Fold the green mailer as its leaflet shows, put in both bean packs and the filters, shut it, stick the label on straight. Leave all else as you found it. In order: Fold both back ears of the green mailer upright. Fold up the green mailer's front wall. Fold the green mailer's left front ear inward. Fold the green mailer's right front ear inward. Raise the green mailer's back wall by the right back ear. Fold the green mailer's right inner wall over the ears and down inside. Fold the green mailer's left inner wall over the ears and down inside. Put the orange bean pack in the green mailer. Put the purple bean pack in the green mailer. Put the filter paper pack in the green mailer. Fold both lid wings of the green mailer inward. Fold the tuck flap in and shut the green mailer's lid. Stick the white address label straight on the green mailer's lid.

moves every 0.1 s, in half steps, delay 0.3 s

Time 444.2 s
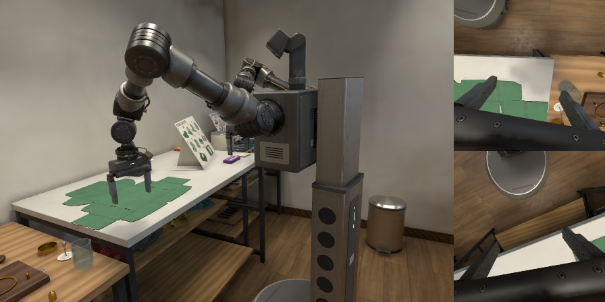C513 R510569559500600500435500424110e530479613 L419581467500600500435500424110e454474431

hold
R500496500 L500496500
R500484500e500486500 L500484500e500486500
R500470500e500470500 L500468500e500470500
R501454501e500456500 L501454501e500456500
R503446500e503448500 L501444501e503448500
R503444500e503446500 L501444501e503448500
R500448500e503448500 L500448500e503450500
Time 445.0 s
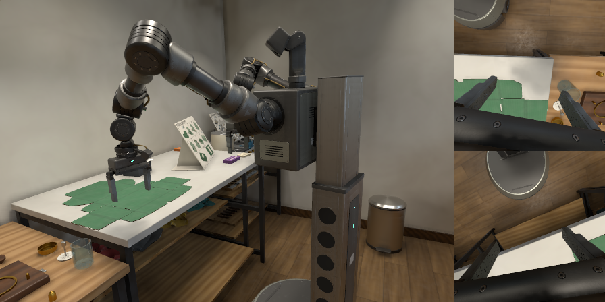C513 R510566559500600500435500424110e531476613 L419578467500600500435500424110e454471431

R500454500e500454500 L500454500e500454500
R499454501e500454500 L500454500e500454500
R500454500e500454500 L500454500e500454500
R500456500e500456500 L501456499e500456500
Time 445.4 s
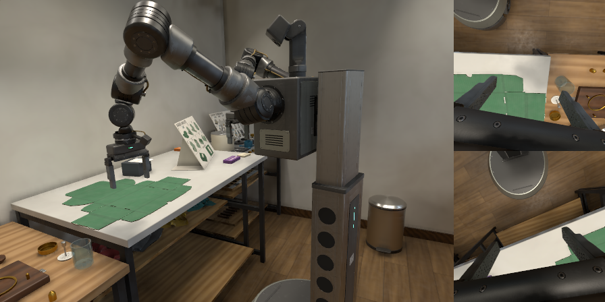C513 R510555559500600500435500424110e531466613 L419567467500600500435500424110e454461431

R500458500e500458500 L501458499e500458500
R500458500e500458500 L500458500e500458500
R500460500e499460501 L500460500e497458500
R500470500e494466500 L500470500e493464502
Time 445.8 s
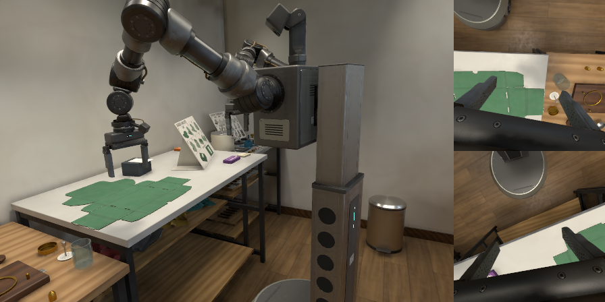C513 R510546559500600500435500424110e531456613 L419558467500600500435500424110e454451431

R501486501 L501486501
hold
hold
hold
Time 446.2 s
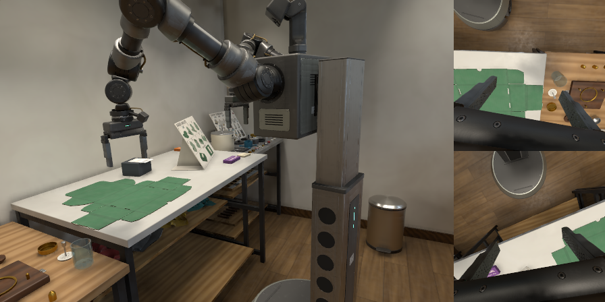C513 R510539559500600500435500424110e531449613 L419551467500600500435500424110e454443431

L500496500
hold
B500500502
B500500507
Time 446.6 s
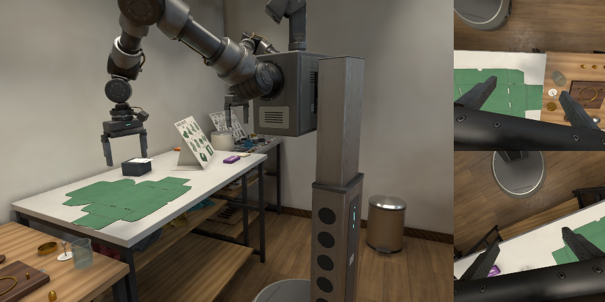C513 R510538559500600500435500424110e530448613 L419551467500600500435500424110e454443431

B500500515
B500500524
R500498497 L501500496 B500500532
B500500540
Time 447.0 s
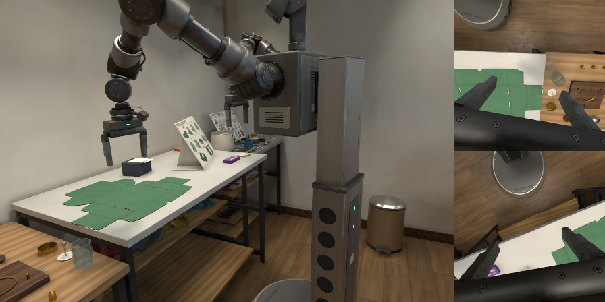C513 R510538559500600500436500423110e530448613 L419550466500600500436500423110e454443430

B500500548
L501500499 B500500555
R501500499 B500500561
B500500566
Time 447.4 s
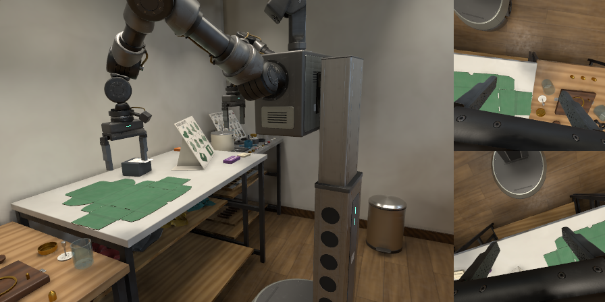C513 R506538552500600500443500418110e521448609 L424550452500600500443500418110e462443419

B500500571
L501498499 B500500575
B500500579
B500500582
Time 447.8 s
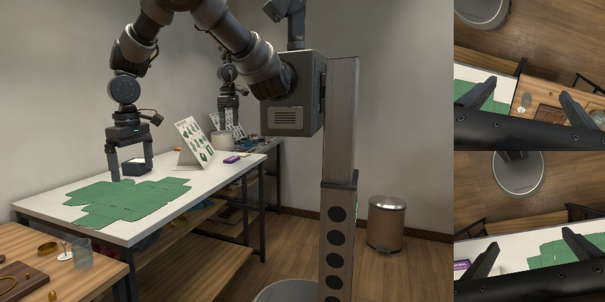C513 R500538539500600500458500409110e505448597 L438551426500600500458500409110e481443400

L503500500 B500500583
B500500584
R501500499 B500500583
B500500584
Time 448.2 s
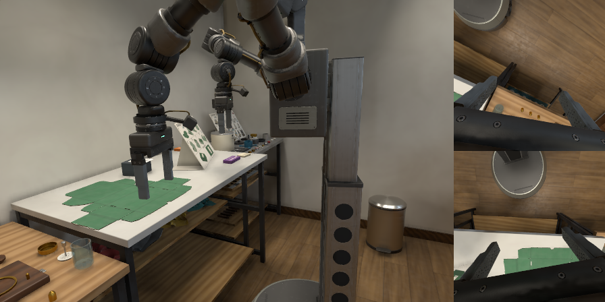C513 R497538521500600500480500402110e488448579 L462550396500600500480500402110e510443382

B500500581
B500500577
B500500574
B500500571
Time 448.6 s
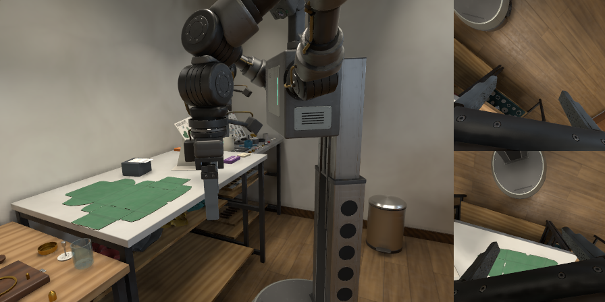C513 R497538501500600500505500400110e474448555 L495551372500600500506500400110e545443369

B500500565
R499498501 L499498501 B500500559
B500500551
B500500545
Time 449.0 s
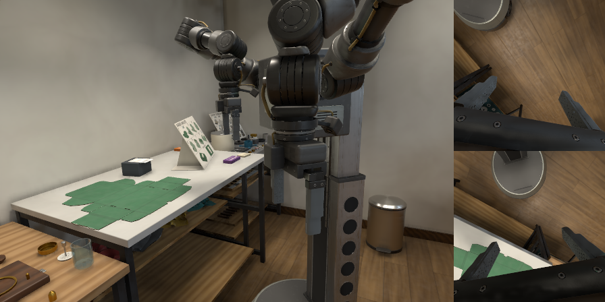C513 R502538484500600500527500404110e468448531 L528551357500600500527500404110e578443366

R499500504 B500500539
L499500501 B500500530
B500500521
L496500502 B500500513
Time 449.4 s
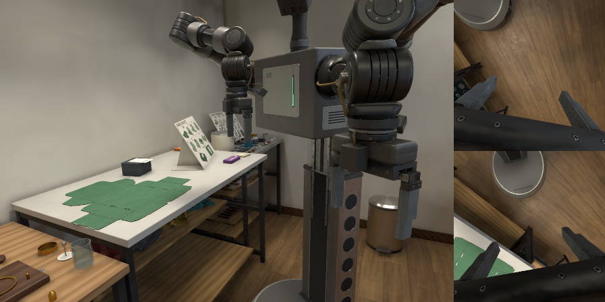C513 R508538473500600500543500409110e467448514 L554550352500600500543500410110e602443369

B501500505
L496498502 B508500501
B520500499
B533500499
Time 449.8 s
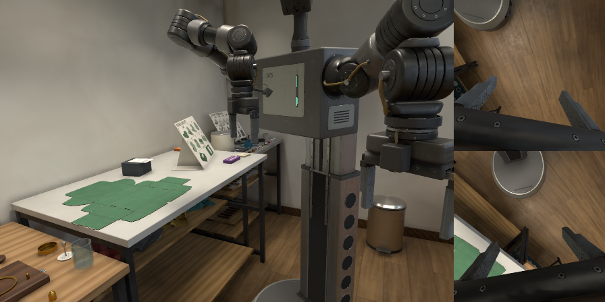C513 R511538468500600500549500413110e467448506 L566551351500600500549500413110e611443371

R489504495 B544500499
B553500500
B559500500
B563500500
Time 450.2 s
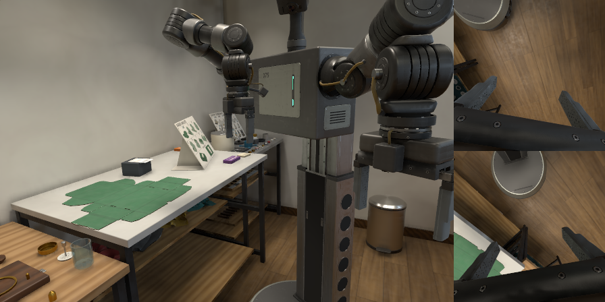C513 R505538465499600500549500413110e460448502 L560550348499600500549500413110e605443367

B563500500
B560500500
B554500500
B544500500
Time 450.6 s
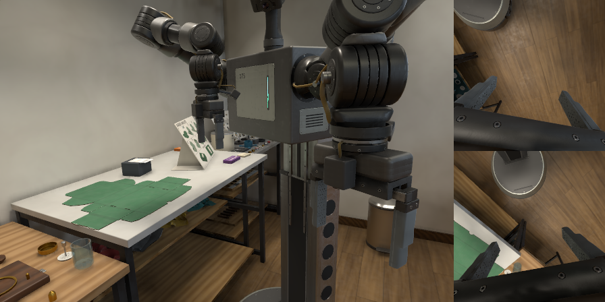C513 R483538452500600500549500413110e439448491 L537551335500600500549500413110e583443355

B535500500
B522500500
hold
B501500494
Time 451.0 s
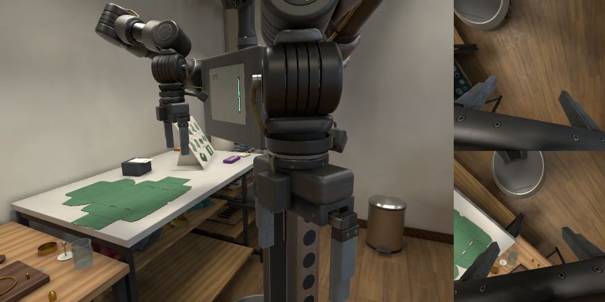C513 R461539441500600500549500413110e418448479 L516551323500600500549500413110e563443344

B499500485
B499500474
L494500500 B499500464
L492500500 B500500455
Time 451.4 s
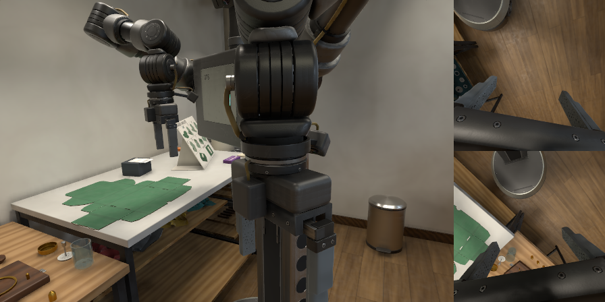C513 R457538438500600500548500412110e413448477 L511551321500600500548500413110e557443341

R497500503 B500500447
B500500440
L500498503 B500500433
B500500428
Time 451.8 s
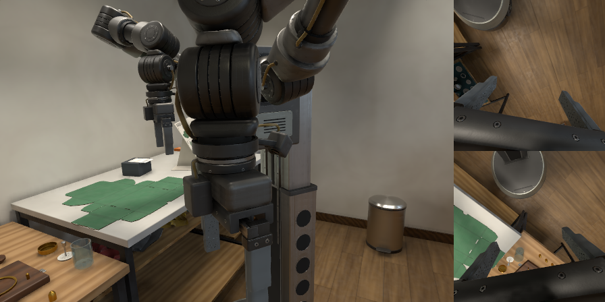C513 R453538445500600500539500408110e413448488 L495551323500600500539500408110e543443338

B500500424
B500500421
R500500503 B500500418
B500500419
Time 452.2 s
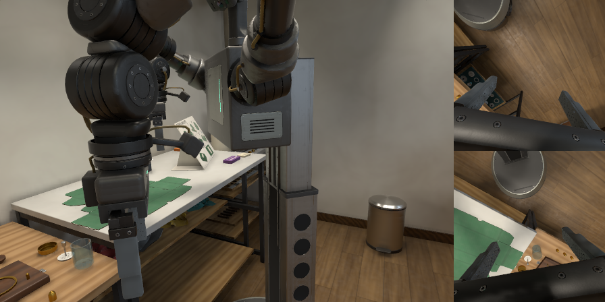C513 R447538460500600500521500402110e416448509 L464550332500600500521500402110e513443337

B500500419
B500500423
B500500425
B500500430
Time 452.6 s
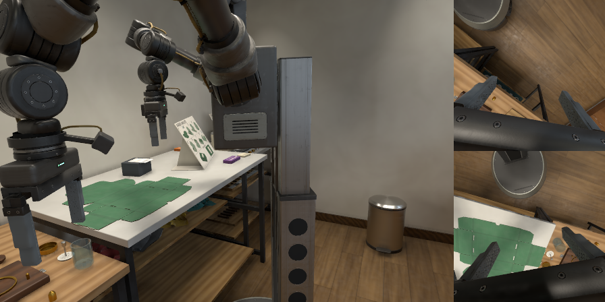C513 R443538479500600500497500400110e425448534 L429551350500600500497500400110e478443343

B500500436
B500500444
B500500451
L501500499 B500500461
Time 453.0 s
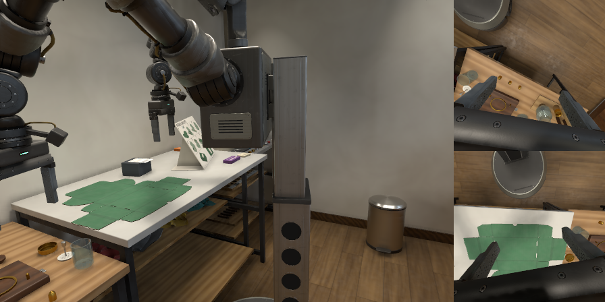C513 R444538497500600500475500403110e439448555 L401551374500600500475500403110e448443357

R500500497 B500500470
L503500497 B500500480
B500500490
R500498497 L503500497
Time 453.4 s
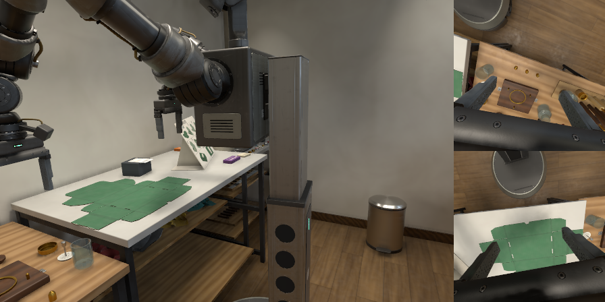C513 R447538508500600500461500408110e450448566 L386550394500600500461500408110e430443369

hold
hold
hold
hold
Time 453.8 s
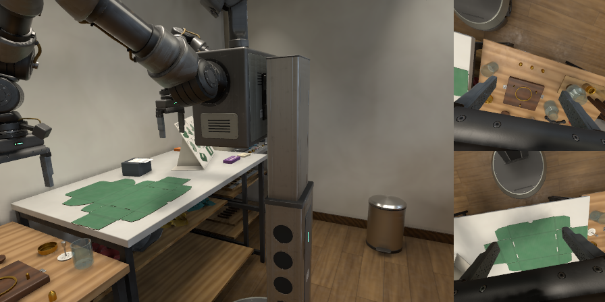C513 R448538511500600500457500410110e453448569 L383550399500600500457500410110e426443372

hold
L501500499
L504502496503498500500
L507504493504494498500
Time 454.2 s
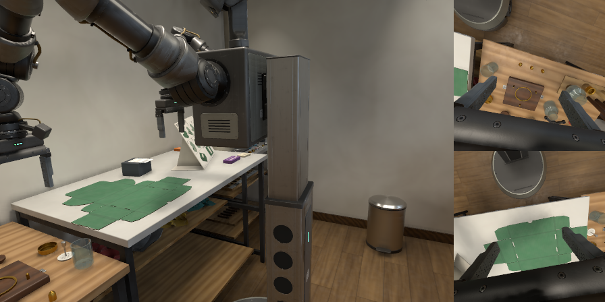C513 R448538510500600500457500410110e453448568 L383551398500600500457500410110e426443372

L510506493506490500500
L513508490508488500500
L515512490510488498500e523528461
L520518491513486498500e525538457
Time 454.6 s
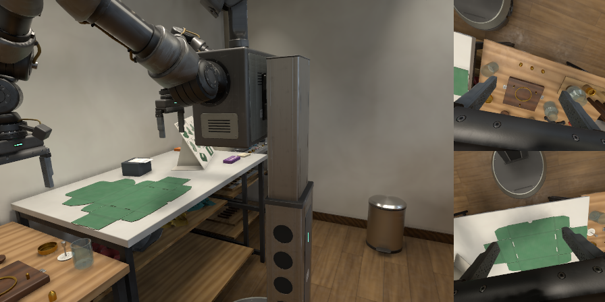C513 R448538510500600500457500410110e453448568 L384551398500600502459502409110e427444371

L521524495514484497500e525546454
L523528502518484495500e527550454
L524532509520484494500e525560454
L524538521521484492500e522572454
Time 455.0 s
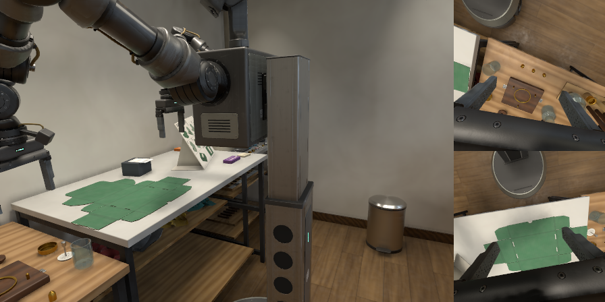C513 R448538510500600500457500410110e453448569 L387553396501600508467508406110e432449364

L526542533524486492500e518580459
L525544546527488490500e512586464
L524544562528492488500e502592472
L523542574527496487500e491598483
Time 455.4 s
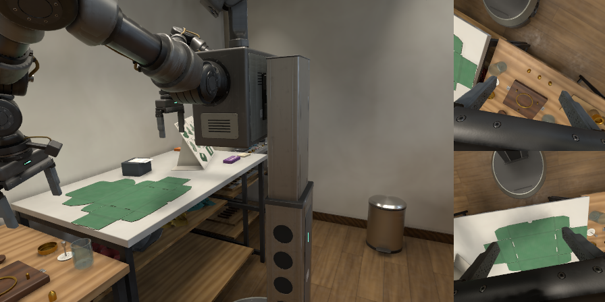C513 R448538510500600500457500410110e453448569 L392560397503598522478522405110e437460354

L522540590527500487500e481602493
L519534601527504487500e472600501
L518524611527508487500
L518518620524512487500
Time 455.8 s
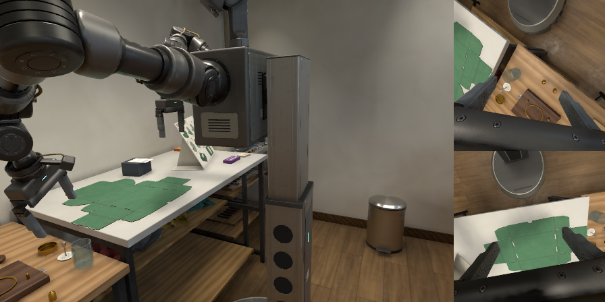C513 R448538510500600500457500410110e453448568 L396568408508592539486540409110e438478349

L517510624522516488500e440578539
L515502623518520490500e429564554
L515496626514522491500e419550567
L518496623505524491500e411542581
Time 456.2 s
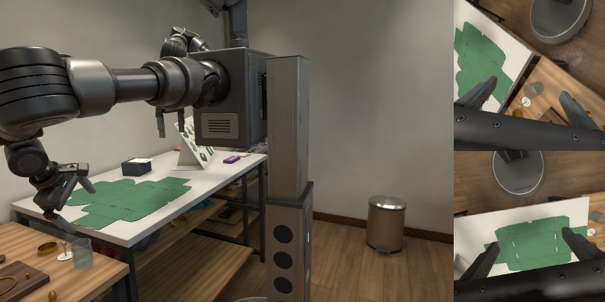C513 R448538510500600500457500410110e453448568 L400574430518582554486557419110e430497351

L512498609497522494500e414526587
L505500596489520497500e413510597
L500504583482518502500e415498606
L493506571475516506500e420478609
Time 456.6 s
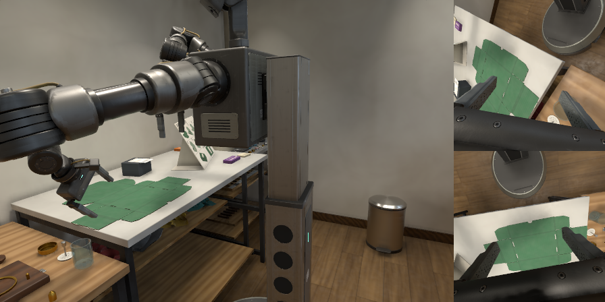C513 R448538510500600500457500410110e453448568 L403574454532575558480565427110e416508364

L484506560469512512500e426466615
L474502547465510516500e437450612
L467496537465508522500e446444611
L461492526465506525500e458438604
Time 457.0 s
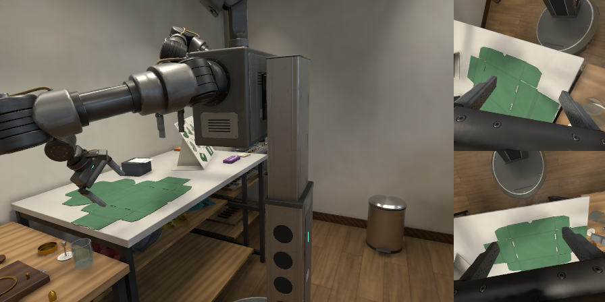C513 R447538510500600500457500410110e453448568 L403575471538581544470556423110e399508384

L457486519468504528500e469432595
L452482512469502529500e478432587
L451476508472500529500e486432575
L453474505477500527500e493440565
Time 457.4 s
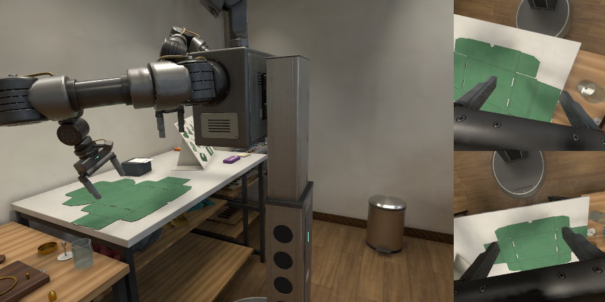C513 R447538511500600500457500410110e453448568 L397575479529593522459532415110e388498405

L456470502479500524500e498442559
L463474501482500522500e501454551
L470478499488500519500e504462540
L479482499492500514500
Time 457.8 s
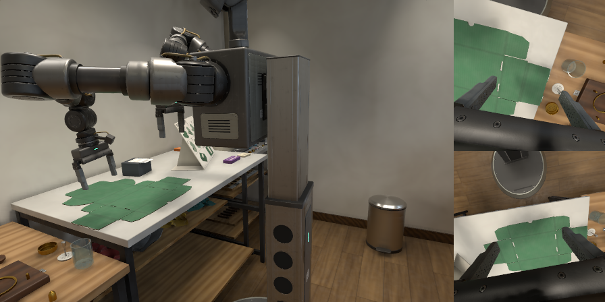C513 R447538510500600500457500410110e453448568 L387571481511599503455507411110e385485421

L487488499495500509500
L494494500
hold
L500500500
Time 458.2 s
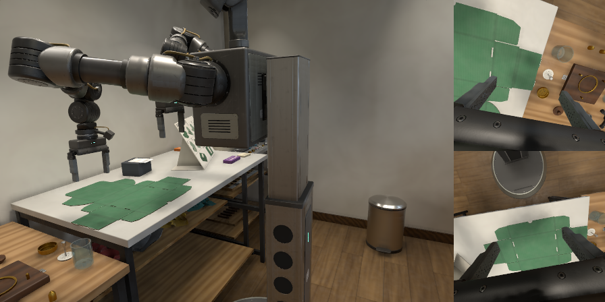C513 R448538511500600500457500410110e453448568 L381566481498600494455493411110e385477428

hold
hold
R484518534500538500460 L490510507500500500460e500496514
R469538570503578500460 L479520516500500500460e499502524
R460552594503602500460e500540572 L471526525500500500460
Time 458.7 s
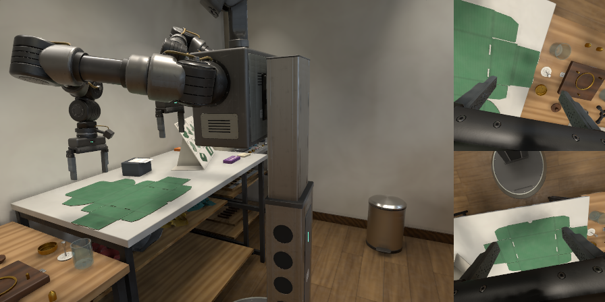C513 R448538510500600500457500410110e453448568 L380565481496600492455491411110e385476429

R457552597503602500460e510524562 L471528525500500500460
R458550593503602500460e511524561 L472528520500500500460
R459548589504602501460 L474526519501500501460
R461548590504604501460 L474526519501500501460
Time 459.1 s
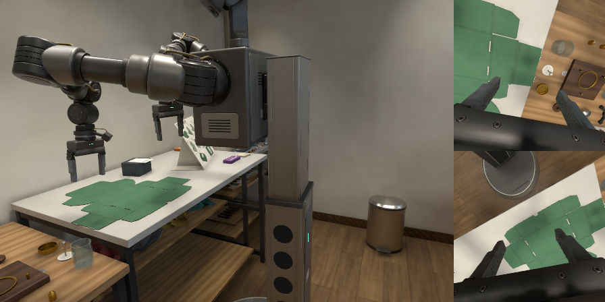C513 R443544521501600501424501435080e453453577 L377568483496600492455492411091e385477433

R459550591506602503463 L472526520499500501460
R458550593504600504500 L471526522499500501466
R458550593504600504500 L474526522
R461548590504602504500 L474526519
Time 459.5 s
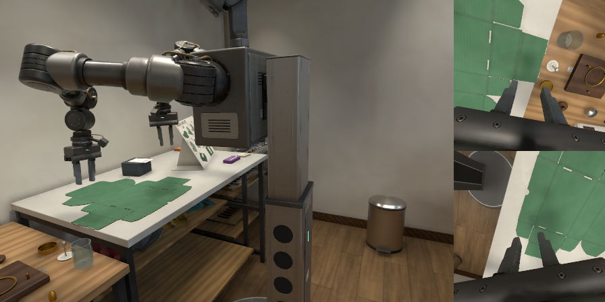C513 R434554539502600503400502500023e454460589 L372574487496600493455492411034e385481438

R462548588507602504500e512530534 L474526519
R461548590507602504500e509522522 L475528517
R457548591506602506500e508528521 L476528519
R458550590506602506500 L478530517
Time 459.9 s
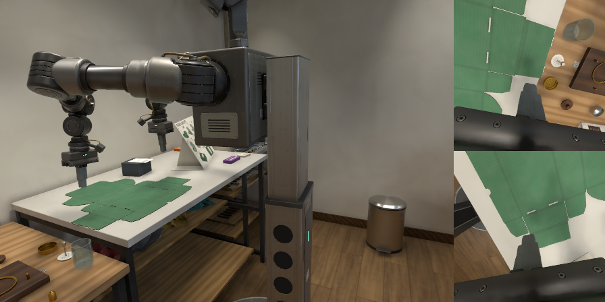C513 R426564557503600504424500565000e457470600 L366579491496600492455491411000e385485444

R458550590506600506500 L481534515
R459550591507602507500 L482536513
R459552586507596507500 L485538513
R462562560506562506500 L486538512
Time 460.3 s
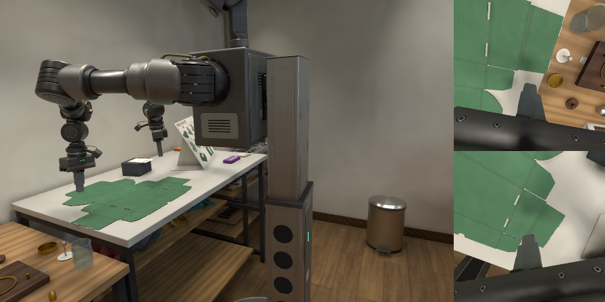C513 R418574575504600506483495598000e458477605 L361585495496600492455491411000e385489450

R463574533503526503500 L489540509
R464582515 L489540509
R465580511 L490538507
R477552506 L494524506
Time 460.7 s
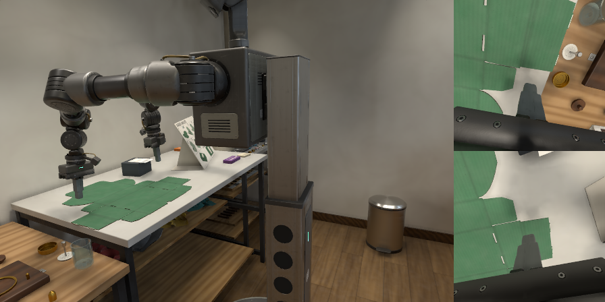C513 R410585592504600507543492590000e458488606 L358592497496600492455491411000e386495455

R490522502
hold
hold
L500500500
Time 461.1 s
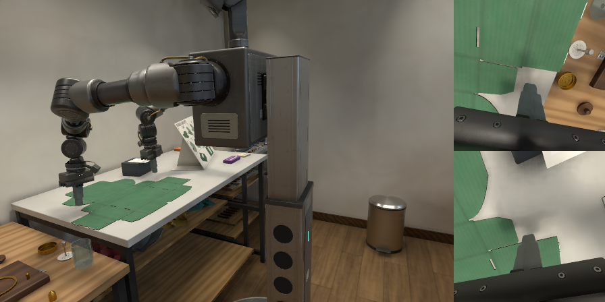C513 R404599595505600508545491589000e453500600 L356600499496600492455491411000e388501459

hold
hold
R499522501 L499520501
R497540500 L497540503e510524515
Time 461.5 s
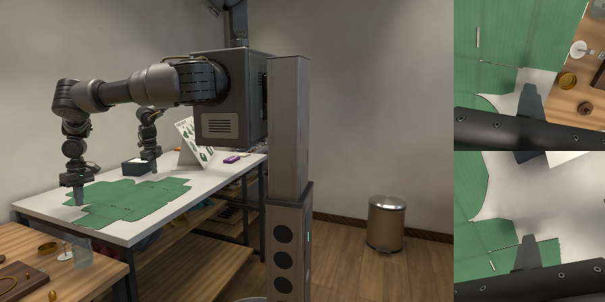C513 R404599595504600508545491589000e453500599 L356599499496600492455491411000e388501459

R499544499 L497544500
R497530500 L497532500
R500524500 L500522500
R500518500 L501518501
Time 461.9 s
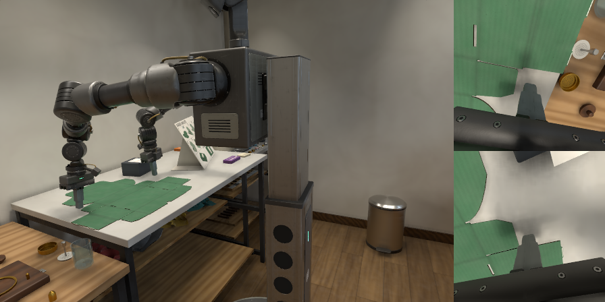C513 R404603595504600508545491589000e453503598 L356603499496600492455491411000e389504461

R503512500 L500512500
R501508501
hold
hold
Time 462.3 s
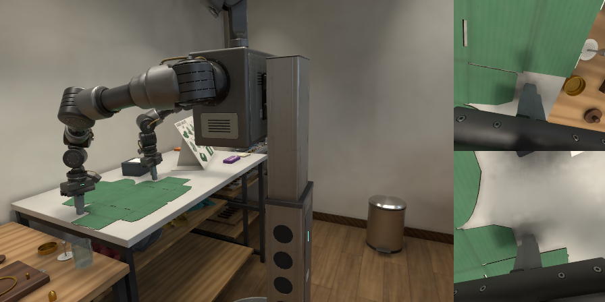C513 R403608595504600508545491589000e452507596 L355608499496600492455491411000e390507463

R496506490 L504506510
R491506480 L512506520
R487504471 L515506528
R485504469 L515504528501500499500
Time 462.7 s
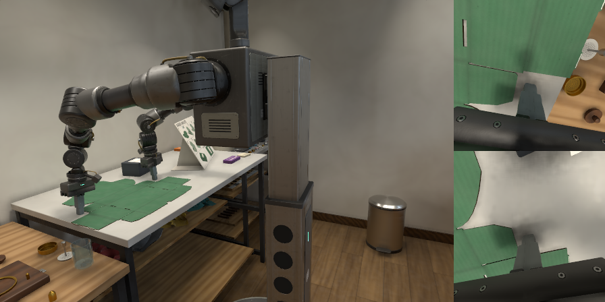C513 R403608595503600508545492589000e452507596 L355608499496600492455491411000e390507463

R490500476 L510500521
R493496487 L506496514
R493490487 L505490513
R494484489 L506484511
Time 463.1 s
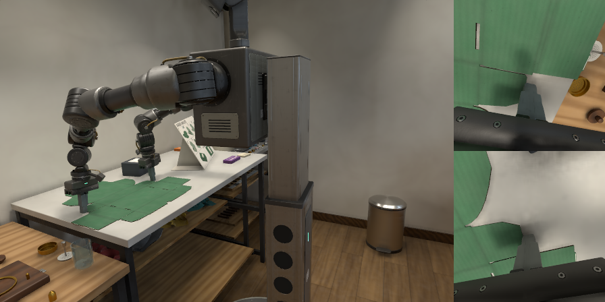C513 R402608591505600509545490589000e451507593 L357608503495600491456490411000e391508466

R494478486 L509478514
R493474482 L509474517
R491472478493500504500 L510472521507500496500
R488468475490498504500 L512468525510500496500
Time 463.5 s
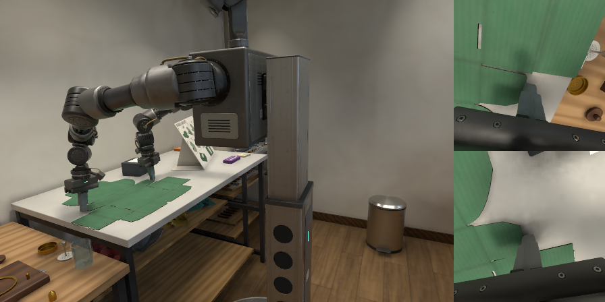C513 R401607591505599509545489589000e450506593 L357607503495599490456489411000e391507466

R485466472489498506500 L515466528511502494500
R482464466489500506500 L518464534511502494500
R479468458489500506500 L521468539511502494500
R478472454487498505500 L524474545511502494500e500476503
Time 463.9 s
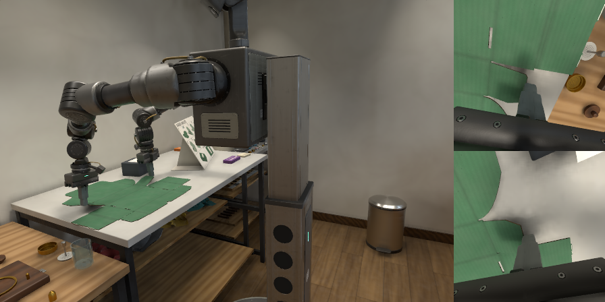C513 R401600590504600507545492589000e451502594 L358600505496600493456492410000e390503464

R475480451486498506500 L525480549514502491500e500484503
R473488447482498507500 L527488553517502491500
R472498445479500510500 L528498555521500490500
R472508443475500512500 L528508555524500487500
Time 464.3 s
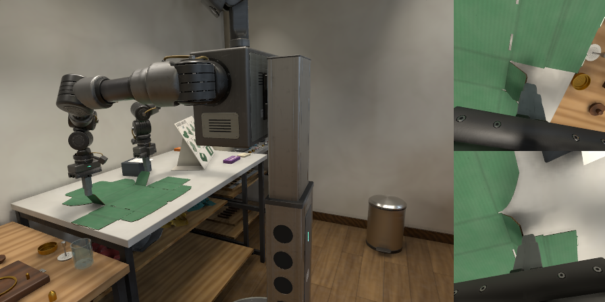C513 R398593583501600501545498589000e451498595 L361593511499600499455498410000e389498464

R472520445475500512500 L527520553525500485500
R473530450473500513500 L524530550525500485500
R478538454475500512500 L522534546525500488500
R479536458475500512500 L521536542525500488500
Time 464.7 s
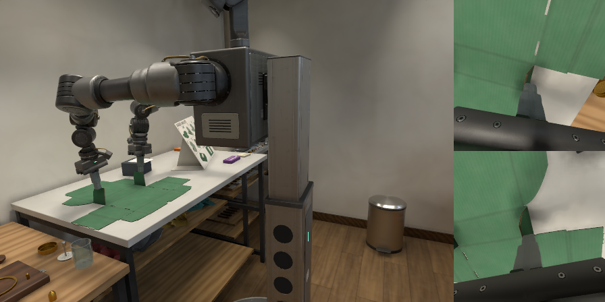C513 R392591572493599487545515588000e451498596 L367591521506599513456514411000e389498462

R485540464479498510500 L519540535521500490500
R488544472486500509500 L515544528515500493500
R491544480 L512544520
R493538487 L507538513
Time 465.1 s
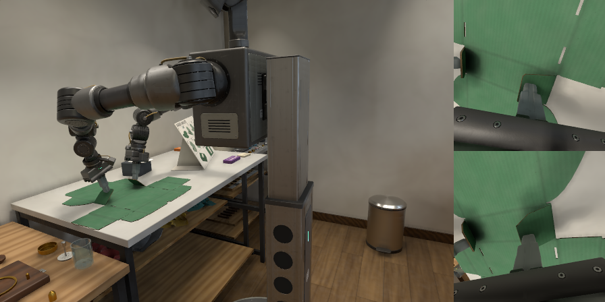C513 R388598564486595471543532584000e453506598 L371598530514595529458532415000e389506460

R497522494 L503522506
R500510497 L501510501
hold
hold
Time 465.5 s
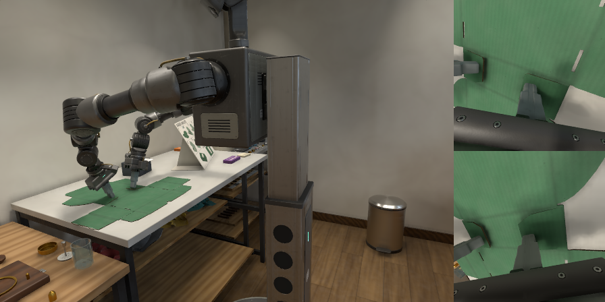C513 R386605560483593467542537583000e453513595 L373606534517593533459537417000e391514462

R500482503 L498482496
R503454508 L494454492e485462481
R507418518 L488420483e478438468
R513406521499504499540 L495406476500504500500
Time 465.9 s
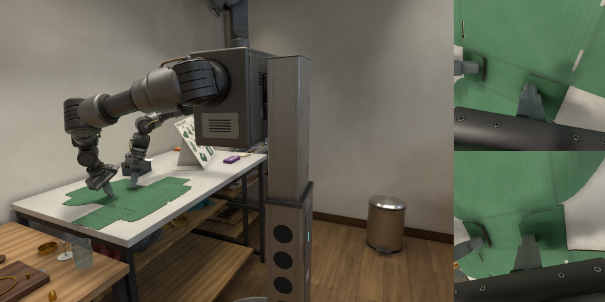C513 R386605560483593467542537583000e453514595 L373606534516593534458537417000e391514462

R516434510497524492540 L531432471499526504500
R515474495495546485540 L567472470496550510500
R512500484492560479535 L587500470495566514500
R514508486494564477500 L589504471495568514500
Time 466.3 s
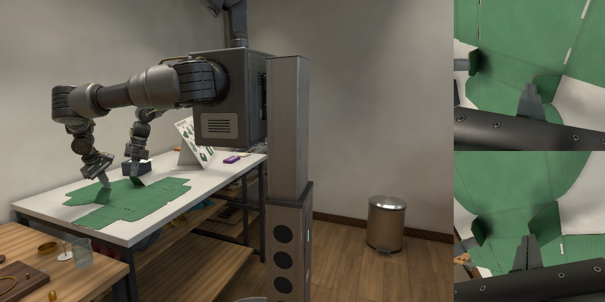C513 R388591564483593467544537582008e455505602 L372591530517593533457537418000e387505457

R515510487494566477500 L590504470495568514500e499472507
R515504487492564479500 L590502470493568513500e503472517
R514502486492564479500 L591502468493568513500e505472524
R512502484495564479500 L590502470495568514500e506476528
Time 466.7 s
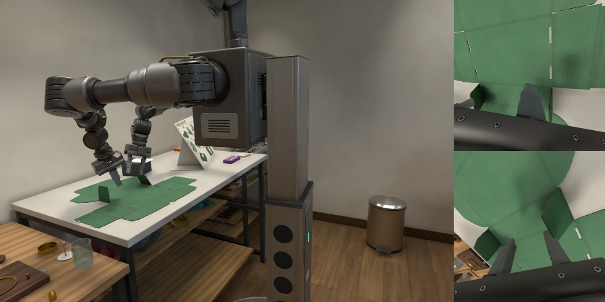C513 R390590561483594471577532556050e457506604 L388590524520595522423529443000e386499453

R514504483495562479500 L588504468495566514500e508478532
R512502484494564480500 L587502467495566511500e511476538
R512504484492564479500 L587502467493568513500
R512504484494564477500 L587502470495568514500
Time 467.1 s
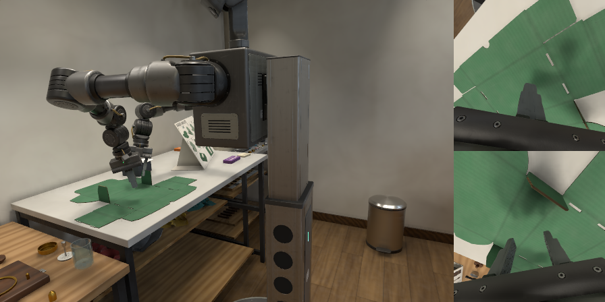C513 R393590558484595474597521516050e457510603 L406590518517598510403519483000e387493457

R511512483494558480500 L584514473496560513500
R507526479497552483500 L579530473496550510500
R501556470497532489500 L572558480497530506500
R492576465 L563576486
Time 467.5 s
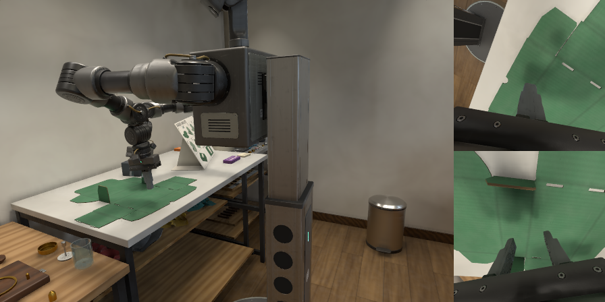C513 R395591555487596476596506473050e456513601 L423591512510600500404509528000e390489466

R492572476500502500500 L539566494500502500500e518558528
R494548489 L514544497
R501532499 L503530500
R503526500 L501526499
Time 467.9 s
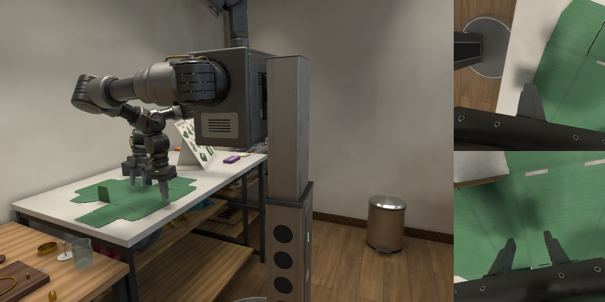C513 R395602549489597476589499455050e455520594 L436603509506600497411507545000e394498476

R501516501 L500518500
hold
hold
L497506503499500499500
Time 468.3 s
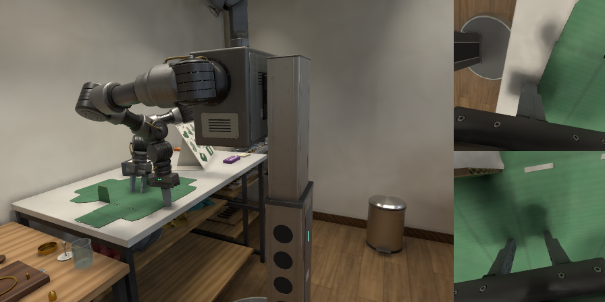C513 R395607549488596477589500455050e455524592 L437609508506600497411506545000e395504477

L494506506
L489506509
L482504513
L481500515501508501500
L485496510501516501500
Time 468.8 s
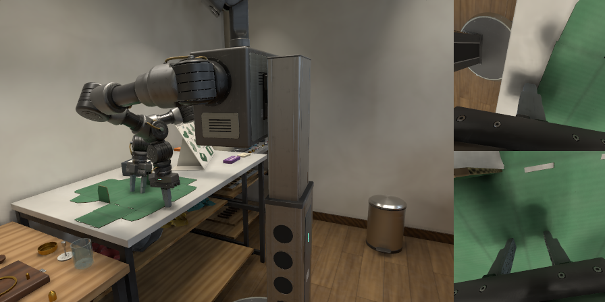C513 R395607549488596477589500455050e454524591 L437608508506600497411507545000e396504477

L486490509
L487484510501506501500
L487478510
L485474510503500503500
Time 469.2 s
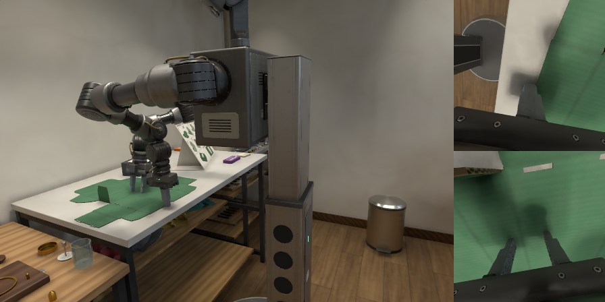C513 R395607549488597477589500455050e454524591 L436608509507600496413508549000e396504477

L482470513503498506500
L479466516504498507500
R503518497 L476462519506500508500
L471458522507500507500e496454496
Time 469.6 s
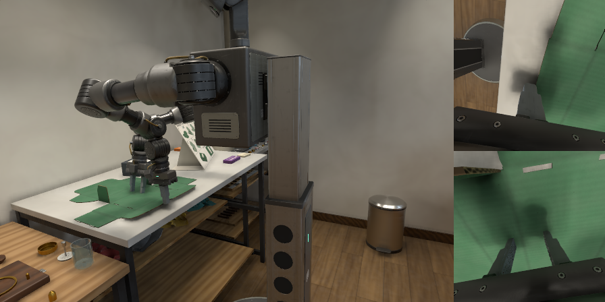C513 R394607549488597477589500455049e454524591 L435605510507600495415508552000e395501477

L462460525510500507500
L457464531513498504500
L451472534518498504500
L446480537523498505500
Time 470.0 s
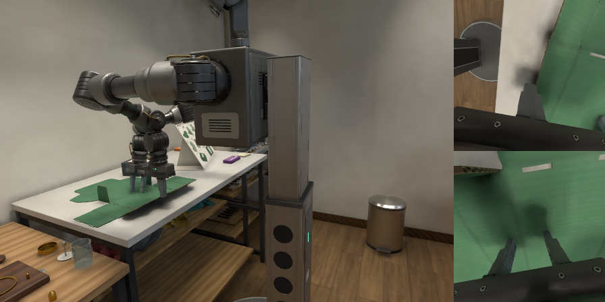C513 R394607549488597477589501455049e454524591 L433598511503600497415504552000e395494477

L443492537527498509500
L440504539530496512500
L443514537530496512500
L444522535529496514500e482532461
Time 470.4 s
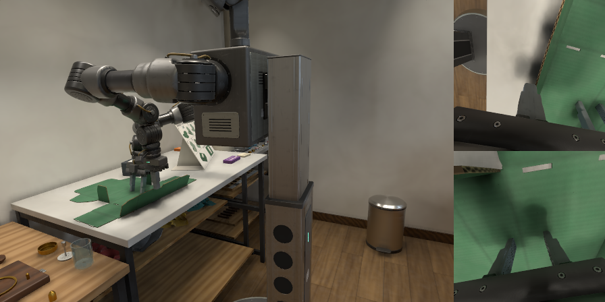C513 R394607549488597477589501455049e454524591 L425591516501600507414497552000e392489471

L448534531527494515500e487542465
Re500502500 L452542526527494515500e491552466
L461550521519494512500
L471550513510496510500
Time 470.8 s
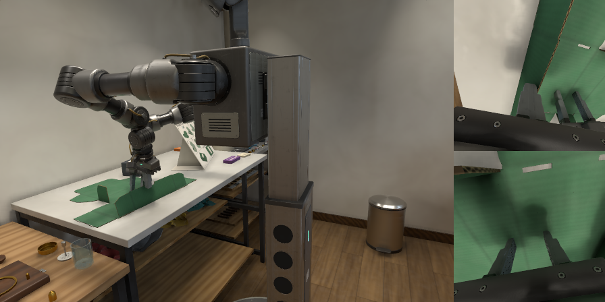C513 R394607549488597477589500455049e454524591 L415593523493596526414481548000e388493463

L478540509
L483534506
R501518499
hold
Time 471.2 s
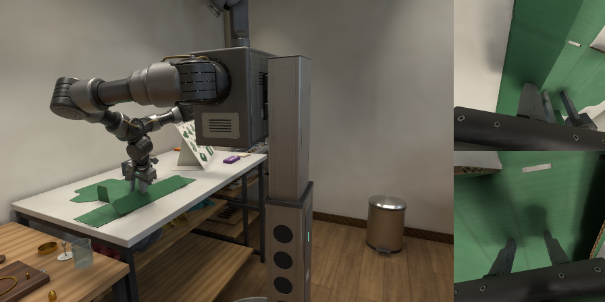C513 R394607549488597477589501455049e454523591 L408599527484591539415467542000e387501458

hold
hold
hold
hold
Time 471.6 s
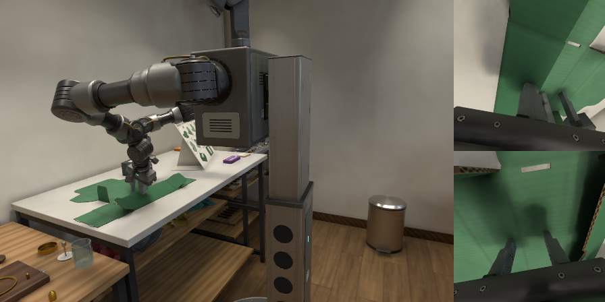C513 R395607549488597477589501455049e454523591 L408600527483590539416466541000e388503458

hold
L495480487
L498444473494500497500
L496428458474502489500e499408510
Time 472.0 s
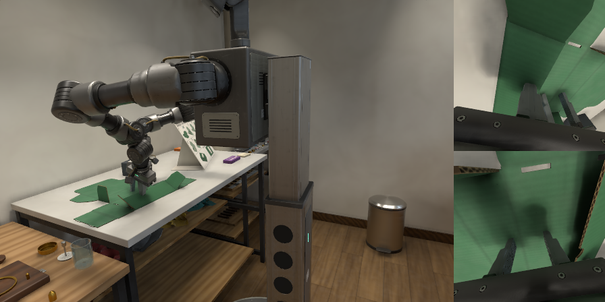C513 R395607549488597477589500455049e454523591 L407601528483590539415466541000e388503458

L500436450450506480500
L504448440440506476500
L514456430446506479500
L529472412466504487500
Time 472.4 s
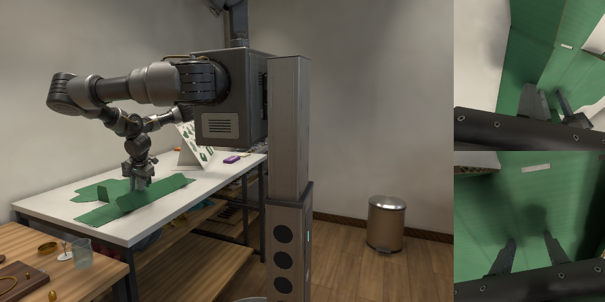C513 R395607549488597477589500455049e454523592 L407593523486593534415471544000e387495457

L542492402
L541524411e486512462
L530554434
L516588466
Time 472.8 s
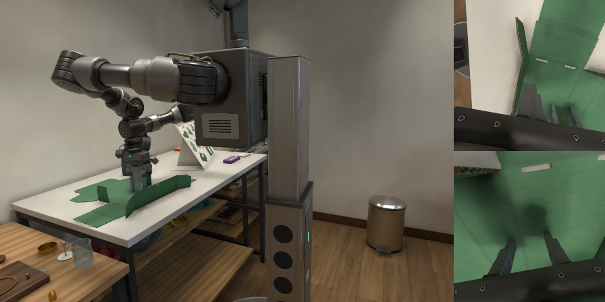C513 R395607549488596477589500455049e454523592 L411584510499600502415498552000e389481462

L503606486
L483590483
L464554471
L448524470e489528439
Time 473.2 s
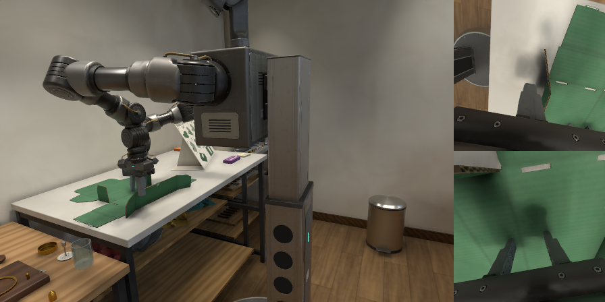C513 R395607549488597477589500455049e454523592 L417593496499600500415499552000e387488457

L440508479
L436502494
L437500511
L442502522
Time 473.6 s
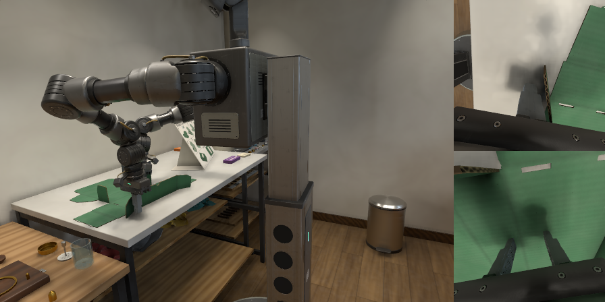C513 R395607549488597477589500455049e454523592 L412606491500600500415500553000e386500450

L451502531
L460502542
L469500553
L484500563
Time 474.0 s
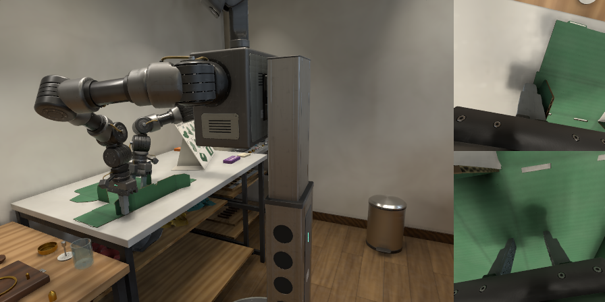C513 R395607549488597477589500455049e454523592 L400606492500600500415500553000e385500446

L497500567e514502558
L510502562503500497500e514500552
L521502553507500496500e509504531
L532502545510500496500
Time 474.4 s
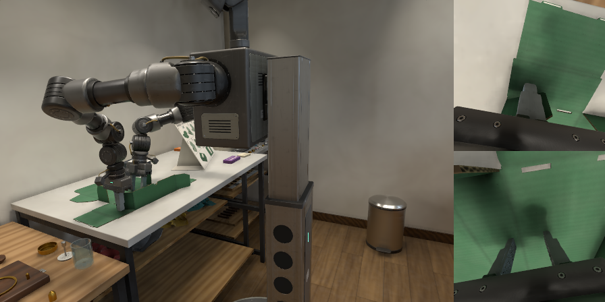C513 R395607549488597477589500455049e454523592 L394606501500600500415500553000e386500453

L545502537511500494500
L553500526513500493500
L557502513513500493500
L540502505508500494500
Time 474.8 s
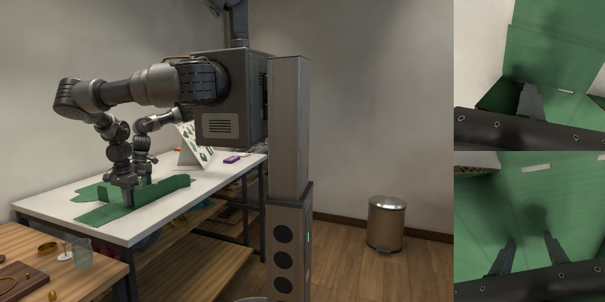C513 R395607549488597477589500455049e454523592 L398606512502600503415500553000e388501461

L516502501504500496500
hold
hold
hold
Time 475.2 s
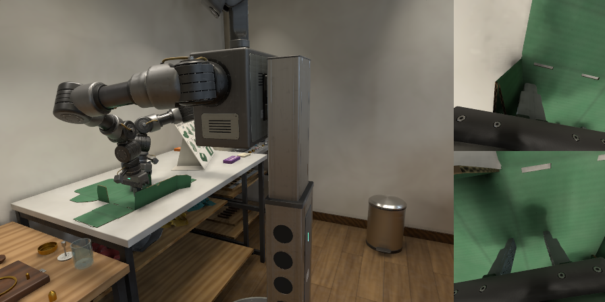C513 R395607549488597477589500455049e454523592 L408606516506599511415499553000e388504459

hold
hold
L496502502
hold
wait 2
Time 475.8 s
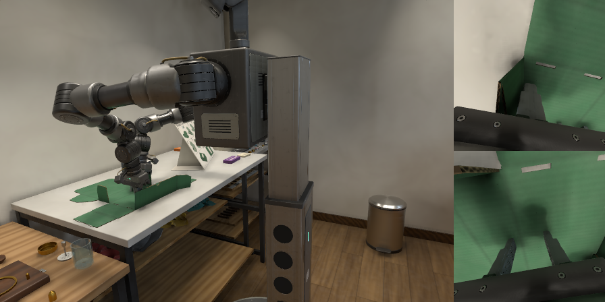C513 R395607549488597477589500455049e454523592 L408606516507599512415500553000e388504459

L476472499
R507512501503500497460 L453440502
R531484513515506490460 L448428528e499438507
R560450530531512482460e486442509 L467444552501500499540
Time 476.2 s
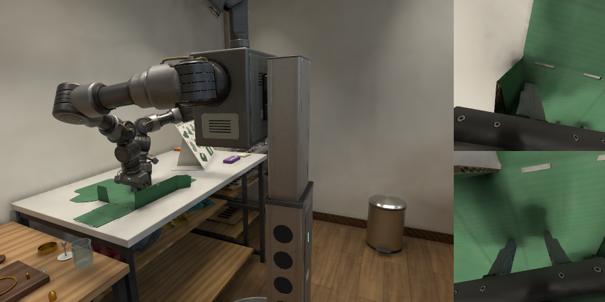C513 R395607549488597477589500455049e454523592 L408606516507599512415500553000e388504459

R577422535534512482466e483408517 L497484561506500497540
R590418533529510484500e489396523 L522524555511500494540
R599426518518506490500e504400537 L536554546514500491540
R605434503e514402544 L535558542515500490538
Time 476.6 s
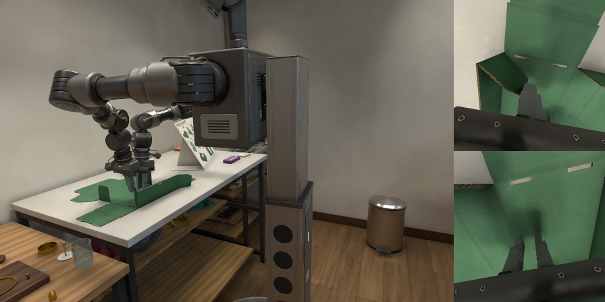C513 R401602552494599490587500451012e453519593 L399594522507599513415500552000e388495460

R612448493e518404539 L523550525
R614458485e515412525 L510536513
R618476472e507444510 L503530503
R615494461e500486503 L501528499
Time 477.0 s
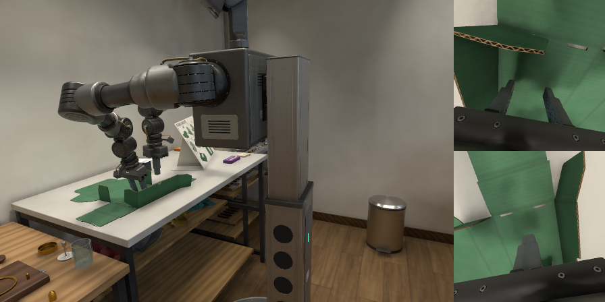C513 R420588555499600501585501447000e453500599 L406603531513597521415500553058e389503464

R594526463e493528490 L500520497
R565556476e491552489 L500520497500500500500e503514503
R534592488e494576489 Le501516499
R511606500e501586493
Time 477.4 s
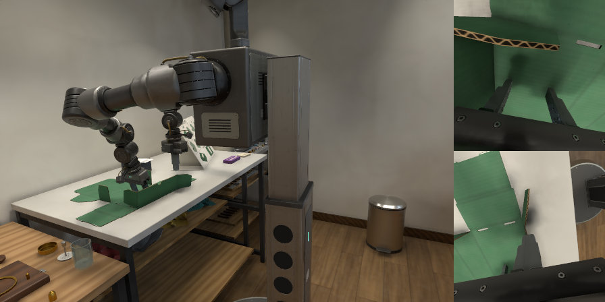C513 R443584549499600501585501447000e455489602 L406607532513597522415500553060e390507465

R508588521499500499500
R508554544e535548542
R503522558e542522554
R491508564
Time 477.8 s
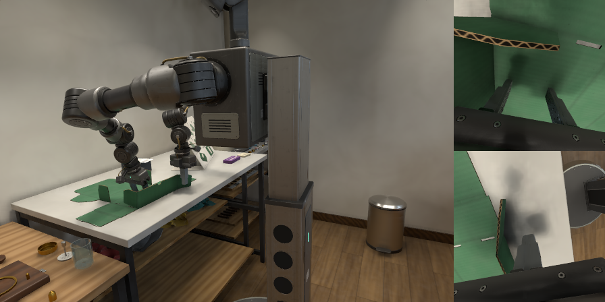C513 R449602547500600500585500447000e454502600 L406607532513597522415500553060e390508464

R476502560
R463500553
R453500541
R448500531
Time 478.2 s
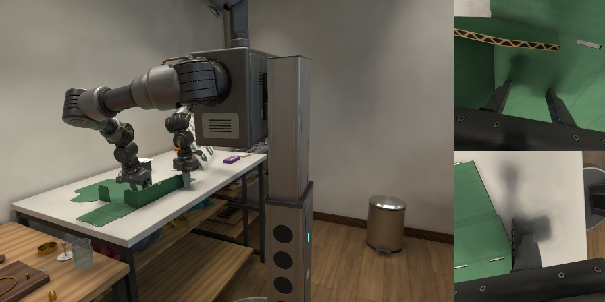C513 R449606558500600500585500447000e461508609 L406607532513597522415500553060e390508464

R442500517
R439500503
R436500486
R440502473
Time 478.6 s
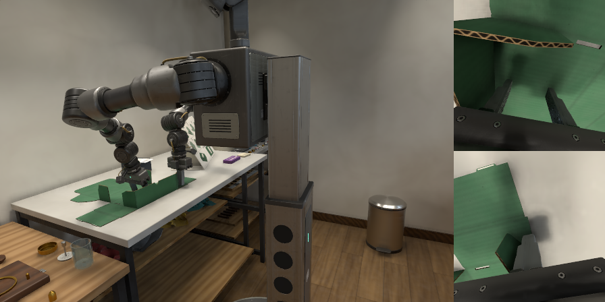C513 R441606565500600500585500447000e464506612 L406607532513597522415500553060e390508464

R450502463497500503500e469498460
R461502457493500504500
R472500451492500506500
R485502444489500506500
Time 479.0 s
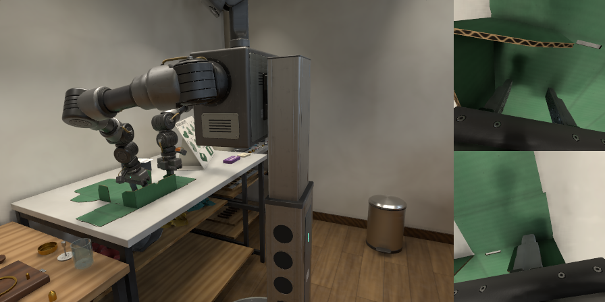C513 R430606562500600500585500447000e459506607 L406607532513597522415500553060e390508464

R500502439487500507500
R514502442487500507500
R512502462492500506500
R504500484
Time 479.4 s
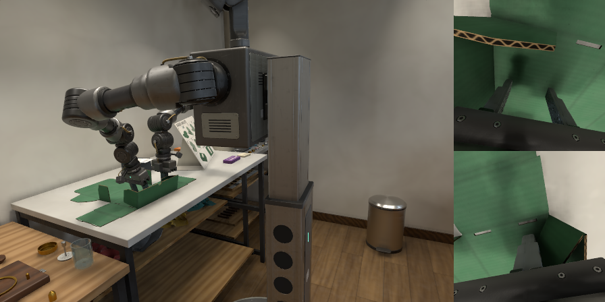C513 R425606552496600494585500448000e456507602 L406607532513597522415500553060e390508464

hold
R499502501499500499500
hold
R493484513
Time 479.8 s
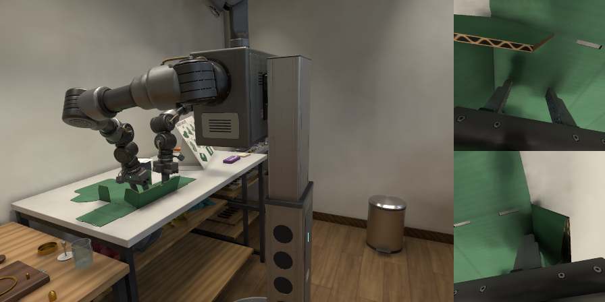C513 R427606545492599489585501448000e456510602 L406607532513597522415500553060e390508464

R485454533
R470424543501492501500
R456408538500474503500e502418516
R448418531504456504540
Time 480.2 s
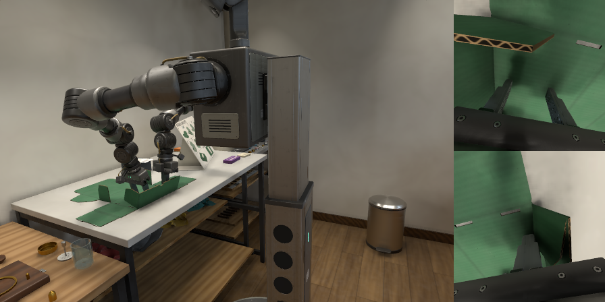C513 R427604547493599489585500447000e456509602 L406607532513597522415500553060e390508464

R450444535513444504540
R457472539518436504540
R460486545521432507531
R461494546521430507500
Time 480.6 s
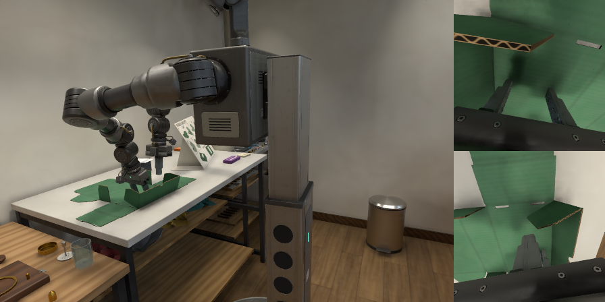C513 R419588554493599489594503466006e457495606 L406607532513597522415500553060e390508465

R461496546523430505500
R461494546523430505500e491468480
R461494546524432507500e494468483
R461494546523432508500e497474489
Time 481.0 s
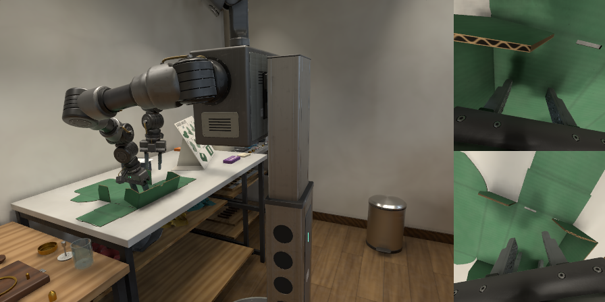C513 R411585562491600500599509512044e455488602 L406607532513597522415500553060e390508465

R461494546521430507500e497474489
R457504545520432505500e500498500
R451522542520436502500e499528504
R458530535516452501500e497536503
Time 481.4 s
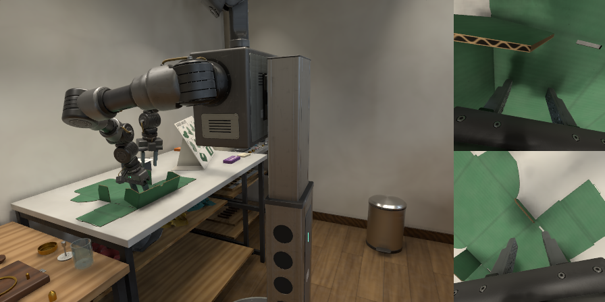C513 R404583571484598510582507557044e453482598 L406607532513597522415500553060e390508464

R476520522508474500500e499522501
hold
hold
hold
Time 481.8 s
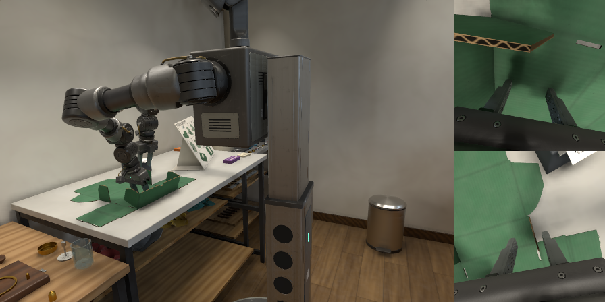C513 R396586578478597514554500584044e453485598 L406607532513597522415500553060e390508464

R497504500
hold
R494514503
R492532509
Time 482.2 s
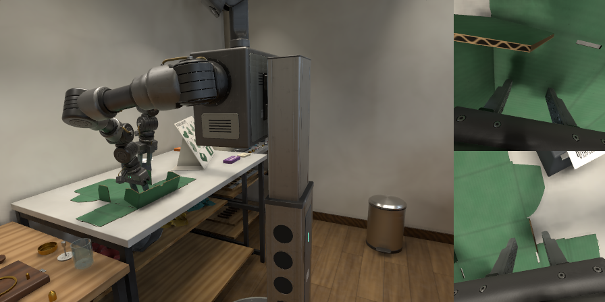C513 R396586579478597514553500585044e453486598 L406607532513597522415500553060e390508464

R488548513
R485554516e499552501 Le503514500
R488544513e500550503
R493526510 Le503512503
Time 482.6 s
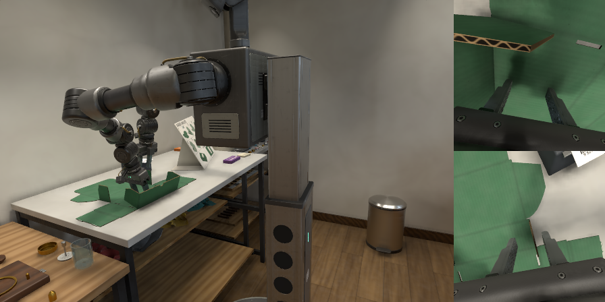C513 R395590580478597514553500585044e452488598 L406607532513597522415500553060e390508464

hold
hold
hold
hold
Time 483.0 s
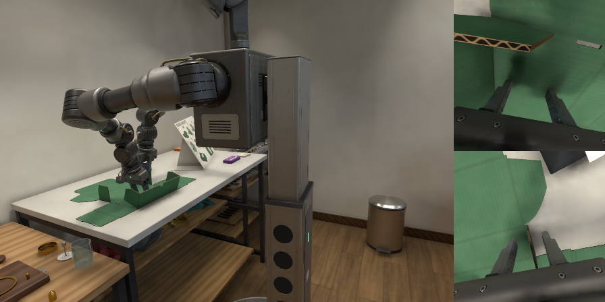C513 R394597582478597514553500585044e452496598 L406607532513597522415500553060e390508464

R497502500500500500460
R497502500500500500460
R497502500500500500460
R497502500500500500464
hold
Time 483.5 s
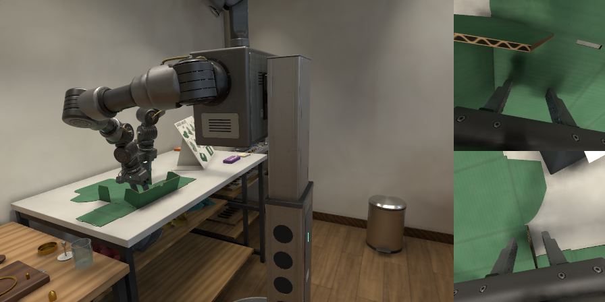C513 R394597582478597514553500585043e452496598 L406607532513597522415500553060e390508464

R499502501
hold
hold
R504496498499500499500
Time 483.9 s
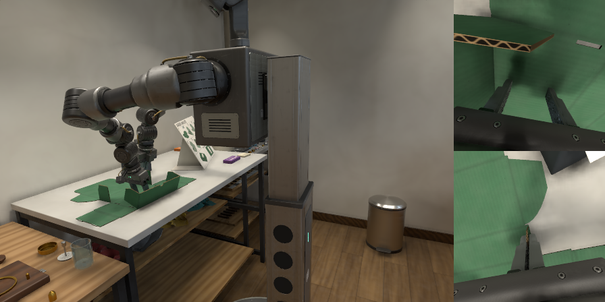C513 R394597581478596514553500585003e452496598 L406607532513597522415500553060e390508464

R514488491499498499500
R524480484500496500500
R532474478502496504500
R536476474503498506500
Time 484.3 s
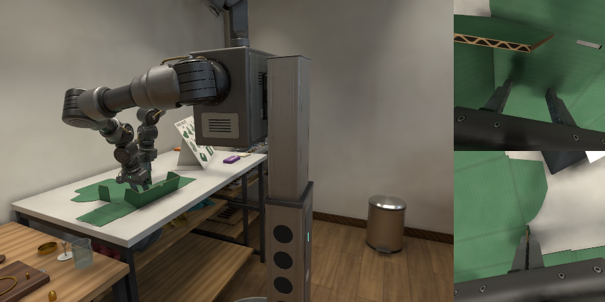C513 R394597581477596514552500585002e452496598 L406607532514597522415500553060e390508464

R536482471502498507500
R538488470502496507500
R539492468503496508500
R540496467504496507500
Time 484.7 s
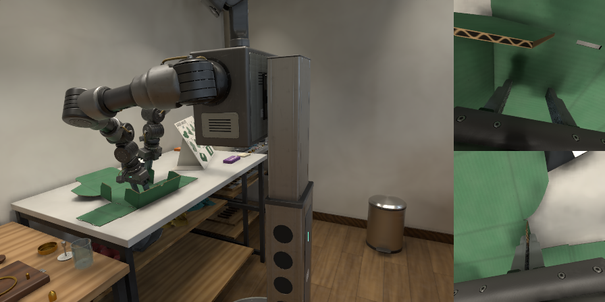C513 R400593579471594519552499585003e454493601 L407607532514597522416500554060e390508465

R540502464503494506500
R536508465503494506500
R536516465500492503500
R537526467499492499500
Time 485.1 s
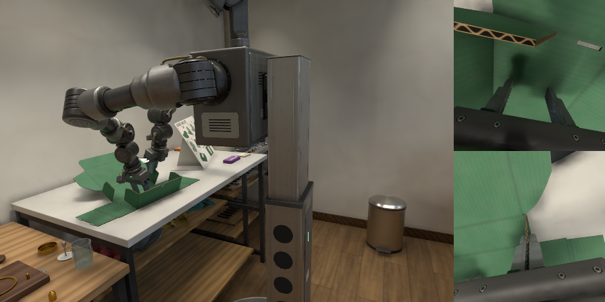C513 R406592575463590524553500585003e455492602 L407607532514597522416500554059e390508464

R536536468
R532544472 L491496497
R525548477 L486456495
R515546484 L483414492
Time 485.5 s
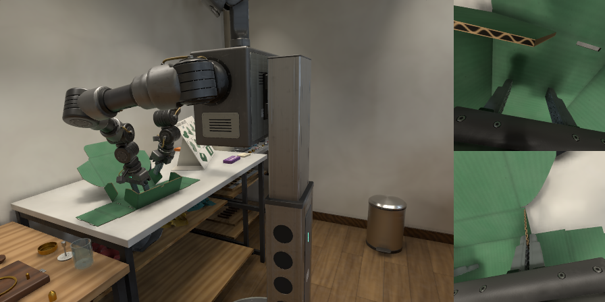C513 R413593571457586526553501585003e454494600 L407607532514597522415500553060e390508465

R507538493 L481392490e484420473
R500532497 L477408478494500503540e490418479
Re503510500 L462436458483498509540
L446466435473496516540
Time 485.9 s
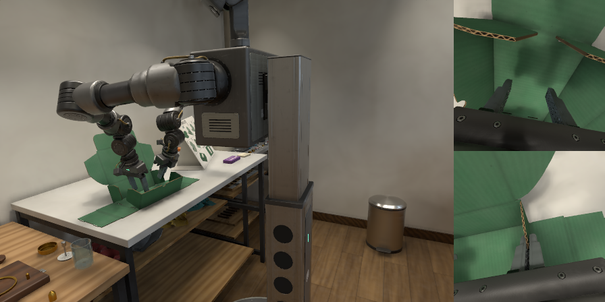C513 R417597568457587526551500586003e453498598 L405596530513597522415499553060e389502462

L436484419468496522533
L446496429472496518500
L470498462483498509500
L487502490
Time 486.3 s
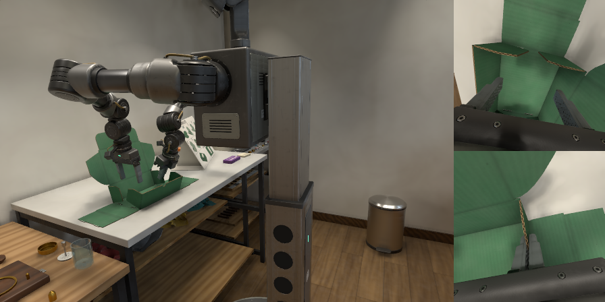C513 R417598568457587525551500586002e452498598 L398584520505599511414498551097e388488459

hold
hold
R499522501497500494500
hold
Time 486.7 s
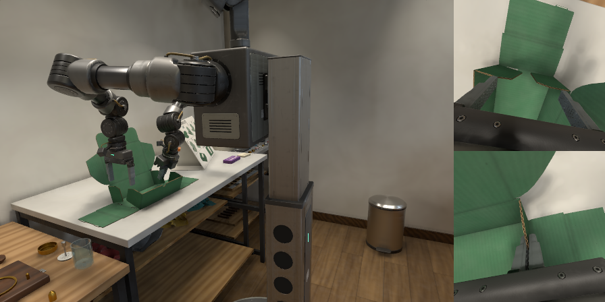C513 R417598568457587525551500586002e452498598 L393583513499600501414498550108e388484459

L496504504
hold
L496504504
hold
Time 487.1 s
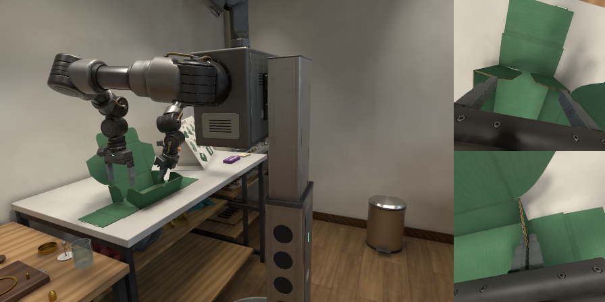C513 R417598567457587525551500586002e452498598 L393584513499600501414498550108e388484460

hold
R501520499497500494506
R507522496
R510524496
R511524494
R511524494
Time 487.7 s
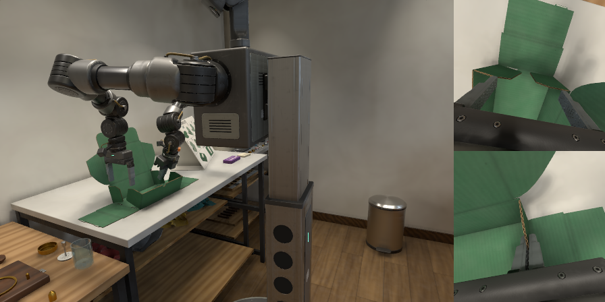C513 R417598567457587525551500586002e452498597 L393584513499600501414498550108e388485460

R511522494
R507516496497500494506
hold
hold
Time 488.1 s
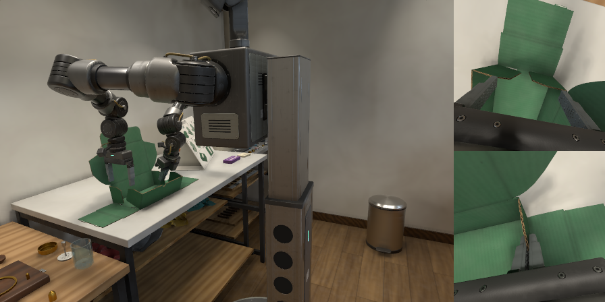C513 R419600567457587525551500586003e452500597 L393584513499600501414498550108e388485460

hold
hold
hold
L506508497
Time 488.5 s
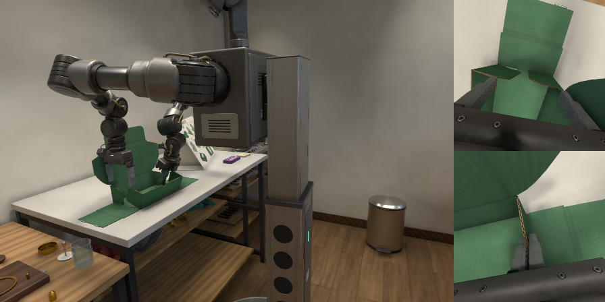C513 R419601566459588525551500586003e452501597 L393584514499600501414498550108e388485460

L513516493
L517520491
L514520491
L507520496
L501522499500500500490
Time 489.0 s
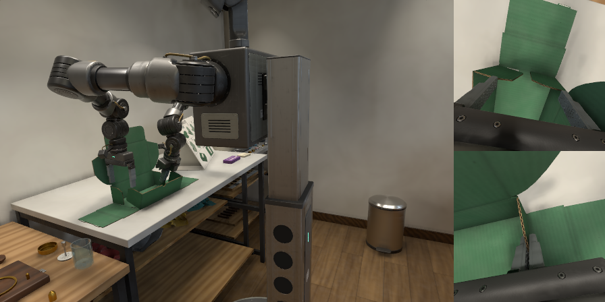C513 R419601566459588525551500586003e452501597 L394586513499600501414499550108e388486460

L497524503
L494526503499500501482
L492528503500500503500
L492526503500500503486
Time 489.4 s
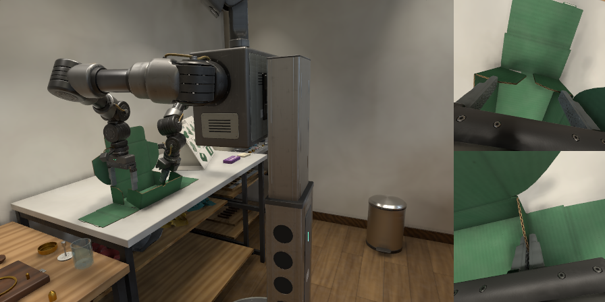C513 R419601566459588525551500586003e452501597 L395588512499600501414499550107e388488460

L497528500
R500508500499500499522 L494526500503500503483
hold
hold
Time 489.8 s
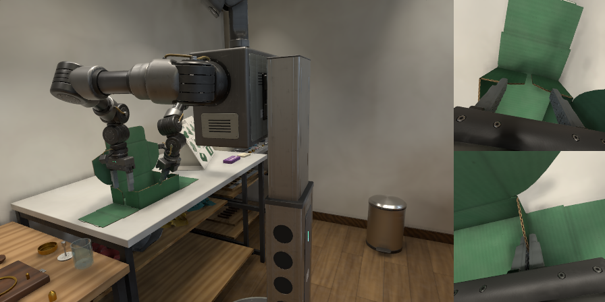C513 R420601566459588524551500586003e452501597 L394590513500600500414500550074e388489461

L500522497
R500494500
R510460493
R521426490499500499496
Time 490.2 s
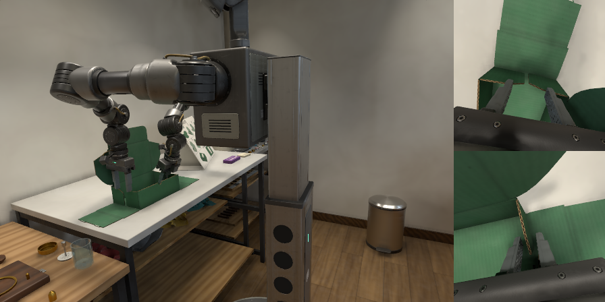C513 R420602566459588524551500586025e452501597 L394591513498600502414497551057e388490461

R527414495500500497500
R530428512500500494500
R535460545497500486500e534448549
R540490574492500479496
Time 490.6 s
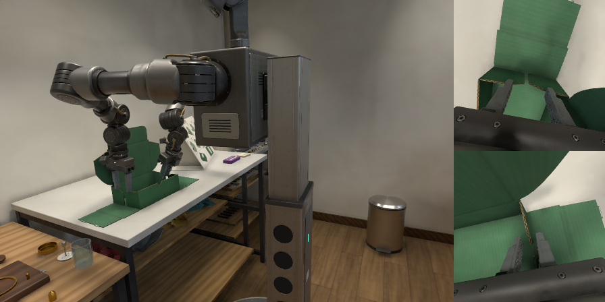C513 R423593565459588523551501586025e452496597 L394591514498600502414497551057e388490461

R543510594491502475500
R543518600491502475496
R540520600491500475500
R540522597491500475497
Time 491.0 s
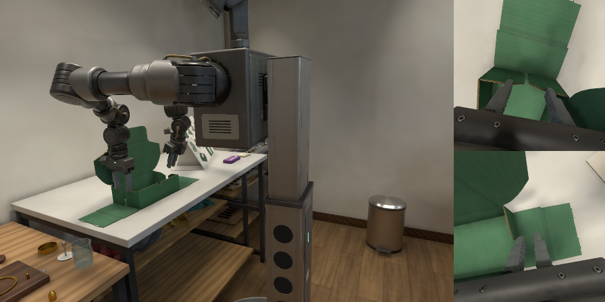C513 R431586574468592521551498586017e458486606 L394591514498600502414497551057e388490461

R537530591491502478500e568510557
R531544577493502482497e549522539
R521570553495500487500e536558529
R512586528498500493497e519574515
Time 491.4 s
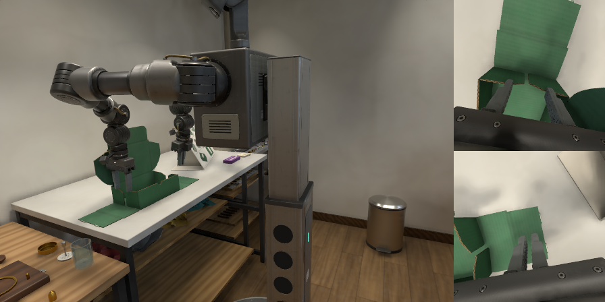C513 R439589593484598516551494586009e474487624 L394591514498600502414497550057e388490461

R505564513e509556505
R499528504e501520501
hold
hold
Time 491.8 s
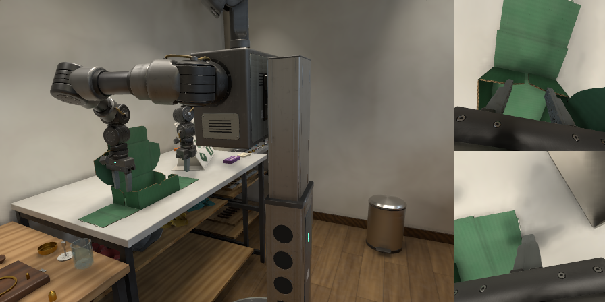C513 R444603603492599513551493586000e482496630 L394591514497600502414497550057e388490461

hold
hold
R496502502500500500500
hold
R494502500
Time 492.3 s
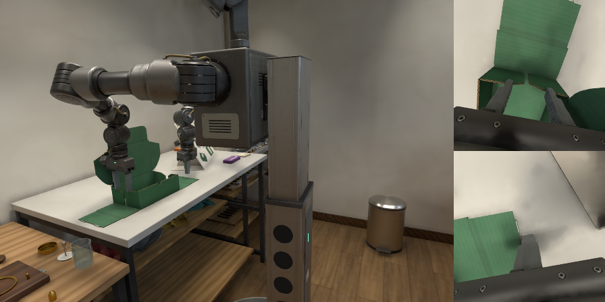C513 R444604603492599513551493586000e482499630 L394591514497600502414497550057e388490461

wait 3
R500520500
R500534497
R498530493
R493512490
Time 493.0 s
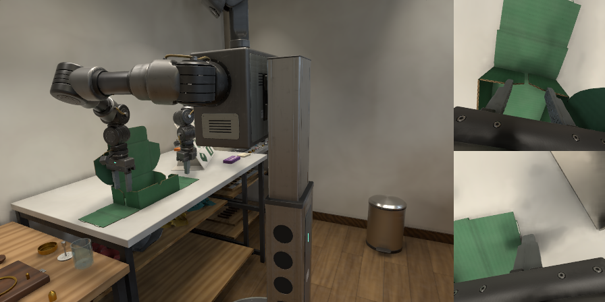C513 R443604603491599513551493586000e482499630 L394591514497600502414497550057e388490461

R488506486
R485506481
R487504482
R490498487
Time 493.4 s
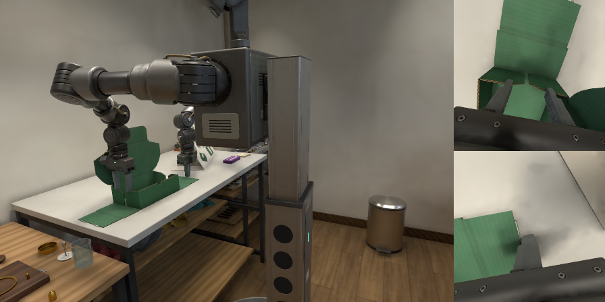C513 R444608603492599514551492586000e481502629 L394591514497600502414497550057e388490461

R491492492
R490486490
R490480487494500503500
R487476485489500506500
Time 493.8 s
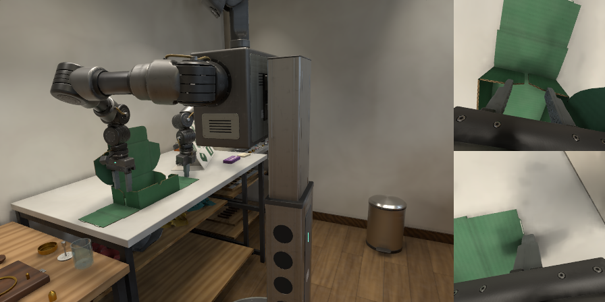C513 R443608601492599514551492586000e479502627 L394591514497600501414497550057e388490461

R484470482482500510500
R483466478479500513500
R478462471473500516500
R474462464469498518500
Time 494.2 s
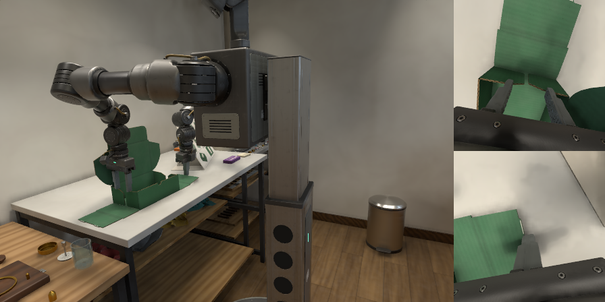C513 R443605600491599512551494586000e481500629 L394591514497600501414497550057e388490461

R474468464471500516500
R477478467475500515500 L498522496
R477484467476500513500
R478490471479500516500
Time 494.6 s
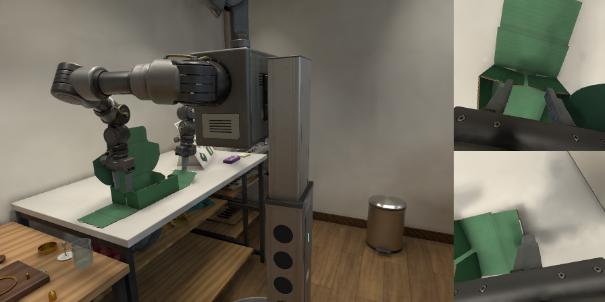C513 R440597596482598497551512585000e490497634 L394591514497600502414497550057e388490461

R478506468488502521500e523520508
R481526471499508527500e518538504
R485548478508510527500e514556500
R490558487510510524500e514564497
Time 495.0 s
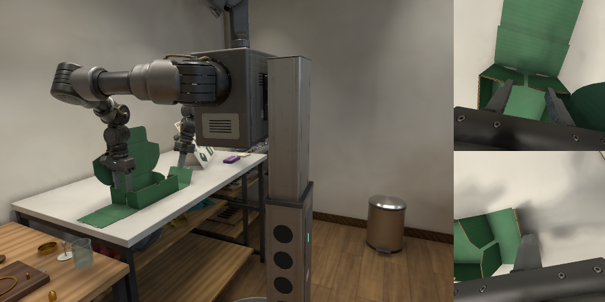C513 R437593591473595482549529582000e497499638 L394591514498600502414497550057e388490461

R493548490506506514500
R495542487503502506500
R484508493506504508500
R491480495509506514500
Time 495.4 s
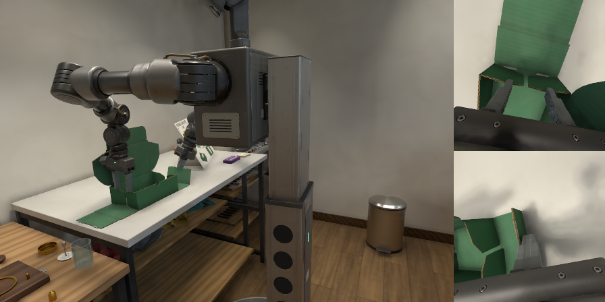C513 R434598587455588487547536580000e501506638 L394591513497600502414497550057e388490461

R494466492507506513500
R493460490
R486454483
R481452476
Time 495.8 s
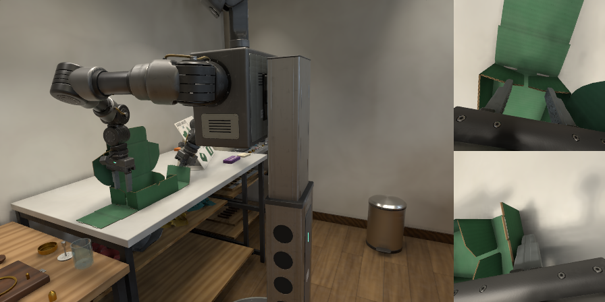C513 R434602585449586492547536580000e501511638 L394591513498600501414498550058e388490461

R474452464 L499522501
R468456455e434458476
R461462443501500499500e413460458
R458472437504500496500e400462443
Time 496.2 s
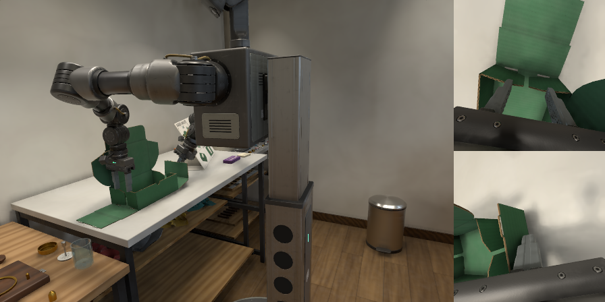C513 R432593582447584494547536580000e498507637 L394591513499600500414499550059e388490461

R452486429510500493500
R453498430514500491500
R469502454
R484504482 L497520494
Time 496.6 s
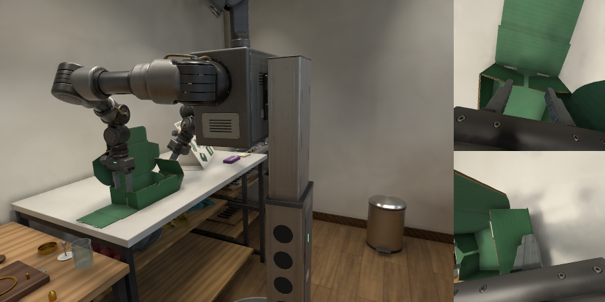C513 R426585572447585495548535581000e483499630 L394591514498600501414498550057e388490461

hold
hold
hold
R496504499501500499500 L498522496499500499500
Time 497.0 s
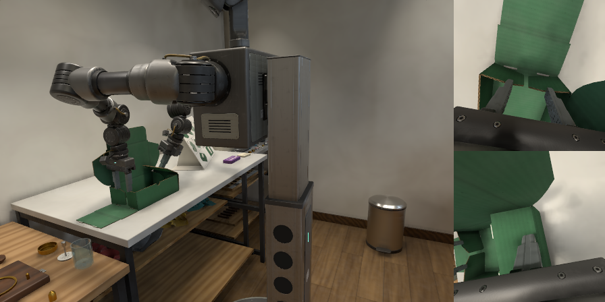C513 R420584562450587500549528583000e467496618 L394591514498600502414497551057e388490461

hold
hold
hold
R496506502501500499540
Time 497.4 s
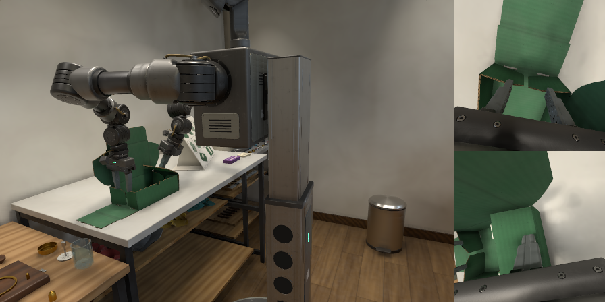C513 R421584563450587500549528583000e467496618 L394591514498600502414497551057e388490461

R496508502506500497540
R497510503507500498540
R496508502508502500540
R496508502507502498540
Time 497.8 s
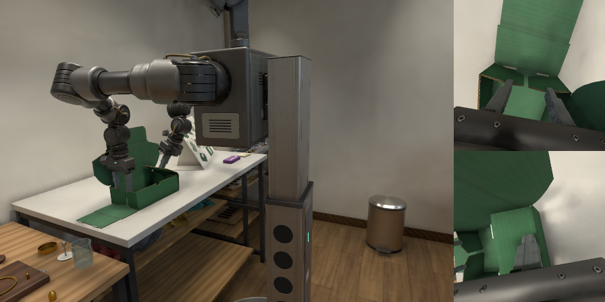C513 R421585563451587501549527583000e467496617 L394591514497600502414497551057e388490461

R496510499508502500537
R494524497513502501500
R493542493517502502493
R490552490528502494500
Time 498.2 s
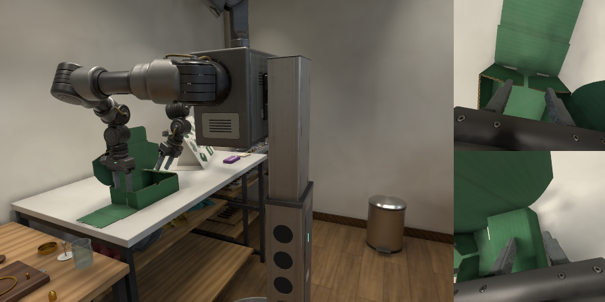C513 R421586563451587506550523584055e464495614 L394591514497600502414497551057e388490461

R490550487534500485460
R494546494525500483472
R503548506508500483478
R509546511495500485500e510520515
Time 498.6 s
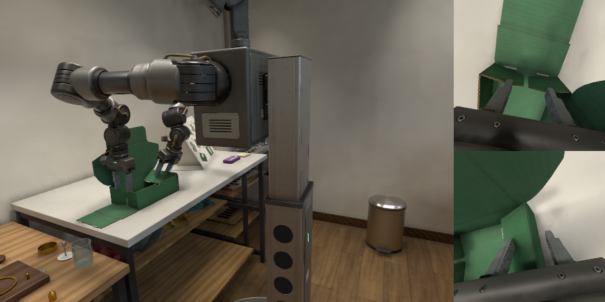C513 R420593562452586518551510586048e456499604 L394591514498600501414497551057e388490461

R507544510491500486490
R506534511494500489480
hold
hold
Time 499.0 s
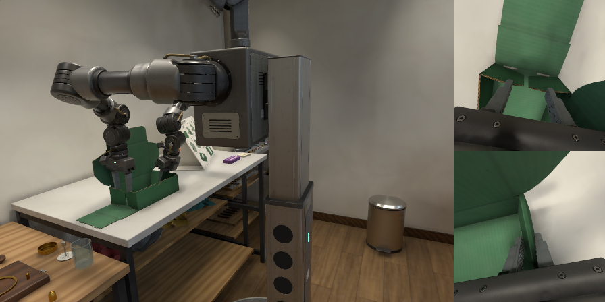C513 R420600562461589523551500586016e451503595 L394591513498600501414497551057e388490461

hold
hold
hold
hold
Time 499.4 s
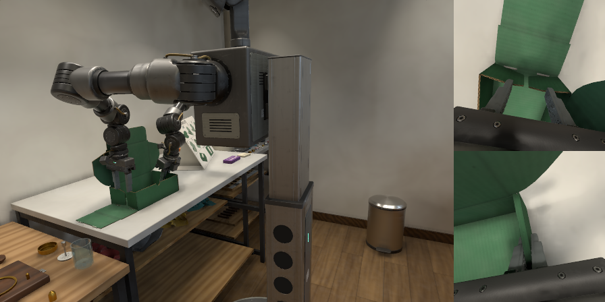C513 R421601563462590522551500586008e452503597 L394591513498600501414497550057e388490461

hold
hold
R503522506497500497510
R506524508497500497508
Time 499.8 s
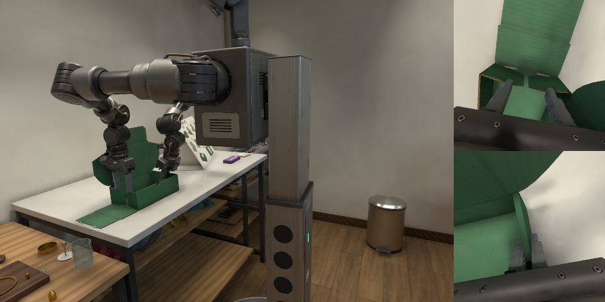C513 R421601563462590523551500586008e452503597 L394591513498600501414497550057e388490461

hold
R500518508
R499512507
R499518507
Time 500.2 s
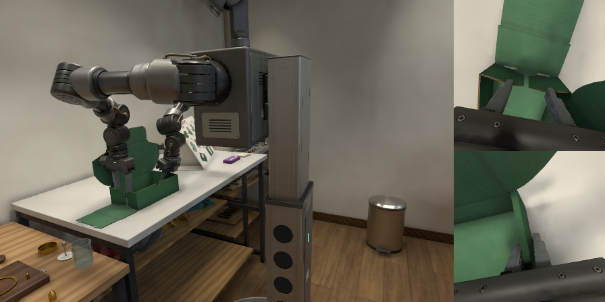C513 R422603563463590522551500586018e453504598 L394591513498600502414498550057e388490461

R500524506
R499528507
R499532507
R497536509
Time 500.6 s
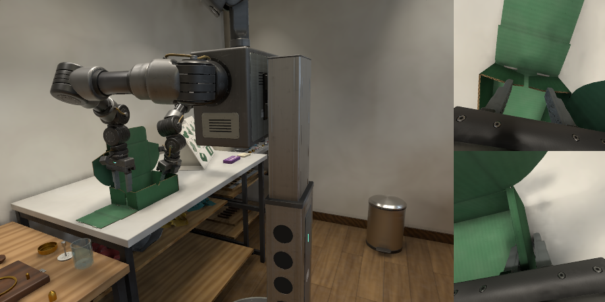C513 R422604563463591521551501586017e454506599 L394591513498600501414498550057e388490461

R497536509
R496538510
hold
R495536511509500508508
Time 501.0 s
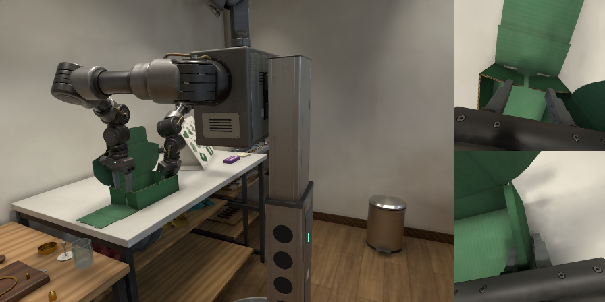C513 R422606563466592519551501586016e454507600 L394591513498600501414497550057e388490461

hold
hold
hold
R492530511 L500514497
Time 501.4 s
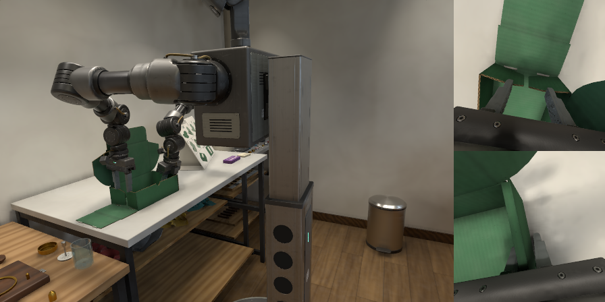C513 R423606562468593518551501586016e455507600 L394591513498600501414497550057e388490461

R490510510 L507478493
R490490507510500513484 L513442490e500446486
R487486505 L508440494e500448486
R490492499 L506466497
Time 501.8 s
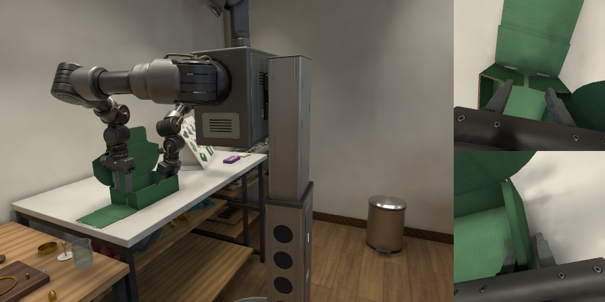C513 R423606562469593517551501586024e455507600 L394591513498600501414498550057e388490461

hold
R494500503 L493500496500504500460
R484502523 L466504484499526501460
R470502546 L439504469499550504460
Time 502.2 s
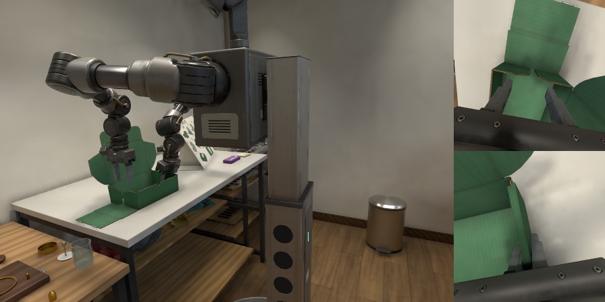C513 R421604563465591520551500586009e454506599 L396582512498600501414498551058e388483459

R460502562 L421502461500564506460
R460502562e522490535 L417502459500568506466
R474502542 L417502459499568504500
L420504459499568504500
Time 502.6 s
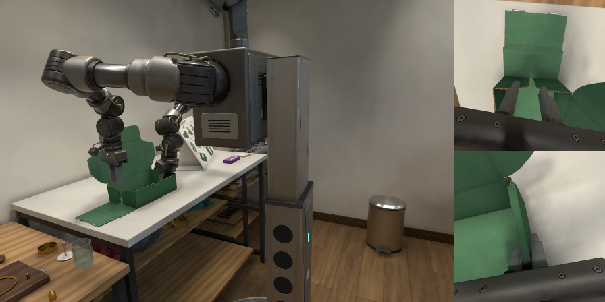C513 R418604568465591521551500586009e455505601 L388582508497600501427497568027e387482456

R497506503 L434508462497568506500e495500470
R499510501 L446514464496568507500e494512472
R500514500 L461520468493566510500e494522477
R500516500 L471526472493566510500e495520482
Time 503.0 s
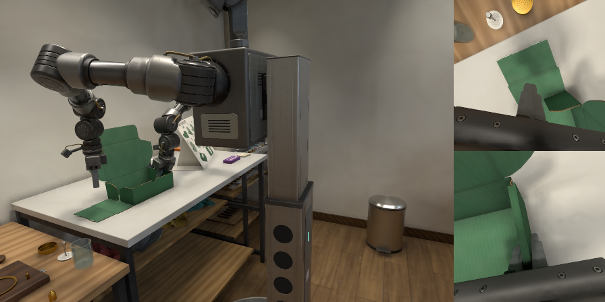C513 R413604574465591521551500586009e458504606 L372583500495600502465496594000e386480448

R500516500 L478528474490568510500e495526479
L478528474490566510500e495526479
L478536474492562509500e495534479
L480548478493554507500e495546476
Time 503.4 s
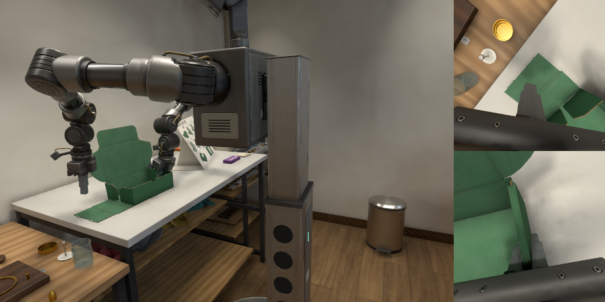C513 R413605575465591521551500586009e458504606 L365587493490599502510499599000e385483444

L484574482496534504500e498572482
L488588489497514503500
L496566493
L499528499
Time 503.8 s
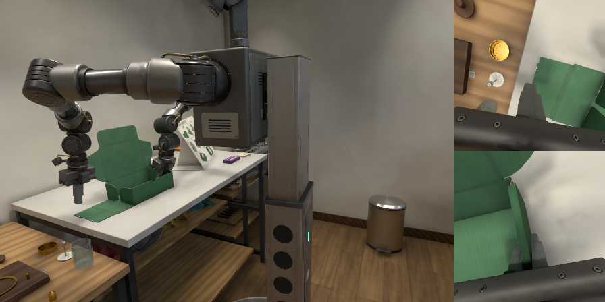C513 R413605575465591521551500586009e458504606 L361594488485599501548506587000e384489439

hold
hold
L499502501
hold
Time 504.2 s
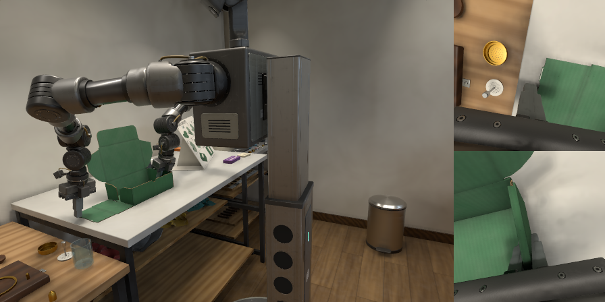C513 R413605575465591521551500586009e458504606 L360605487484599501551507586000e384500439

L499500501
hold
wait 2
L497518503
L494532506
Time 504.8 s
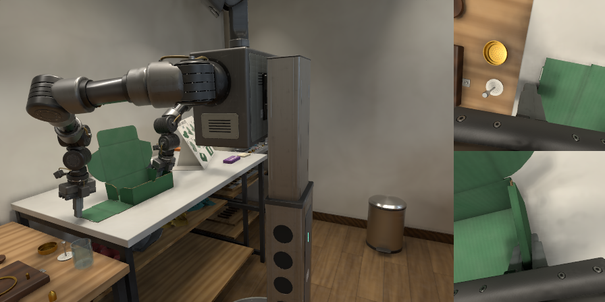C513 R413605575465591521551500586009e458504606 L360605487484599501551507586000e384499439

L497528509
L500512511
L506508517
L509506520
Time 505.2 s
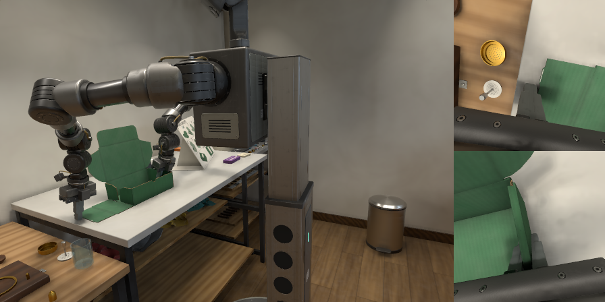C513 R413605575465591521551500586009e458504606 L360608487484599501551507586000e384502440

L509504522
R500514500 L506500517501502499500
L503494514
L505486515
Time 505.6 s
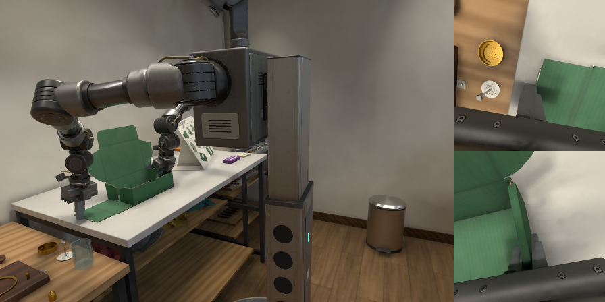C513 R413605575465591521551500586009e458504606 L361608489484599500550508586000e385502442

L507478515506500497500
L510474518511500494500
L510470521517502491500
L512466525522502485500
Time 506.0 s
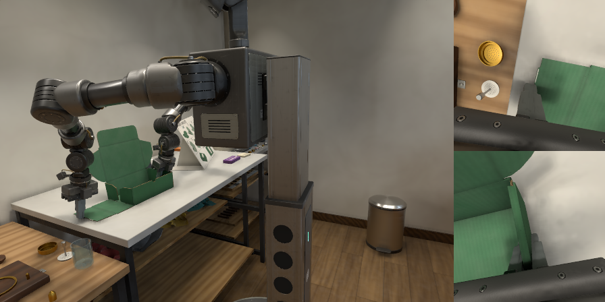C513 R413605575465591521551500586009e458504606 L361607489484599500551508586000e385502442

L516462532528500482500
L522464538531500480500
R497514497 L522470541529502481500
L522480541527502484500
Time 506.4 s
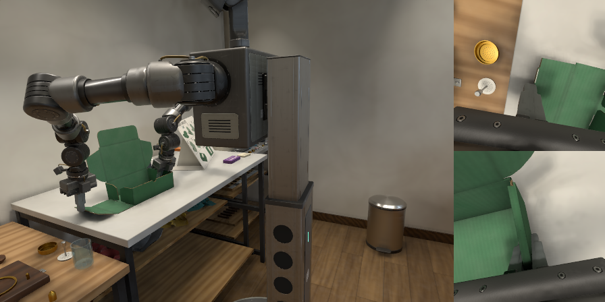C513 R414605575465591521551500586009e458504606 L362600491490599510551497586000e384498437

L522490538524500487500
L516492532521498490500
L516506529524496501500
L516526529524492512500
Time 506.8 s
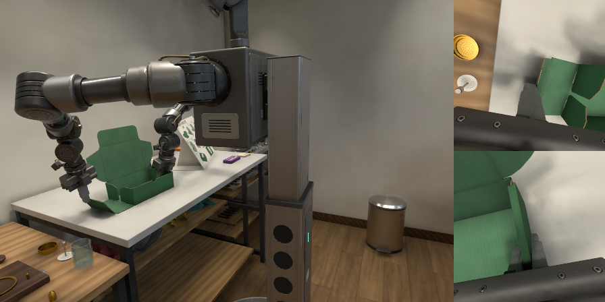C513 R414605575465591521551500586009e458504606 L366594497500596527550476583000e384498428

L513548521522490518500e508548472
L507558515517490519500
L504546510
L503524508504498507500
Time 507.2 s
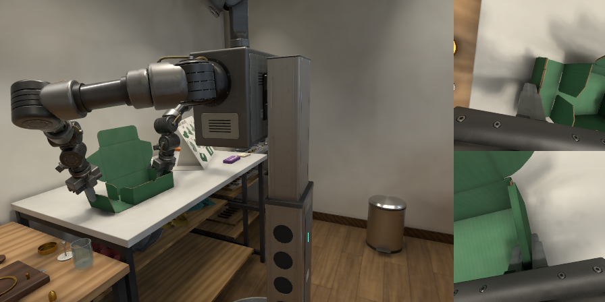C513 R414605575465591521551500586009e458504606 L369597503496591541548465581000e385503422

L502498510506496508500
L503482511509494514500
L505468513507496513500
L507460515
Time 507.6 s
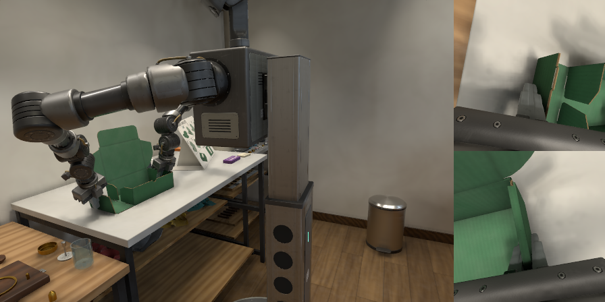C513 R414605575465591521551500586009e458504606 L369603504487588546548465580000e386509419

L510456521
L516452529501500499500
L521452539
L525454549
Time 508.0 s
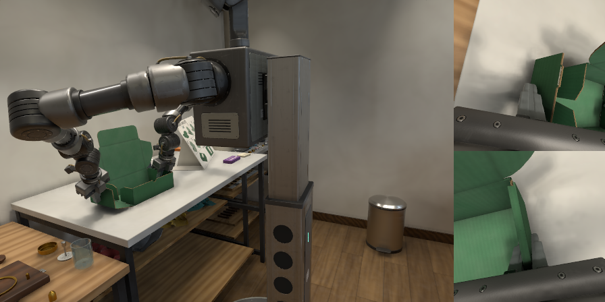C513 R414605575465591521551500586009e458504606 L371597506479585549548465580000e386508417

L532462559497500500500
L535472567496500502500e492476575
L538486573492500506500e495476598
L540498571487500507500
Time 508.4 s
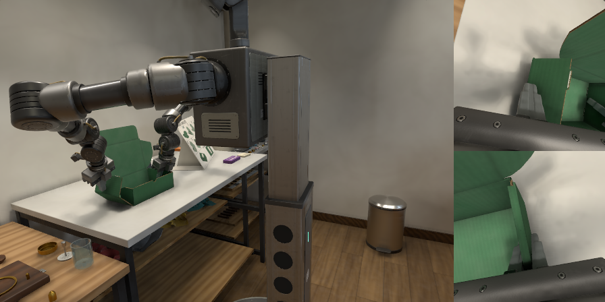C513 R414605575465591521551500586009e458504606 L375588513480584550548464580000e385503421

L525502549489500506500
L509504522
hold
L499502501
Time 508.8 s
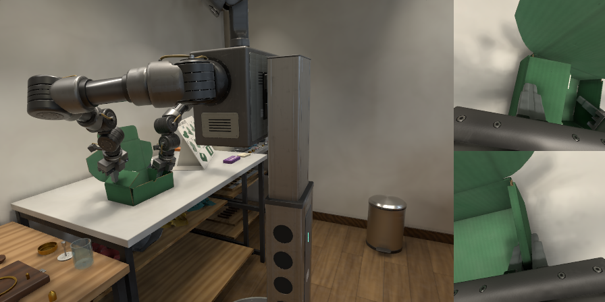C513 R414605575465591521551500586009e458504606 L383585526477587544549471582000e384499438

L499502501
hold
L499502501500500500540
L497504500499500501540
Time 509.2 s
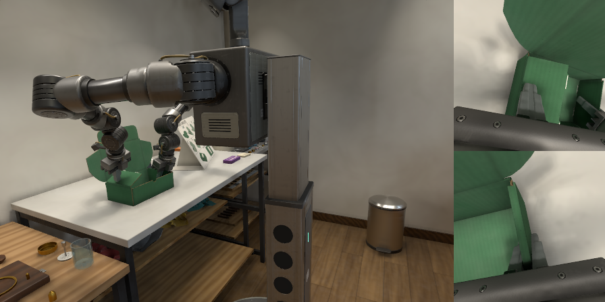C513 R414605575465591521551500586009e458504606 L383585527476587543549472583000e384498443

L496506499496500504540
L496508496494500506540
L494510494496500507540
L493512493494498506540
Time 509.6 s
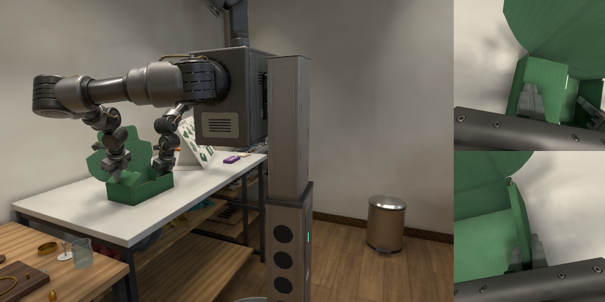C513 R414605575465591521551500586009e458504606 L383585527475587543549473583000e384498443

L493514493494498506540
L497526500496498510540
L502542507495498514529
L506554514482498522500
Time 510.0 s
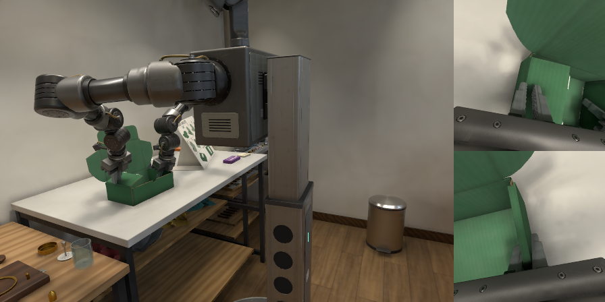C513 R414605575465591521551500586009e458504606 L382586526471587540549478584019e385498444

L506552514471500525472
L503548506472500515500
L496546493482500499464
L491544483488500489500
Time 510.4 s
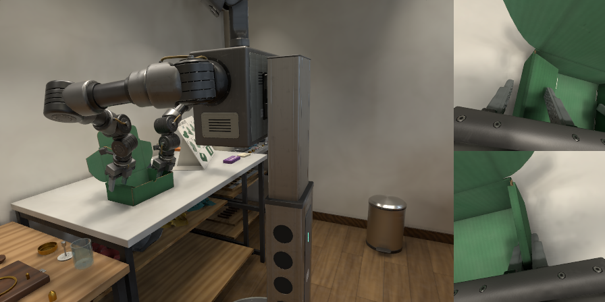C513 R414605575465591521551500586009e458504606 L383593527461586533550490586055e386502451

L493536482493500487467
L497526489494500492500
hold
hold
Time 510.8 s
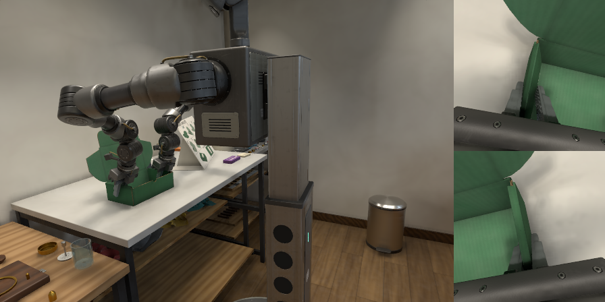C513 R414605575465591521551500586009e458504606 L383601526461589523551500586016e389506461

hold
R499514499 L504516501
hold
hold
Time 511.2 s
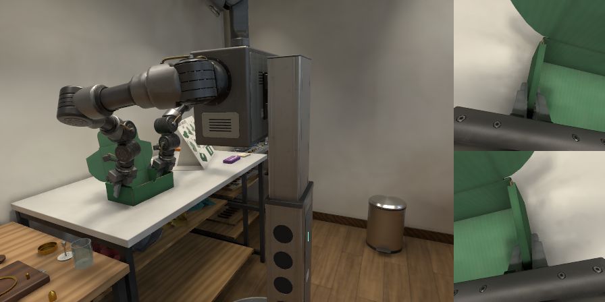C513 R414605575465591521551500586009e458504606 L382601525462590522551500586008e389506460

R499504507502500504507 L501518496498500496510
R499494513 L498520493498500496508
R500492514503498503500 L498520490
R499496510 L496508496
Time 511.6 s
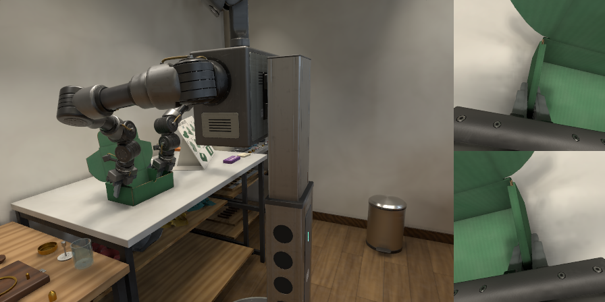C513 R414605575465591521551500586009e458504606 L382601525462590522551500586008e389506461

R500506503 L497510494499498499500
R501514501 L497518494
R501522501 L497524494
R503528503 L498528496
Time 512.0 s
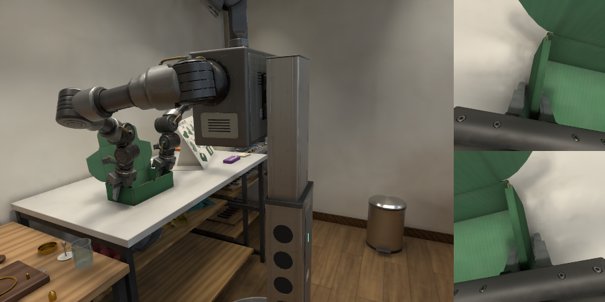C513 R413604576464591521550500586017e459503607 L382604524463590522551500586017e389508460

R502532504 L496532496
R502534504 L496536496
R500536506 L494538497e503518503
R500540506 L494540497e503518503
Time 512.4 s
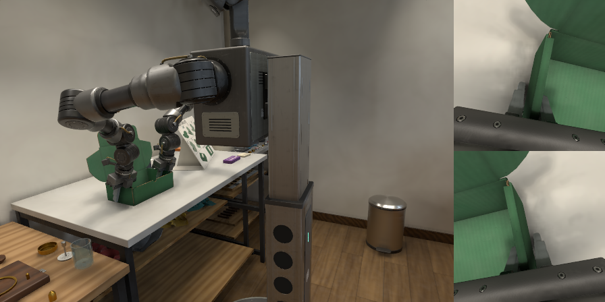C513 R413605576465591520550500586016e459504607 L383605524465591521550500586016e389509460

Le504524501
R499536507506500508508 L491536497503500511507
hold
hold
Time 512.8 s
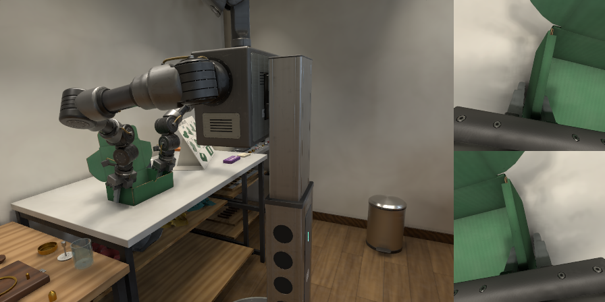C513 R414606576467593519550501586016e459505607 L383606524468593520550499587017e389508461

hold
hold
hold
R492494506509498511511 L493496504506500514511
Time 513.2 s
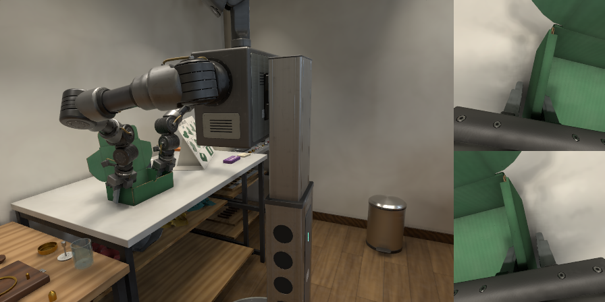C513 R414606576468593518551501586024e459505608 L383606524468593519550500587024e389509461

R487456505e493464496 L496458507
R489422500 L500422508507498513500
R506402494506498508500 L508400497
R518396495 L514396486503500506500
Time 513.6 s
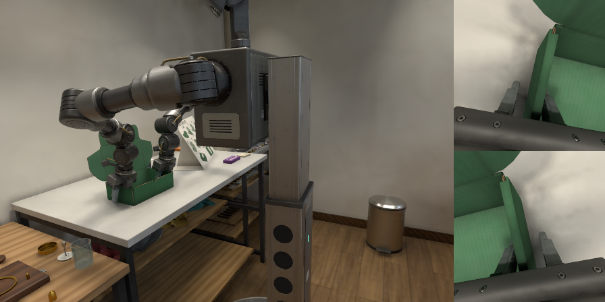C513 R414605576468593518550500586035e459505608 L383605524468593518550500587035e389508462

R524402501500504503500 L510402481
R536430512483528503500 L504432470500502500500
R551458519463556506500e554470557 L502462460498506496500e489462456
R563472521453572508500 L505478455500508494500e489472448
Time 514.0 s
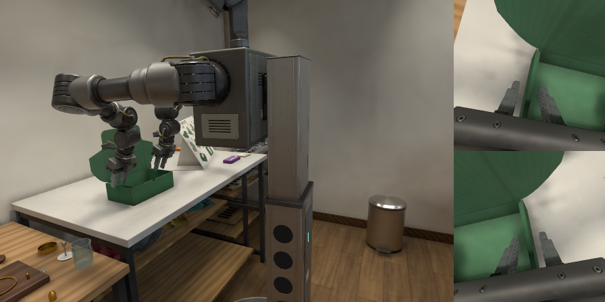C513 R415586575463591521550500587035e459492609 L385586523463591521549500587035e388497460

R567472520452576509500 L508478455500508494500e490478444
R568472518452574509500 L510478452500506494500
R567474520451576508540 L507480452500506494500
R563480521451576505540 L505480452500506494500
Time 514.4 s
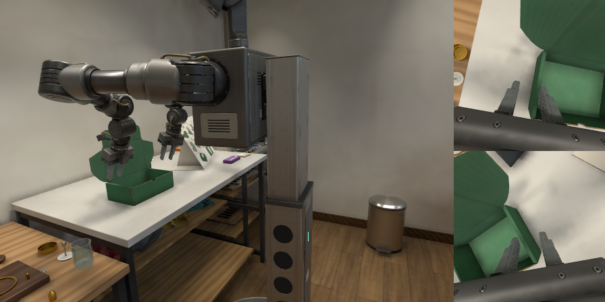C513 R425577579465593512577521561035e469484618 L385578515466591523553499585035e386488452

R558486523451576502540 L506480453500508494500
R554490524450576500536 L506478453500508494500
R551494524452574498500e607512544 L507480452501508493500
R549496524450574497500 L505480452501506493500
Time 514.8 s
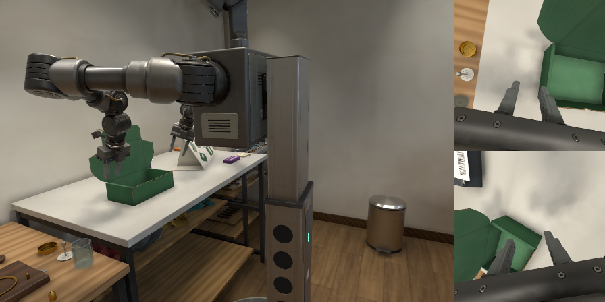C513 R438572583463593500593537505060e487485632 L387574506470592524556497583035e384485440

R550496523452574495500 L505480452500506494500
R549494524452574495500 L506480453500506494500
R547496523453570497500 L508482457500506494500
R531498516469546498500 L505488472
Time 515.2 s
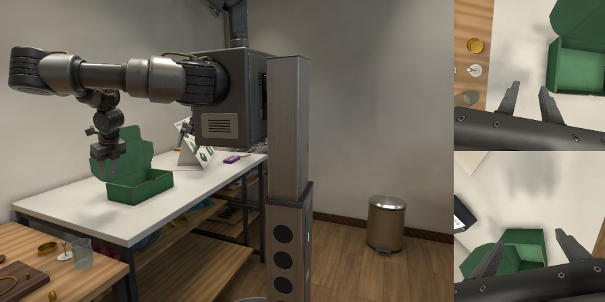C513 R448571588461591488580528447088e508487641 L388569497476593526560493580035e385483427

R513500507487520499500
L500500497499502499500
hold
hold
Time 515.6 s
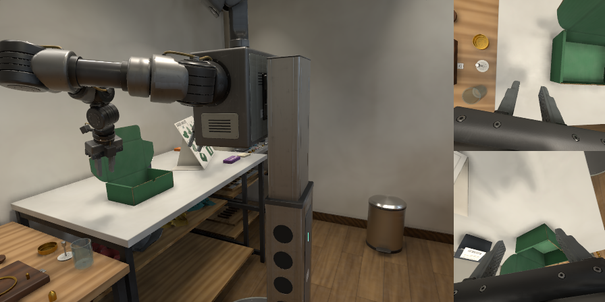C513 R456570592457588481553508416088e529492645 L389566490479594527563492578035e386481416

L500500500
hold
hold
R500500500
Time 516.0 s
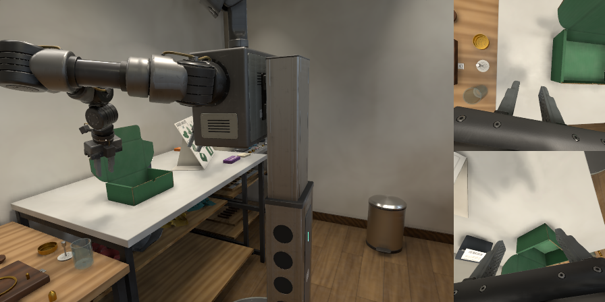C513 R455570592457588481553508416088e529492645 L389566489480594527563492577035e386481416

R503500500 L501500499
L503500497
hold
hold
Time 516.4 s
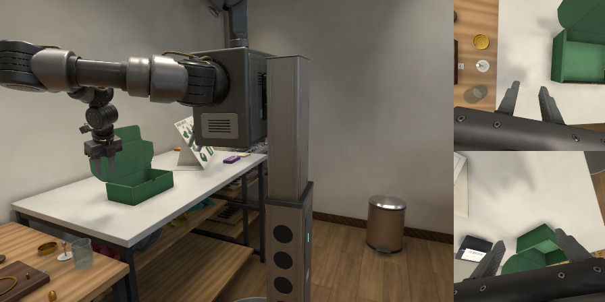C513 R455570592457588481553508416088e529492645 L389566489480594527563492577035e386481416

hold
hold
B500500503
B500500509
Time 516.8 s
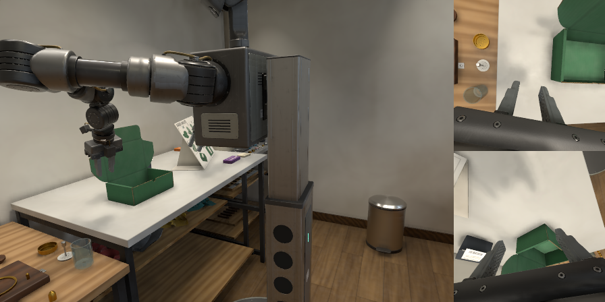C513 R456570592457588481553508416088e529492645 L389566489480594527563492577035e386481416

B500500517
B500500525
R497498497 B500500532
L500500497 B500500539
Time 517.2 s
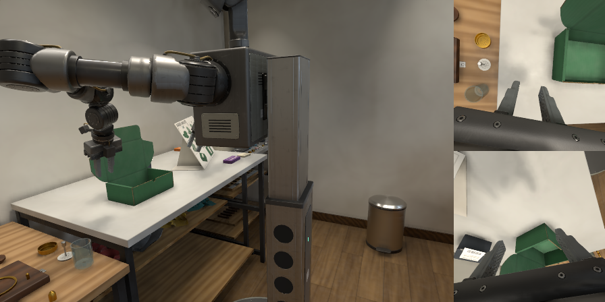C513 R454570591457588480554508416088e528492645 L389566487479594526562492578035e387481415

L500500497 B500500544
B500500550
B500500556
R499500499 L500500497500498500500 B500500561
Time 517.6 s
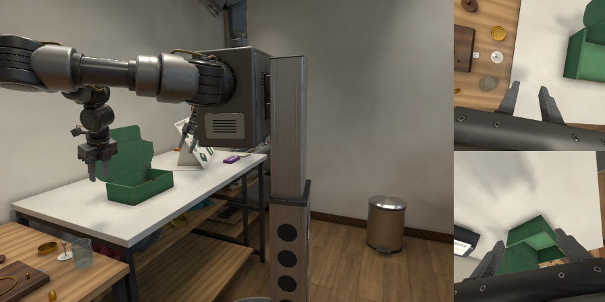C513 R443570583459588476563508422088e513492645 L390566473477594524554492584035e394481403

B500500566
B500500570
R501500499 B500500573
R501500499 B500500577
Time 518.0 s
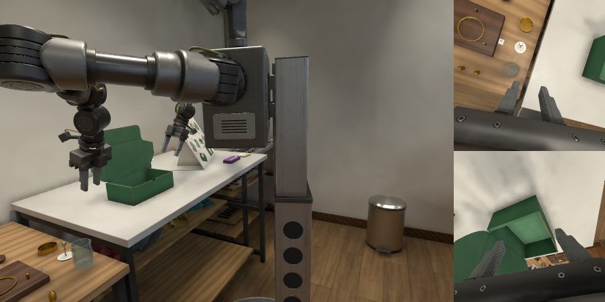C513 R427570568464588470575508434088e486492641 L393566450473594519538492592035e409481382

B500500580
B500500582
B500500584
B500500586
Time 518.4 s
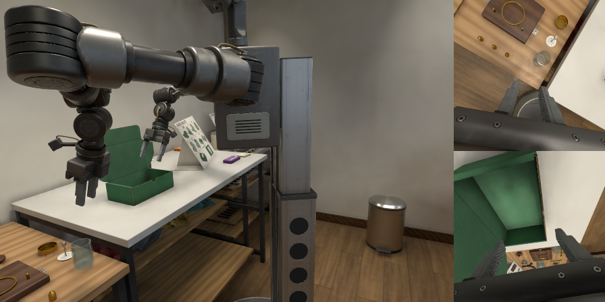C513 R411570545472588462588508453088e453492630 L404566423469594513516492598035e434481360

B500500586
B500500586
B500500583
B500500584
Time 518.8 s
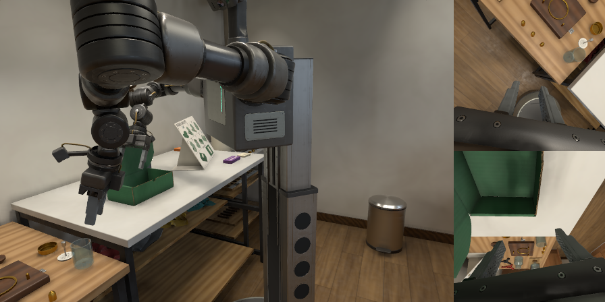C513 R399570515482588457597508476088e419492608 L423566395467594505491492599035e467481342

B500500581
B500500578
B500500576
B500500572
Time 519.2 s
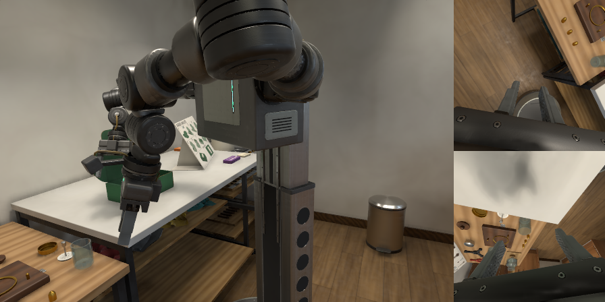C513 R396570483494588453600508501088e391492578 L449566373467594496466492594035e505481333

B500500567
B500500562
B500500557
B500500551
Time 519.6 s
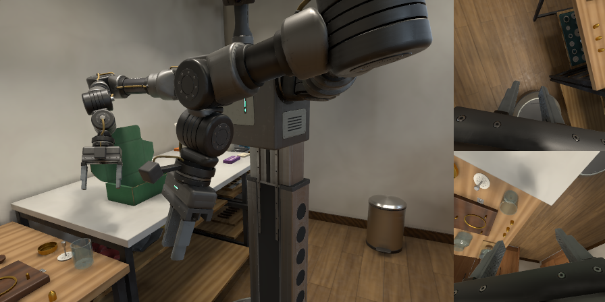C513 R399570455504588453597508523088e373492546 L475566360468594489447492584035e539481333

B500500545
R499500501 L499500501 B500500540
B500500533
R500500503 B500500526
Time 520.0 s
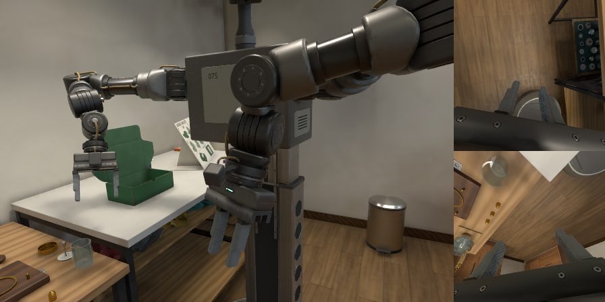C513 R406570435511588455592508539088e365492519 L496566354471594484434492574035e565481338

R500500503 B500500518
B500500512
R497500503 L497498500500502500500
B496500501
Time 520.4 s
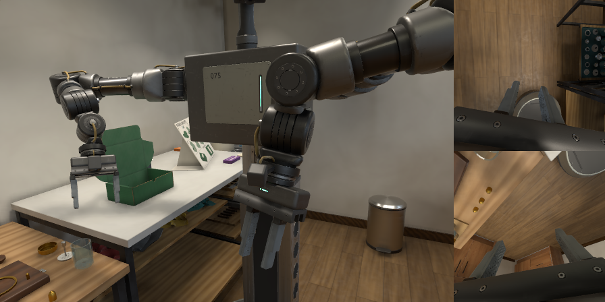C513 R411570425516588456588508547088e362492503 L508566352472594481427492568035e580481343

B490500499
B483500499
L503498506 B476500500
B469500500
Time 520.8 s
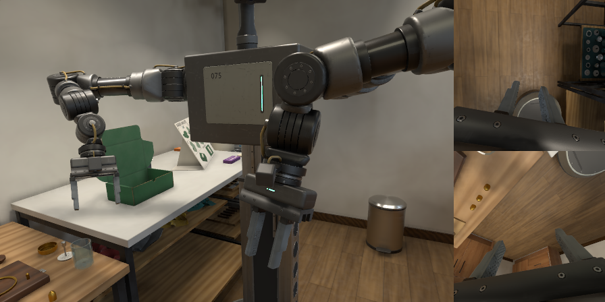C513 R411570424516588456587508548088e362492501 L510566352472594481426492567035e583481345

B464500500
B457500500
B451500500
B447500500
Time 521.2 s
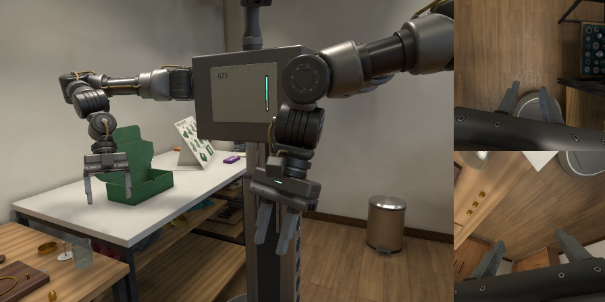C513 R417570434516588456587508548088e367492509 L516566362472594481427492567035e588481353

B442500500
B438500500
B434500500
B431500500
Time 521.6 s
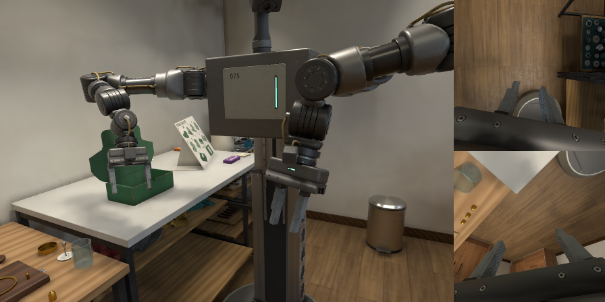C513 R427570453516588456587508548088e376492527 L526566381472594481427492567035e597481371

B428500500
B428500500
B426500500
B426500501
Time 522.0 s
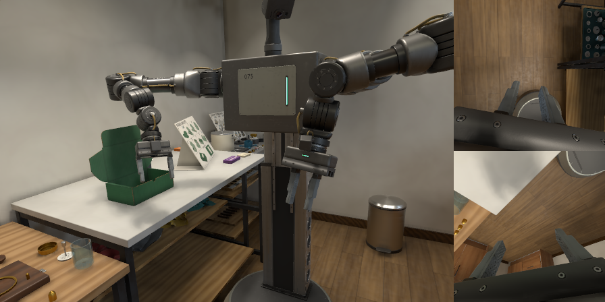C513 R441570478516588456587508548088e390492552 L539566406472594481427492567035e611481396

B427500501
B429500500
B431500500
B433500500
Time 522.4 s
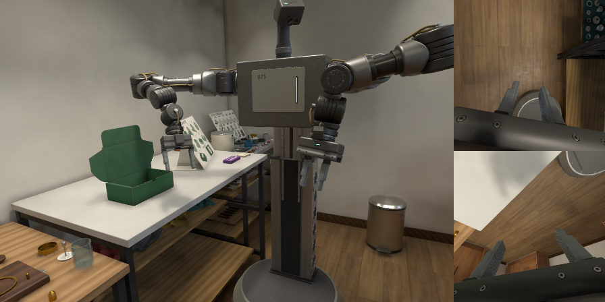C513 R456570506516588456587508548088e405492579 L555566434472594481426492567035e626481423

B436500500
B439500500
B444500500
B450500500
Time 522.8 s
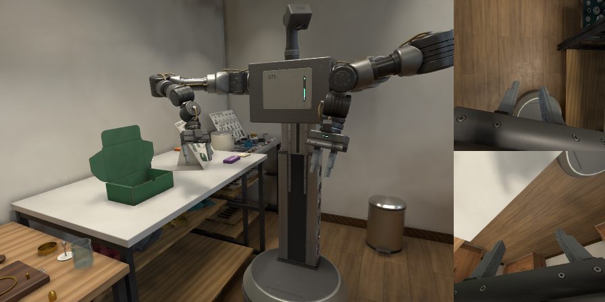C513 R470570532516588456587508548088e419492605 L569566460472594481426492567035e640481450

B455500500
R498502496 B460500500
B467500500
B473500500
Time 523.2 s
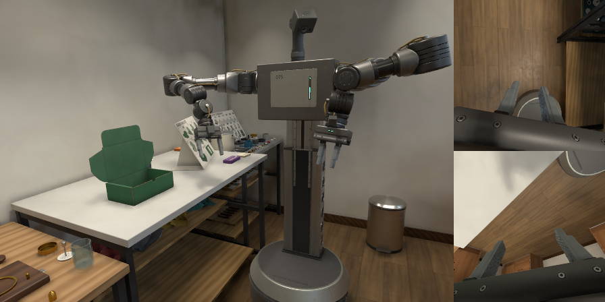C513 R481570553516588456587508548088e431492627 L580566481472594481426492567035e652481471

B480500500
B487500500
hold
B498500500
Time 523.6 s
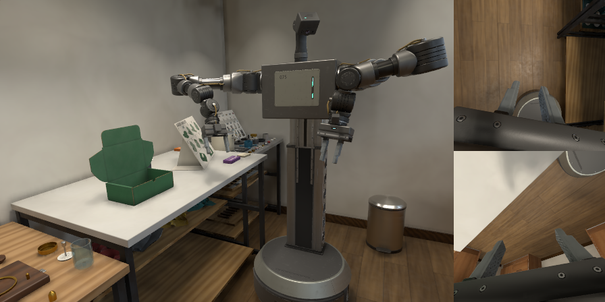C513 R488570565516588456587508548088e438492640 L587566493472594481426492567035e659481484

hold
B498500500
B497500500
B496500500
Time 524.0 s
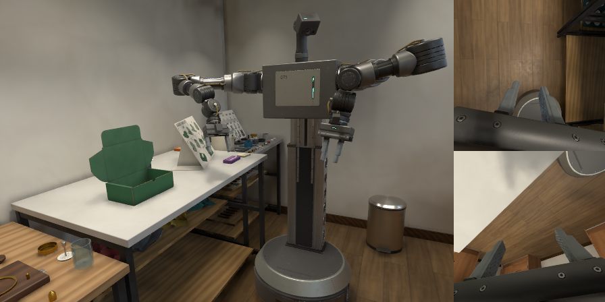C513 R489570567516588456587508548088e440492643 L588566494472594481426492567035e661481487

B495500500
B494500500
B494500500
B493500500
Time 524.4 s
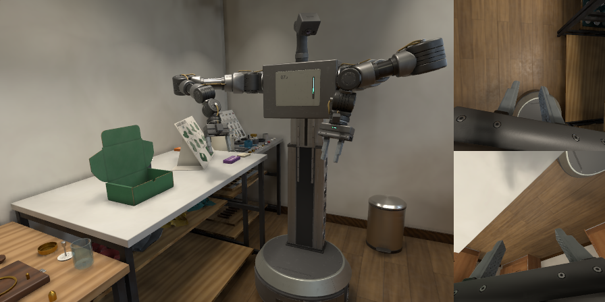C513 R490570568516588456587508548088e440492644 L589566496472594481426492567035e661481488

B492500500
B491500500
B491500500
B490500500
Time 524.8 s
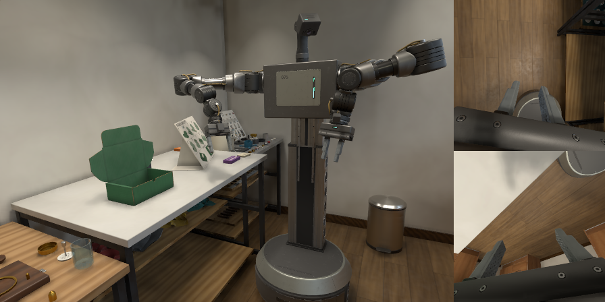C513 R491570570516588456587508548088e441492646 L590566498472594481426492567035e663481491

B490500500
B490500500
B490500500
B489500500
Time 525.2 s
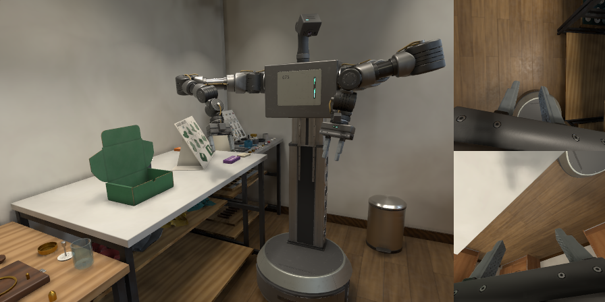C513 R493570574516588456587508548088e443492650 L592566502472594481426492567035e664481494

B489500500
B489500500
B489500500
B489500500
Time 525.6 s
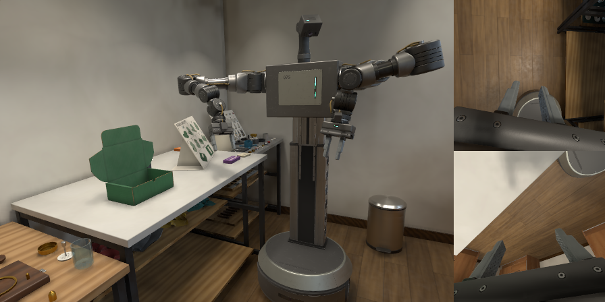C513 R495570578516588456587508548088e446492654 L594566506472594481426492567035e667481498

B490500500
B490500500
B490500500
B490500500
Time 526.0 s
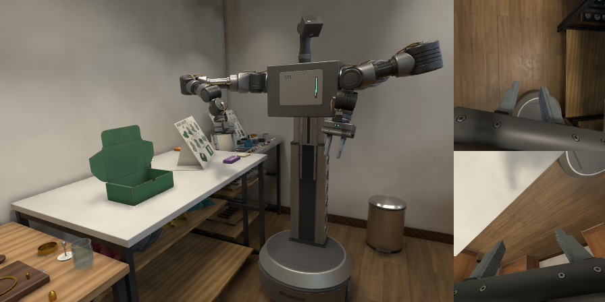C513 R497570582516588456587508548088e448492658 L596566510472594481426492567035e669481502

B491500500
B492500500
B493500500
B494500500
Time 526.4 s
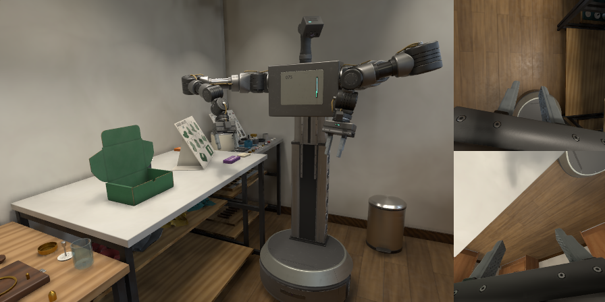C513 R499570586516588456587508548088e450492662 L598566514472594481426492567035e671481506

B494500500
B495500500
B496500500
B497500500
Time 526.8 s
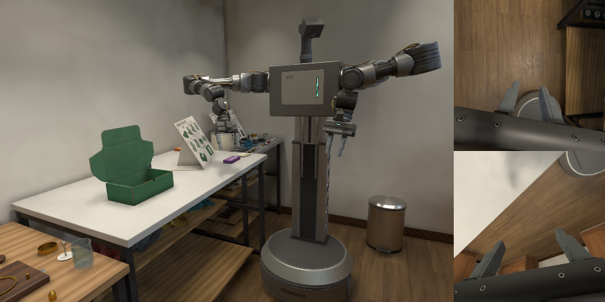C513 R501570588516588456587508548088e451492664 L600566516472594481426492567035e672481509

B497500500
hold
hold
hold
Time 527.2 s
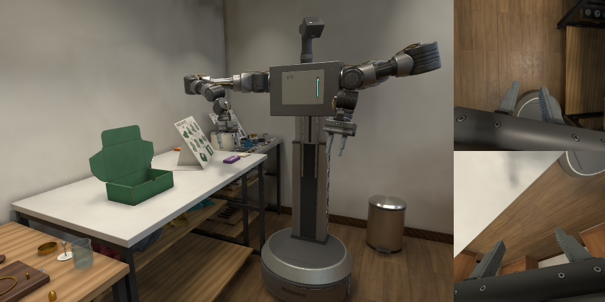C513 R502570590516588456587508548088e452492666 L600566518472594481426492567035e673481510

hold
hold
hold
hold
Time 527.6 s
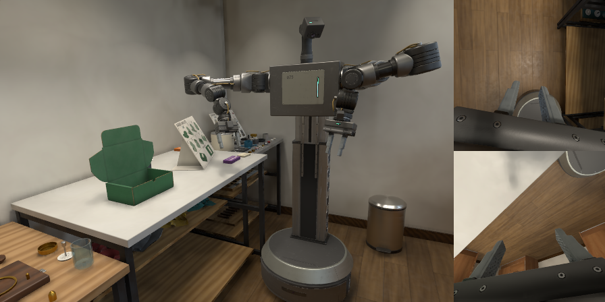C513 R502570590516588456587508548088e452492666 L601566518472594481426492567035e673481511

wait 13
B500500497
B500500495
hold
hold
hold
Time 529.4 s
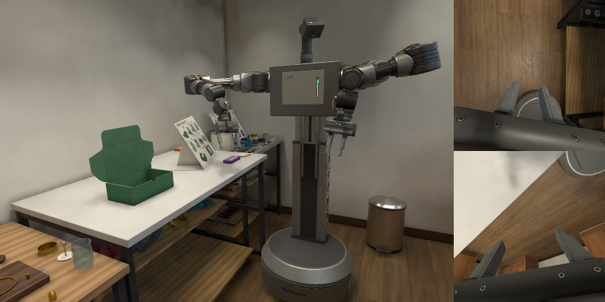C513 R502570590516588456587508548088e452492667 L600566518472594481427492567035e673481511

hold
hold
hold
hold
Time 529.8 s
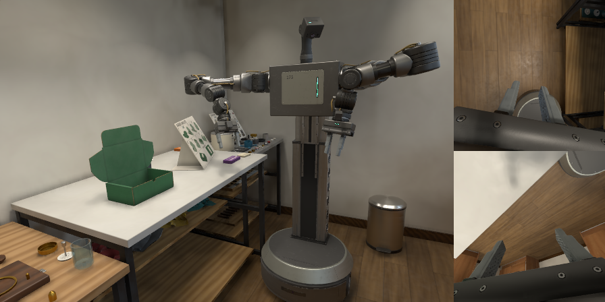C513 R501570591516588456588508548088e453492668 L599566518472594481427492568035e672481510

hold
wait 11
B502500500
B512500500
B527500500
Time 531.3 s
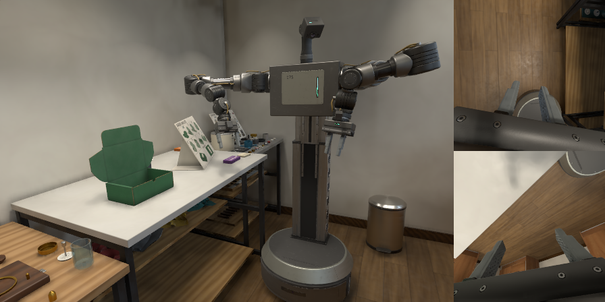C513 R501570591516588456588508548088e452492668 L599566518472594481427492568035e672481510

B538500500
B539500500
B530500500
B514500499
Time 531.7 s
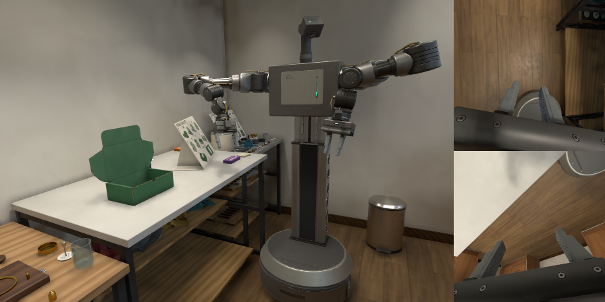C513 R498569586516588455588509547088e450492663 L596565513472594481427492568035e670481506

B502500492
B499500480
B499500466
R496502499 L494502497 B500500453
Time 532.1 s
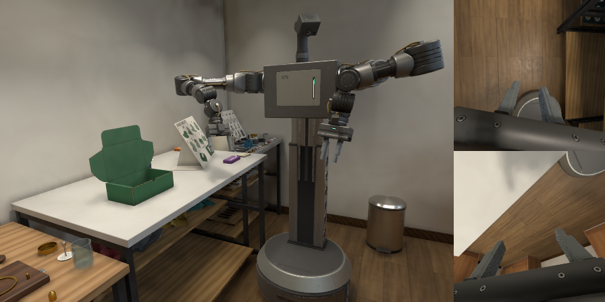C513 R491571574516589457588507547088e444492652 L589567501473595482427492568035e663481495

L489508492 B500500443
R494504497 L493504496 B501500434
B500500429
B500500426
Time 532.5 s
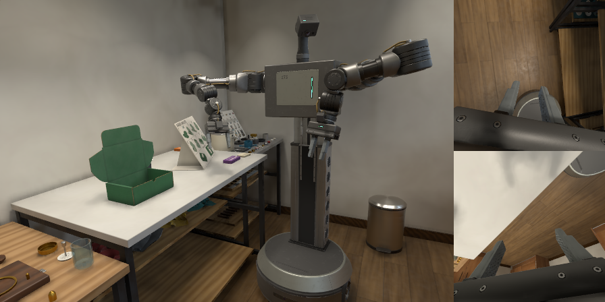C513 R487570589511588454592508537088e446492667 L576566505470594485435492576035e651481490

L502496504 B499500425
B500500429
B500500435
B500500444
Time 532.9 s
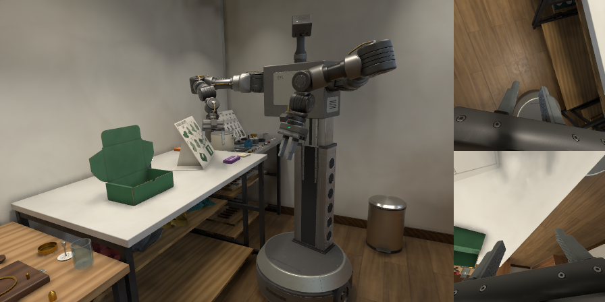C513 R480570616501588453598508517088e456492700 L549566515468594491453492588035e619481484

L503500500 B500500454
R503498500 B500500466
L503500497 B500500481
R500500494
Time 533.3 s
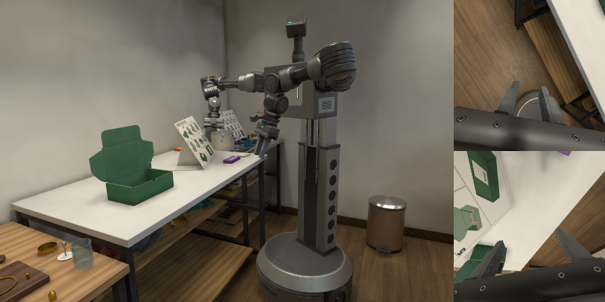C513 R478570639492588454600508498088e472492727 L527566527467594498470492595035e589481484

L503500494
hold
hold
hold
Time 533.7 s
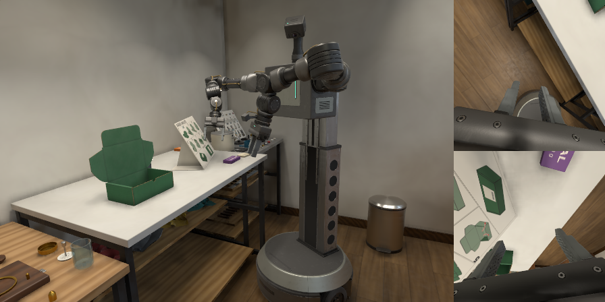C513 R478570645490588454599508493088e478492736 L522566531467594499475492596035e579481485

hold
hold
hold
R504486545501520487500
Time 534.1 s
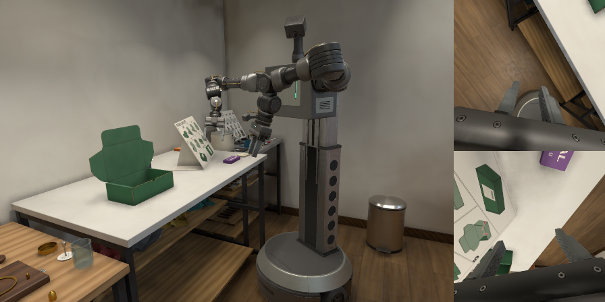C513 R478570645490588454599508493088e478492735 L522566530467594499475492596035e580481485

R508474590501538473500
R512464620499550466500
R512466623499550466500
R512466620501550465500
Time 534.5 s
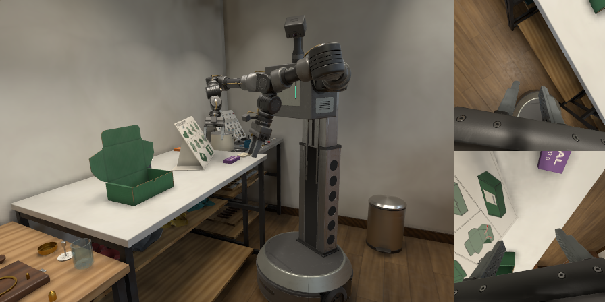C513 R478568649491589455599503485088e480491738 L522566530467594499475492596035e580481485

R510466617504550465500
R510466617504550465500
R510466617501550465500
R511466619501550465500
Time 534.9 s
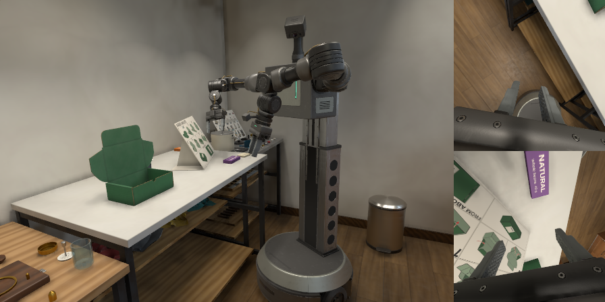C513 R481561673497590457586481453088e499492759 L522566531466594499475492596035e580481485

R511466619501550465500e577510535
R511468613502548466500e567486528
R509470603502544469500e558462523
R509470603502544469500e553442514
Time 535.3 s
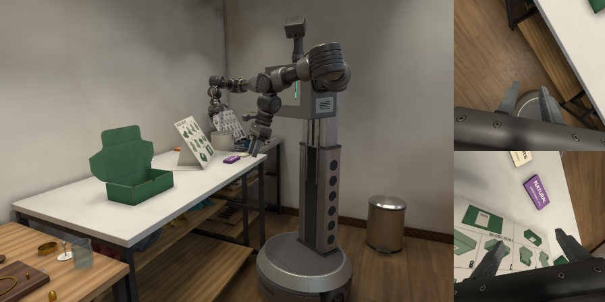C513 R482555697504590457559464428088e518497770 L522566530467594499475492596035e580481485

R509468612504548467500e548428510
R508468616502550466500e541416503
R507468617502550466500e523414494
R497474613504546467500e500416486
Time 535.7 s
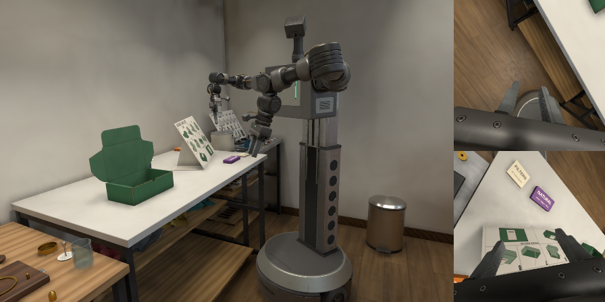C513 R484549718510589456525455414088e531491775 L522566530467594499475492596035e580481485

R482482608507544473500e475420476
R464496598518528490500e464426471
R447508593536504509500e467428468
R432520585547486523500e468440470
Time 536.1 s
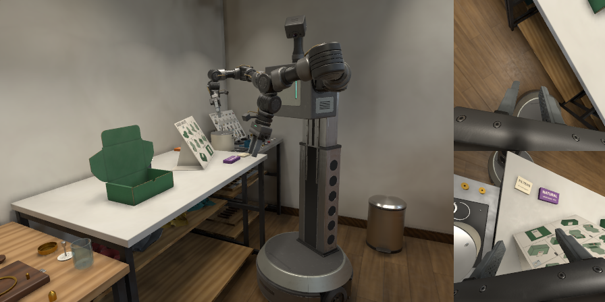C513 R485543741514587453485455412088e537475774 L522566530466594499475492596035e580481485

R418530574552480530500e467466477
R408540564549484530500
R405550556540492527500
R405562544526502525500
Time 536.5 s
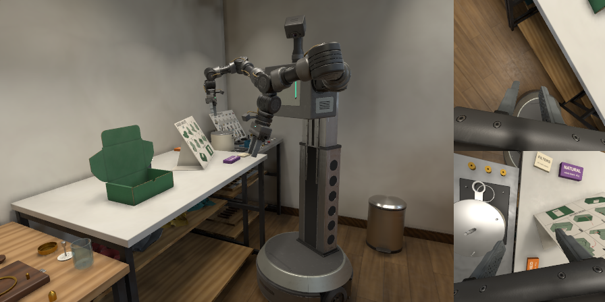C513 R474545758507596474485475404088e530461768 L522566530467594499475492596035e579481485

R405570533510512524500
R404576522500520523500
R406580515499522521500
R405582512498522520500
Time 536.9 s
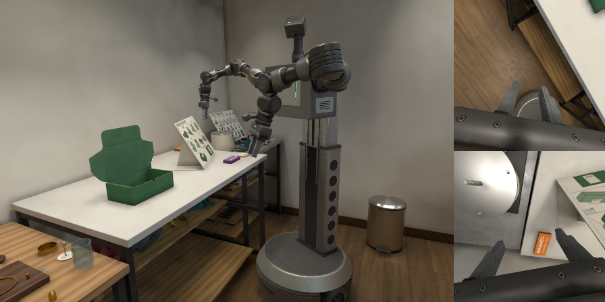C513 R456555768491600496490495401088e522464767 L522566530467594499475492596035e580481485

R404584510498522520500
R403584509496522521500
R404584510498522523500
R427564507499516516500
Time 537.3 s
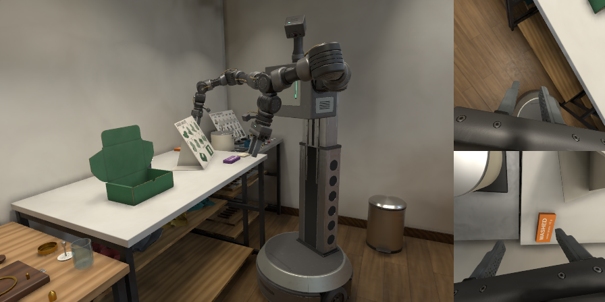C513 R438570772478597497477491403088e513480766 L522566530466594499475492596035e580481485

R460534501500508508500
hold
hold
hold
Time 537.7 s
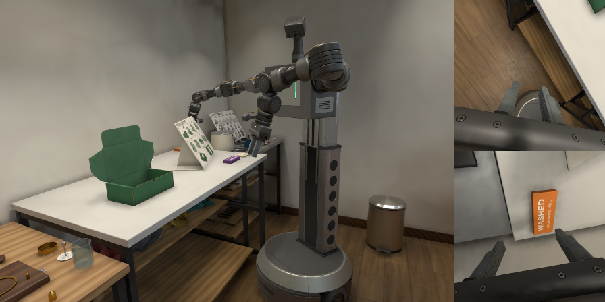C513 R422584774467594498466486407088e503501761 L522566530467594499475492596035e580481485

hold
hold
R499502499
hold
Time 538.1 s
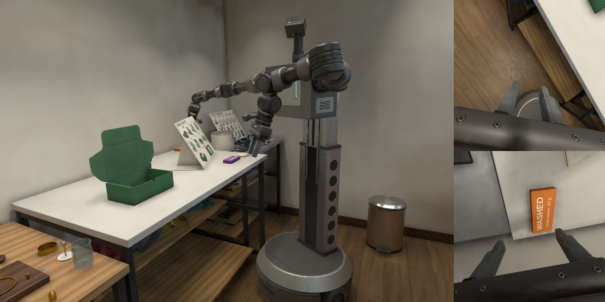C513 R421584773466594499466486407088e503502761 L522566530466594499475492596035e580481485

hold
hold
hold
R488532480503502497494
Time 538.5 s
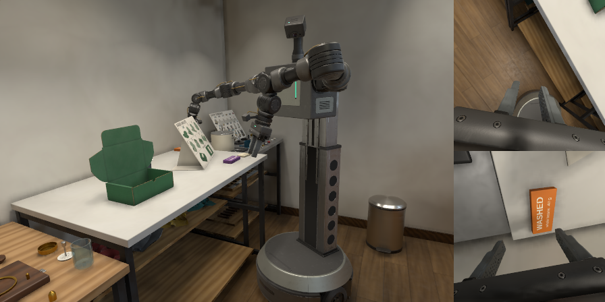C513 R421584773466594499466486407088e503502761 L522566530467594499475492596035e580481485

R478562459506502494500
R471582444507502490500
R471576450507502490500
R481562462
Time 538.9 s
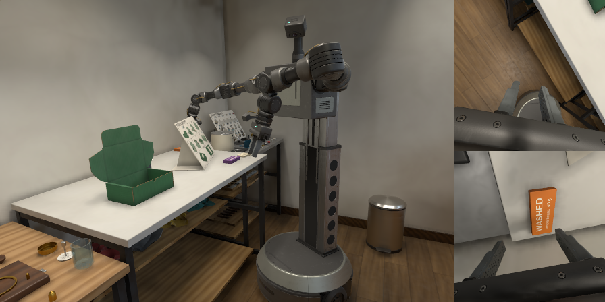C513 R420588771467594500465487407088e502504760 L522566530466594499475492596035e580481485

R493544482504500498500
R498532496
R500528500
R499520499
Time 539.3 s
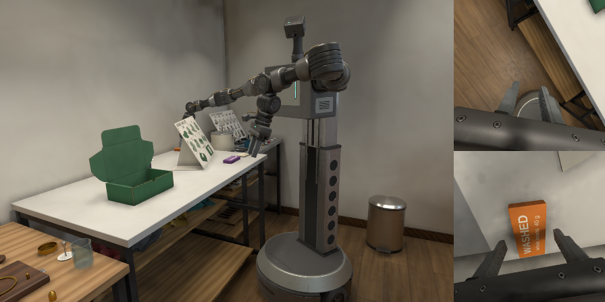C513 R415602762472596503464492407082e492517748 L522566530467594499475492596035e580481485

R499508499500500500469
hold
hold
hold
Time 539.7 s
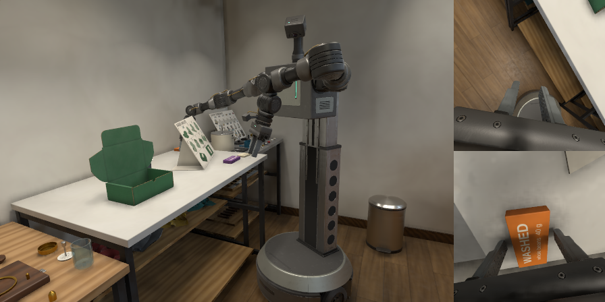C513 R415607762472596504464493407082e491520746 L522566530467594499475492596035e580481485

hold
hold
R501494501
R513458512500500500493
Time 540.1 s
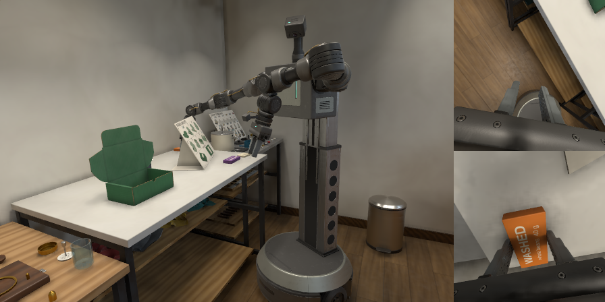C513 R415607762472596504464493407058e491520746 L522566530466594499475492596035e580481485

R526418528500500500504
R539396543
R548398546499498499500
R560404536498492493500
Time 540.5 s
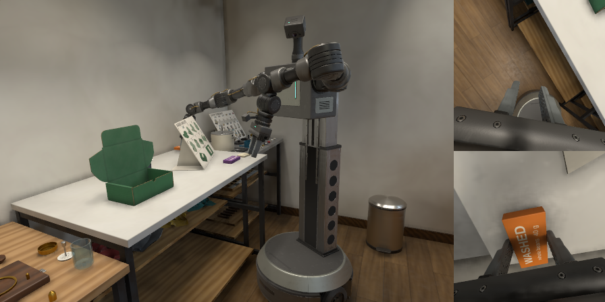C513 R416602764472596504464494407058e492518748 L522566530467594499475492596035e580481485

R571410518500484489500
R584412502500480486500e552394541
R592412494498478484500e557392533
R596412490497478483500e556400523
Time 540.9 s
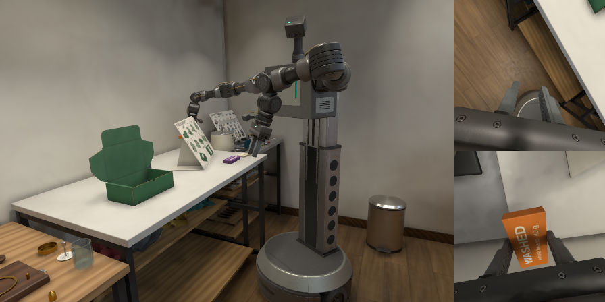C513 R426583771474596503467494406058e502503760 L522566530467594499475492596035e580481485

R596414490498478482500e554410516
R592416488500478483500e554416510
R590418487497478483500e555420506
R593426475487484482500e549420498
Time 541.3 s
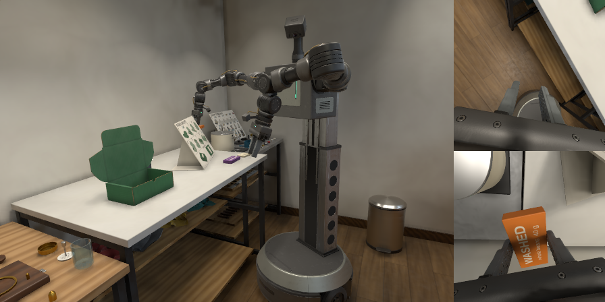C513 R443566770483599500481497402058e513482767 L522566530467594499475492596035e580481485

R593436461474496478500e542430493
R595450444463506472500e535442492
R593460432453514471500e534464499
R588470423448518470500e534484505
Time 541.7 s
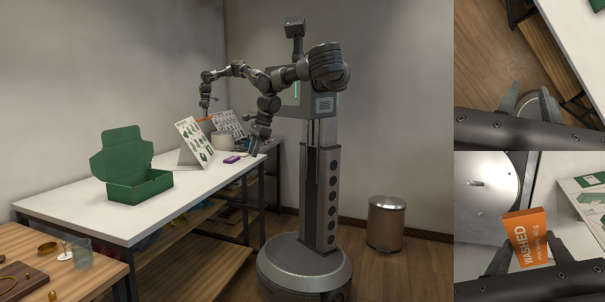C513 R461550767494600494492494401058e523466768 L522566530467594499475492596035e580481485

R579474418449516473500e533490506
R560488408463496487500e534498508
R536502399479476508500e533510512
R515518387489460523500
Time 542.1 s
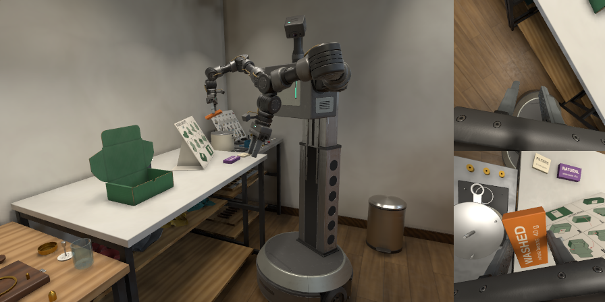C513 R479543753511593464480467408058e531458768 L522566530467594499475492596035e580481485

R498526381495452531500
R490534377498448534500
R488534380496448535500
R488534380496450535500
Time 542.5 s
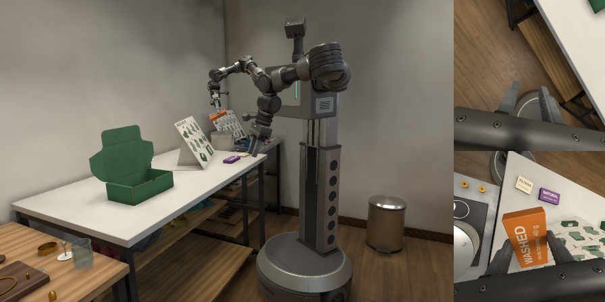C513 R486544733513588455497454411058e537459770 L522566530466594499475492596035e580481485

R489532379496450535500
R492532379499450535500
R490532380498450534500
R489534381498450534500
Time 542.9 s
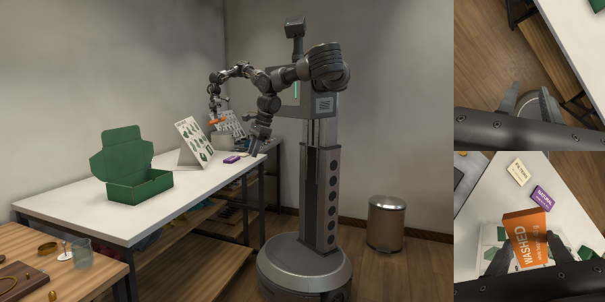C513 R483551710508590457538458418058e531467771 L522566530467594499475492596035e580481485

R489534381498448534500
R489534381499450535500
R490534380499450535500e397622426
R490534380499450535500e402610412
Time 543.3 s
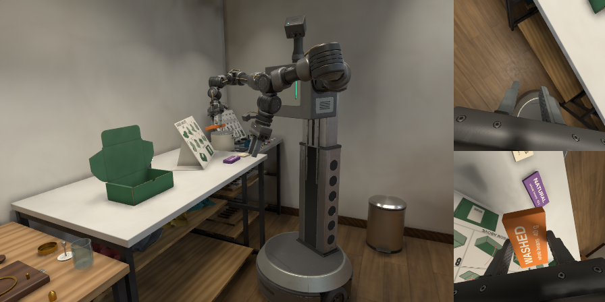C513 R482558686501591458572470438058e515482768 L522566530467594499475492596035e580481485

R490532380499450535500e409586401
R492534381498450534500e419560397
R492530387499454533500e427536403
R494520428499470521500e456516436
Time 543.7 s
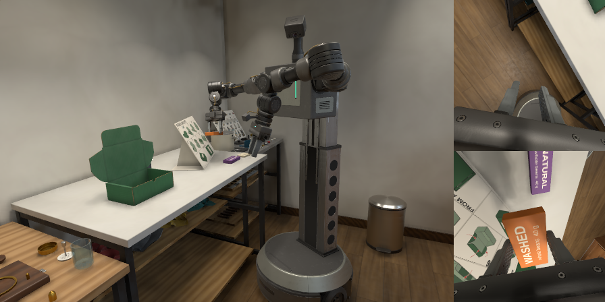C513 R479565663494590457594490467058e495505754 L522566530467594499475492596035e579481485

R498508470
hold
R503498506500500500500
hold
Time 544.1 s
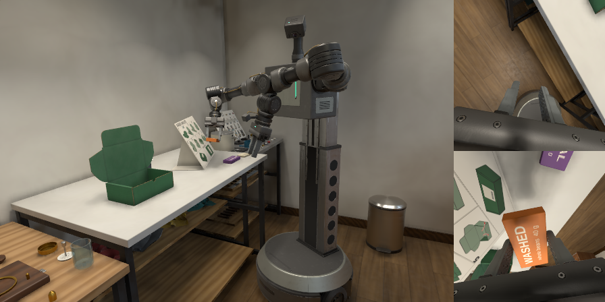C513 R478570644490588454599508493058e481514736 L522566530467594499475492596035e580481485

hold
R500500497 B500500502
B501500509
B503500521
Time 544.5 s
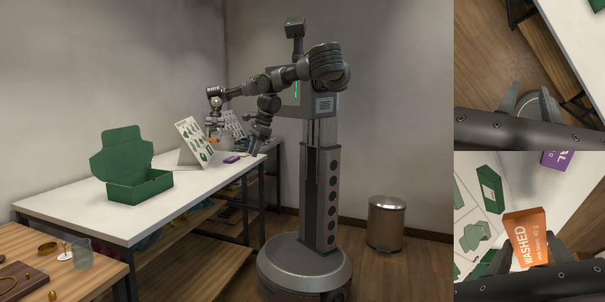C513 R478570645490588454599508494058e481514736 L522566530466594499475492596035e580481485

L501500499 B505500532
B506500542
R500500494 L501502496 B507500551
L503500497 B508500559
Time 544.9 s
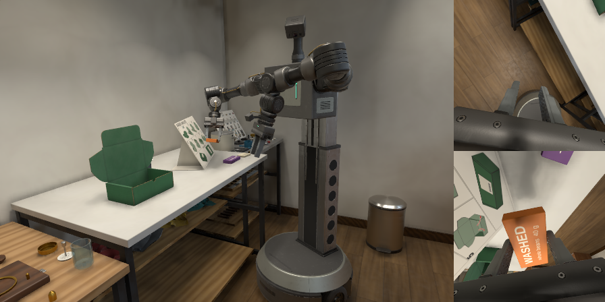C513 R477570639492588454600508498058e478514732 L526566527467594498471492595035e583481484

B509501566
B510501572
B510501576
L501500499 B511501578
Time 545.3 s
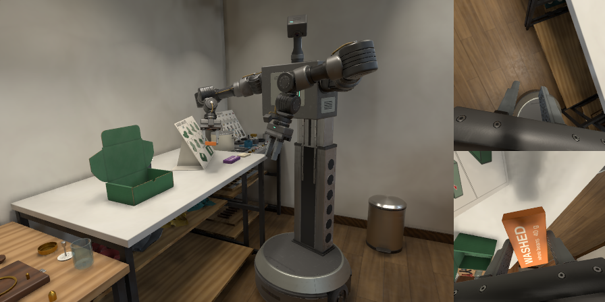C513 R475570617499588453599508513058e462514711 L541566514467594493456492589035e603481481

B511501581
R501498499 B511501580
B511501578
L501500501 B511501575
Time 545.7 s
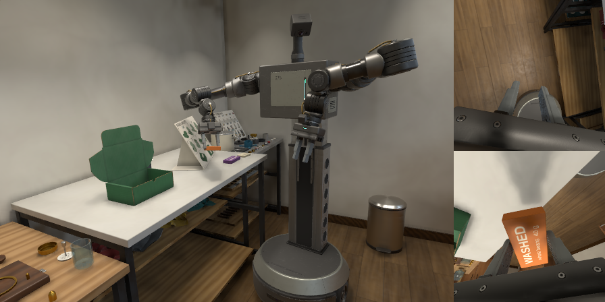C513 R479570585510588454593508536058e445514674 L567566500470594485437492577035e635481482

B510501571
R500500503 B509501565
B508501557
B506501549
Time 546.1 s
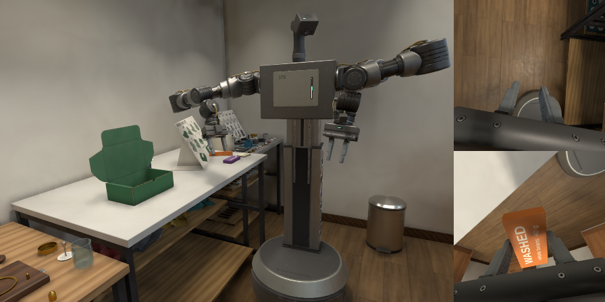C513 R491570555520588458582508556058e437514633 L596566492474594479421492560035e666481491

B505501540
R497500503 L497498500 B504500530
B503500518
L497500500 B501500508
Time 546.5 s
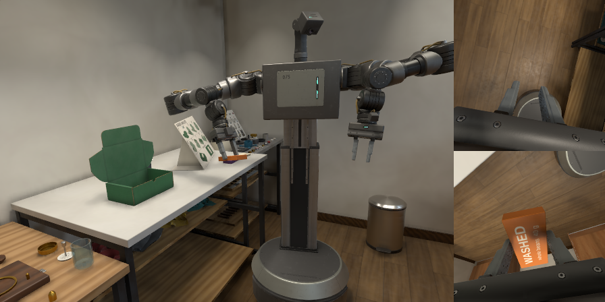C513 R503570536527588462572508569058e437514602 L617566491478594475412492547035e687481502

R497498503 L496500502 B504500501
B512500498
L499500499 B521500496
B530500494
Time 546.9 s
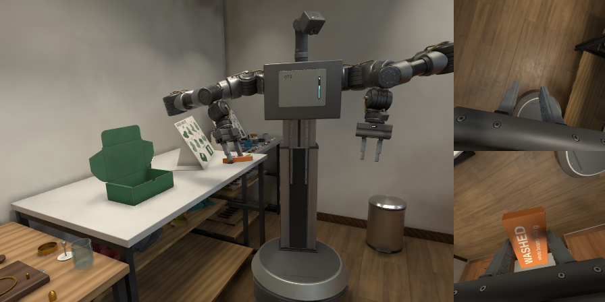C513 R506570531529588463569508572058e438514591 L622566491479594474410492542035e694481506

B539500491
B547500490
B553500489
B559499489
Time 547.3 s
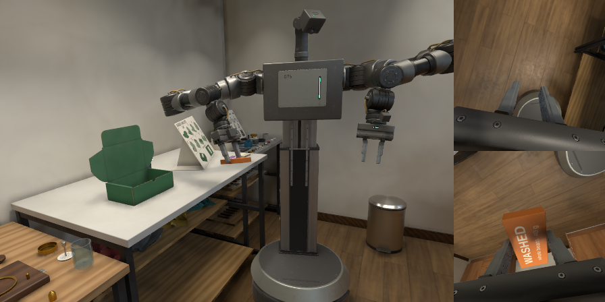C513 R503570522528588463569508572058e436514585 L619566481479594474410492543035e691481498

B564499488
B567499489
B569499490
B571499489
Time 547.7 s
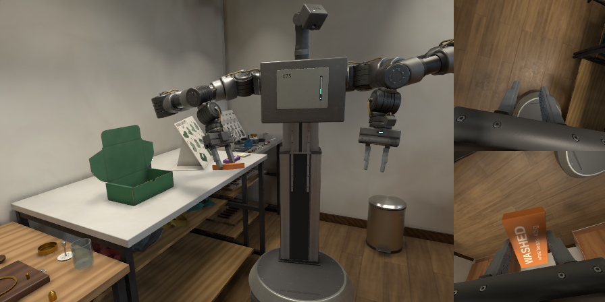C513 R495570502527588462572508569058e431514567 L609566457478594474412492546035e683481473

B570499489
R500500500 B569499489
B566500490
B561500491
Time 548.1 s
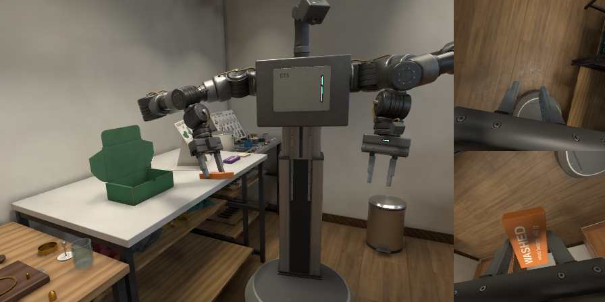C513 R485570476526588461574508567058e423514544 L598566428477594475413492549035e672481441

B556500490
B550500490
B543500492
B534500494
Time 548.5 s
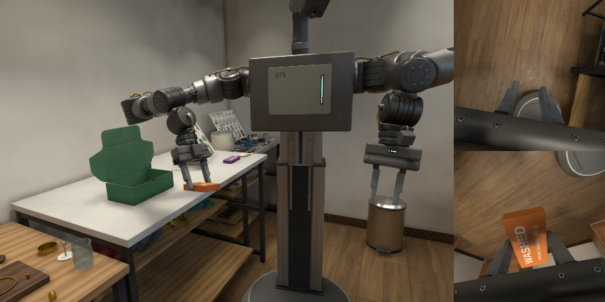C513 R475570451525588461576508565058e414514521 L586566400477594476415492551035e660481411

B526500495
B517500497
hold
B501500498
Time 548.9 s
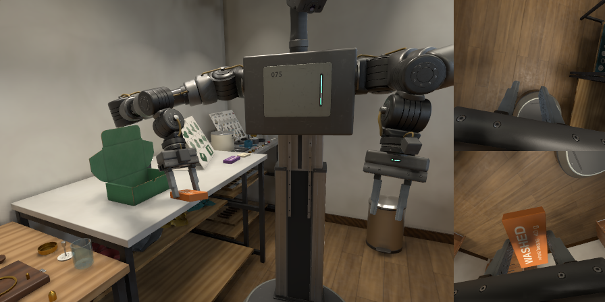C513 R468570437524588460577508563058e408514507 L578566383476594477416492553035e652481391

B501500494
B502500487
B503500480
L497502497 B504500473
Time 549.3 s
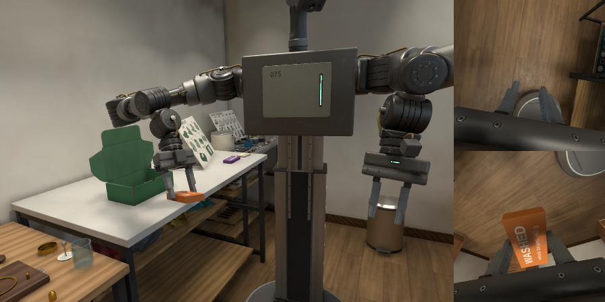C513 R466570436523588459578508562058e407514505 L575566381476594477416492554035e649481386

R499500501 B505500467
B506500462
L499498501 B507500456
B508500450
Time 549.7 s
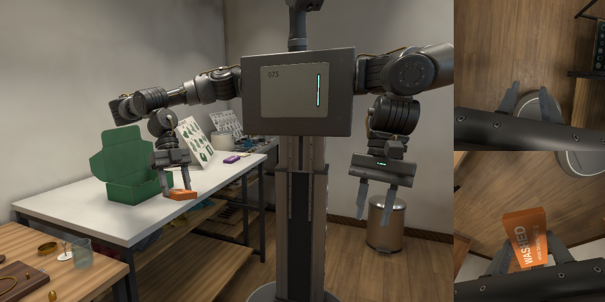C513 R461570441521588458582508557058e406514512 L566566379474594479420492560035e641481381

B508499444
R499500501 B509499440
B510499436
B511499432
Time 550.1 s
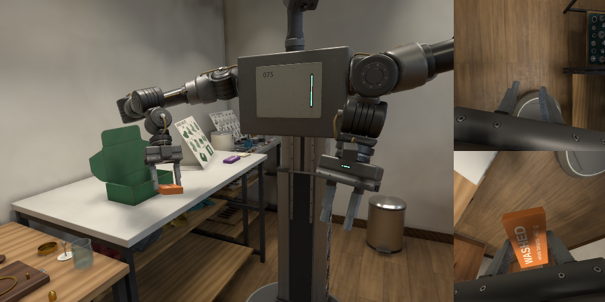C513 R451570453515588456589508545058e406514530 L547566377472594482429492570035e622481369

R499500501 L499500501 B511499428
B512499424
L499500501 B512499423
B513499420
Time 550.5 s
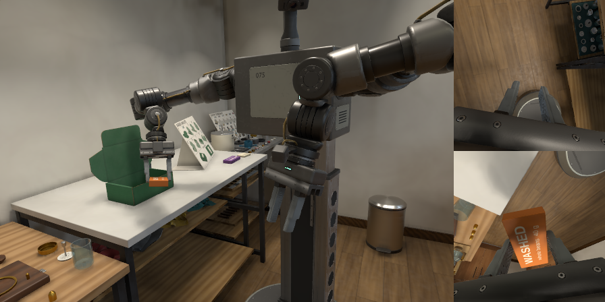C513 R439570473506588454596508527058e410514557 L518566380469594488444492582035e592481357

B513499417
B513499416
B513499414
B514499413
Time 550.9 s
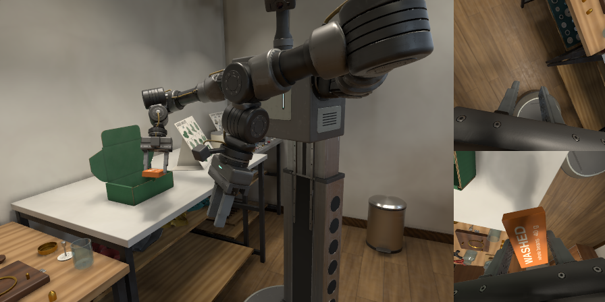C513 R431570499495588453600508504058e423514587 L486566390467594496465492593035e553481351

B513499414
B513499412
B513499414
B514499416
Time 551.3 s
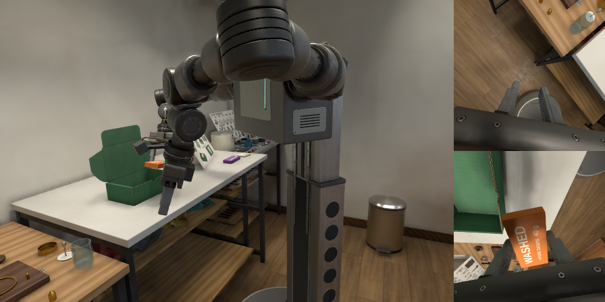C513 R429570529483588456597508478058e443514615 L454566409467594504490492599035e510481354

B513499417
B512499420
B512499423
B512499426
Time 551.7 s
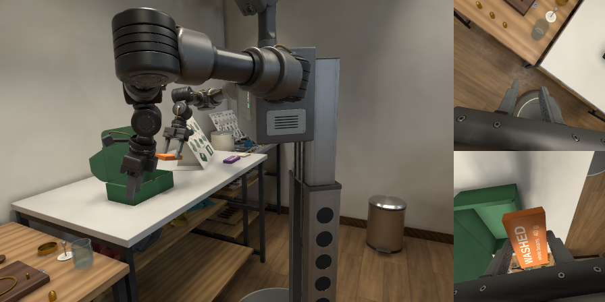C513 R435570558473588462589508454058e471514638 L429566436469594513515492598035e468481369

B511499428
B511499431
B510499437
B509499442
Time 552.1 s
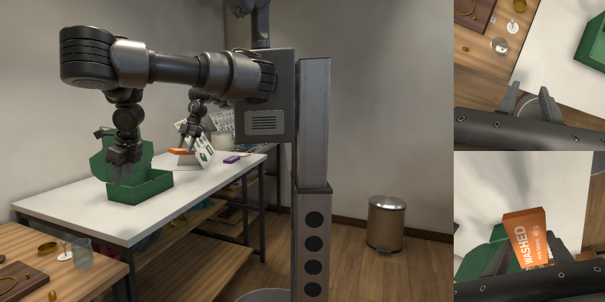C513 R446570582465588469576508435058e500514652 L413566465473594519537492592035e435481391

B508499446
R500498497 B508499451
B507499456
L500500497 B506499462
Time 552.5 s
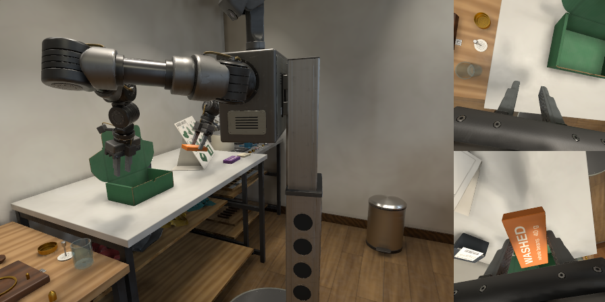C513 R459570600460588476562508422058e526514658 L404566490477594524554492584035e412481414

B505499468
B504499473
B503499479
B502499487
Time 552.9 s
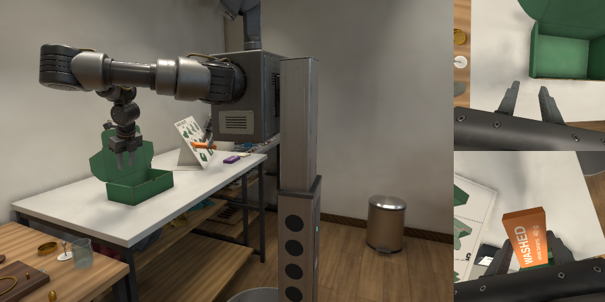C513 R470570610457588482552508415058e545514660 L402566508480594527564492576035e399481433

R499500499 L500500497 B501499492
hold
hold
hold
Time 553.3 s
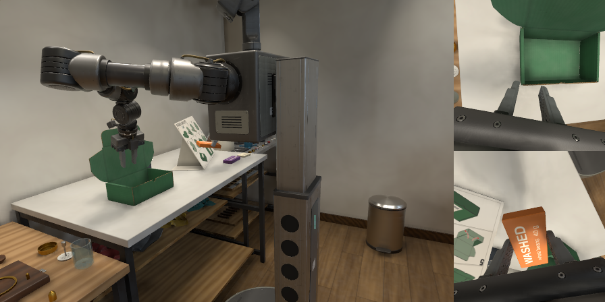C513 R475570614456588484547508412058e553514659 L401566516482594528568492573035e393481442

hold
R467502474496508496500e441498501 L483500481500498500500 B500500500
R435506446491514492500e381486497 L465500458500496500500
R412506430491518489500e351478493 L451500444
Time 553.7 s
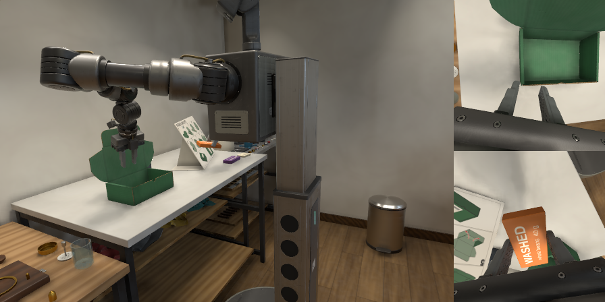C513 R475570613456588484547508412058e554514659 L401566516482594528568492572035e393481443

R409506427491518489500e355462483 L449502443501496499500
R414506428490518490500e364462472 L452500446500496500500
R418506432490518490500e372472463 L458498449500496500500
R419506434490518490500e380484454 L458498449500496500500
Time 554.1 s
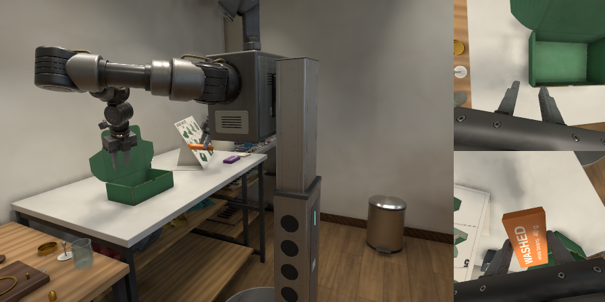C513 R463571604459590484539501408058e536512659 L394566508481594528567492574035e394482435

R418508432490520490500e387482447 L456500447500494500500
R415510430491524492500e393482441 L452500446
R415512430496530493500 L457498450501496501500
R418516432497536494500 L472498468
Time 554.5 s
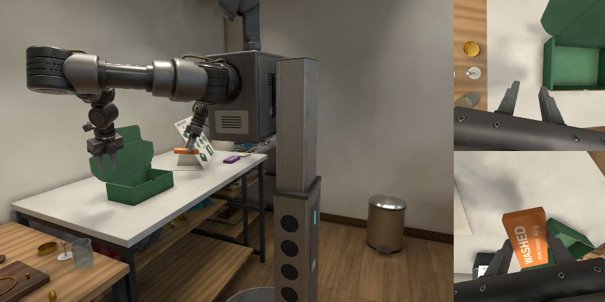C513 R446573590464591482527492404058e510507652 L386566498481594527565491576035e397483422

R421518432500542494500e396492409 L490498487
R419520434501544496500e399480397
R418520432501544496500e407484392
R418520432501544496500
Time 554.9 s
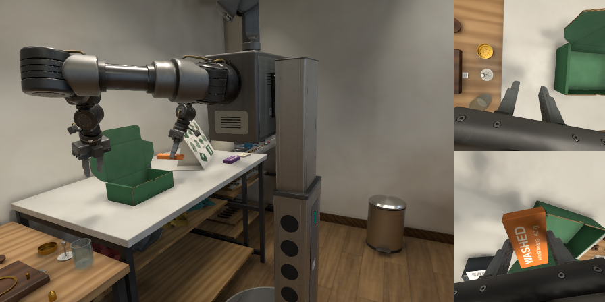C513 R429576576465593487505488401058e489505638 L379566490480594527563491577035e401485413

R425524437503544494500
R451550459506534494500
R480578483508524491500
R496596502510518490500
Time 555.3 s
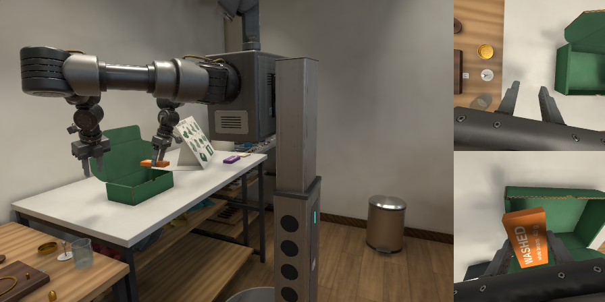C513 R413580563467594498475489404058e470503617 L379566490480594527563491577035e401485413

R500594506510516490500
R502572504508512494500
R503546500506506497500
R503530500
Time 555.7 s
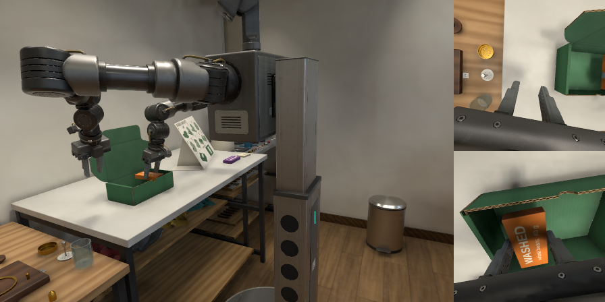C513 R408595559473596509458496409058e463510600 L379566490480594527563491577035e401485413

R501526501501502499500
R501518501
R500508500500500500513
hold
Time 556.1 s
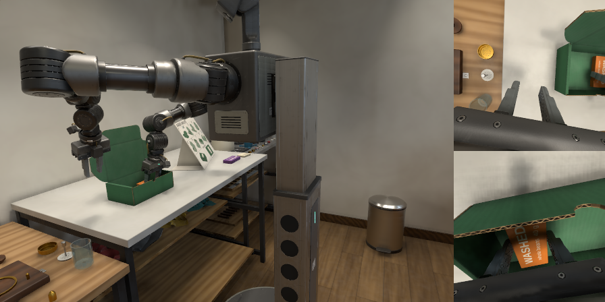C513 R408604559476596513454500411058e462517594 L379566490480594527563491577035e401485413

hold
hold
hold
hold
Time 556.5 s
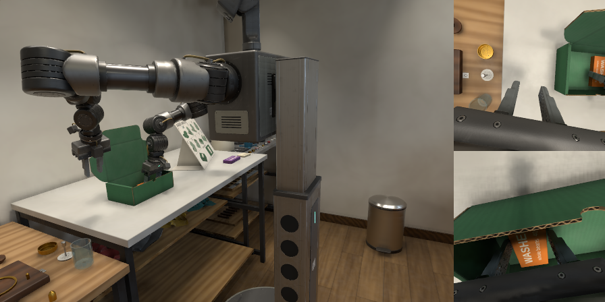C513 R408606560476596513454500411070e463518593 L379566490480594527563491577035e401485413

hold
hold
R503496500 L500498500
hold
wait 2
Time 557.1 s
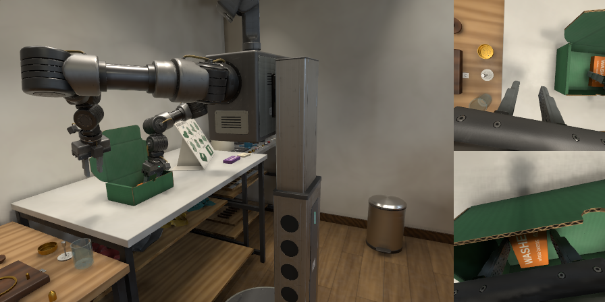C513 R408606560476596513454501411071e463518593 L379566490480594527563491577035e401485413

R501456499497496503500
R503410497494490506500
R506386503495488509500e505434555
R516394510494486506500e505414552
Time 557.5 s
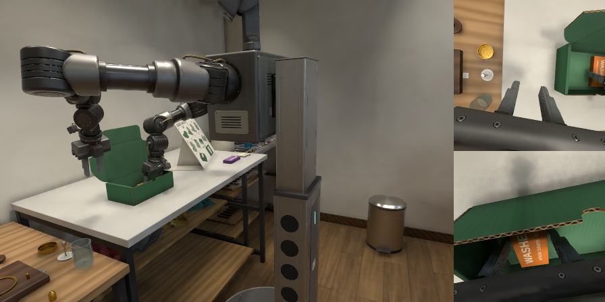C513 R409605560476596513454501411071e463518593 L379566490480594527563491577035e401485413

R533416523497482500500e511406555
R555442538501476493500e520412560
R575468555504472487500e530428564
R589482566507468484500e540444571
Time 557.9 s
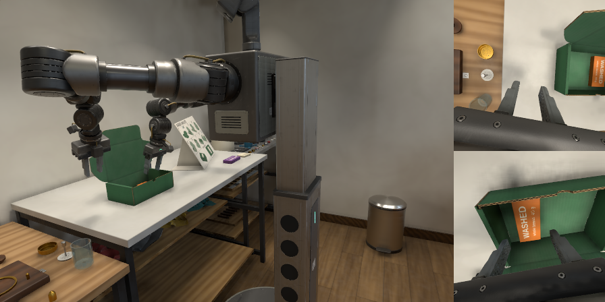C513 R411585560471595507462495408071e463506602 L379566490480594527563491577035e401485413

R596488573507468481500e547458575 L501498501
R598492572507468481500e547464567
R595492572507468481500e548452560
R596492573508468483500
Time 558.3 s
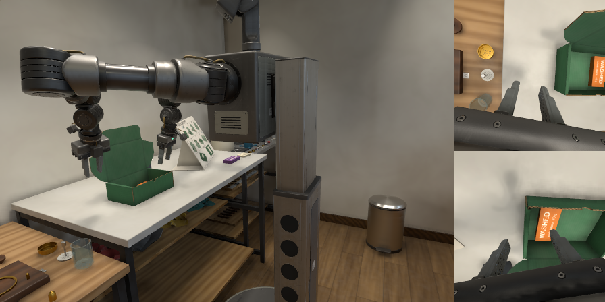C513 R425578571477597505481501402071e469492615 L379566490480594527563491577035e401485413

R596492573508468483500
R599492573507468481500
R596492573507468481500e559466551
R595492574508468483526e559456545
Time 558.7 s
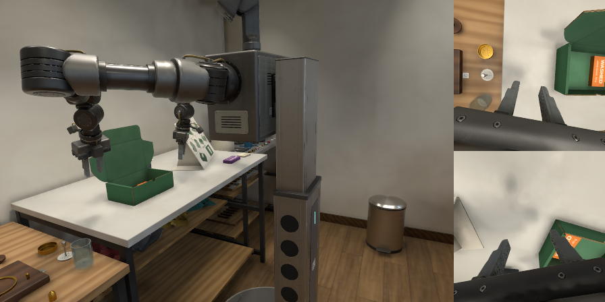C513 R444577585486599506503507400071e478484628 L379566490480594527563491577035e401485413

R591494576508468483500e559462540
R584498580508468483500e565482545
R574504590508468483500e569496547
R563508599508468483500e569502544
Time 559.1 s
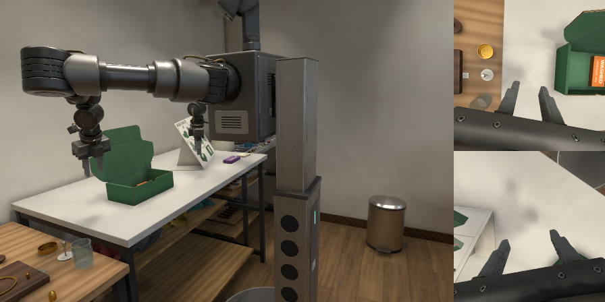C513 R462575600496599509525510404072e490478638 L379566490480594527563491577035e401485413

R556512604508468483500e567504540
R553514606508468483500e566504535
R552514605507468484500e564506531
R552512605507468484500
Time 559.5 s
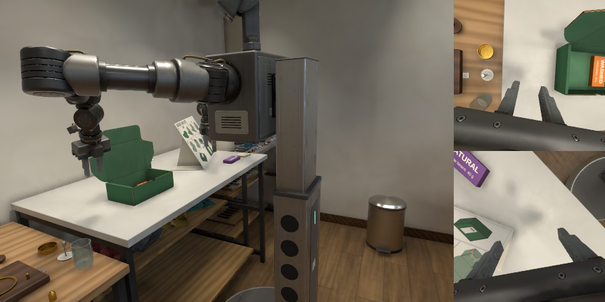C513 R476576618504599514547511412097e503476647 L379566490480594527563491577035e401485413

R552512605508470483500
R553512606510468484500
R552514605508468486500
R552512605508468486500e553506514
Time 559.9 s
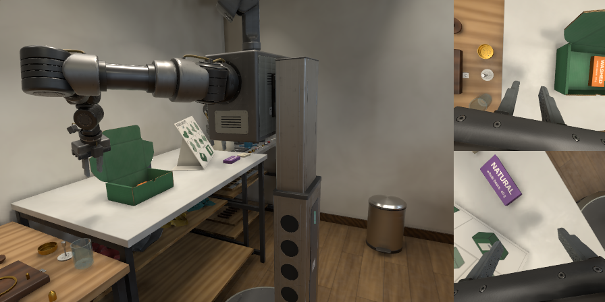C513 R486579638511597520566508425097e517477654 L379566490480594527563491577035e401485413

R552512605508468483500
R547510598508470486500
R531508563505480491500
R513502527
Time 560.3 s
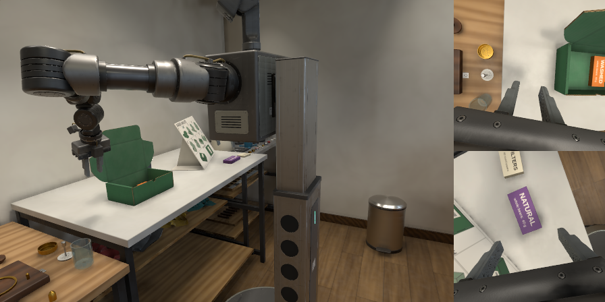C513 R497581659516595528581503442097e529479658 L379566490480594527563491577035e401485413

hold
R499498499
hold
hold
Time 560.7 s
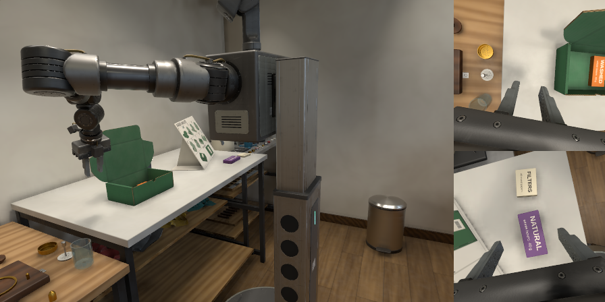C513 R502583670518593532587500451097e535481660 L379566490480594527563491577035e401485413

hold
R499502501
hold
hold
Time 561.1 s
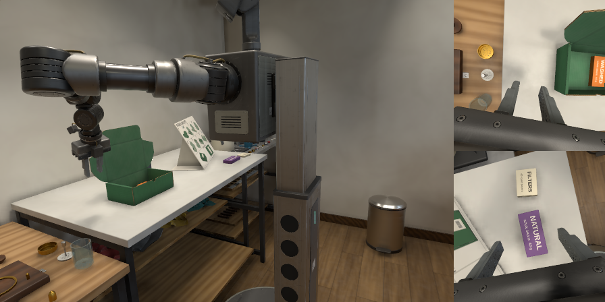C513 R502583670518593533587500451097e535481660 L379566490480594527563491577035e401485413

hold
hold
R503534503500500500484e497530503
R506570506e493558504
R511594508e497576506
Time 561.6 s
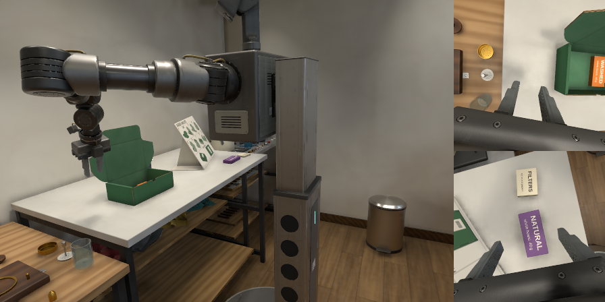C513 R502583670518593533587500451097e535481659 L379566490480594527563491577035e401485413

R509590508500498500500e504576504 Le500498500
R507568507e509560503
R504542504e504542498
R501528501
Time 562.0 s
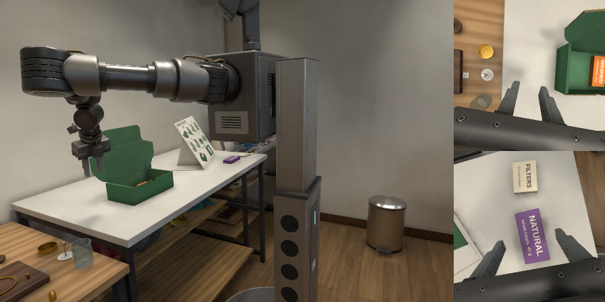C513 R503594671518593533587500451081e534490660 L379566490480594527563491577035e401485413

R501524501
R501518501
hold
R500500500
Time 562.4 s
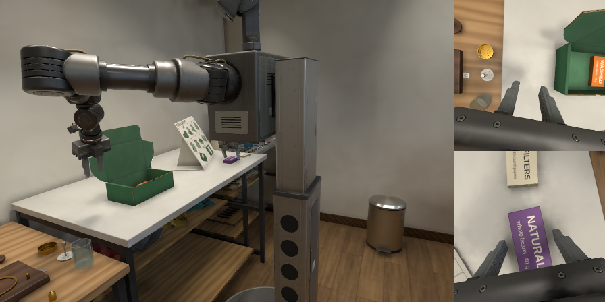C513 R504604672518593533588500452081e535499660 L379566490480594527563491577035e401484413

hold
R499498499500500500471
hold
R500500500
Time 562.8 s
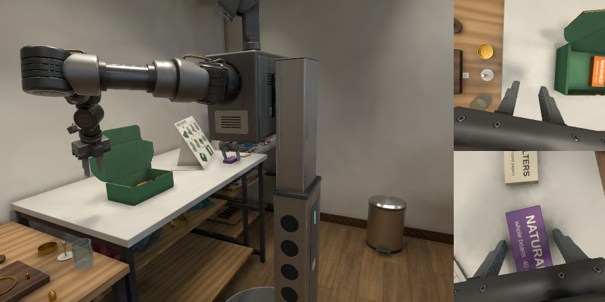C513 R504607672518593533588500452081e534501660 L379566490480594527563491577035e401484413

hold
hold
hold
R500486500500500500495
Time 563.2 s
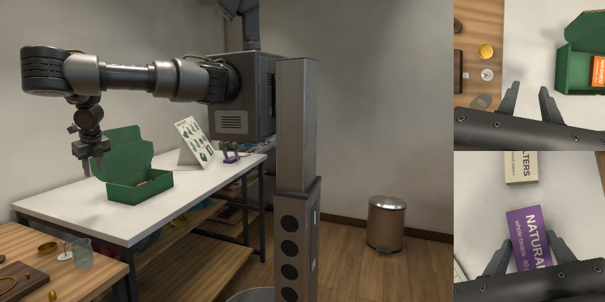C513 R504607672518593533588500452058e534501660 L379566490480594527563491577035e401484413

R500464500
R495436487
R488412466
R476408444500496500500e483448498 Le500500500
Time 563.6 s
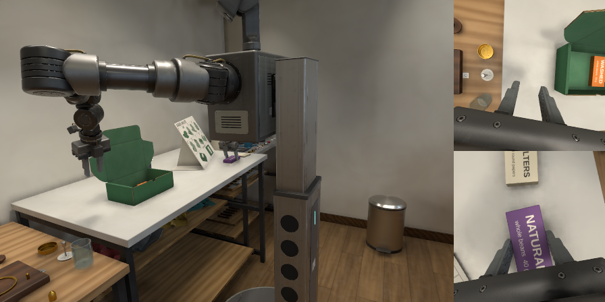C513 R504605672518593533588500452056e535500660 L379566490480594527563491577035e401484413

R466422426500488500500e455440490
R457446412500480500500e429438482
R450464402500472500500e413448475
R445476395499468501500e402466467
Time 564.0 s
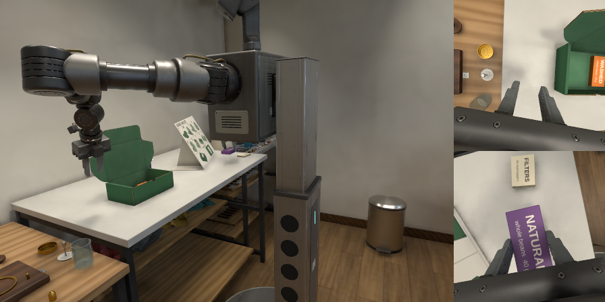C513 R501589665516593533589501454056e536492660 L379566490480594527563491577035e401484413

R445482389499466501500e392468457
R444480391499466501500e389464446
R444480391499468501500e391468440
R444480391499468501500e395474433
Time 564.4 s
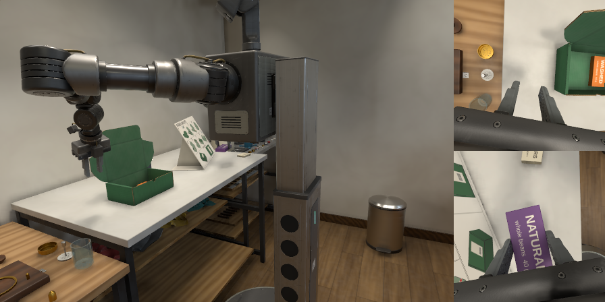C513 R491582646509593536596502471056e520482656 L379566490480594527563491577035e401484413

R444478391499468501500e392462416
R443482395499466501500e399464409
R440484395499466501500e410472409
R433490400497468503500e428490419
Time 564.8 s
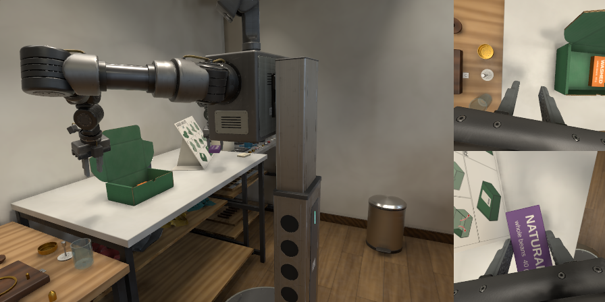C513 R480578624500593536600503494056e498476644 L379566490480594527563491577035e401484413

R425494408499468504500e438498424
R416500414499466504500e446504429
R412506418499466501500e453510436
R408508420499466501500e459512441
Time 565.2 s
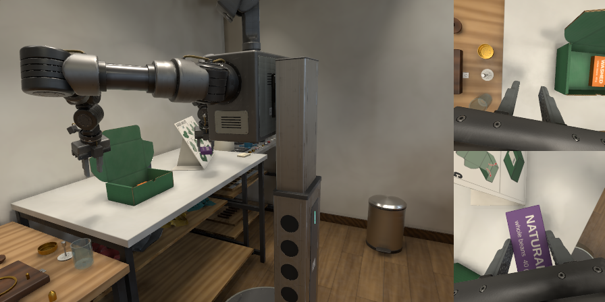C513 R467575604490593535599504516056e480471626 L379566489480594527563491577035e401485413

R406508421499468504500e462514439
R406508421499466504500
R406508421499466504500
R406508421499466504500
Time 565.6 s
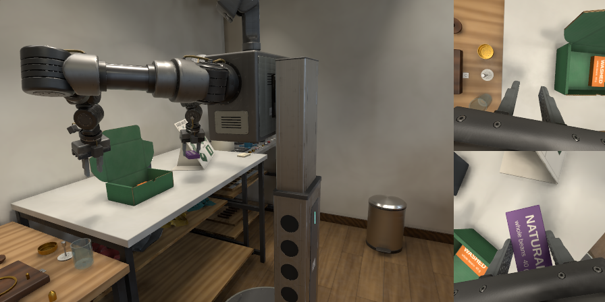C513 R450577588482593531592505538056e470472613 L379566490480594527563491577035e401484413

R405508420499466504500
R405506423499468504500
R406508421499468504500
R405508423499466504500
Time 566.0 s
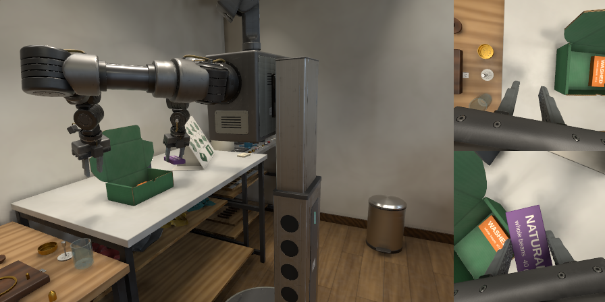C513 R431578572474593525581507558056e464476601 L379566490480594527563491577035e401484413

R405508423499466504500
R405506423499466504500e483540445
R406506421499466504500e485556447
R427506438499474504500e489550456
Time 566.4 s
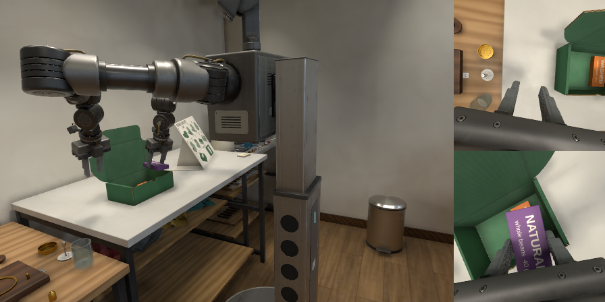C513 R413580556467593518566509575056e459480589 L379566490480594527563491577035e401484413

R460504470500486503500e495528476
hold
hold
hold
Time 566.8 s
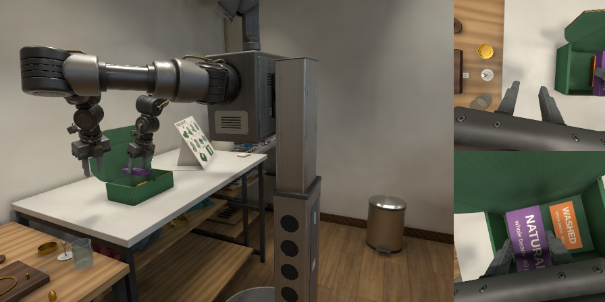C513 R397581542463592510550510586056e456489578 L379566490480594527563491577035e401485413

R500500500
hold
R499520501501500499500
R497554506507500496500e497554480 Le499500501
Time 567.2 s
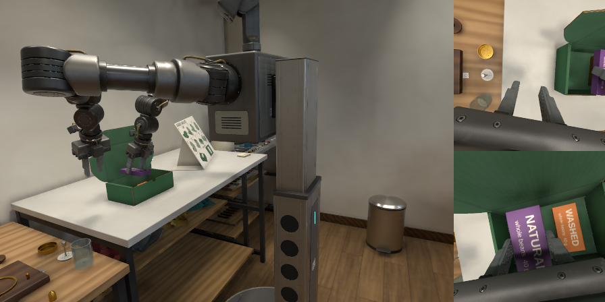C513 R396581542462592510549510587056e456490578 L379566490480594527563491577035e401485413

R497584506511500494500e499588466
R497594506514500494500e502598452
R496588504511500494500e508590455
R499572501e511576471
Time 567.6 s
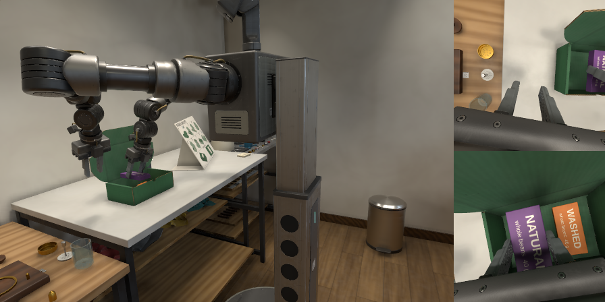C513 R396588543464593513549507587056e456494576 L379566490480594527563491577035e401485413

R501548501e510554490
R503524503
R500506503501500501516
hold
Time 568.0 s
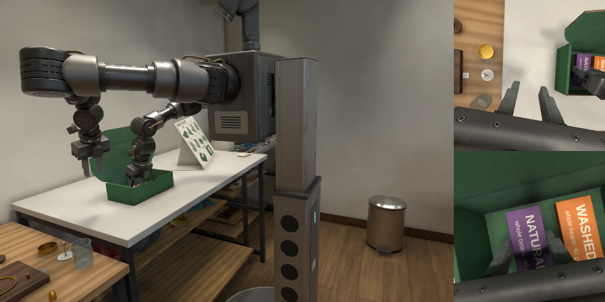C513 R395604543468593518549500587056e457512568 L379566489480594527563491577035e401485413

R501500499500500500500
hold
hold
hold
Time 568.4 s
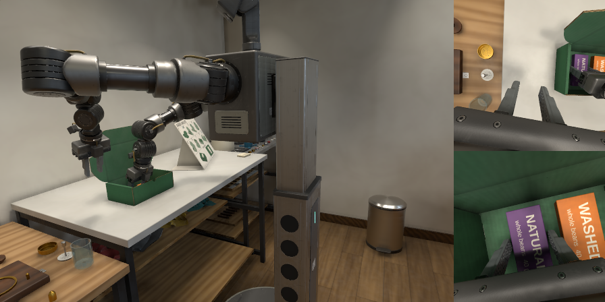C513 R395606543467593519549500587071e458515568 L379566490480594527563491577035e401485413

hold
hold
hold
R500500500
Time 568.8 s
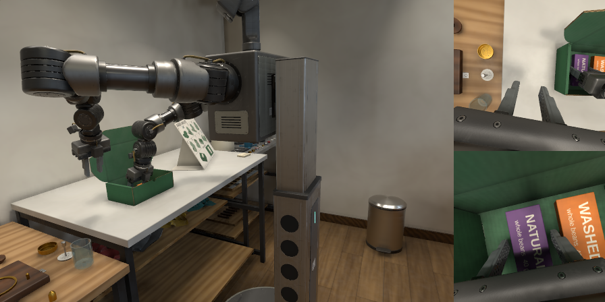C513 R395606543467593519549500587072e458515568 L379566490480594527563491577035e401485413

R500474500499500501500
R501430499494500503500
R506396503493500504500
R513388507493500504500
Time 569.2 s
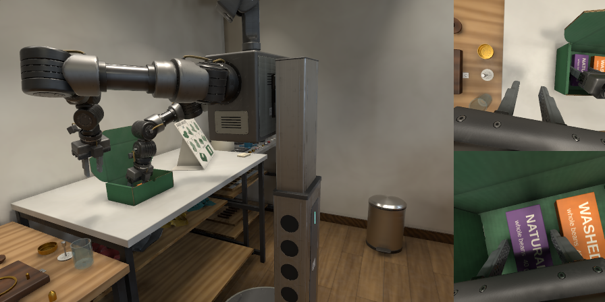C513 R395606543467593519549500587072e458515568 L379566490480594527563491577035e401485413

R526404519493506504500
R545430537494516500500e504432562
R566460558496524499500e507430562
R584480575497528497500e513426562
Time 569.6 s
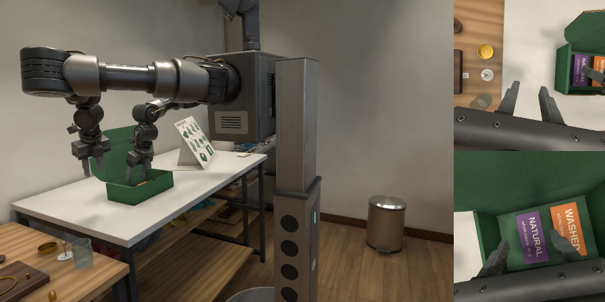C513 R397587544464592514549505587072e457505577 L379566490480594527563491577035e401485413

R592490580497530497500e518430562
R597494584498530496500e521434556
R595496583498530496500e525444557
R595496583498530496500e528460560
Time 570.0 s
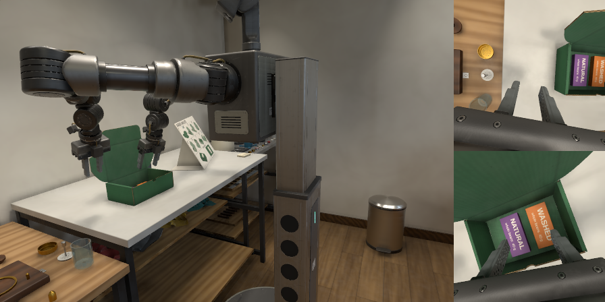C513 R410579555466593517562508578072e458491590 L379566490480594527563491577035e401485413

R595494583498532496500e529458556
R595494583498532496500e532460556
R596494581498530496500
R596496581498530496500
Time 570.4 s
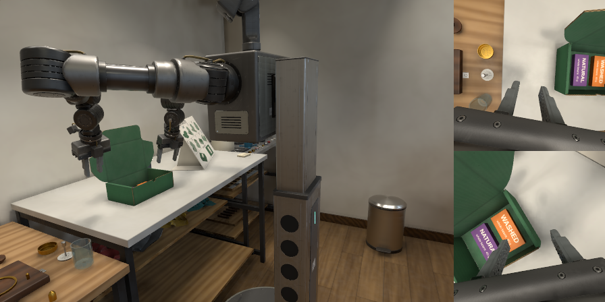C513 R428578571472593522576508564072e463480602 L379566490480594527563491577035e401485413

R595494583498530496500
R595494583500532497500
R595494583499532499500e554486565
R594496581497530497500
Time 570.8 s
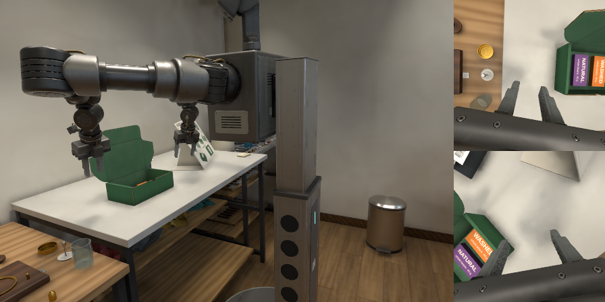C513 R447576587478594526588507547072e470475614 L379566490480594527563491577035e401485413

R591496584498530496524
R584498589498530496500
R577502596500530497500
R570506603499530499500e606504580
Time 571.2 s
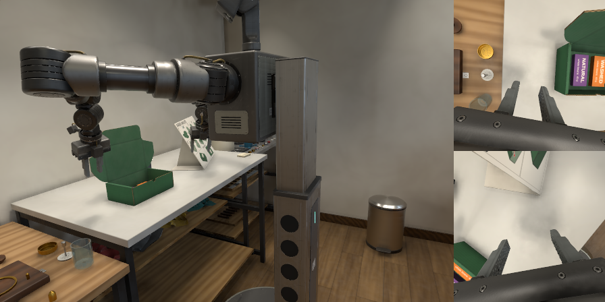C513 R465575603485595528596507528072e481472628 L379566490480594527563491577035e401485413

R563510605499530499500
R560510608497530497500
R559510606497530497500
R560510608500530497500
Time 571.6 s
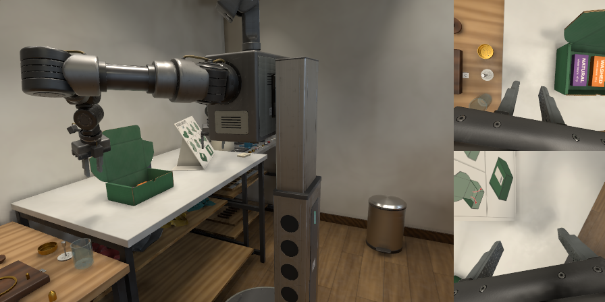C513 R478576619491595530599506511096e499473644 L379566490480594527563491577035e401485413

R559510606500530497500e607512533
R559508609499530499500
R559508606499530499500e609526522
R560510608499530499500e597534515
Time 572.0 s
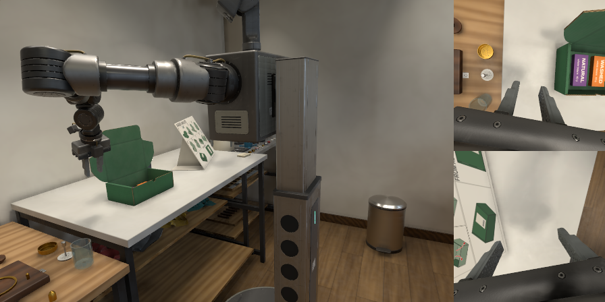C513 R491578643500596529599504487096e523476656 L379566490480594527563491577035e401485413

R560510608500530497500
R559508606501528499500
R557510605501528499500
R557510605499530499500e547526500
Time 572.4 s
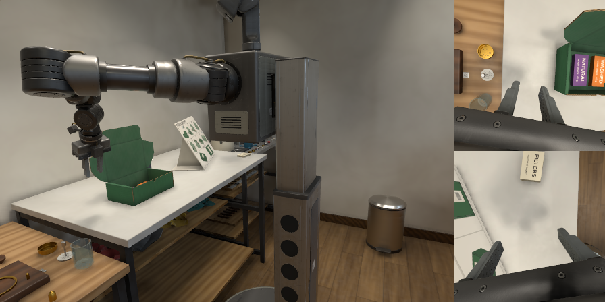C513 R503580665507596527594502467096e544481660 L379566490480594527563491577035e401485412

R559510606499530499500
R559508606500530497500
R546506585501522499500
R522502546
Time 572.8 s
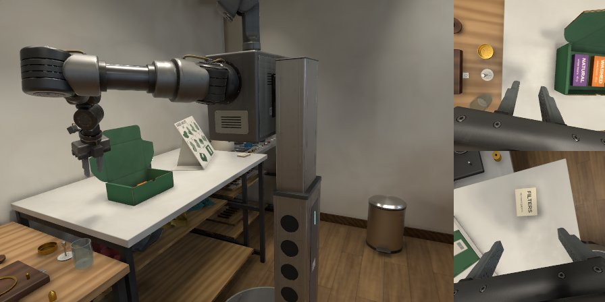C513 R514582685513596524586501449096e556485661 L379566490480594527563491577035e401485413

hold
hold
R499498499
R500500500500502500500
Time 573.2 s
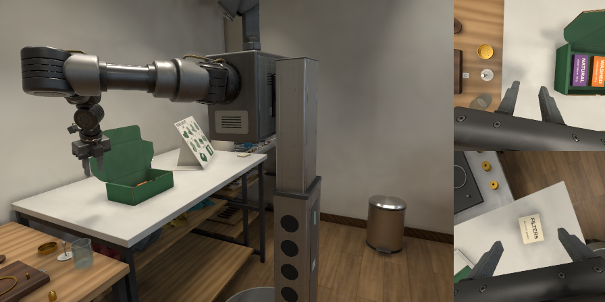C513 R522583699517596521579500439096e558488661 L379566490480594527563491577035e401485413

hold
R500520503500500500484e496516502
R502552504500500500500e492534503
R506580506e483548503
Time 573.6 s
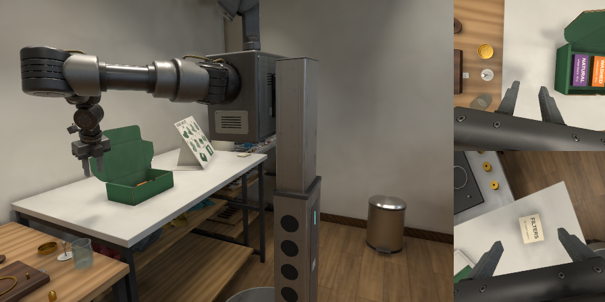C513 R522583699517596522579500438096e558488661 L379566490480594527563491577035e401485413

R507592507e480552500
R506580506e483548500
R504554501
R501534501
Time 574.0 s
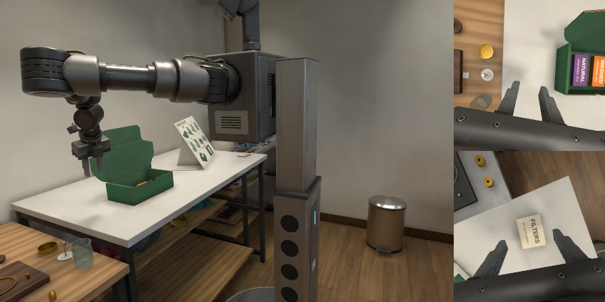C513 R523594700517596521578500438080e556493661 L379566490480594527563491577035e401485413

R500526500
R500520500
R501512501
hold
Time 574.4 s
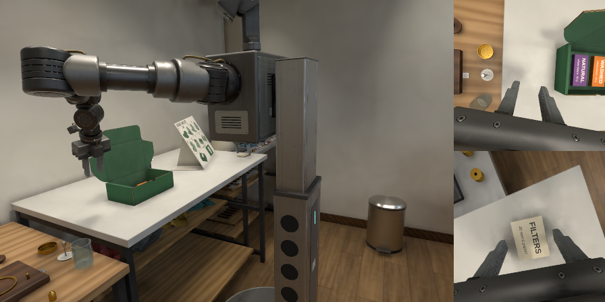C513 R523605701517596522578500438080e553500661 L379566490480594527563491577035e401485413

hold
hold
R501498499500502500471
hold
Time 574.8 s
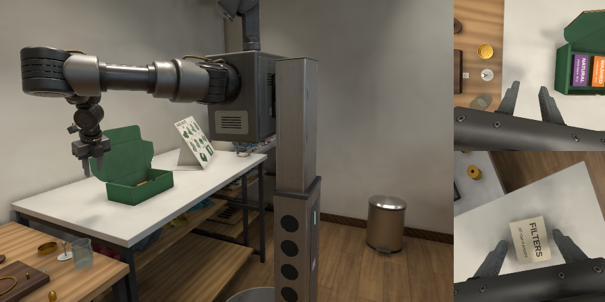C513 R523607701517596522578500438080e552502661 L379566490480594527563491577035e401485413

R500500500500500500500
hold
hold
hold
R500486500
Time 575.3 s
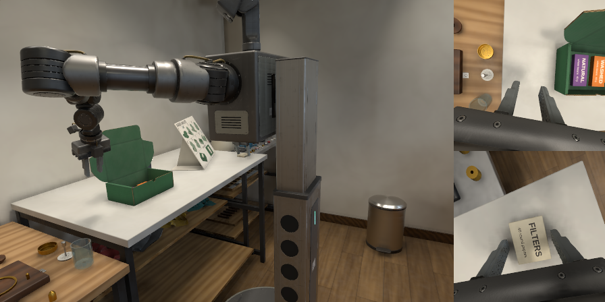C513 R523607701517596521578500437066e552502661 L379566490480594527563491577035e401485413

R500464500500500500494
R495436487
R488412466
R476408444500496500500
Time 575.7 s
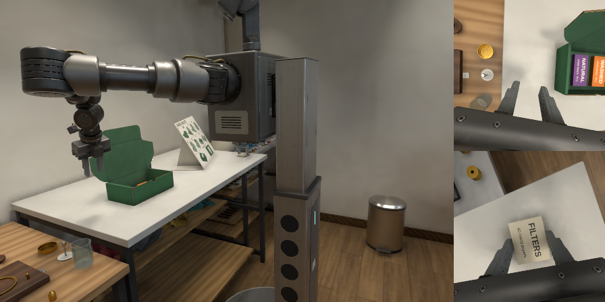C513 R523606701517596522578500438057e553501661 L379566490480594527563491577035e401485413

R465424427500488500500
R456450413499478499500e496474499
R444470402499472499500e479482502
R440482395500468500500e465486502
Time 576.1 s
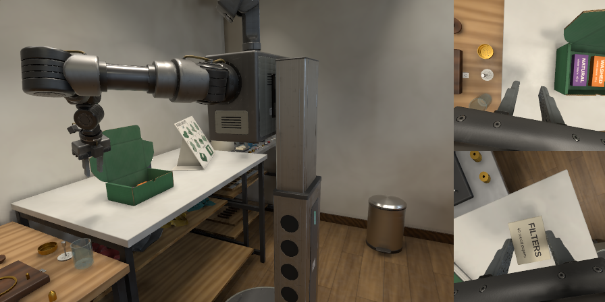C513 R521591695516596522579501438057e559495661 L379566490480594527563491577035e401485413

R438488391499466501500e452480501
R438488391499464501500e436474500
R438486391497464500500e429476499
R437486390499466501500e414468495
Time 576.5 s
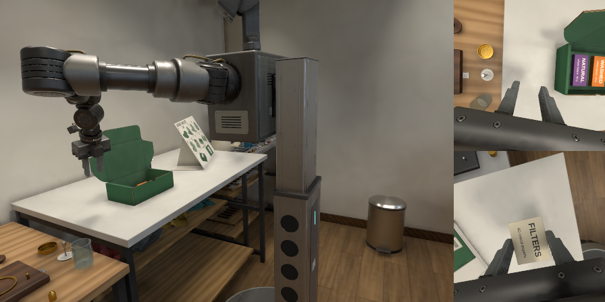C513 R511583677512596525588501453057e556491661 L379566490480594527563491577035e401485413

R440490390499466501500e405470489
R440488392499466501500e398474482
R440488392497466500500e386472471
R437486392499466501500e379464462
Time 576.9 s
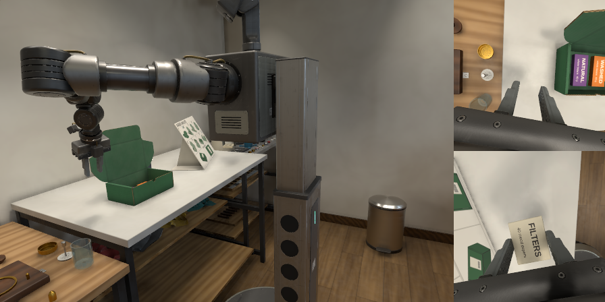C513 R499581656505596527597502475057e543486661 L379566490480594527563491577035e401485413

R440486392499466501500e379468450
R441486394499466501500
R438486394499466501500
R436488394499466501500e388476429
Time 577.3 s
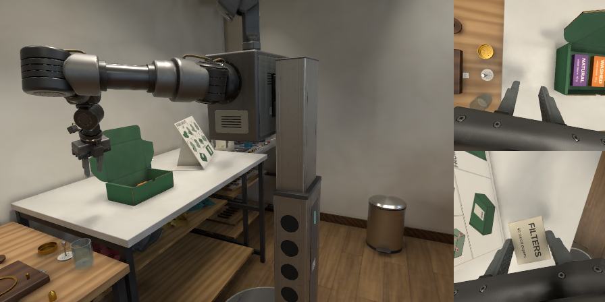C513 R487578635497596527600503499057e520480656 L379566490480594527563491577035e401485413

R431492401499466501500e395468419
R423496407499464501500e406478416
R413504414499464501500
R406508421499466501500
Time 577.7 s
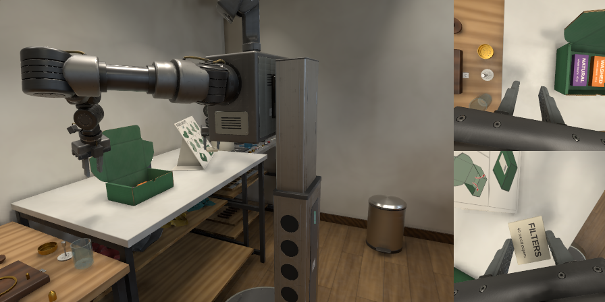C513 R475576614491596525598504522057e498476643 L379566490480594527563491577035e401485413

R402510426500466503500
R401510427500466503500
R401510427500466503500e452514440
R399508426499466504500e456522442
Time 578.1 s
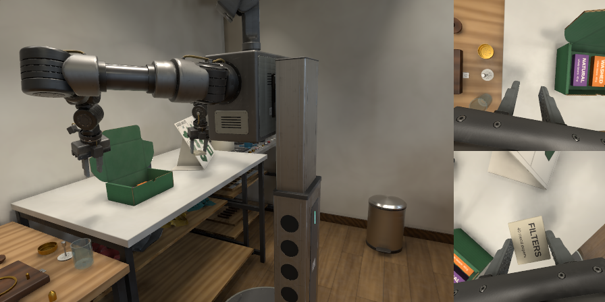C513 R458576596485596522590504544057e481474629 L379566489480594527563491577035e401485413

R401510427499466504500e461526446
R399510429500466503500
R399510429499464501500
R399510429499464501500
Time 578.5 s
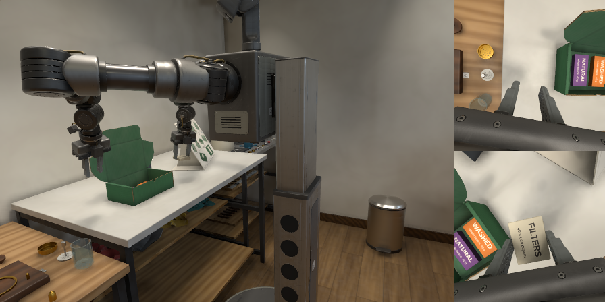C513 R439578582479596517577505564057e471477616 L379566490480594527563491577035e401485413

R401510427499466504500
R420508442499472504500
R457502470
hold
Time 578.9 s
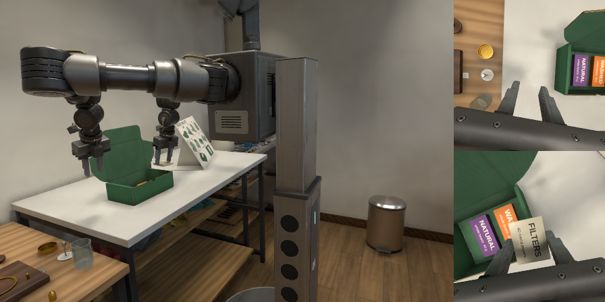C513 R419580567475596511560506580057e464482604 L379566490480594527563491577035e401485413

hold
hold
hold
hold
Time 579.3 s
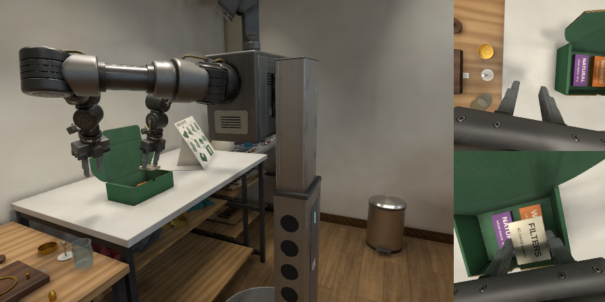C513 R409581559473596508549507587057e460485596 L379566489480594527563491577035e401485413

R497528503504500498500
R496556504507500496500
R494572503510500496500
R492570503510500496500e491562466
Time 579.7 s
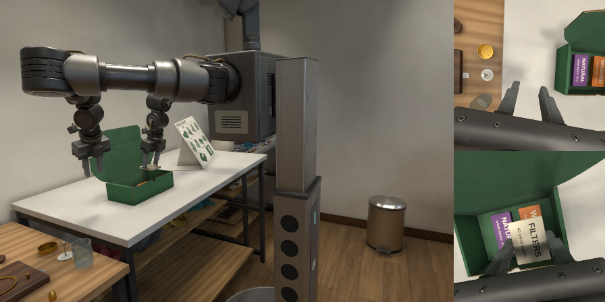C513 R409581559472596507549507587057e461485596 L379566490480594527563491577035e401485413

R496566502e495564479
R499556501e501558493
R501532501e501536499
R501514501500500500515
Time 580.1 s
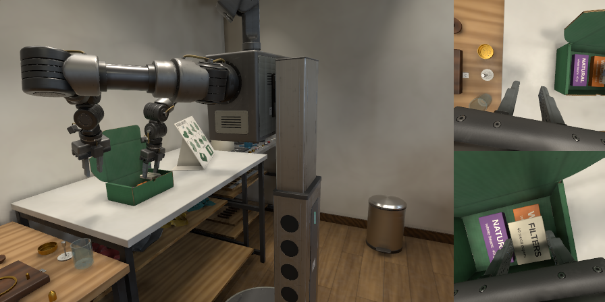C513 R407593560476596513549501587057e458494590 L379566490480594527563491577035e401485413

hold
hold
hold
hold
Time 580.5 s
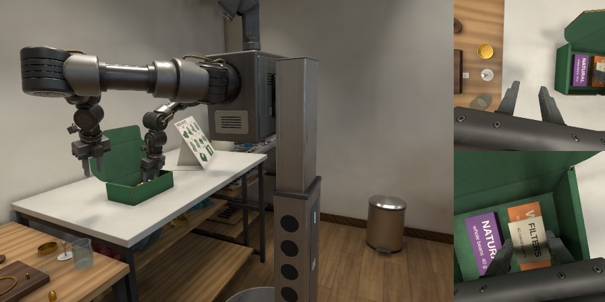C513 R407601560476596514549500587057e459502589 L379566490480594527563491577035e401485413

hold
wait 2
R501498499
hold
hold
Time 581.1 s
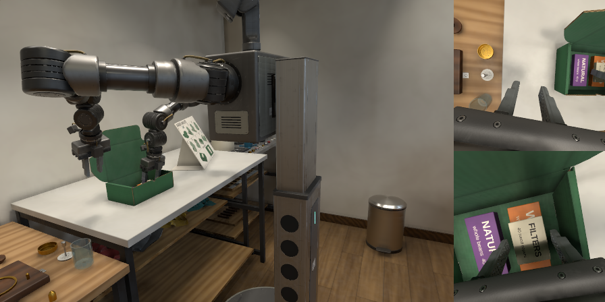C513 R407601560476596514549500587072e459502589 L379566490480594527563491577035e401485413

hold
R503456500 L491466530496514496500
R506414500 L480434558494530492500
R511392508 L473416577494538489500
R526402522501498501500 L473424574494542489500e482442585
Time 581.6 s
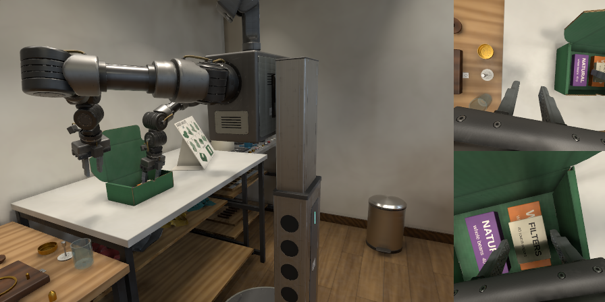C513 R408601560476596514549500587072e458502589 L379566490480594527563491577035e401485413

R542418543503496503500 L475448567491556495500e483452589
R556434560504494504500 L473474557490572502500e485466594
R564444572506492503500 L476496551490580504500e488478594
R565448576506492503463 L474502550490582504500
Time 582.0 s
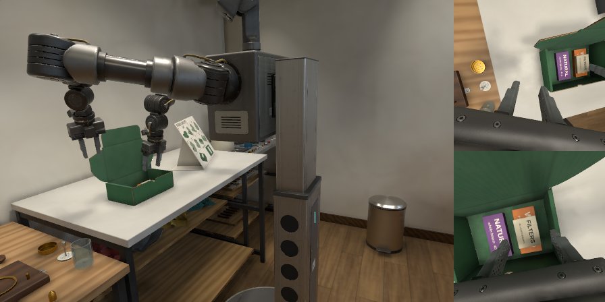C513 R411581563475596514548500587072e460489595 L373551504494596527581489558035e397476426

R560444577503488503500 L476506549490584504500
R547440575499482501500e567446586 L474506547492584506500
R524430573490470496500 L474506547490584507500
R503424569483460492500 L475506546490580507500
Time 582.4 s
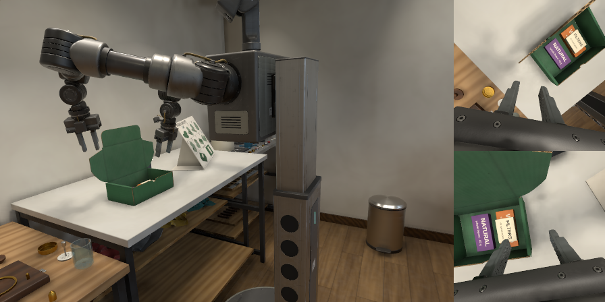C513 R423570576471594516544498590061e467479610 L368550514505598520599493508035e395470445

R486426561479452491500 L484504531493552504500
R476438551481446490500 L493502513499522501500
R464458529491436492500 L499500499
R455480509501426493500
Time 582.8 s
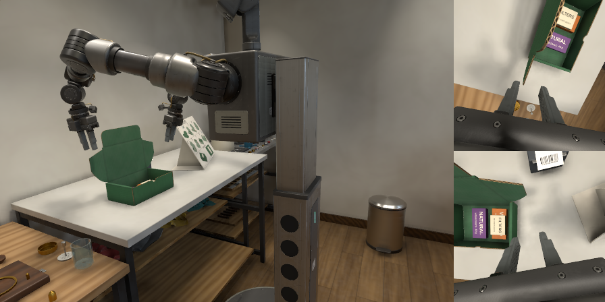C513 R427556590472596503523504597035e483469629 L363551523510599509589495455035e396467468

R449498498508420494500
R448506500510418496500
R448508500510418496500
R449506501510420496500
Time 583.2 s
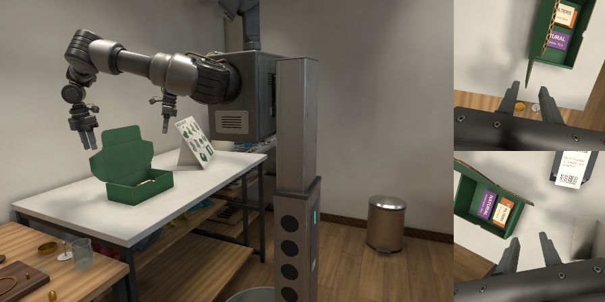C513 R419549596480597487479509597035e488466633 L363551523510599509587496451035e397467472

R450506497510420496500
R452506495510424496500
R467504496506450497500
R486500500503478500500
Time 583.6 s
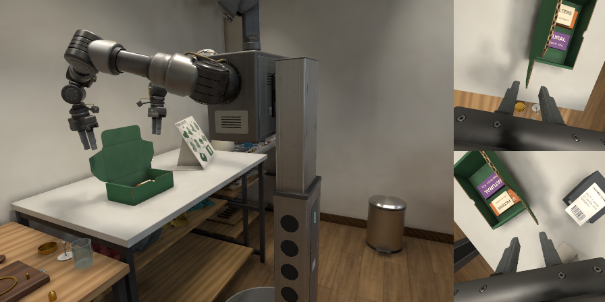C513 R409550596492599485431505572035e477465619 L363551524510599509587496451035e397467472

hold
R503500503
R501500501500500500500
hold
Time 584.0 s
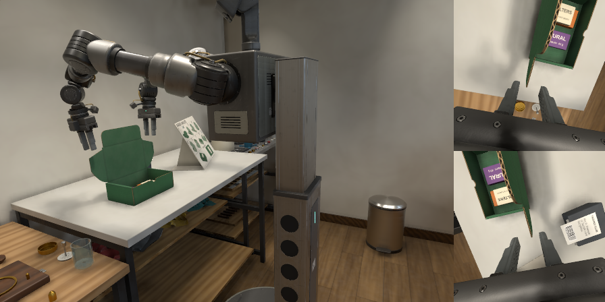C513 R403551595498599487413504549035e469465606 L363551523510599509587496451035e397467472

hold
hold
R501522496 L503522503
R501542493 L506542503
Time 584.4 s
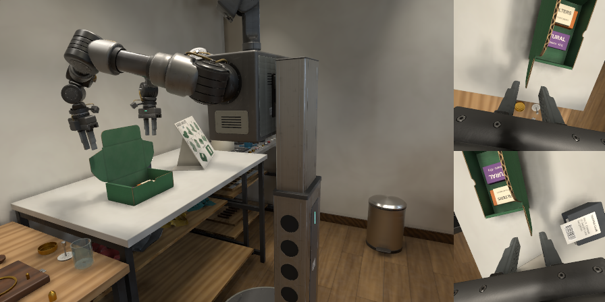C513 R404551595498599487413504549035e469465606 L363551524510599509587496451035e397467472

R498558490 L504558501
R496554490501500501500 L501554501
R497536494 L501536501
R500512497500500500497 L503512500500500503497
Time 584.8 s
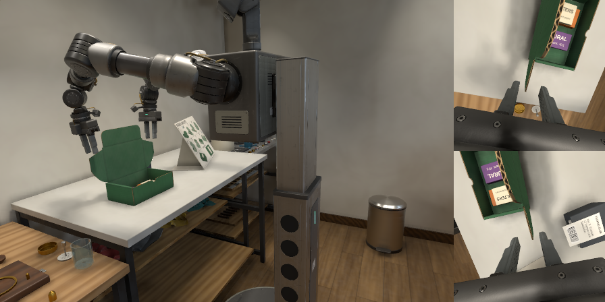C513 R404556594498599487413504549035e468468606 L364556524510599509587496451035e396469472

hold
hold
R500498500501500501497 L500500500500500500497
R499500501
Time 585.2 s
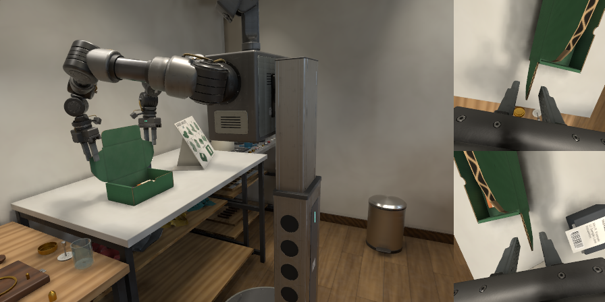C513 R403562593498599487413504549034e466473606 L364562524509599509587496451032e395474472

R499500501500500500497 L500500500499500499497
hold
R503500500500500500497 L501498501500500500497
hold
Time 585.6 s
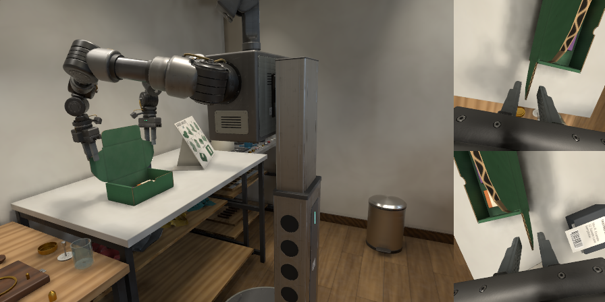C513 R403562593497599488413503549026e466472606 L364562524509599509587496451026e395474471

R500500500500500500497 L500500500500500500497
hold
R500500500500500500497 L501500499500500500497
L501500499
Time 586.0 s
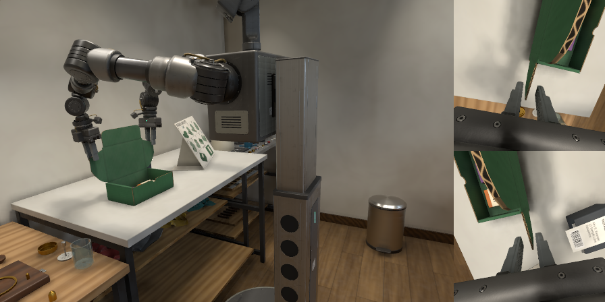C513 R403562593497599488413504549020e467472606 L364562524509599508587496451020e395474472

R501498499500500500497 L500500500500500500497
hold
R500500500500500500497 L500500500500500500497
hold
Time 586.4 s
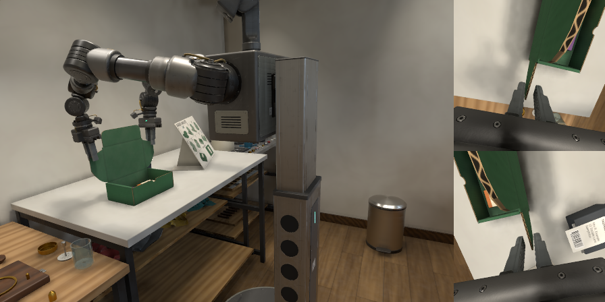C513 R403562593497599488413504549014e466473606 L364562524509599508587496451014e395474472

R500500500500500500497 L501500499500500500497
hold
R500498500500500500497 L500498500500500500497
hold
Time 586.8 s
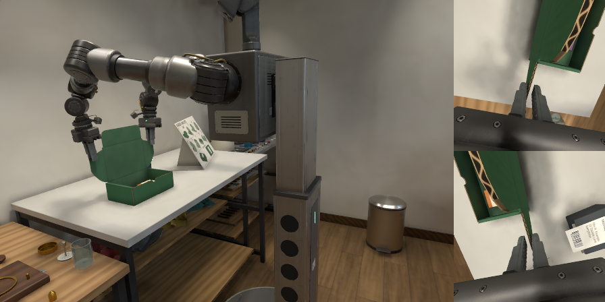C513 R403562593497599488413504549006e466473606 L364562524509599508587496451005e395474472

hold
R503500500500504500500 L503500500500498500500
R508498494500520500500 L508498497500482500500
R515498490501540499507 L518498493500460500507
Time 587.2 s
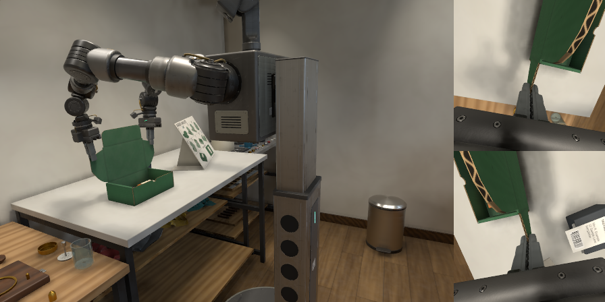C513 R403562593497599488413504549002e466472606 L364562524509599508587496451002e395474472

R522498480501562499500 L528498491499436501500
R525498471501582499500e515500528 L538498492499418501500
R523498464501596499500 L542498499497404500500
R519498457503606497500 L547498506497392500500
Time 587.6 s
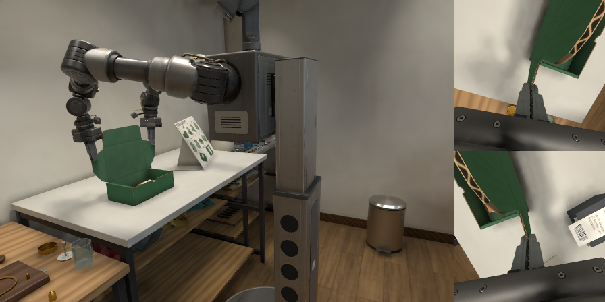C513 R405562592496599489423504564002e467472608 L366562523507599509594496467002e395474469

R510498452503612497500 L546498516497388500500e502494504
R503500450503610497500 L544498523497390500500e505486524
R495500453501604499500e476502452 L537498528496396502500e508478541
R492500459503592500500e476492447 L530500529499408501500e509488545
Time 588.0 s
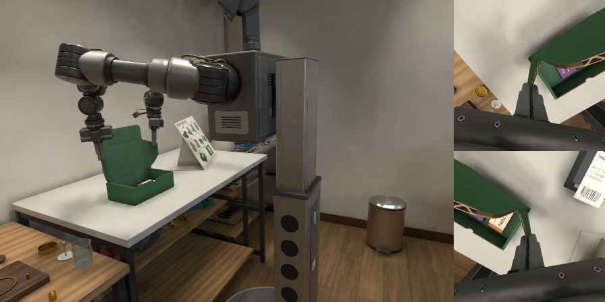C513 R409562585491600496480502598002e469473612 L374562523499600509594498533002e393477461

R495502468503568506500e485486461 L523502522503432506500
R504506476507542513500e497490486 L521506509507458513500
R519516480515518528500 L530516492516482527500
R535526478522506541500 L538524481523494539500
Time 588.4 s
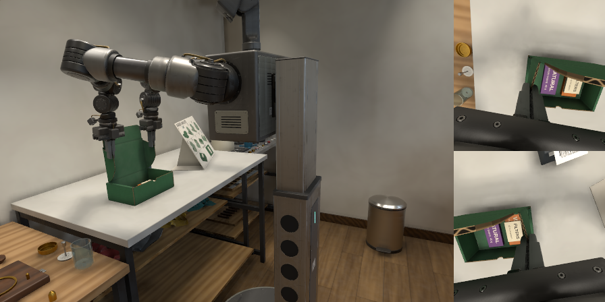C513 R408562577492600504546500589002e465474604 L380562528492600504553500585002e395473468

R543534475525498543500 L545534474525502543500
R543540475523496539500 L543540475522504538500
R538544478518498531500 L536544479518502531500
R532550481515498525500 L531550482515502525500
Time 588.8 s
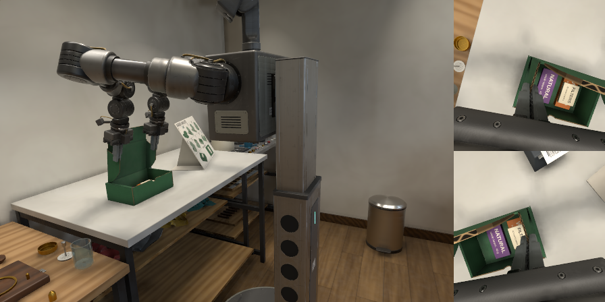C513 R413565573472595517556502583002e465473604 L386565527471595515542499591002e394475464

R527552487512498520500 L525552485510502521500
R521550490510496515519 L521550487507504515507
R511534494507498507500 L511534491503502508500
hold
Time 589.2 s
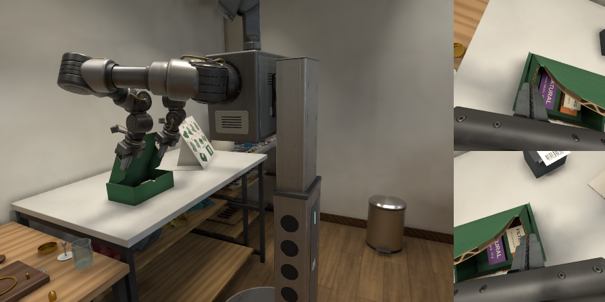C513 R420573569452583528555503584003e462478598 L393573523452583527544497590003e393483463

L500506500497500500500
hold
R501500501
R506498500497500500500e501490501
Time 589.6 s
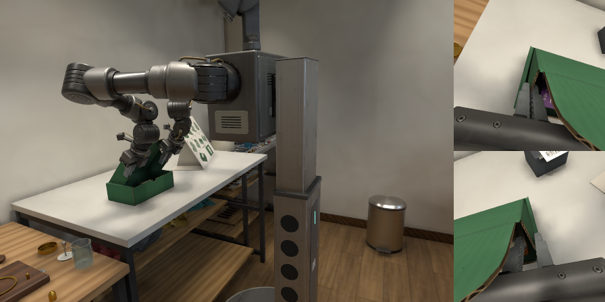C513 R422579567448579531553503585022e459484592 L396578521447579530545497589002e392490467

R532488492485502507500e506464506
R559476490469504512500e516456532
R558470506451514511500e543482608
R537470528437522508500
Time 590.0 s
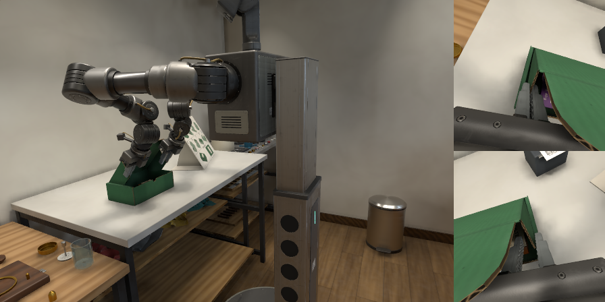C513 R423578567447580529554504584022e459484592 L396579521447579530545497589002e393490468

R518468545429526507500
R515468548428528506500
R514464546428528506500
R512468539429526507540
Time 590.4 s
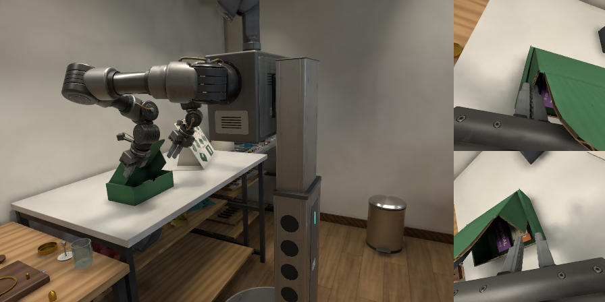C513 R432573569443582508561535571022e467480610 L396579521447579530545497589002e393490468

R498480526428524509540
R483498509425524509540e626600568
R470512496425522509540e598606539
R463518489427522510540e577610518
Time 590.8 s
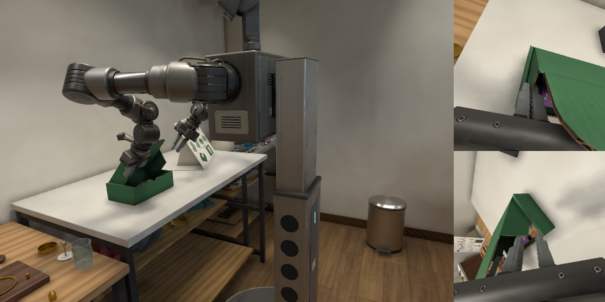C513 R435567577439577480569564535023e496490644 L396579521447580529545498589002e393490468

R462520488425522511535e561608503
R466522489429520510500
R477514495453512508500
hold
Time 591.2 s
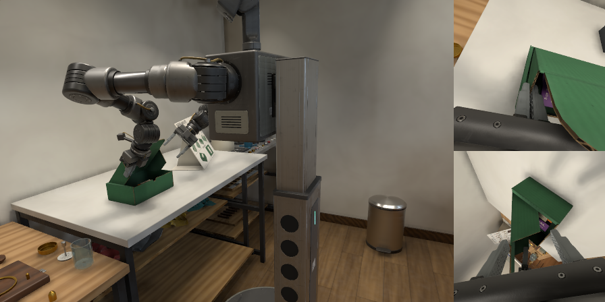C513 R429569576431557456567573489081e515509654 L396579521447580529545498589002e393490468

R496502502
hold
hold
hold
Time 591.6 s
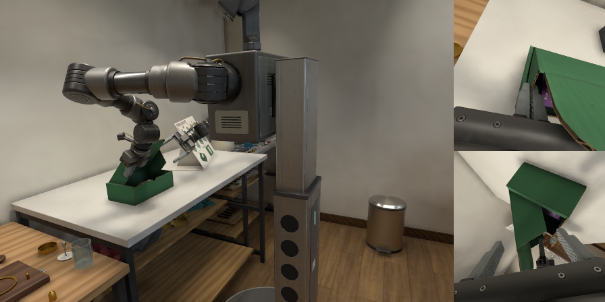C513 R425571575425541448563570465094e521522652 L396579521447580529545498589002e393490468

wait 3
R483504495500498500500 L497502500501500499490
R469508489499496499500
R460512481
R464514477
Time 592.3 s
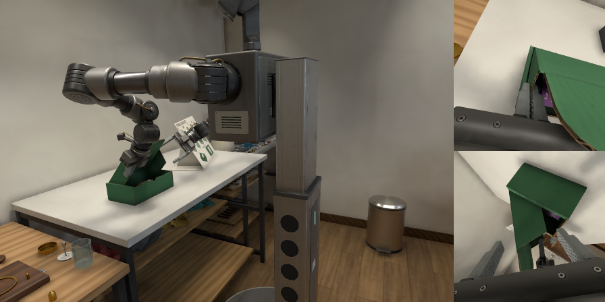C513 R425571575425541448563570465094e521523652 L396579521447580529545498589002e393490468

R468516475
R471516478
R483514486
R496510493500500500465
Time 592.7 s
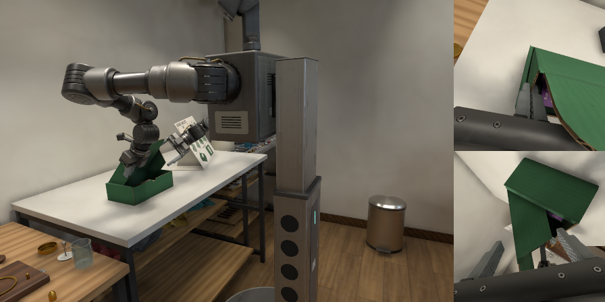C513 R418574571426541446564569466094e515524649 L395579521447580529546497589002e392490467

hold
R501502499
hold
hold
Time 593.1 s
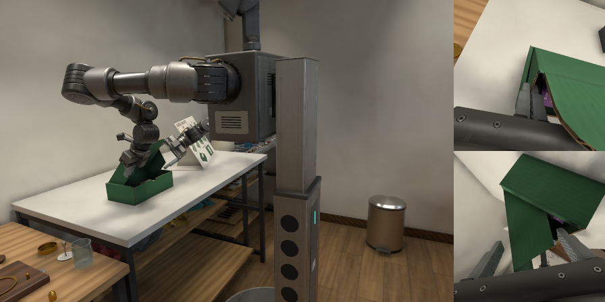C513 R415576569426541446564569466093e511527646 L395579521447580529546497589002e392490467

hold
L500500500499500499520
R500500500500500500492
hold
R500500500 L501500501
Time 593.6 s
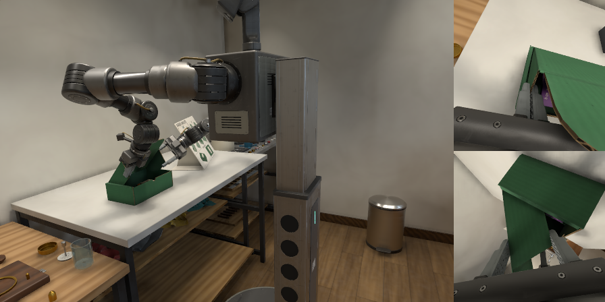C513 R416576569426541447563569465066e511527646 L395579521447580529545497589002e392490467

L504498496504500498500
L522484474513496490500
L534466450522490480500
L511444436523484470500
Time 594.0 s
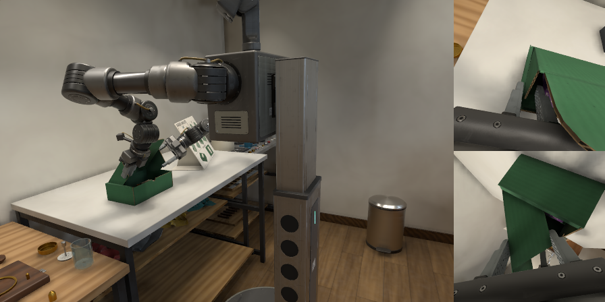C513 R416576569426541446564569465066e511527646 L395579521447580529545498589022e392490467

L475430437522480463518e518464302
L451420450520474459500
L447418469518468459500
L449416501509452462500
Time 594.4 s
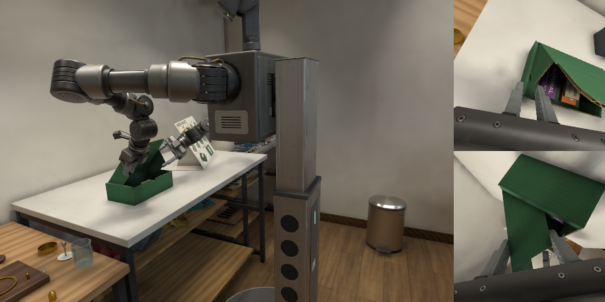C513 R416576569426541446564569465066e511527646 L399573513455582535538483591022e392488449

L451414531499438463500
L453414552495430465500
L459420557495428468525
L483440564499430475500e505430602
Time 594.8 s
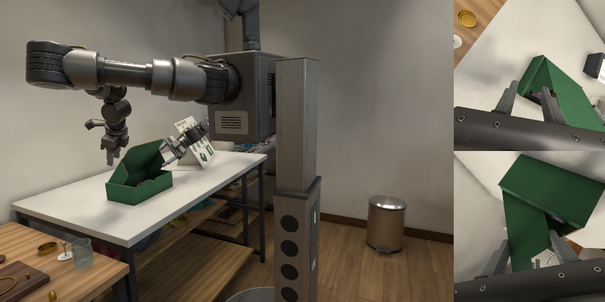C513 R416576568426541446564569465066e511527646 L389557506470588536510465593040e397478425

L510464573505434483500e511438604
L539490584511438494500e509462609
L556508595514438500500e510482617
L564518598516440501500e521478631
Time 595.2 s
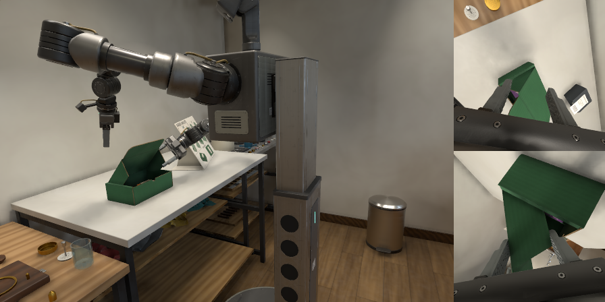C513 R415576569426541446564569465066e511527646 L382542517477595522459470586065e397464443

L560518591516444501500e530480628
L542510560510462501500
hold
L501500501
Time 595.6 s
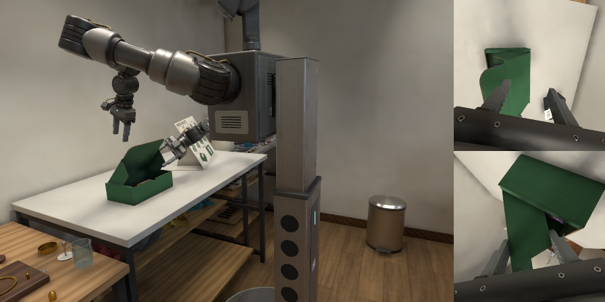C513 R416576569426541447564569465066e511527646 L391542535471594519427466559065e399458466

hold
hold
hold
R501500501
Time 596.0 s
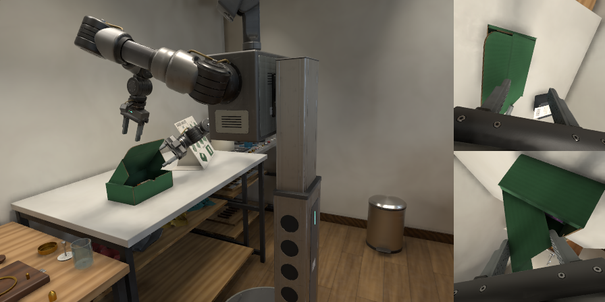C513 R416576569426541446564569465066e511527646 L397544543467593517418463544065e402456478

hold
hold
L521526490
L541550481
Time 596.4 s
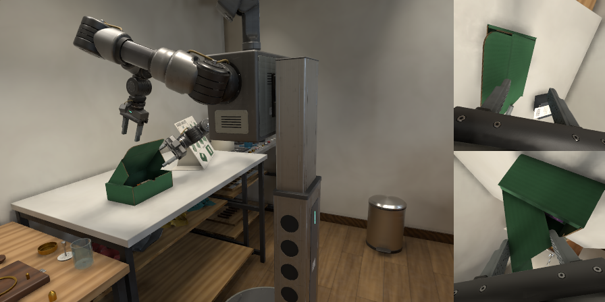C513 R416576569426541446564569465066e511527646 L397544543467593517418463544065e402457477

R501500501 L541550481
L527532487
L517526491
L514530491500500500500
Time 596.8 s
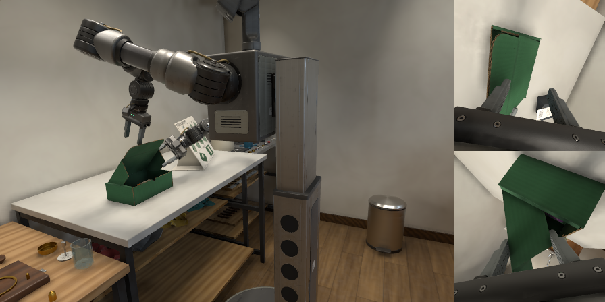C513 R416576569426541446564569465066e511527646 L400548541467593518418463544065e402459478

L510538493
L506540494
L499542499
R500498500 L494540503
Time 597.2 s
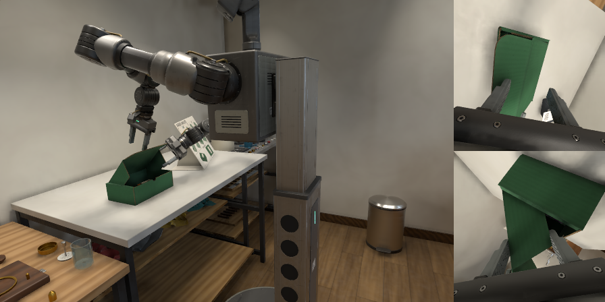C513 R416576569426541446563570466066e512528646 L404554539467593518418462544064e401462480

L487538505
L483536506499500499492e497524509
L482532507496500493500
L482528507493500487500
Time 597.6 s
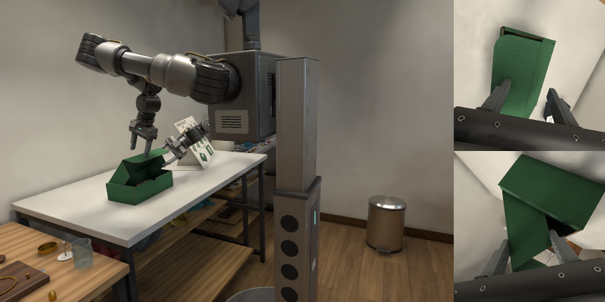C513 R416576569426541447563570466066e512527646 L405561539467593518418463544064e399468482

L482524507491500483500
L485522507491500483500
L489516506494500489500
hold
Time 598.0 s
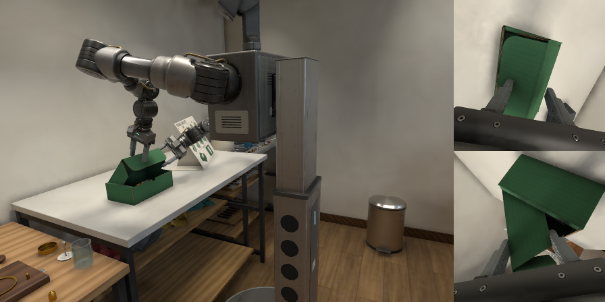C513 R416576569425541448563569465066e511527646 L402567540472595515417468545057e398472482

hold
hold
L497500500501500501479
hold
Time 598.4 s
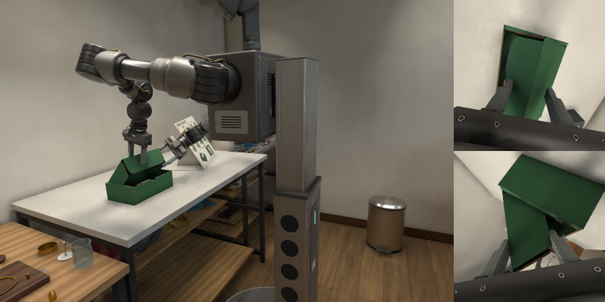C513 R416576569425541448563569465066e512528646 L401570541480597511414478547057e398474482

hold
hold
hold
hold
hold
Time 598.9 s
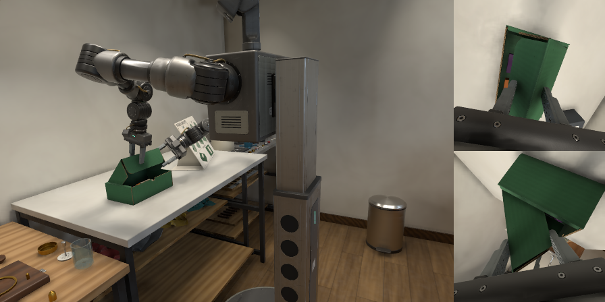C513 R416576569425541448563569465066e512528646 L400570541480597511415477547037e398474482

hold
R501500499501496499514
hold
hold
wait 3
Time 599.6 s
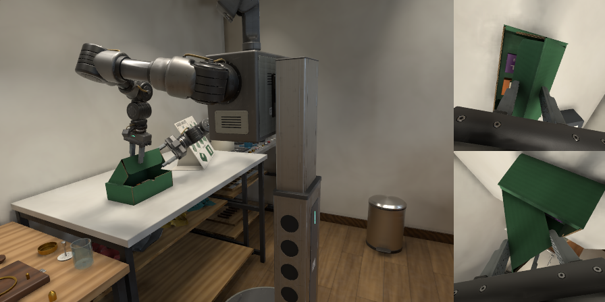C513 R416576569426541447563569465069e511527646 L400569541480597511415477546037e398474482

R510494510500502500500
R527484523
R545474537 L501510499503500508500
R550472540499502499500e554470533 L508524497510502521500
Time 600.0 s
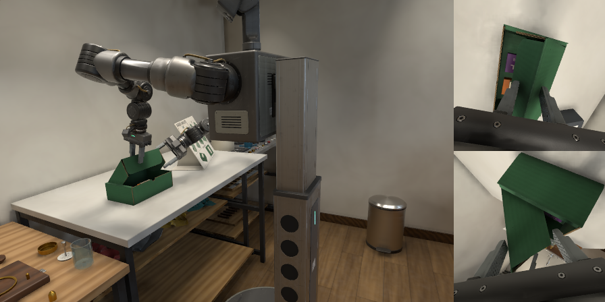C513 R416576569427542446564569466080e511527647 L400569541480597511415477547037e398474482

R545476540504506501460e550470529 L514534494516502532497
R531484540516514507460 L517538491519502532508
R519488538523520511460 L515536493518502531510
R515492536526522511460 L513532493515502525500
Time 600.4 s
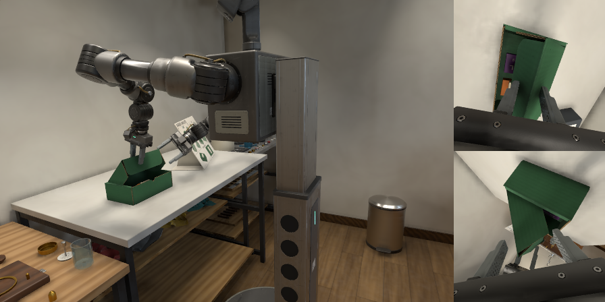C513 R423572575426542447563569465080e520523651 L401571541474596514416470546037e398475483

R508494524517514508463 L507522496509500517500
L503510497504500507490
hold
L500502500
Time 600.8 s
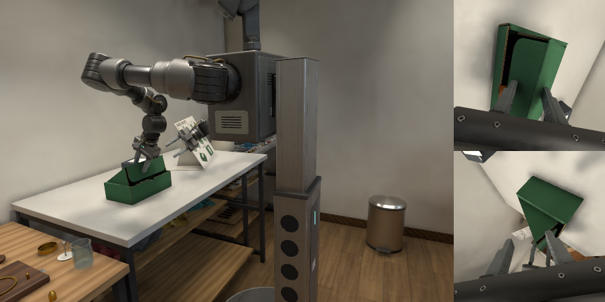C513 R428569582418543462555577467049e527522654 L404577540455586525425448542046e399482488

L499500499500500500497
R499498507504504501500 L499502499501500501500
R499496524516512507500 L503510497504500507500
R495494540523518511500 L504516496506500511500
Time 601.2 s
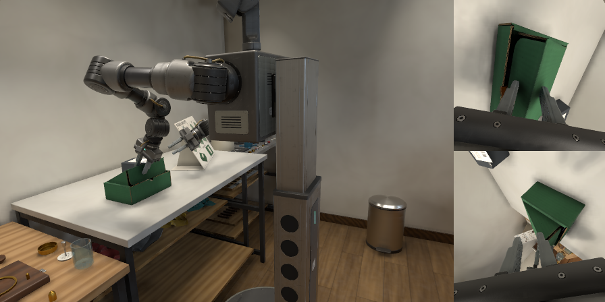C513 R429569584416543465553579469026e528522654 L404578539452584527427445541037e399483490

R489498537523518511500 L504516496506500511500
R491498521513512507500
R494500506
L500502500
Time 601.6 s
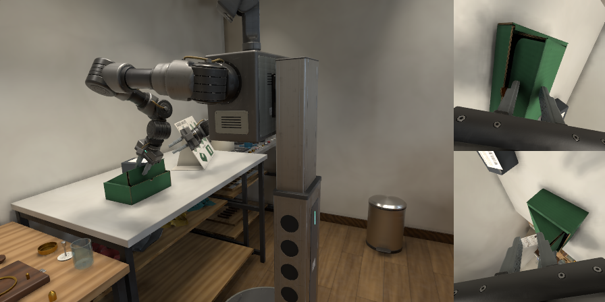C513 R428568588413542475548583472026e529524654 L404580539449581529430441539035e400485492

L500500500500500500507
R490504507503504500500 L503504497496500493500
R475510517509510503500 L507510496490500482514
R462514525513514504500 L510512493484500471500
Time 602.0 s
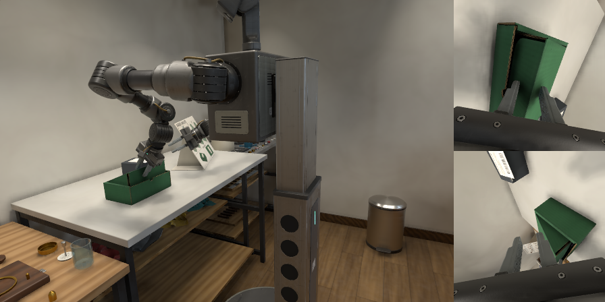C513 R427568590411541482544586475026e529526654 L405581539446579530431439539035e401487494

R458516526513516504500 L513512493479500464507
R457514528513516504500 L514512491478500462500
R457516528513516504500 L515512493479500464503
R458516529514516503500e467520479 L515516493484500471500
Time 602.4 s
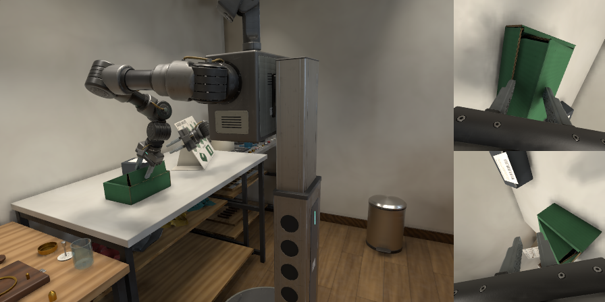C513 R423570593409540488542588476026e527528652 L406582538455586525425448542050e399486489

R460516528514516503500e466518478 L514520494490500479500
R460514528513516504500e464520477 L511524494494500486500
R460516528514516505500e467522474 L507526496
R458516529514516505500 L504526496499500499500
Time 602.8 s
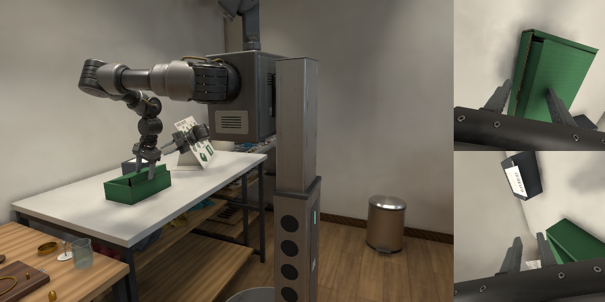C513 R414573599408539501538591480026e521533648 L409585536476596513416473547060e397486484

R458514526513516504500 L503522497
R458514526513516504500 L501518499
R458514526514516503500 L501514499
R468512522511512503500
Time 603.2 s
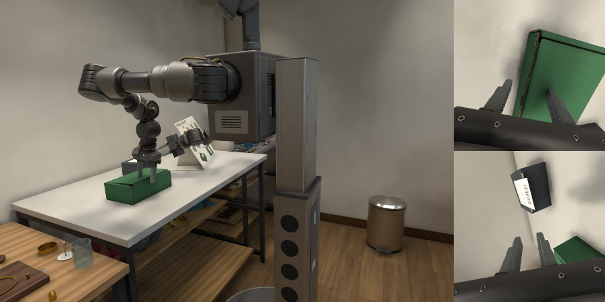C513 R406576604408535515533593485026e514536643 L410589536482598511415479548060e396490484

hold
L501504499
R503500500500502500500
hold
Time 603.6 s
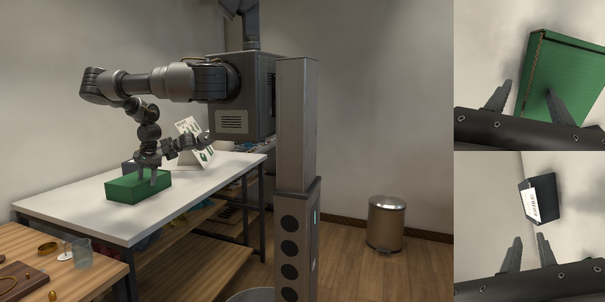C513 R398579609409531527530595490026e507540637 L410592536481598511415478548060e397492484

hold
R499500499
hold
hold
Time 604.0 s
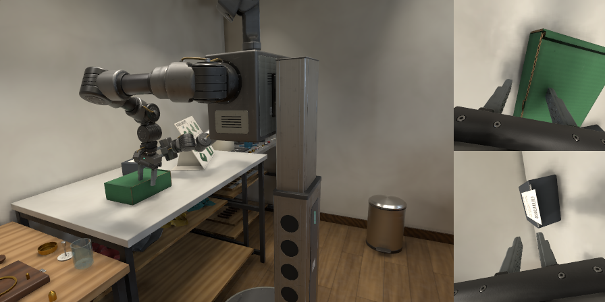C513 R398579610409531528529595490026e507541637 L410592536481598511415478548060e397492484

R497500500
R496500499
hold
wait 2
R490518516502498507500 L496464493500500497462e498466490
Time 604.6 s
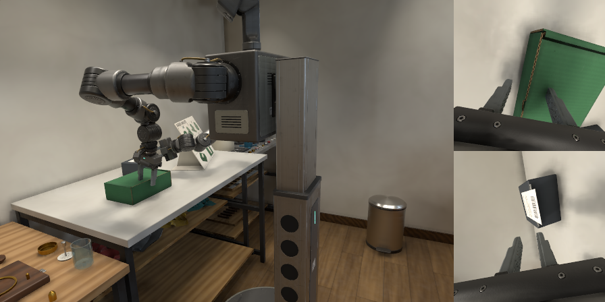C513 R398579610409531528529595490026e506541636 L410592536481598511415478548060e397492484

R481536532503494514500 L488428486
R477548539503494517500 L468418467504500493500
R477542539503494517500 L452436443507500490500
R477532533503496511500e490514482 L438450426511500488500
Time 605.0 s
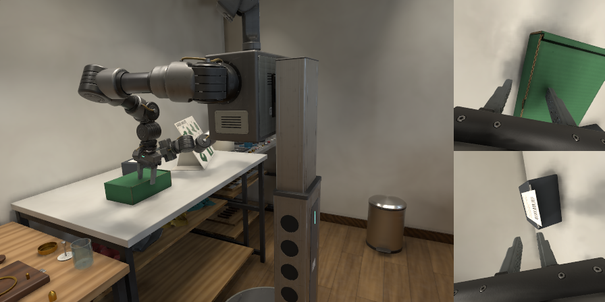C513 R396581612408528528527596491026e506541636 L410588535481598511415479548053e396490484

R472516529 L435452421511500488500
R472508526 L435452424511500488500
R477506527 L438454424510500487500e509482373
R486504517 L438454426511500488500e517480381
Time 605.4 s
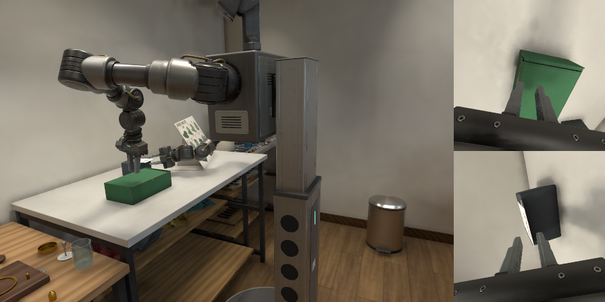C513 R391589619405519525518598494026e506546632 L400575524488598516414481547022e393480464

L441456429510498490500e520486398
R500500500 L459472453507498493500
L484488479
hold
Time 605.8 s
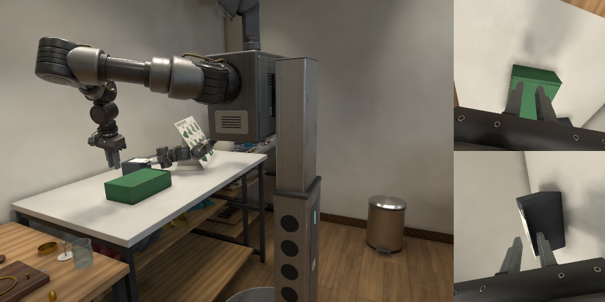C513 R387590623405519525518598494026e503546631 L388566509495597523412485545022e394477438

R500502503500500500474
hold
hold
hold
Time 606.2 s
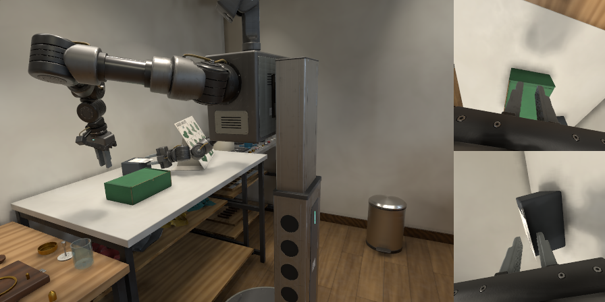C513 R387590623405519525518598494026e503546631 L384563504498597525412486545022e396476430

R504502498
R515500495
R528490488
R536466482
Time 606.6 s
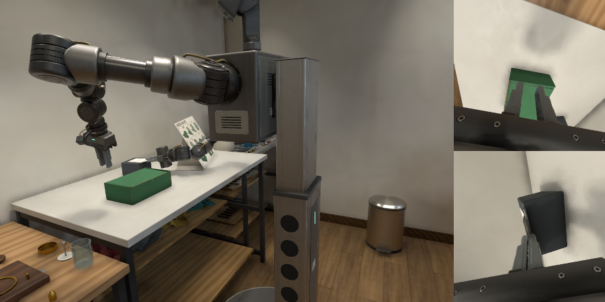C513 R387589623405518525517598494000e503545631 L384563504497597525411486544022e396476430

R532442475
R518426464498504496500e502466524
R505428449498508490500e483466512
R497442434494508486500e469474498
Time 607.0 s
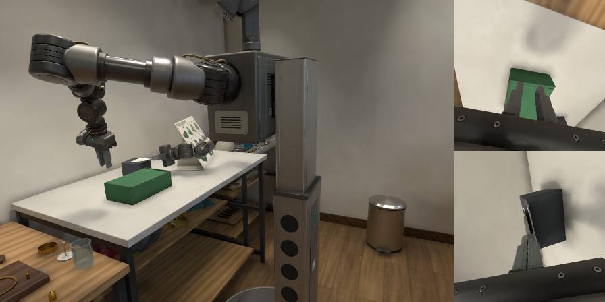C513 R392585621405519525518598494000e506545634 L384563504498597525411486544022e396476430

R497462419491506483500
R497472414487506482500
R498476412485506481500
R500476414485504481500
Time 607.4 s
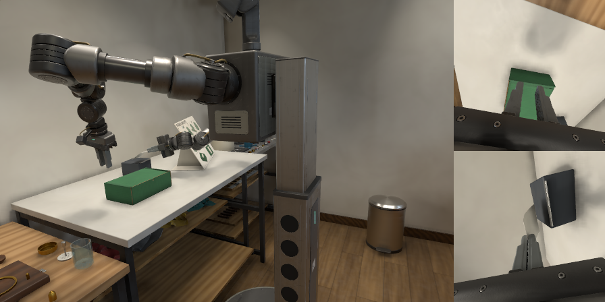C513 R394573610408526528524597491000e505539637 L384564504498597525411486544022e396476430

R500476414485504481500
R500476414487506482500
R501478415487506482500 L500500500
R504484415494506489500
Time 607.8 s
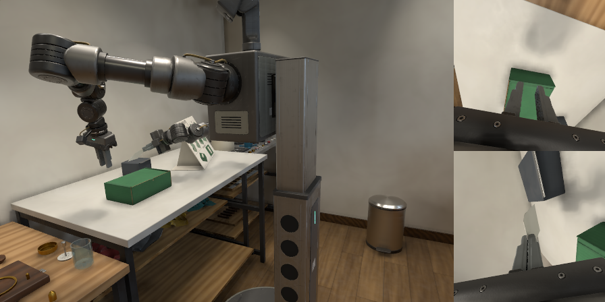C513 R393568593413540528536591481000e498540631 L384563504498597525411486544022e396476430

R508494416501506499500
R511502422510506510500
R516512432514506517500
R520516439517506519500
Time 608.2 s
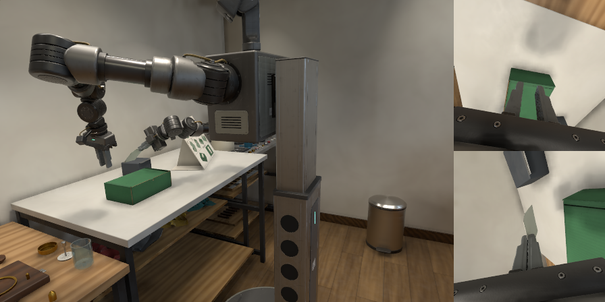C513 R394564576419550529544586473000e493550617 L384563504498597525411486544022e396476430

R526518436519506521500
R538524434517506519500e430436411
R551526441514504517500
R550524459509502511500
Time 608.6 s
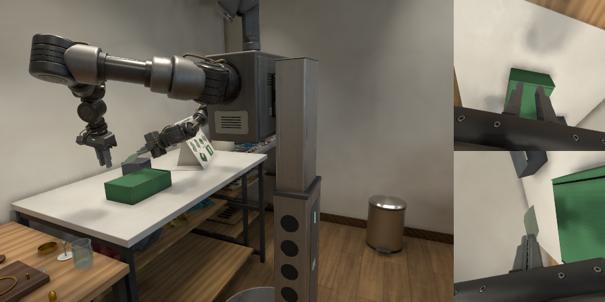C513 R397566562415537536532593481000e475528613 L384564505498597525411486544022e396476430

R531514480503500506500
hold
hold
hold
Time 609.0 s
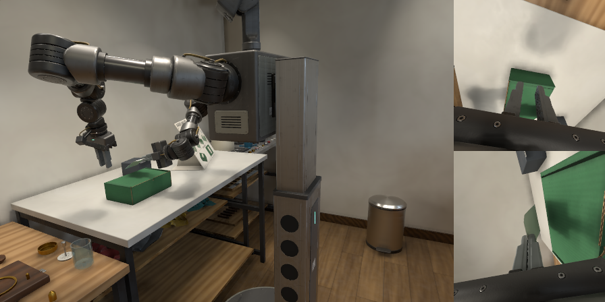C513 R405570552412524541521597489000e464518597 L384564504498597525411486544022e396476430

hold
hold
hold
R503500500
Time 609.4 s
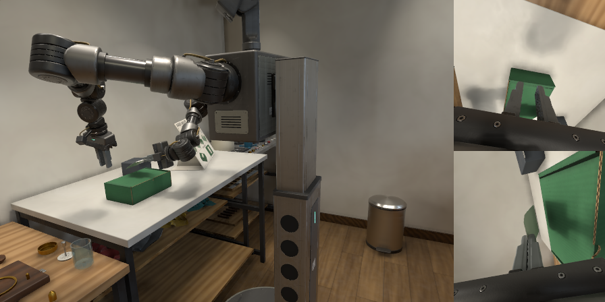C513 R406571552412524541521597488000e463518596 L384564504498597525411486544022e396476430

hold
hold
hold
R500512500 L506506539496502499500
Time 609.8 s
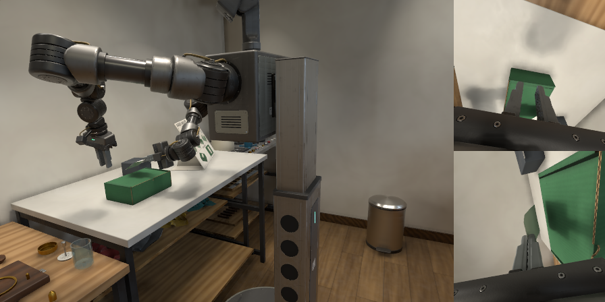C513 R406571552412524541521597488000e463518596 L384564504498597525411486544022e396476430

R501526499 L510512579493502499500
R501534501500502500500 L515516606491502497500
R503532503 L515516606490500496500
R507528498 L516516604490500496500
R511528491 L516516602491500497500e508500630
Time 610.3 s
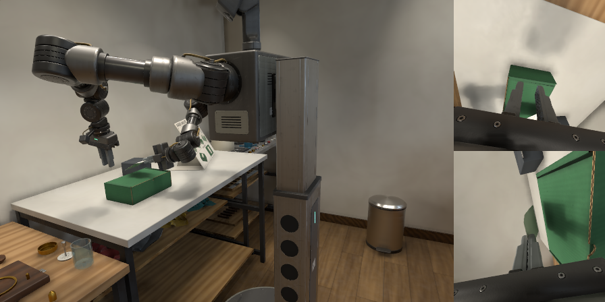C513 R406573551412524541521597488000e463519595 L385564511498597523412488546022e394476439

R513528493 L515516603493502499500e515506626
R511526494 L515516603493502499500e524508625
R510526496e506518494 L516526599493500499500e528522615
R508524497e507520496 L517538589493500499500
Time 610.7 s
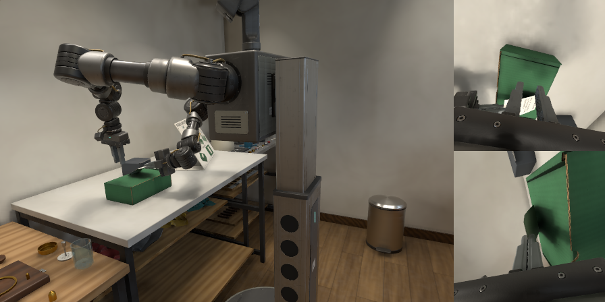C513 R407579551412524542521597488000e463522592 L388568532501599516412493546022e393477464

R507520498e506516497 L523560569
R504514496e503510497 L524574553
Re501508499 L516566529
L506548511
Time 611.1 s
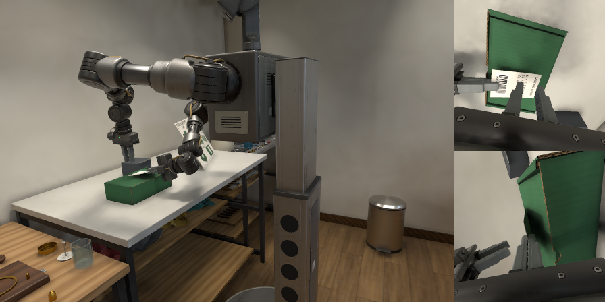C513 R409584550412524542521597488000e464526590 L391573551503599511412497547022e399481487

R500500500 L501536501
L500532500
L500520500
hold
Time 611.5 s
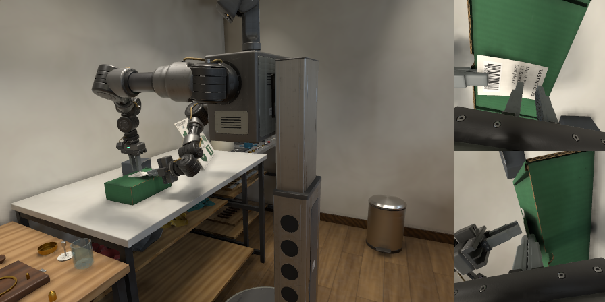C513 R410586550412524542521597488000e464527590 L394585559503599510412498547022e402490496

L499508499
hold
hold
R501494501500500500514
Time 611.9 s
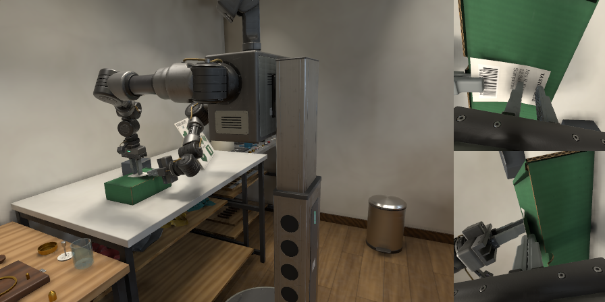C513 R410586550412524542521597488000e465527590 L394589559503599510412497547022e402492497

R501490501
R501490501
R507494498
R528494491
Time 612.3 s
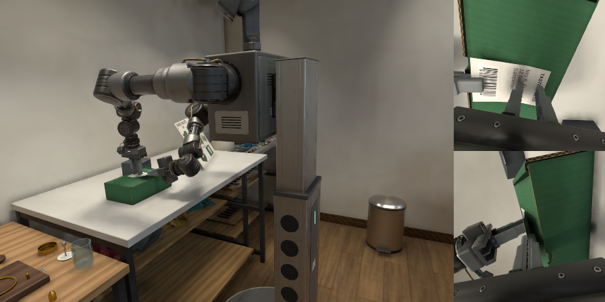C513 R410586550412525542521597488000e465527590 L394589559503599510412498547022e402493497

R546490489499500499500e506508508
R553478514493498487500
R546468550485496475500 L501504499
R538460576479494466500 L510492493
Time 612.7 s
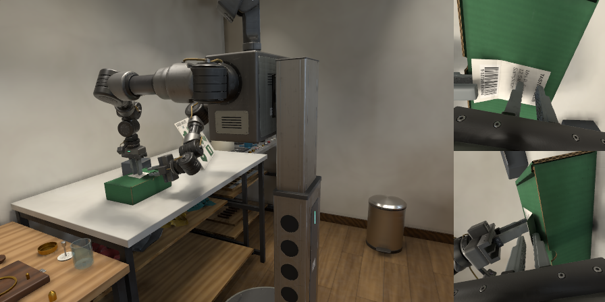C513 R412584549412524542521597488014e464527590 L394589559502599511412497547022e402493497

R536458578478494465540 L525480485
R531452580484496473540 L553480471
R527450581490500482540 L576490459
R522450582493502485540 L560506466
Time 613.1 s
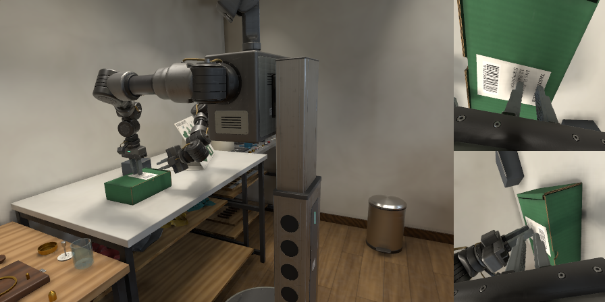C513 R421579556416541537536591481014e472528608 L395589558503599511412497547022e402492496

R516452585494502486532e597556543 L527516484
R513452587495502487500e583550527 L504522498
R512454586496502490500e567542511 L499522501
R510470556497502492500e537526505
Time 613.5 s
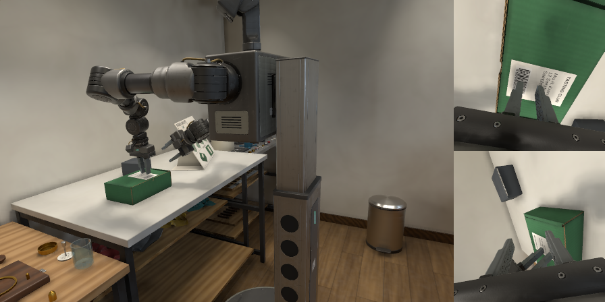C513 R427569572424557531550582473063e494540628 L406587552502599511412497547022e399491490

R503488525500502497500e513506504 L501502499
R497498506e502496504 L498466496e498470496
L494428489500500500540e495444482
L482412466504500504540e485432447
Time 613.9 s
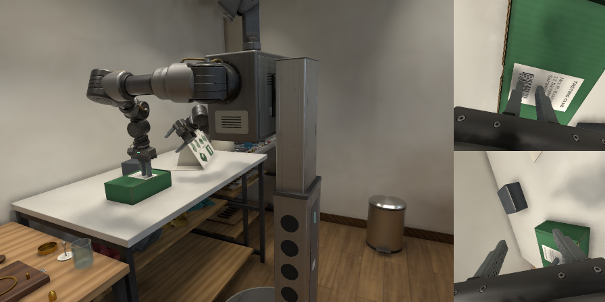C513 R430561587430564530557576469080e508550631 L407590552502599511412497547022e399493490

L473424438507498507540
L461438416509498508540
L456446408509498508535
L454450406510498510500
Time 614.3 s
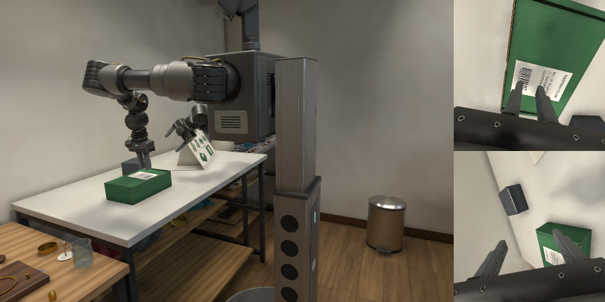C513 R430561588430564530557577469080e508549631 L406579549501599511412496547030e398484486

L457450406510498510500e495468378
L458448408510498510500e503468378
L458448408510498510500
L456450408510500510500
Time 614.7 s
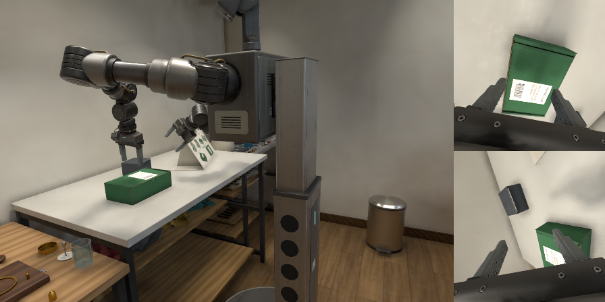C513 R430561587430564530556577469080e508549631 L397568532495598518412487545080e394477464

L459454413509500508500
L473470444
L491486478
hold
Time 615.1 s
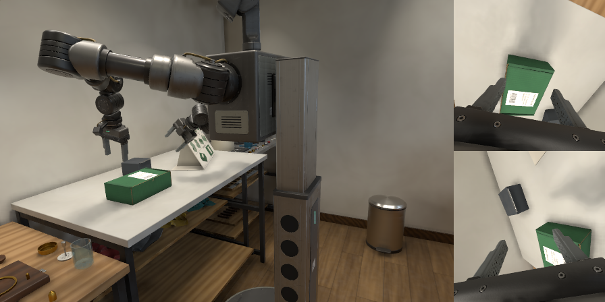C513 R430561588430564530556577469080e508549631 L389557514488596525413477543080e395472438

hold
hold
L499500499501498501500
hold
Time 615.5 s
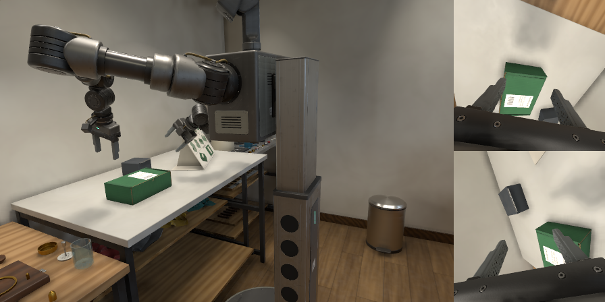C513 R430561587430564531556577469080e508549631 L386553506486595527413475543080e397471429

R499498499
L501500501
R500498500
hold
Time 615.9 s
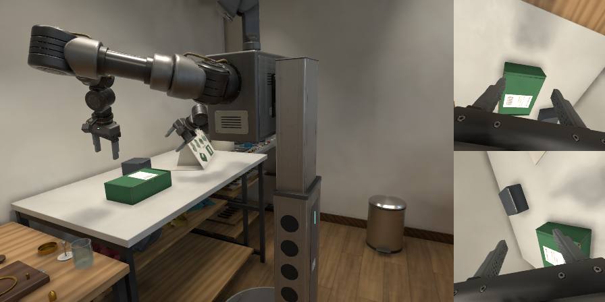C513 R430561587430564531556577469080e508549631 L385553506485595527413474542080e397471429

hold
hold
hold
hold
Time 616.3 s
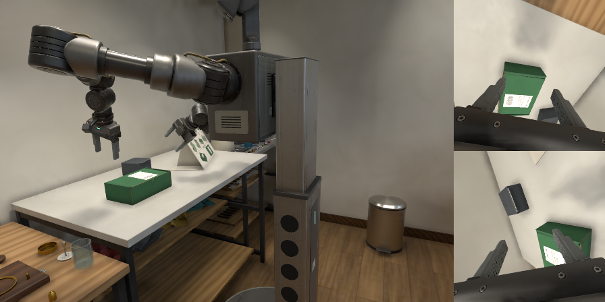C513 R430561587430564531556577469080e508549631 L386554507485595527413474542080e397471429

hold
hold
hold
hold
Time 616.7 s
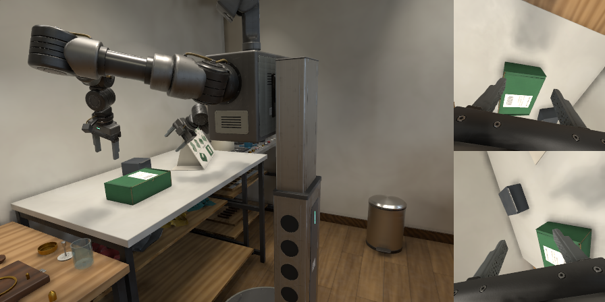C513 R430561587430564531556577469080e508549631 L386554507485595527413474542080e397471429

hold
hold
hold
hold
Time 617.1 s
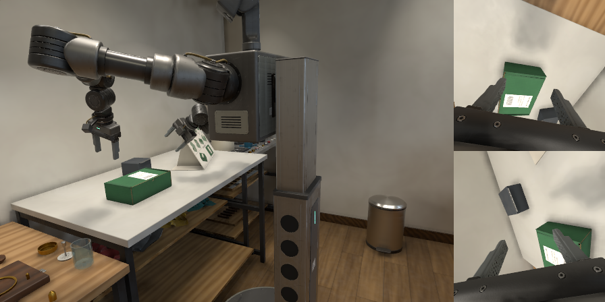C513 R430561587430564531556577469080e508549631 L386554507485595527413474542080e397471429

done
